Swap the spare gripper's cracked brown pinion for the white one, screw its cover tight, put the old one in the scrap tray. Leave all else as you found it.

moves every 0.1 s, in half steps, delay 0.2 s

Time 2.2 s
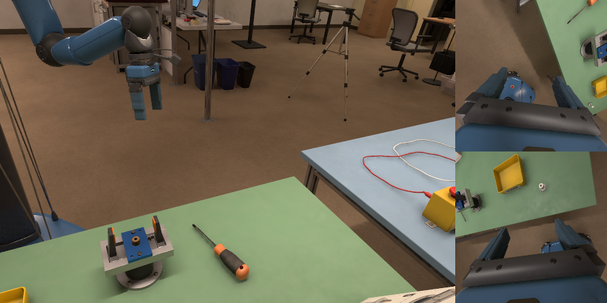C531 R351609360544587478413534464094e265569425 L450594444510598484479487403094e375564482

hold
B501501501
B505505503
B510510505
B514515508
B518519511
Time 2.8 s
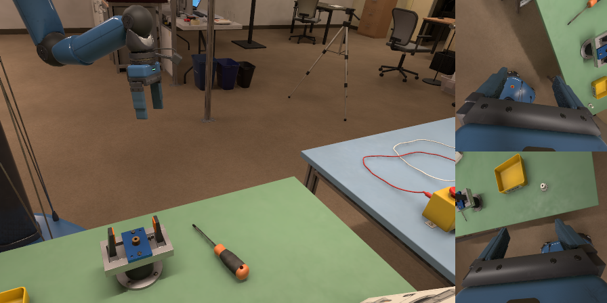C531 R354608360544587478414535463094e269569425 L453593445511598484480487403094e378564482

B522523513
B526527515
B529531517
B531533519
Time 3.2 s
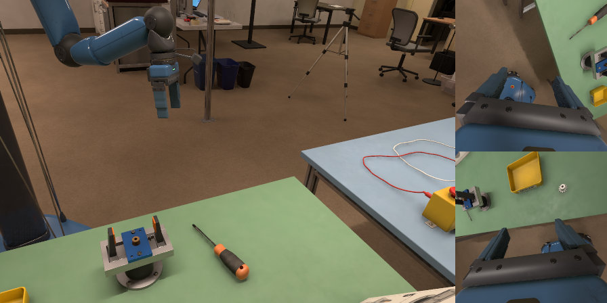C531 R373609362545587480415534460094e285569422 L469594450511598485483487402094e392564484

B533535520
B535537521
B536539521
B536539522
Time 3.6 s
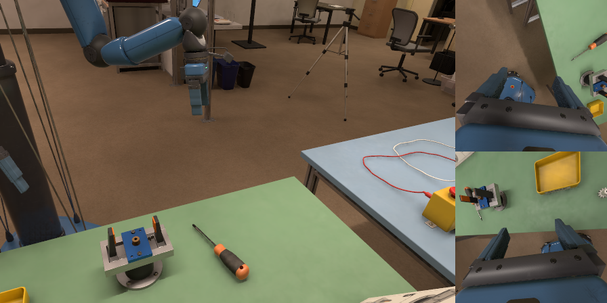C531 R401609365546587483418534454094e310569420 L491594459512598486490487401094e412564489

B536539522
B535538521
B534536520
B533534519
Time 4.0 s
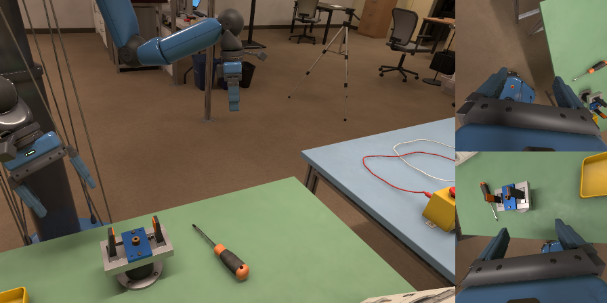C531 R433609371547587486421534449094e337569420 L516594471513598486496487401094e435564495

B530532518
B527529516
B524526515
B520521512
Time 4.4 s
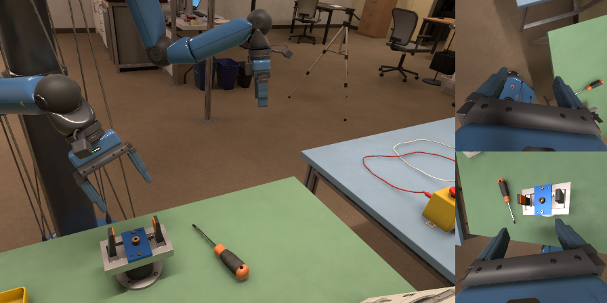C531 R461609378547587489424534444094e360569421 L538594483514598487502487401094e453564501

B516517510
B512512507
B508508504
hold
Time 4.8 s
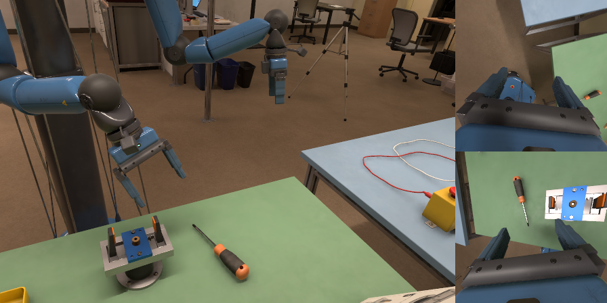C531 R473609382548587490426534442094e373569422 L547595489514598487505487401094e463564505

hold
R496498500
hold
hold
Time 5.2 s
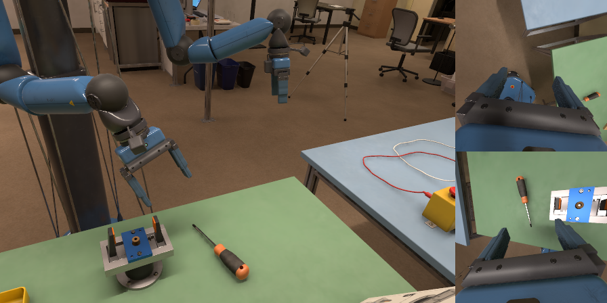C531 R473609381548587490426534442094e374569422 L547594489514598488505487401094e464564505

hold
R512508500512528498460
R518516498524556496500
R520520496526564494500
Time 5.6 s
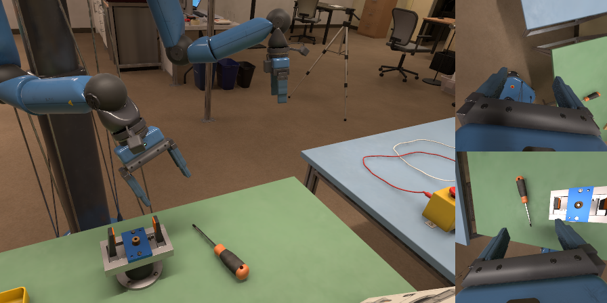C531 R474609382547587489421537450094e374569421 L547594489514598488505487401094e464564505

R520520498526564494500
R520518498524564492500
R522518498524564492500
R520518498524564492500
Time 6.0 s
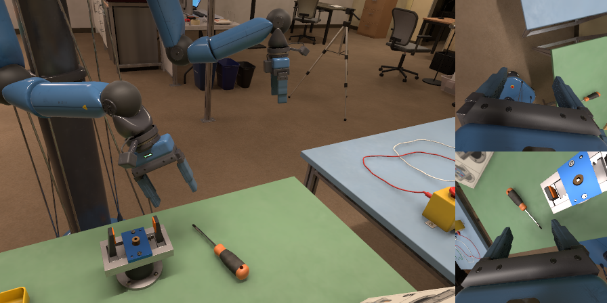C531 R479614381545588484411546502066e378569420 L547594489514598488505487401094e464564505

R522518498524564490500
R520518498524564488500
R520518498524564488500
R520518498522564486500
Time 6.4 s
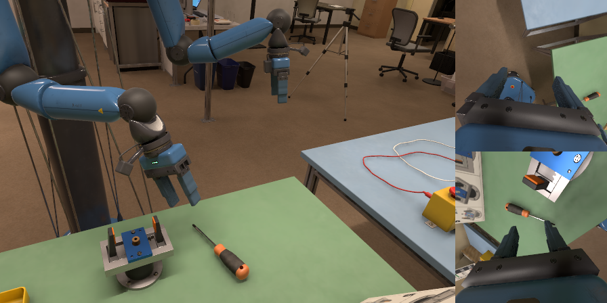C531 R484618380542588479428547552054e383568419 L547594489514598488505487401094e464564505

R520518498522564486500
R520518498522564486500
R520518498522564484500
R522518498520564482500
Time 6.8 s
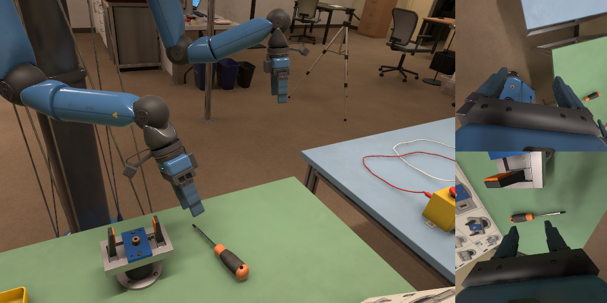C531 R488623380539588474468540586054e388567418 L547594489514598488505487401094e464564505

R520518498520564484500
R520518498520564482500
R520518498520564480500
R520518498518564480500
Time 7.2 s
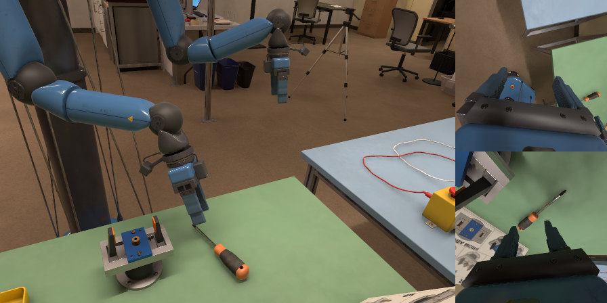C531 R493627380537588468519526595054e394566417 L547594489514598488505487401094e464564505

R520518498518564480500
R520516498518560480500
R518516498514554480500
R512514498508534486500
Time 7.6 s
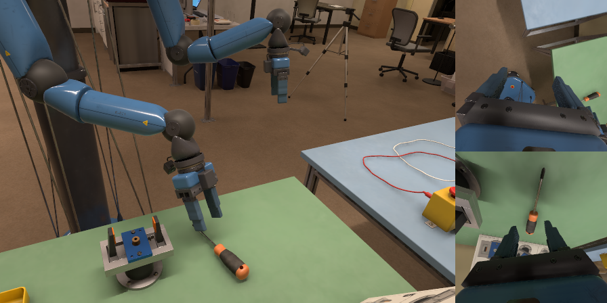C531 R498631379533587463568505573054e401564416 L547594489514598488505487401094e464564505

R506510498504516494500
R502506496
hold
hold
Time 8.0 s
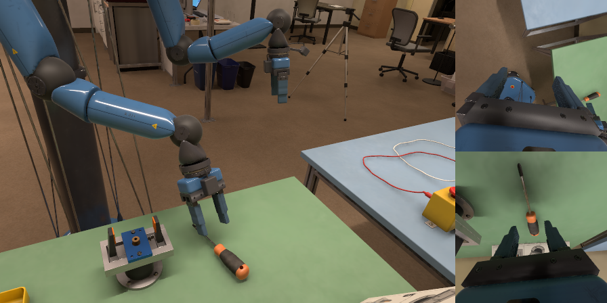C531 R500634378532586461576500565054e405563416 L547594489514598488505487401094e464564505

hold
R508522490502500500500
R518546480
R522552478
R520548478
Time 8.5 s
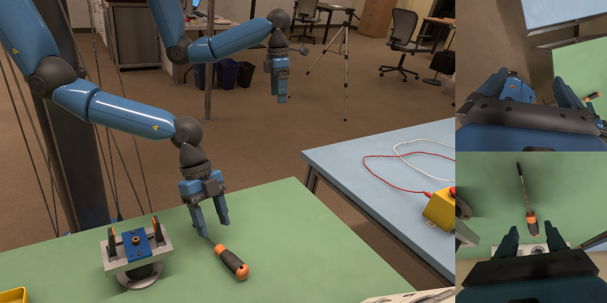C531 R501637377532587462576500565054e409560414 L547594489514598488505487401094e464564505

R514536482
R508522490
R504510496
hold
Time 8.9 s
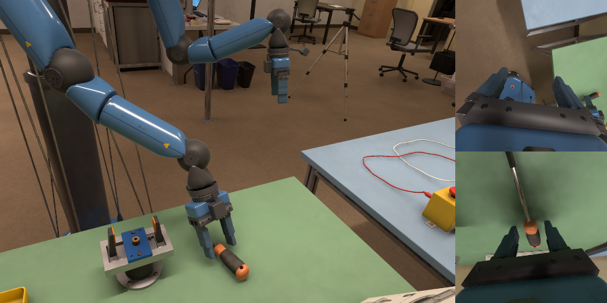C531 R505647372532587462576500565054e420555411 L547594489514598488505487401094e464564505

hold
R498498502500502500460
R500500500500502500460
R500500500500500500460
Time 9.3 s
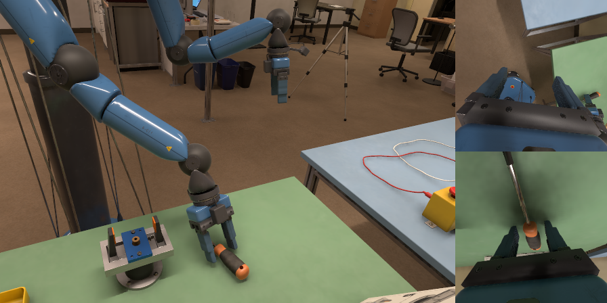C531 R505647372532587462576500565054e421554411 L547594489514598488505487401094e464564505

hold
hold
R498500500500500500460
R498500500500500500472
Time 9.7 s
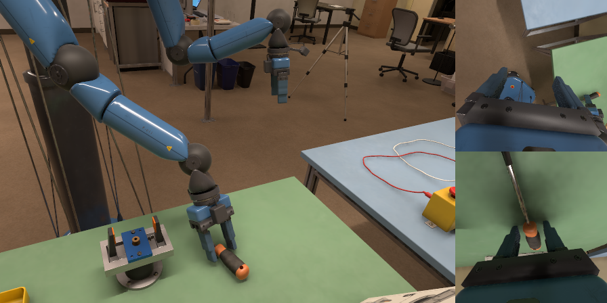C531 R505647372532587462577500564028e421554411 L547594489514598488505487401094e464564505

hold
R500500500
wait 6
R500470502500498500500
R500442504498492500500 L498502492498500502462
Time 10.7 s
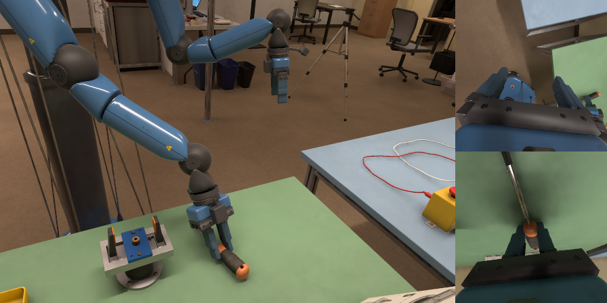C531 R505647372532587462577500564027e421554411 L547594489514598488505487401094e464564505

R496434512494474496500 L490510456486506508500
R494438522490456494500 L480516416476510516500
R492440530484446492500 L474518400470510522500
R492442532480440490500 L471514398468512524500
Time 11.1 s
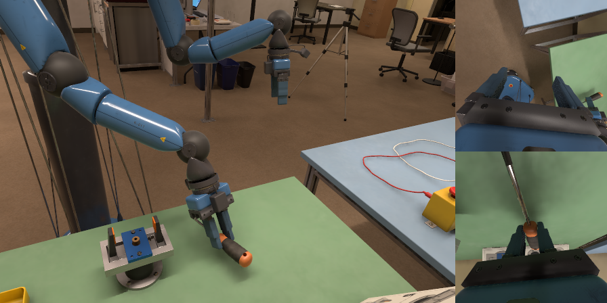C531 R505634375541585466563501578027e406562414 L545597479507597478502478403093e466564504

R492444534478440488500 L465508398468512526500
R492442534474440486500 L459504398470510528500
R490442534470442484500 L454498402470508530500
R490440534468444482500 L450490404468508534500
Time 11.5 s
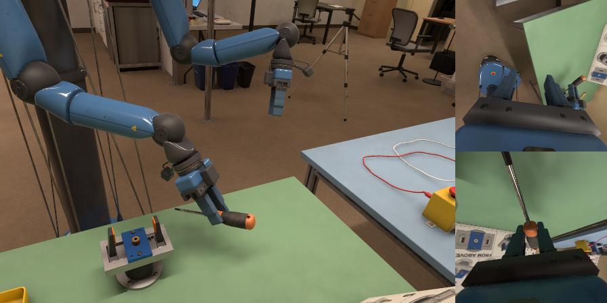C531 R503623382559577474528510595027e390567418 L539599459489590459501458409056e470562501

R490440536466446480500 L444484408470508536500
R490442536464450480500 L442478410470508538500
R490442534462452478500 L440470412470508540500
R490440534460452476500 L442462416472508542500
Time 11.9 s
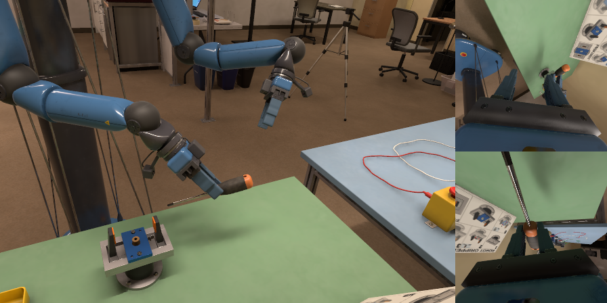C531 R500610390577562486490534594027e377569421 L528597438464573442509440420056e473560496

R488440536458456476500 L440454422472508546500
R488444534460462476500 L444452430474506546500
R492466520474476484500 L466468458484504530500
R498488506 L488488486
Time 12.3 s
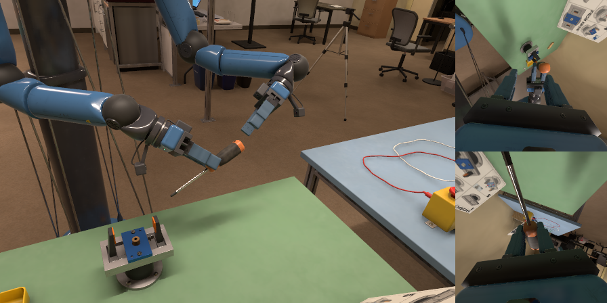C531 R498597398590544499470563571027e368569424 L515588420441543432526430433056e476558491

hold
L500500502
hold
hold
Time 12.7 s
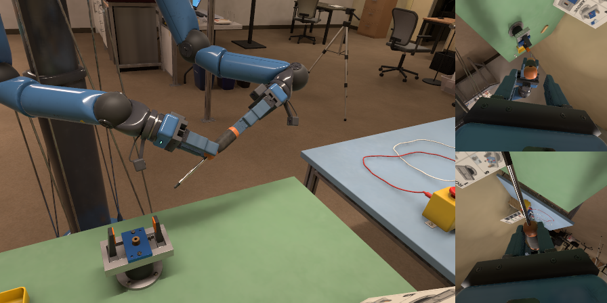C531 R497594399592540502468570564027e368569424 L512585416437534431531430436056e477557490

hold
hold
hold
L498500500
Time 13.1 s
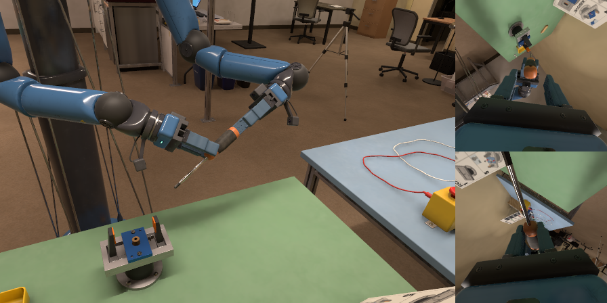C531 R497594399592540502468570564027e368569424 L512585416437534431531430436056e477557490

hold
R498498500500500498500
hold
R500500500
L488504490502498504500
L470514468508494508500
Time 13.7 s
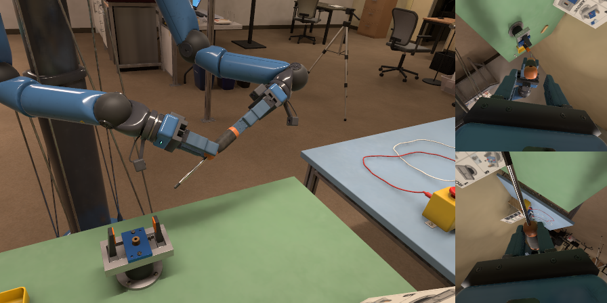C531 R497594399592539502469570564027e367569424 L512585416437534431531430436056e477557490

L456522454510492510500
L454522454510492512500
L460520460508494510500
L472514472506496504500
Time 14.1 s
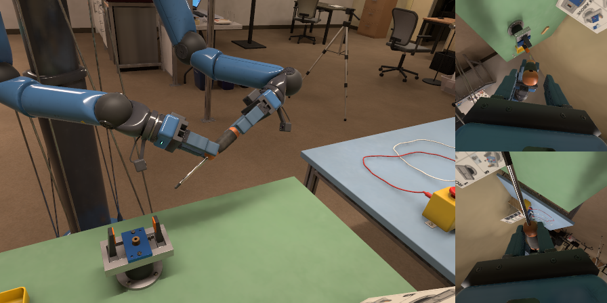C531 R497594399592539502469570564027e368569424 L503590407438534430540437434056e472559489

L484508484
L494502494500500500500
hold
hold
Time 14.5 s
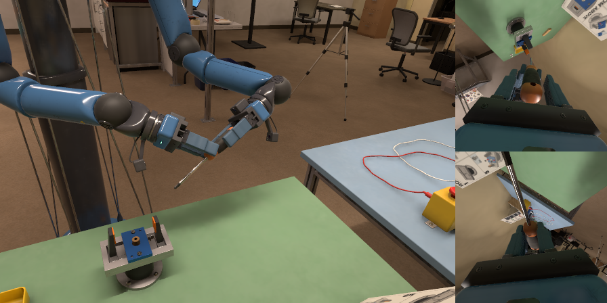C531 R497594399592539502469570564027e367569424 L499592403438535430542439433056e469560488

L500500500500500500460
L500500500500500500460
L500498500500500500460
L500498502
L500500502500500500460
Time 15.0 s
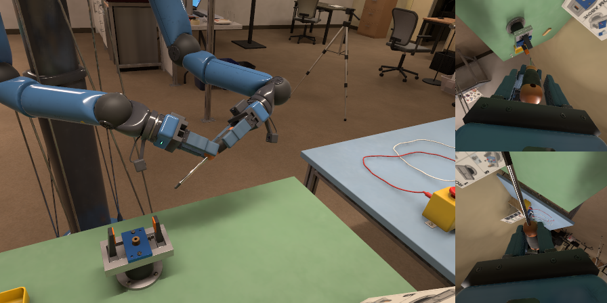C531 R497594399592539502469570564027e367569424 L499592403438535430542439433054e470560487

L500500500500500500468
hold
hold
hold
hold
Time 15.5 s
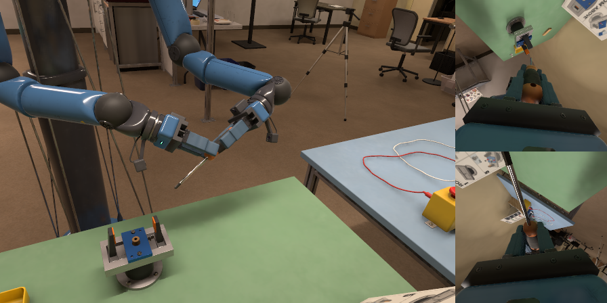C531 R497594399592539502469570564027e368569424 L499592403438535430542439433031e470560487

hold
hold
R498498502500500500525
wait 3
R500500500
hold
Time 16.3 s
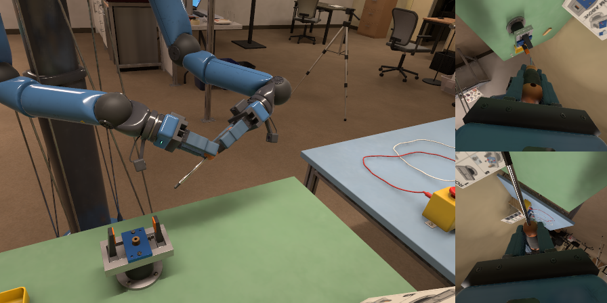C531 R497594399592539501469570564040e367569424 L500592403438535430542439433031e470560487

R478492500
R442478498498500502500
R418476492488498508500 L494482496500502496500
R414492482474496516500 L486452486500504486500
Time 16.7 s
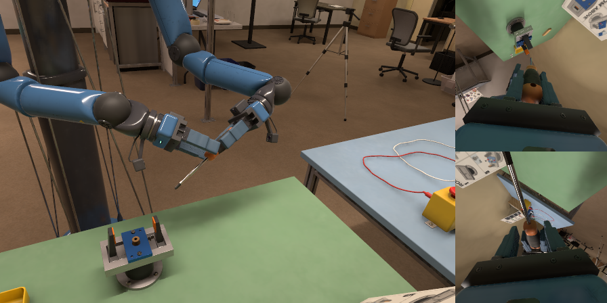C531 R494593399592540502468570564052e362568426 L500592403438535430542439433031e470560487

R416510470460494524500 L472446468502510470500
R418522462450492530500 L458466448504518452500
R420530458446490536500 L450484434504526442500
R420534456448488540500 L450488430506530440500
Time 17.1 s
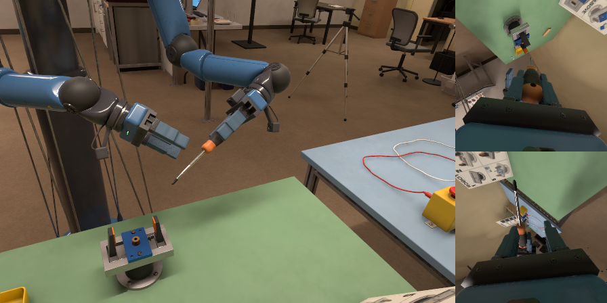C531 R475592394585552494456578545052e351566433 L495584398441547434527434429031e466560484

R418532456450484544500 L450486430508532440500
R418530456452482546500 L450484432510536442500
R416530458456480546500 L450484436512540446500
R414528458458478548500 L450484436516542450500
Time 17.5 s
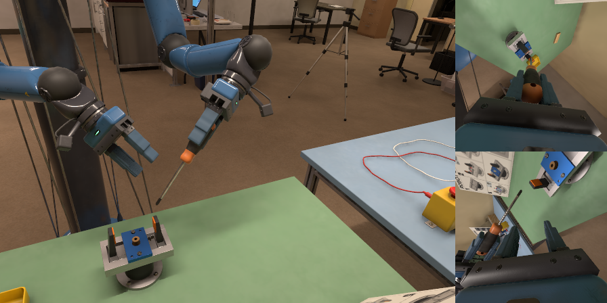C531 R457599385568570478430571508052e347564437 L484581382456575451478438425031e463556471

R414528458462476552500 L450482436518544452500
R416528458466474554500 L452482434520546454500
R414528458468472554500 L452482434524546458500
R414528458472472556500 L452478434526548462500
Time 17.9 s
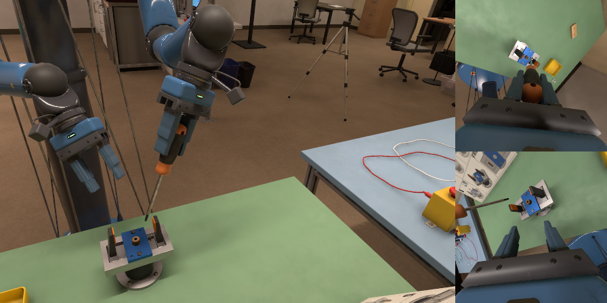C531 R438605375545582465411538476052e345563441 L473577368476594474434465434031e458545451

R434520470480480544500 L460494448524542468500
R468508486490490522500 L472524468516528480500
L486538484508514490500
L498530496
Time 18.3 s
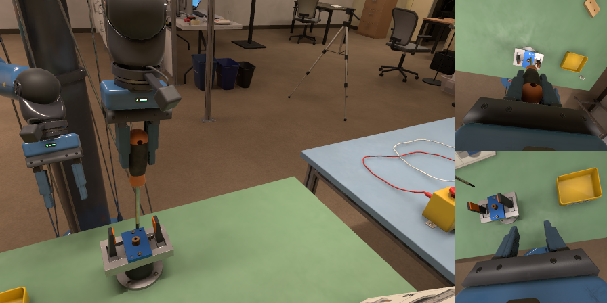C531 R423610368523587456410501457052e346562443 L464576354497600498410496457031e450527433

L502518502
hold
hold
hold
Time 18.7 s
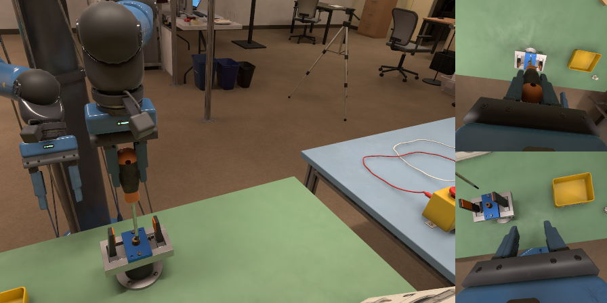C531 R422610368522587455410500456052e346562442 L463582353500600500408500460031e449525432

hold
L500500500
L502502500
L502514502500504500500
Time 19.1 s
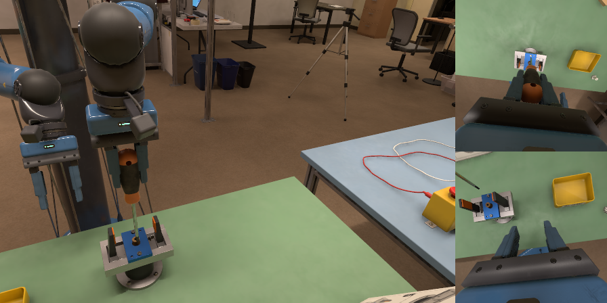C531 R422611368522587455410500456052e346563442 L462582353500600500408500460031e449525432

L500528502500506500500
L498534502502506500500
L498532500502506500500
L500526500500504500500
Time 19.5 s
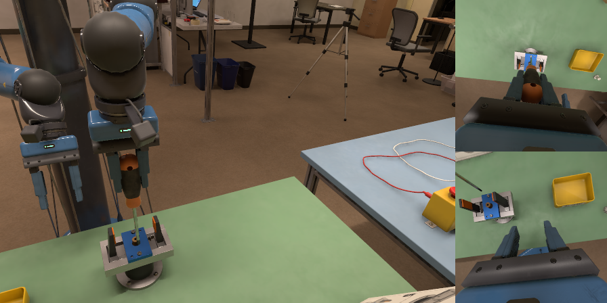C531 R422610368522587455410500456052e346563442 L463587354500600500407500463031e450525432

L500518500498496500500
L500510500500466500500
L500506500500434500500
L500506502500412500500
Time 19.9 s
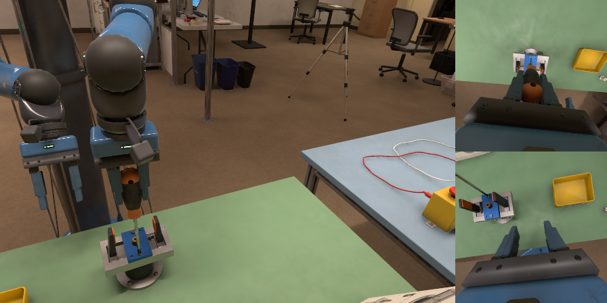C531 R422610368522587455410500456052e346562442 L463591353500600501408500460032e450523431

L500506500500396500500
L500506500500390500500
L500506500500390500500
L500506500500392500500
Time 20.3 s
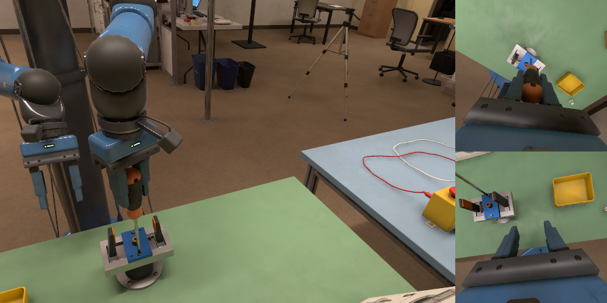C531 R422610368522587455410500456052e346562442 L463591353500600500466500406031e450524431

L500506500500392500500
L500506500500390500500
L500506500500390500500
L500506500500390500500
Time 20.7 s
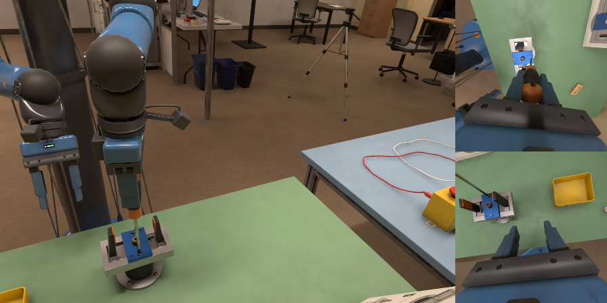C531 R422610368522587455410500456052e346563442 L463591353500600500538500407031e450524432

L500506502500390500500
L500506502500390500500
L500506502500392500500
L500506500500392500500
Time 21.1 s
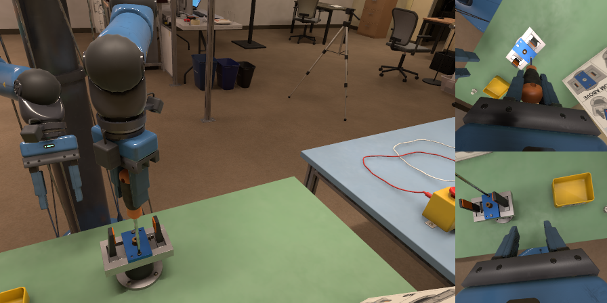C531 R422610368522587455410500456052e346563442 L463591353500600500594500467031e450525432

L500506500500390500500
L500506502500390500500
L500506502500390500500
L500506502500390500500
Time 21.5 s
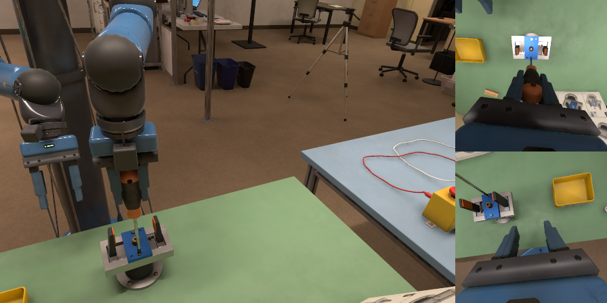C531 R422610368522587455410500456052e346563442 L463591353501600500588499548031e449525432

L500506502500390500500
L500506500500392500500
L500506500500390500500
L500506502500390500500
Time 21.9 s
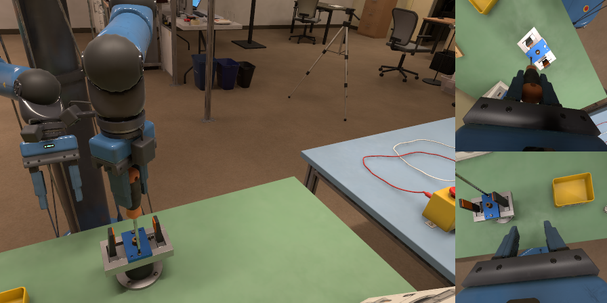C531 R422610368522587455410500456052e346563442 L463591353501600500512499599031e449524431

L500506502498390500500
L500506502500390500500
L500506500500390500500
L500506500500392500500
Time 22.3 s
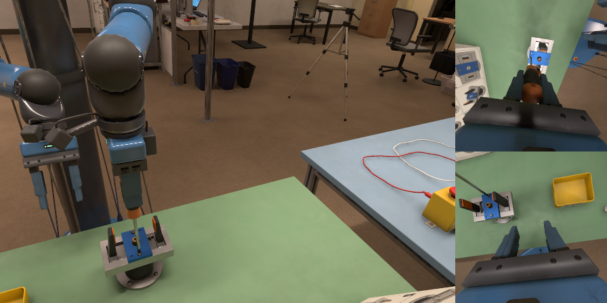C531 R422610368522587455410500456052e346563442 L463591354501600500442500582031e449524431

L500504500500402500500
L500498500500454500500
L500492502500516500500
L500490502500568500500
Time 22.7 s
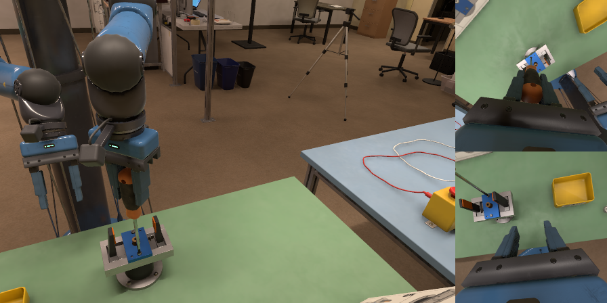C531 R422610368522587455410500456052e346563442 L463591353500600501402500522031e449524431

L500494500500602500500
L500496500500614500500
L500498500500614500500
L500500500500614500500
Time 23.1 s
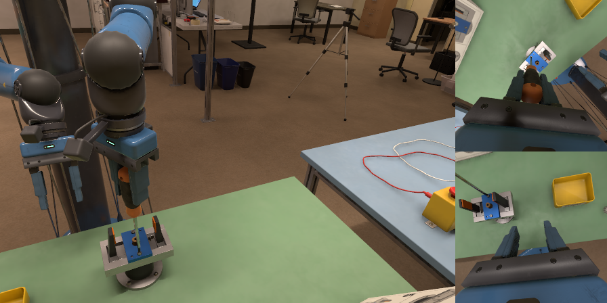C531 R422610368522587455410500456052e346563442 L463590353501600501439500579031e449525432

L500500500500616502500
L500498500500616502500
L500498500500616500500
L500500500500616500500
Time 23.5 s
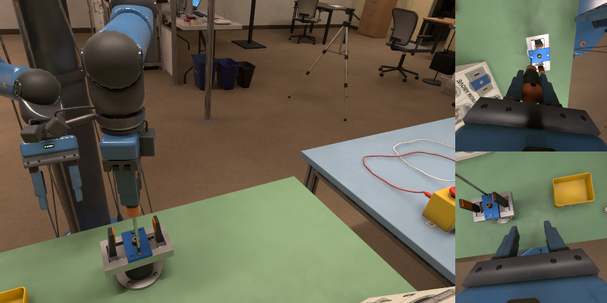C531 R422610368522587455410500456052e346563442 L463590353500600500512500599031e449525432

L500500500500616500500
L500498500500616500500
L500498502500616500500
L500498500500616500500
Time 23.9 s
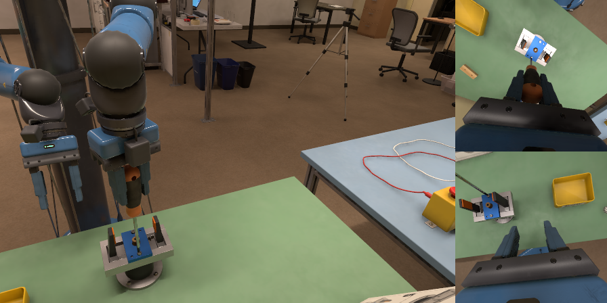C531 R422610368522587455410500456052e346563442 L463590353500600500590500543031e450525432

L500500500500616500500
L498500500500616500500
L498500502500616500500
L500498500500616500500
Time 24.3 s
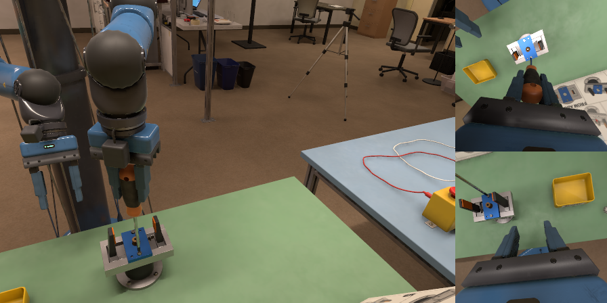C531 R422610368522587455410500456052e346563442 L463590353500600500594500467031e450525432

L500498500500616500500
L500498500498616500500
L500500500498610500500
L500506502500582500500
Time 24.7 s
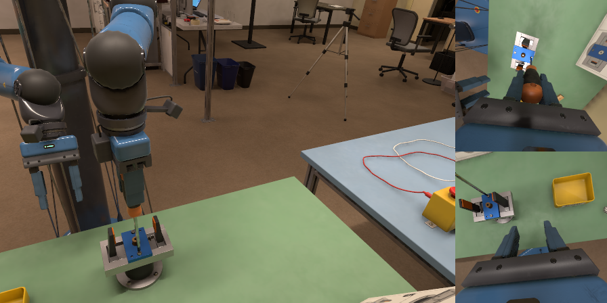C531 R422610368522587455410500456052e346563442 L463590353499600500533500405031e450525432

L500512502500544500500
L500508500500490500500
L500506500500442500500
L500506500500408500500
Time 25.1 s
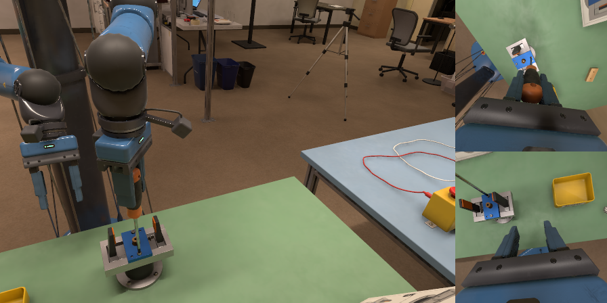C531 R422610368522587455410500456052e346562442 L463591353499600500489500401031e450524432

L500506500500390500500
L500506500500382500500
L500506500500382500500
L500504500500382500500
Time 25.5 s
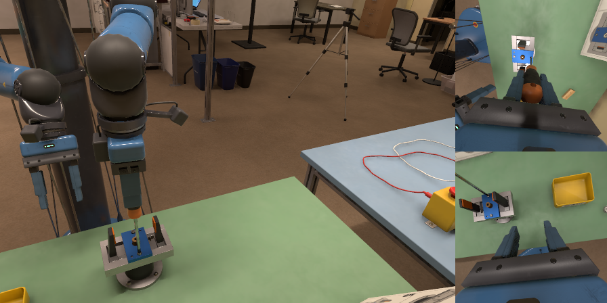C531 R422610368522587455410500456052e346562442 L463591353500600500553500415031e450525432

L500504502500380500500
L500506502500380500500
L500506500500382500500
L500506502500382500500
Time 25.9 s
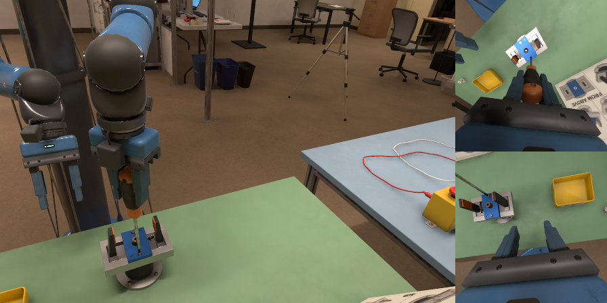C531 R422610368522587455410500456052e346563442 L463591353500600500599500489031e449525432

L500506502500382500500
L500506500500382500500
L500506500500382500500
L500506502500382500500
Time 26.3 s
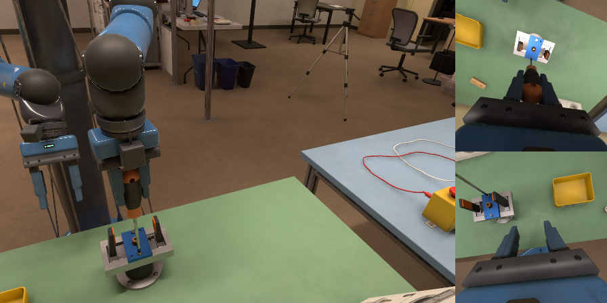C531 R422610368522587455410500456052e346562442 L463591353501600500571500571031e449524432

L500506502498382500500
L500506502498380500500
L500506500500380500500
L500506500500382500500
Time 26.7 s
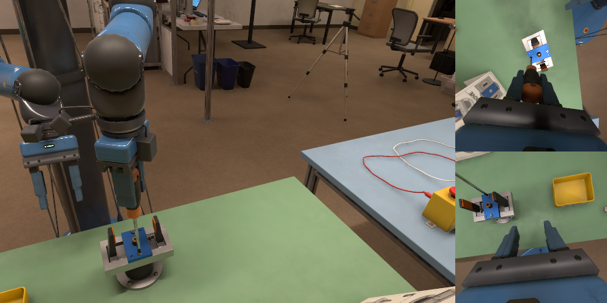C531 R422610368522587455410500456052e346563442 L463591354501600500478500598031e449525432

L500506500500382500500
L500504500500382500500
L500506502500390500500
L500506502498430500500
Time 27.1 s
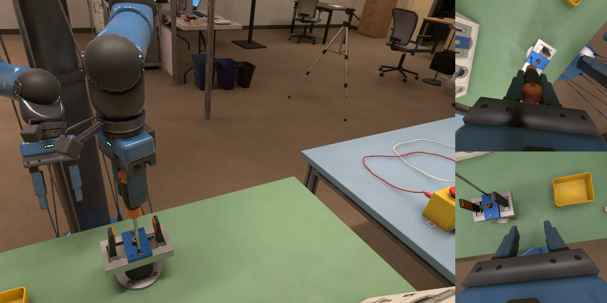C531 R422610368522587455410500456052e346563442 L463591353500600501416500554031e450523431

hold
L500506500500494500500
hold
hold
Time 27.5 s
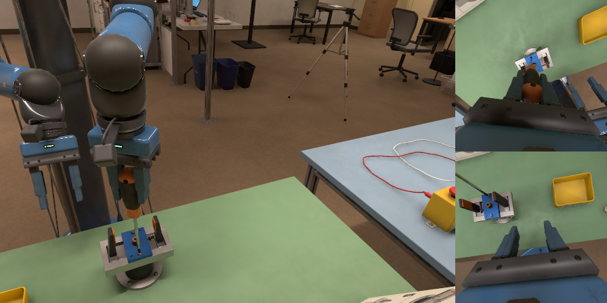C531 R422610368522587455410500456052e346562442 L463591354500600501401500515031e450524431

L500498500500516500500
L500492500498540500500
L500490500498572500500
L500494500500600500500
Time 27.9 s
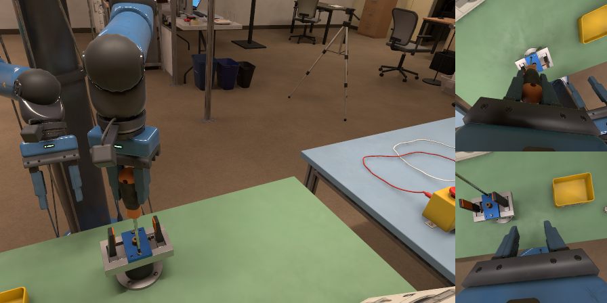C531 R422611368522587455410500456052e346563442 L463591353500600501403500524031e449525432

L500498502500612500500
L500498502500616500500
L500500500500616500500
L500500500500616500500
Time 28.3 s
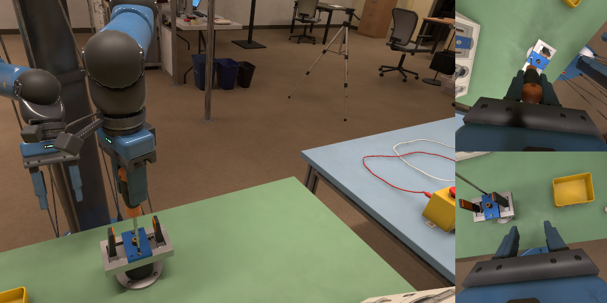C531 R422610368522587455410500456052e346563442 L463590354500600500457500590031e449525432

L500498500500616500500
L500498500502616500500
L500498500502616500500
L498500500500616500500
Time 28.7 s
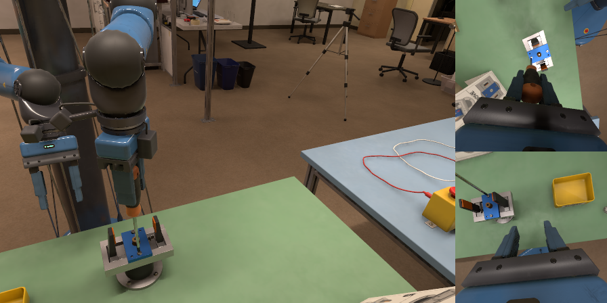C531 R422610368522587455410500456052e346563442 L463590353500600500533500594031e450525432

L498500500500616500500
L500498502500616500500
L500498500500616500500
L500500500500616500500
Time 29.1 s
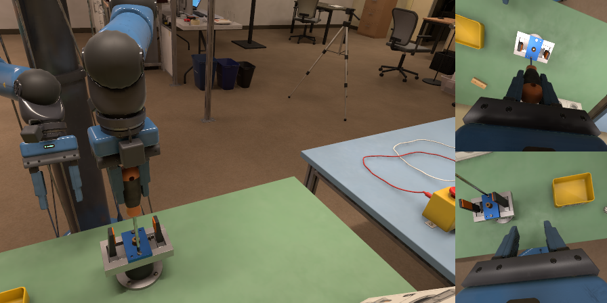C531 R422610368522587455410500456052e346563442 L463590353500600500595500532031e449525432

L500498500500616500500
L500498502500616500500
L500500502500616500500
L500500500500614500500
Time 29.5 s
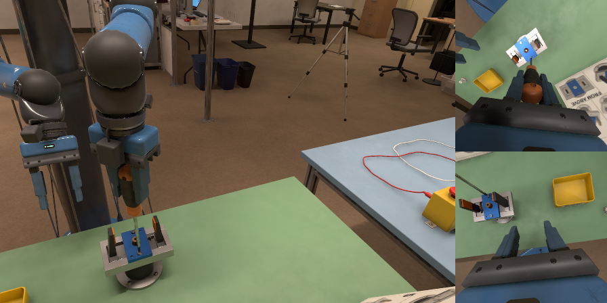C531 R422610368522587455410500456052e346563442 L463590353500600500584500446031e449525432

L500498500500616500500
L500500500500612500500
L500506500500582500500
L500512500500544500500
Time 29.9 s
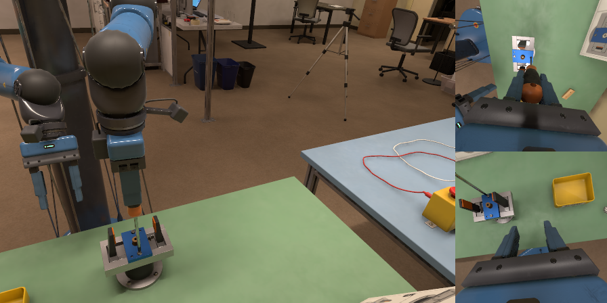C531 R422610368522587455410500456052e346563442 L463590353500600500511500401031e450525432

L500508500500490500500
L500506502500440500500
L500506502500408500500
L500506502500390500500
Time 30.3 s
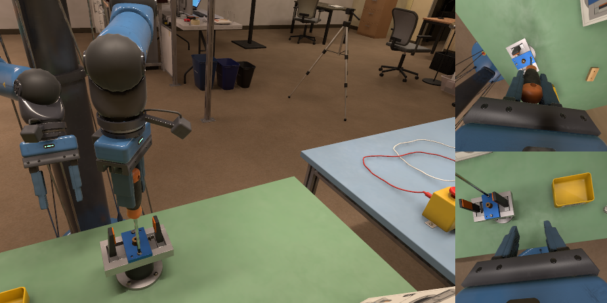C531 R422610368522587455410500456052e346562442 L463591353500600500496500400032e450524432

L500506500500384500500
L500504500500382500500
L500504502500382500500
L500504502500380500500
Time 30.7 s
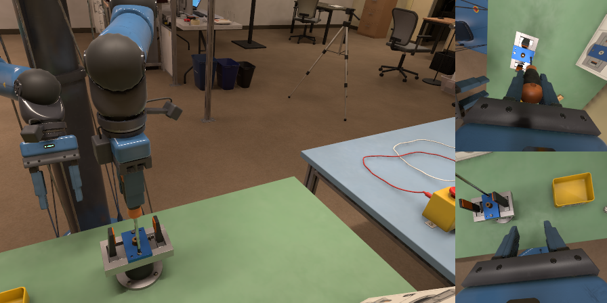C531 R422610368522587455410500456052e346562442 L463591353500600500578500437031e450525432

L500504500500380500500
L500504500500382500500
L500504502500382500500
L500504502500382500500
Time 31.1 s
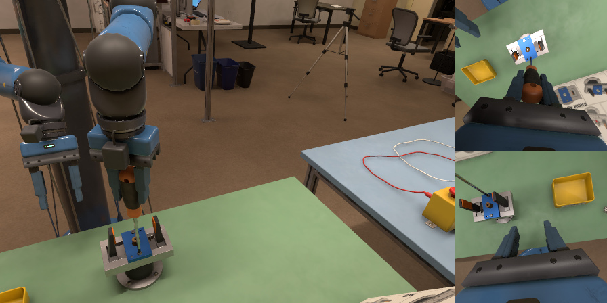C531 R422610368522587455410500456052e346562442 L463591353500600500599500511031e449525432

L500504500500382500500
L500506500500382500500
L500506502500382500500
L500504502498382500500
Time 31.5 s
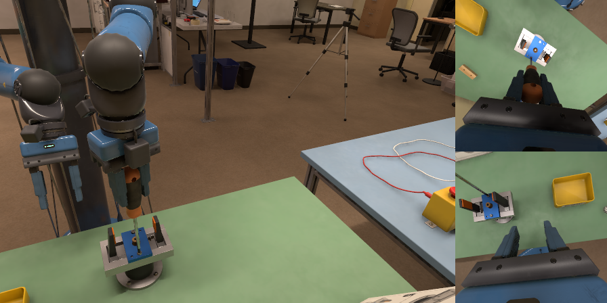C531 R422610368522587455410500456052e346562442 L463591353501600500544499590031e449524431

L500504502498382500500
L500506500500380500500
L500506500500380500500
L500506500500382500500
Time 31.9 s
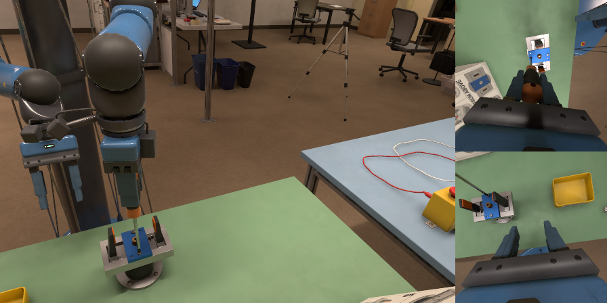C531 R422610368522587455410500456052e346562442 L463591354501600500468500595031e449524431

L500504500498382500500
L500504500498392500500
L500498500500448500500
L500492500500514500500
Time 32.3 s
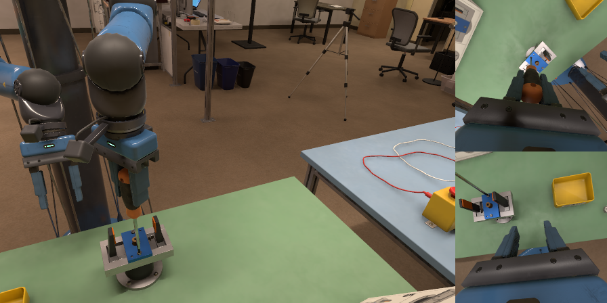C531 R422610368522587455410500456052e346563442 L463591354500600501403500526031e450524432

L500490500500566500500
L500494500500600500500
L500498500500614500500
L500498500500616500500
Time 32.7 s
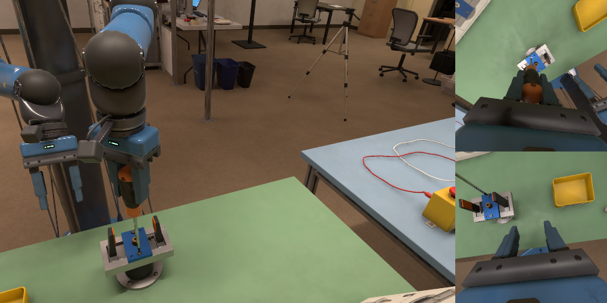C531 R422611368522587455410500456052e346563442 L463590353500600501416500554031e449525432

L500498500500616500500
L500500502500616500500
L500500502500616500500
L500500500500616500500
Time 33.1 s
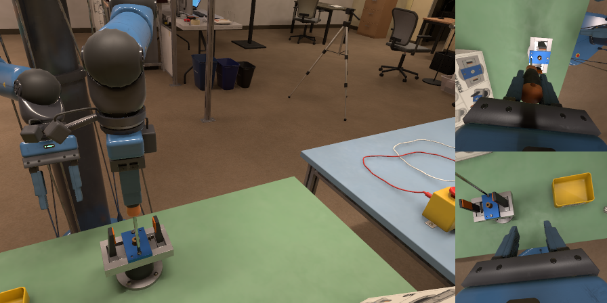C531 R422610368522587455410500456052e346563442 L463590353501600500490500599031e449525432

L500498500502616500500
L498498500502614500500
L498498500500616500500
L500500502500616500500
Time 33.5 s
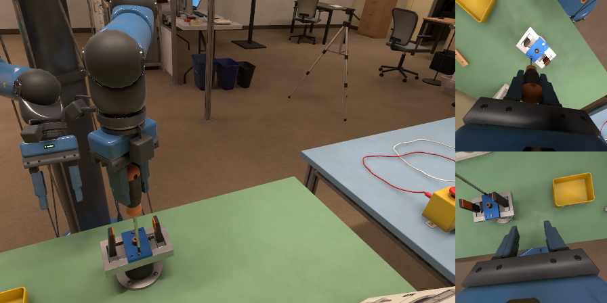C531 R422610368522587455410500456052e346563442 L463590353500600500571499570031e449525432

L500500502500616500500
L500498500500616500500
L500498500500616500500
L500500500500616500500
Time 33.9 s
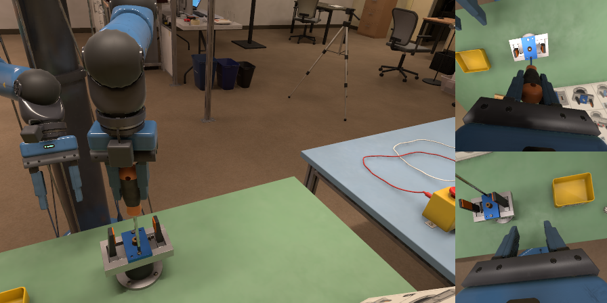C531 R422610368522587455410500456052e346563442 L463590353500600500597500477031e449525432

L500500500500616500500
L500498500500616500500
L500498500500616500500
L500500502500610500500
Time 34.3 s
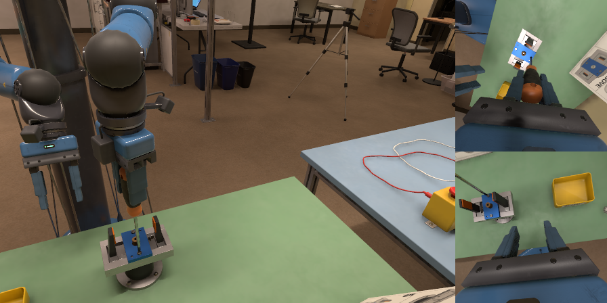C531 R422610368522587455410500456052e346563442 L463590353500600500543500410031e450525432

L500506502500582500500
L500512500500550500500
L500508500500524500500
hold
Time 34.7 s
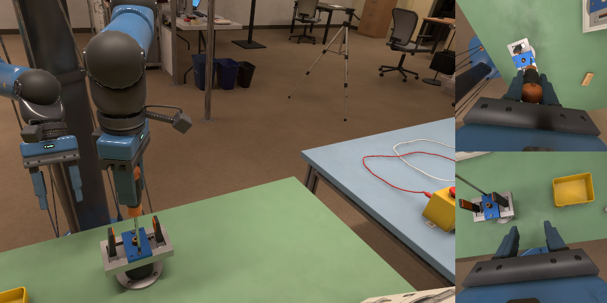C531 R422610368522587455410500456052e346562442 L463591353500600500484500401031e450525432

hold
hold
L500504500500466500500
L500504500500430500500
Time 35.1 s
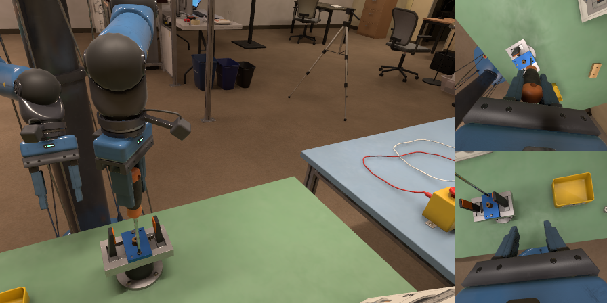C531 R422610368522587455410500456052e346562442 L463591353500600500478500403031e450524432

L500504500500406500500
L500504500500388500500
L500504500500382500500
L500504500500382500500
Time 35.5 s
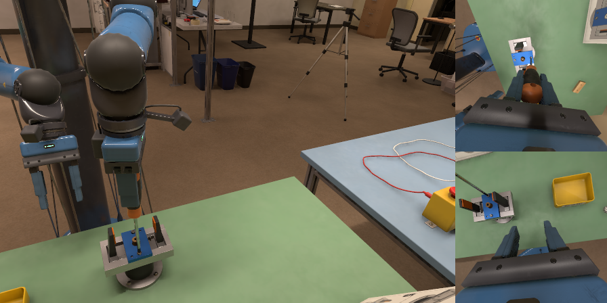C531 R422610368522587455410500456052e346563442 L463591353500600500533500406031e450525432

L500504502500382500500
L500504502500382500500
L500504500500382500500
L500504500500380500500
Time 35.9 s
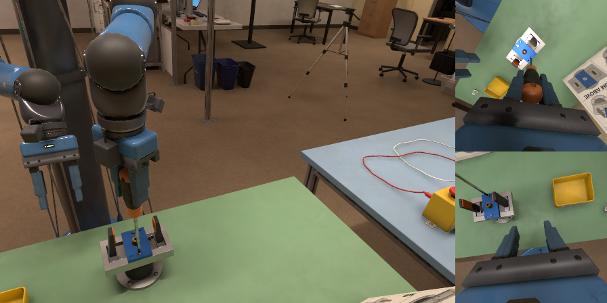C531 R422610368522587455410500456052e346563442 L463591353500600499597500477031e450525432

L500504500500380500500
L500504500500382500500
L500504500500382500500
L500504502500382500500
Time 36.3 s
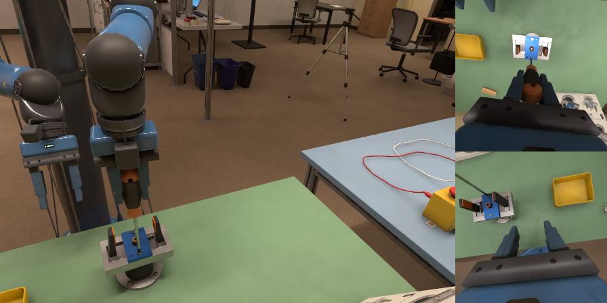C531 R422610368522587455410500456052e346563442 L463591353501600500585500553031e449525432

L500504502500382500500
L500504500500382500500
L500504500500380500500
L500504500498380500500
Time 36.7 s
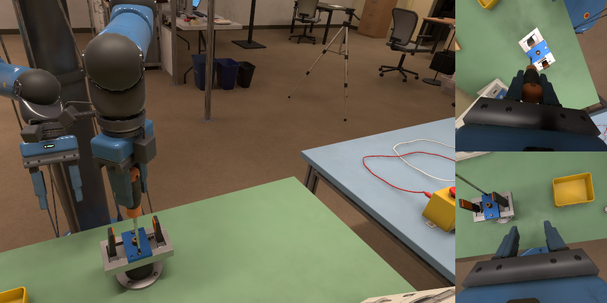C531 R422610368522587455410500456052e346563442 L463591353500600501501499600031e449524431

L500504500498382500500
L500504500500382500500
L500504500500382500500
L500504500498392500500
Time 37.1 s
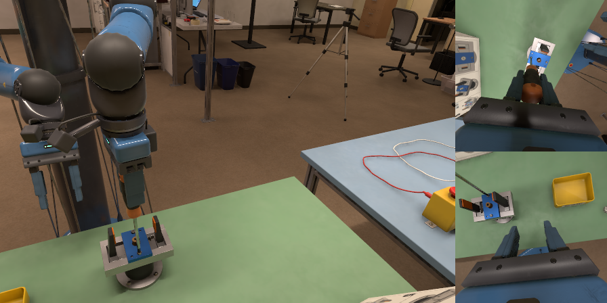C531 R422610368522587455410500456052e346563442 L463591353500600501430500571031e450524431

L500498500498448500500
L500492500500514500500
L500490500500566500500
L500494500500600500500
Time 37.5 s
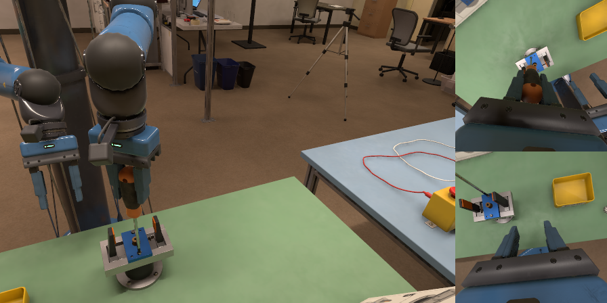C531 R422610368522587455410500456052e346563442 L463590354500600500403500525031e450525432

L498498500500614500500
L498498500500616500500
L500498500500616500500
L500500500500614500500
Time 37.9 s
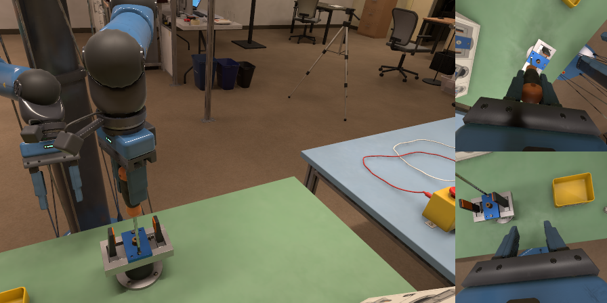C531 R422610368522587455410500456052e346563442 L463589353500600500457500590031e449525432

L500500500500614500500
L500500502500616500500
L500498502500618500500
L500498500500616500500
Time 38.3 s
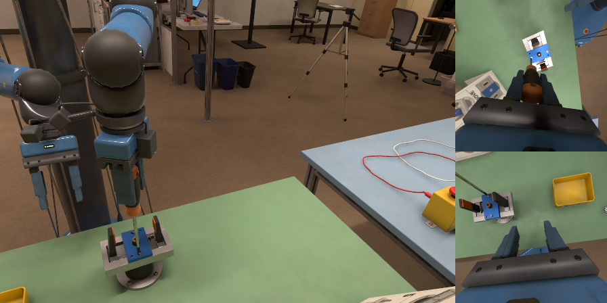C531 R422610368522587455410500456052e346563442 L463590353500600500533500594031e449525432

L500498500500616500500
L500500500500616500500
L500500502500616500500
L500498502500616500500
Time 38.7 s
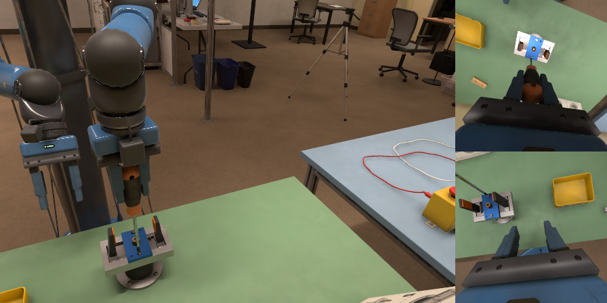C531 R422610368522587455410500456052e346563442 L463589353500600500595500532031e449525432

L500498500500616500500
L500500500500616500500
L500500500500616498500
L500498500500616498500
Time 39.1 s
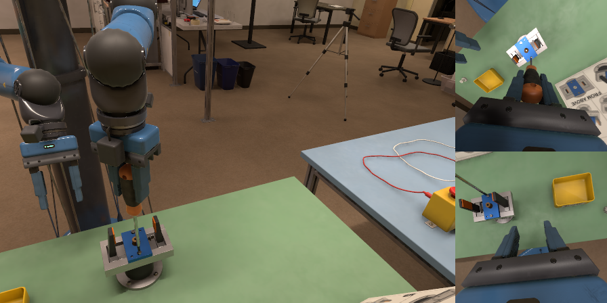C531 R422610368522587455410500456052e346563442 L463590353499600500584500446031e450525432

L498498500500616500500
L500500500500610500500
L500506500500582500500
L500512502500544500500
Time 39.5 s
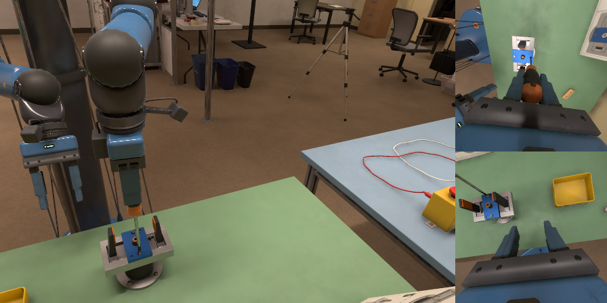C531 R422610368522587455410500456052e346563442 L463590353500600500501500400031e450525432

L500508502500490500500
L500504500500442500500
L500504500500408500500
L500504500500390500500
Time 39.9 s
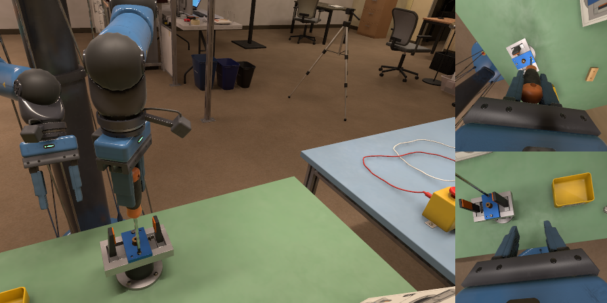C531 R422610368522587455410500456052e346562442 L462591353500600500496500400031e450524432

L500504500500382500500
L500504500500382500500
L500504502500382500500
L500504502500380500500
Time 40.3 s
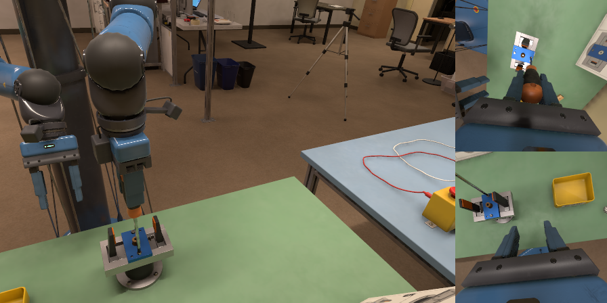C531 R422610368522587455410500456052e346562442 L463591353500600500571500429031e449525432

L500504502500382500500
L500504502500382500500
L500504500500380500500
L500504500500382502500
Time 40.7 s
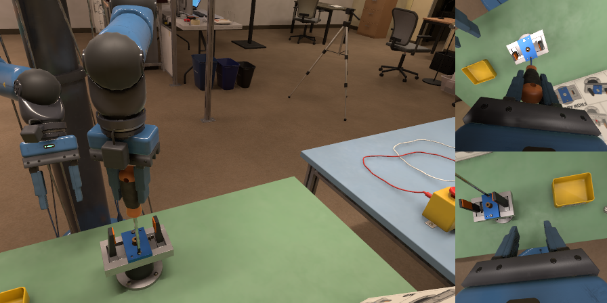C531 R422610368522587455410500456052e346563442 L463591353500600500599500511031e449525432

L500504502500382502500
L500504502500382500500
L498504500500382500500
L500504500500382500500
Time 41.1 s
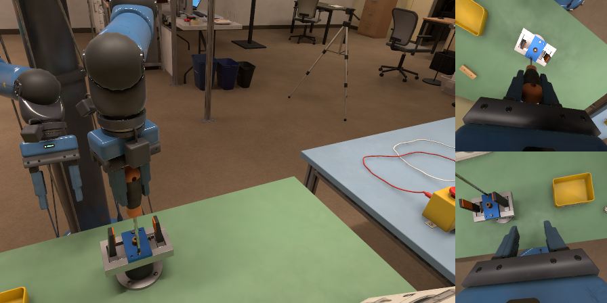C531 R422610368522587455410500456052e346563442 L463591353500600500553500584031e449525432

L500504500500382500500
L500504500500380500500
L500504500498380500500
L500504500498382500500
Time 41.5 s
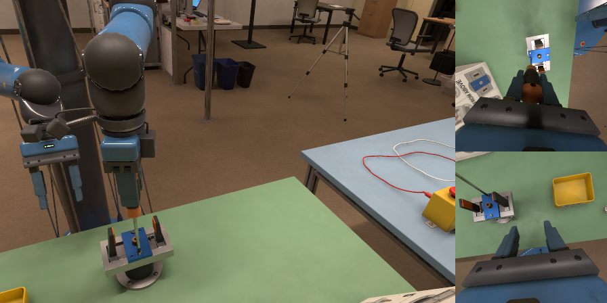C531 R422610368522587455410500456052e346563442 L463591353501600501468500595031e449524431

L500504500498382500500
L500504500500390500500
L500504500500430500500
hold
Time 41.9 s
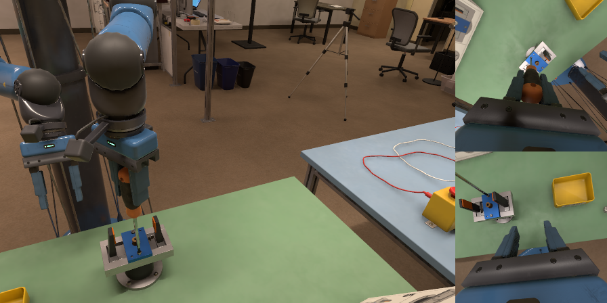C531 R422610368522587455410500456052e346563442 L463591354500600501403500525031e450524431

hold
hold
L500498500498516500500
L500492500498538500500
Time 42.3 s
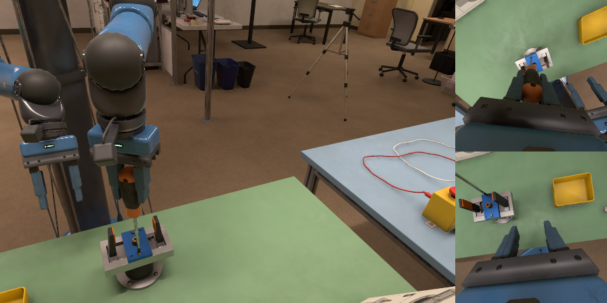C531 R422610368522587455410500456052e346563442 L463591353500600501401500515031e450524431

L500490498500570500500
L500494500500600500500
L500498502500614500500
L500500502500616500500
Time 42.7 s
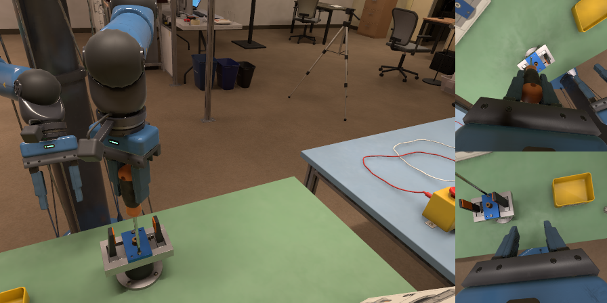C531 R422610368522587455410500456052e346563442 L463589353500600500416500554031e449525432

L500498500500616500500
L500498500500616500500
L500500500500616500500
L500500500500616500500
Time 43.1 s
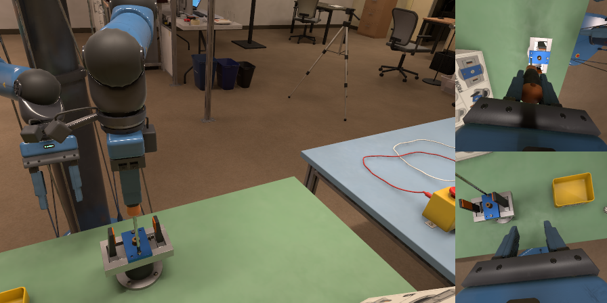C531 R422610368522587455410500456052e346563442 L463589353500600500490500599031e449525432

L498498500500616500500
L498498500500616500500
L500500502502616500500
L500500502500614500500
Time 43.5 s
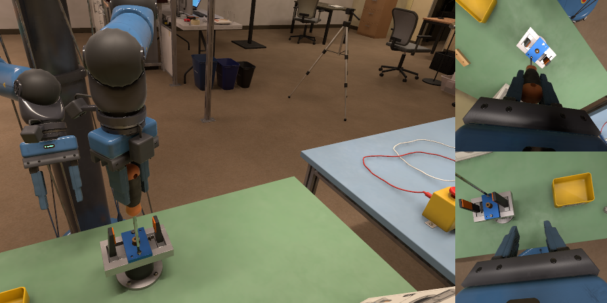C531 R422610368522587455410500456052e346563442 L463589353500600500579500562031e449525432

L500498500500614500500
L500498500500616500500
L500498500500616500500
L500500500500616500500
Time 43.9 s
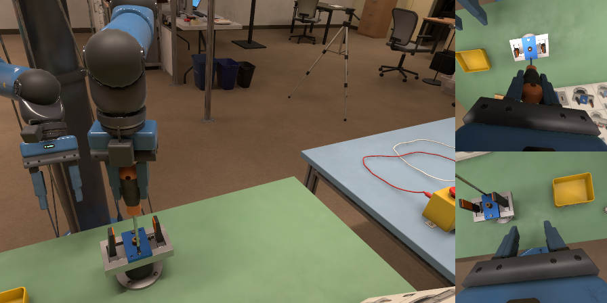C531 R422610368522587455410500456052e346563442 L463589353500600500599500489031e450525432

L500498500500616500500
L500498500500616500500
L500500502500616500500
L500500502498610500500
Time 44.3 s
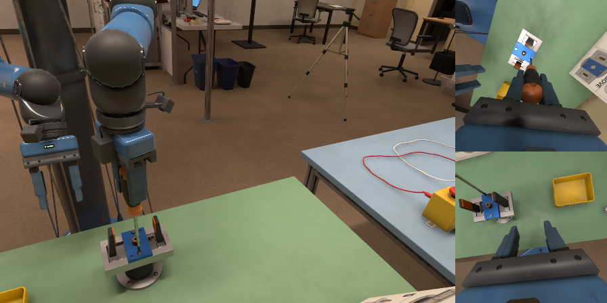C531 R422610368522587455410500456052e346563442 L463589353500600501543501410031e450524432

L500506500498584500500
L500512500500546500500
L500508500500490500500
L500504500500440500500
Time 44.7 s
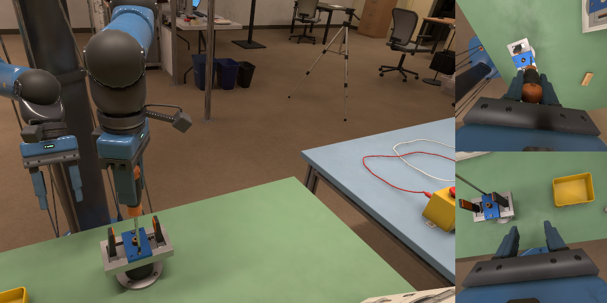C531 R422610368522587455410500456052e346562442 L463591353500600500482500402031e450525432

L500504500500408500500
L500504500500390500500
L500504500500384500500
L500504500500382500500
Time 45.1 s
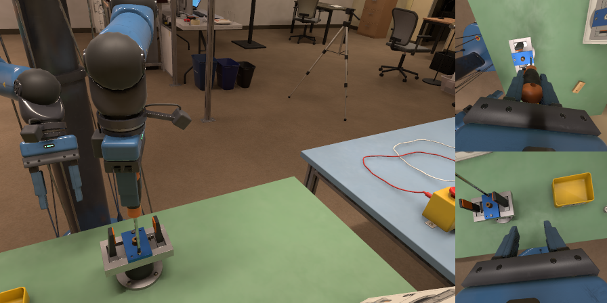C531 R422610368522587455410500456052e346562442 L463591353500600500543500410031e450525432

L500504502500380500500
L500504502500382500500
L500504500500382500500
L500504500500382500500
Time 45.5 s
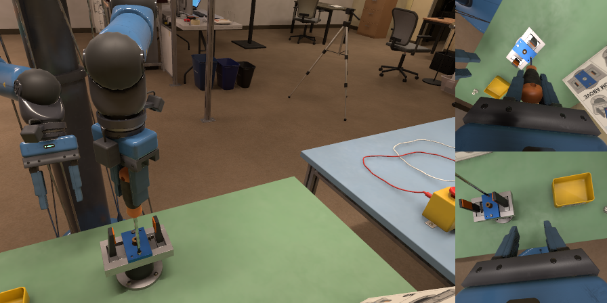C531 R422610368522587455410500456052e346563442 L463590353500600499594500467031e449525432

L500504500500382500500
L500504502500382502500
L500504502500382502500
L500504500500382500500
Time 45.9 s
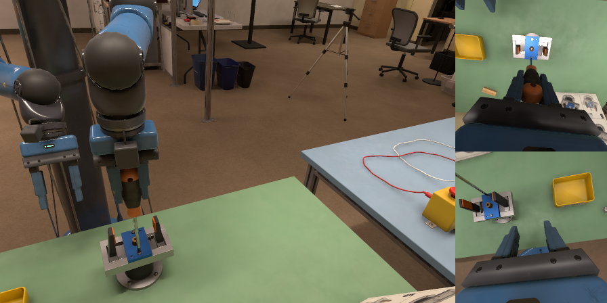C531 R422610368522587455410500456052e346563442 L463590353500600500578500562031e449525432

L498504500500382500500
L498504500500380500500
L500504500500380500500
L500504500500382502500
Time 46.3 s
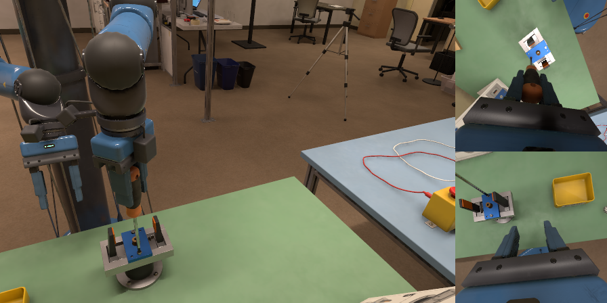C531 R422610368522587455410500456052e346563442 L463590353501600500511500599031e449524432

L500504500498382500500
L498504500498382500500
L500504500498382500500
L500504500500392500500
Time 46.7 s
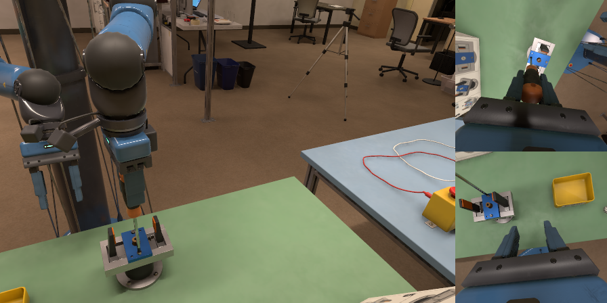C531 R422610368522587455410500456052e346563442 L463590353500600501429500571031e449524432

L500498500500448500500
L500492500500514500500
L500490500500564500500
L500494500500594500500
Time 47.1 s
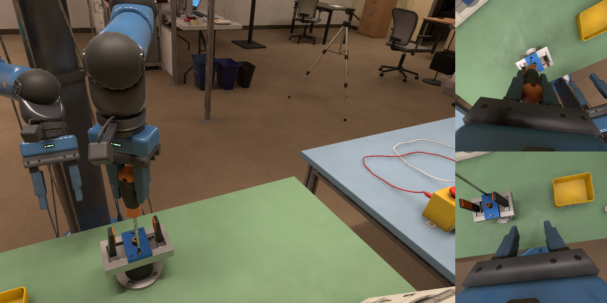C531 R422611368522587455410500456052e346563442 L463590354500600500403500525031e449525432

L500498502500604500500
L500498500500606500500
L500498500500608500500
L500498500500608500500
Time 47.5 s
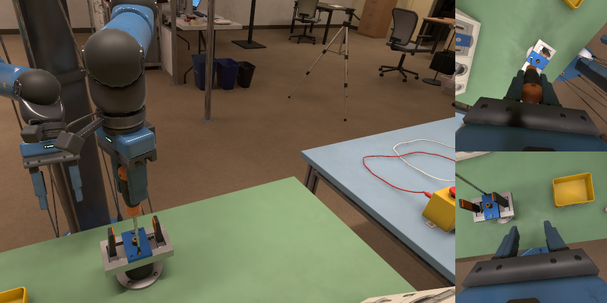C531 R422610368522587455410500456052e346563442 L463589354500600500443500582031e449525432

L500500500500608500500
L500500500500608500500
L498500502500606500500
L498498502500606500500
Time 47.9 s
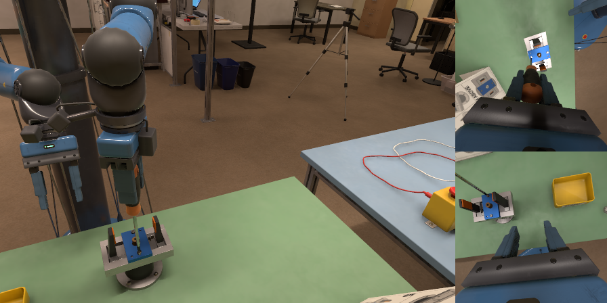C531 R422610368522587455410500456052e346563442 L463589353500600500523500597031e449525432

L500498500502608500500
L500500500502608500500
L500500500500608500500
L500500500500602500500
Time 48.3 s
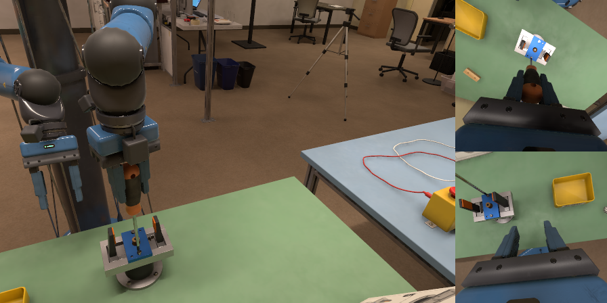C531 R422610368522587455410500456052e346562442 L463589353500600500592500540031e449525432

L500506500500578500500
L500510500500544500500
L500508502500490500500
L500504502500440500500
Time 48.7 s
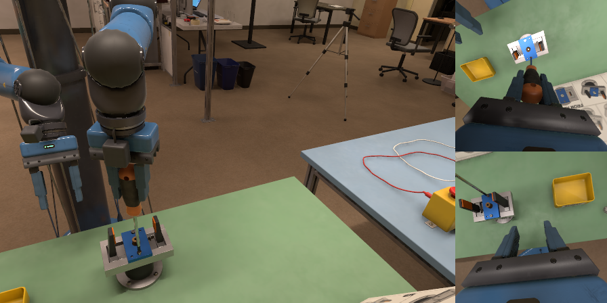C531 R422610368522587455410500456052e346562442 L463590353500600500598500482031e449525432

L500504502500410500500
L500504500500396500500
L500504500500392500500
L500504502500390500500
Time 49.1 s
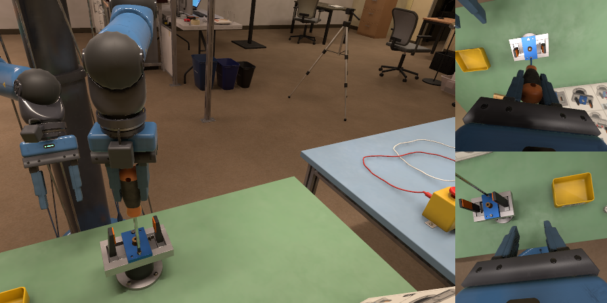C531 R422610368522587455410500456052e346562442 L463590353501600500591500541031e449525432

L500504502500390500500
L500504500500390502500
L500504500500390502500
L498504500500390500500
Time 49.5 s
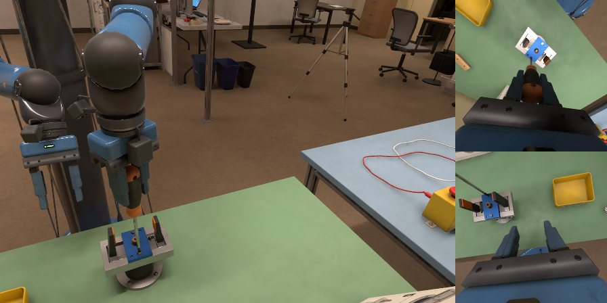C531 R422610368522587455410500456052e346562442 L463590353501600500541500591031e450524432

L498504500500390500500
L500504500500390500500
L500504500498390500500
L500506502498390500500
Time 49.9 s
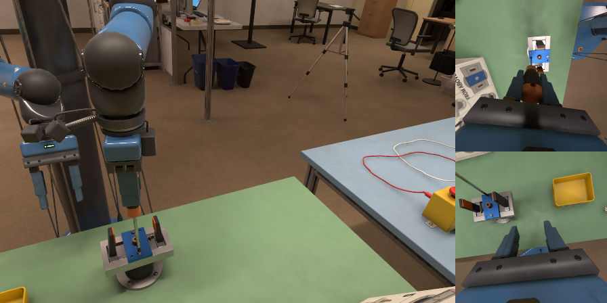C531 R422610368522587455410500456052e346563442 L463590353500600501460500592031e450524431

L500506500498390500500
L500506500500396500500
L500506500500436500500
L500506500500478500500
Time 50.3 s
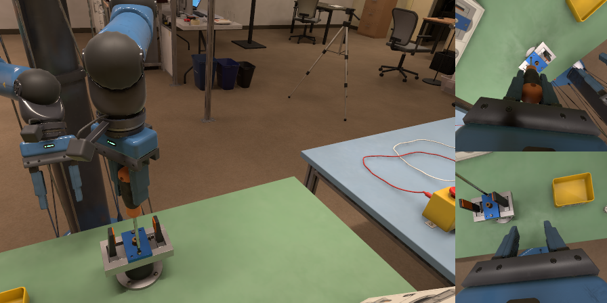C531 R422610368522587455410500456052e346562442 L463590354500600500406500533031e450524432

hold
hold
L500496500
L500488500500506500500
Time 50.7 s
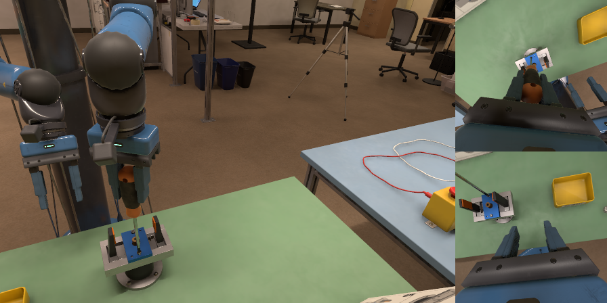C531 R422610368522587455410500456052e346563442 L463590353500600501401500515031e450524432

L500484500500548500500
L500486502500592500500
L500490502500610500500
L498492504500616500500
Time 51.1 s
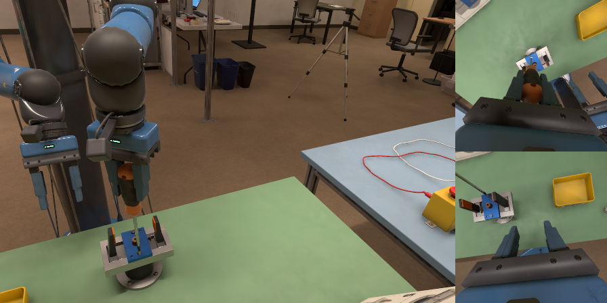C531 R422611368522587455410500456052e346563442 L463588353500600500413500550031e449525432

L496492506500616502500
L496492510500616502500
L496494512500616500500
L492496516500614500500
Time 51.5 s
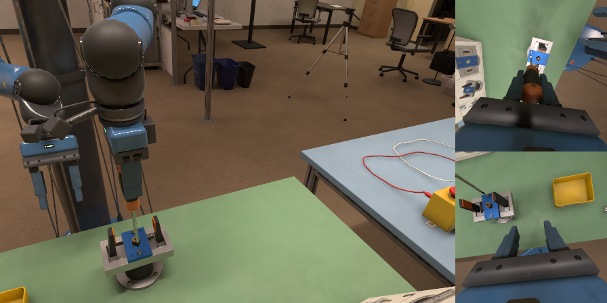C531 R422610368522587455410500456052e346563442 L462586354500600500473500596031e449528434

L490496518500614500500
L490496518500616500500
L490498518500616500500
L492500518500616500500
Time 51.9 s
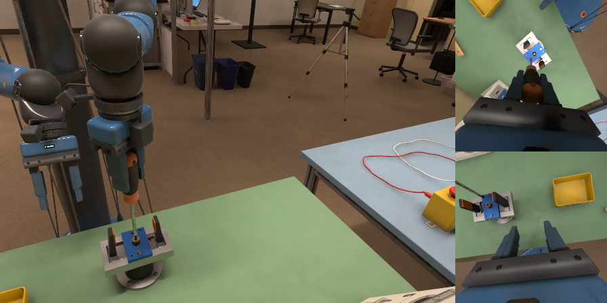C531 R422610368522587455410500456052e346563442 L461586358500600500558500581031e448533437

L492500520502616500500
L490500520500616500500
L490502518500614500500
L492504518500614500500
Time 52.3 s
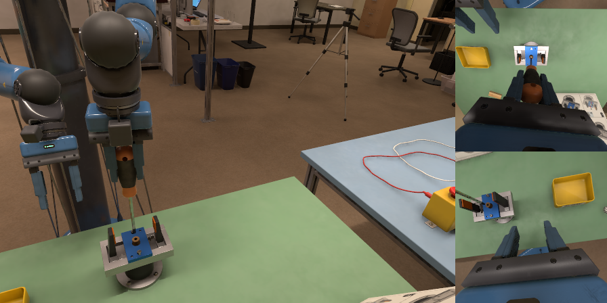C531 R422610368522587455410500456052e346563442 L459585362500600500600500505031e447538441

L492502516500616500500
L494504514500616500500
L496506512500616500500
L496506510500616500500
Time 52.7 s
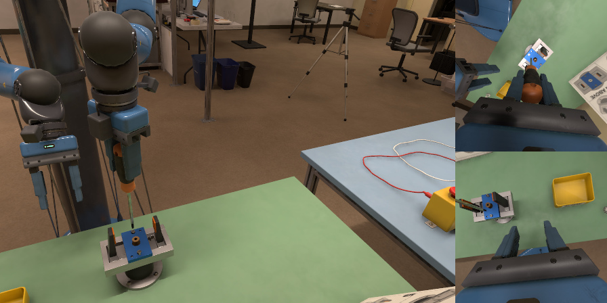C531 R422610368522587455410500456052e346563442 L457586366500600500567500425031e446541444

L496506506500616500500
L498506502500614500500
L500506500498614500500
L500506500498616500500
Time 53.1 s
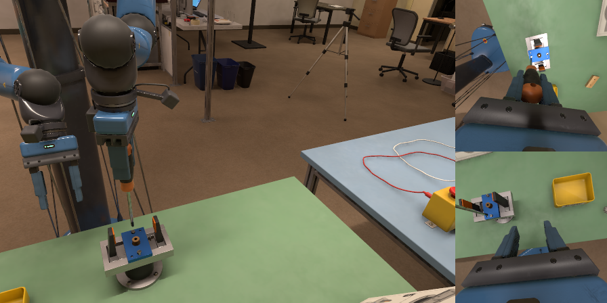C531 R422610368522587455410500456052e346563442 L456588367500600501484501401031e445542445

L500506500500616500500
L500508500500606500500
L500512500500566500500
L500516502500518500500
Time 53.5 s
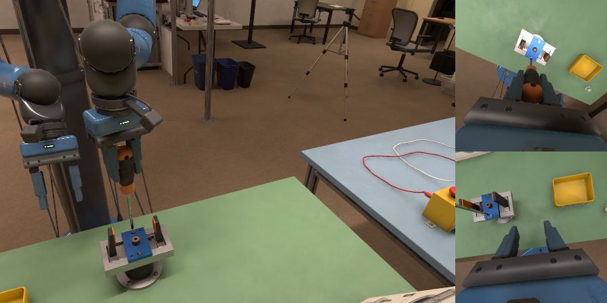C531 R422610368522587455410500456052e346563442 L456590367500600500409500458031e445543445

L500510502500470500500
L500506500498434500500
L500504500500410500500
L500504500500396500500
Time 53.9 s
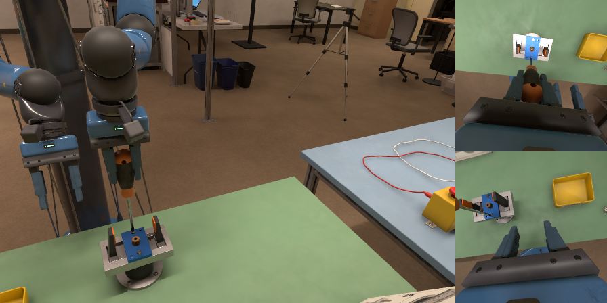C531 R422610368522587455410500456052e346562442 L456591367500600500413500451031e445543446

L500504500500390500500
L500504500500388500500
L500504500500390500500
L500504500500390500500
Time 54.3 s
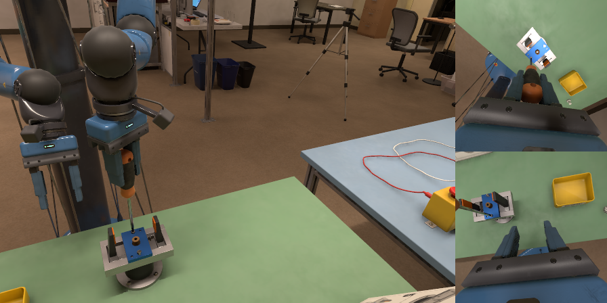C531 R422610368522587455410500456052e346562442 L456591367500600500473500404031e445543446

L500504500500388500500
L500504500500390500500
L500504500500390500500
L500504500500390500500
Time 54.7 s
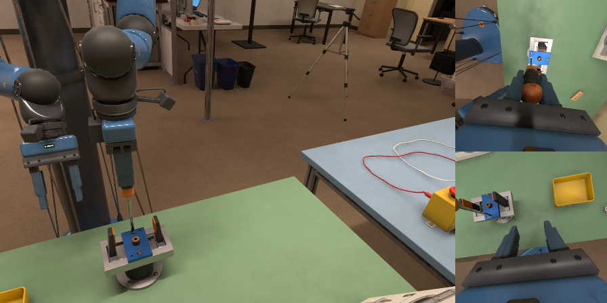C531 R422610368522587455410500456052e346563442 L456591367500600500554500416031e445543446

L500504502500390500500
L500504502500388502500
L500504502500388502500
L500504500500390502500
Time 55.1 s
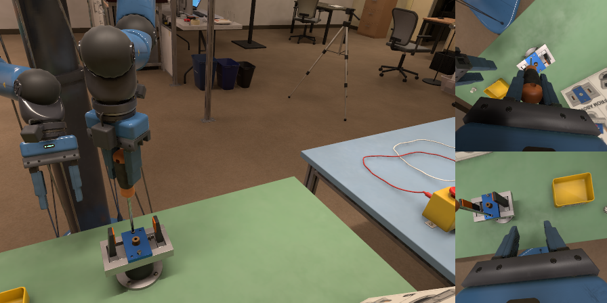C531 R422610368522587455410500456052e346563442 L456591367500600500599499484031e445543446

L500504500500390500500
L498504500500390500500
L500504500500390500500
L500504500500390502500
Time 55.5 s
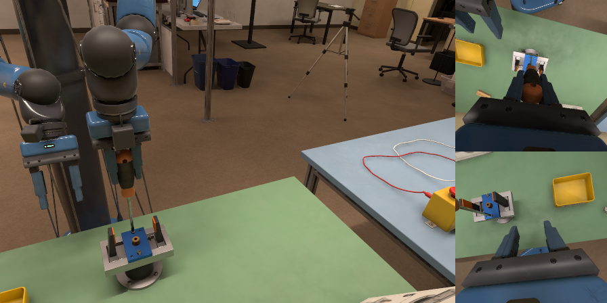C531 R422610368522587455410500456052e346563442 L456591367500600500578500563031e445543446

L500504500500390502500
L500504500500390500500
L498504500498388500500
L498504500498388500500
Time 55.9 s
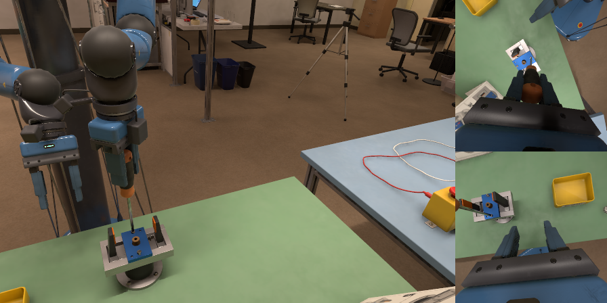C531 R422610368522587455410500456052e346562442 L456591367500600501505499600031e445543445

L500504500498390500500
L500504500500390502500
L500504500500390502500
L500504500500398500500
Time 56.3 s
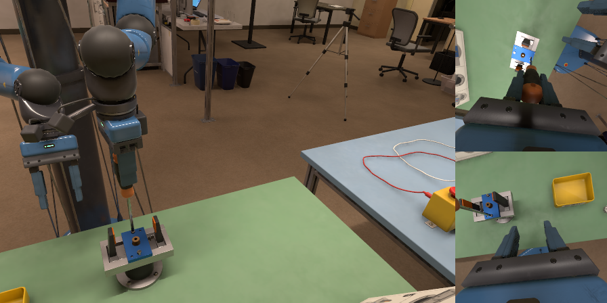C531 R422610368522587455410500456052e346563442 L456591368500600500429500570031e445543446

L500504500500436500500
hold
L500504500498496500500
hold
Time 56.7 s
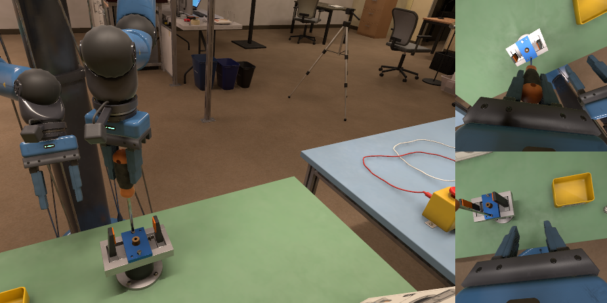C531 R422610368522587455410500456052e346563442 L456591367500600500402500518031e445543446

L500504498500498500500
hold
hold
L500498500498518500500
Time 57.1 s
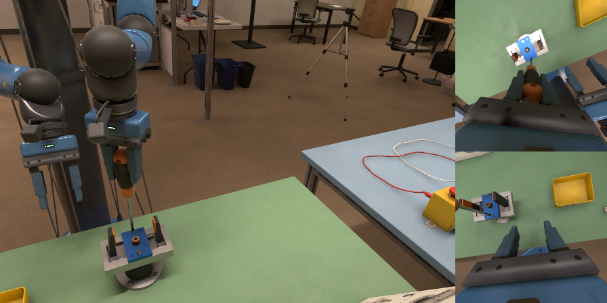C531 R422610368522587455410500456052e346562442 L456591367500600501402500517031e445543445

L500492500498540500500
L500490500500572500500
L500494500500600500500
L500498500500614500500
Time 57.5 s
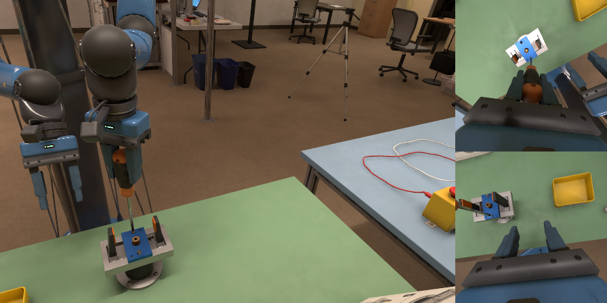C531 R422610368522587455410500456052e346563442 L456590367500600500412500548031e445543446

L500498500500616500500
L500498500500616500500
L500500500500616500500
L500500502500616500500
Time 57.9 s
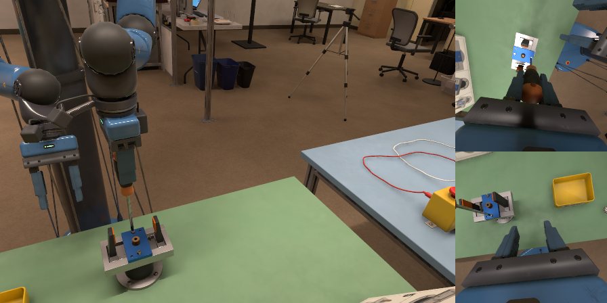C531 R422610368522587455410500456052e346563442 L456590367500600500481500598031e445543446

L500500502500616500500
L500498500500614500500
L500498500502616500500
L500498500502616500500
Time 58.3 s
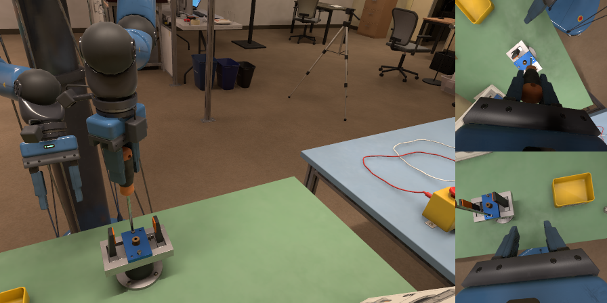C531 R422610368522587455410500456052e346563442 L456590367500600500556500583031e445543446

L498500500500616500500
L498500500500616500500
L500498502500616500500
L500498502500616500500
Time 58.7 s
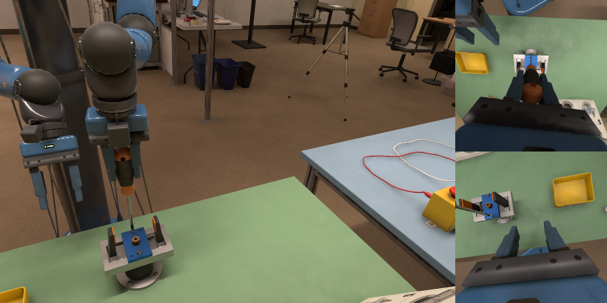C531 R422610368522587455410500456052e346563442 L456590367500600500600500508031e445543446

L500500500500616500500
L500500500500616500500
L500498500500616500500
L500498500500616500500
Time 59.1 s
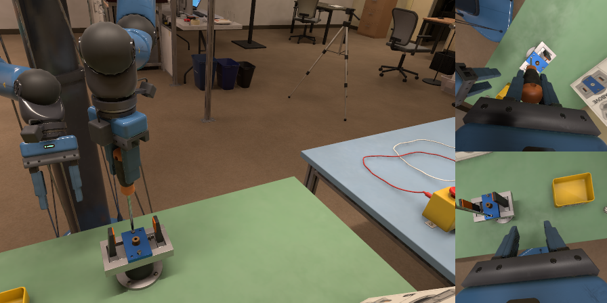C531 R422610368522587455410500456052e346563442 L456590367500600500568500427031e445543446

L500500500500610500500
L500506500500582500500
L500512500500544500500
L500508502498490500500
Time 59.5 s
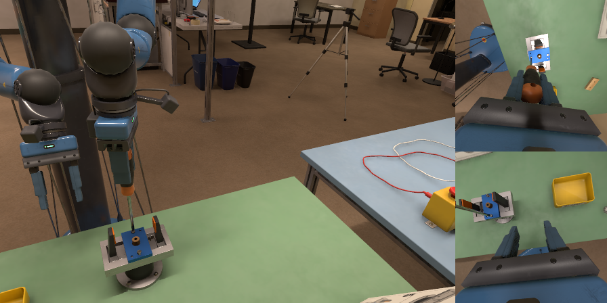C531 R422610368522587455410500456052e346563442 L456590367500600500491500400031e445543446

L500504502500442500500
L500504500500408500500
L500504500500390500500
L500504500500382500500
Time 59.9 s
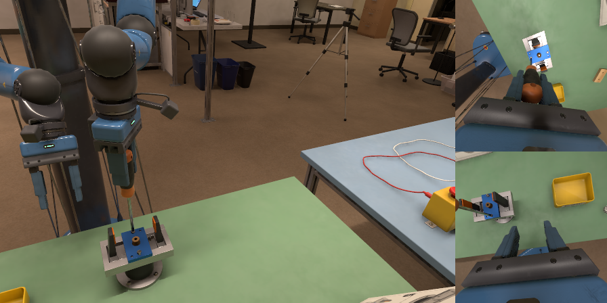C531 R422610368522587455410500456052e346562442 L456591367500600500509500400031e445543446

L500504500500382500500
L500504502500382500500
L500504502500380500500
L500504500500382500500
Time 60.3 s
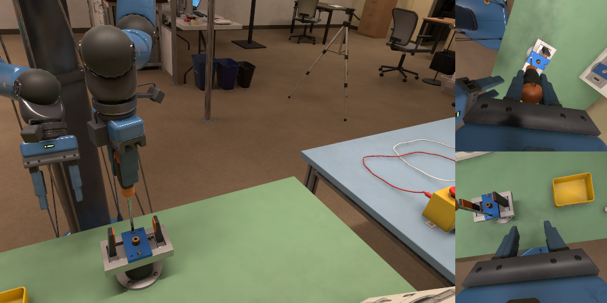C531 R422610368522587455410500456052e346563442 L456591367500600500583500444031e445543446

L500504500500382500500
L500504502500380502500
L500504502500382502500
L500504500500382500500
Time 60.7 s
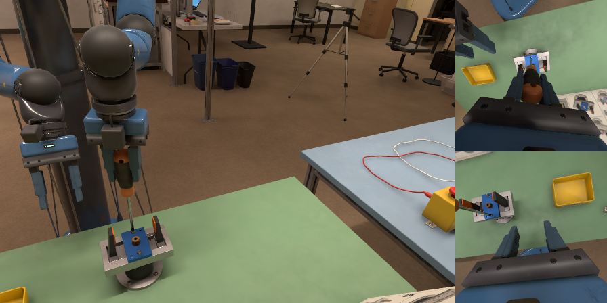C531 R422610368522587455410500456052e346563442 L456591367500600500591500541031e445543446

L498504500500382500500
L500504500500382500500
L500504500500380500500
L500504500498380500500
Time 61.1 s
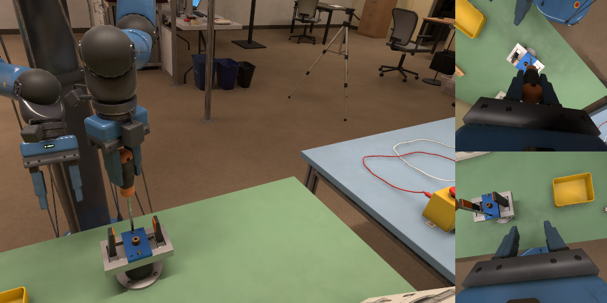C531 R422610368522587455410500456052e346563442 L456591367501600500537500593031e445543446

L500504500498382500500
L500504500498382500500
L500504500500382500500
L500504500500382500500
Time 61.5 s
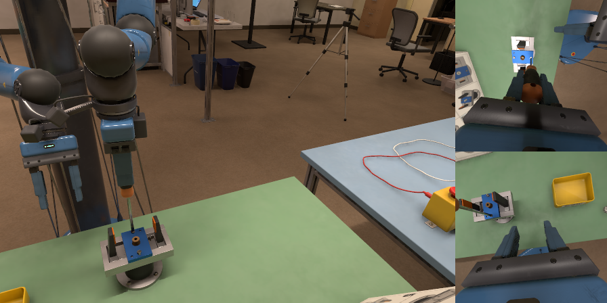C531 R422610368522587455410500456052e346563442 L456591367500600500450500586031e445543446

L500504500498392500500
L500498500498448500500
L500492500500514500500
L500490500500566500500
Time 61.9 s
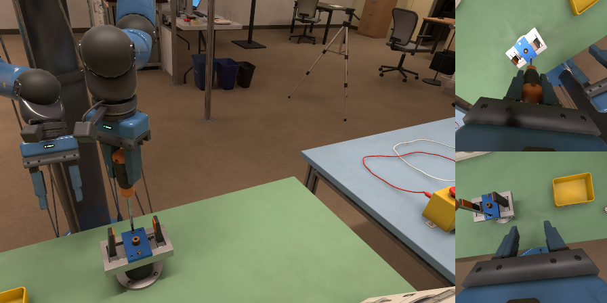C531 R422610368522587455410500456052e346563442 L456591367500600500403500525031e445543446

L500494500500600500500
L500498500500612500500
L500498500500616500500
L500500500500616500500
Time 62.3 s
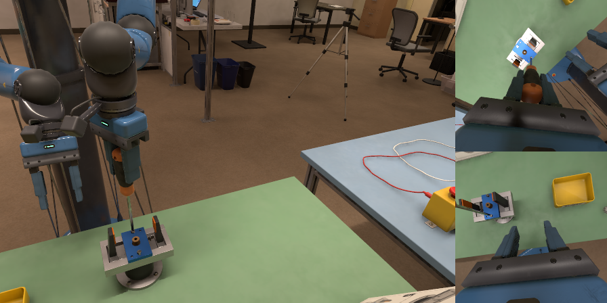C531 R422610368522587455410500456052e346563442 L456590367500600500432500573031e445543446

L500500502500616500500
L500500502500616500500
L500498500502616500500
L500498500502616500500
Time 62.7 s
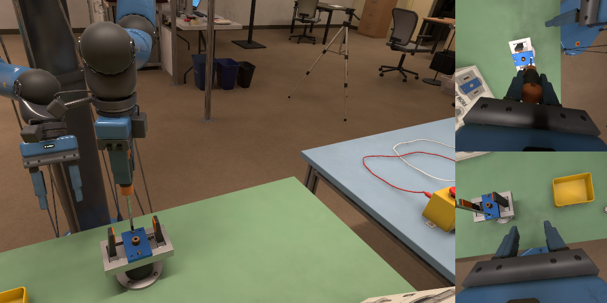C531 R422610368522587455410500456052e346563442 L456590367500600500515500599031e445543446

L500498500500616500500
L500500500500616500500
L500500500500616500500
L500498500500616500500
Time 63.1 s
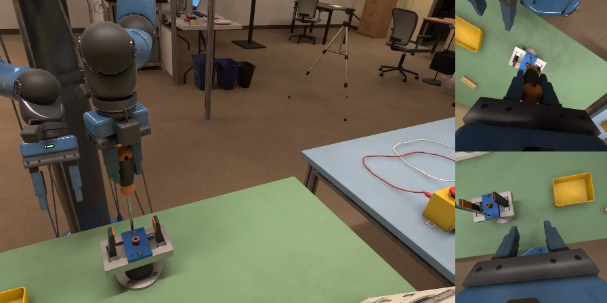C531 R422610368522587455410500456052e346563442 L456590367500600500587500550031e445543446

L500498502500616500500
L500498500500616500500
L500500500500616500500
L498500500500616500500
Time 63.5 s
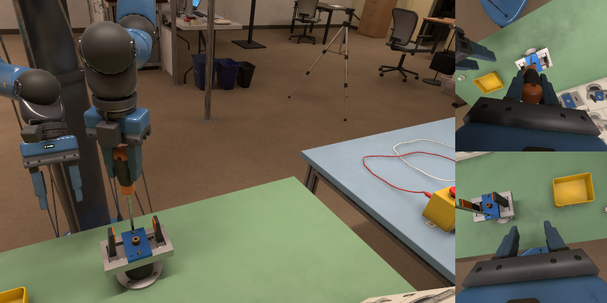C531 R422610368522587455410500456052e346563442 L456590367500600500589500454031e445543446

L498500502500614500500
L500498500500616500500
L500500500500612500500
L500506500500582500500
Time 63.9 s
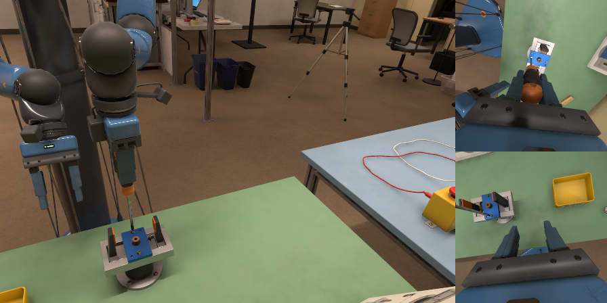C531 R422610368522587455410500456052e346563442 L456590367500600500530500405031e445543446

L500512500500550500500
L500508500500524500500
hold
hold
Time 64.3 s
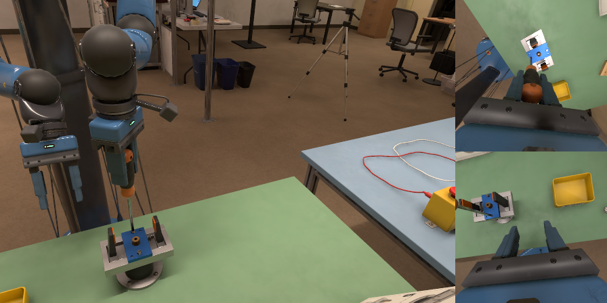C531 R422610368522587455410500456052e346562442 L456591367500600500476500403031e445543445

hold
L500504502500466500500
L500504502500430500500
L500504500500404500500
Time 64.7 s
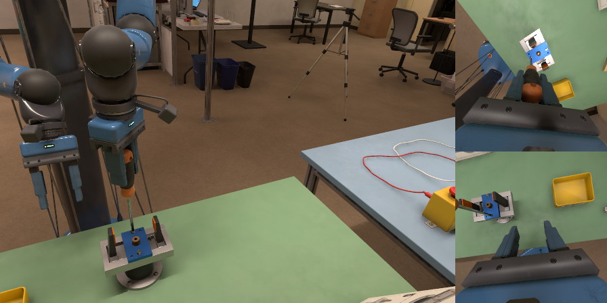C531 R422610368522587455410500456052e346562442 L456591367500600500485500401031e445543446

L500504500500388500500
L500504500500384500500
L500504500500382500500
L500504500500380500500
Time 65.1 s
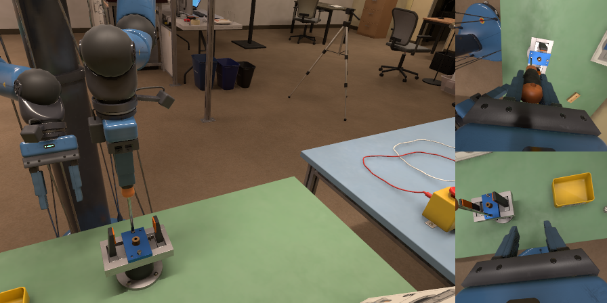C531 R422610368522587455410500456052e346563442 L456591367500600500559500420031e445543446

L500504502500382500500
L500504502500382500500
L500504500500382500500
L500504500500380500500
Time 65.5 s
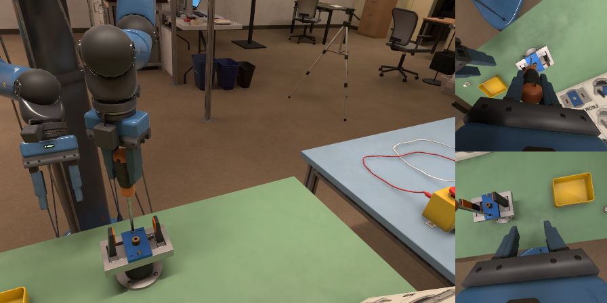C531 R422610368522587455410500456052e346563442 L456591367500600500600500496031e445543446

L500504502500380500500
L500504502500382502500
L500504500500382502500
L500504500500382500500
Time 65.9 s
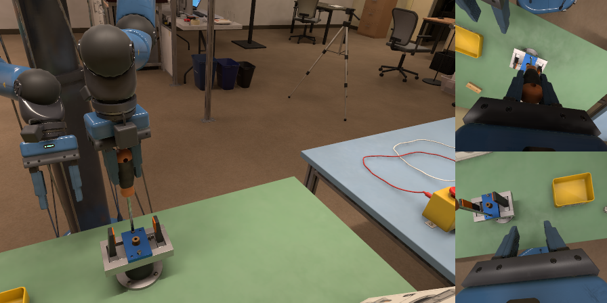C531 R422610368522587455410500456052e346563442 L456591367500600500565500576031e445543446

L498504500500382500500
L500504500500380500500
L500504500500380500500
L500504500498382500500
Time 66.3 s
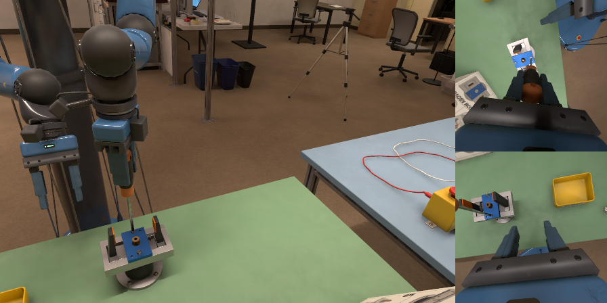C531 R422610368522587455410500456052e346563442 L456591367500600501481500598031e445543445

L500504500498382500500
L500504500498382500500
L500504500500392500500
L500498500500448500500
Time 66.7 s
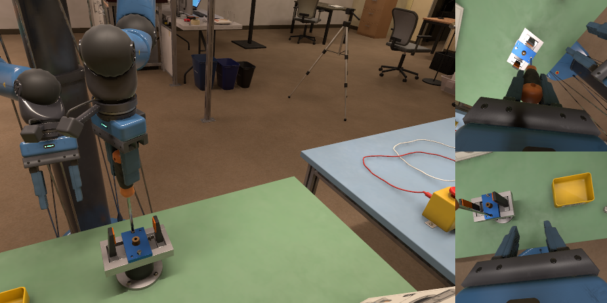C531 R422610368522587455410500456052e346563442 L456591367500600500412500547031e445543446

L500492500500514500500
L500490500500566500500
L500494500500600500500
L500498502500614500500
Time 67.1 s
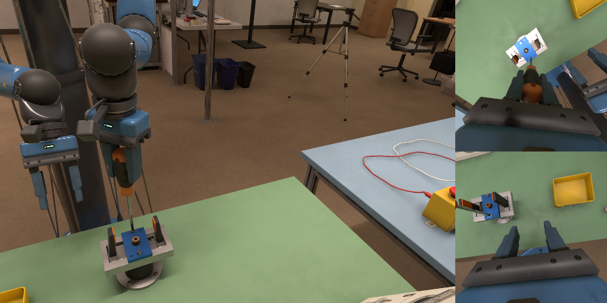C531 R422611368522587455410500456052e346563442 L456590367500600500412500548031e445543446

L500498500500616500500
L500498500500616500500
L500500500500616500500
L500500500500614500500
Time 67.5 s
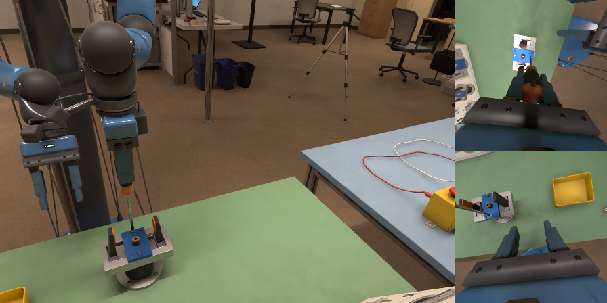C531 R422610368522587455410500456052e346563442 L456590367500600500482500598031e445543446

L500498500500614500500
L500498500500616500500
L500500502502616500500
L500500502502616500500
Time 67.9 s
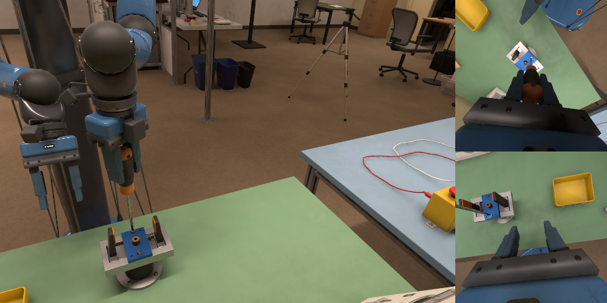C531 R422610368522587455410500456052e346563442 L456590367500600500565500576031e445543446

L498498500500616500500
L500498500500616500500
L500500500500616500500
L500500500500616500500
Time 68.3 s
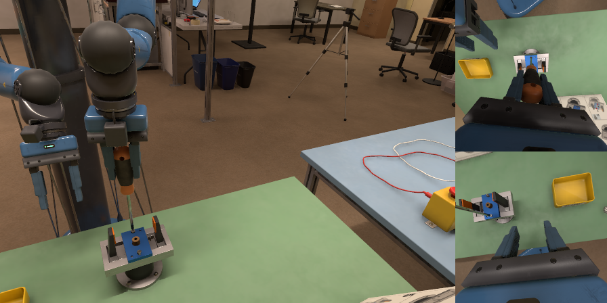C531 R422610368522587455410500456052e346563442 L456590367500600500600500497031e445543446

L500498500500616500500
L500498500500616500500
L500498500500616500500
L500500502500616500500
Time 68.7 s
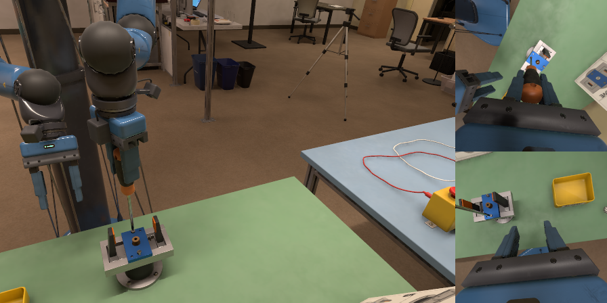C531 R422610368522587455410500456052e346563442 L456590367500600500560500420031e445543446

L500500502500610500500
L500506500500582500500
L500512500500544500500
L500508500500490500500
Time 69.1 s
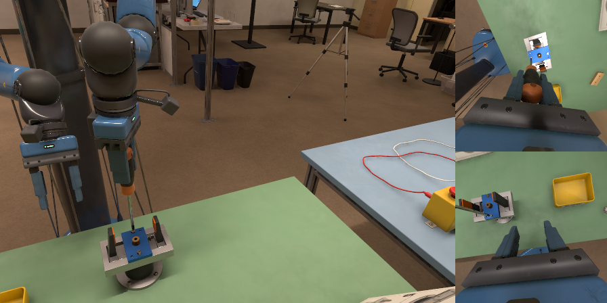C531 R422610368522587455410500456052e346563442 L456590367500600500486500401031e445543446

L500504500500442500500
L500504500500408500500
L500504500500390500500
L500504500500384500500
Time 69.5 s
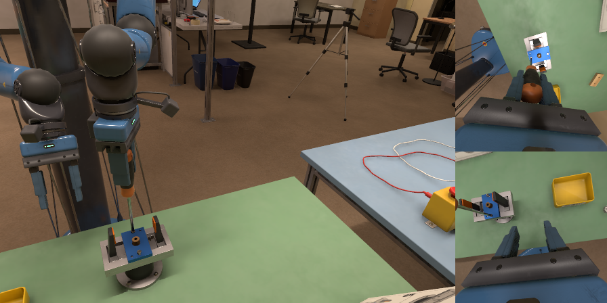C531 R422610368522587455410500456052e346562442 L456591367500600500520500402031e445543446

L500504502500382500500
L500504502500380500500
L500504500500380500500
L500504500500382500500
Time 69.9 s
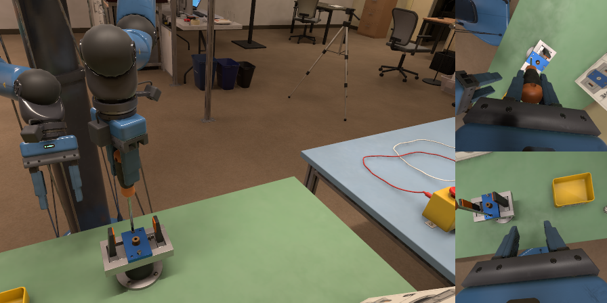C531 R422610368522587455410500456052e346563442 L456591367500600500589500454031e445543446

L500504500500382500500
L500504500500382500500
L500504500500382500500
L500504500500380500500
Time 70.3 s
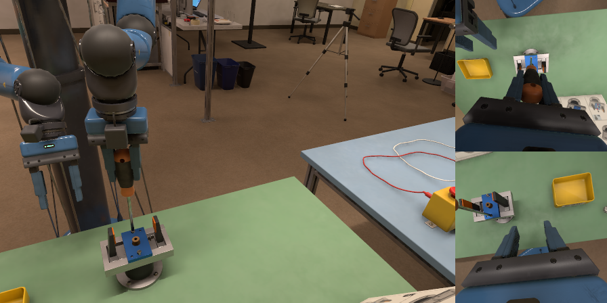C531 R422610368522587455410500456052e346563442 L456591367500600500592500540031e445543446

L500504500500380500500
L500504502500382500500
L500504502498382500500
L500504500500382500500
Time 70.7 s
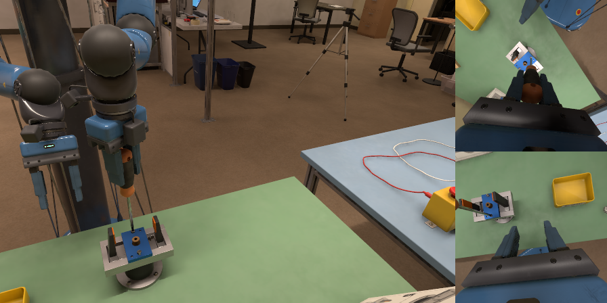C531 R422610368522587455410500456052e346563442 L456591367500600500525500597031e445543446

L500504500500382500500
L500504500500382500500
L500504500500382500500
L500504500500380500500
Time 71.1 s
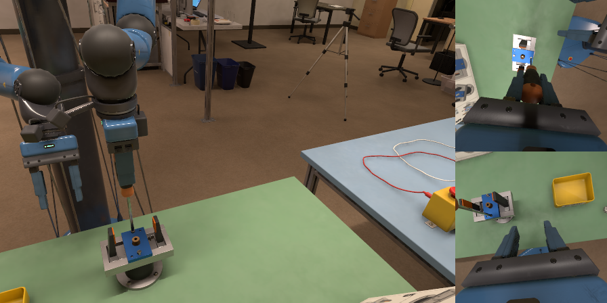C531 R422610368522587455410500456052e346563442 L456591367500600501432500573031e445543445

L500504500498388500500
L500504500498432500500
L500504500500476500500
hold
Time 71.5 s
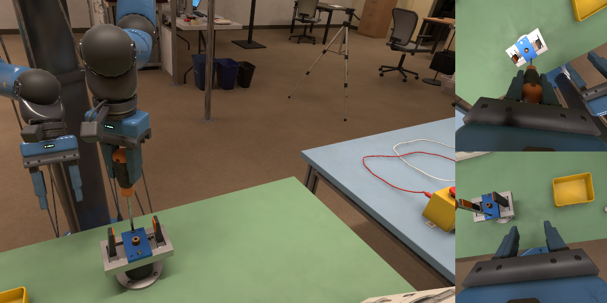C531 R422610368522587455410500456052e346563442 L456591367500600500402500520031e445543446

hold
L500498500500516500500
L500492500500538500500
L500490500500570500500
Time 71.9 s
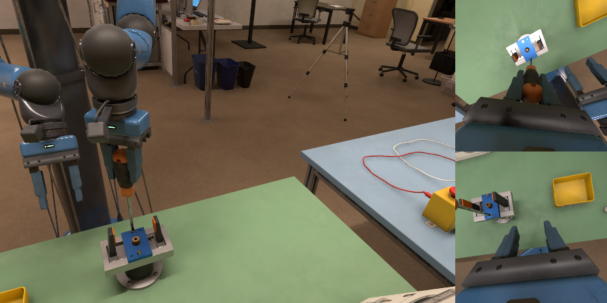C531 R422611368522587455410500456052e346563442 L456590367500600500404500528031e445543446

L500494500500600500500
L498498502500614500500
L498498500500616500500
L500498500500616500500
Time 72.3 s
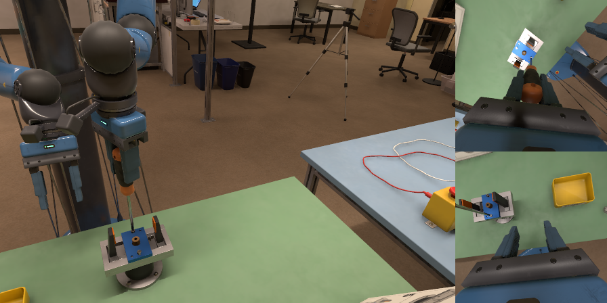C531 R422610368522587455410500456052e346563442 L456590367500600500450500587031e445543446

L500500500500616500500
L500500500500616502500
L500498500500616502500
L500498502500616500500
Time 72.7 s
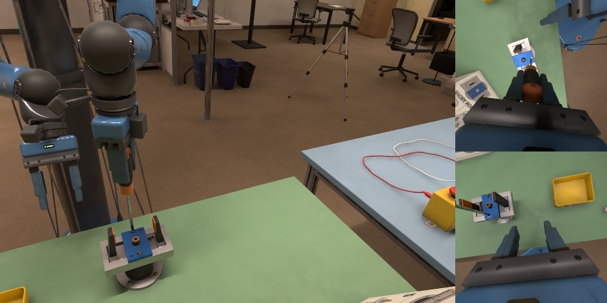C531 R422610368522587455410500456052e346563442 L456590367500600500536500593031e445543446

L500500502500616500500
L500500500500616500500
L500498500500616500500
L500498500500616500500
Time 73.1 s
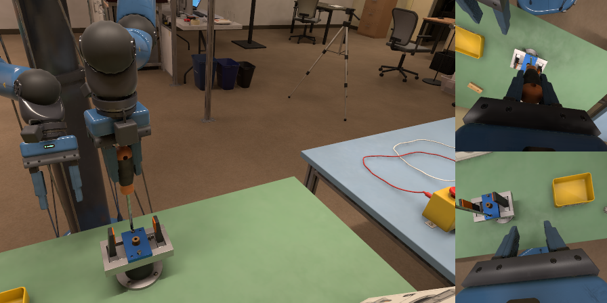C531 R422610368522587455410500456052e346563442 L456590367500600500592500540031e445543446

L500498500500616500500
L500500500500616500500
L500500500500616500500
L500498500498616500500
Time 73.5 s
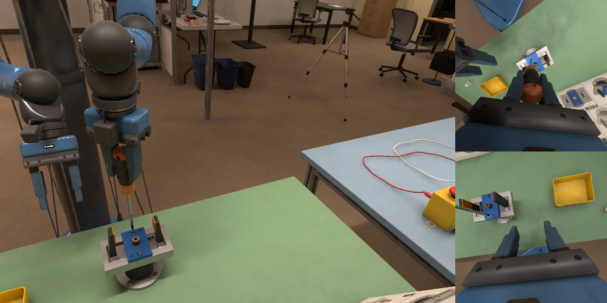C531 R422610368522587455410500456052e346563442 L456590367500600501589500454031e445543445

L500498502498616500500
L500500502500616500500
L500500500500610500500
L500506500500582500500
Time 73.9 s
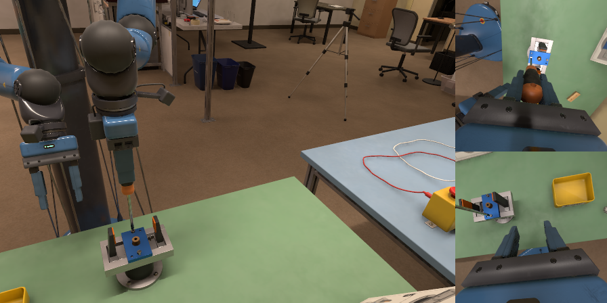C531 R422610368522587455410500456052e346563442 L456590367500600500519500402031e445543446

L500512500500544500500
L500508500500490500500
L500504502500442500500
L500504502500408500500
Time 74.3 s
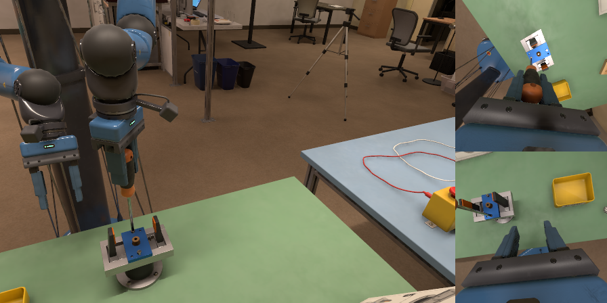C531 R422610368522587455410500456052e346562442 L456591367500600500493500400031e445543446

L500504500500390500500
L500504500500382500500
L500504500500380500500
L500504500500382500500
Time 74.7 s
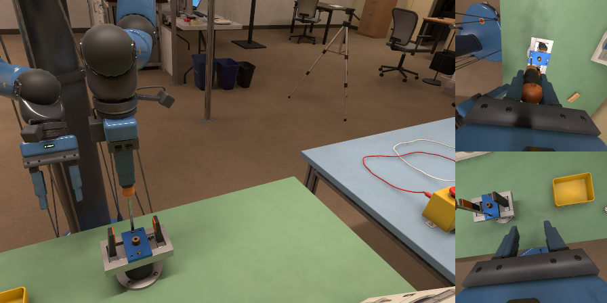C531 R422610368522587455410500456052e346562442 L456591367500600500560500420031e445543446

L500504500500382500500
L500504500500382500500
L500504500500382500500
L500504500500382500500
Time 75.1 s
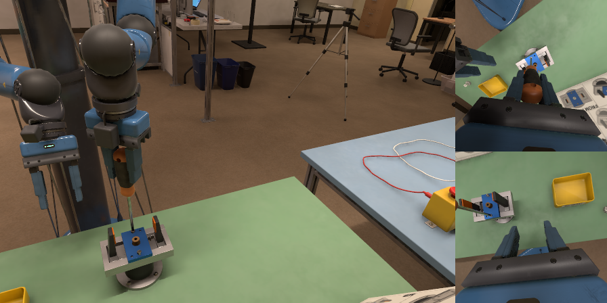C531 R422610368522587455410500456052e346563442 L456591367500600500600500497031e445543446

L500504500500380500500
L500504500500380500500
L500504502500382500500
L500504502498382500500
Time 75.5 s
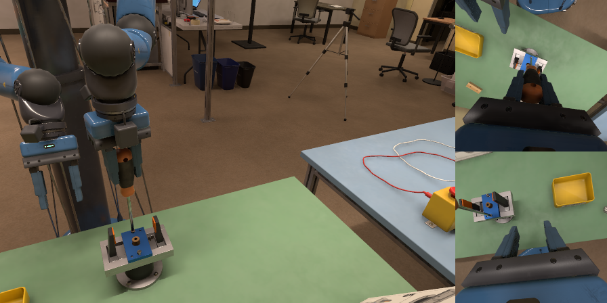C531 R422610368522587455410500456052e346563442 L456591367500600500565499576031e445543445

L500504500500382500500
L500504500500382500500
L500504500500380500500
L500504500498380500500
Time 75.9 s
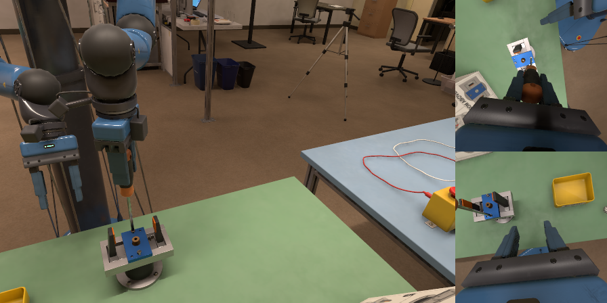C531 R422610368522587455410500456052e346562442 L456591367500600500470500595031e445543445

L500504500498382500500
L500504500500382500500
L500504500500392500500
L500498500500448500500
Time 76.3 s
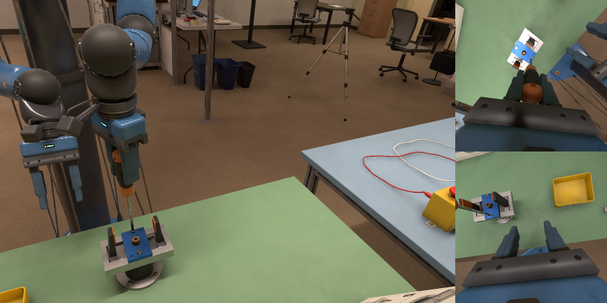C531 R422610368522587455410500456052e346563442 L456591367500600500411500546031e445543445

L500492500500514500500
L500490500500566500500
L500494500500600500500
L500498502500614500500
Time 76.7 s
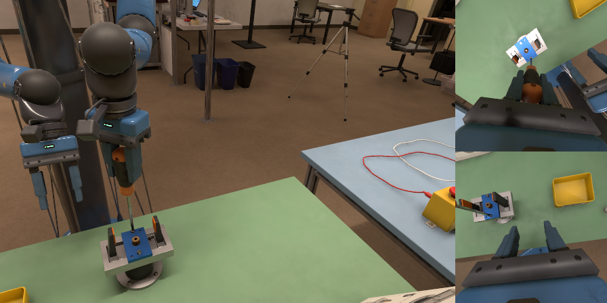C531 R422611368522587455410500456052e346563442 L456590367500600500417500556031e445543446

L500498502500616500500
L500498500500616500500
L500500500500616502500
L500500500500616502500
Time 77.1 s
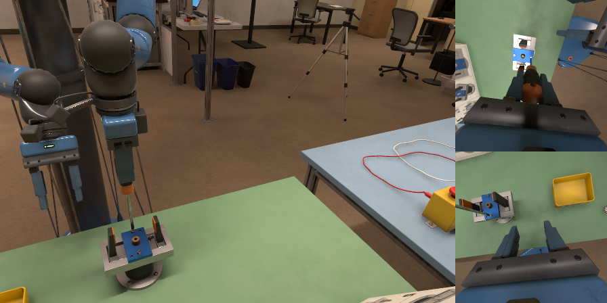C531 R422610368522587455410500456052e346563442 L456589367500600500481500598031e445543446

L500498500500614500500
L500498500500616500500
L498498500500616500500
L500500500500616500500
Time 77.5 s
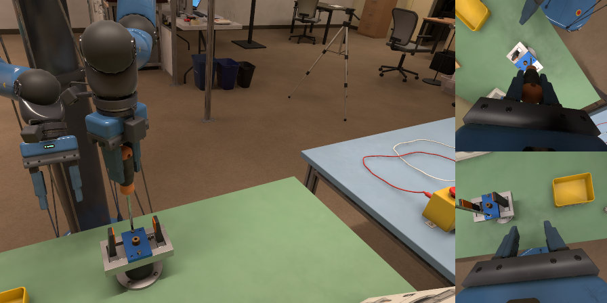C531 R422610368522587455410500456052e346563442 L456589367500600500565500576031e445543446

L500500500500616500500
L500498500500616500500
L500498502500616500500
L500498502500616500500
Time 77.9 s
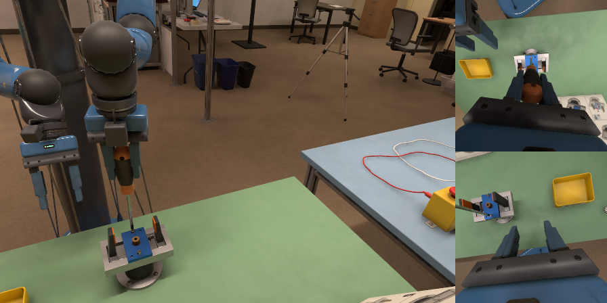C531 R422610368522587455410500456052e346563442 L456589367500600500600500497031e445543445

L500500500500616500500
L500500500500616500500
L500498500500616500500
L498498500498616500500
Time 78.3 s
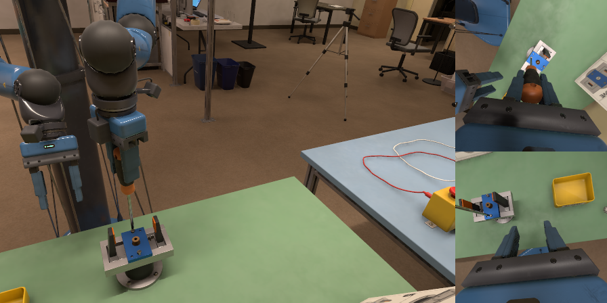C531 R422610368522587455410500456052e346563442 L456589367500600501560501420031e445542445

L498500500498610500500
L500508502500582500500
L500512502500550500500
L500508500500524500500
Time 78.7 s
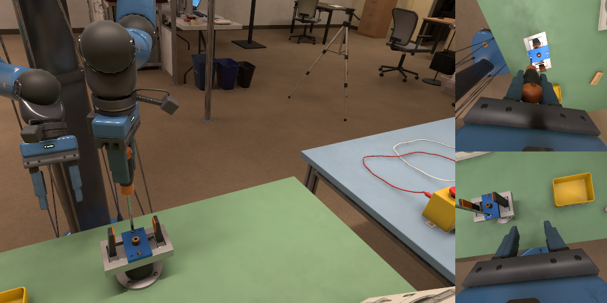C531 R422610368522587455410500456052e346563442 L456590367500600500481500402031e445543446

hold
hold
hold
L500504500500494500500
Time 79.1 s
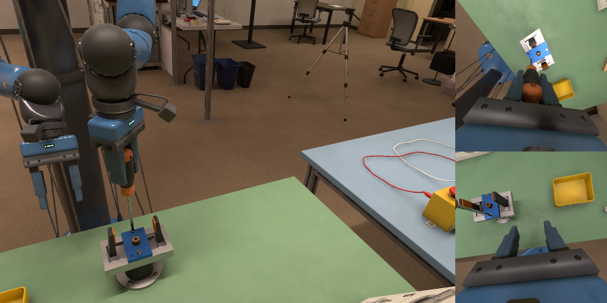C531 R422610368522587455410500456052e346562442 L456591367500600500475500403031e445543446

L500504500500466500500
L500504500500432500500
L500504500500406500500
L500504500500390500500
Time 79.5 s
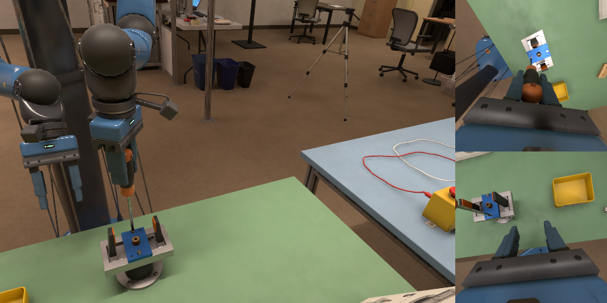C531 R422610368522587455410500456052e346563442 L456591367500600500509500400031e445543446

L500504502500382500500
L500504502500380500500
L500504500500382500500
L500504500500382500500
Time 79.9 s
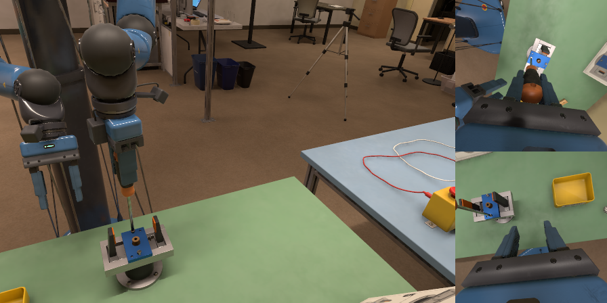C531 R422610368522587455410500456052e346563442 L456591367500600500583500444031e445543446

L500504500500382500500
L500504502500382500500
L500504502500382502500
L500504500500380502500
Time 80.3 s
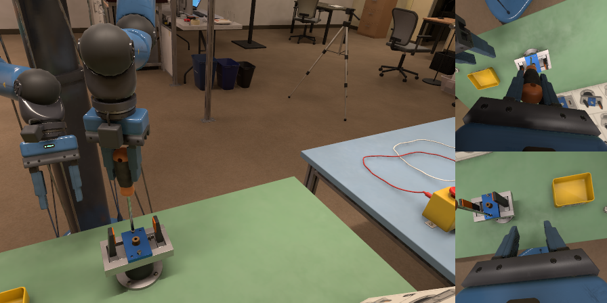C531 R422610368522587455410500456052e346563442 L456590367501600500598499519031e445543446

L500504500500380500500
L500504500500382500500
L500504500500382500500
L500504500500380500500
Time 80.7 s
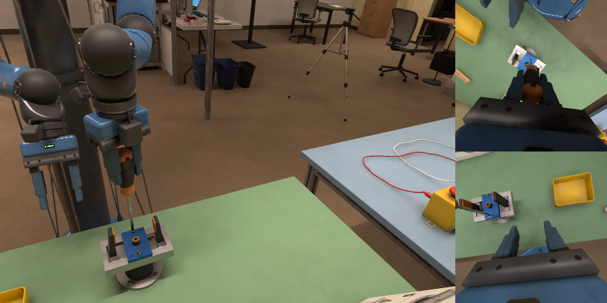C531 R422610368522587455410500456052e346563442 L456590367500600500547500588031e445543446

L500504502498382500500
L500504502498382500500
L500504500500380500500
L500504500500382500500
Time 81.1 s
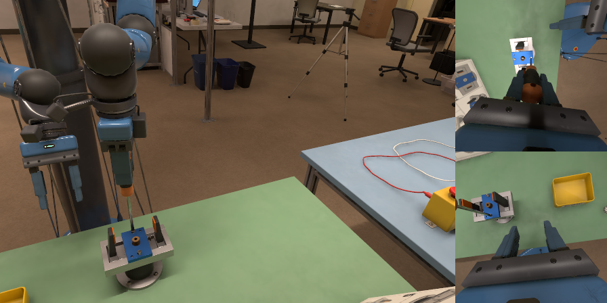C531 R422610368522587455410500456052e346563442 L456590367500600500460500592031e445543446

L500504500500382500500
L500504500500392500500
L500498500500448500500
L500492500498514500500
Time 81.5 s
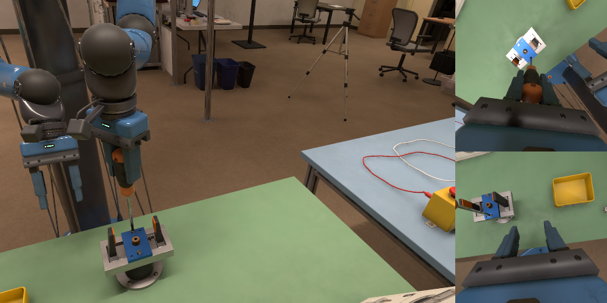C531 R422610368522587455410500456052e346563442 L456590367500600501404500529031e445543445

L500490500500566500500
L500494500500600500500
L500498500500612500500
L500498502500614500500
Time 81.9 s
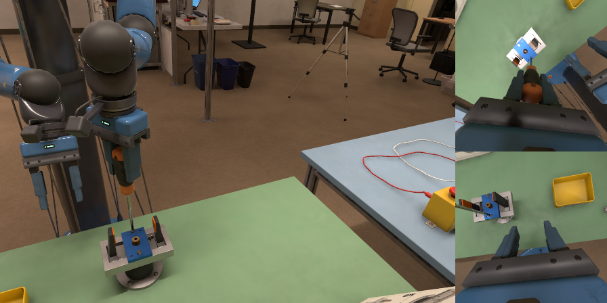C531 R422610368522587455410500456052e346563442 L456589367500600500424500565031e445543446

L500498502500616500500
L500500500500616500500
L500500500500616500500
L500498500502616500500
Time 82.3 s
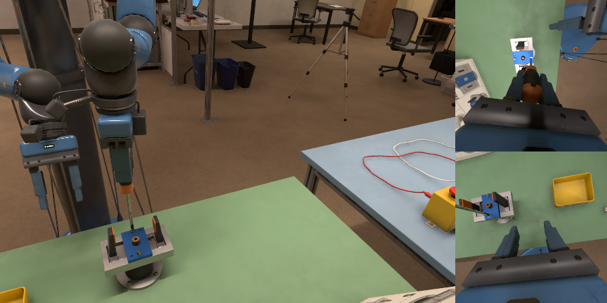C531 R422610368522587455410500456052e346563442 L456589367500600500514500599031e445543446

L500498500502616500500
L500498500500616500500
L500500500500616500500
L500500500500616500500
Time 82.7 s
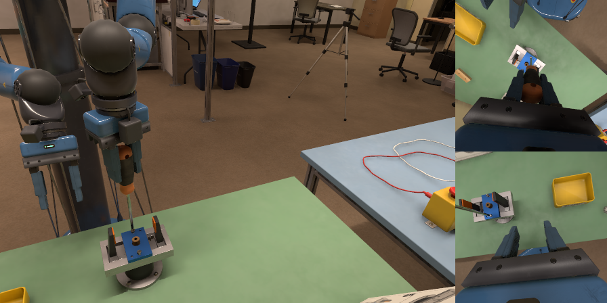C531 R422610368522587455410500456052e346563442 L456589367500600500586500551031e445543445

L500498500500616500500
L500498502500616500500
L498500502500616500500
L498500500500616500500
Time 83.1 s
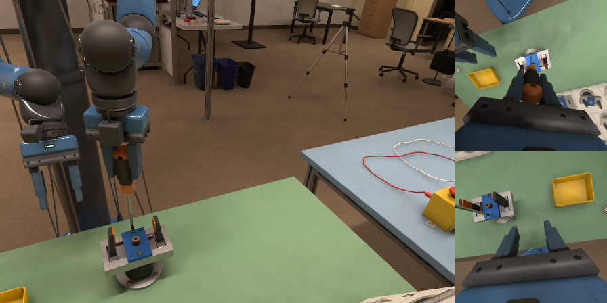C531 R422610368522587455410500456052e346563442 L456589367500600500597500475031e445543446

L500498500500616500500
L500498500500616500500
L500500500500616500500
L500500500500612500500
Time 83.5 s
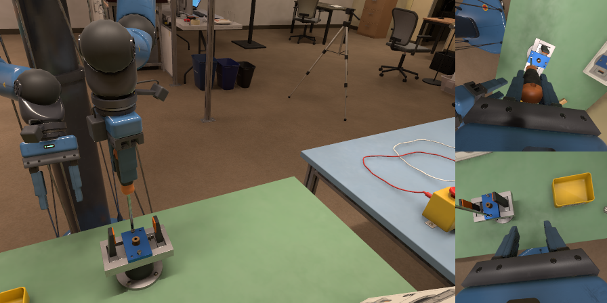C531 R422610368522587455410500456052e346563442 L456589367500600500541500409031e445543446

L500506500500584500500
L500512500500544500500
L500508502500490500500
L500504502500440500500
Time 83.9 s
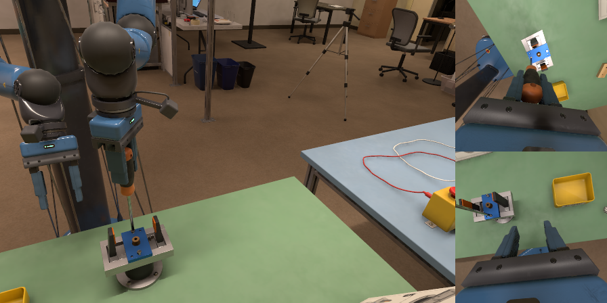C531 R422610368522587455410500456052e346562442 L456590367500600500480500402031e445543445

L500504500500408500500
L500504500500390500500
L500504500500382500500
L500504500500382500500
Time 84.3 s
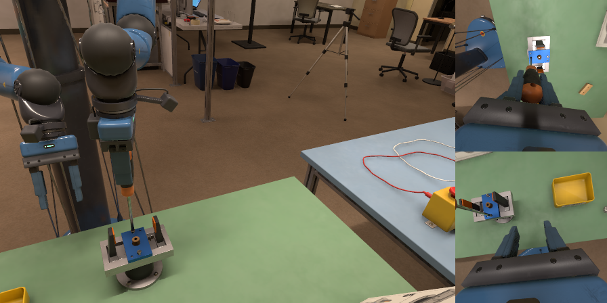C531 R422610368522587455410500456052e346562442 L456590367500600500540500408031e445543446

L500504502500382500500
L500504502500382500500
L500504500500382500500
L500504500500380500500
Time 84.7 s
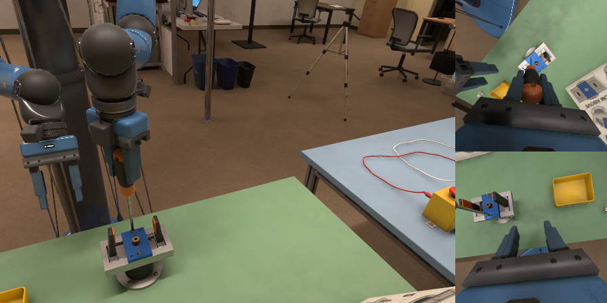C531 R422610368522587455410500456052e346563442 L456590367500600500597500474031e445543446

L500504500500382500500
L500504502500382502500
L500504502500382502500
L500504500500382500500
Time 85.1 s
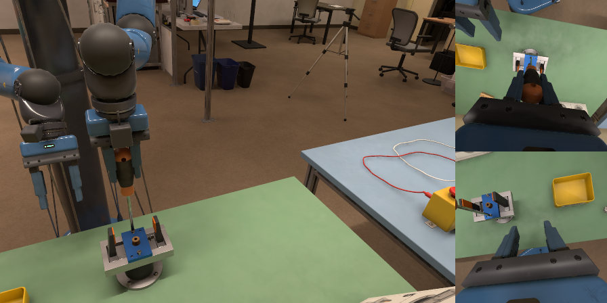C531 R422610368522587455410500456052e346563442 L456590367500600500580500560031e445543446

L500504500500380500500
L500504500500380500500
L500504500500382500500
L500504500500382500500
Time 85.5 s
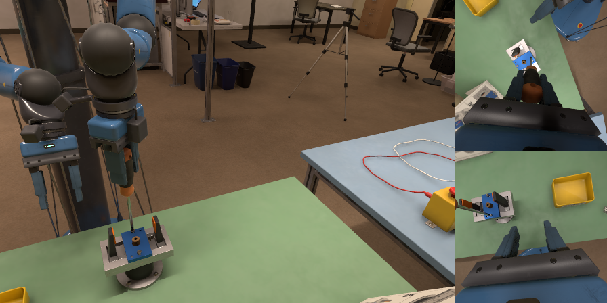C531 R422610368522587455410500456052e346563442 L456590367500600500503500600031e445543445

L500504502498380500500
L500504502498382500500
L500504500500382500500
L500504500500390500500
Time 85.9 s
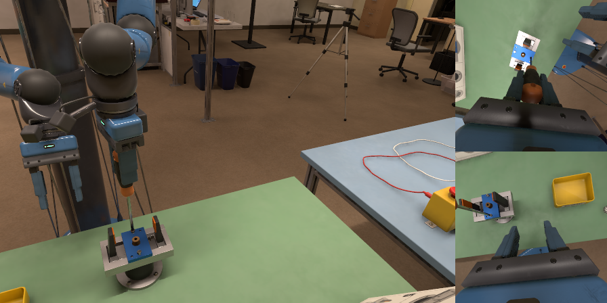C531 R422610368522587455410500456052e346563442 L456590367500600500417500556031e445543446

L500504500500432500500
L500504500500474500500
hold
hold
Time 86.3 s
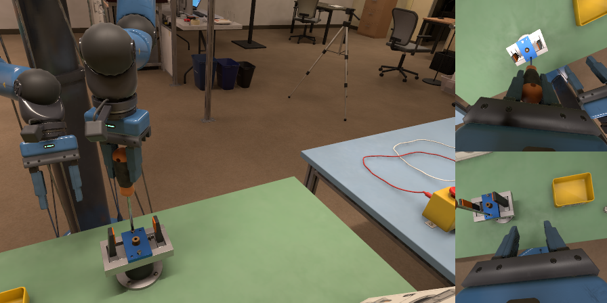C531 R422610368522587455410500456052e346563442 L456590367500600500402500518031e445543446

L500496500
L500486500
L500478500
R508500500 L502472500498500500500
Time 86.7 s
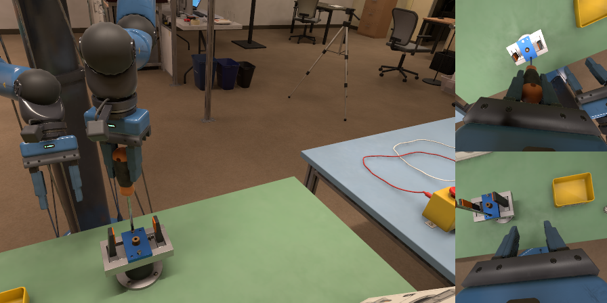C531 R422611368522587455410500456052e346563442 L456589367500600500402500517031e445543446

R542506504 L510450502490500498500
R578512508 L522430506482498494500
R596514510 L546434514476498492500
R598514510 L568448520474498490500
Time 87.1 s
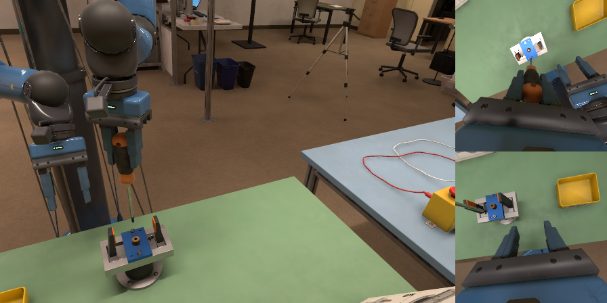C531 R434612369522587455410500456052e350565436 L459576368503599490402505517031e446545448

R590512510 L578452524474496488500
R578510508 L578450526474496488500
R550510504 L576450526474496488500
R522508500 L574450524472496488500
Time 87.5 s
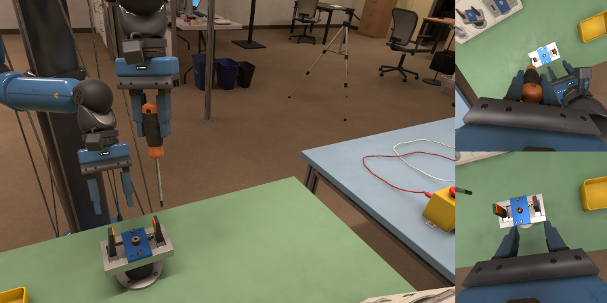C531 R451615371521587455410499456052e364568426 L474567373511595472402515513031e450551456

R506504498 L574448524472496488500
L568452522474496490500
L542470514484498494500
hold
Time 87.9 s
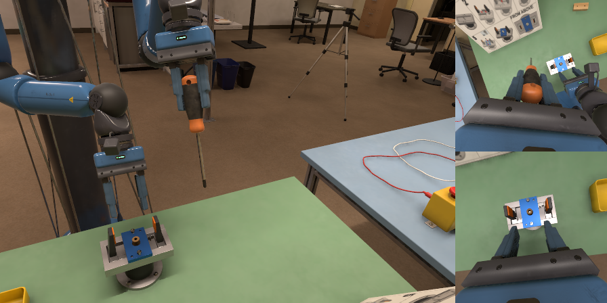C531 R454616370522587455410500456052e367569424 L491555378520586453403525506031e455555464

R500500500
hold
hold
hold
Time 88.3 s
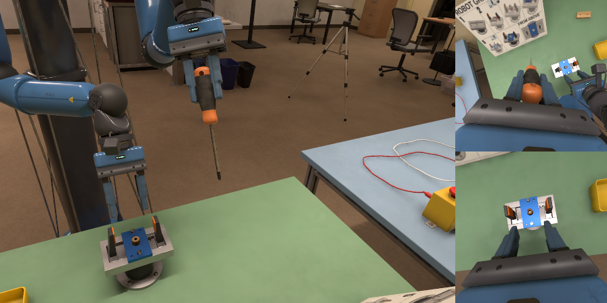C531 R454616370522587455410500456052e367569424 L493555379521585451404526505031e456555465

R504520490
R510540480
R512544476
R510538478
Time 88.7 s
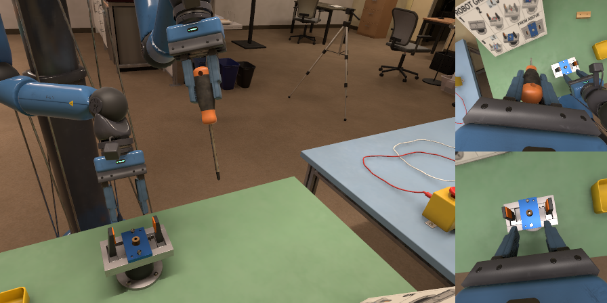C531 R455621368522587455410500456052e368569424 L492554379521585451404526505031e456555464

R508528484
R504518492
R500508496
hold
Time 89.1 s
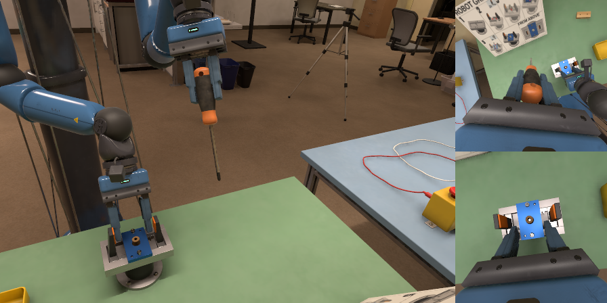C531 R457628364522587455410500456052e372569423 L493555379521585452404526505031e456555464

R500500500
R500500500500500500460
R500500500500500500460
R500500500500500500460
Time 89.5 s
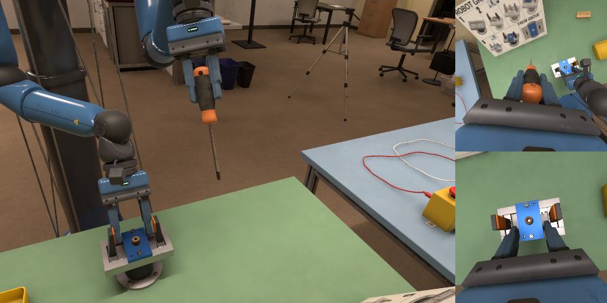C531 R457628364522587455410500456052e372569423 L492554379521585451404526505031e456555464

R500500500500500500460
R500498500500500500490
R500490500500500500490
R500480500500500500490
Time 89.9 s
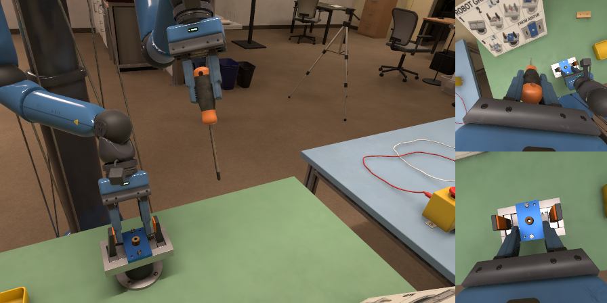C531 R457628364522587455410500456047e372569423 L492555379521585452404526505031e456555464

R500468500
R500462502
R500472502
hold
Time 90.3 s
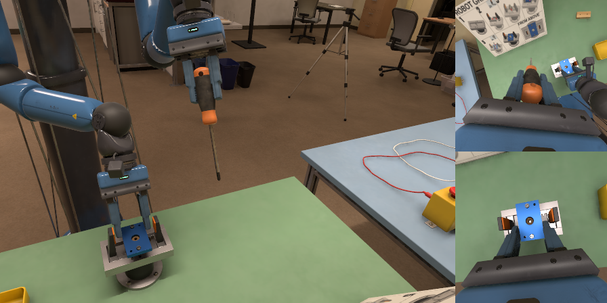C531 R458621364522587455410500456047e371569423 L493555379521585452404526505031e456555464

hold
hold
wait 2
R494460500
R486426500
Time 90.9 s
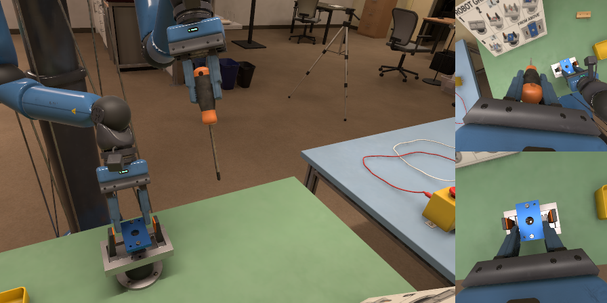C531 R458621364522587455410500456047e371569423 L493555379521585452404526505031e456555464

R460434502
R432456502
R416470502
R410478502498502500500
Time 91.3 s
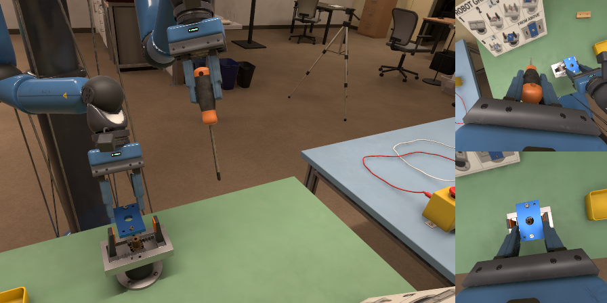C531 R451608364522587456410500456047e365568426 L493555379521585452404526505031e456555464

R416490502
R430504504
R444522502
R458540502
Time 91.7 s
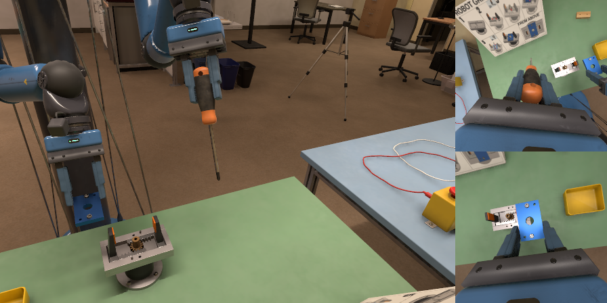C531 R431605365522587455410500457047e353566436 L492554379521585452404526505031e456555464

R472558502
R484574500
R492584500
R496590502
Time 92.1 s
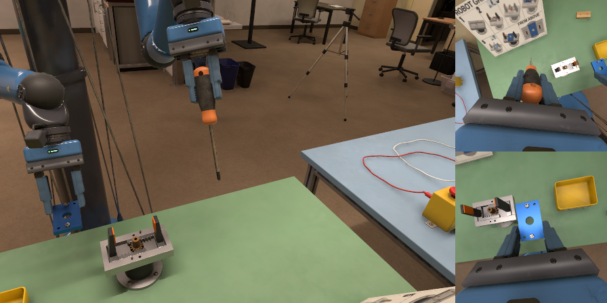C531 R424618365522587455410500457047e349564441 L493554379521585452404526505031e456555464

R500590502
R500586500
R500572500
R500556502
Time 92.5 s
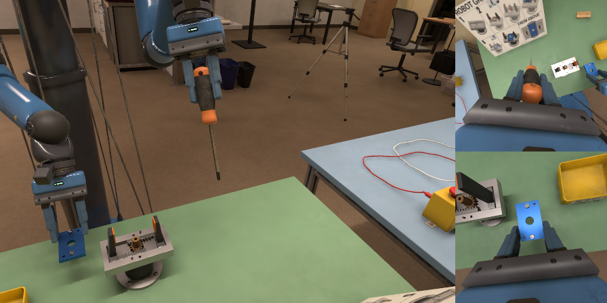C531 R424636365521587455410500457047e351565439 L492554379521585452404526505031e456555464

R500538502
R498524502500500500515
R498512502500500500511
hold
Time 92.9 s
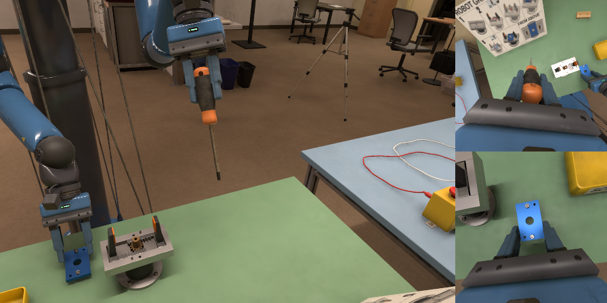C531 R424647365522587455410500457047e353566437 L493555379521585452404526505031e456555464

R500502500
hold
hold
hold
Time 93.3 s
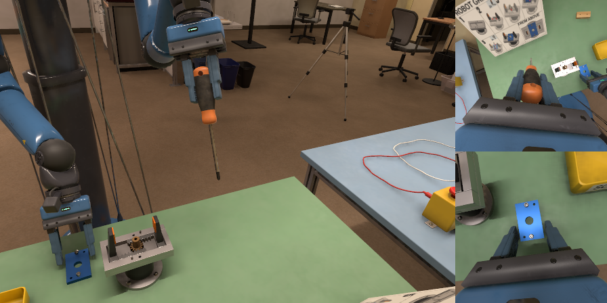C531 R423648365522586455410500457057e353566437 L492554379521585451404526505031e456555464

hold
R502478500
R502452500
R504434500
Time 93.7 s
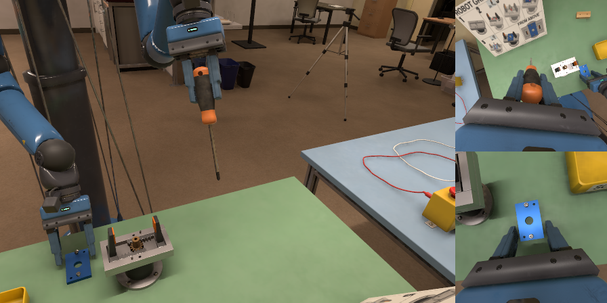C531 R424646365522586455410500457058e353565438 L492555379521585452404526505031e456555464

R510424498500500500470
R534426494
R558434492
R572438490
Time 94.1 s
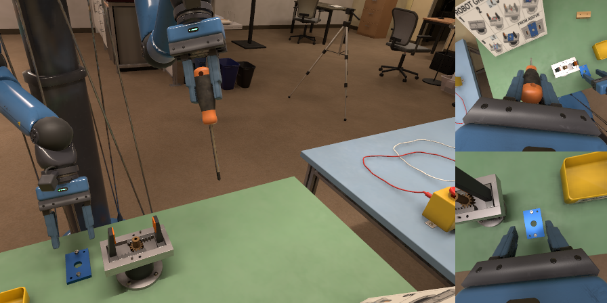C531 R427630364522586455410500457058e351565438 L492554379521585451404526505031e456555464

R576438488
R576438488
R574438490
R572438492
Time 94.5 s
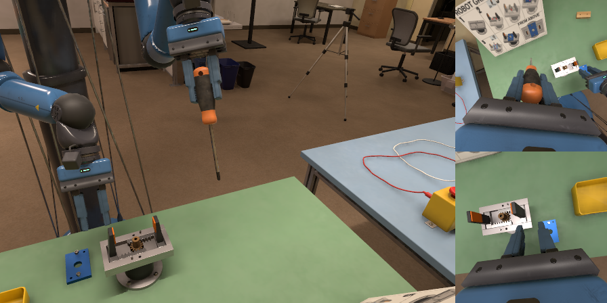C531 R446615362521586455410500457028e362568429 L493555379521585452404526505031e456555464

R568446492
R548484494
R528524496
R512532498
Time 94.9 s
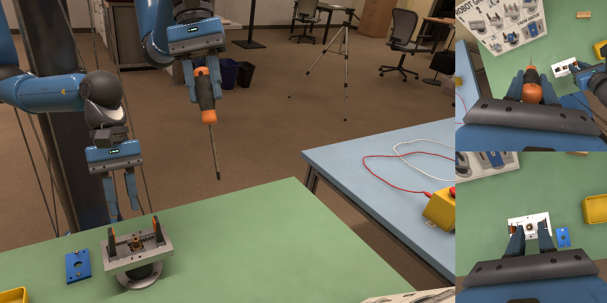C531 R458608360521587455410500457028e374569422 L493555379521585452404526505031e456555464

R502520500
hold
R498502500
R498500500
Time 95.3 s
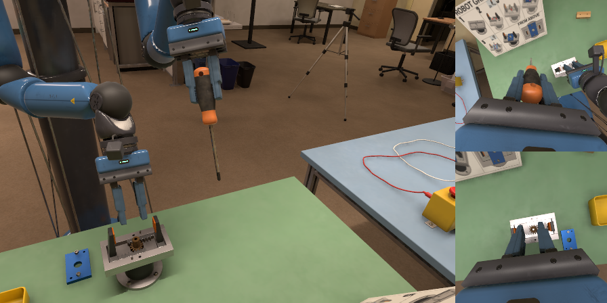C531 R459612360522587455410500457028e375569421 L492555379521585452404526505031e456555464

hold
R500504500
R500526500
R500548500
R498556502
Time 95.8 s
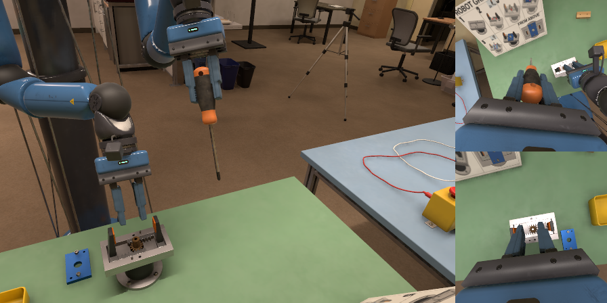C531 R459613360522586455410500457028e375569421 L493555379521585452404526505031e456555464

R500552502
R500540502
R500526500
R500512500
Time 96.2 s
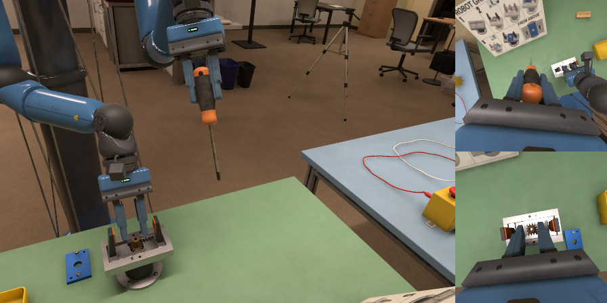C531 R459625360521587455410500457028e375569421 L492555379521585452404526505031e456555464

hold
R498500502
R498500502500498500472
hold
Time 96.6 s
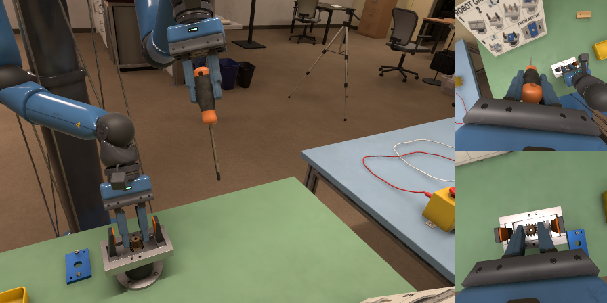C531 R459628360522586455410500457028e375569421 L493555379521585452404526505031e456555464

hold
hold
hold
hold
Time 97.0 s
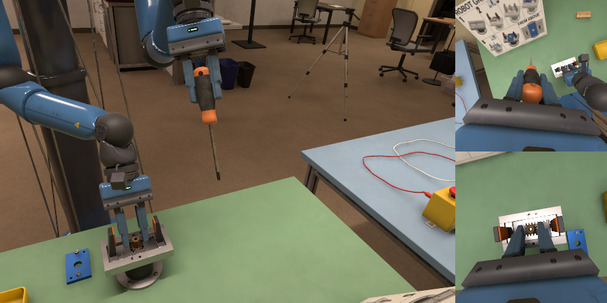C531 R459628360522586455410500456017e374569421 L492555379521585452404526505031e456555464

hold
hold
R500492500
R500480500
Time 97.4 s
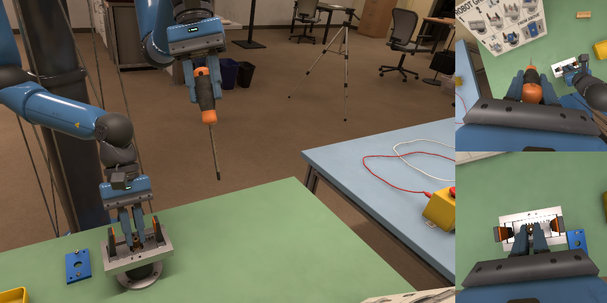C531 R459628360522586455410500456014e374569421 L493555379521585452404526505031e456555464

R500466500
R500454500
R500436500
R500416500
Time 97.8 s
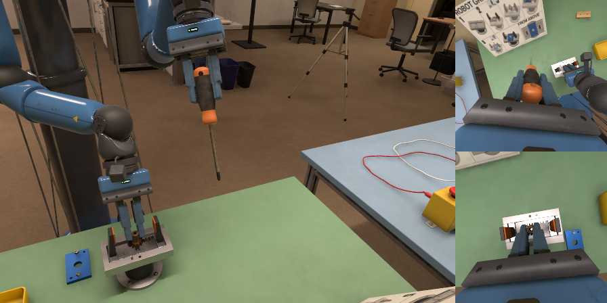C531 R459621360522586455410500456014e374569421 L493555379521585452404526505031e456555464

R500428500
R500466500
R500492500
hold
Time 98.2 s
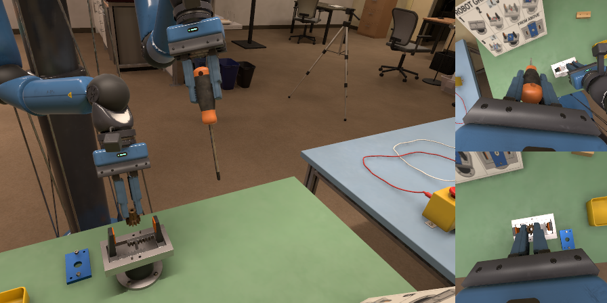C531 R459607360522586455410500456014e375569421 L492554379521585451404526505031e456555464

hold
R488476494502504500500
R474456484502506500500
R450480472500510500500
R428516460500516500500
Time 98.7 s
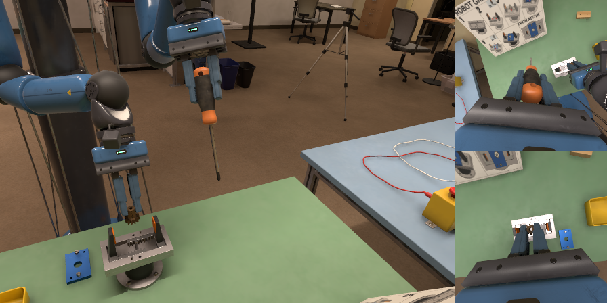C531 R458603359521587455409500458014e375569421 L493555379521585452404526505031e456555464

R418530452500518500500
R418530452500518502500
R418532454500518502500
R418532454500518500500
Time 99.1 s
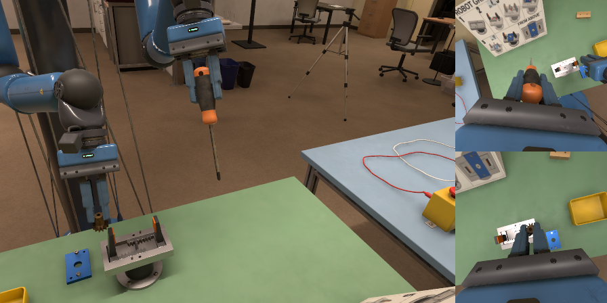C531 R442606350516587454405501468014e369569425 L492554379521585451404526505031e456555464

R418530454498518500500
R420530454498518502500
R418532454500518502500
R418530452498518500500
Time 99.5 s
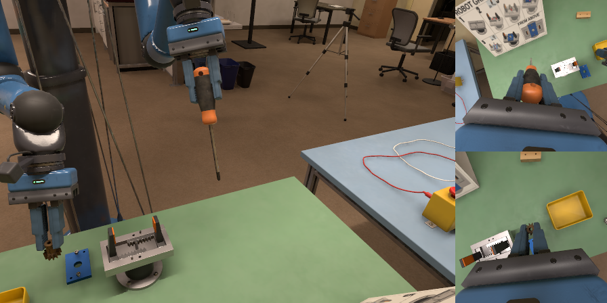C531 R422614338509587452401501483014e367568429 L493555379521585451404526505031e456555464

R418532452498518500500
R422534456498518502500
R442550468498514502500
R466562482498508502500
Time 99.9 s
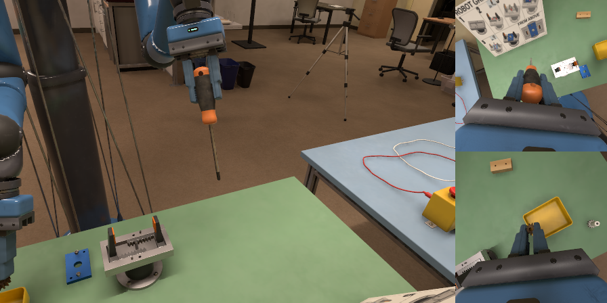C531 R406621328503587451400501495014e369568429 L492554379521585451404526505031e456555464

R484542492
hold
hold
hold
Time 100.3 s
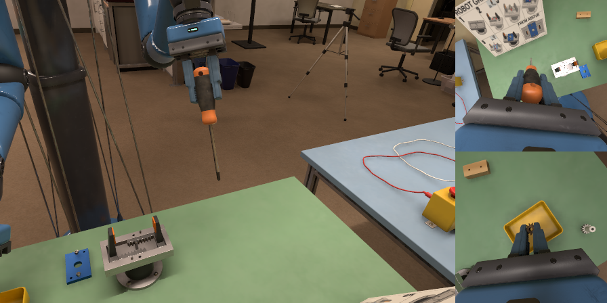C531 R399631325500587450400500500014e370569428 L492555379521585452404526505031e456555464

R502524500
R502548500
R500550500
R500544500
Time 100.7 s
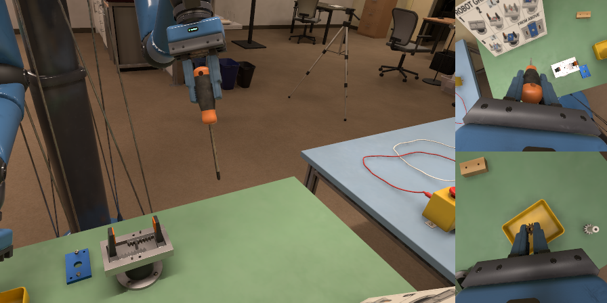C531 R400636325500587450400500500014e370569427 L492554379521585451404526505031e456555464

R500534500
R500522500500500498518
R500510502
hold
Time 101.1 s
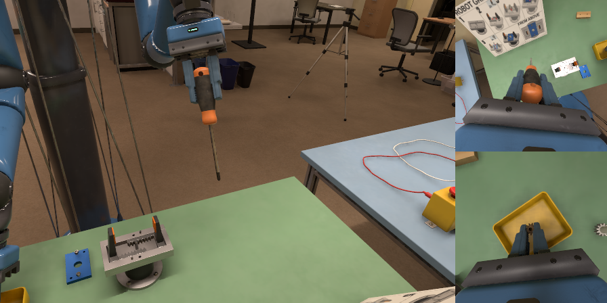C531 R400644325500587450400500500014e371569425 L493555379521585452404526505031e456555464

hold
hold
hold
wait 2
R496460500500504500500
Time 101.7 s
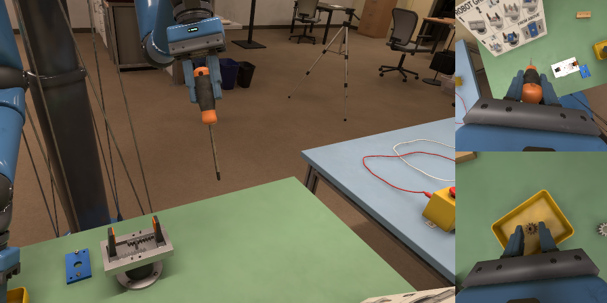C531 R400644325500587450400501500032e371569425 L493555379521585452404526505031e456555464

R486428502502512500504
R462444506506530500500
R436472510508552498500
R422488512508564498500
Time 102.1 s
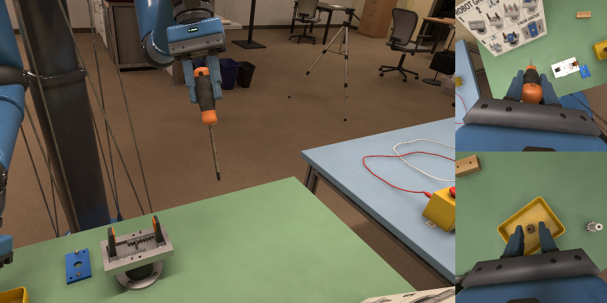C531 R395634325495588452401501512032e370569427 L493555379521585452404526505031e456555464

R418496514506568500500
R416496514502570502500
R416496514498570506500
R420496514496566508500
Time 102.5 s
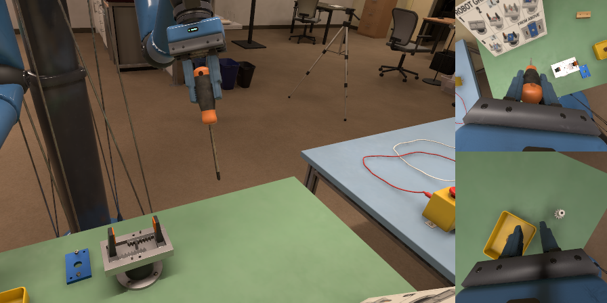C531 R378632328474590464419500558036e371569426 L492555379521585452404526505031e456555464

R430496512494558506500
R454502508496538506500
R480506504498518504500
R494504502
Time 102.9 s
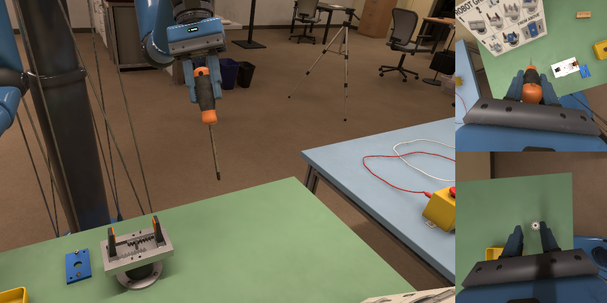C531 R363632330458587475449500586036e372569423 L492554379521585451404526505031e456555464

R498502502500502500500
hold
hold
R500522500
R500544500
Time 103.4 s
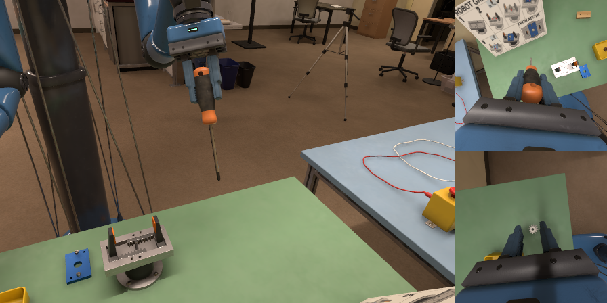C531 R362633331457587476452500587036e372569422 L493555379521585452404526505031e456555464

R500546500
R500540502
R500530502
R500518500
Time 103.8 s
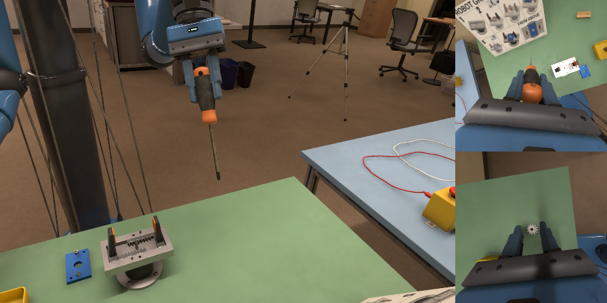C531 R362641331456587476452500587036e373569420 L492555379521585452404526505031e456555464

R500508500
R500502502500502500500
hold
R500500500500500500464
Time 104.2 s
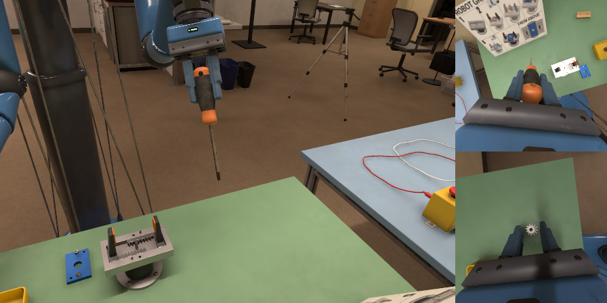C531 R362645331456587476452500588036e373569419 L492555379521585452404526505031e456555464

hold
hold
hold
hold
hold
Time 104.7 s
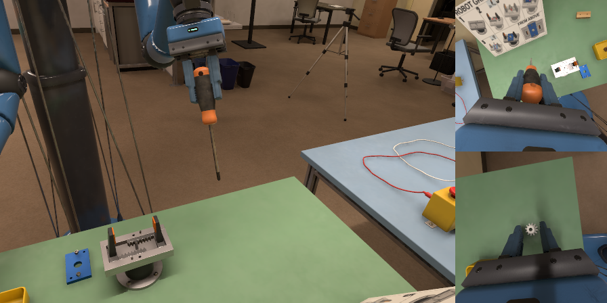C531 R362645331456587476452500588034e373569419 L492555379521585452404526505031e456555464

hold
hold
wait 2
R508462504500496500500
R524430508502490498500
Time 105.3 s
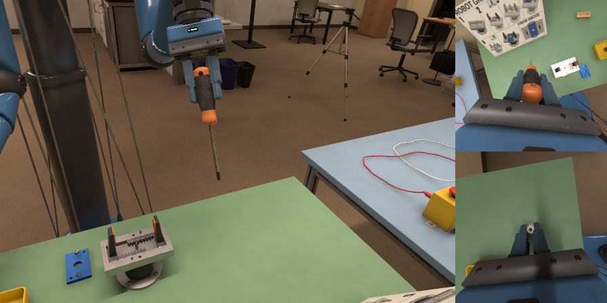C531 R362645331456587476452500588014e373569419 L492555379521585452404526505031e456555464

R552434514506478496500
R578454522508466494500
R590462526508460494500
R592466528508458494500
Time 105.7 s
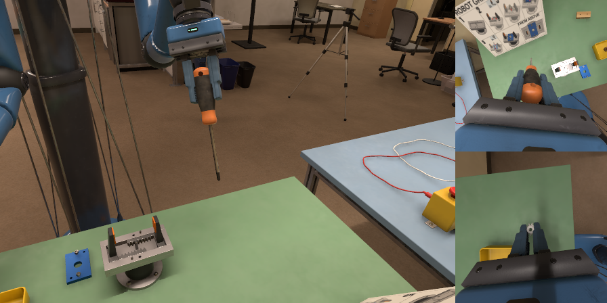C531 R371633333461588473441499581014e371569426 L492555379521585452404526505031e456555464

R594466526508456494500
R594464526506456494500
R594464526504458494500
R594464528502458494500
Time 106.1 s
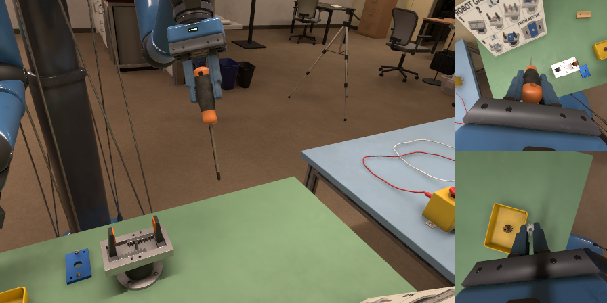C531 R392625339474591468418497558014e368568429 L493555379521585452404526505031e456555464

R594464528502456494500
R594464528500456496500
R594464528498458496500
R594462526498458496500
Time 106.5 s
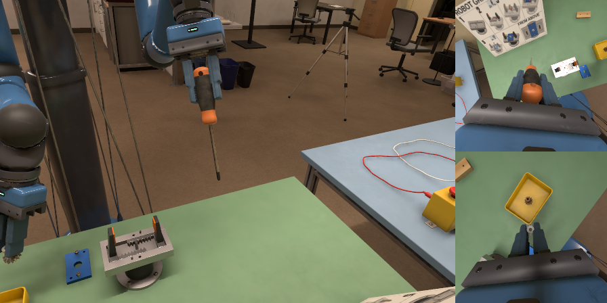C531 R412617346489592463404500528014e367568428 L492554379521585452404526505031e456555464

R596462526496456496500
R596462528494456498500
R594462528492458498500
R594462528492458498500
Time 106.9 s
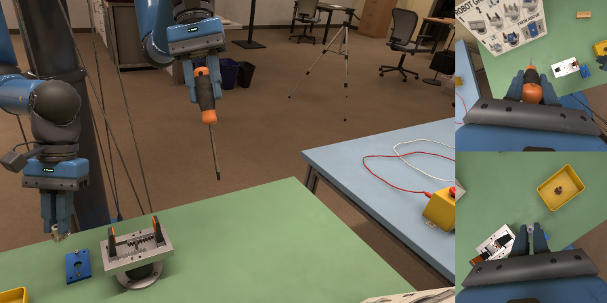C531 R435608353505591458400502492014e369569425 L492555379521585452404526505031e456555464

R594464528492458498500
R588472526490462498500
R558514518492474500500
R528556508496486500500
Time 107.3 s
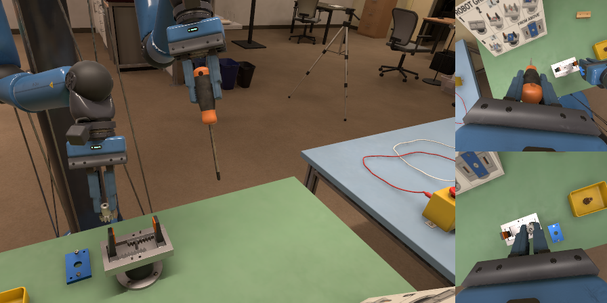C531 R453601358517588456406501465014e375569421 L493555379521585452404526505031e456555464

R508578502
R500580502
R496558500
R496532500
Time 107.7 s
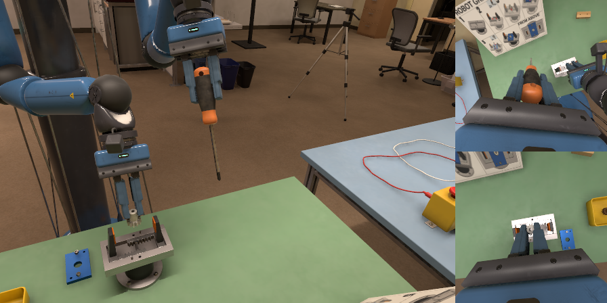C531 R460615360522587455410500456014e375569421 L492555379521585452404526505031e456555464

R498518500
R500510500
R500504500
hold
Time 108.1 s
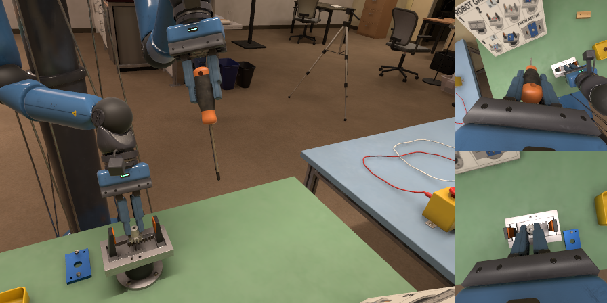C531 R459620360522587455410500456014e374569421 L493555379521585452404526505031e456555464

hold
R500502500
R500506502500502500500
R500510502
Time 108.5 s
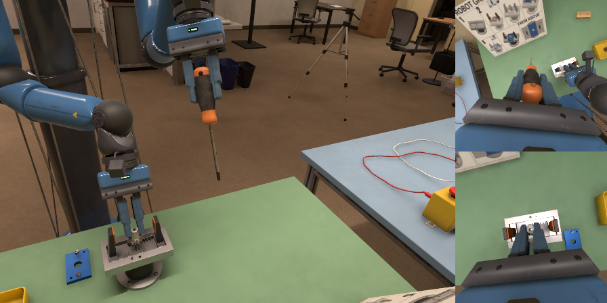C531 R459621360522587455410500457014e375569421 L492555379521585452404526505031e456555464

R500514500
R500516500
R498524500
R500524500
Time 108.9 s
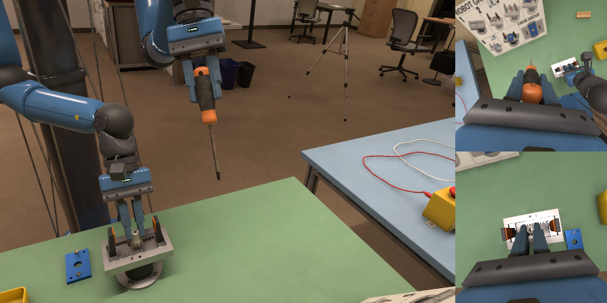C531 R459625360521586455410500457014e375569421 L492554379521585451404526505031e456555464

R500520500
R500512502
hold
hold
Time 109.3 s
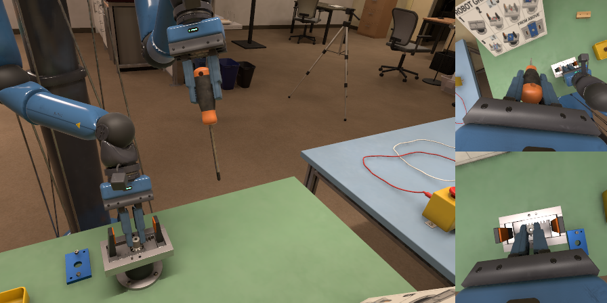C531 R459628360521586454410500457014e375569421 L492554379521585452404526505031e456555464

hold
R498504500502500500514
hold
hold
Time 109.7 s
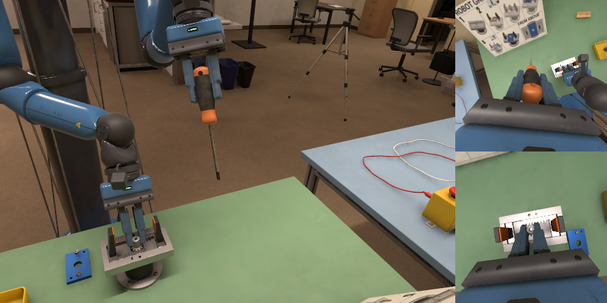C531 R459628360522586455410500457014e375569421 L492554379521585451404526505031e456555464

hold
hold
hold
R500494500
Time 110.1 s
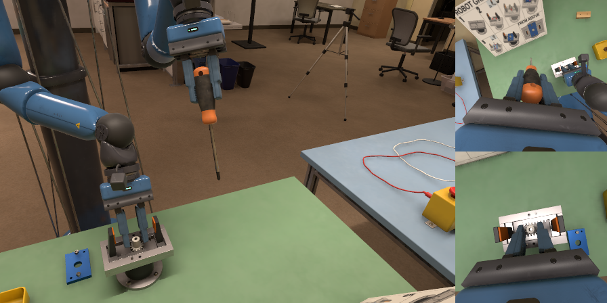C531 R459628360522587455410500457028e375569421 L492555379521585452404526505031e456555464

R500458500
R500418500
R500402500
R496410502500500500530
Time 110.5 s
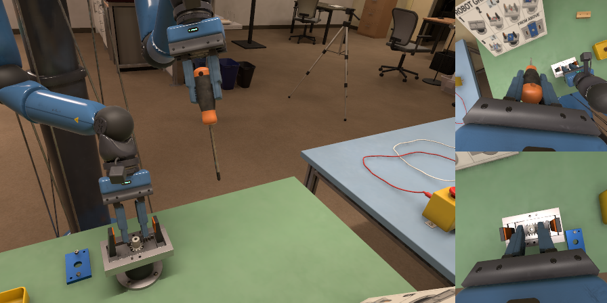C531 R459619360522587455410500457028e374569421 L493555379521585452404526505031e456555464

R476452506
R454502512
R438538516
R430556518
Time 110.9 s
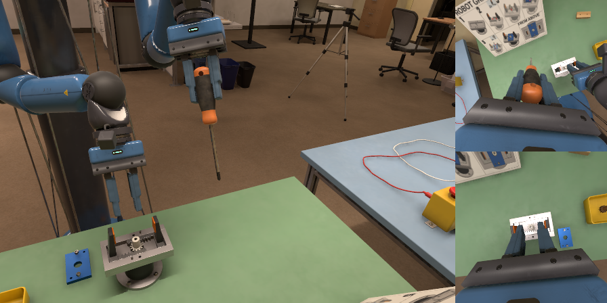C531 R454608362522587455410500457035e370569423 L493555379521585451404526505031e456555464

R426564520
R426564522
R428562520
R430562520
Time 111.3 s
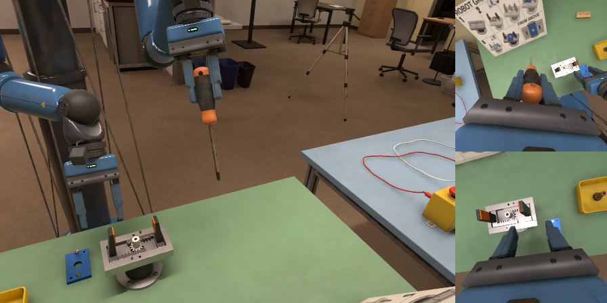C531 R438622366522587455410501457058e356567432 L492554379521585452404526505031e456555464

R432562518
R440554516498498500500
R462538510
R484520502
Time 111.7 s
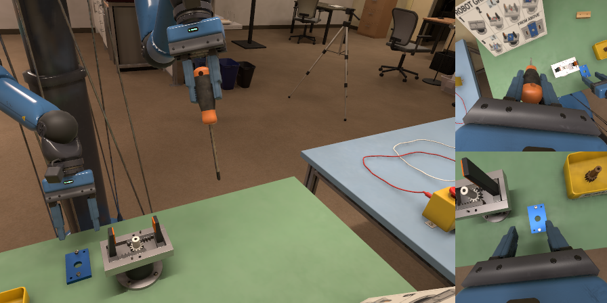C531 R423635370522586455410500456058e347563440 L493555379521585452404526505031e456555464

R496508498
hold
hold
hold
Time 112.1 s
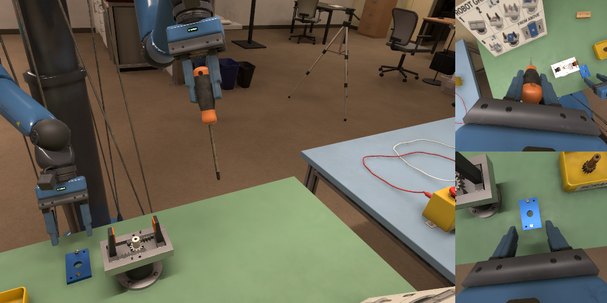C531 R421638370522586455410500456058e346563441 L493555379521585452404526505031e456555464

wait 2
R506524486
R512548474
R512546476
R508530484
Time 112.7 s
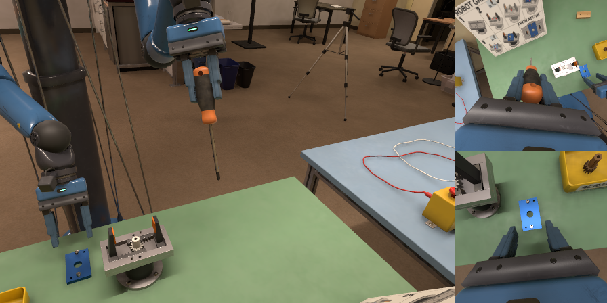C531 R423644367522586455410500456058e351565439 L492554379521585451404526505031e456555464

R504514492
R500504500
hold
R498500502502500500460
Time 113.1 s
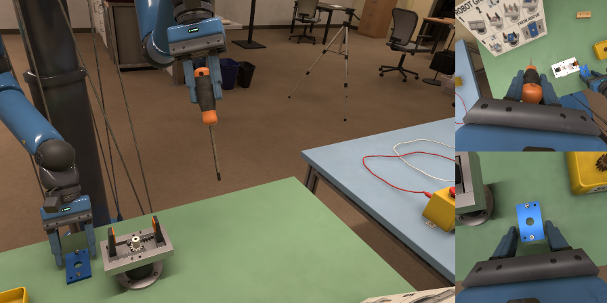C531 R424648364522586455410500456058e354566437 L493555379521585452404526505031e456555464

R500500500502500500460
R500500500500500500460
hold
R500500500500500500460
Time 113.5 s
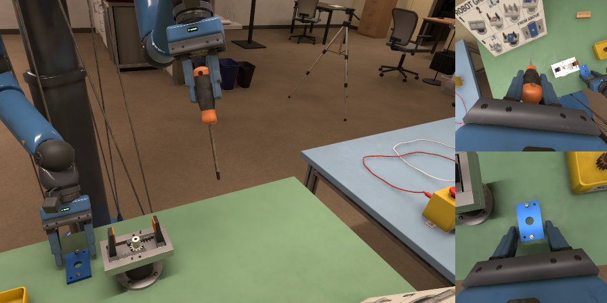C531 R424648365522587455410500456058e354566438 L492554379521585451404526505031e456555464

R500500500500500500490
R500500500500500500490
R500500500500500500490
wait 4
R500468500
R500434500
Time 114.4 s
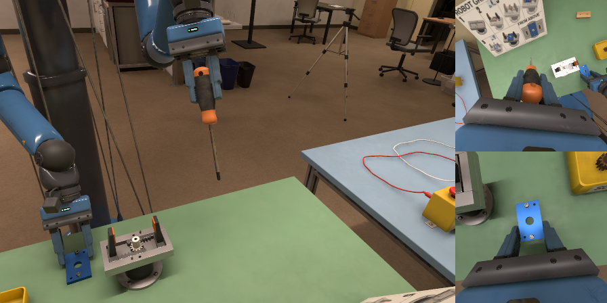C531 R424648365522587455410500456047e354566437 L492555379521585452404526505031e456555464

R500414502
R500404500
R500398500
R504400500
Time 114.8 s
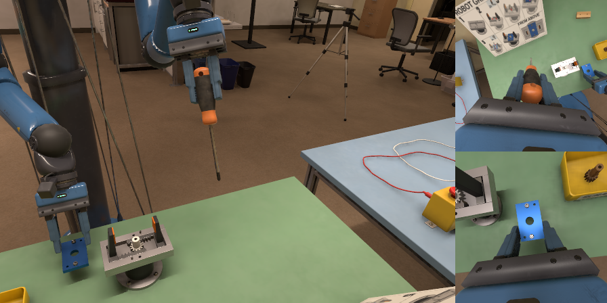C531 R424633365522587455410500456047e350564441 L493555379521585452404526505031e456555464

R514410498
R526424498
R544444498
R560462498
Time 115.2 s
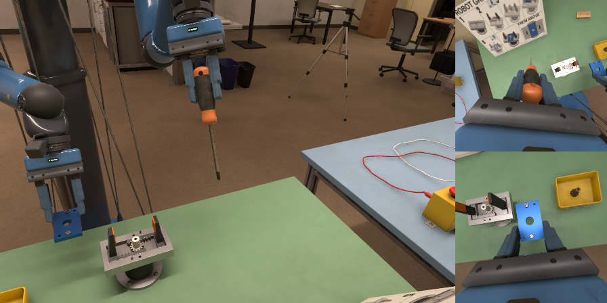C531 R426612365522587455410500456047e350564439 L492554379521585451404526505031e456555464

R578482496
R592500496
R596512498
R590520500
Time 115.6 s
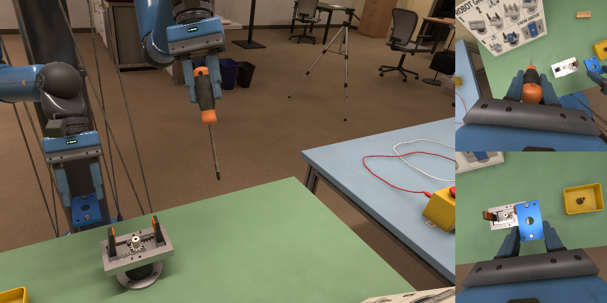C531 R440605364522587455410500456047e361568428 L492554379521585452404526505031e456555464

R562544500
R528564500
R506554502
R498532502
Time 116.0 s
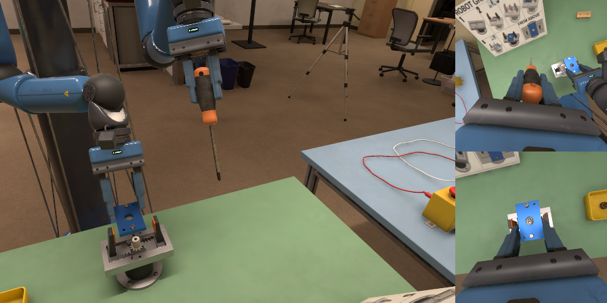C531 R457613364521587455410499456047e372569423 L493555379521585452404526505031e456555464

R498520500
R498514500
R500506500
hold
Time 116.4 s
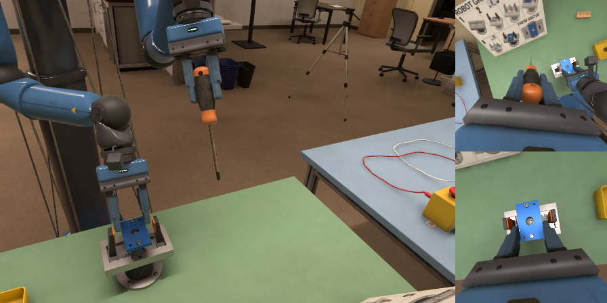C531 R458621364522587455410500456047e371569423 L492554379521585452404526505031e456555464

hold
hold
hold
hold
R500504502
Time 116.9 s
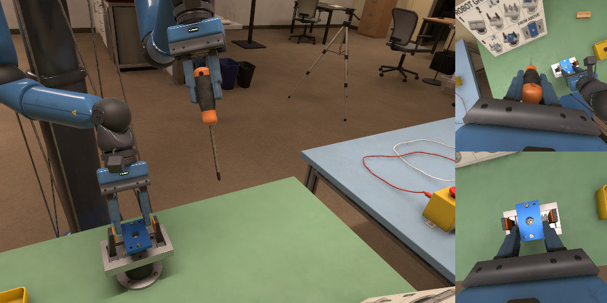C531 R458621364522587455410500456047e371569423 L493555379521585452404526505031e456555464

R500508502500502500500
R500508500
R500504500
R498504500
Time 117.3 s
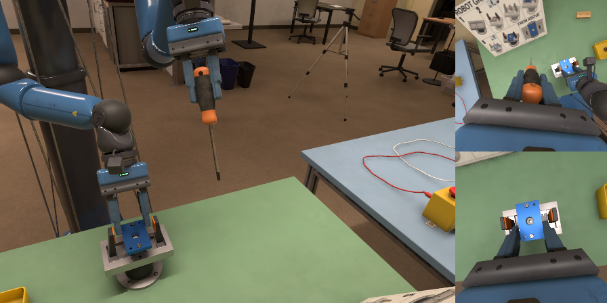C531 R458623364521587455410500457047e372569423 L493555379521585452404526505031e456555464

R498506500
R500512500
R500516502
R500514502
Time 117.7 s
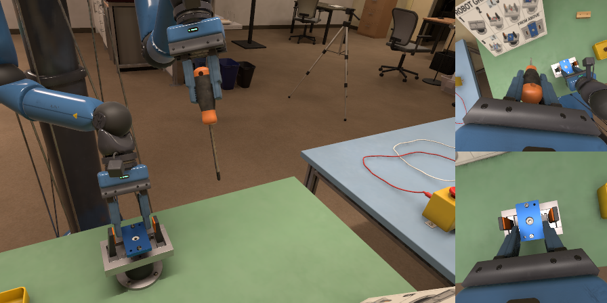C531 R457624364522587455410500457047e372569423 L492555379521585452404526505031e456555464

R500510500
R500508500
R498506500
R498504500
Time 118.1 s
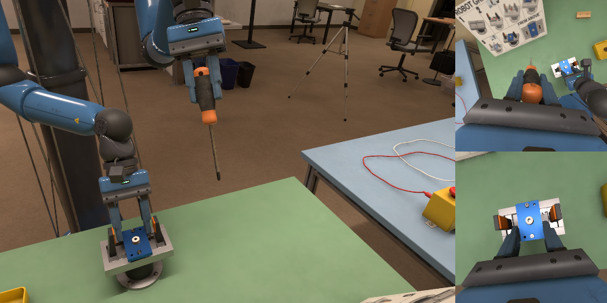C531 R458628364521587455410500457047e372569423 L493555379521585452404526505031e456555464

hold
hold
R498504500500500500514
R498504500500500500505
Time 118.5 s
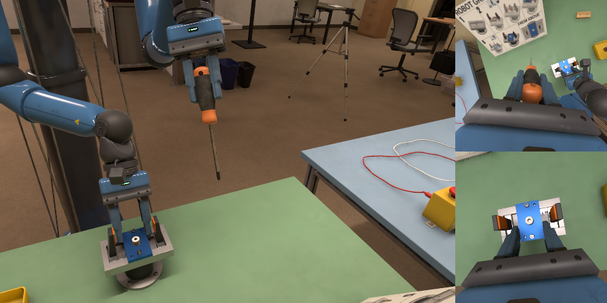C531 R458628364522587455410500457047e372569423 L492554379521585451404526505031e456555464

hold
hold
hold
hold
R500498504 L498502496502500500500
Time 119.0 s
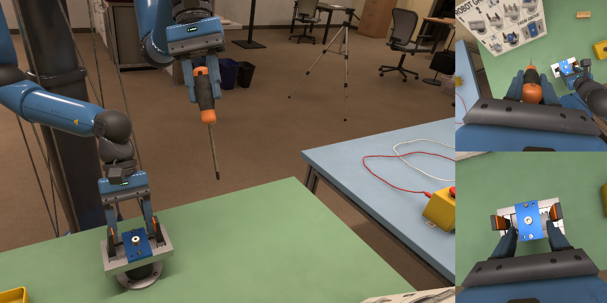C531 R457628364522586455410500457054e372569423 L492554379521585452404526505031e456555464

R490472516 L476520478512498504500
R474442526 L454540460522498510500
R446444522 L444548454526498512500
R422458510 L440546454526498512500
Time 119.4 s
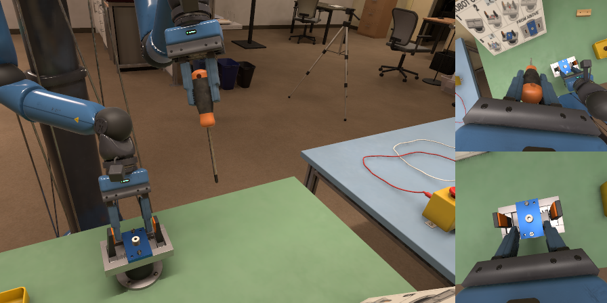C531 R456623367522586455410500457052e368569424 L489558376519588457403523506031e455552460

R406468502 L442546454526498512500
R400472500 L444546456526498512500
R398474497 L444544456526498512500
R406478498 L446544454524498512500
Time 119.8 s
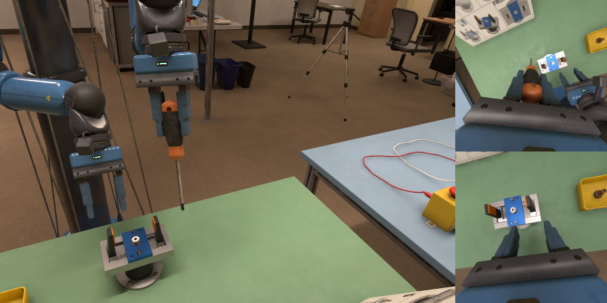C531 R435614368522587455410500457052e352566433 L475571364509598480401511508031e452543447

R444486500 L452542458522498510500
R482496500 L460536466518500510500
L476524478510500506500
L492514490504498502500
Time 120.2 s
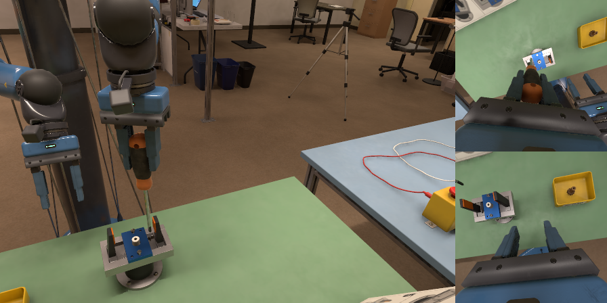C531 R422610368522587455410500457052e345562443 L464580355501600498400501508031e450528434

R502498500500498500500 L498506498
hold
hold
R500500502
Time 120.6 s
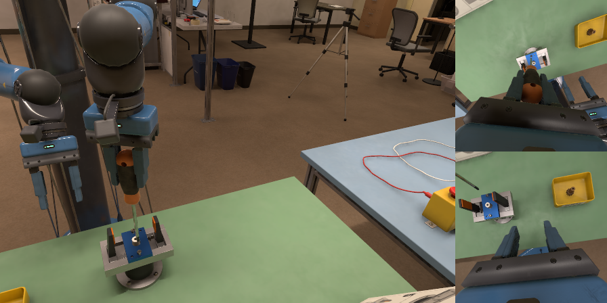C531 R422610368522587455410500456052e345562443 L463582353500600500400500507031e449525432

hold
hold
hold
hold
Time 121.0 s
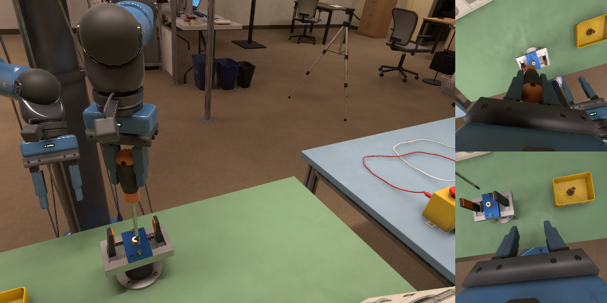C531 R422611368522587455410500456052e345562443 L463582353500600500400500507031e449525432

L502498502
hold
hold
L500500500
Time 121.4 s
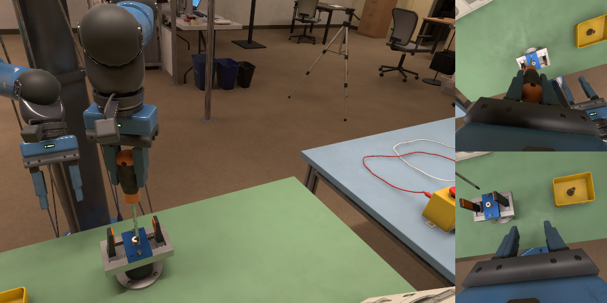C531 R422611368522587455410500456052e345562443 L463582353500600500400500507031e450525432

hold
L500506500500504500500
L500518500500508500500
L500526500500508500500
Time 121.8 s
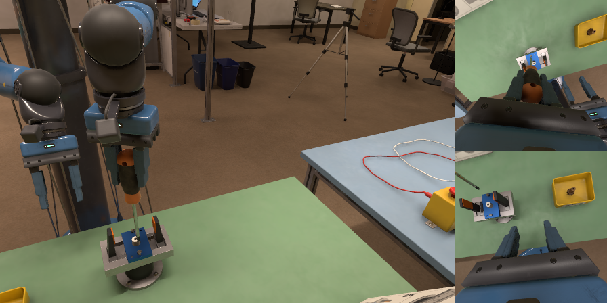C531 R422611368522587455410500456052e345562443 L463583353500600500400500509031e450525432

L498528502500508500500
L498526502500508500500
L500522500
L500514500500518500500
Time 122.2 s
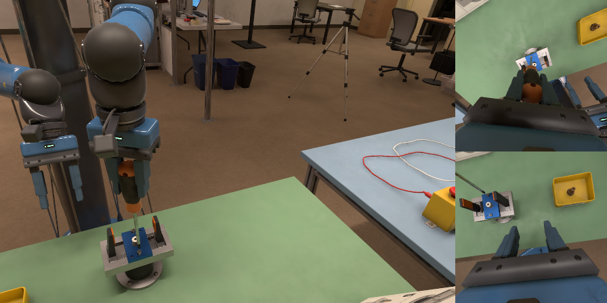C531 R422611368522587455410500456052e345562443 L463589354500600501401500515031e449525432

L500506500500550500500
L500504500500578500500
L502504500500598500500
L502504500500608500500
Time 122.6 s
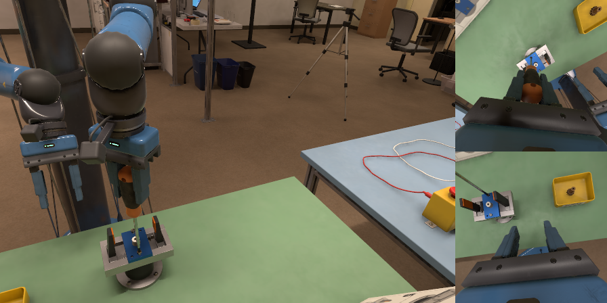C531 R422610368522587455410500456052e345562443 L463590353500600500417500556031e450524431

L500504500500610500500
L500504500500610500500
L500504502500610500500
L500504502500610500500
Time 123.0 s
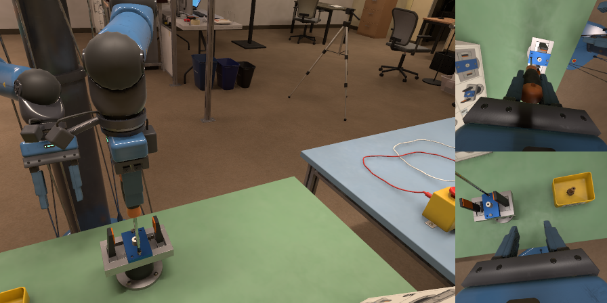C531 R422610368522587455410500456052e345562443 L463590353500600500487500599031e450524432

L500504500500610500500
L502504500500610500500
L502504500500610500500
L500504500500608500500
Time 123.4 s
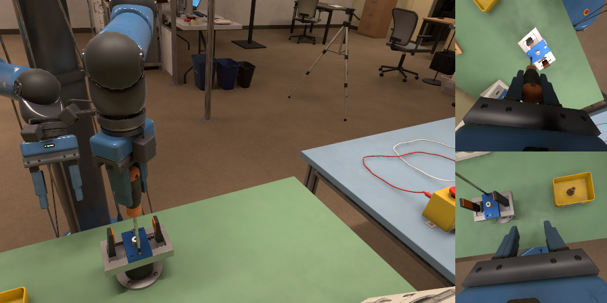C531 R422610368522587455410500456052e345562443 L463590353500600500557500582031e450525432

L500504500500610500500
L500504500500610500500
L500504502500610500500
L500504502500610500500
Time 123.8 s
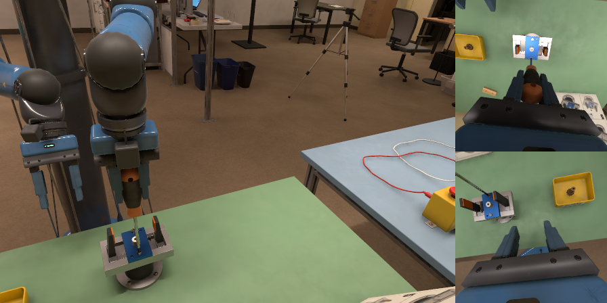C531 R422610368522587455410500456052e345562443 L463590353500600500600500502031e450525432

L500504500500610500500
L500504500500610500500
L500504502500610500500
L500504502500610500500
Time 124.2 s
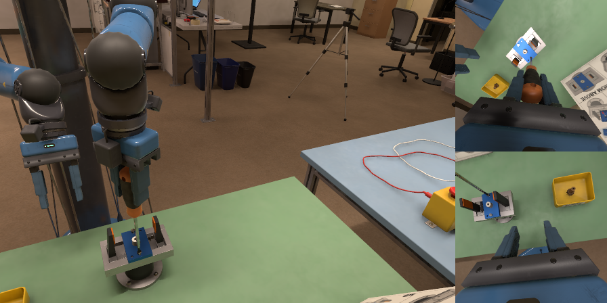C531 R422610368522587455410500456052e345562443 L463590353500600500568500427031e450524432

L500504500500610500500
L500504500500608500500
L500504502498610500500
L500504502498610500500
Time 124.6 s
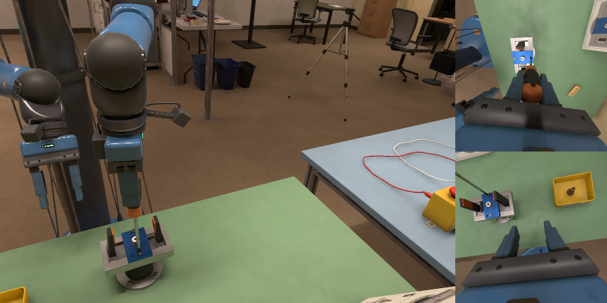C531 R422610368522587455410500456052e345562443 L463590353499600500491500400031e450524431

L500504500500610500500
L500504500500610500500
L500504500500610500500
L500500500500576500500
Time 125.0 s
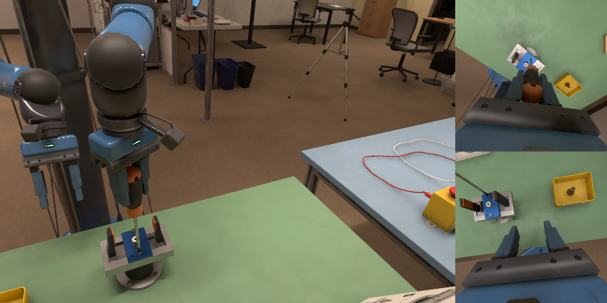C531 R422610368522587455410500456052e345562443 L463590353500600500420500440031e450524432

L500494500500514500500
L500490500500456500500
L500492500500412500500
L500496502500390500500
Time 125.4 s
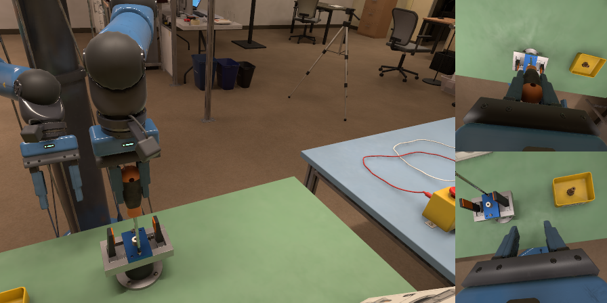C531 R422611368522587455410500456052e345562443 L463589353500600500422500437031e450525432

L500498502500386500500
L500500500500384500500
L500500500500384500500
L500498500500384500500
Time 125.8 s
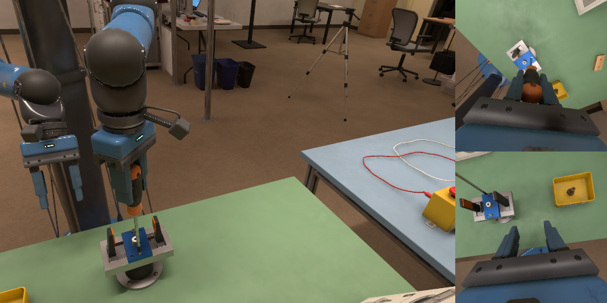C531 R422610368522587455410500456052e345562443 L463589353499600500488500401031e450525432

L500498500500384500500
L500500502502386500500
L500500502502384500500
L500498500500384500500
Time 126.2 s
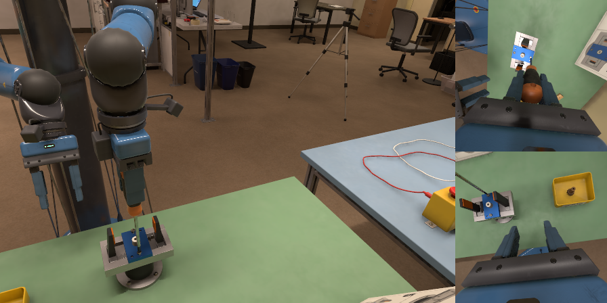C531 R422611368522587455410500456052e345562443 L463589353500600500570500428031e450525432

L500498500500384500500
L500498500500384500500
L500498500500384500500
L500500500500384500500
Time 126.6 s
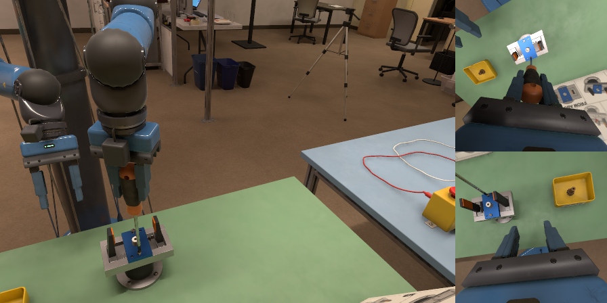C531 R422611368522587455410500456052e345562443 L463589353500600500599500510031e450525432

L500500502500384500500
L500498500500384500500
L500498500500384500500
L500498500500384500500
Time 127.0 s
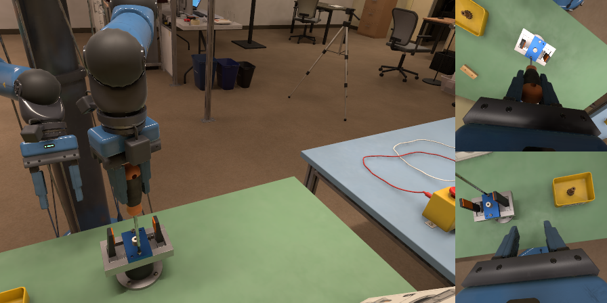C531 R422611368522587455410500456052e345562443 L463589353500600500554500584031e450525432

L500500502500384500500
L500502500500402500500
L500510500500434500500
L500510500500482500500
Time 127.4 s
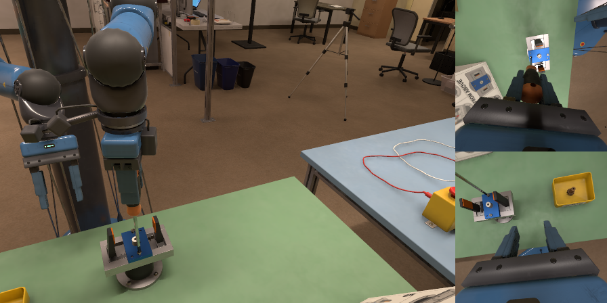C531 R422611368522587455410500456052e345562443 L463590353500600500473500596031e450525432

L500506500500538500500
L500504500500578500500
L500504500500602500500
L500504502500614500500
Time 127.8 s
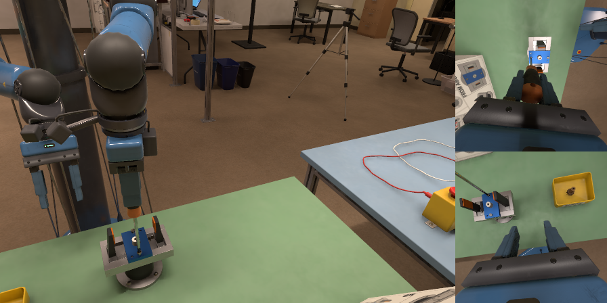C531 R422610368522587455410500456052e345562443 L463591353500600500492500600031e450524431

L500504502500618500500
L500504502500620500500
L500504502500618500500
L500504500500618500500
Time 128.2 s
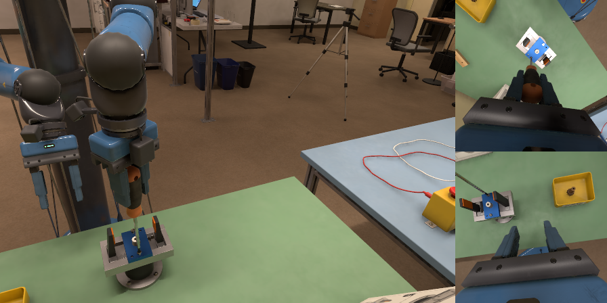C531 R422610368522587455410500456052e345562443 L463591353500600500579500561031e450525432

L500504500500618500500
L500504500500618500500
L500504502500618500500
L500504502500618500500
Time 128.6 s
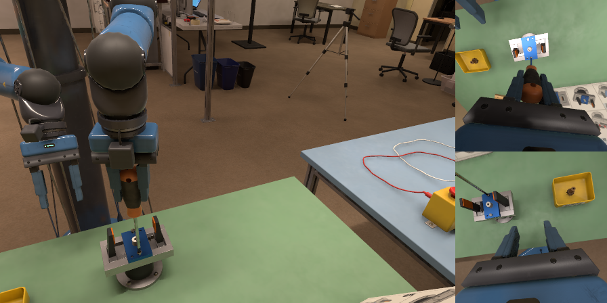C531 R422610368522587455410500456052e345562443 L463591353500600500599500488031e450525432

L500504502500618498500
L500504502500620498500
L502504500500620500500
L502504500500618500500
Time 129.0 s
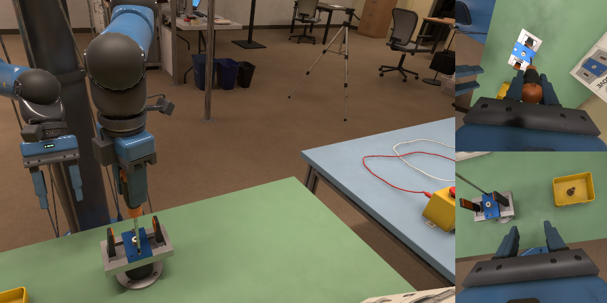C531 R422610368522587455410500456052e345562443 L463591353500600500552500415031e450525432

L500504500500618500500
L500504500500618498500
L500504502498618500500
L502504502498618500500
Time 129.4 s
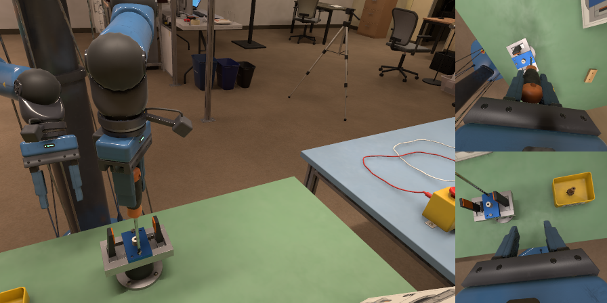C531 R422610368522587455410500456052e345562443 L463591353499600500455500410031e450524431

L500504500500618500500
L500504500500592500500
L500504500500544500500
hold
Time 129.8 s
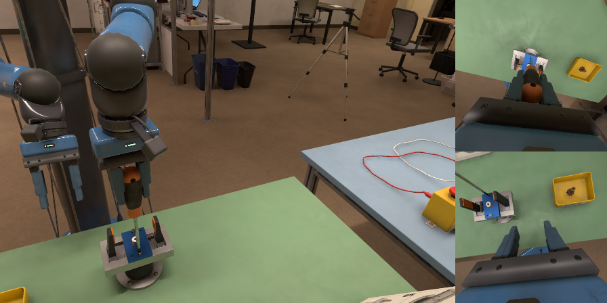C531 R422610368522587455410500456052e345562443 L463591353499600500408500460031e450524432

hold
L500498500498484500500
L500492500498460498500
L500490500500428498500
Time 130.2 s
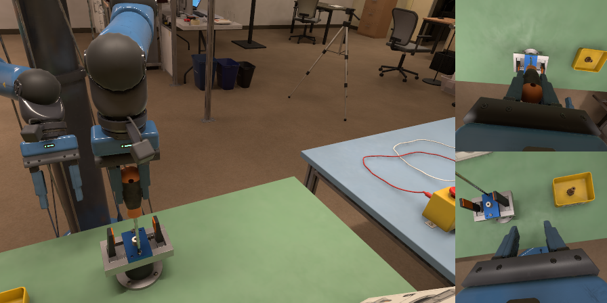C531 R422611368522587455410500456052e345562443 L463591354499600500408500460031e450525432

L500494500500400500500
L500498500500388500500
L500498502500384500500
L500498500500384500500
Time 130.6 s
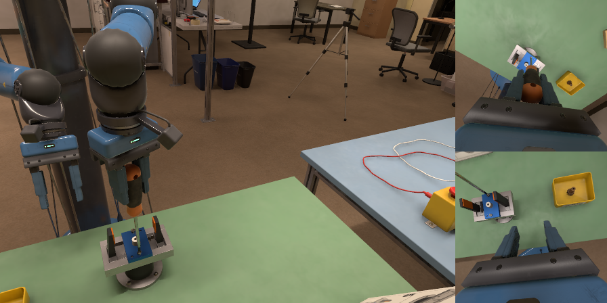C531 R422611368522587455410500456052e345562443 L463590353500600500456500410031e450525432

L500500500500384500500
L500500500500384500500
L500500502500384500500
L500498502500384500500
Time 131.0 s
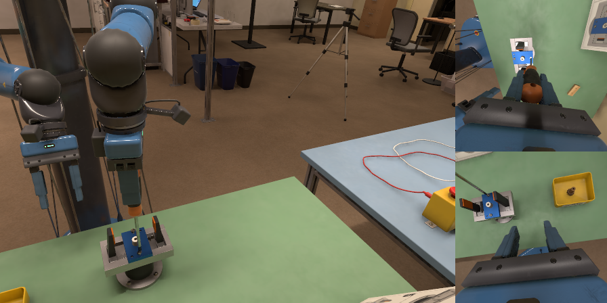C531 R422611368522587455410500456052e345562443 L463590353500600500552500415031e450525432

L500498500500384500500
L500498500500384500500
L500498500500384500500
L500500500500384500500
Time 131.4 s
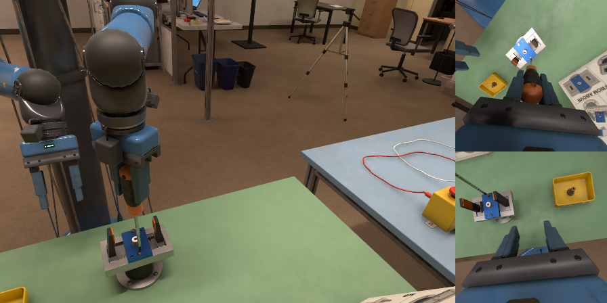C531 R422611368522587455410500456052e345562443 L463589353500600500597500477031e450525432

L500500500500384500500
L498498500500384500500
L498498500500384500500
L500498502500384500500
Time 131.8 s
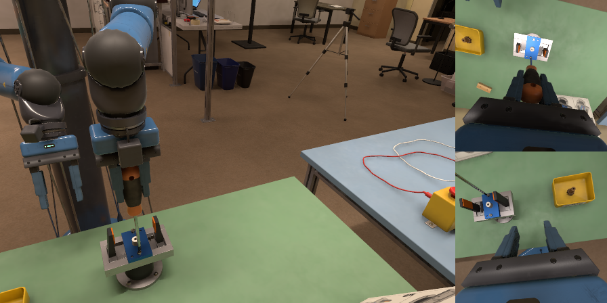C531 R422611368522587455410500456052e345562443 L463590353500600500579499562031e450525432

L500498502498384500500
L500500500498384500500
L500502500500390500500
L500506500500418500500
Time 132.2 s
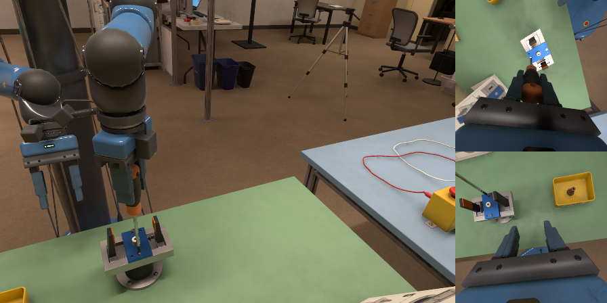C531 R422611368522587455410500456052e345562443 L463590353500600500490500600031e449525432

L500510500500456500500
L500508500500510500500
L500504500500560500500
L500504500500592500500
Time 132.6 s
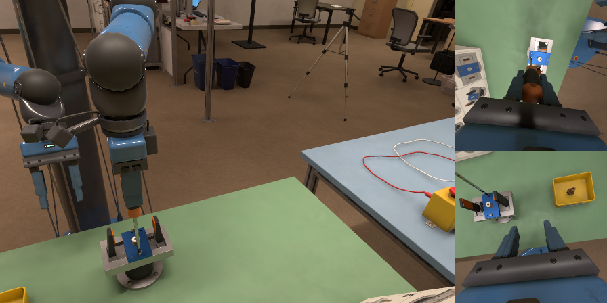C531 R422610368522587455410500456052e345562443 L463591353500600500469500595031e450524432

L500504500500610500500
L500504500500616500500
L500504502500618500500
L500504502500620500500
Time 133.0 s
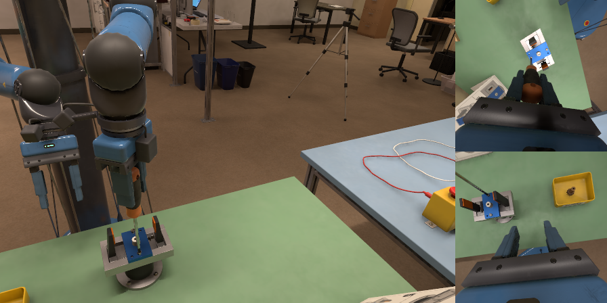C531 R422611368522587455410500456052e345562443 L463591353500600500544500590031e450524432

L500504502500618500500
L500504500500618500500
L500504500500620500500
L500504502500620500500
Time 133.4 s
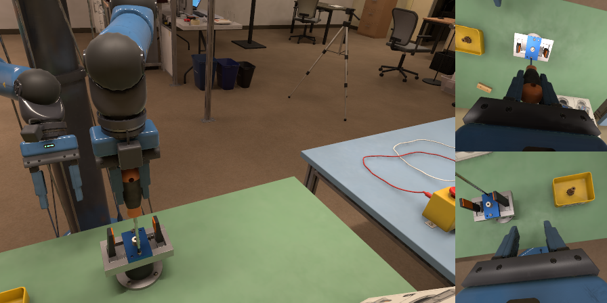C531 R422610368522587455410500456052e345562443 L463591353500600500598500521031e450525432

L500504502500618500500
L500504500500618500500
L500504500500618500500
L500504502500618500500
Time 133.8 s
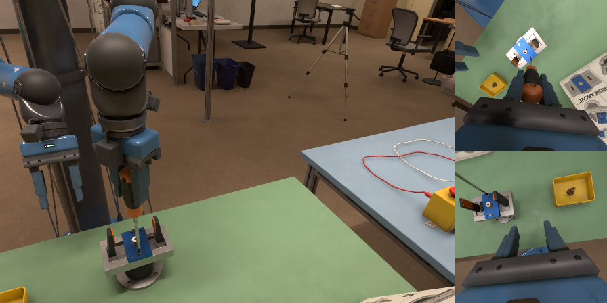C531 R422610368522587455410500456052e345562443 L463591353500600500570500428031e450525432

L500504502500618500500
L502504500500618500500
L502504500500620498500
L500504500500620498500
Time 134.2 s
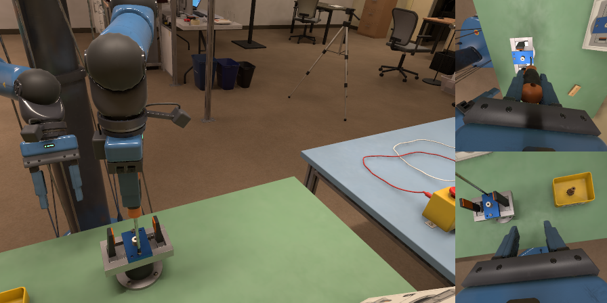C531 R422610368522587455410500456052e345562443 L463591353499600500499500400031e450524432

L500504500500618500500
L502504500500618500500
L502504502498608500500
L502498502498552500500
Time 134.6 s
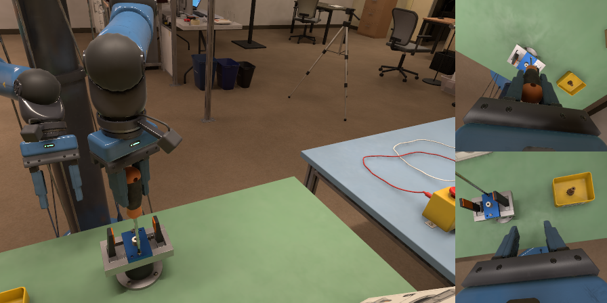C531 R422610368522587455410500456052e345562443 L463591353500600501415500447031e450524431

L500492500500486500500
L500490500500434500500
L500494500500400498500
L500498500500386500500
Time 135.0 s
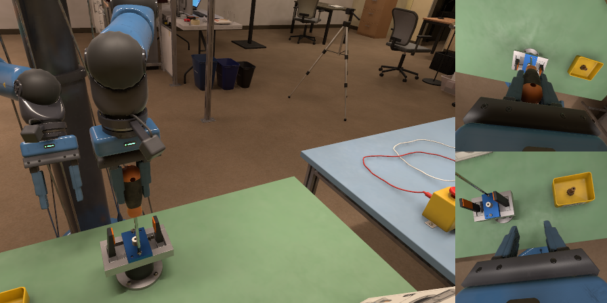C531 R422611368522587455410500456052e345562443 L463590353500600500429500430031e450525432

L498498500500384500500
L500500502500384500500
L500500500500386500500
L500500500502386500500
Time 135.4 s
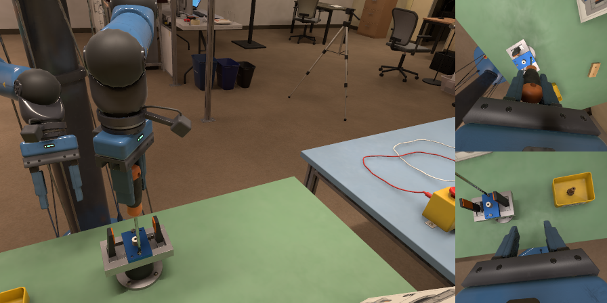C531 R422611368522587455410500456052e345562443 L463590353500600500510500401031e450525432

L500498500502384500500
L500498500500384500500
L500498500500384500500
L500498502500384500500
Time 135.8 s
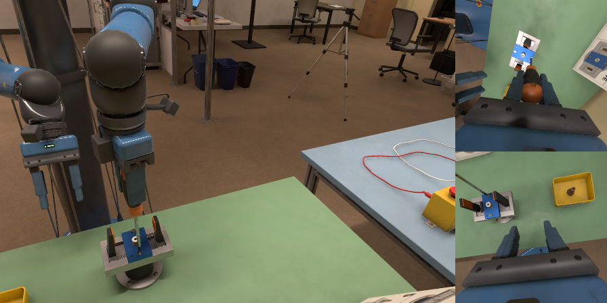C531 R422611368522587455410500456052e345562443 L463590353500600500584500446031e450525432

L500498502500384500500
L500500502500384500500
L500500500500384500500
L500500500500384500500
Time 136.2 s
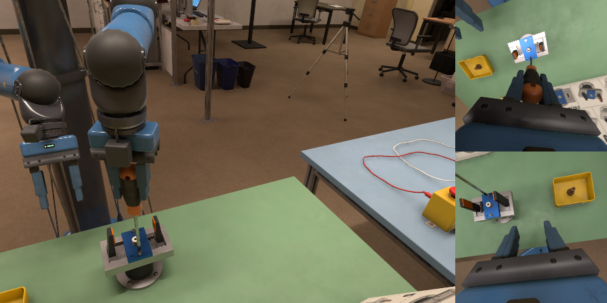C531 R422611368522587455410500456052e345562443 L463590354500600500598500521031e450525432

L500498500500384500500
L500498500500384500500
L500498500500384500500
L500498500500384500500
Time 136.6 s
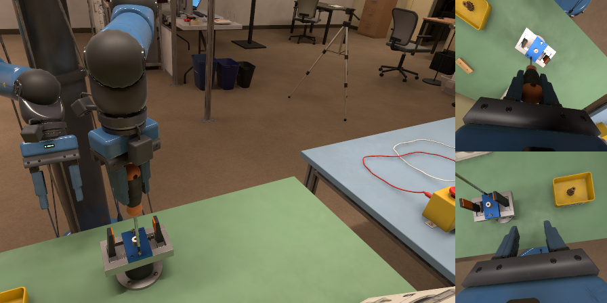C531 R422611368522587455410500456052e345562443 L463590353500600500534500594031e450525432

L498500500500388500500
L498506500500416500500
L500512500500450500500
L500508500500476500500
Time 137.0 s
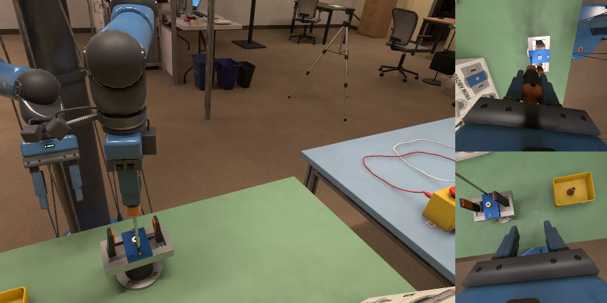C531 R422611368522587455410500456052e345562443 L463591353500600500464500593031e450525432

hold
hold
L500504500500534500500
L500504500500572500500
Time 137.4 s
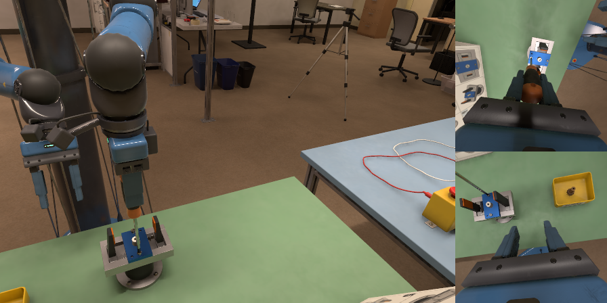C531 R422610368522587455410500456052e345562443 L463591353500600500461500592031e450524431

L500504502500596500500
L500504502500610500500
L500504502500616500500
L500504502500618500500
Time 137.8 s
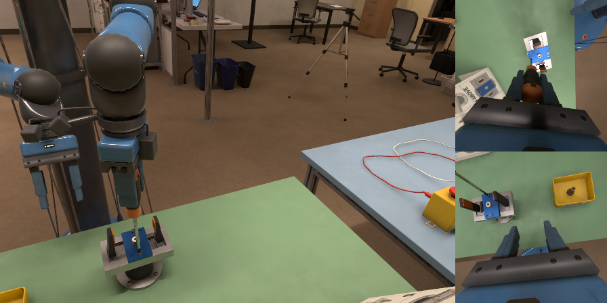C531 R422611368522587455410500456052e345562443 L463591353500600500524500597031e450524432

L500504500500618500500
L500504500500618500500
L500504500500620500500
L500504500500618500500
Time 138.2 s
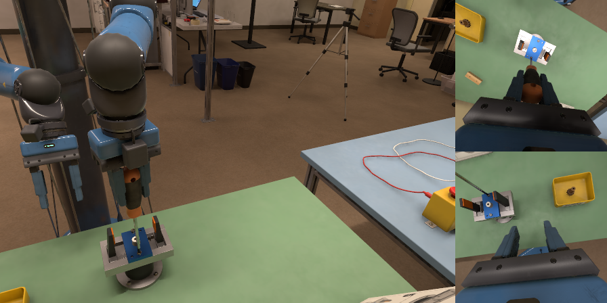C531 R422610368522587455410500456052e345562443 L463591353500600500591500542031e450525432

L500504502500618500500
L502504502500618500500
L502504500500620500500
L500504500500620500500
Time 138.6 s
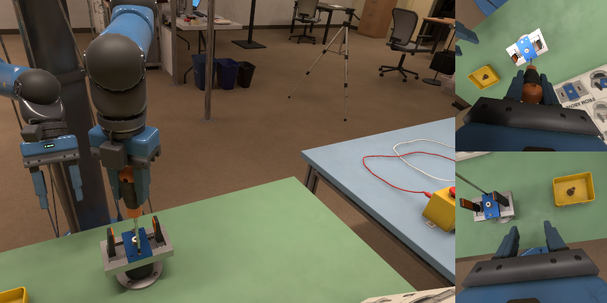C531 R422611368522587455410500456052e345562443 L463591353500600500590500456031e450525432

L500504502500618498500
L500504502500618498500
L502504500500618500500
L502504500500618500500
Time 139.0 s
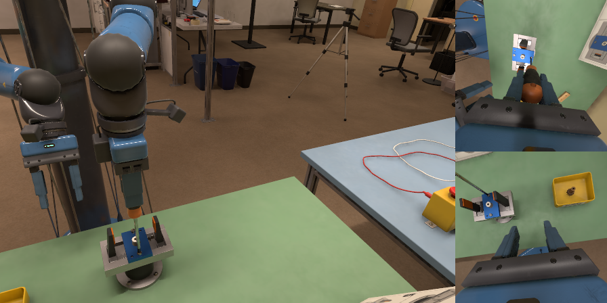C531 R422610368522587455410500456052e345562443 L463591353500600500521500402031e450525432

L502504500500618500500
L500504500500618500500
L500504502498618500500
L500504502498608500500
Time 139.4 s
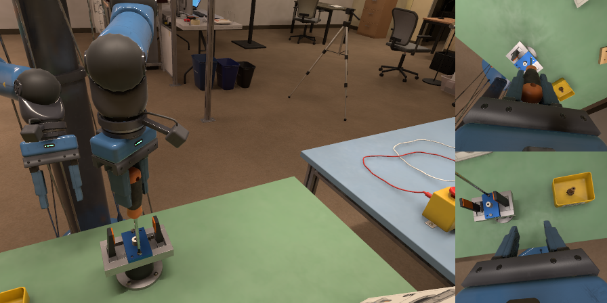C531 R422610368522587455410500456052e345562443 L463591353499600501437500422031e450524431

L500498500500552500500
L500492500500488500500
L500490500500434500500
L500494500500400500500
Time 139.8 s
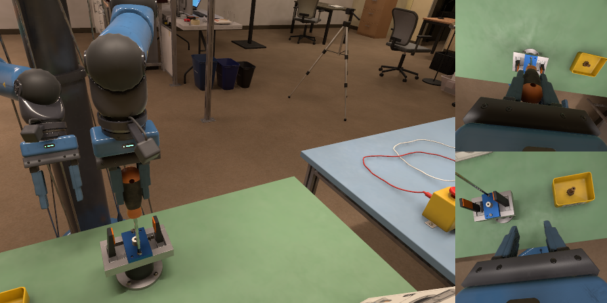C531 R422611368522587455410500456052e345562443 L463590353500600500416500445031e450525432

L500498500500386500500
L500498502500384500500
L500498502500384500500
L500500500502384500500
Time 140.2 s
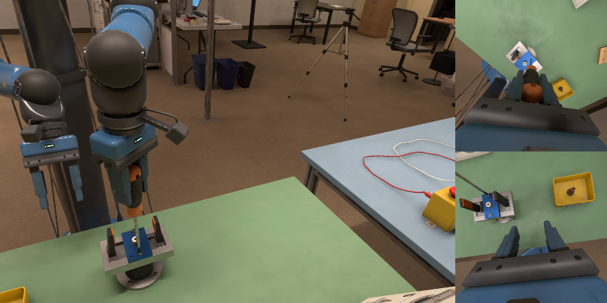C531 R422610368522587455410500456052e345562443 L463590353500600500477500403031e450525432

L500500500502384500500
L500498500500384500500
L500500500500384500500
L500500502500384500500
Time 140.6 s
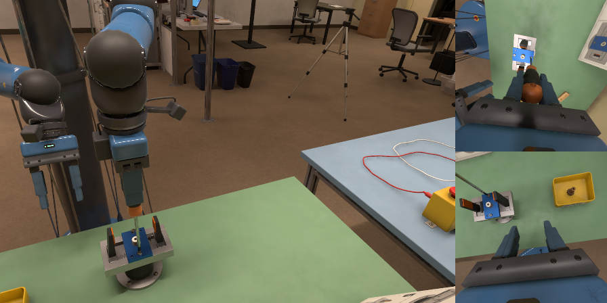C531 R422611368522587455410500456052e345562443 L463590353500600500562500421031e450525432

L500498500500384500500
L500498500500384500500
L500498500500384500500
L500500502500384500500
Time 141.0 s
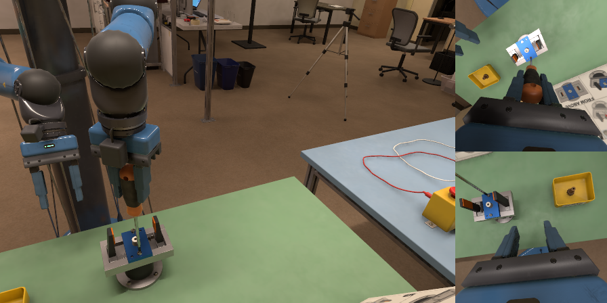C531 R422610368522587455410500456052e345562443 L463590353500600500600500499031e450525432

L500500500500384500500
L500498500500384500500
L500498500500384500500
L498500502500384500500
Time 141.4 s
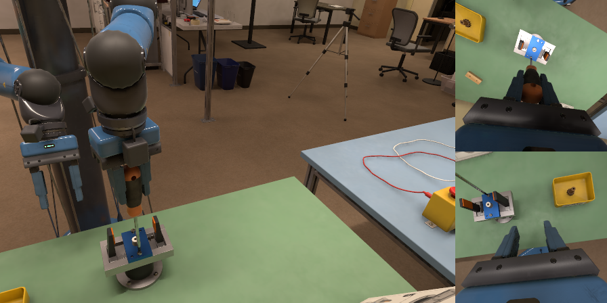C531 R422611368522587455410500456052e345562443 L463590353500600500563500578031e450525432

L500498500500386500500
L500500500500390500500
L500506500500418500500
L500512500500456500500
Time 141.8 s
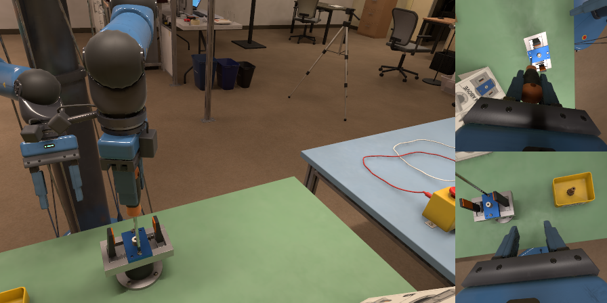C531 R422611368522587455410500456052e345562443 L463590353500600500481500598031e450525432

L500508500500510500500
L500504502498558500500
L500504502500592500500
L500504500500610500500
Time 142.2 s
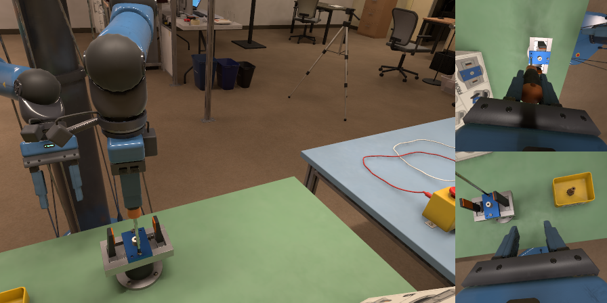C531 R422610368522587455410500456052e345562443 L463591354500600500483500598031e450525432

L500504500500616500500
L500504500500618500500
L500504500500618500500
L500504502500618500500
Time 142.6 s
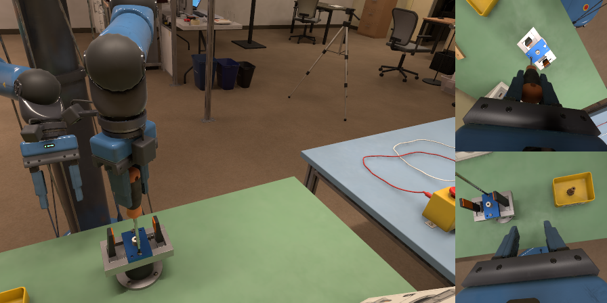C531 R422610368522587455410500456052e345562443 L463591353500600500563500577031e450525432

L500504502500618500500
L500504500500618500500
L500504500500618500500
L500504502500618500500
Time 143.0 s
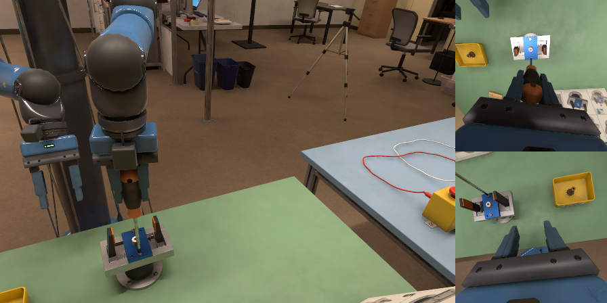C531 R422610368522587455410500456052e345562443 L463591353500600500600500499031e450525432

L500504502500618500500
L500504500500618500500
L500504500500618498500
L500504502500620498500
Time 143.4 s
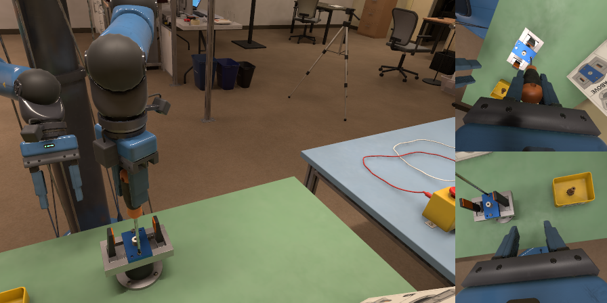C531 R422610368522587455410500456052e345562443 L463591353499600500562500421031e450524432

L502504502500618500500
L502504500500618500500
L502504500500618500500
L502504500500618500500
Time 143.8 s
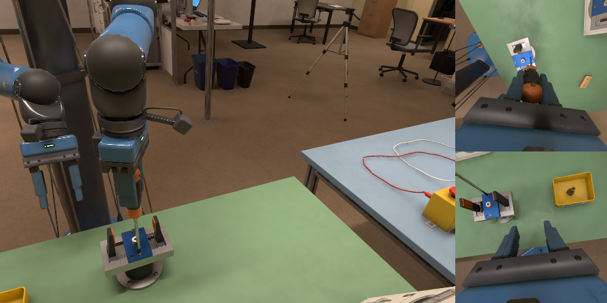C531 R422610368522587455410500456052e345562443 L463591353499600500466500406031e450524432

L500504500498618500500
L500504500498610498500
L500504500498570498500
hold
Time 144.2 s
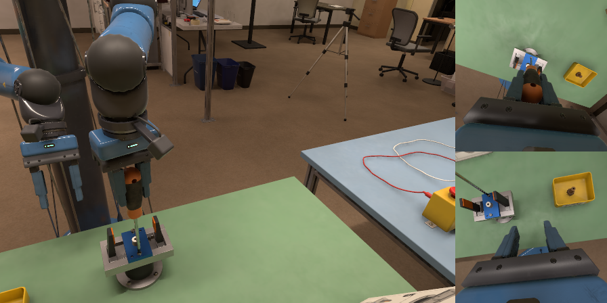C531 R422610368522587455410500456052e345562443 L463591354500600500408500461031e450524432

L502504500500506500500
L502504500500502500500
hold
L500504500500498500500
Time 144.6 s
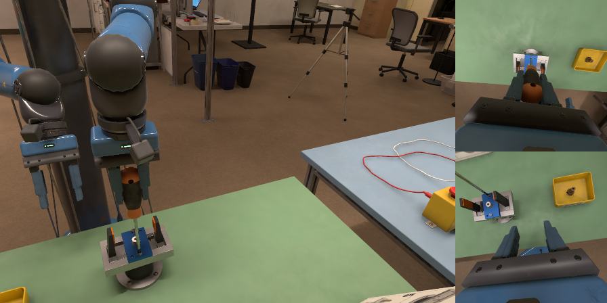C531 R422610368522587455410500456052e345562443 L463591354500600500406500465031e450524432

L500498500500484500500
L500492500500462500500
L500490500500428500500
L500494500500400498500
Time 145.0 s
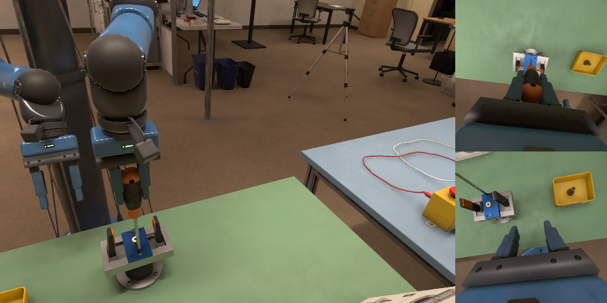C531 R422611368522587455410500456052e345562443 L463591354500600500413500451031e450525432

L500498500500388498500
L500498500500384500500
L500498500500384500500
L500500500500384500500
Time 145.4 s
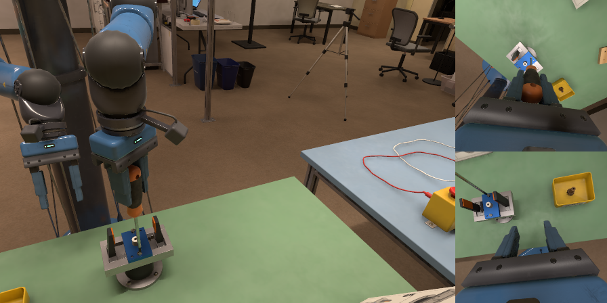C531 R422610368522587455410500456052e345562443 L463590353500600500477500403031e450525432

L500500500500384500500
L500498502500384500500
L500498502500384500500
L500500502500384500500
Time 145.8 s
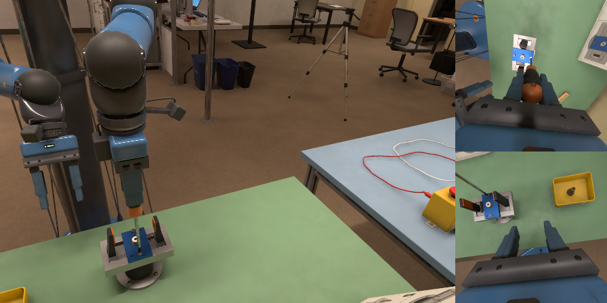C531 R422611368522587455410500456052e345562443 L463590353500600500562500421031e450525432

L500500500500384500500
L500498500500384500500
L500498500500384500500
L500500500500384500500
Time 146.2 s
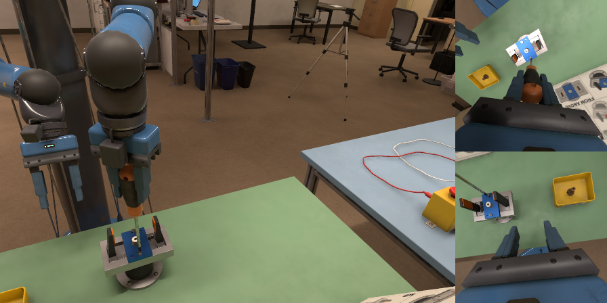C531 R422611368522587455410500456052e345562443 L463590353500600500600500499031e450525432

L500498500500384500500
L500498500500384500500
L498498500500384500500
L498498500500384500500
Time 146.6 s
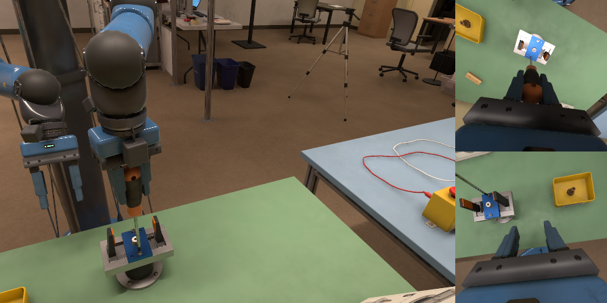C531 R422611368522587455410500456052e345562443 L463590353500600500563500577031e450525432

L500498500500384500500
L500500500500390500500
L500506500498416500500
L500512500498454500500
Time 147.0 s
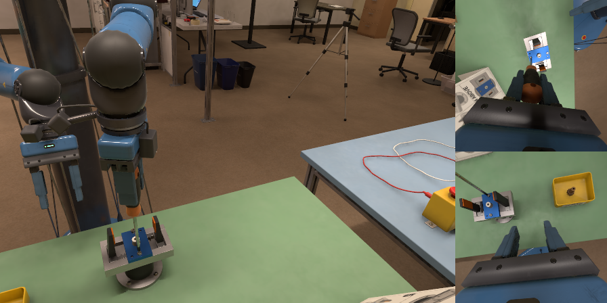C531 R422611368522587455410500456052e345562443 L463590353500600500473500596031e450524432

L500510502500510500500
L500504500500560500500
L500504500500592500500
L500504500500610500500
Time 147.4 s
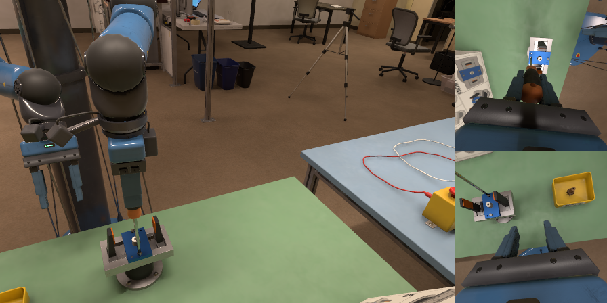C531 R422610368522587455410500456052e345562443 L463591353500600500483500598031e450524432

L500504500500618500500
L500504502500618500500
L500504502500618500500
L500504502500618500500
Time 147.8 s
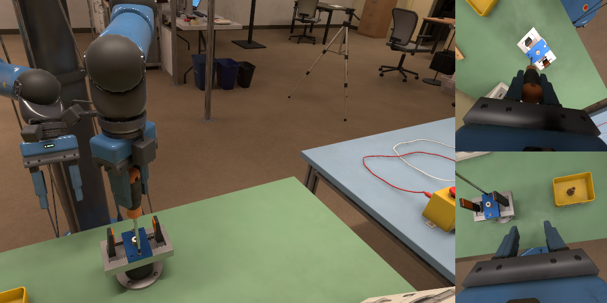C531 R422611368522587455410500456052e345562443 L463591353500600500572500570031e450524432

L500504502500618500500
L500504500500618500500
L500504500500618500500
L500504502500618500500
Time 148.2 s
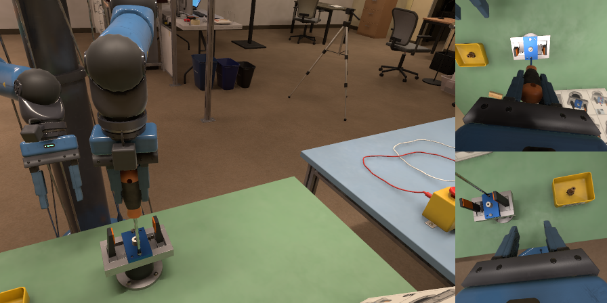C531 R422610368522587455410500456052e345562443 L463591353500600500599500488031e450525432

L500504502500618500500
L500504500500618500500
L500504500500618500500
L500504502500620500500
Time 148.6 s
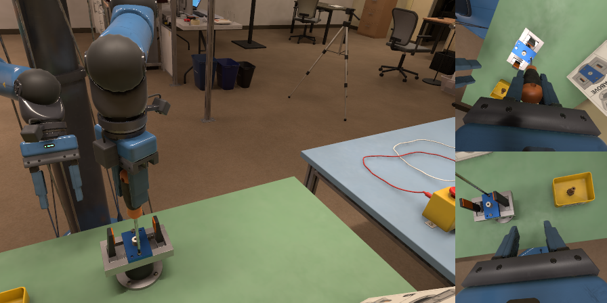C531 R422610368522587455410500456052e345562443 L463591353499600500562500421031e450524432

L500504502500620500500
L502504500500618500500
L502504500500618500500
L500504502498618500500
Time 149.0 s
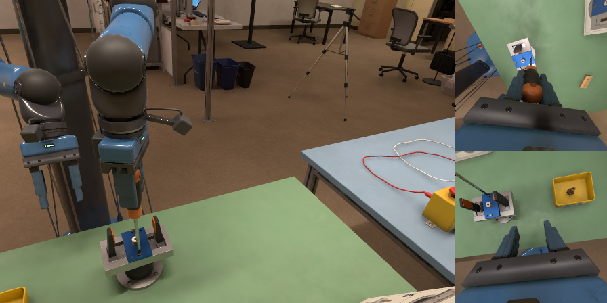C531 R422610368522587455410500456052e345562443 L463591353499600501476500403031e450524431

L500504502498618500500
L500504500498606500500
L500498500500550500500
L500492500500486500500
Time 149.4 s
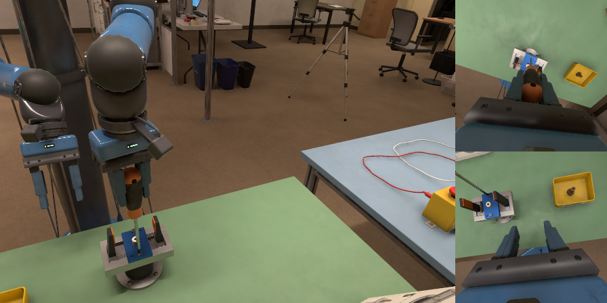C531 R422610368522587455410500456052e345562443 L463591354500600500411500454031e450524432

L500490500500434500500
L500494500500400500500
L500498502500388500500
L500498502500384498500
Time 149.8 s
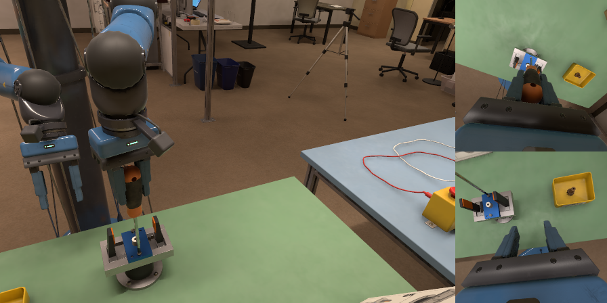C531 R422611368522587455410500456052e345562443 L463590353500600500437500422031e450525432

L500500500502384500500
L500500500500384500500
L500498500500384500500
L500498500500384500500
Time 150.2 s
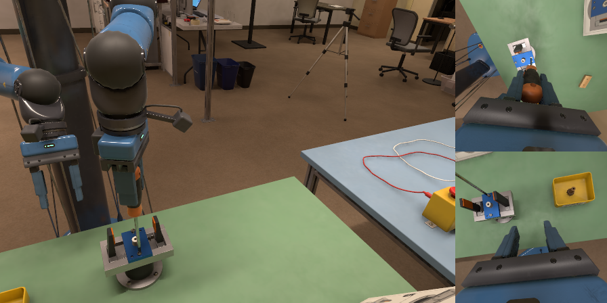C531 R422610368522587455410500456052e345562443 L463590353500600500521500402031e450525432

L500498500500384500500
L500500502500384500500
L500500502500384500500
L500500500500384500500
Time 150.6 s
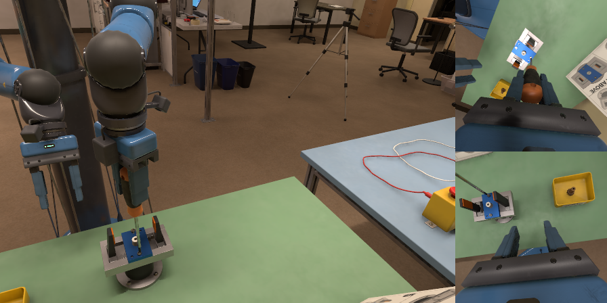C531 R422611368522587455410500456052e345562443 L463590353500600500590500456031e450525432

L500498500500384500500
L498498500500384500500
L498500500500384500500
L500498500500384500500
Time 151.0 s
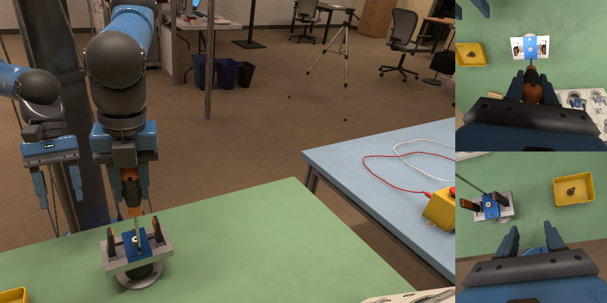C531 R422611368522587455410500456052e345562443 L463590353500600500585500552031e450525432

L500498500500384500500
L500498500500384500500
L500498500500384500500
L500500500498390500500
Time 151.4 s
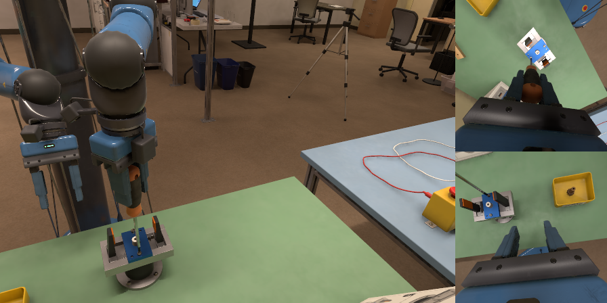C531 R422611368522587455410500456052e345562443 L463590353500600501523499597031e450524432

L500506500498418500500
L500512502500450500500
L500508502500476500500
hold
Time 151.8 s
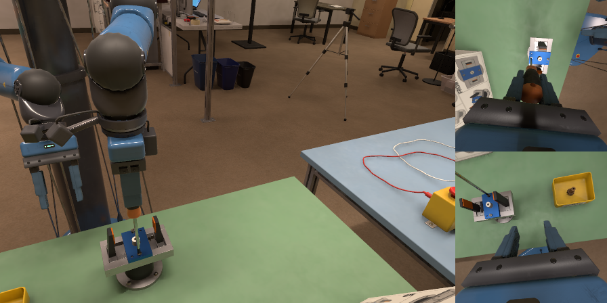C531 R422610368522587455410500456052e345562443 L463591353500600500461500592031e450525432

L500504500
hold
L500504500500506500500
L500504500500534500500
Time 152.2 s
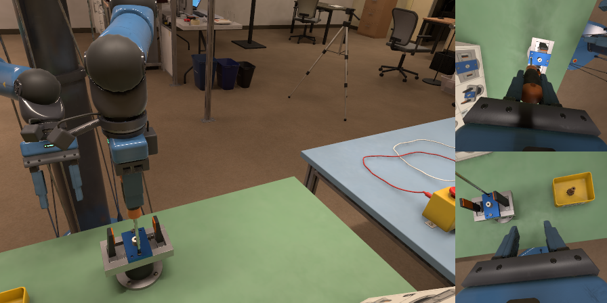C531 R422610368522587455410500456052e345562443 L463591353500600500458500591031e450525432

L500504500500568500500
L500504500500594500500
L500504500500608500500
L500504500500614500500
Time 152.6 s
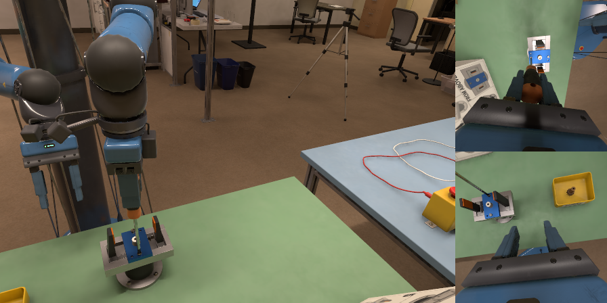C531 R422610368522587455410500456052e345562443 L463591353500600500512500599031e450524432

L500504502500616500500
L500504502500616500500
L500504502500616500500
L500504500500616500500
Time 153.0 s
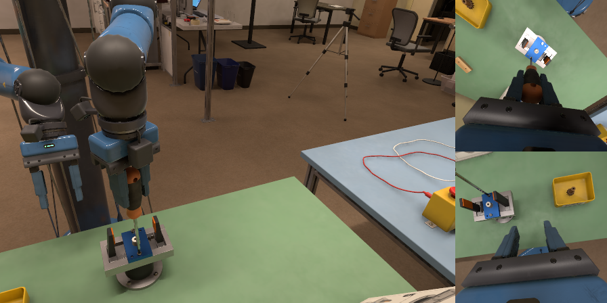C531 R422610368522587455410500456052e345562443 L463591353500600500577500563031e450525432

L500504500500616500500
L500504502500616500500
L500504502500616500500
L500504500500616500500
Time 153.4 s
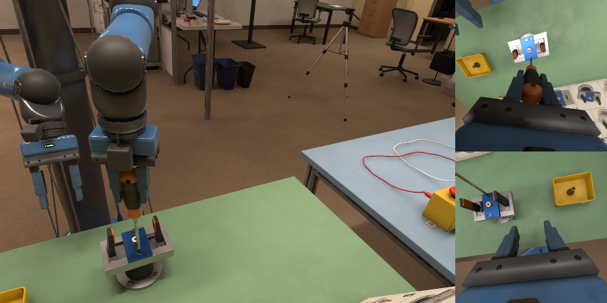C531 R422610368522587455410500456052e345562443 L463591353500600500598500481031e450525432

L500504500500616498500
L500504502500618498500
L502504502500618500500
L502504500500618500500
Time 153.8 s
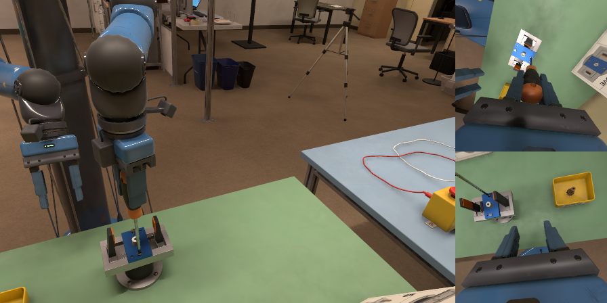C531 R422610368522587455410500456052e345562443 L463591353500600500549500413031e450525432

L500504500500618500500
L500504500500618498500
L500504500500616498500
L502504502500598500500
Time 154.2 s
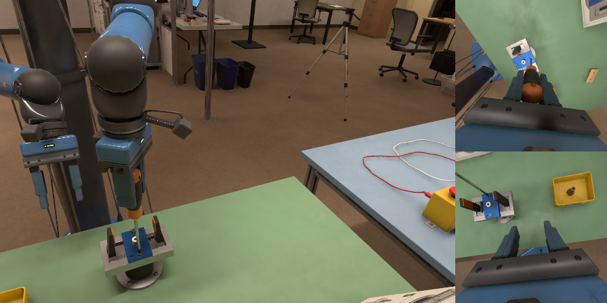C531 R422610368522587455410500456052e345562443 L463591353500600500466500406031e450524431

L502504502500578500500
L500504500500560500500
L500504500500544500500
L500504502500526500500
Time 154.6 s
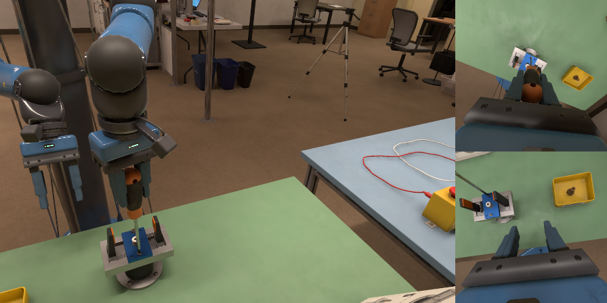C531 R422610368522587455410500456052e345562443 L463591353499600500421500439031e450524431

L500504502500514498500
hold
hold
L500502500500500500500
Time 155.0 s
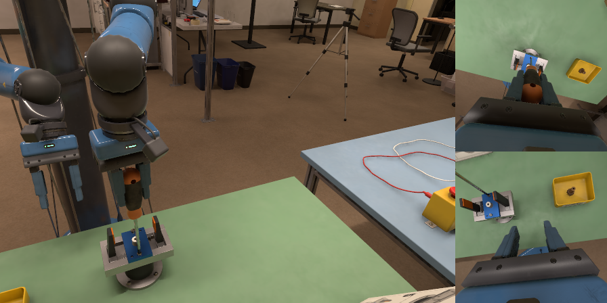C531 R422610368522587455410500456052e345562443 L463591353500600500416500446031e450524432

L502498500500490500500
L500492500
L500486500500488500500
L500486502500452498500
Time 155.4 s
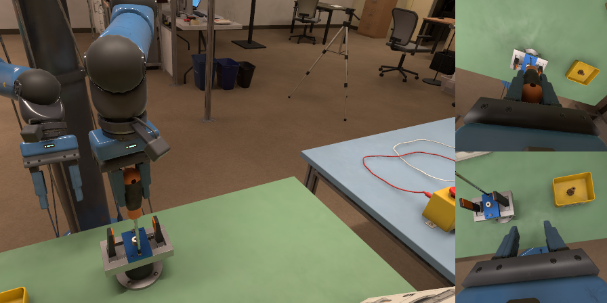C531 R422611368522587455410500456052e345562443 L463591353500600500418500442031e450524432

L500488502500412500500
L498490502500394500500
L498492504500392500500
L496492508500392500500
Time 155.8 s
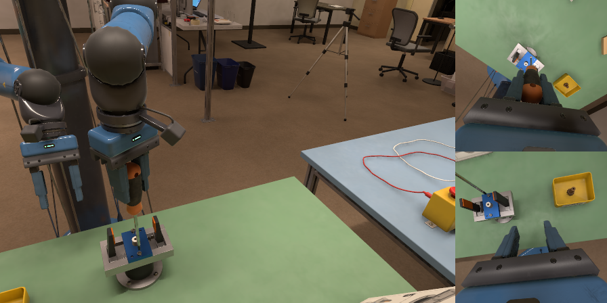C531 R422610368522587455410500456052e345562443 L463588354500600500463500407031e450525432

L496492510500390500500
L494492512500390500500
L492492516502390500500
L492494516502390500500
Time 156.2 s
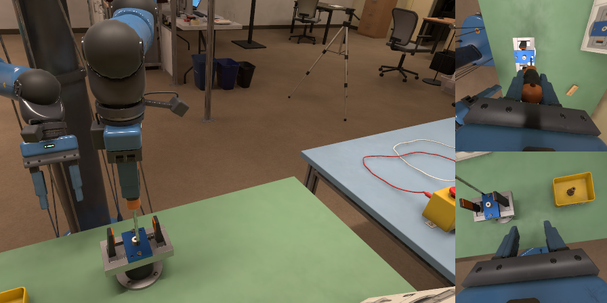C531 R422611368522587455410500456052e345562443 L462587356500600500545500410031e449529435

L492494516500392500500
L490496520500392500500
L490496520500390500500
L492498520500390500500
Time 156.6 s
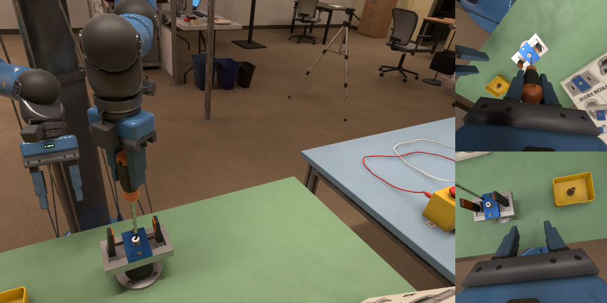C531 R422611368522587455410500456052e345562443 L460585360500600500599500484031e448534438

L492498520500392500500
L490500518500392500500
L490502516500390500500
L492500516500390500500
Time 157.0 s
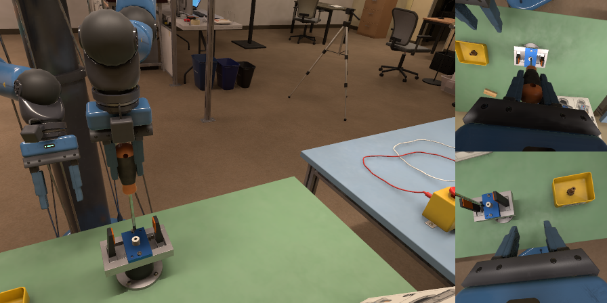C531 R422611368522587455410500456052e345562443 L458585364500600500577500563031e446539442

L494502514500390500500
L496504512500392500500
L496504510500392502500
L498506506500390500500
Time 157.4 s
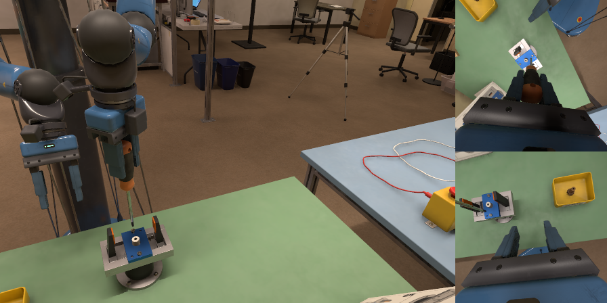C531 R422611368522587455410500456052e345562443 L456586367500600500504500600031e446542444

L500506502500390500500
L500506500500392500500
L500506500500392500500
L500506500500390500500
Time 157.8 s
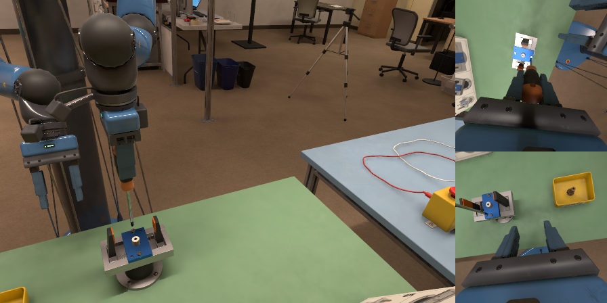C531 R422611368522587455410500456052e345562443 L456588367500600500436500577031e445542445

L500508502500398500500
L500512502500438500500
L500514500500484500500
L500508500500530500500
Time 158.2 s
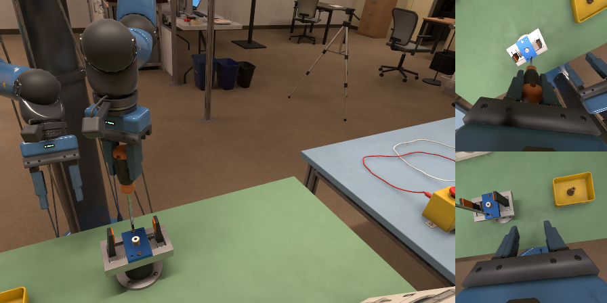C531 R422611368522587455410500456052e345562443 L456590367499600500402499517031e446543446

L500504500500566498500
L500504500500590500500
L500504500500604500500
L500504500500610500500
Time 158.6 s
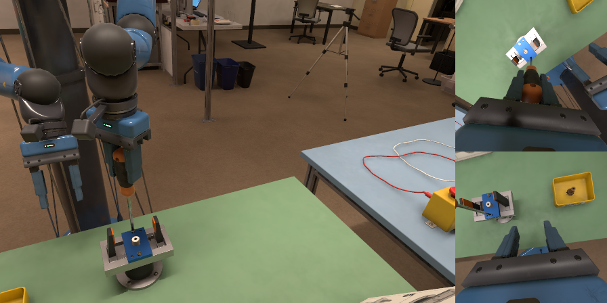C531 R422610368522587455410500456052e345562443 L456590367500600500418500557031e445543445

L500504500500612500500
L500504502500612500500
L500504502500610500500
L500504500500610500500
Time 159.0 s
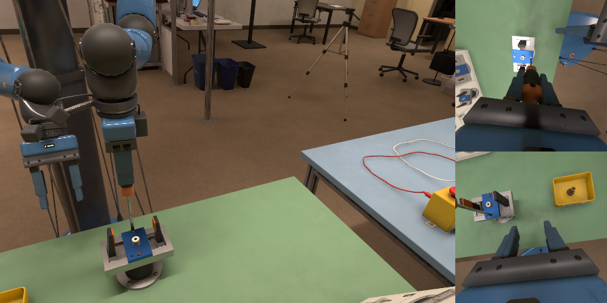C531 R422611368522587455410500456052e345562443 L456590367500600500488500599031e445543446

L500504500500612500500
L500504500500612500500
L500504500500610500500
L500504500500612500500
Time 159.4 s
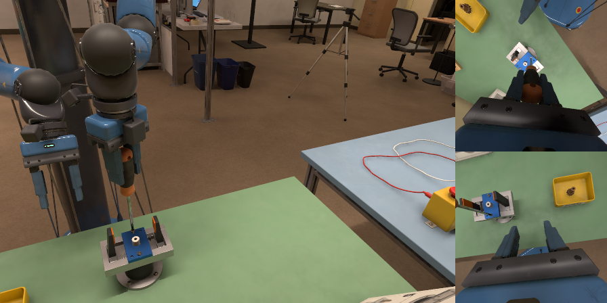C531 R422610368522587455410500456052e345562443 L456590367500600500566500575031e445543446

L500504500500612500500
L500504500500610500500
L502504502500610500500
L502504502500612500500
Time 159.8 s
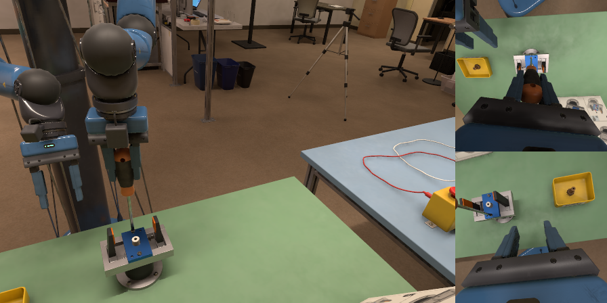C531 R422610368522587455410500456052e345562443 L456590367500600500600500501031e445543446

L500504500500612500500
L500504500500610498500
L500504500500612498500
L502504500500612500500
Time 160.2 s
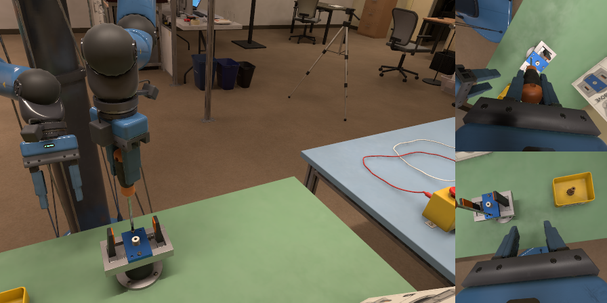C531 R422610368522587455410500456052e345562443 L456590367500600500567500426031e445543446

L502504500500610500500
L500504502500610500500
L500504502500612498500
L500504500500612498500
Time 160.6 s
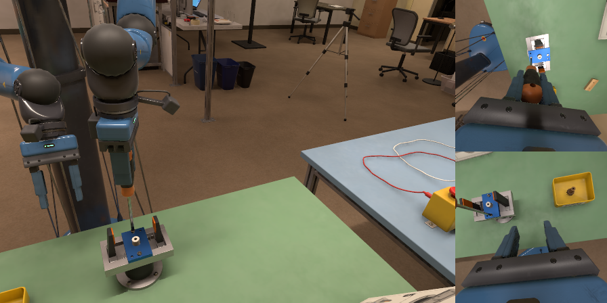C531 R422610368522587455410500456052e345562443 L456590367499600500489500401031e445543446

L502504500500610500500
L502504500500610500500
L502504500500604500500
L500504500500564500500
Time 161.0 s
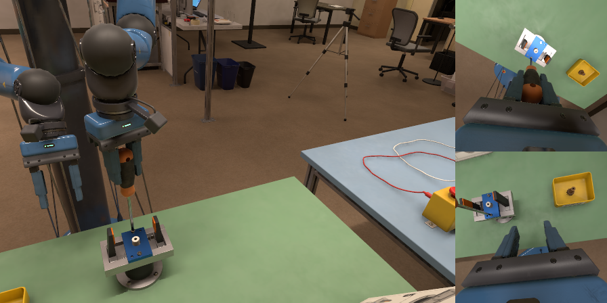C531 R422610368522587455410500456052e345562443 L456591367500600500418500442031e445543445

L500504500498524500500
hold
hold
L500496500500484500500
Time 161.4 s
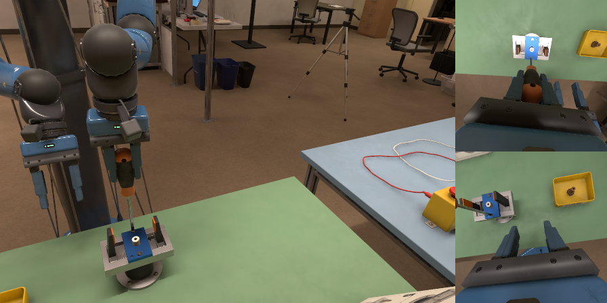C531 R422610368522587455410500456052e345562443 L456591367500600500405500468031e445543446

L500490500500460500500
L500492500500428500500
L500496500500400500500
L500498502500386500500
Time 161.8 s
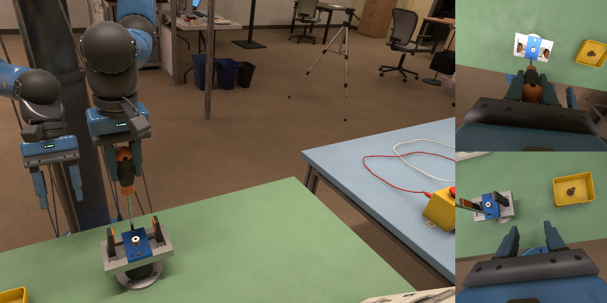C531 R422611368522587455410500456052e345562443 L456590367500600500420500440031e445543446

L500498502500384500500
L500498500502384500500
L500498500502384500500
L500500500500384500500
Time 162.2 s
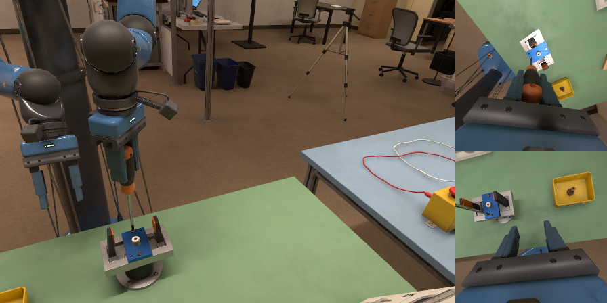C531 R422610368522587455410500456052e345562443 L456589367500600500507500400031e445543446

L500500500500384500500
L500498500500384500500
L500498500500384500500
L500498500500384500500
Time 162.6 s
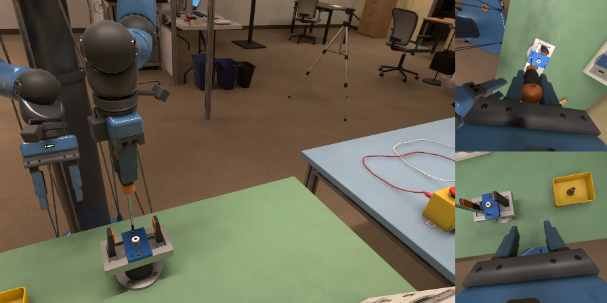C531 R422611368522587455410500456052e345562443 L456589367500600500576500435031e445543446

L500500500500384500500
L500500500500384500500
L498500502500384500500
L498498502500384500500
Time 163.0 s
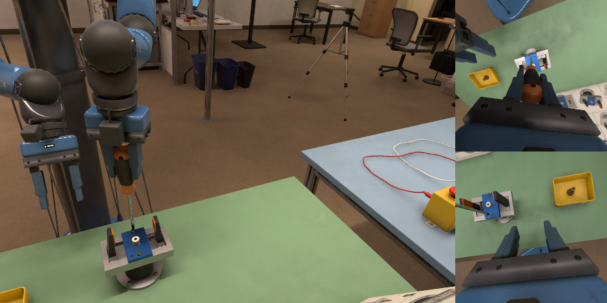C531 R422611368522587455410500456052e345562443 L456589367500600500598500518031e445543446

L500498500500386500500
L500498500500384500500
L500498500500384500500
L500500500500384500500
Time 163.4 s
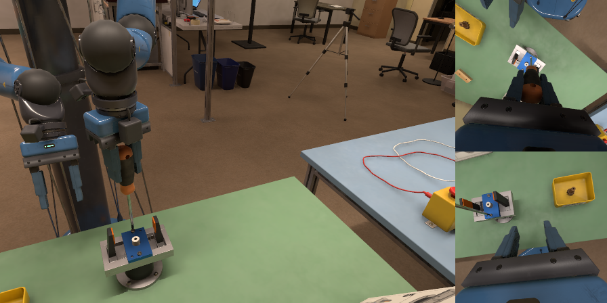C531 R422611368522587455410500456052e345562443 L456589367500600500547500588031e445543446

L500500500500390500500
L500506500500418500500
L500512500500456500500
L500508502498510500500
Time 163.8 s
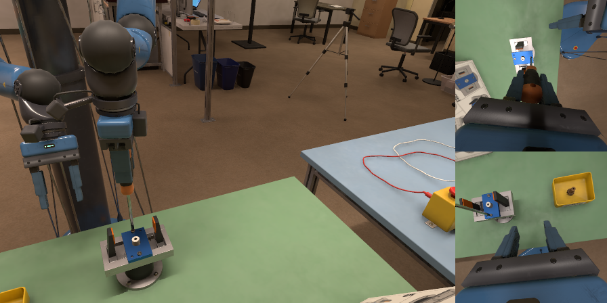C531 R422611368522587455410500456052e345562443 L456590367500600501468499595031e445543445

L500504502498558500500
L500504500500592500500
L500504500500610500500
L500504500500616500500
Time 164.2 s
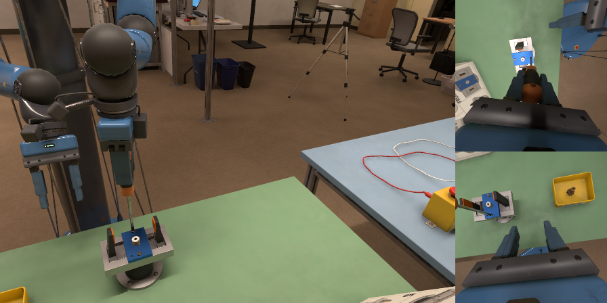C531 R422610368522587455410500456052e345562443 L456591367500600500505500600031e445543446

L500504500500618500500
L500504500500620500500
L500504500500620500500
L500504500500618500500
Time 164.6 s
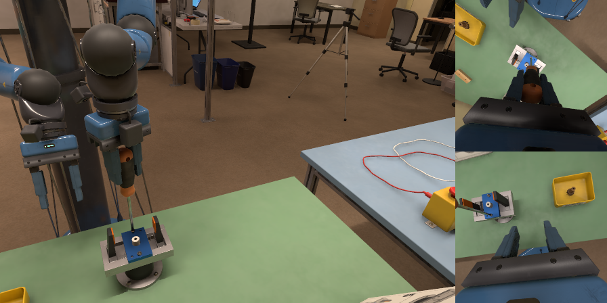C531 R422611368522587455410500456052e345562443 L456591367500600500581500559031e445543446

L500504502500618500500
L500504502500618500500
L500504500500618500500
L500504500500618500500
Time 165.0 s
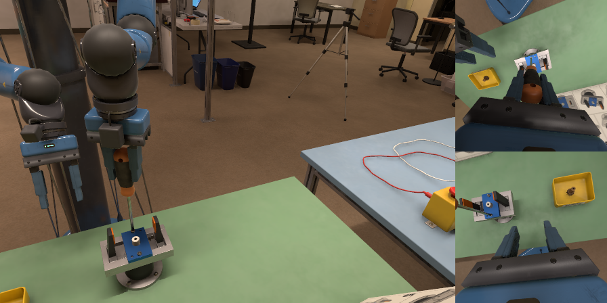C531 R422611368522587455410500456052e345562443 L456591367500600500596500474031e445543446

L500504500500618500500
L500504502500620500500
L500504502500620500500
L500504500500618500500
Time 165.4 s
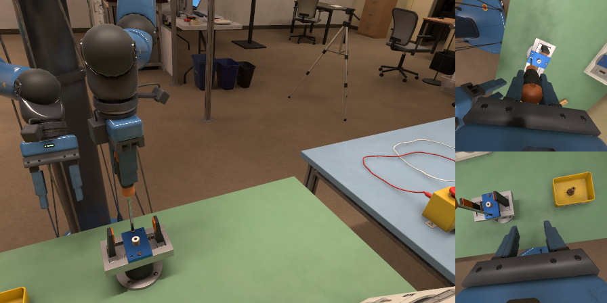C531 R422610368522587455410500456052e345562443 L456591367500600500529500404031e445543446

L500504500500618500500
L500504500498618500500
L500504502498618500500
L500504500500618500500
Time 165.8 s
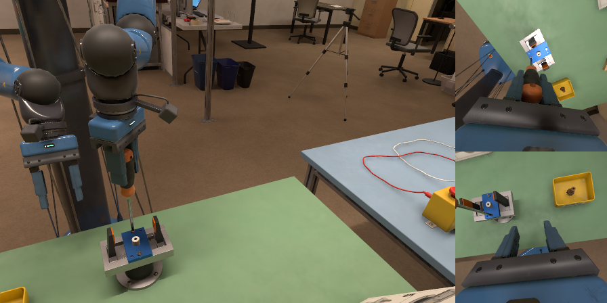C531 R422610368522587455410500456052e345562443 L456591367500600500453500412031e445543446

L500504500500608500500
L500498500500552500500
L500490500500488500500
L500490500500434500500
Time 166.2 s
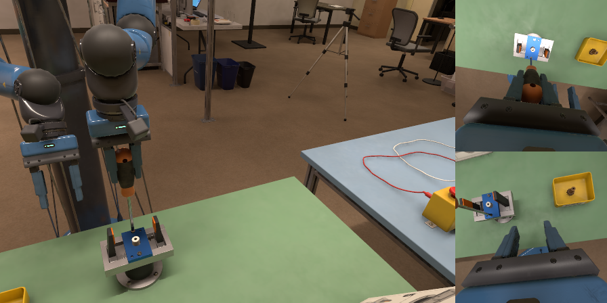C531 R422611368522587455410500456052e345562443 L456591367500600500408500460031e445543446

L500496500500400500500
L500498502500386500500
L500498502500384500500
L500500500500384500500
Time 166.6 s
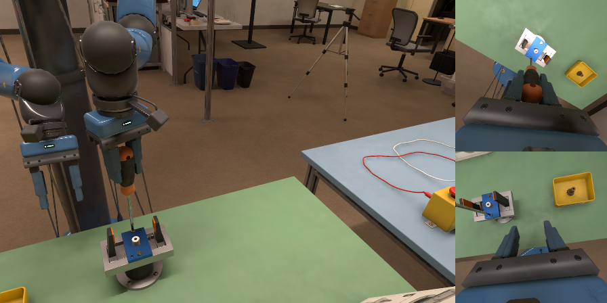C531 R422611368522587455410500456052e345562443 L456589367500600500453500412031e445543446

L500500500500384500500
L500498500502384500500
L500498500502384500500
L500498500500384500500
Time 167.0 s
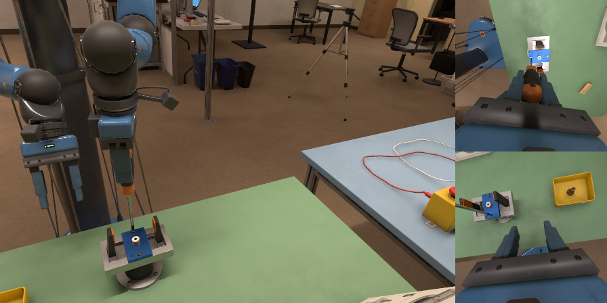C531 R422611368522587455410500456052e345562443 L456589367500600500550501413031e445543446

L500500502500384500500
L500500502500384500500
L500498500500384500500
L500498500500384500500
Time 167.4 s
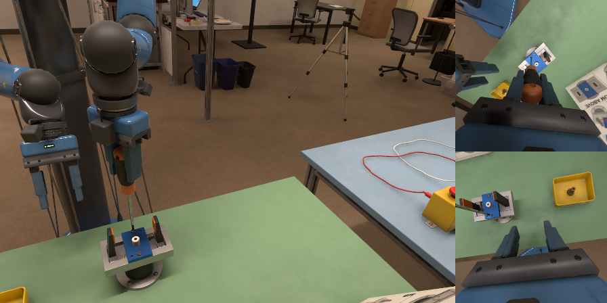C531 R422611368522587455410500456052e345562443 L456590368500600500597500474031e445543446

L500498500500384500500
L500500500500384500500
L500500500500384500500
L500498500500384500500
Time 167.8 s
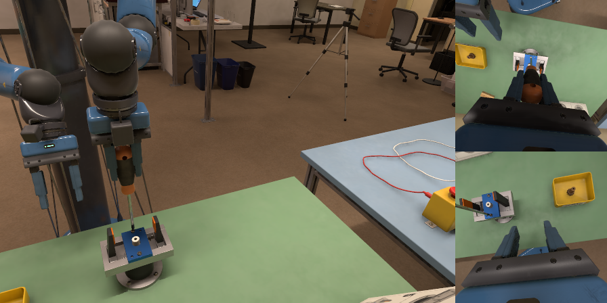C531 R422611368522587455410500456052e345562443 L456590367500600500581500559031e445543446

L498498500500384500500
L498498500500384500500
L500500500500390500500
L500506502500418500500
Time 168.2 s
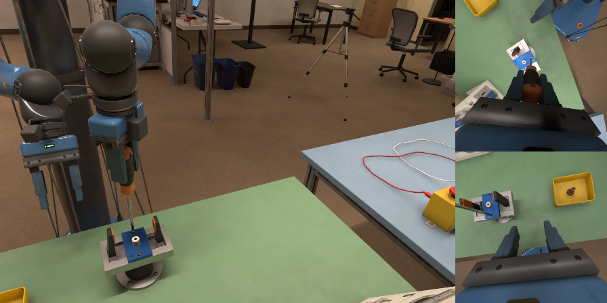C531 R422611368522587455410500456052e345562443 L456589367500600500504500600031e445543446

L500512502500450500500
L500510500500476500500
hold
hold
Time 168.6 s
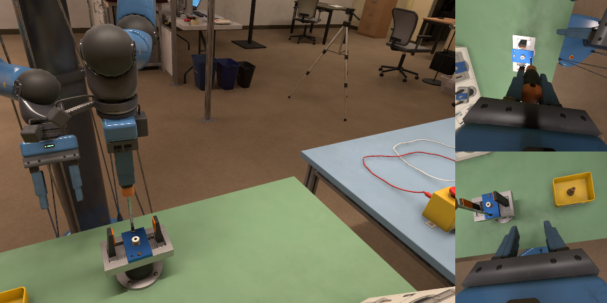C531 R422610368522587455410500456052e345562443 L456591367500600500461500592031e445543446

hold
L500504500500534500500
L500504500500572500500
L500504500500596500500
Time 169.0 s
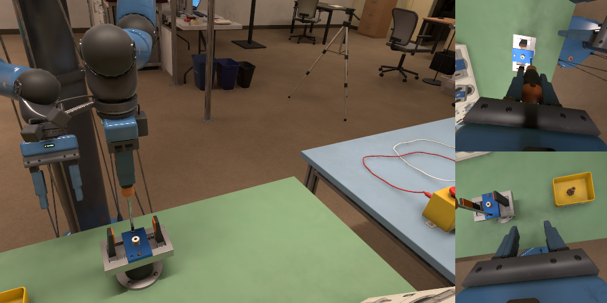C531 R422611368522587455410500456052e345562443 L456591367500600500477500597031e445543446

L500504500500610500500
L500504502500618500500
L500504502500618500500
L500504500500618500500
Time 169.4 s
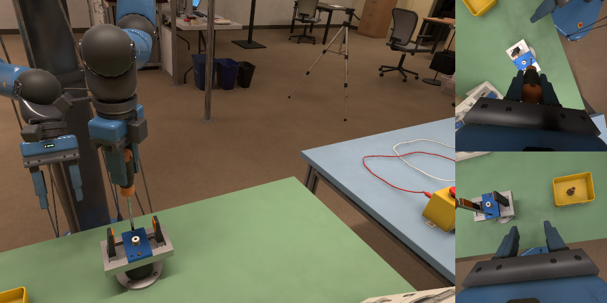C531 R422610368522587455410500456052e345562443 L456591367500600500547500588031e445543446

L502504500500620500500
L502504500500618500500
L500504500500618500500
L500504500500618500500
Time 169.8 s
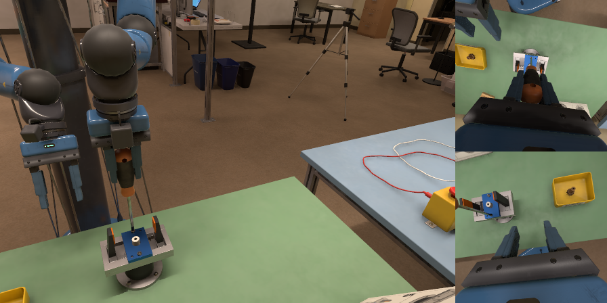C531 R422610368522587455410500456052e345562443 L456591367500600500598500518031e445543446

L500504500500618500500
L500504502500620500500
L500504502500620498500
L500504502500618498500
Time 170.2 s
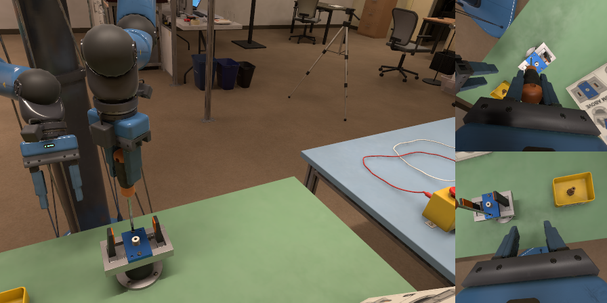C531 R422610368522587455410500456052e345562443 L456591367499600500575500434031e445543446

L502504500500618500500
L502504500500618500500
L502504500500618500500
L500504500500620498500
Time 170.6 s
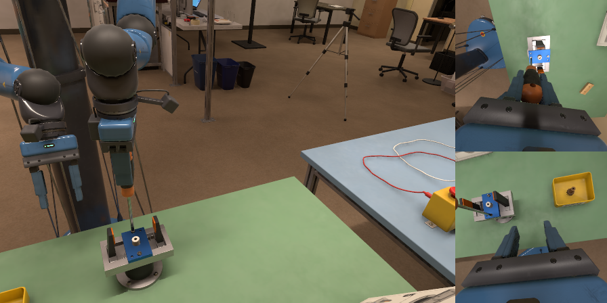C531 R422610368522587455410500456052e345562443 L456591367499600500485500401031e445543446

L500504500500620498500
L502504500498618500500
L502504500498606500500
L500498500500552500500
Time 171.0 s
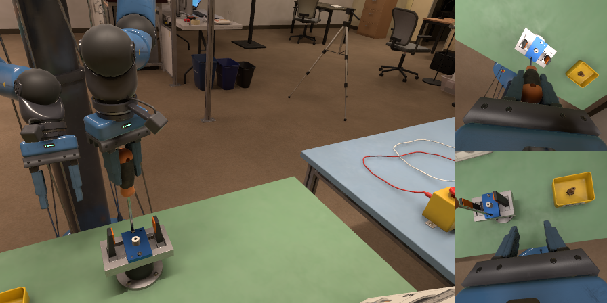C531 R422610368522587455410500456052e345562443 L456591367500600500419500441031e445543446

L500490500500488500500
L500490500500434500500
L500496500500400500500
L500498500500386500500
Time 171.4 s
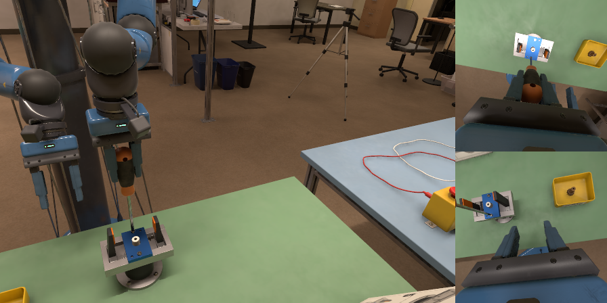C531 R422611368522587455410500456052e345562443 L456590367500600500420500440031e445543446

L500498502500384500500
L500498502500384500500
L500500500502384500500
L500500500502384500500
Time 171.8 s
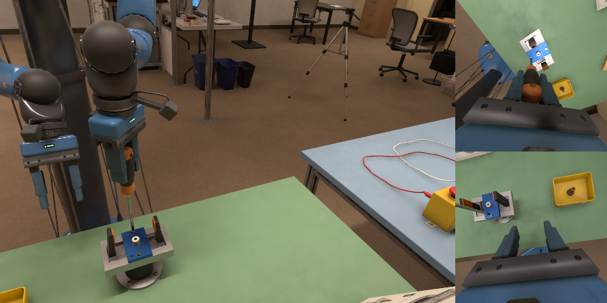C531 R422610368522587455410500456052e345562443 L456590367500600500496500400031e445543446

L500498500500384500500
L500498500500384500500
L500498500500384500500
L500498500500384500500
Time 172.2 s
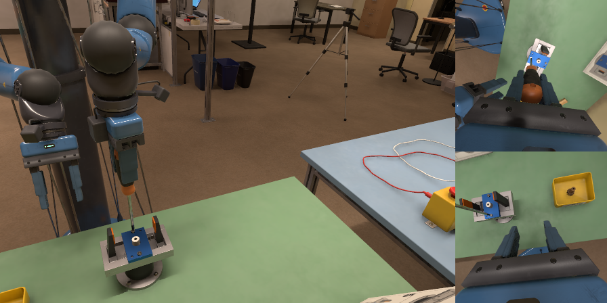C531 R422611368522587455410500456052e345562443 L456590367500600500576500435031e445543446

L500500502500384500500
L500500502500384500500
L500500500500384500500
L500498500500384500500
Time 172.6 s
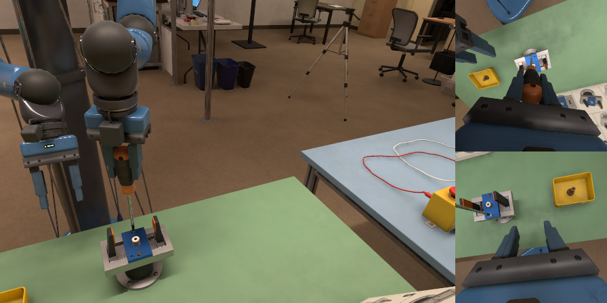C531 R422611368522587455410500456052e345562443 L456590368500600500598500519031e445543446

L498498500500384500500
L498498500500384500500
L500500500500386500500
L500500500500384500500
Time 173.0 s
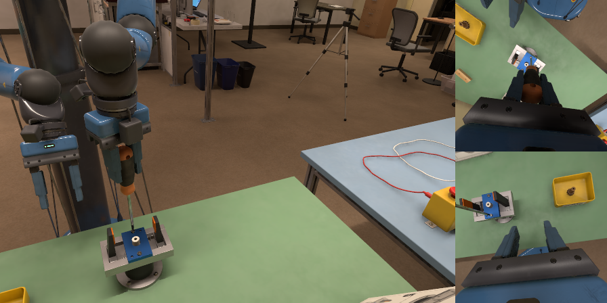C531 R422611368522587455410500456052e345562443 L456590367500600500547500588031e445543446

L500500500500388500500
L500506500500418500500
L500512502500456500500
L500508502500510500500
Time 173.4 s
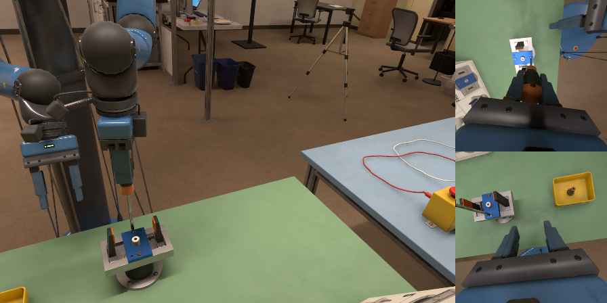C531 R422611368522587455410500456052e345562443 L456590367500600500471500596031e445543446

L500504502500560500500
L500504500500592500500
L500504500500610500500
L500504500500616500500
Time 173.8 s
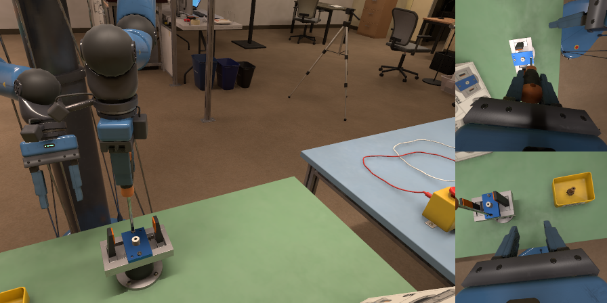C531 R422610368522587455410500456052e345562443 L456591367500600500505500600031e445543446

L500504500500618500500
L500504500500618500500
L500504502500618500500
L500504502500618500500
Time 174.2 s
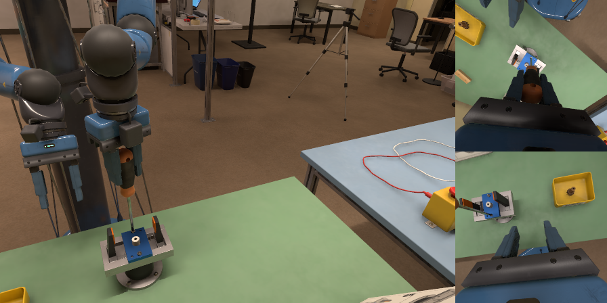C531 R422610368522587455410500456052e345562443 L456591367500600500587500550031e445543446

L500504500500620500500
L500504500500620500500
L500504500500618500500
L500504500500618500500
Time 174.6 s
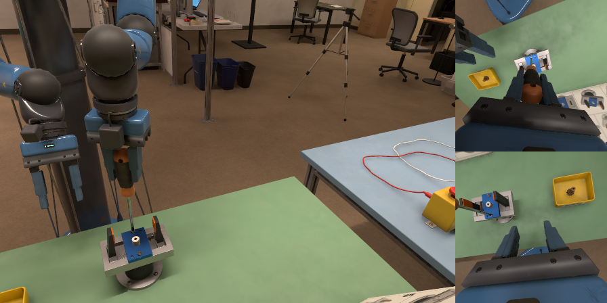C531 R422610368522587455410500456052e345562443 L456591367500600500593500463031e445543446

L500504500500618500500
L500504502500618500500
L500504502500620500500
L502504500500620500500
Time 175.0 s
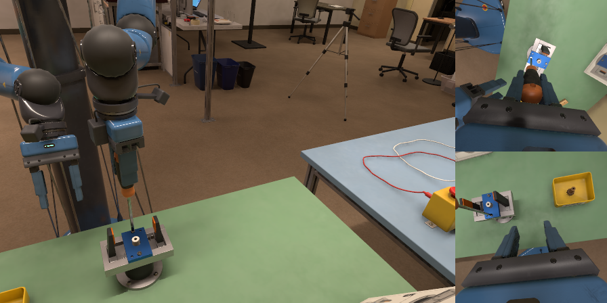C531 R422610368522587455410500456052e345562443 L456591367500600500540500408031e445543446

L502504500500618500500
L500504500498618500500
L500504502498618500500
L500504500500618500500
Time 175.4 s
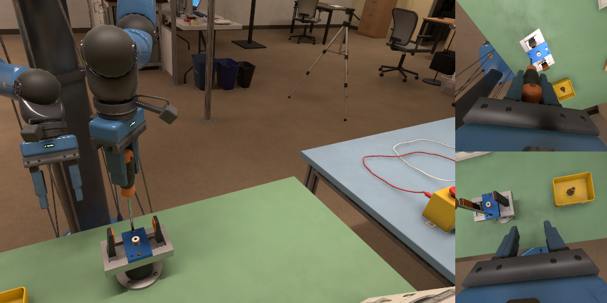C531 R422610368522587455410500456052e345562443 L456591367499600500453500412031e445543446

L500504500500610500500
L500504500500570500500
hold
L500504500500506500500
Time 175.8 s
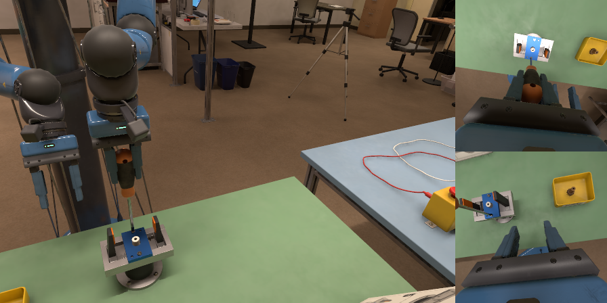C531 R422610368522587455410500456052e345562443 L456591367500600500406500467031e445543446

hold
hold
L500498500500484500500
L500490500500462500500
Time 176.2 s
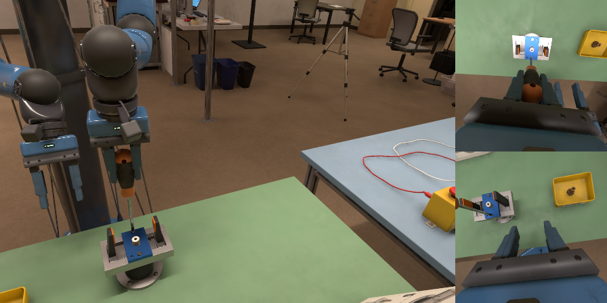C531 R422610368522587455410500456052e345562443 L456591367500600500405500468031e445543445

L500490500500428500500
L500496502500398500500
L500498502500386500500
L500498500500386498500
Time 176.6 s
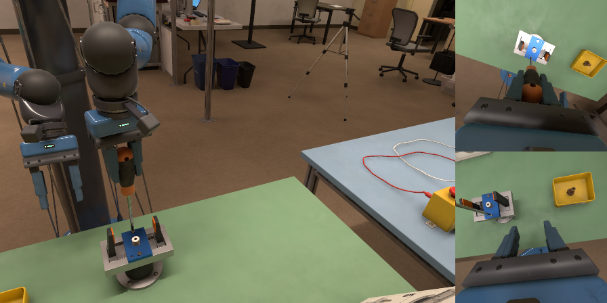C531 R422611368522587455410500456052e345562443 L456590367500600500435500424031e445543446

L500498500500386498500
L500500500500384500500
L500500500500384500500
L500498500500384500500
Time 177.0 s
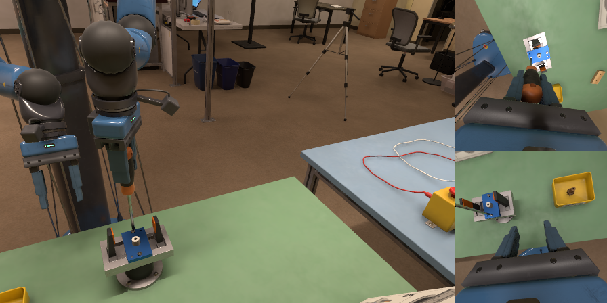C531 R422610368522587455410500456052e345562443 L456590367500600500518500402031e445543446

L500498500500384500500
L500498502500384500500
L500500502500384500500
L500500500500384500500
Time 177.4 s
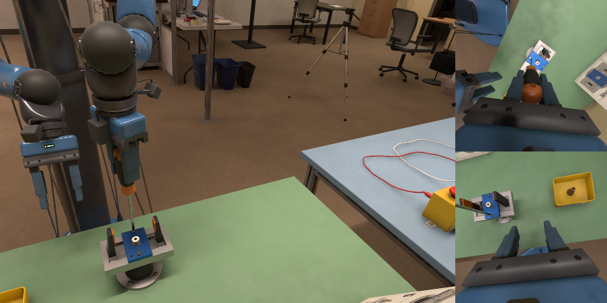C531 R422611368522587455410500456052e345562443 L456590367500600500593500463031e445543446

L500498500500384500500
L500498500500384500500
L500500500500384500500
L500500500500384500500
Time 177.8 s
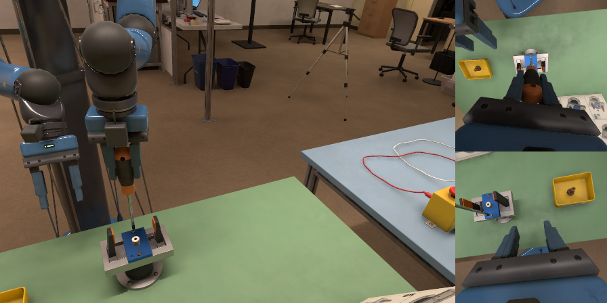C531 R422611368522587455410500456052e345562443 L456590367500600501592500540031e445543445

L500498500498384500500
L500498500498384500500
L498500502500384500500
L498500502500390500500
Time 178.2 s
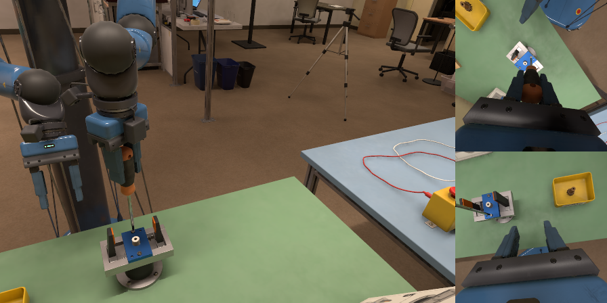C531 R422611368522587455410500456052e345562443 L456590367500600500526500596031e445543446

L500506500500418500500
L500512500500454500500
L500508500500510500500
L500504502500560500500
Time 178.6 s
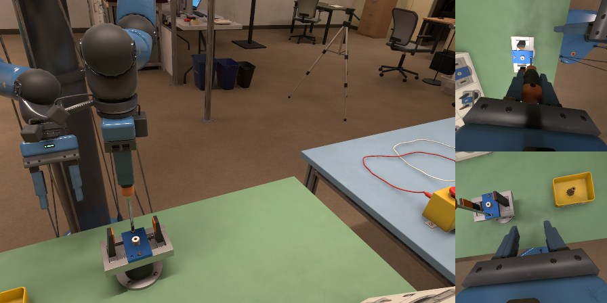C531 R422610368522587455410500456052e345562443 L456591367500600500465500594031e445543446

L500504500500592500500
L500504500500610500500
L500504500500618500500
L500504500500618500500
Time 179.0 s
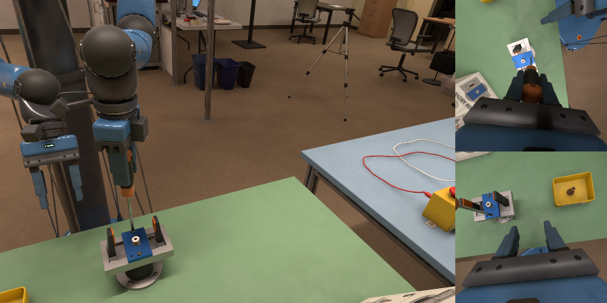C531 R422610368522587455410500456052e345562443 L456591367500600500526500596031e445543446

L500504500500618500500
L500504502500618500500
L500504502500618500500
L500504500500620500500
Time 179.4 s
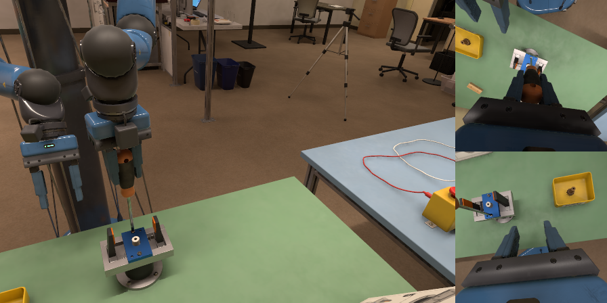C531 R422611368522587455410500456052e345562443 L456591367500600500596500529031e445543446

L500504500500620500500
L500504500500618500500
L502504500500618500500
L502504502500618500500
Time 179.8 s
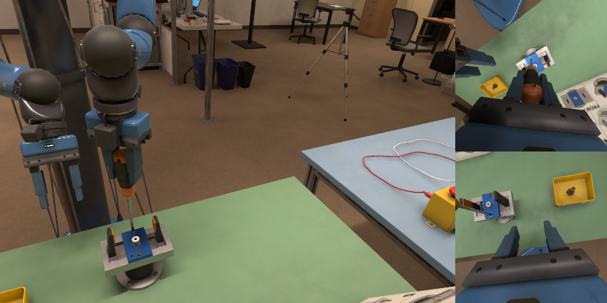C531 R422610368522587455410500456052e345562443 L456591367500600500582500443031e445543446

L500504502500618500500
L500504500500618498500
L500504500500620498500
L502504500500620500500
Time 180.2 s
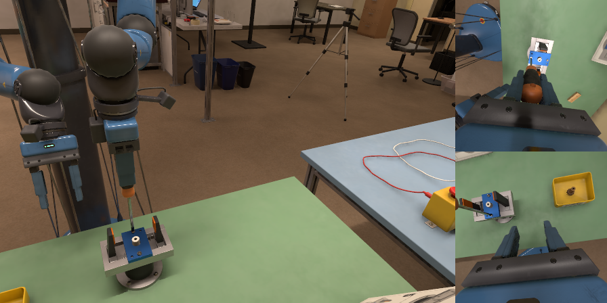C531 R422610368522587455410500456052e345562443 L456591367500600500507500400031e445543446

L502504500500618500500
L500504500498618500500
L500504502498618500500
L500504500500608500500
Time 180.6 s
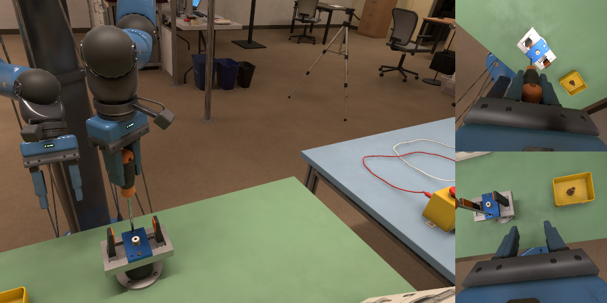C531 R422610368522587455410500456052e345562443 L456591367500600500427500432031e445543446

L500498500500552500500
L500490500500486500500
L500490500500434500500
L500494500500400500500
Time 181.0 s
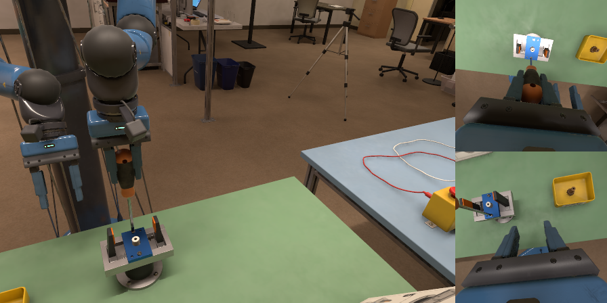C531 R422611368522587455410500456052e345562443 L456590367500600500411500454031e445543446

L500498502500386500500
L500498502500384500500
L500500500500384500500
L500500500502384500500
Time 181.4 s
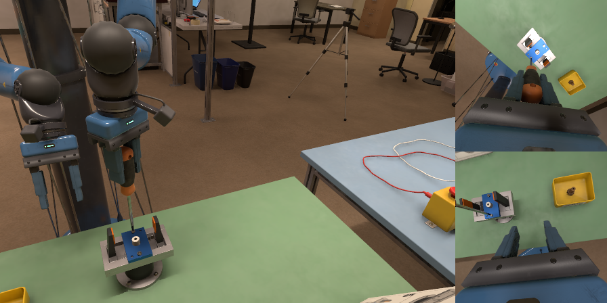C531 R422610368522587455410500456052e345562443 L456590368500600500474500403031e445543446

L500500500502384500500
L500498500500384500500
L500498500500384500500
L500498500500384500500
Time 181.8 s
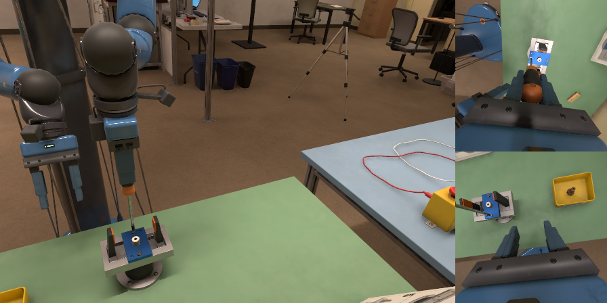C531 R422611368522587455410500456052e345562443 L456590367500600500559500420031e445543446

L500498500500384500500
L500500502500384500500
L500500502500386500500
L500500500500384500500
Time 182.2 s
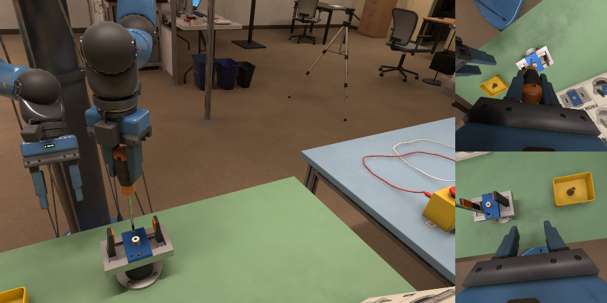C531 R422611368522587455410500456052e345562443 L456590367500600500600500496031e445543446

L498498500500384500500
L498498500500384500500
L500498500500384500500
L500500500500384500500
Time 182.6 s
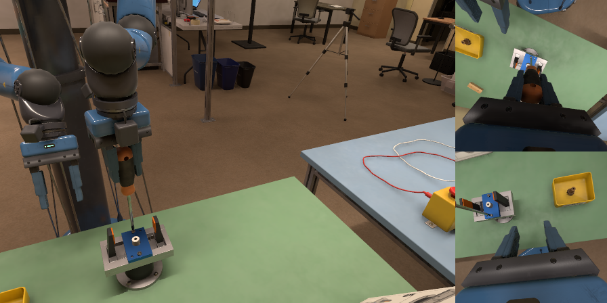C531 R422611368522587455410500456052e345562443 L456590367500600500565500576031e445543446

L500500500500384500500
L500500500500390500500
L500506500500418500500
L500512502500450500500
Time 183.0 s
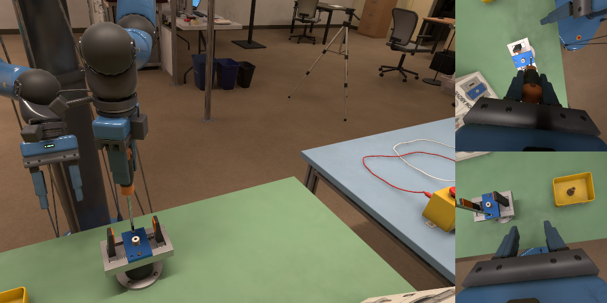C531 R422611368522587455410500456052e345562443 L456590367500600500476500597031e445543446

L500508502500476500500
hold
L500504500500500500500
hold
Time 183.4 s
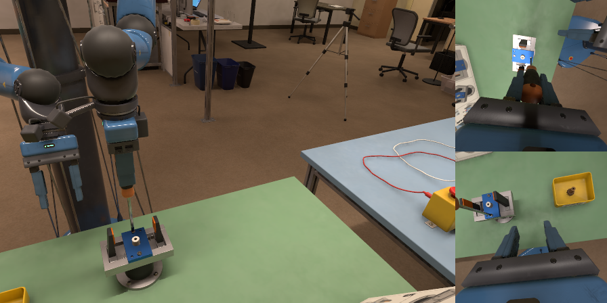C531 R422610368522587455410500456052e345562443 L456591367500600500461500592031e445543446

L500504500500506500500
L500504500500534500500
L500504500500568500500
L500504500500594500500
L500504502500610500500
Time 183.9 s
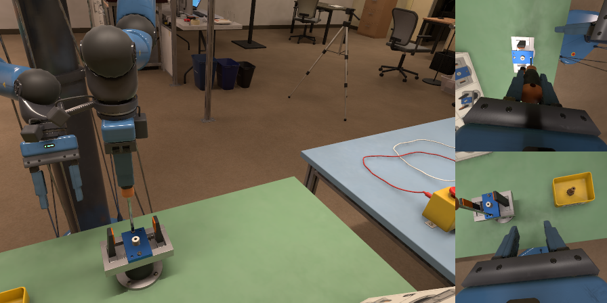C531 R422611368522587455410500456052e345562443 L456591367500600500485500599031e445543446

L500504502500618500500
L500504500500620500500
L500504500500618500500
L500504500500618500500
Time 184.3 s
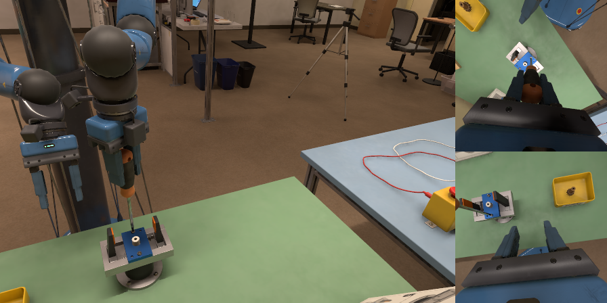C531 R422610368522587455410500456052e345562443 L456591367500600500566500575031e445543446

L500504500500618500500
L500504500500618500500
L500504502500618500500
L502504502500620500500
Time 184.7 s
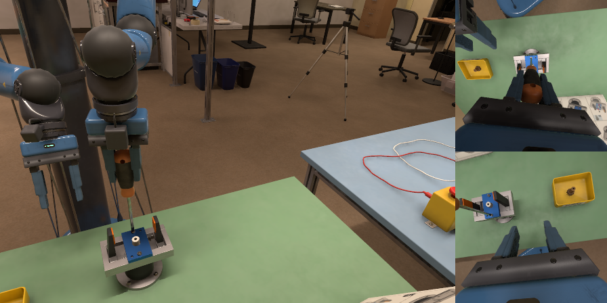C531 R422610368522587455410500456052e345562443 L456591367500600500600500496031e445543446

L502504500500620500500
L500504500500618500500
L500504500500618498500
L500504500500618498500
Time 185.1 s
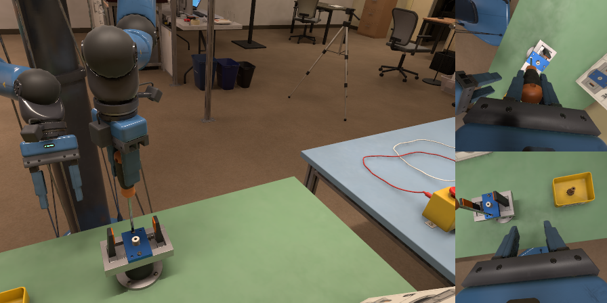C531 R422610368522587455410500456052e345562443 L456591367499600500550500413031e446543446

L502504500500620500500
L502504502500620500500
L502504502498618500500
L500504500500618500500
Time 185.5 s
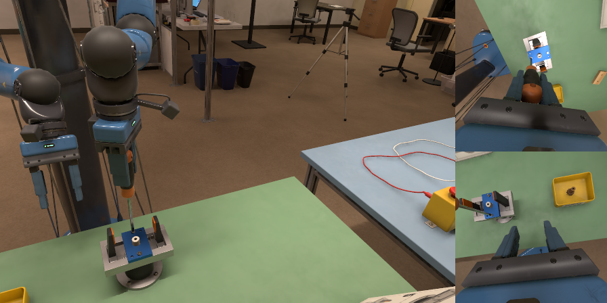C531 R422610368522587455410500456052e345562443 L456591367500600500474500404031e445543446

L500504500500620498500
L500504500498608500500
L502498500500550500500
L500490500500486500500
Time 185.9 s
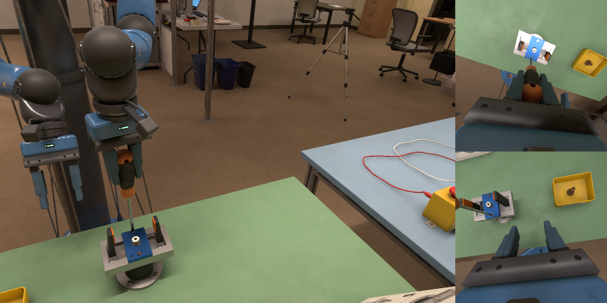C531 R422610368522587455410500456052e345562443 L456591367500600500410500457031e445543446

L500490500500434500500
L500496500500400500500
L500498502500388500500
L500498502500384500500
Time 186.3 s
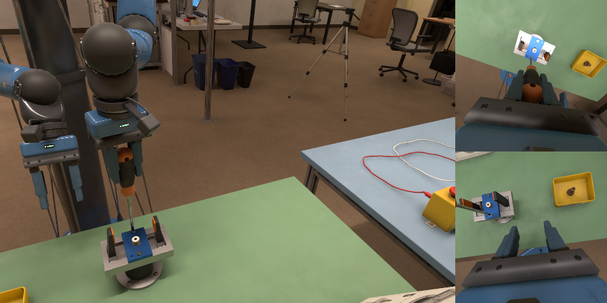C531 R422611368522587455410500456052e345562443 L456590367500600500435500424031e445543446

L500498500500384500500
L500500500502384500500
L500500500502384500500
L500498500500384500500
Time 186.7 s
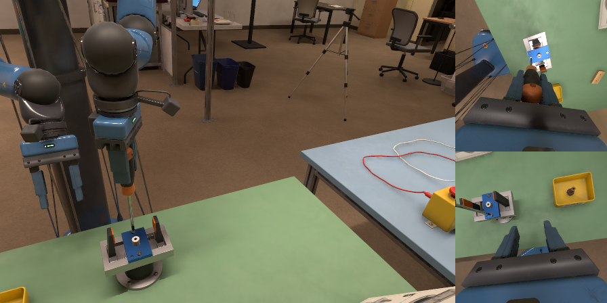C531 R422610368522587455410500456052e345562443 L456590367500600500519500402031e445543446

L500498500500384500500
L498500502500384500500
L500498500500384500500
L500498500500384500500
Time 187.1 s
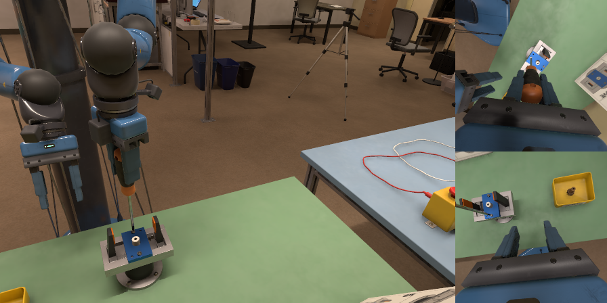C531 R422611368522587455410500456052e345562443 L456590367500600500593500463031e445543446

L500500500500384500500
L500500500500384500500
L500498500500384500500
L500498500500384500500
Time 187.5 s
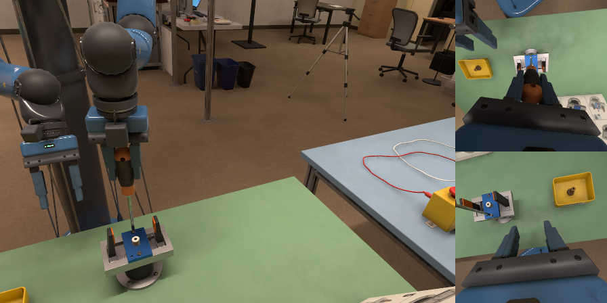C531 R422611368522587455410500456052e345562443 L456590367500600500587500550031e445543446

L500500502500384500500
L500500502500384500500
L500498500500384500500
L500500500500390500500
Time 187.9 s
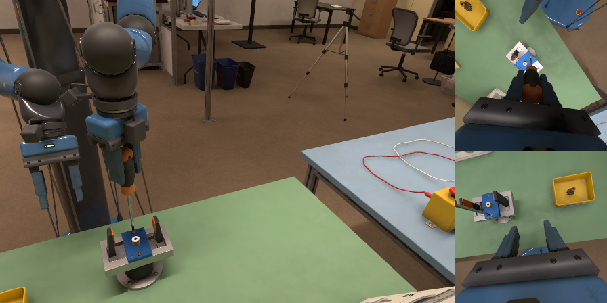C531 R422611368522587455410500456052e345562443 L456590367500600500526500597031e445543446

L500506500500418500500
L500512500500456500500
L500508500500510500500
L500504502498558500500
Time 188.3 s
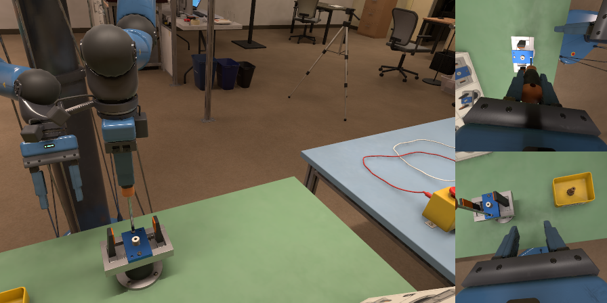C531 R422610368522587455410500456052e345562443 L456591367500600500467499594031e445543446

L500504502500590500500
L500504500500608500500
L500504500500614500500
L500504500500616500500
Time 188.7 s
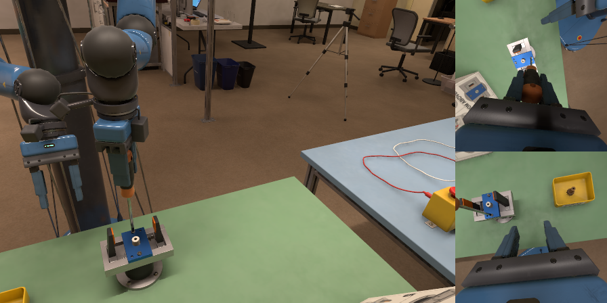C531 R422610368522587455410500456052e345562443 L456591367500600500525500597031e445543446

L500504500500616500500
L500504502500614500500
L500504502500614500500
L500504500500616500500
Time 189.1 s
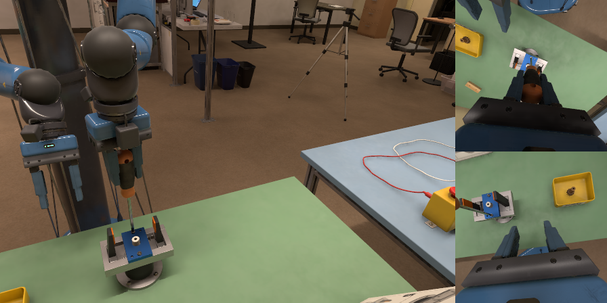C531 R422610368522587455410500456052e345562443 L456591367500600500594500533031e445543446

L500504500500616500500
L500504502500614500500
L500504502500614498500
L500504500500616498500
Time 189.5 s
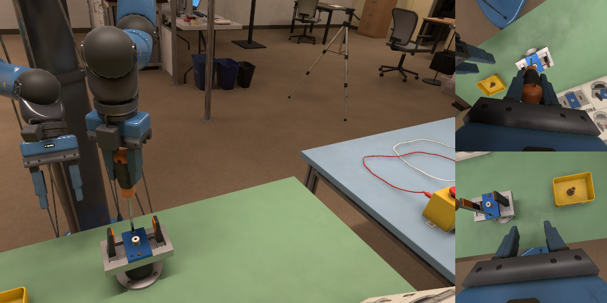C531 R422610368522587455410500456052e345562443 L456591367499600500591500459031e445543446

L502504500500616500500
L502504500500616500500
L500504500500616500500
L500504500500618498500
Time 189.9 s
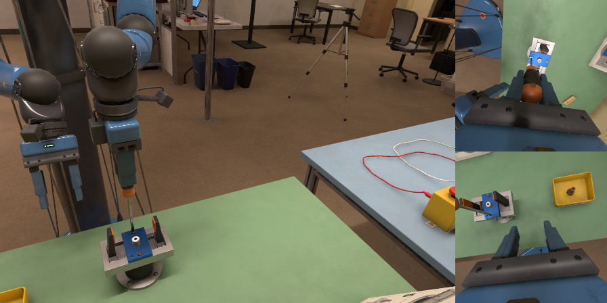C531 R422610368522587455410500456052e345562443 L456591367499600500528500404031e446543446

L500504502498618498500
L502504502498616500500
L502504500500598500500
L500504500500578498500
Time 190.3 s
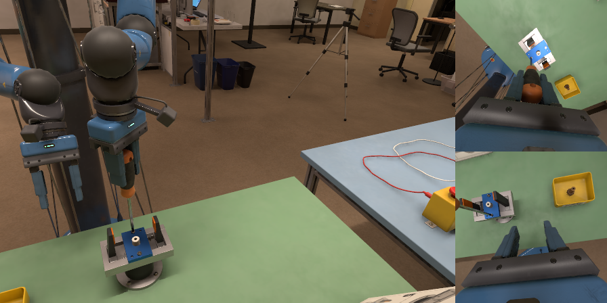C531 R422610368522587455410500456052e345562443 L456591368499600500446500416031e445543446

L500504500500560498500
L500504500500544500500
L500504500500526500500
hold
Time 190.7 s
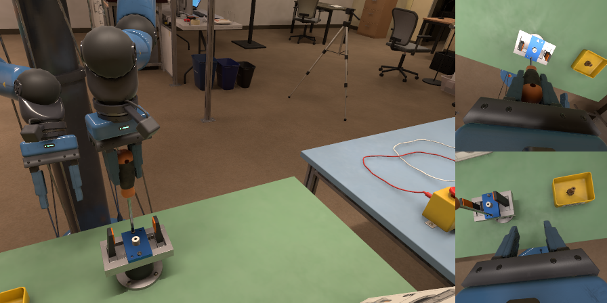C531 R422610368522587455410500456052e345562443 L456591367500600500417500445031e445543446

hold
L500502500500500500500
L500498500500492500500
L500492500500492500500
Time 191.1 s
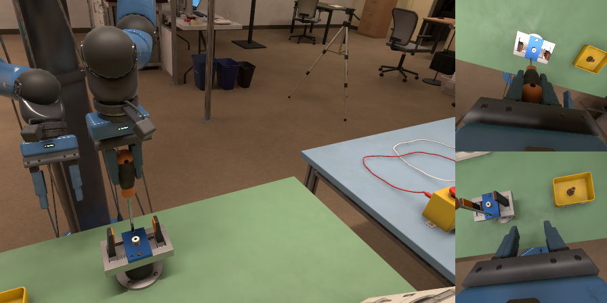C531 R422610368522587455410500456052e345562443 L456591367500600500416500446031e445543446

L500484500
L500480500
R502498502502504496500 L500476502498500500500
R516492510512520478500 L502462502494496504500
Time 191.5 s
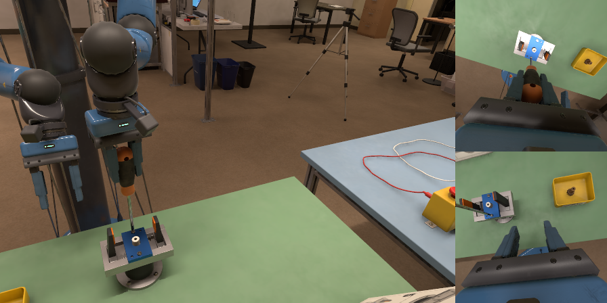C531 R422611368522587455410500456052e345562443 L456589367500600500418500442031e445543445

R532484518522536460500 L504456506488488512500
R540480520528542454500 L510482516486478528500
R542480522532542452500 L514518524488468544500
R542480522534542454500 L518532528490464552500
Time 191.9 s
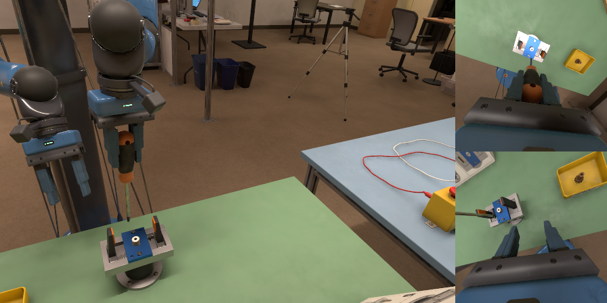C531 R429607372537585463407534485052e346562444 L457583370485598490428482433031e448546449

R542480522536540456500 L518532528492464552500
R542478522540538456500 L516530528496466554500
R538478522544538458500 L516530528500468554500
R538478522548538462500 L516528526502470554500
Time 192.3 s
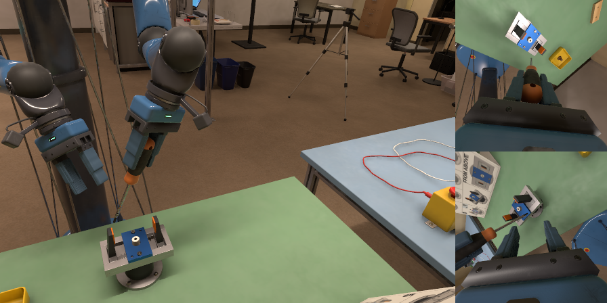C531 R438603376553580472422559521052e346562445 L461589375455587478457458420031e457552461

R538480522550536464500 L518528528506472556500
R540480522550534464500 L520526528508476558500
R540478522552532466500 L520524528510478558500
R536478520554528470500 L520522528512482556500
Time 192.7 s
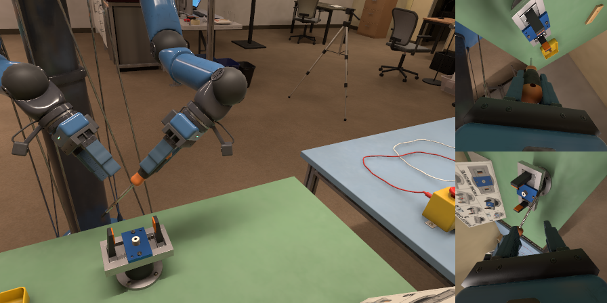C531 R446598381568571484452561563052e348562445 L465596381428561468496450413031e464554467

R532480518552526474500 L520522526512486552500
R522486514534516484500 L514514518508490534500
R508494506514506494500
hold
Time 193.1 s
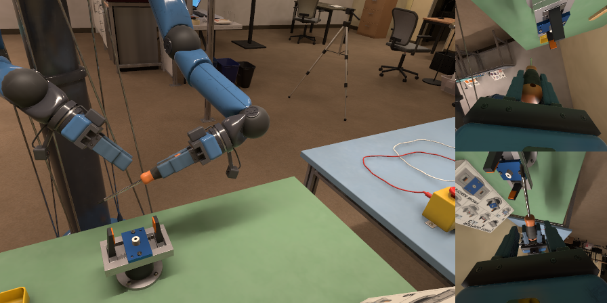C531 R453594385578562494476540589052e350563444 L469600387414534462523461411031e472550466

hold
hold
L500500500500500502500
R508504500
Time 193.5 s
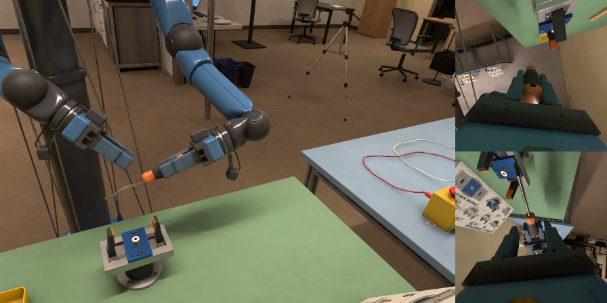C531 R453594385579561494477538589052e350563444 L469600387414534462523461411031e472550466

R524516498
R538528496
R540530496500500498500
R534526498
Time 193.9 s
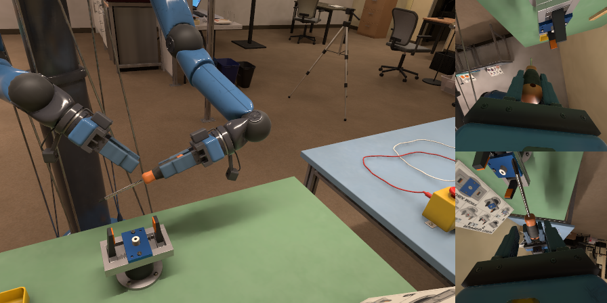C531 R458598385579561494477538589052e351564440 L469600387414534462524461411031e472549466

R524520498
R516512500
hold
hold
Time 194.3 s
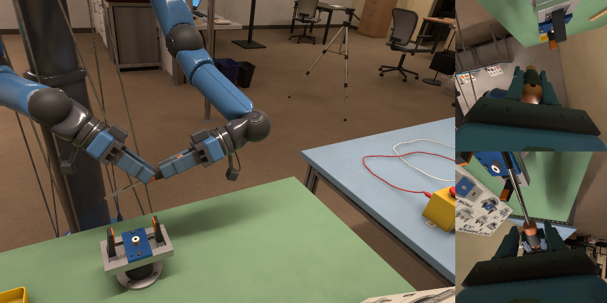C531 R464602384579561494477539589052e354566436 L469600387414534462524461411031e472549466

R498500500500500500460
R500500500500500500460
R500500500500500500460
R500500500500500500460
R500500500500500500469
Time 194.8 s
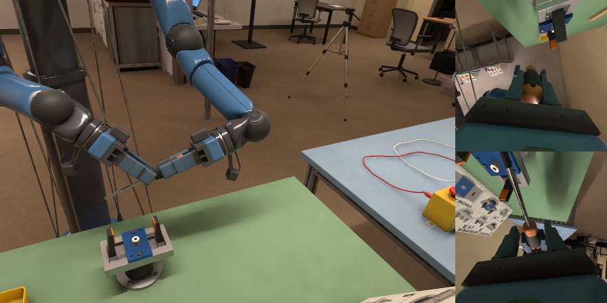C531 R464603384579561494477539589038e354566436 L469600387414534462524461411031e472549466

hold
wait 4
L500498500500500500525
hold
hold
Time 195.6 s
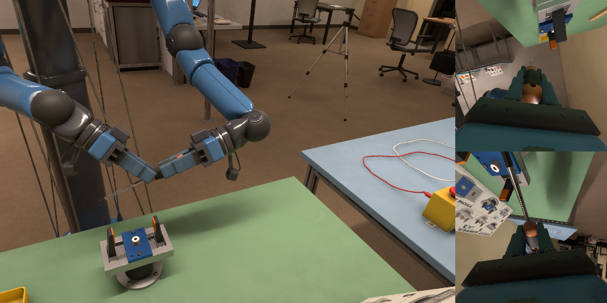C531 R464603384579561494477539589026e354566436 L469600387414534463524461411031e472549466

hold
hold
hold
L510496506
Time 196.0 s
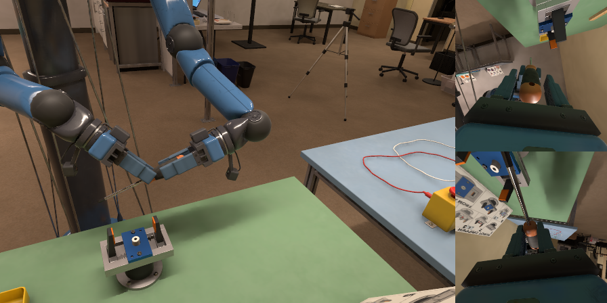C531 R464603384579561494477539589026e354566436 L469600387414534463524461411056e472549466

L546482520
R500498502 L578472536500498496500
L586478546504492484500
R508506498502504502500 L580490552508488472538
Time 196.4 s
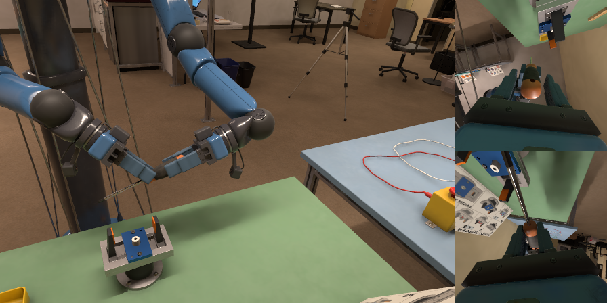C531 R464603384579561494477539589026e354566436 L476597390414534462524461411056e477548467

R530524490514522508500 L568502554512482460500
R550540484524538514500 L560510554514478452500
R562548480528546518500 L564512558514474446500
R568552478530554518500 L572512564514472442500
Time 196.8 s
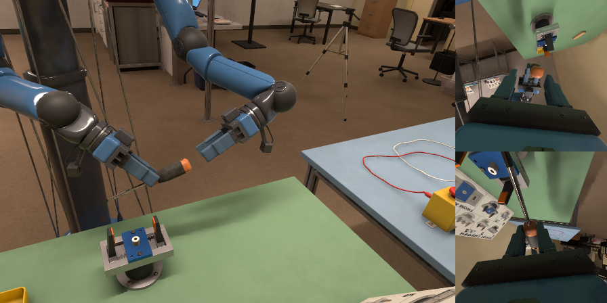C531 R469607383576565490486531594026e359567430 L493596401430557456524462411056e472557480

R572556478528558516500 L578512570516470440500
R574556478526560514500 L582510572516470438500
R572554478524562512500 L582506574516470436500
R570554478520564510500 L580504574516470438500
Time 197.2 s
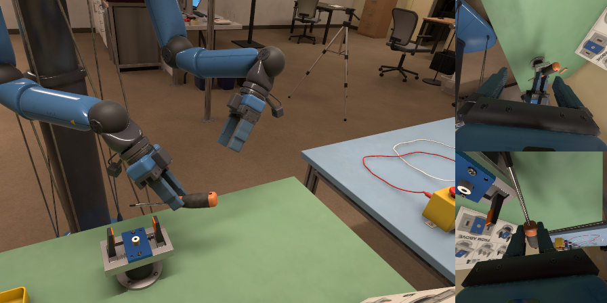C531 R485619378559577477523511597026e379569420 L509598416472584454527461412094e461564491

R564550480516560508500 L576502570516470442500
R558544482512556506500 L568500562514474446500
R548538484510548504500 L556498552512478454500
R526520492506526502500 L532500530506488472500
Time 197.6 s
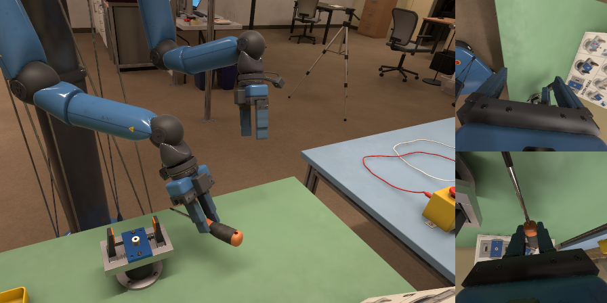C531 R502632373537585463568501573026e405562414 L528599434527590466528458414094e450567499

L510500508
hold
L496498500
hold
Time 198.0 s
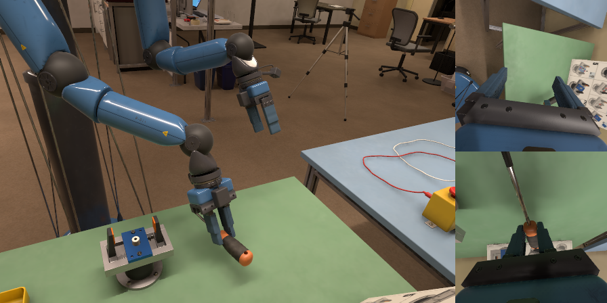C531 R506635372532587462576500565026e413559413 L532599438540587470528457414094e447568501

hold
L500502500
R502498500500502500500
L498500500
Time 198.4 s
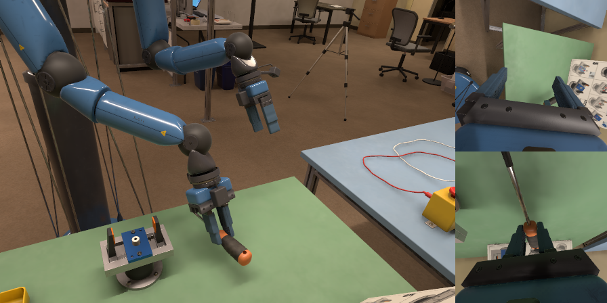C531 R505635372532587462576500565026e412559413 L532599438540587470528457414094e446568502

hold
R498500502
hold
R500516500
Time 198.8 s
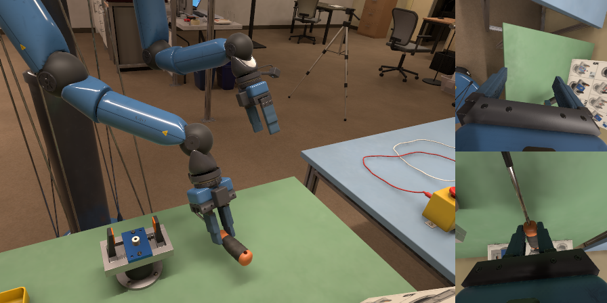C531 R505635372532587461577500564026e413559413 L532599438540587470528457414094e446568502

R500540500
R500548500
R500540500
R500530502
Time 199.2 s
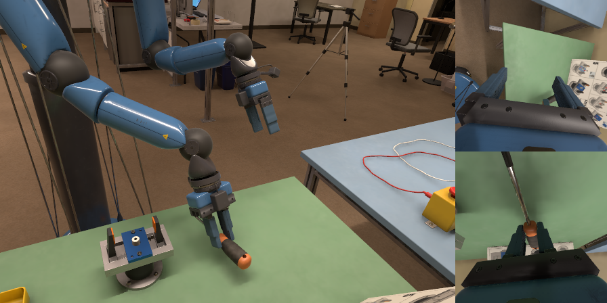C531 R505641372532587461577500564026e417557412 L532599438540587470528457414094e446568502

R498520502500500500528
R498510502
R500502500
hold
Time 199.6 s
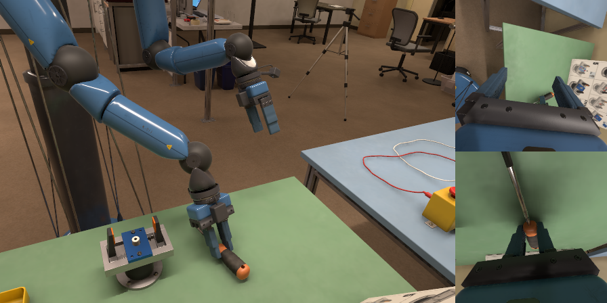C531 R505647372532586461577500564027e420554411 L532599438540587470528457414094e446568502

hold
hold
hold
hold
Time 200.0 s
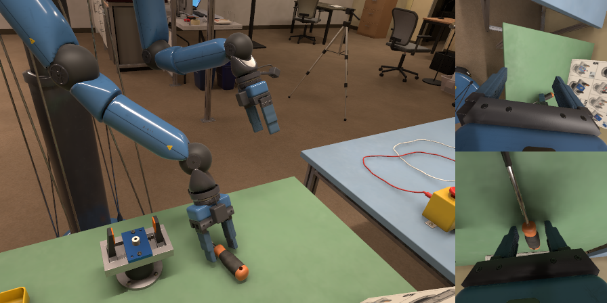C531 R505647372532587461577500564054e421554411 L532599438540587470528457414094e446568502

R490474512
R482448522
R480432524
R484424518500500500540
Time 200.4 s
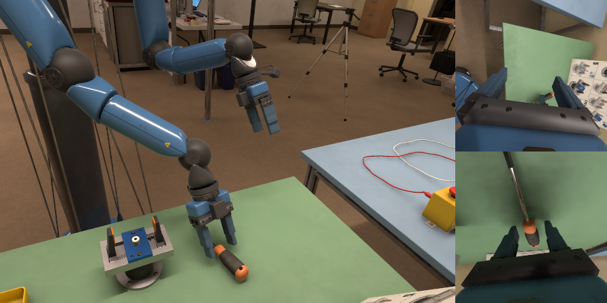C531 R504642374532587461577500564054e413559413 L532599438540587470528457414094e446568502

R488422512
R494422508
R498446506500500500500
R500478502
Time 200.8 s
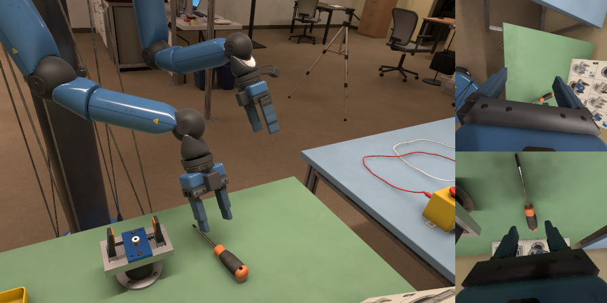C531 R501625378532587462577500564070e404563416 L532599438540587470528457414094e446568502

hold
hold
hold
hold
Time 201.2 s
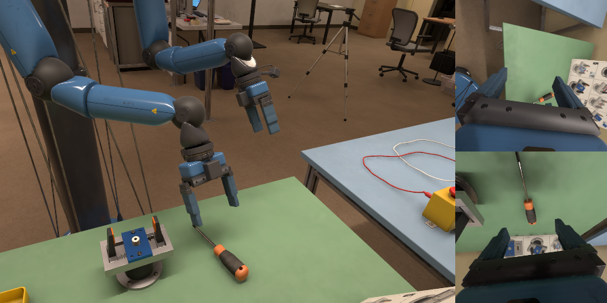C531 R501622378532587462577500564094e404563416 L532599438540587470528457414094e446568502

hold
hold
hold
hold
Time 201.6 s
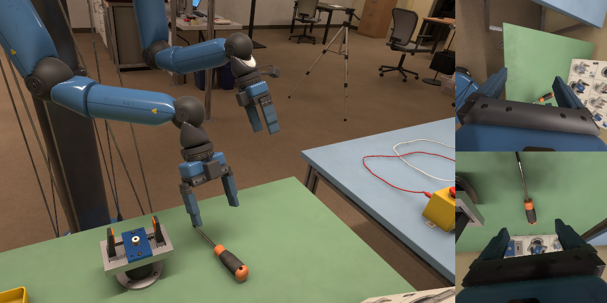C531 R501622378532587462577500564094e404563416 L532599438540587470528457414094e446568502

hold
hold
hold
hold
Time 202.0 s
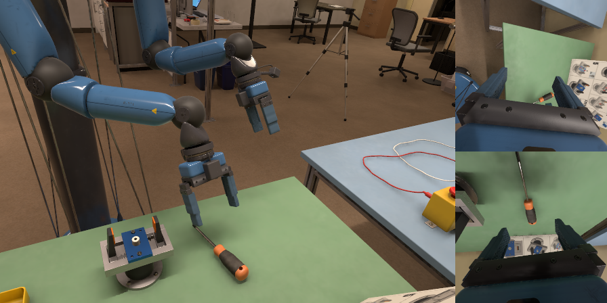C531 R501622378532587462577500564094e404563416 L532599438540587470528457414094e446568502

done
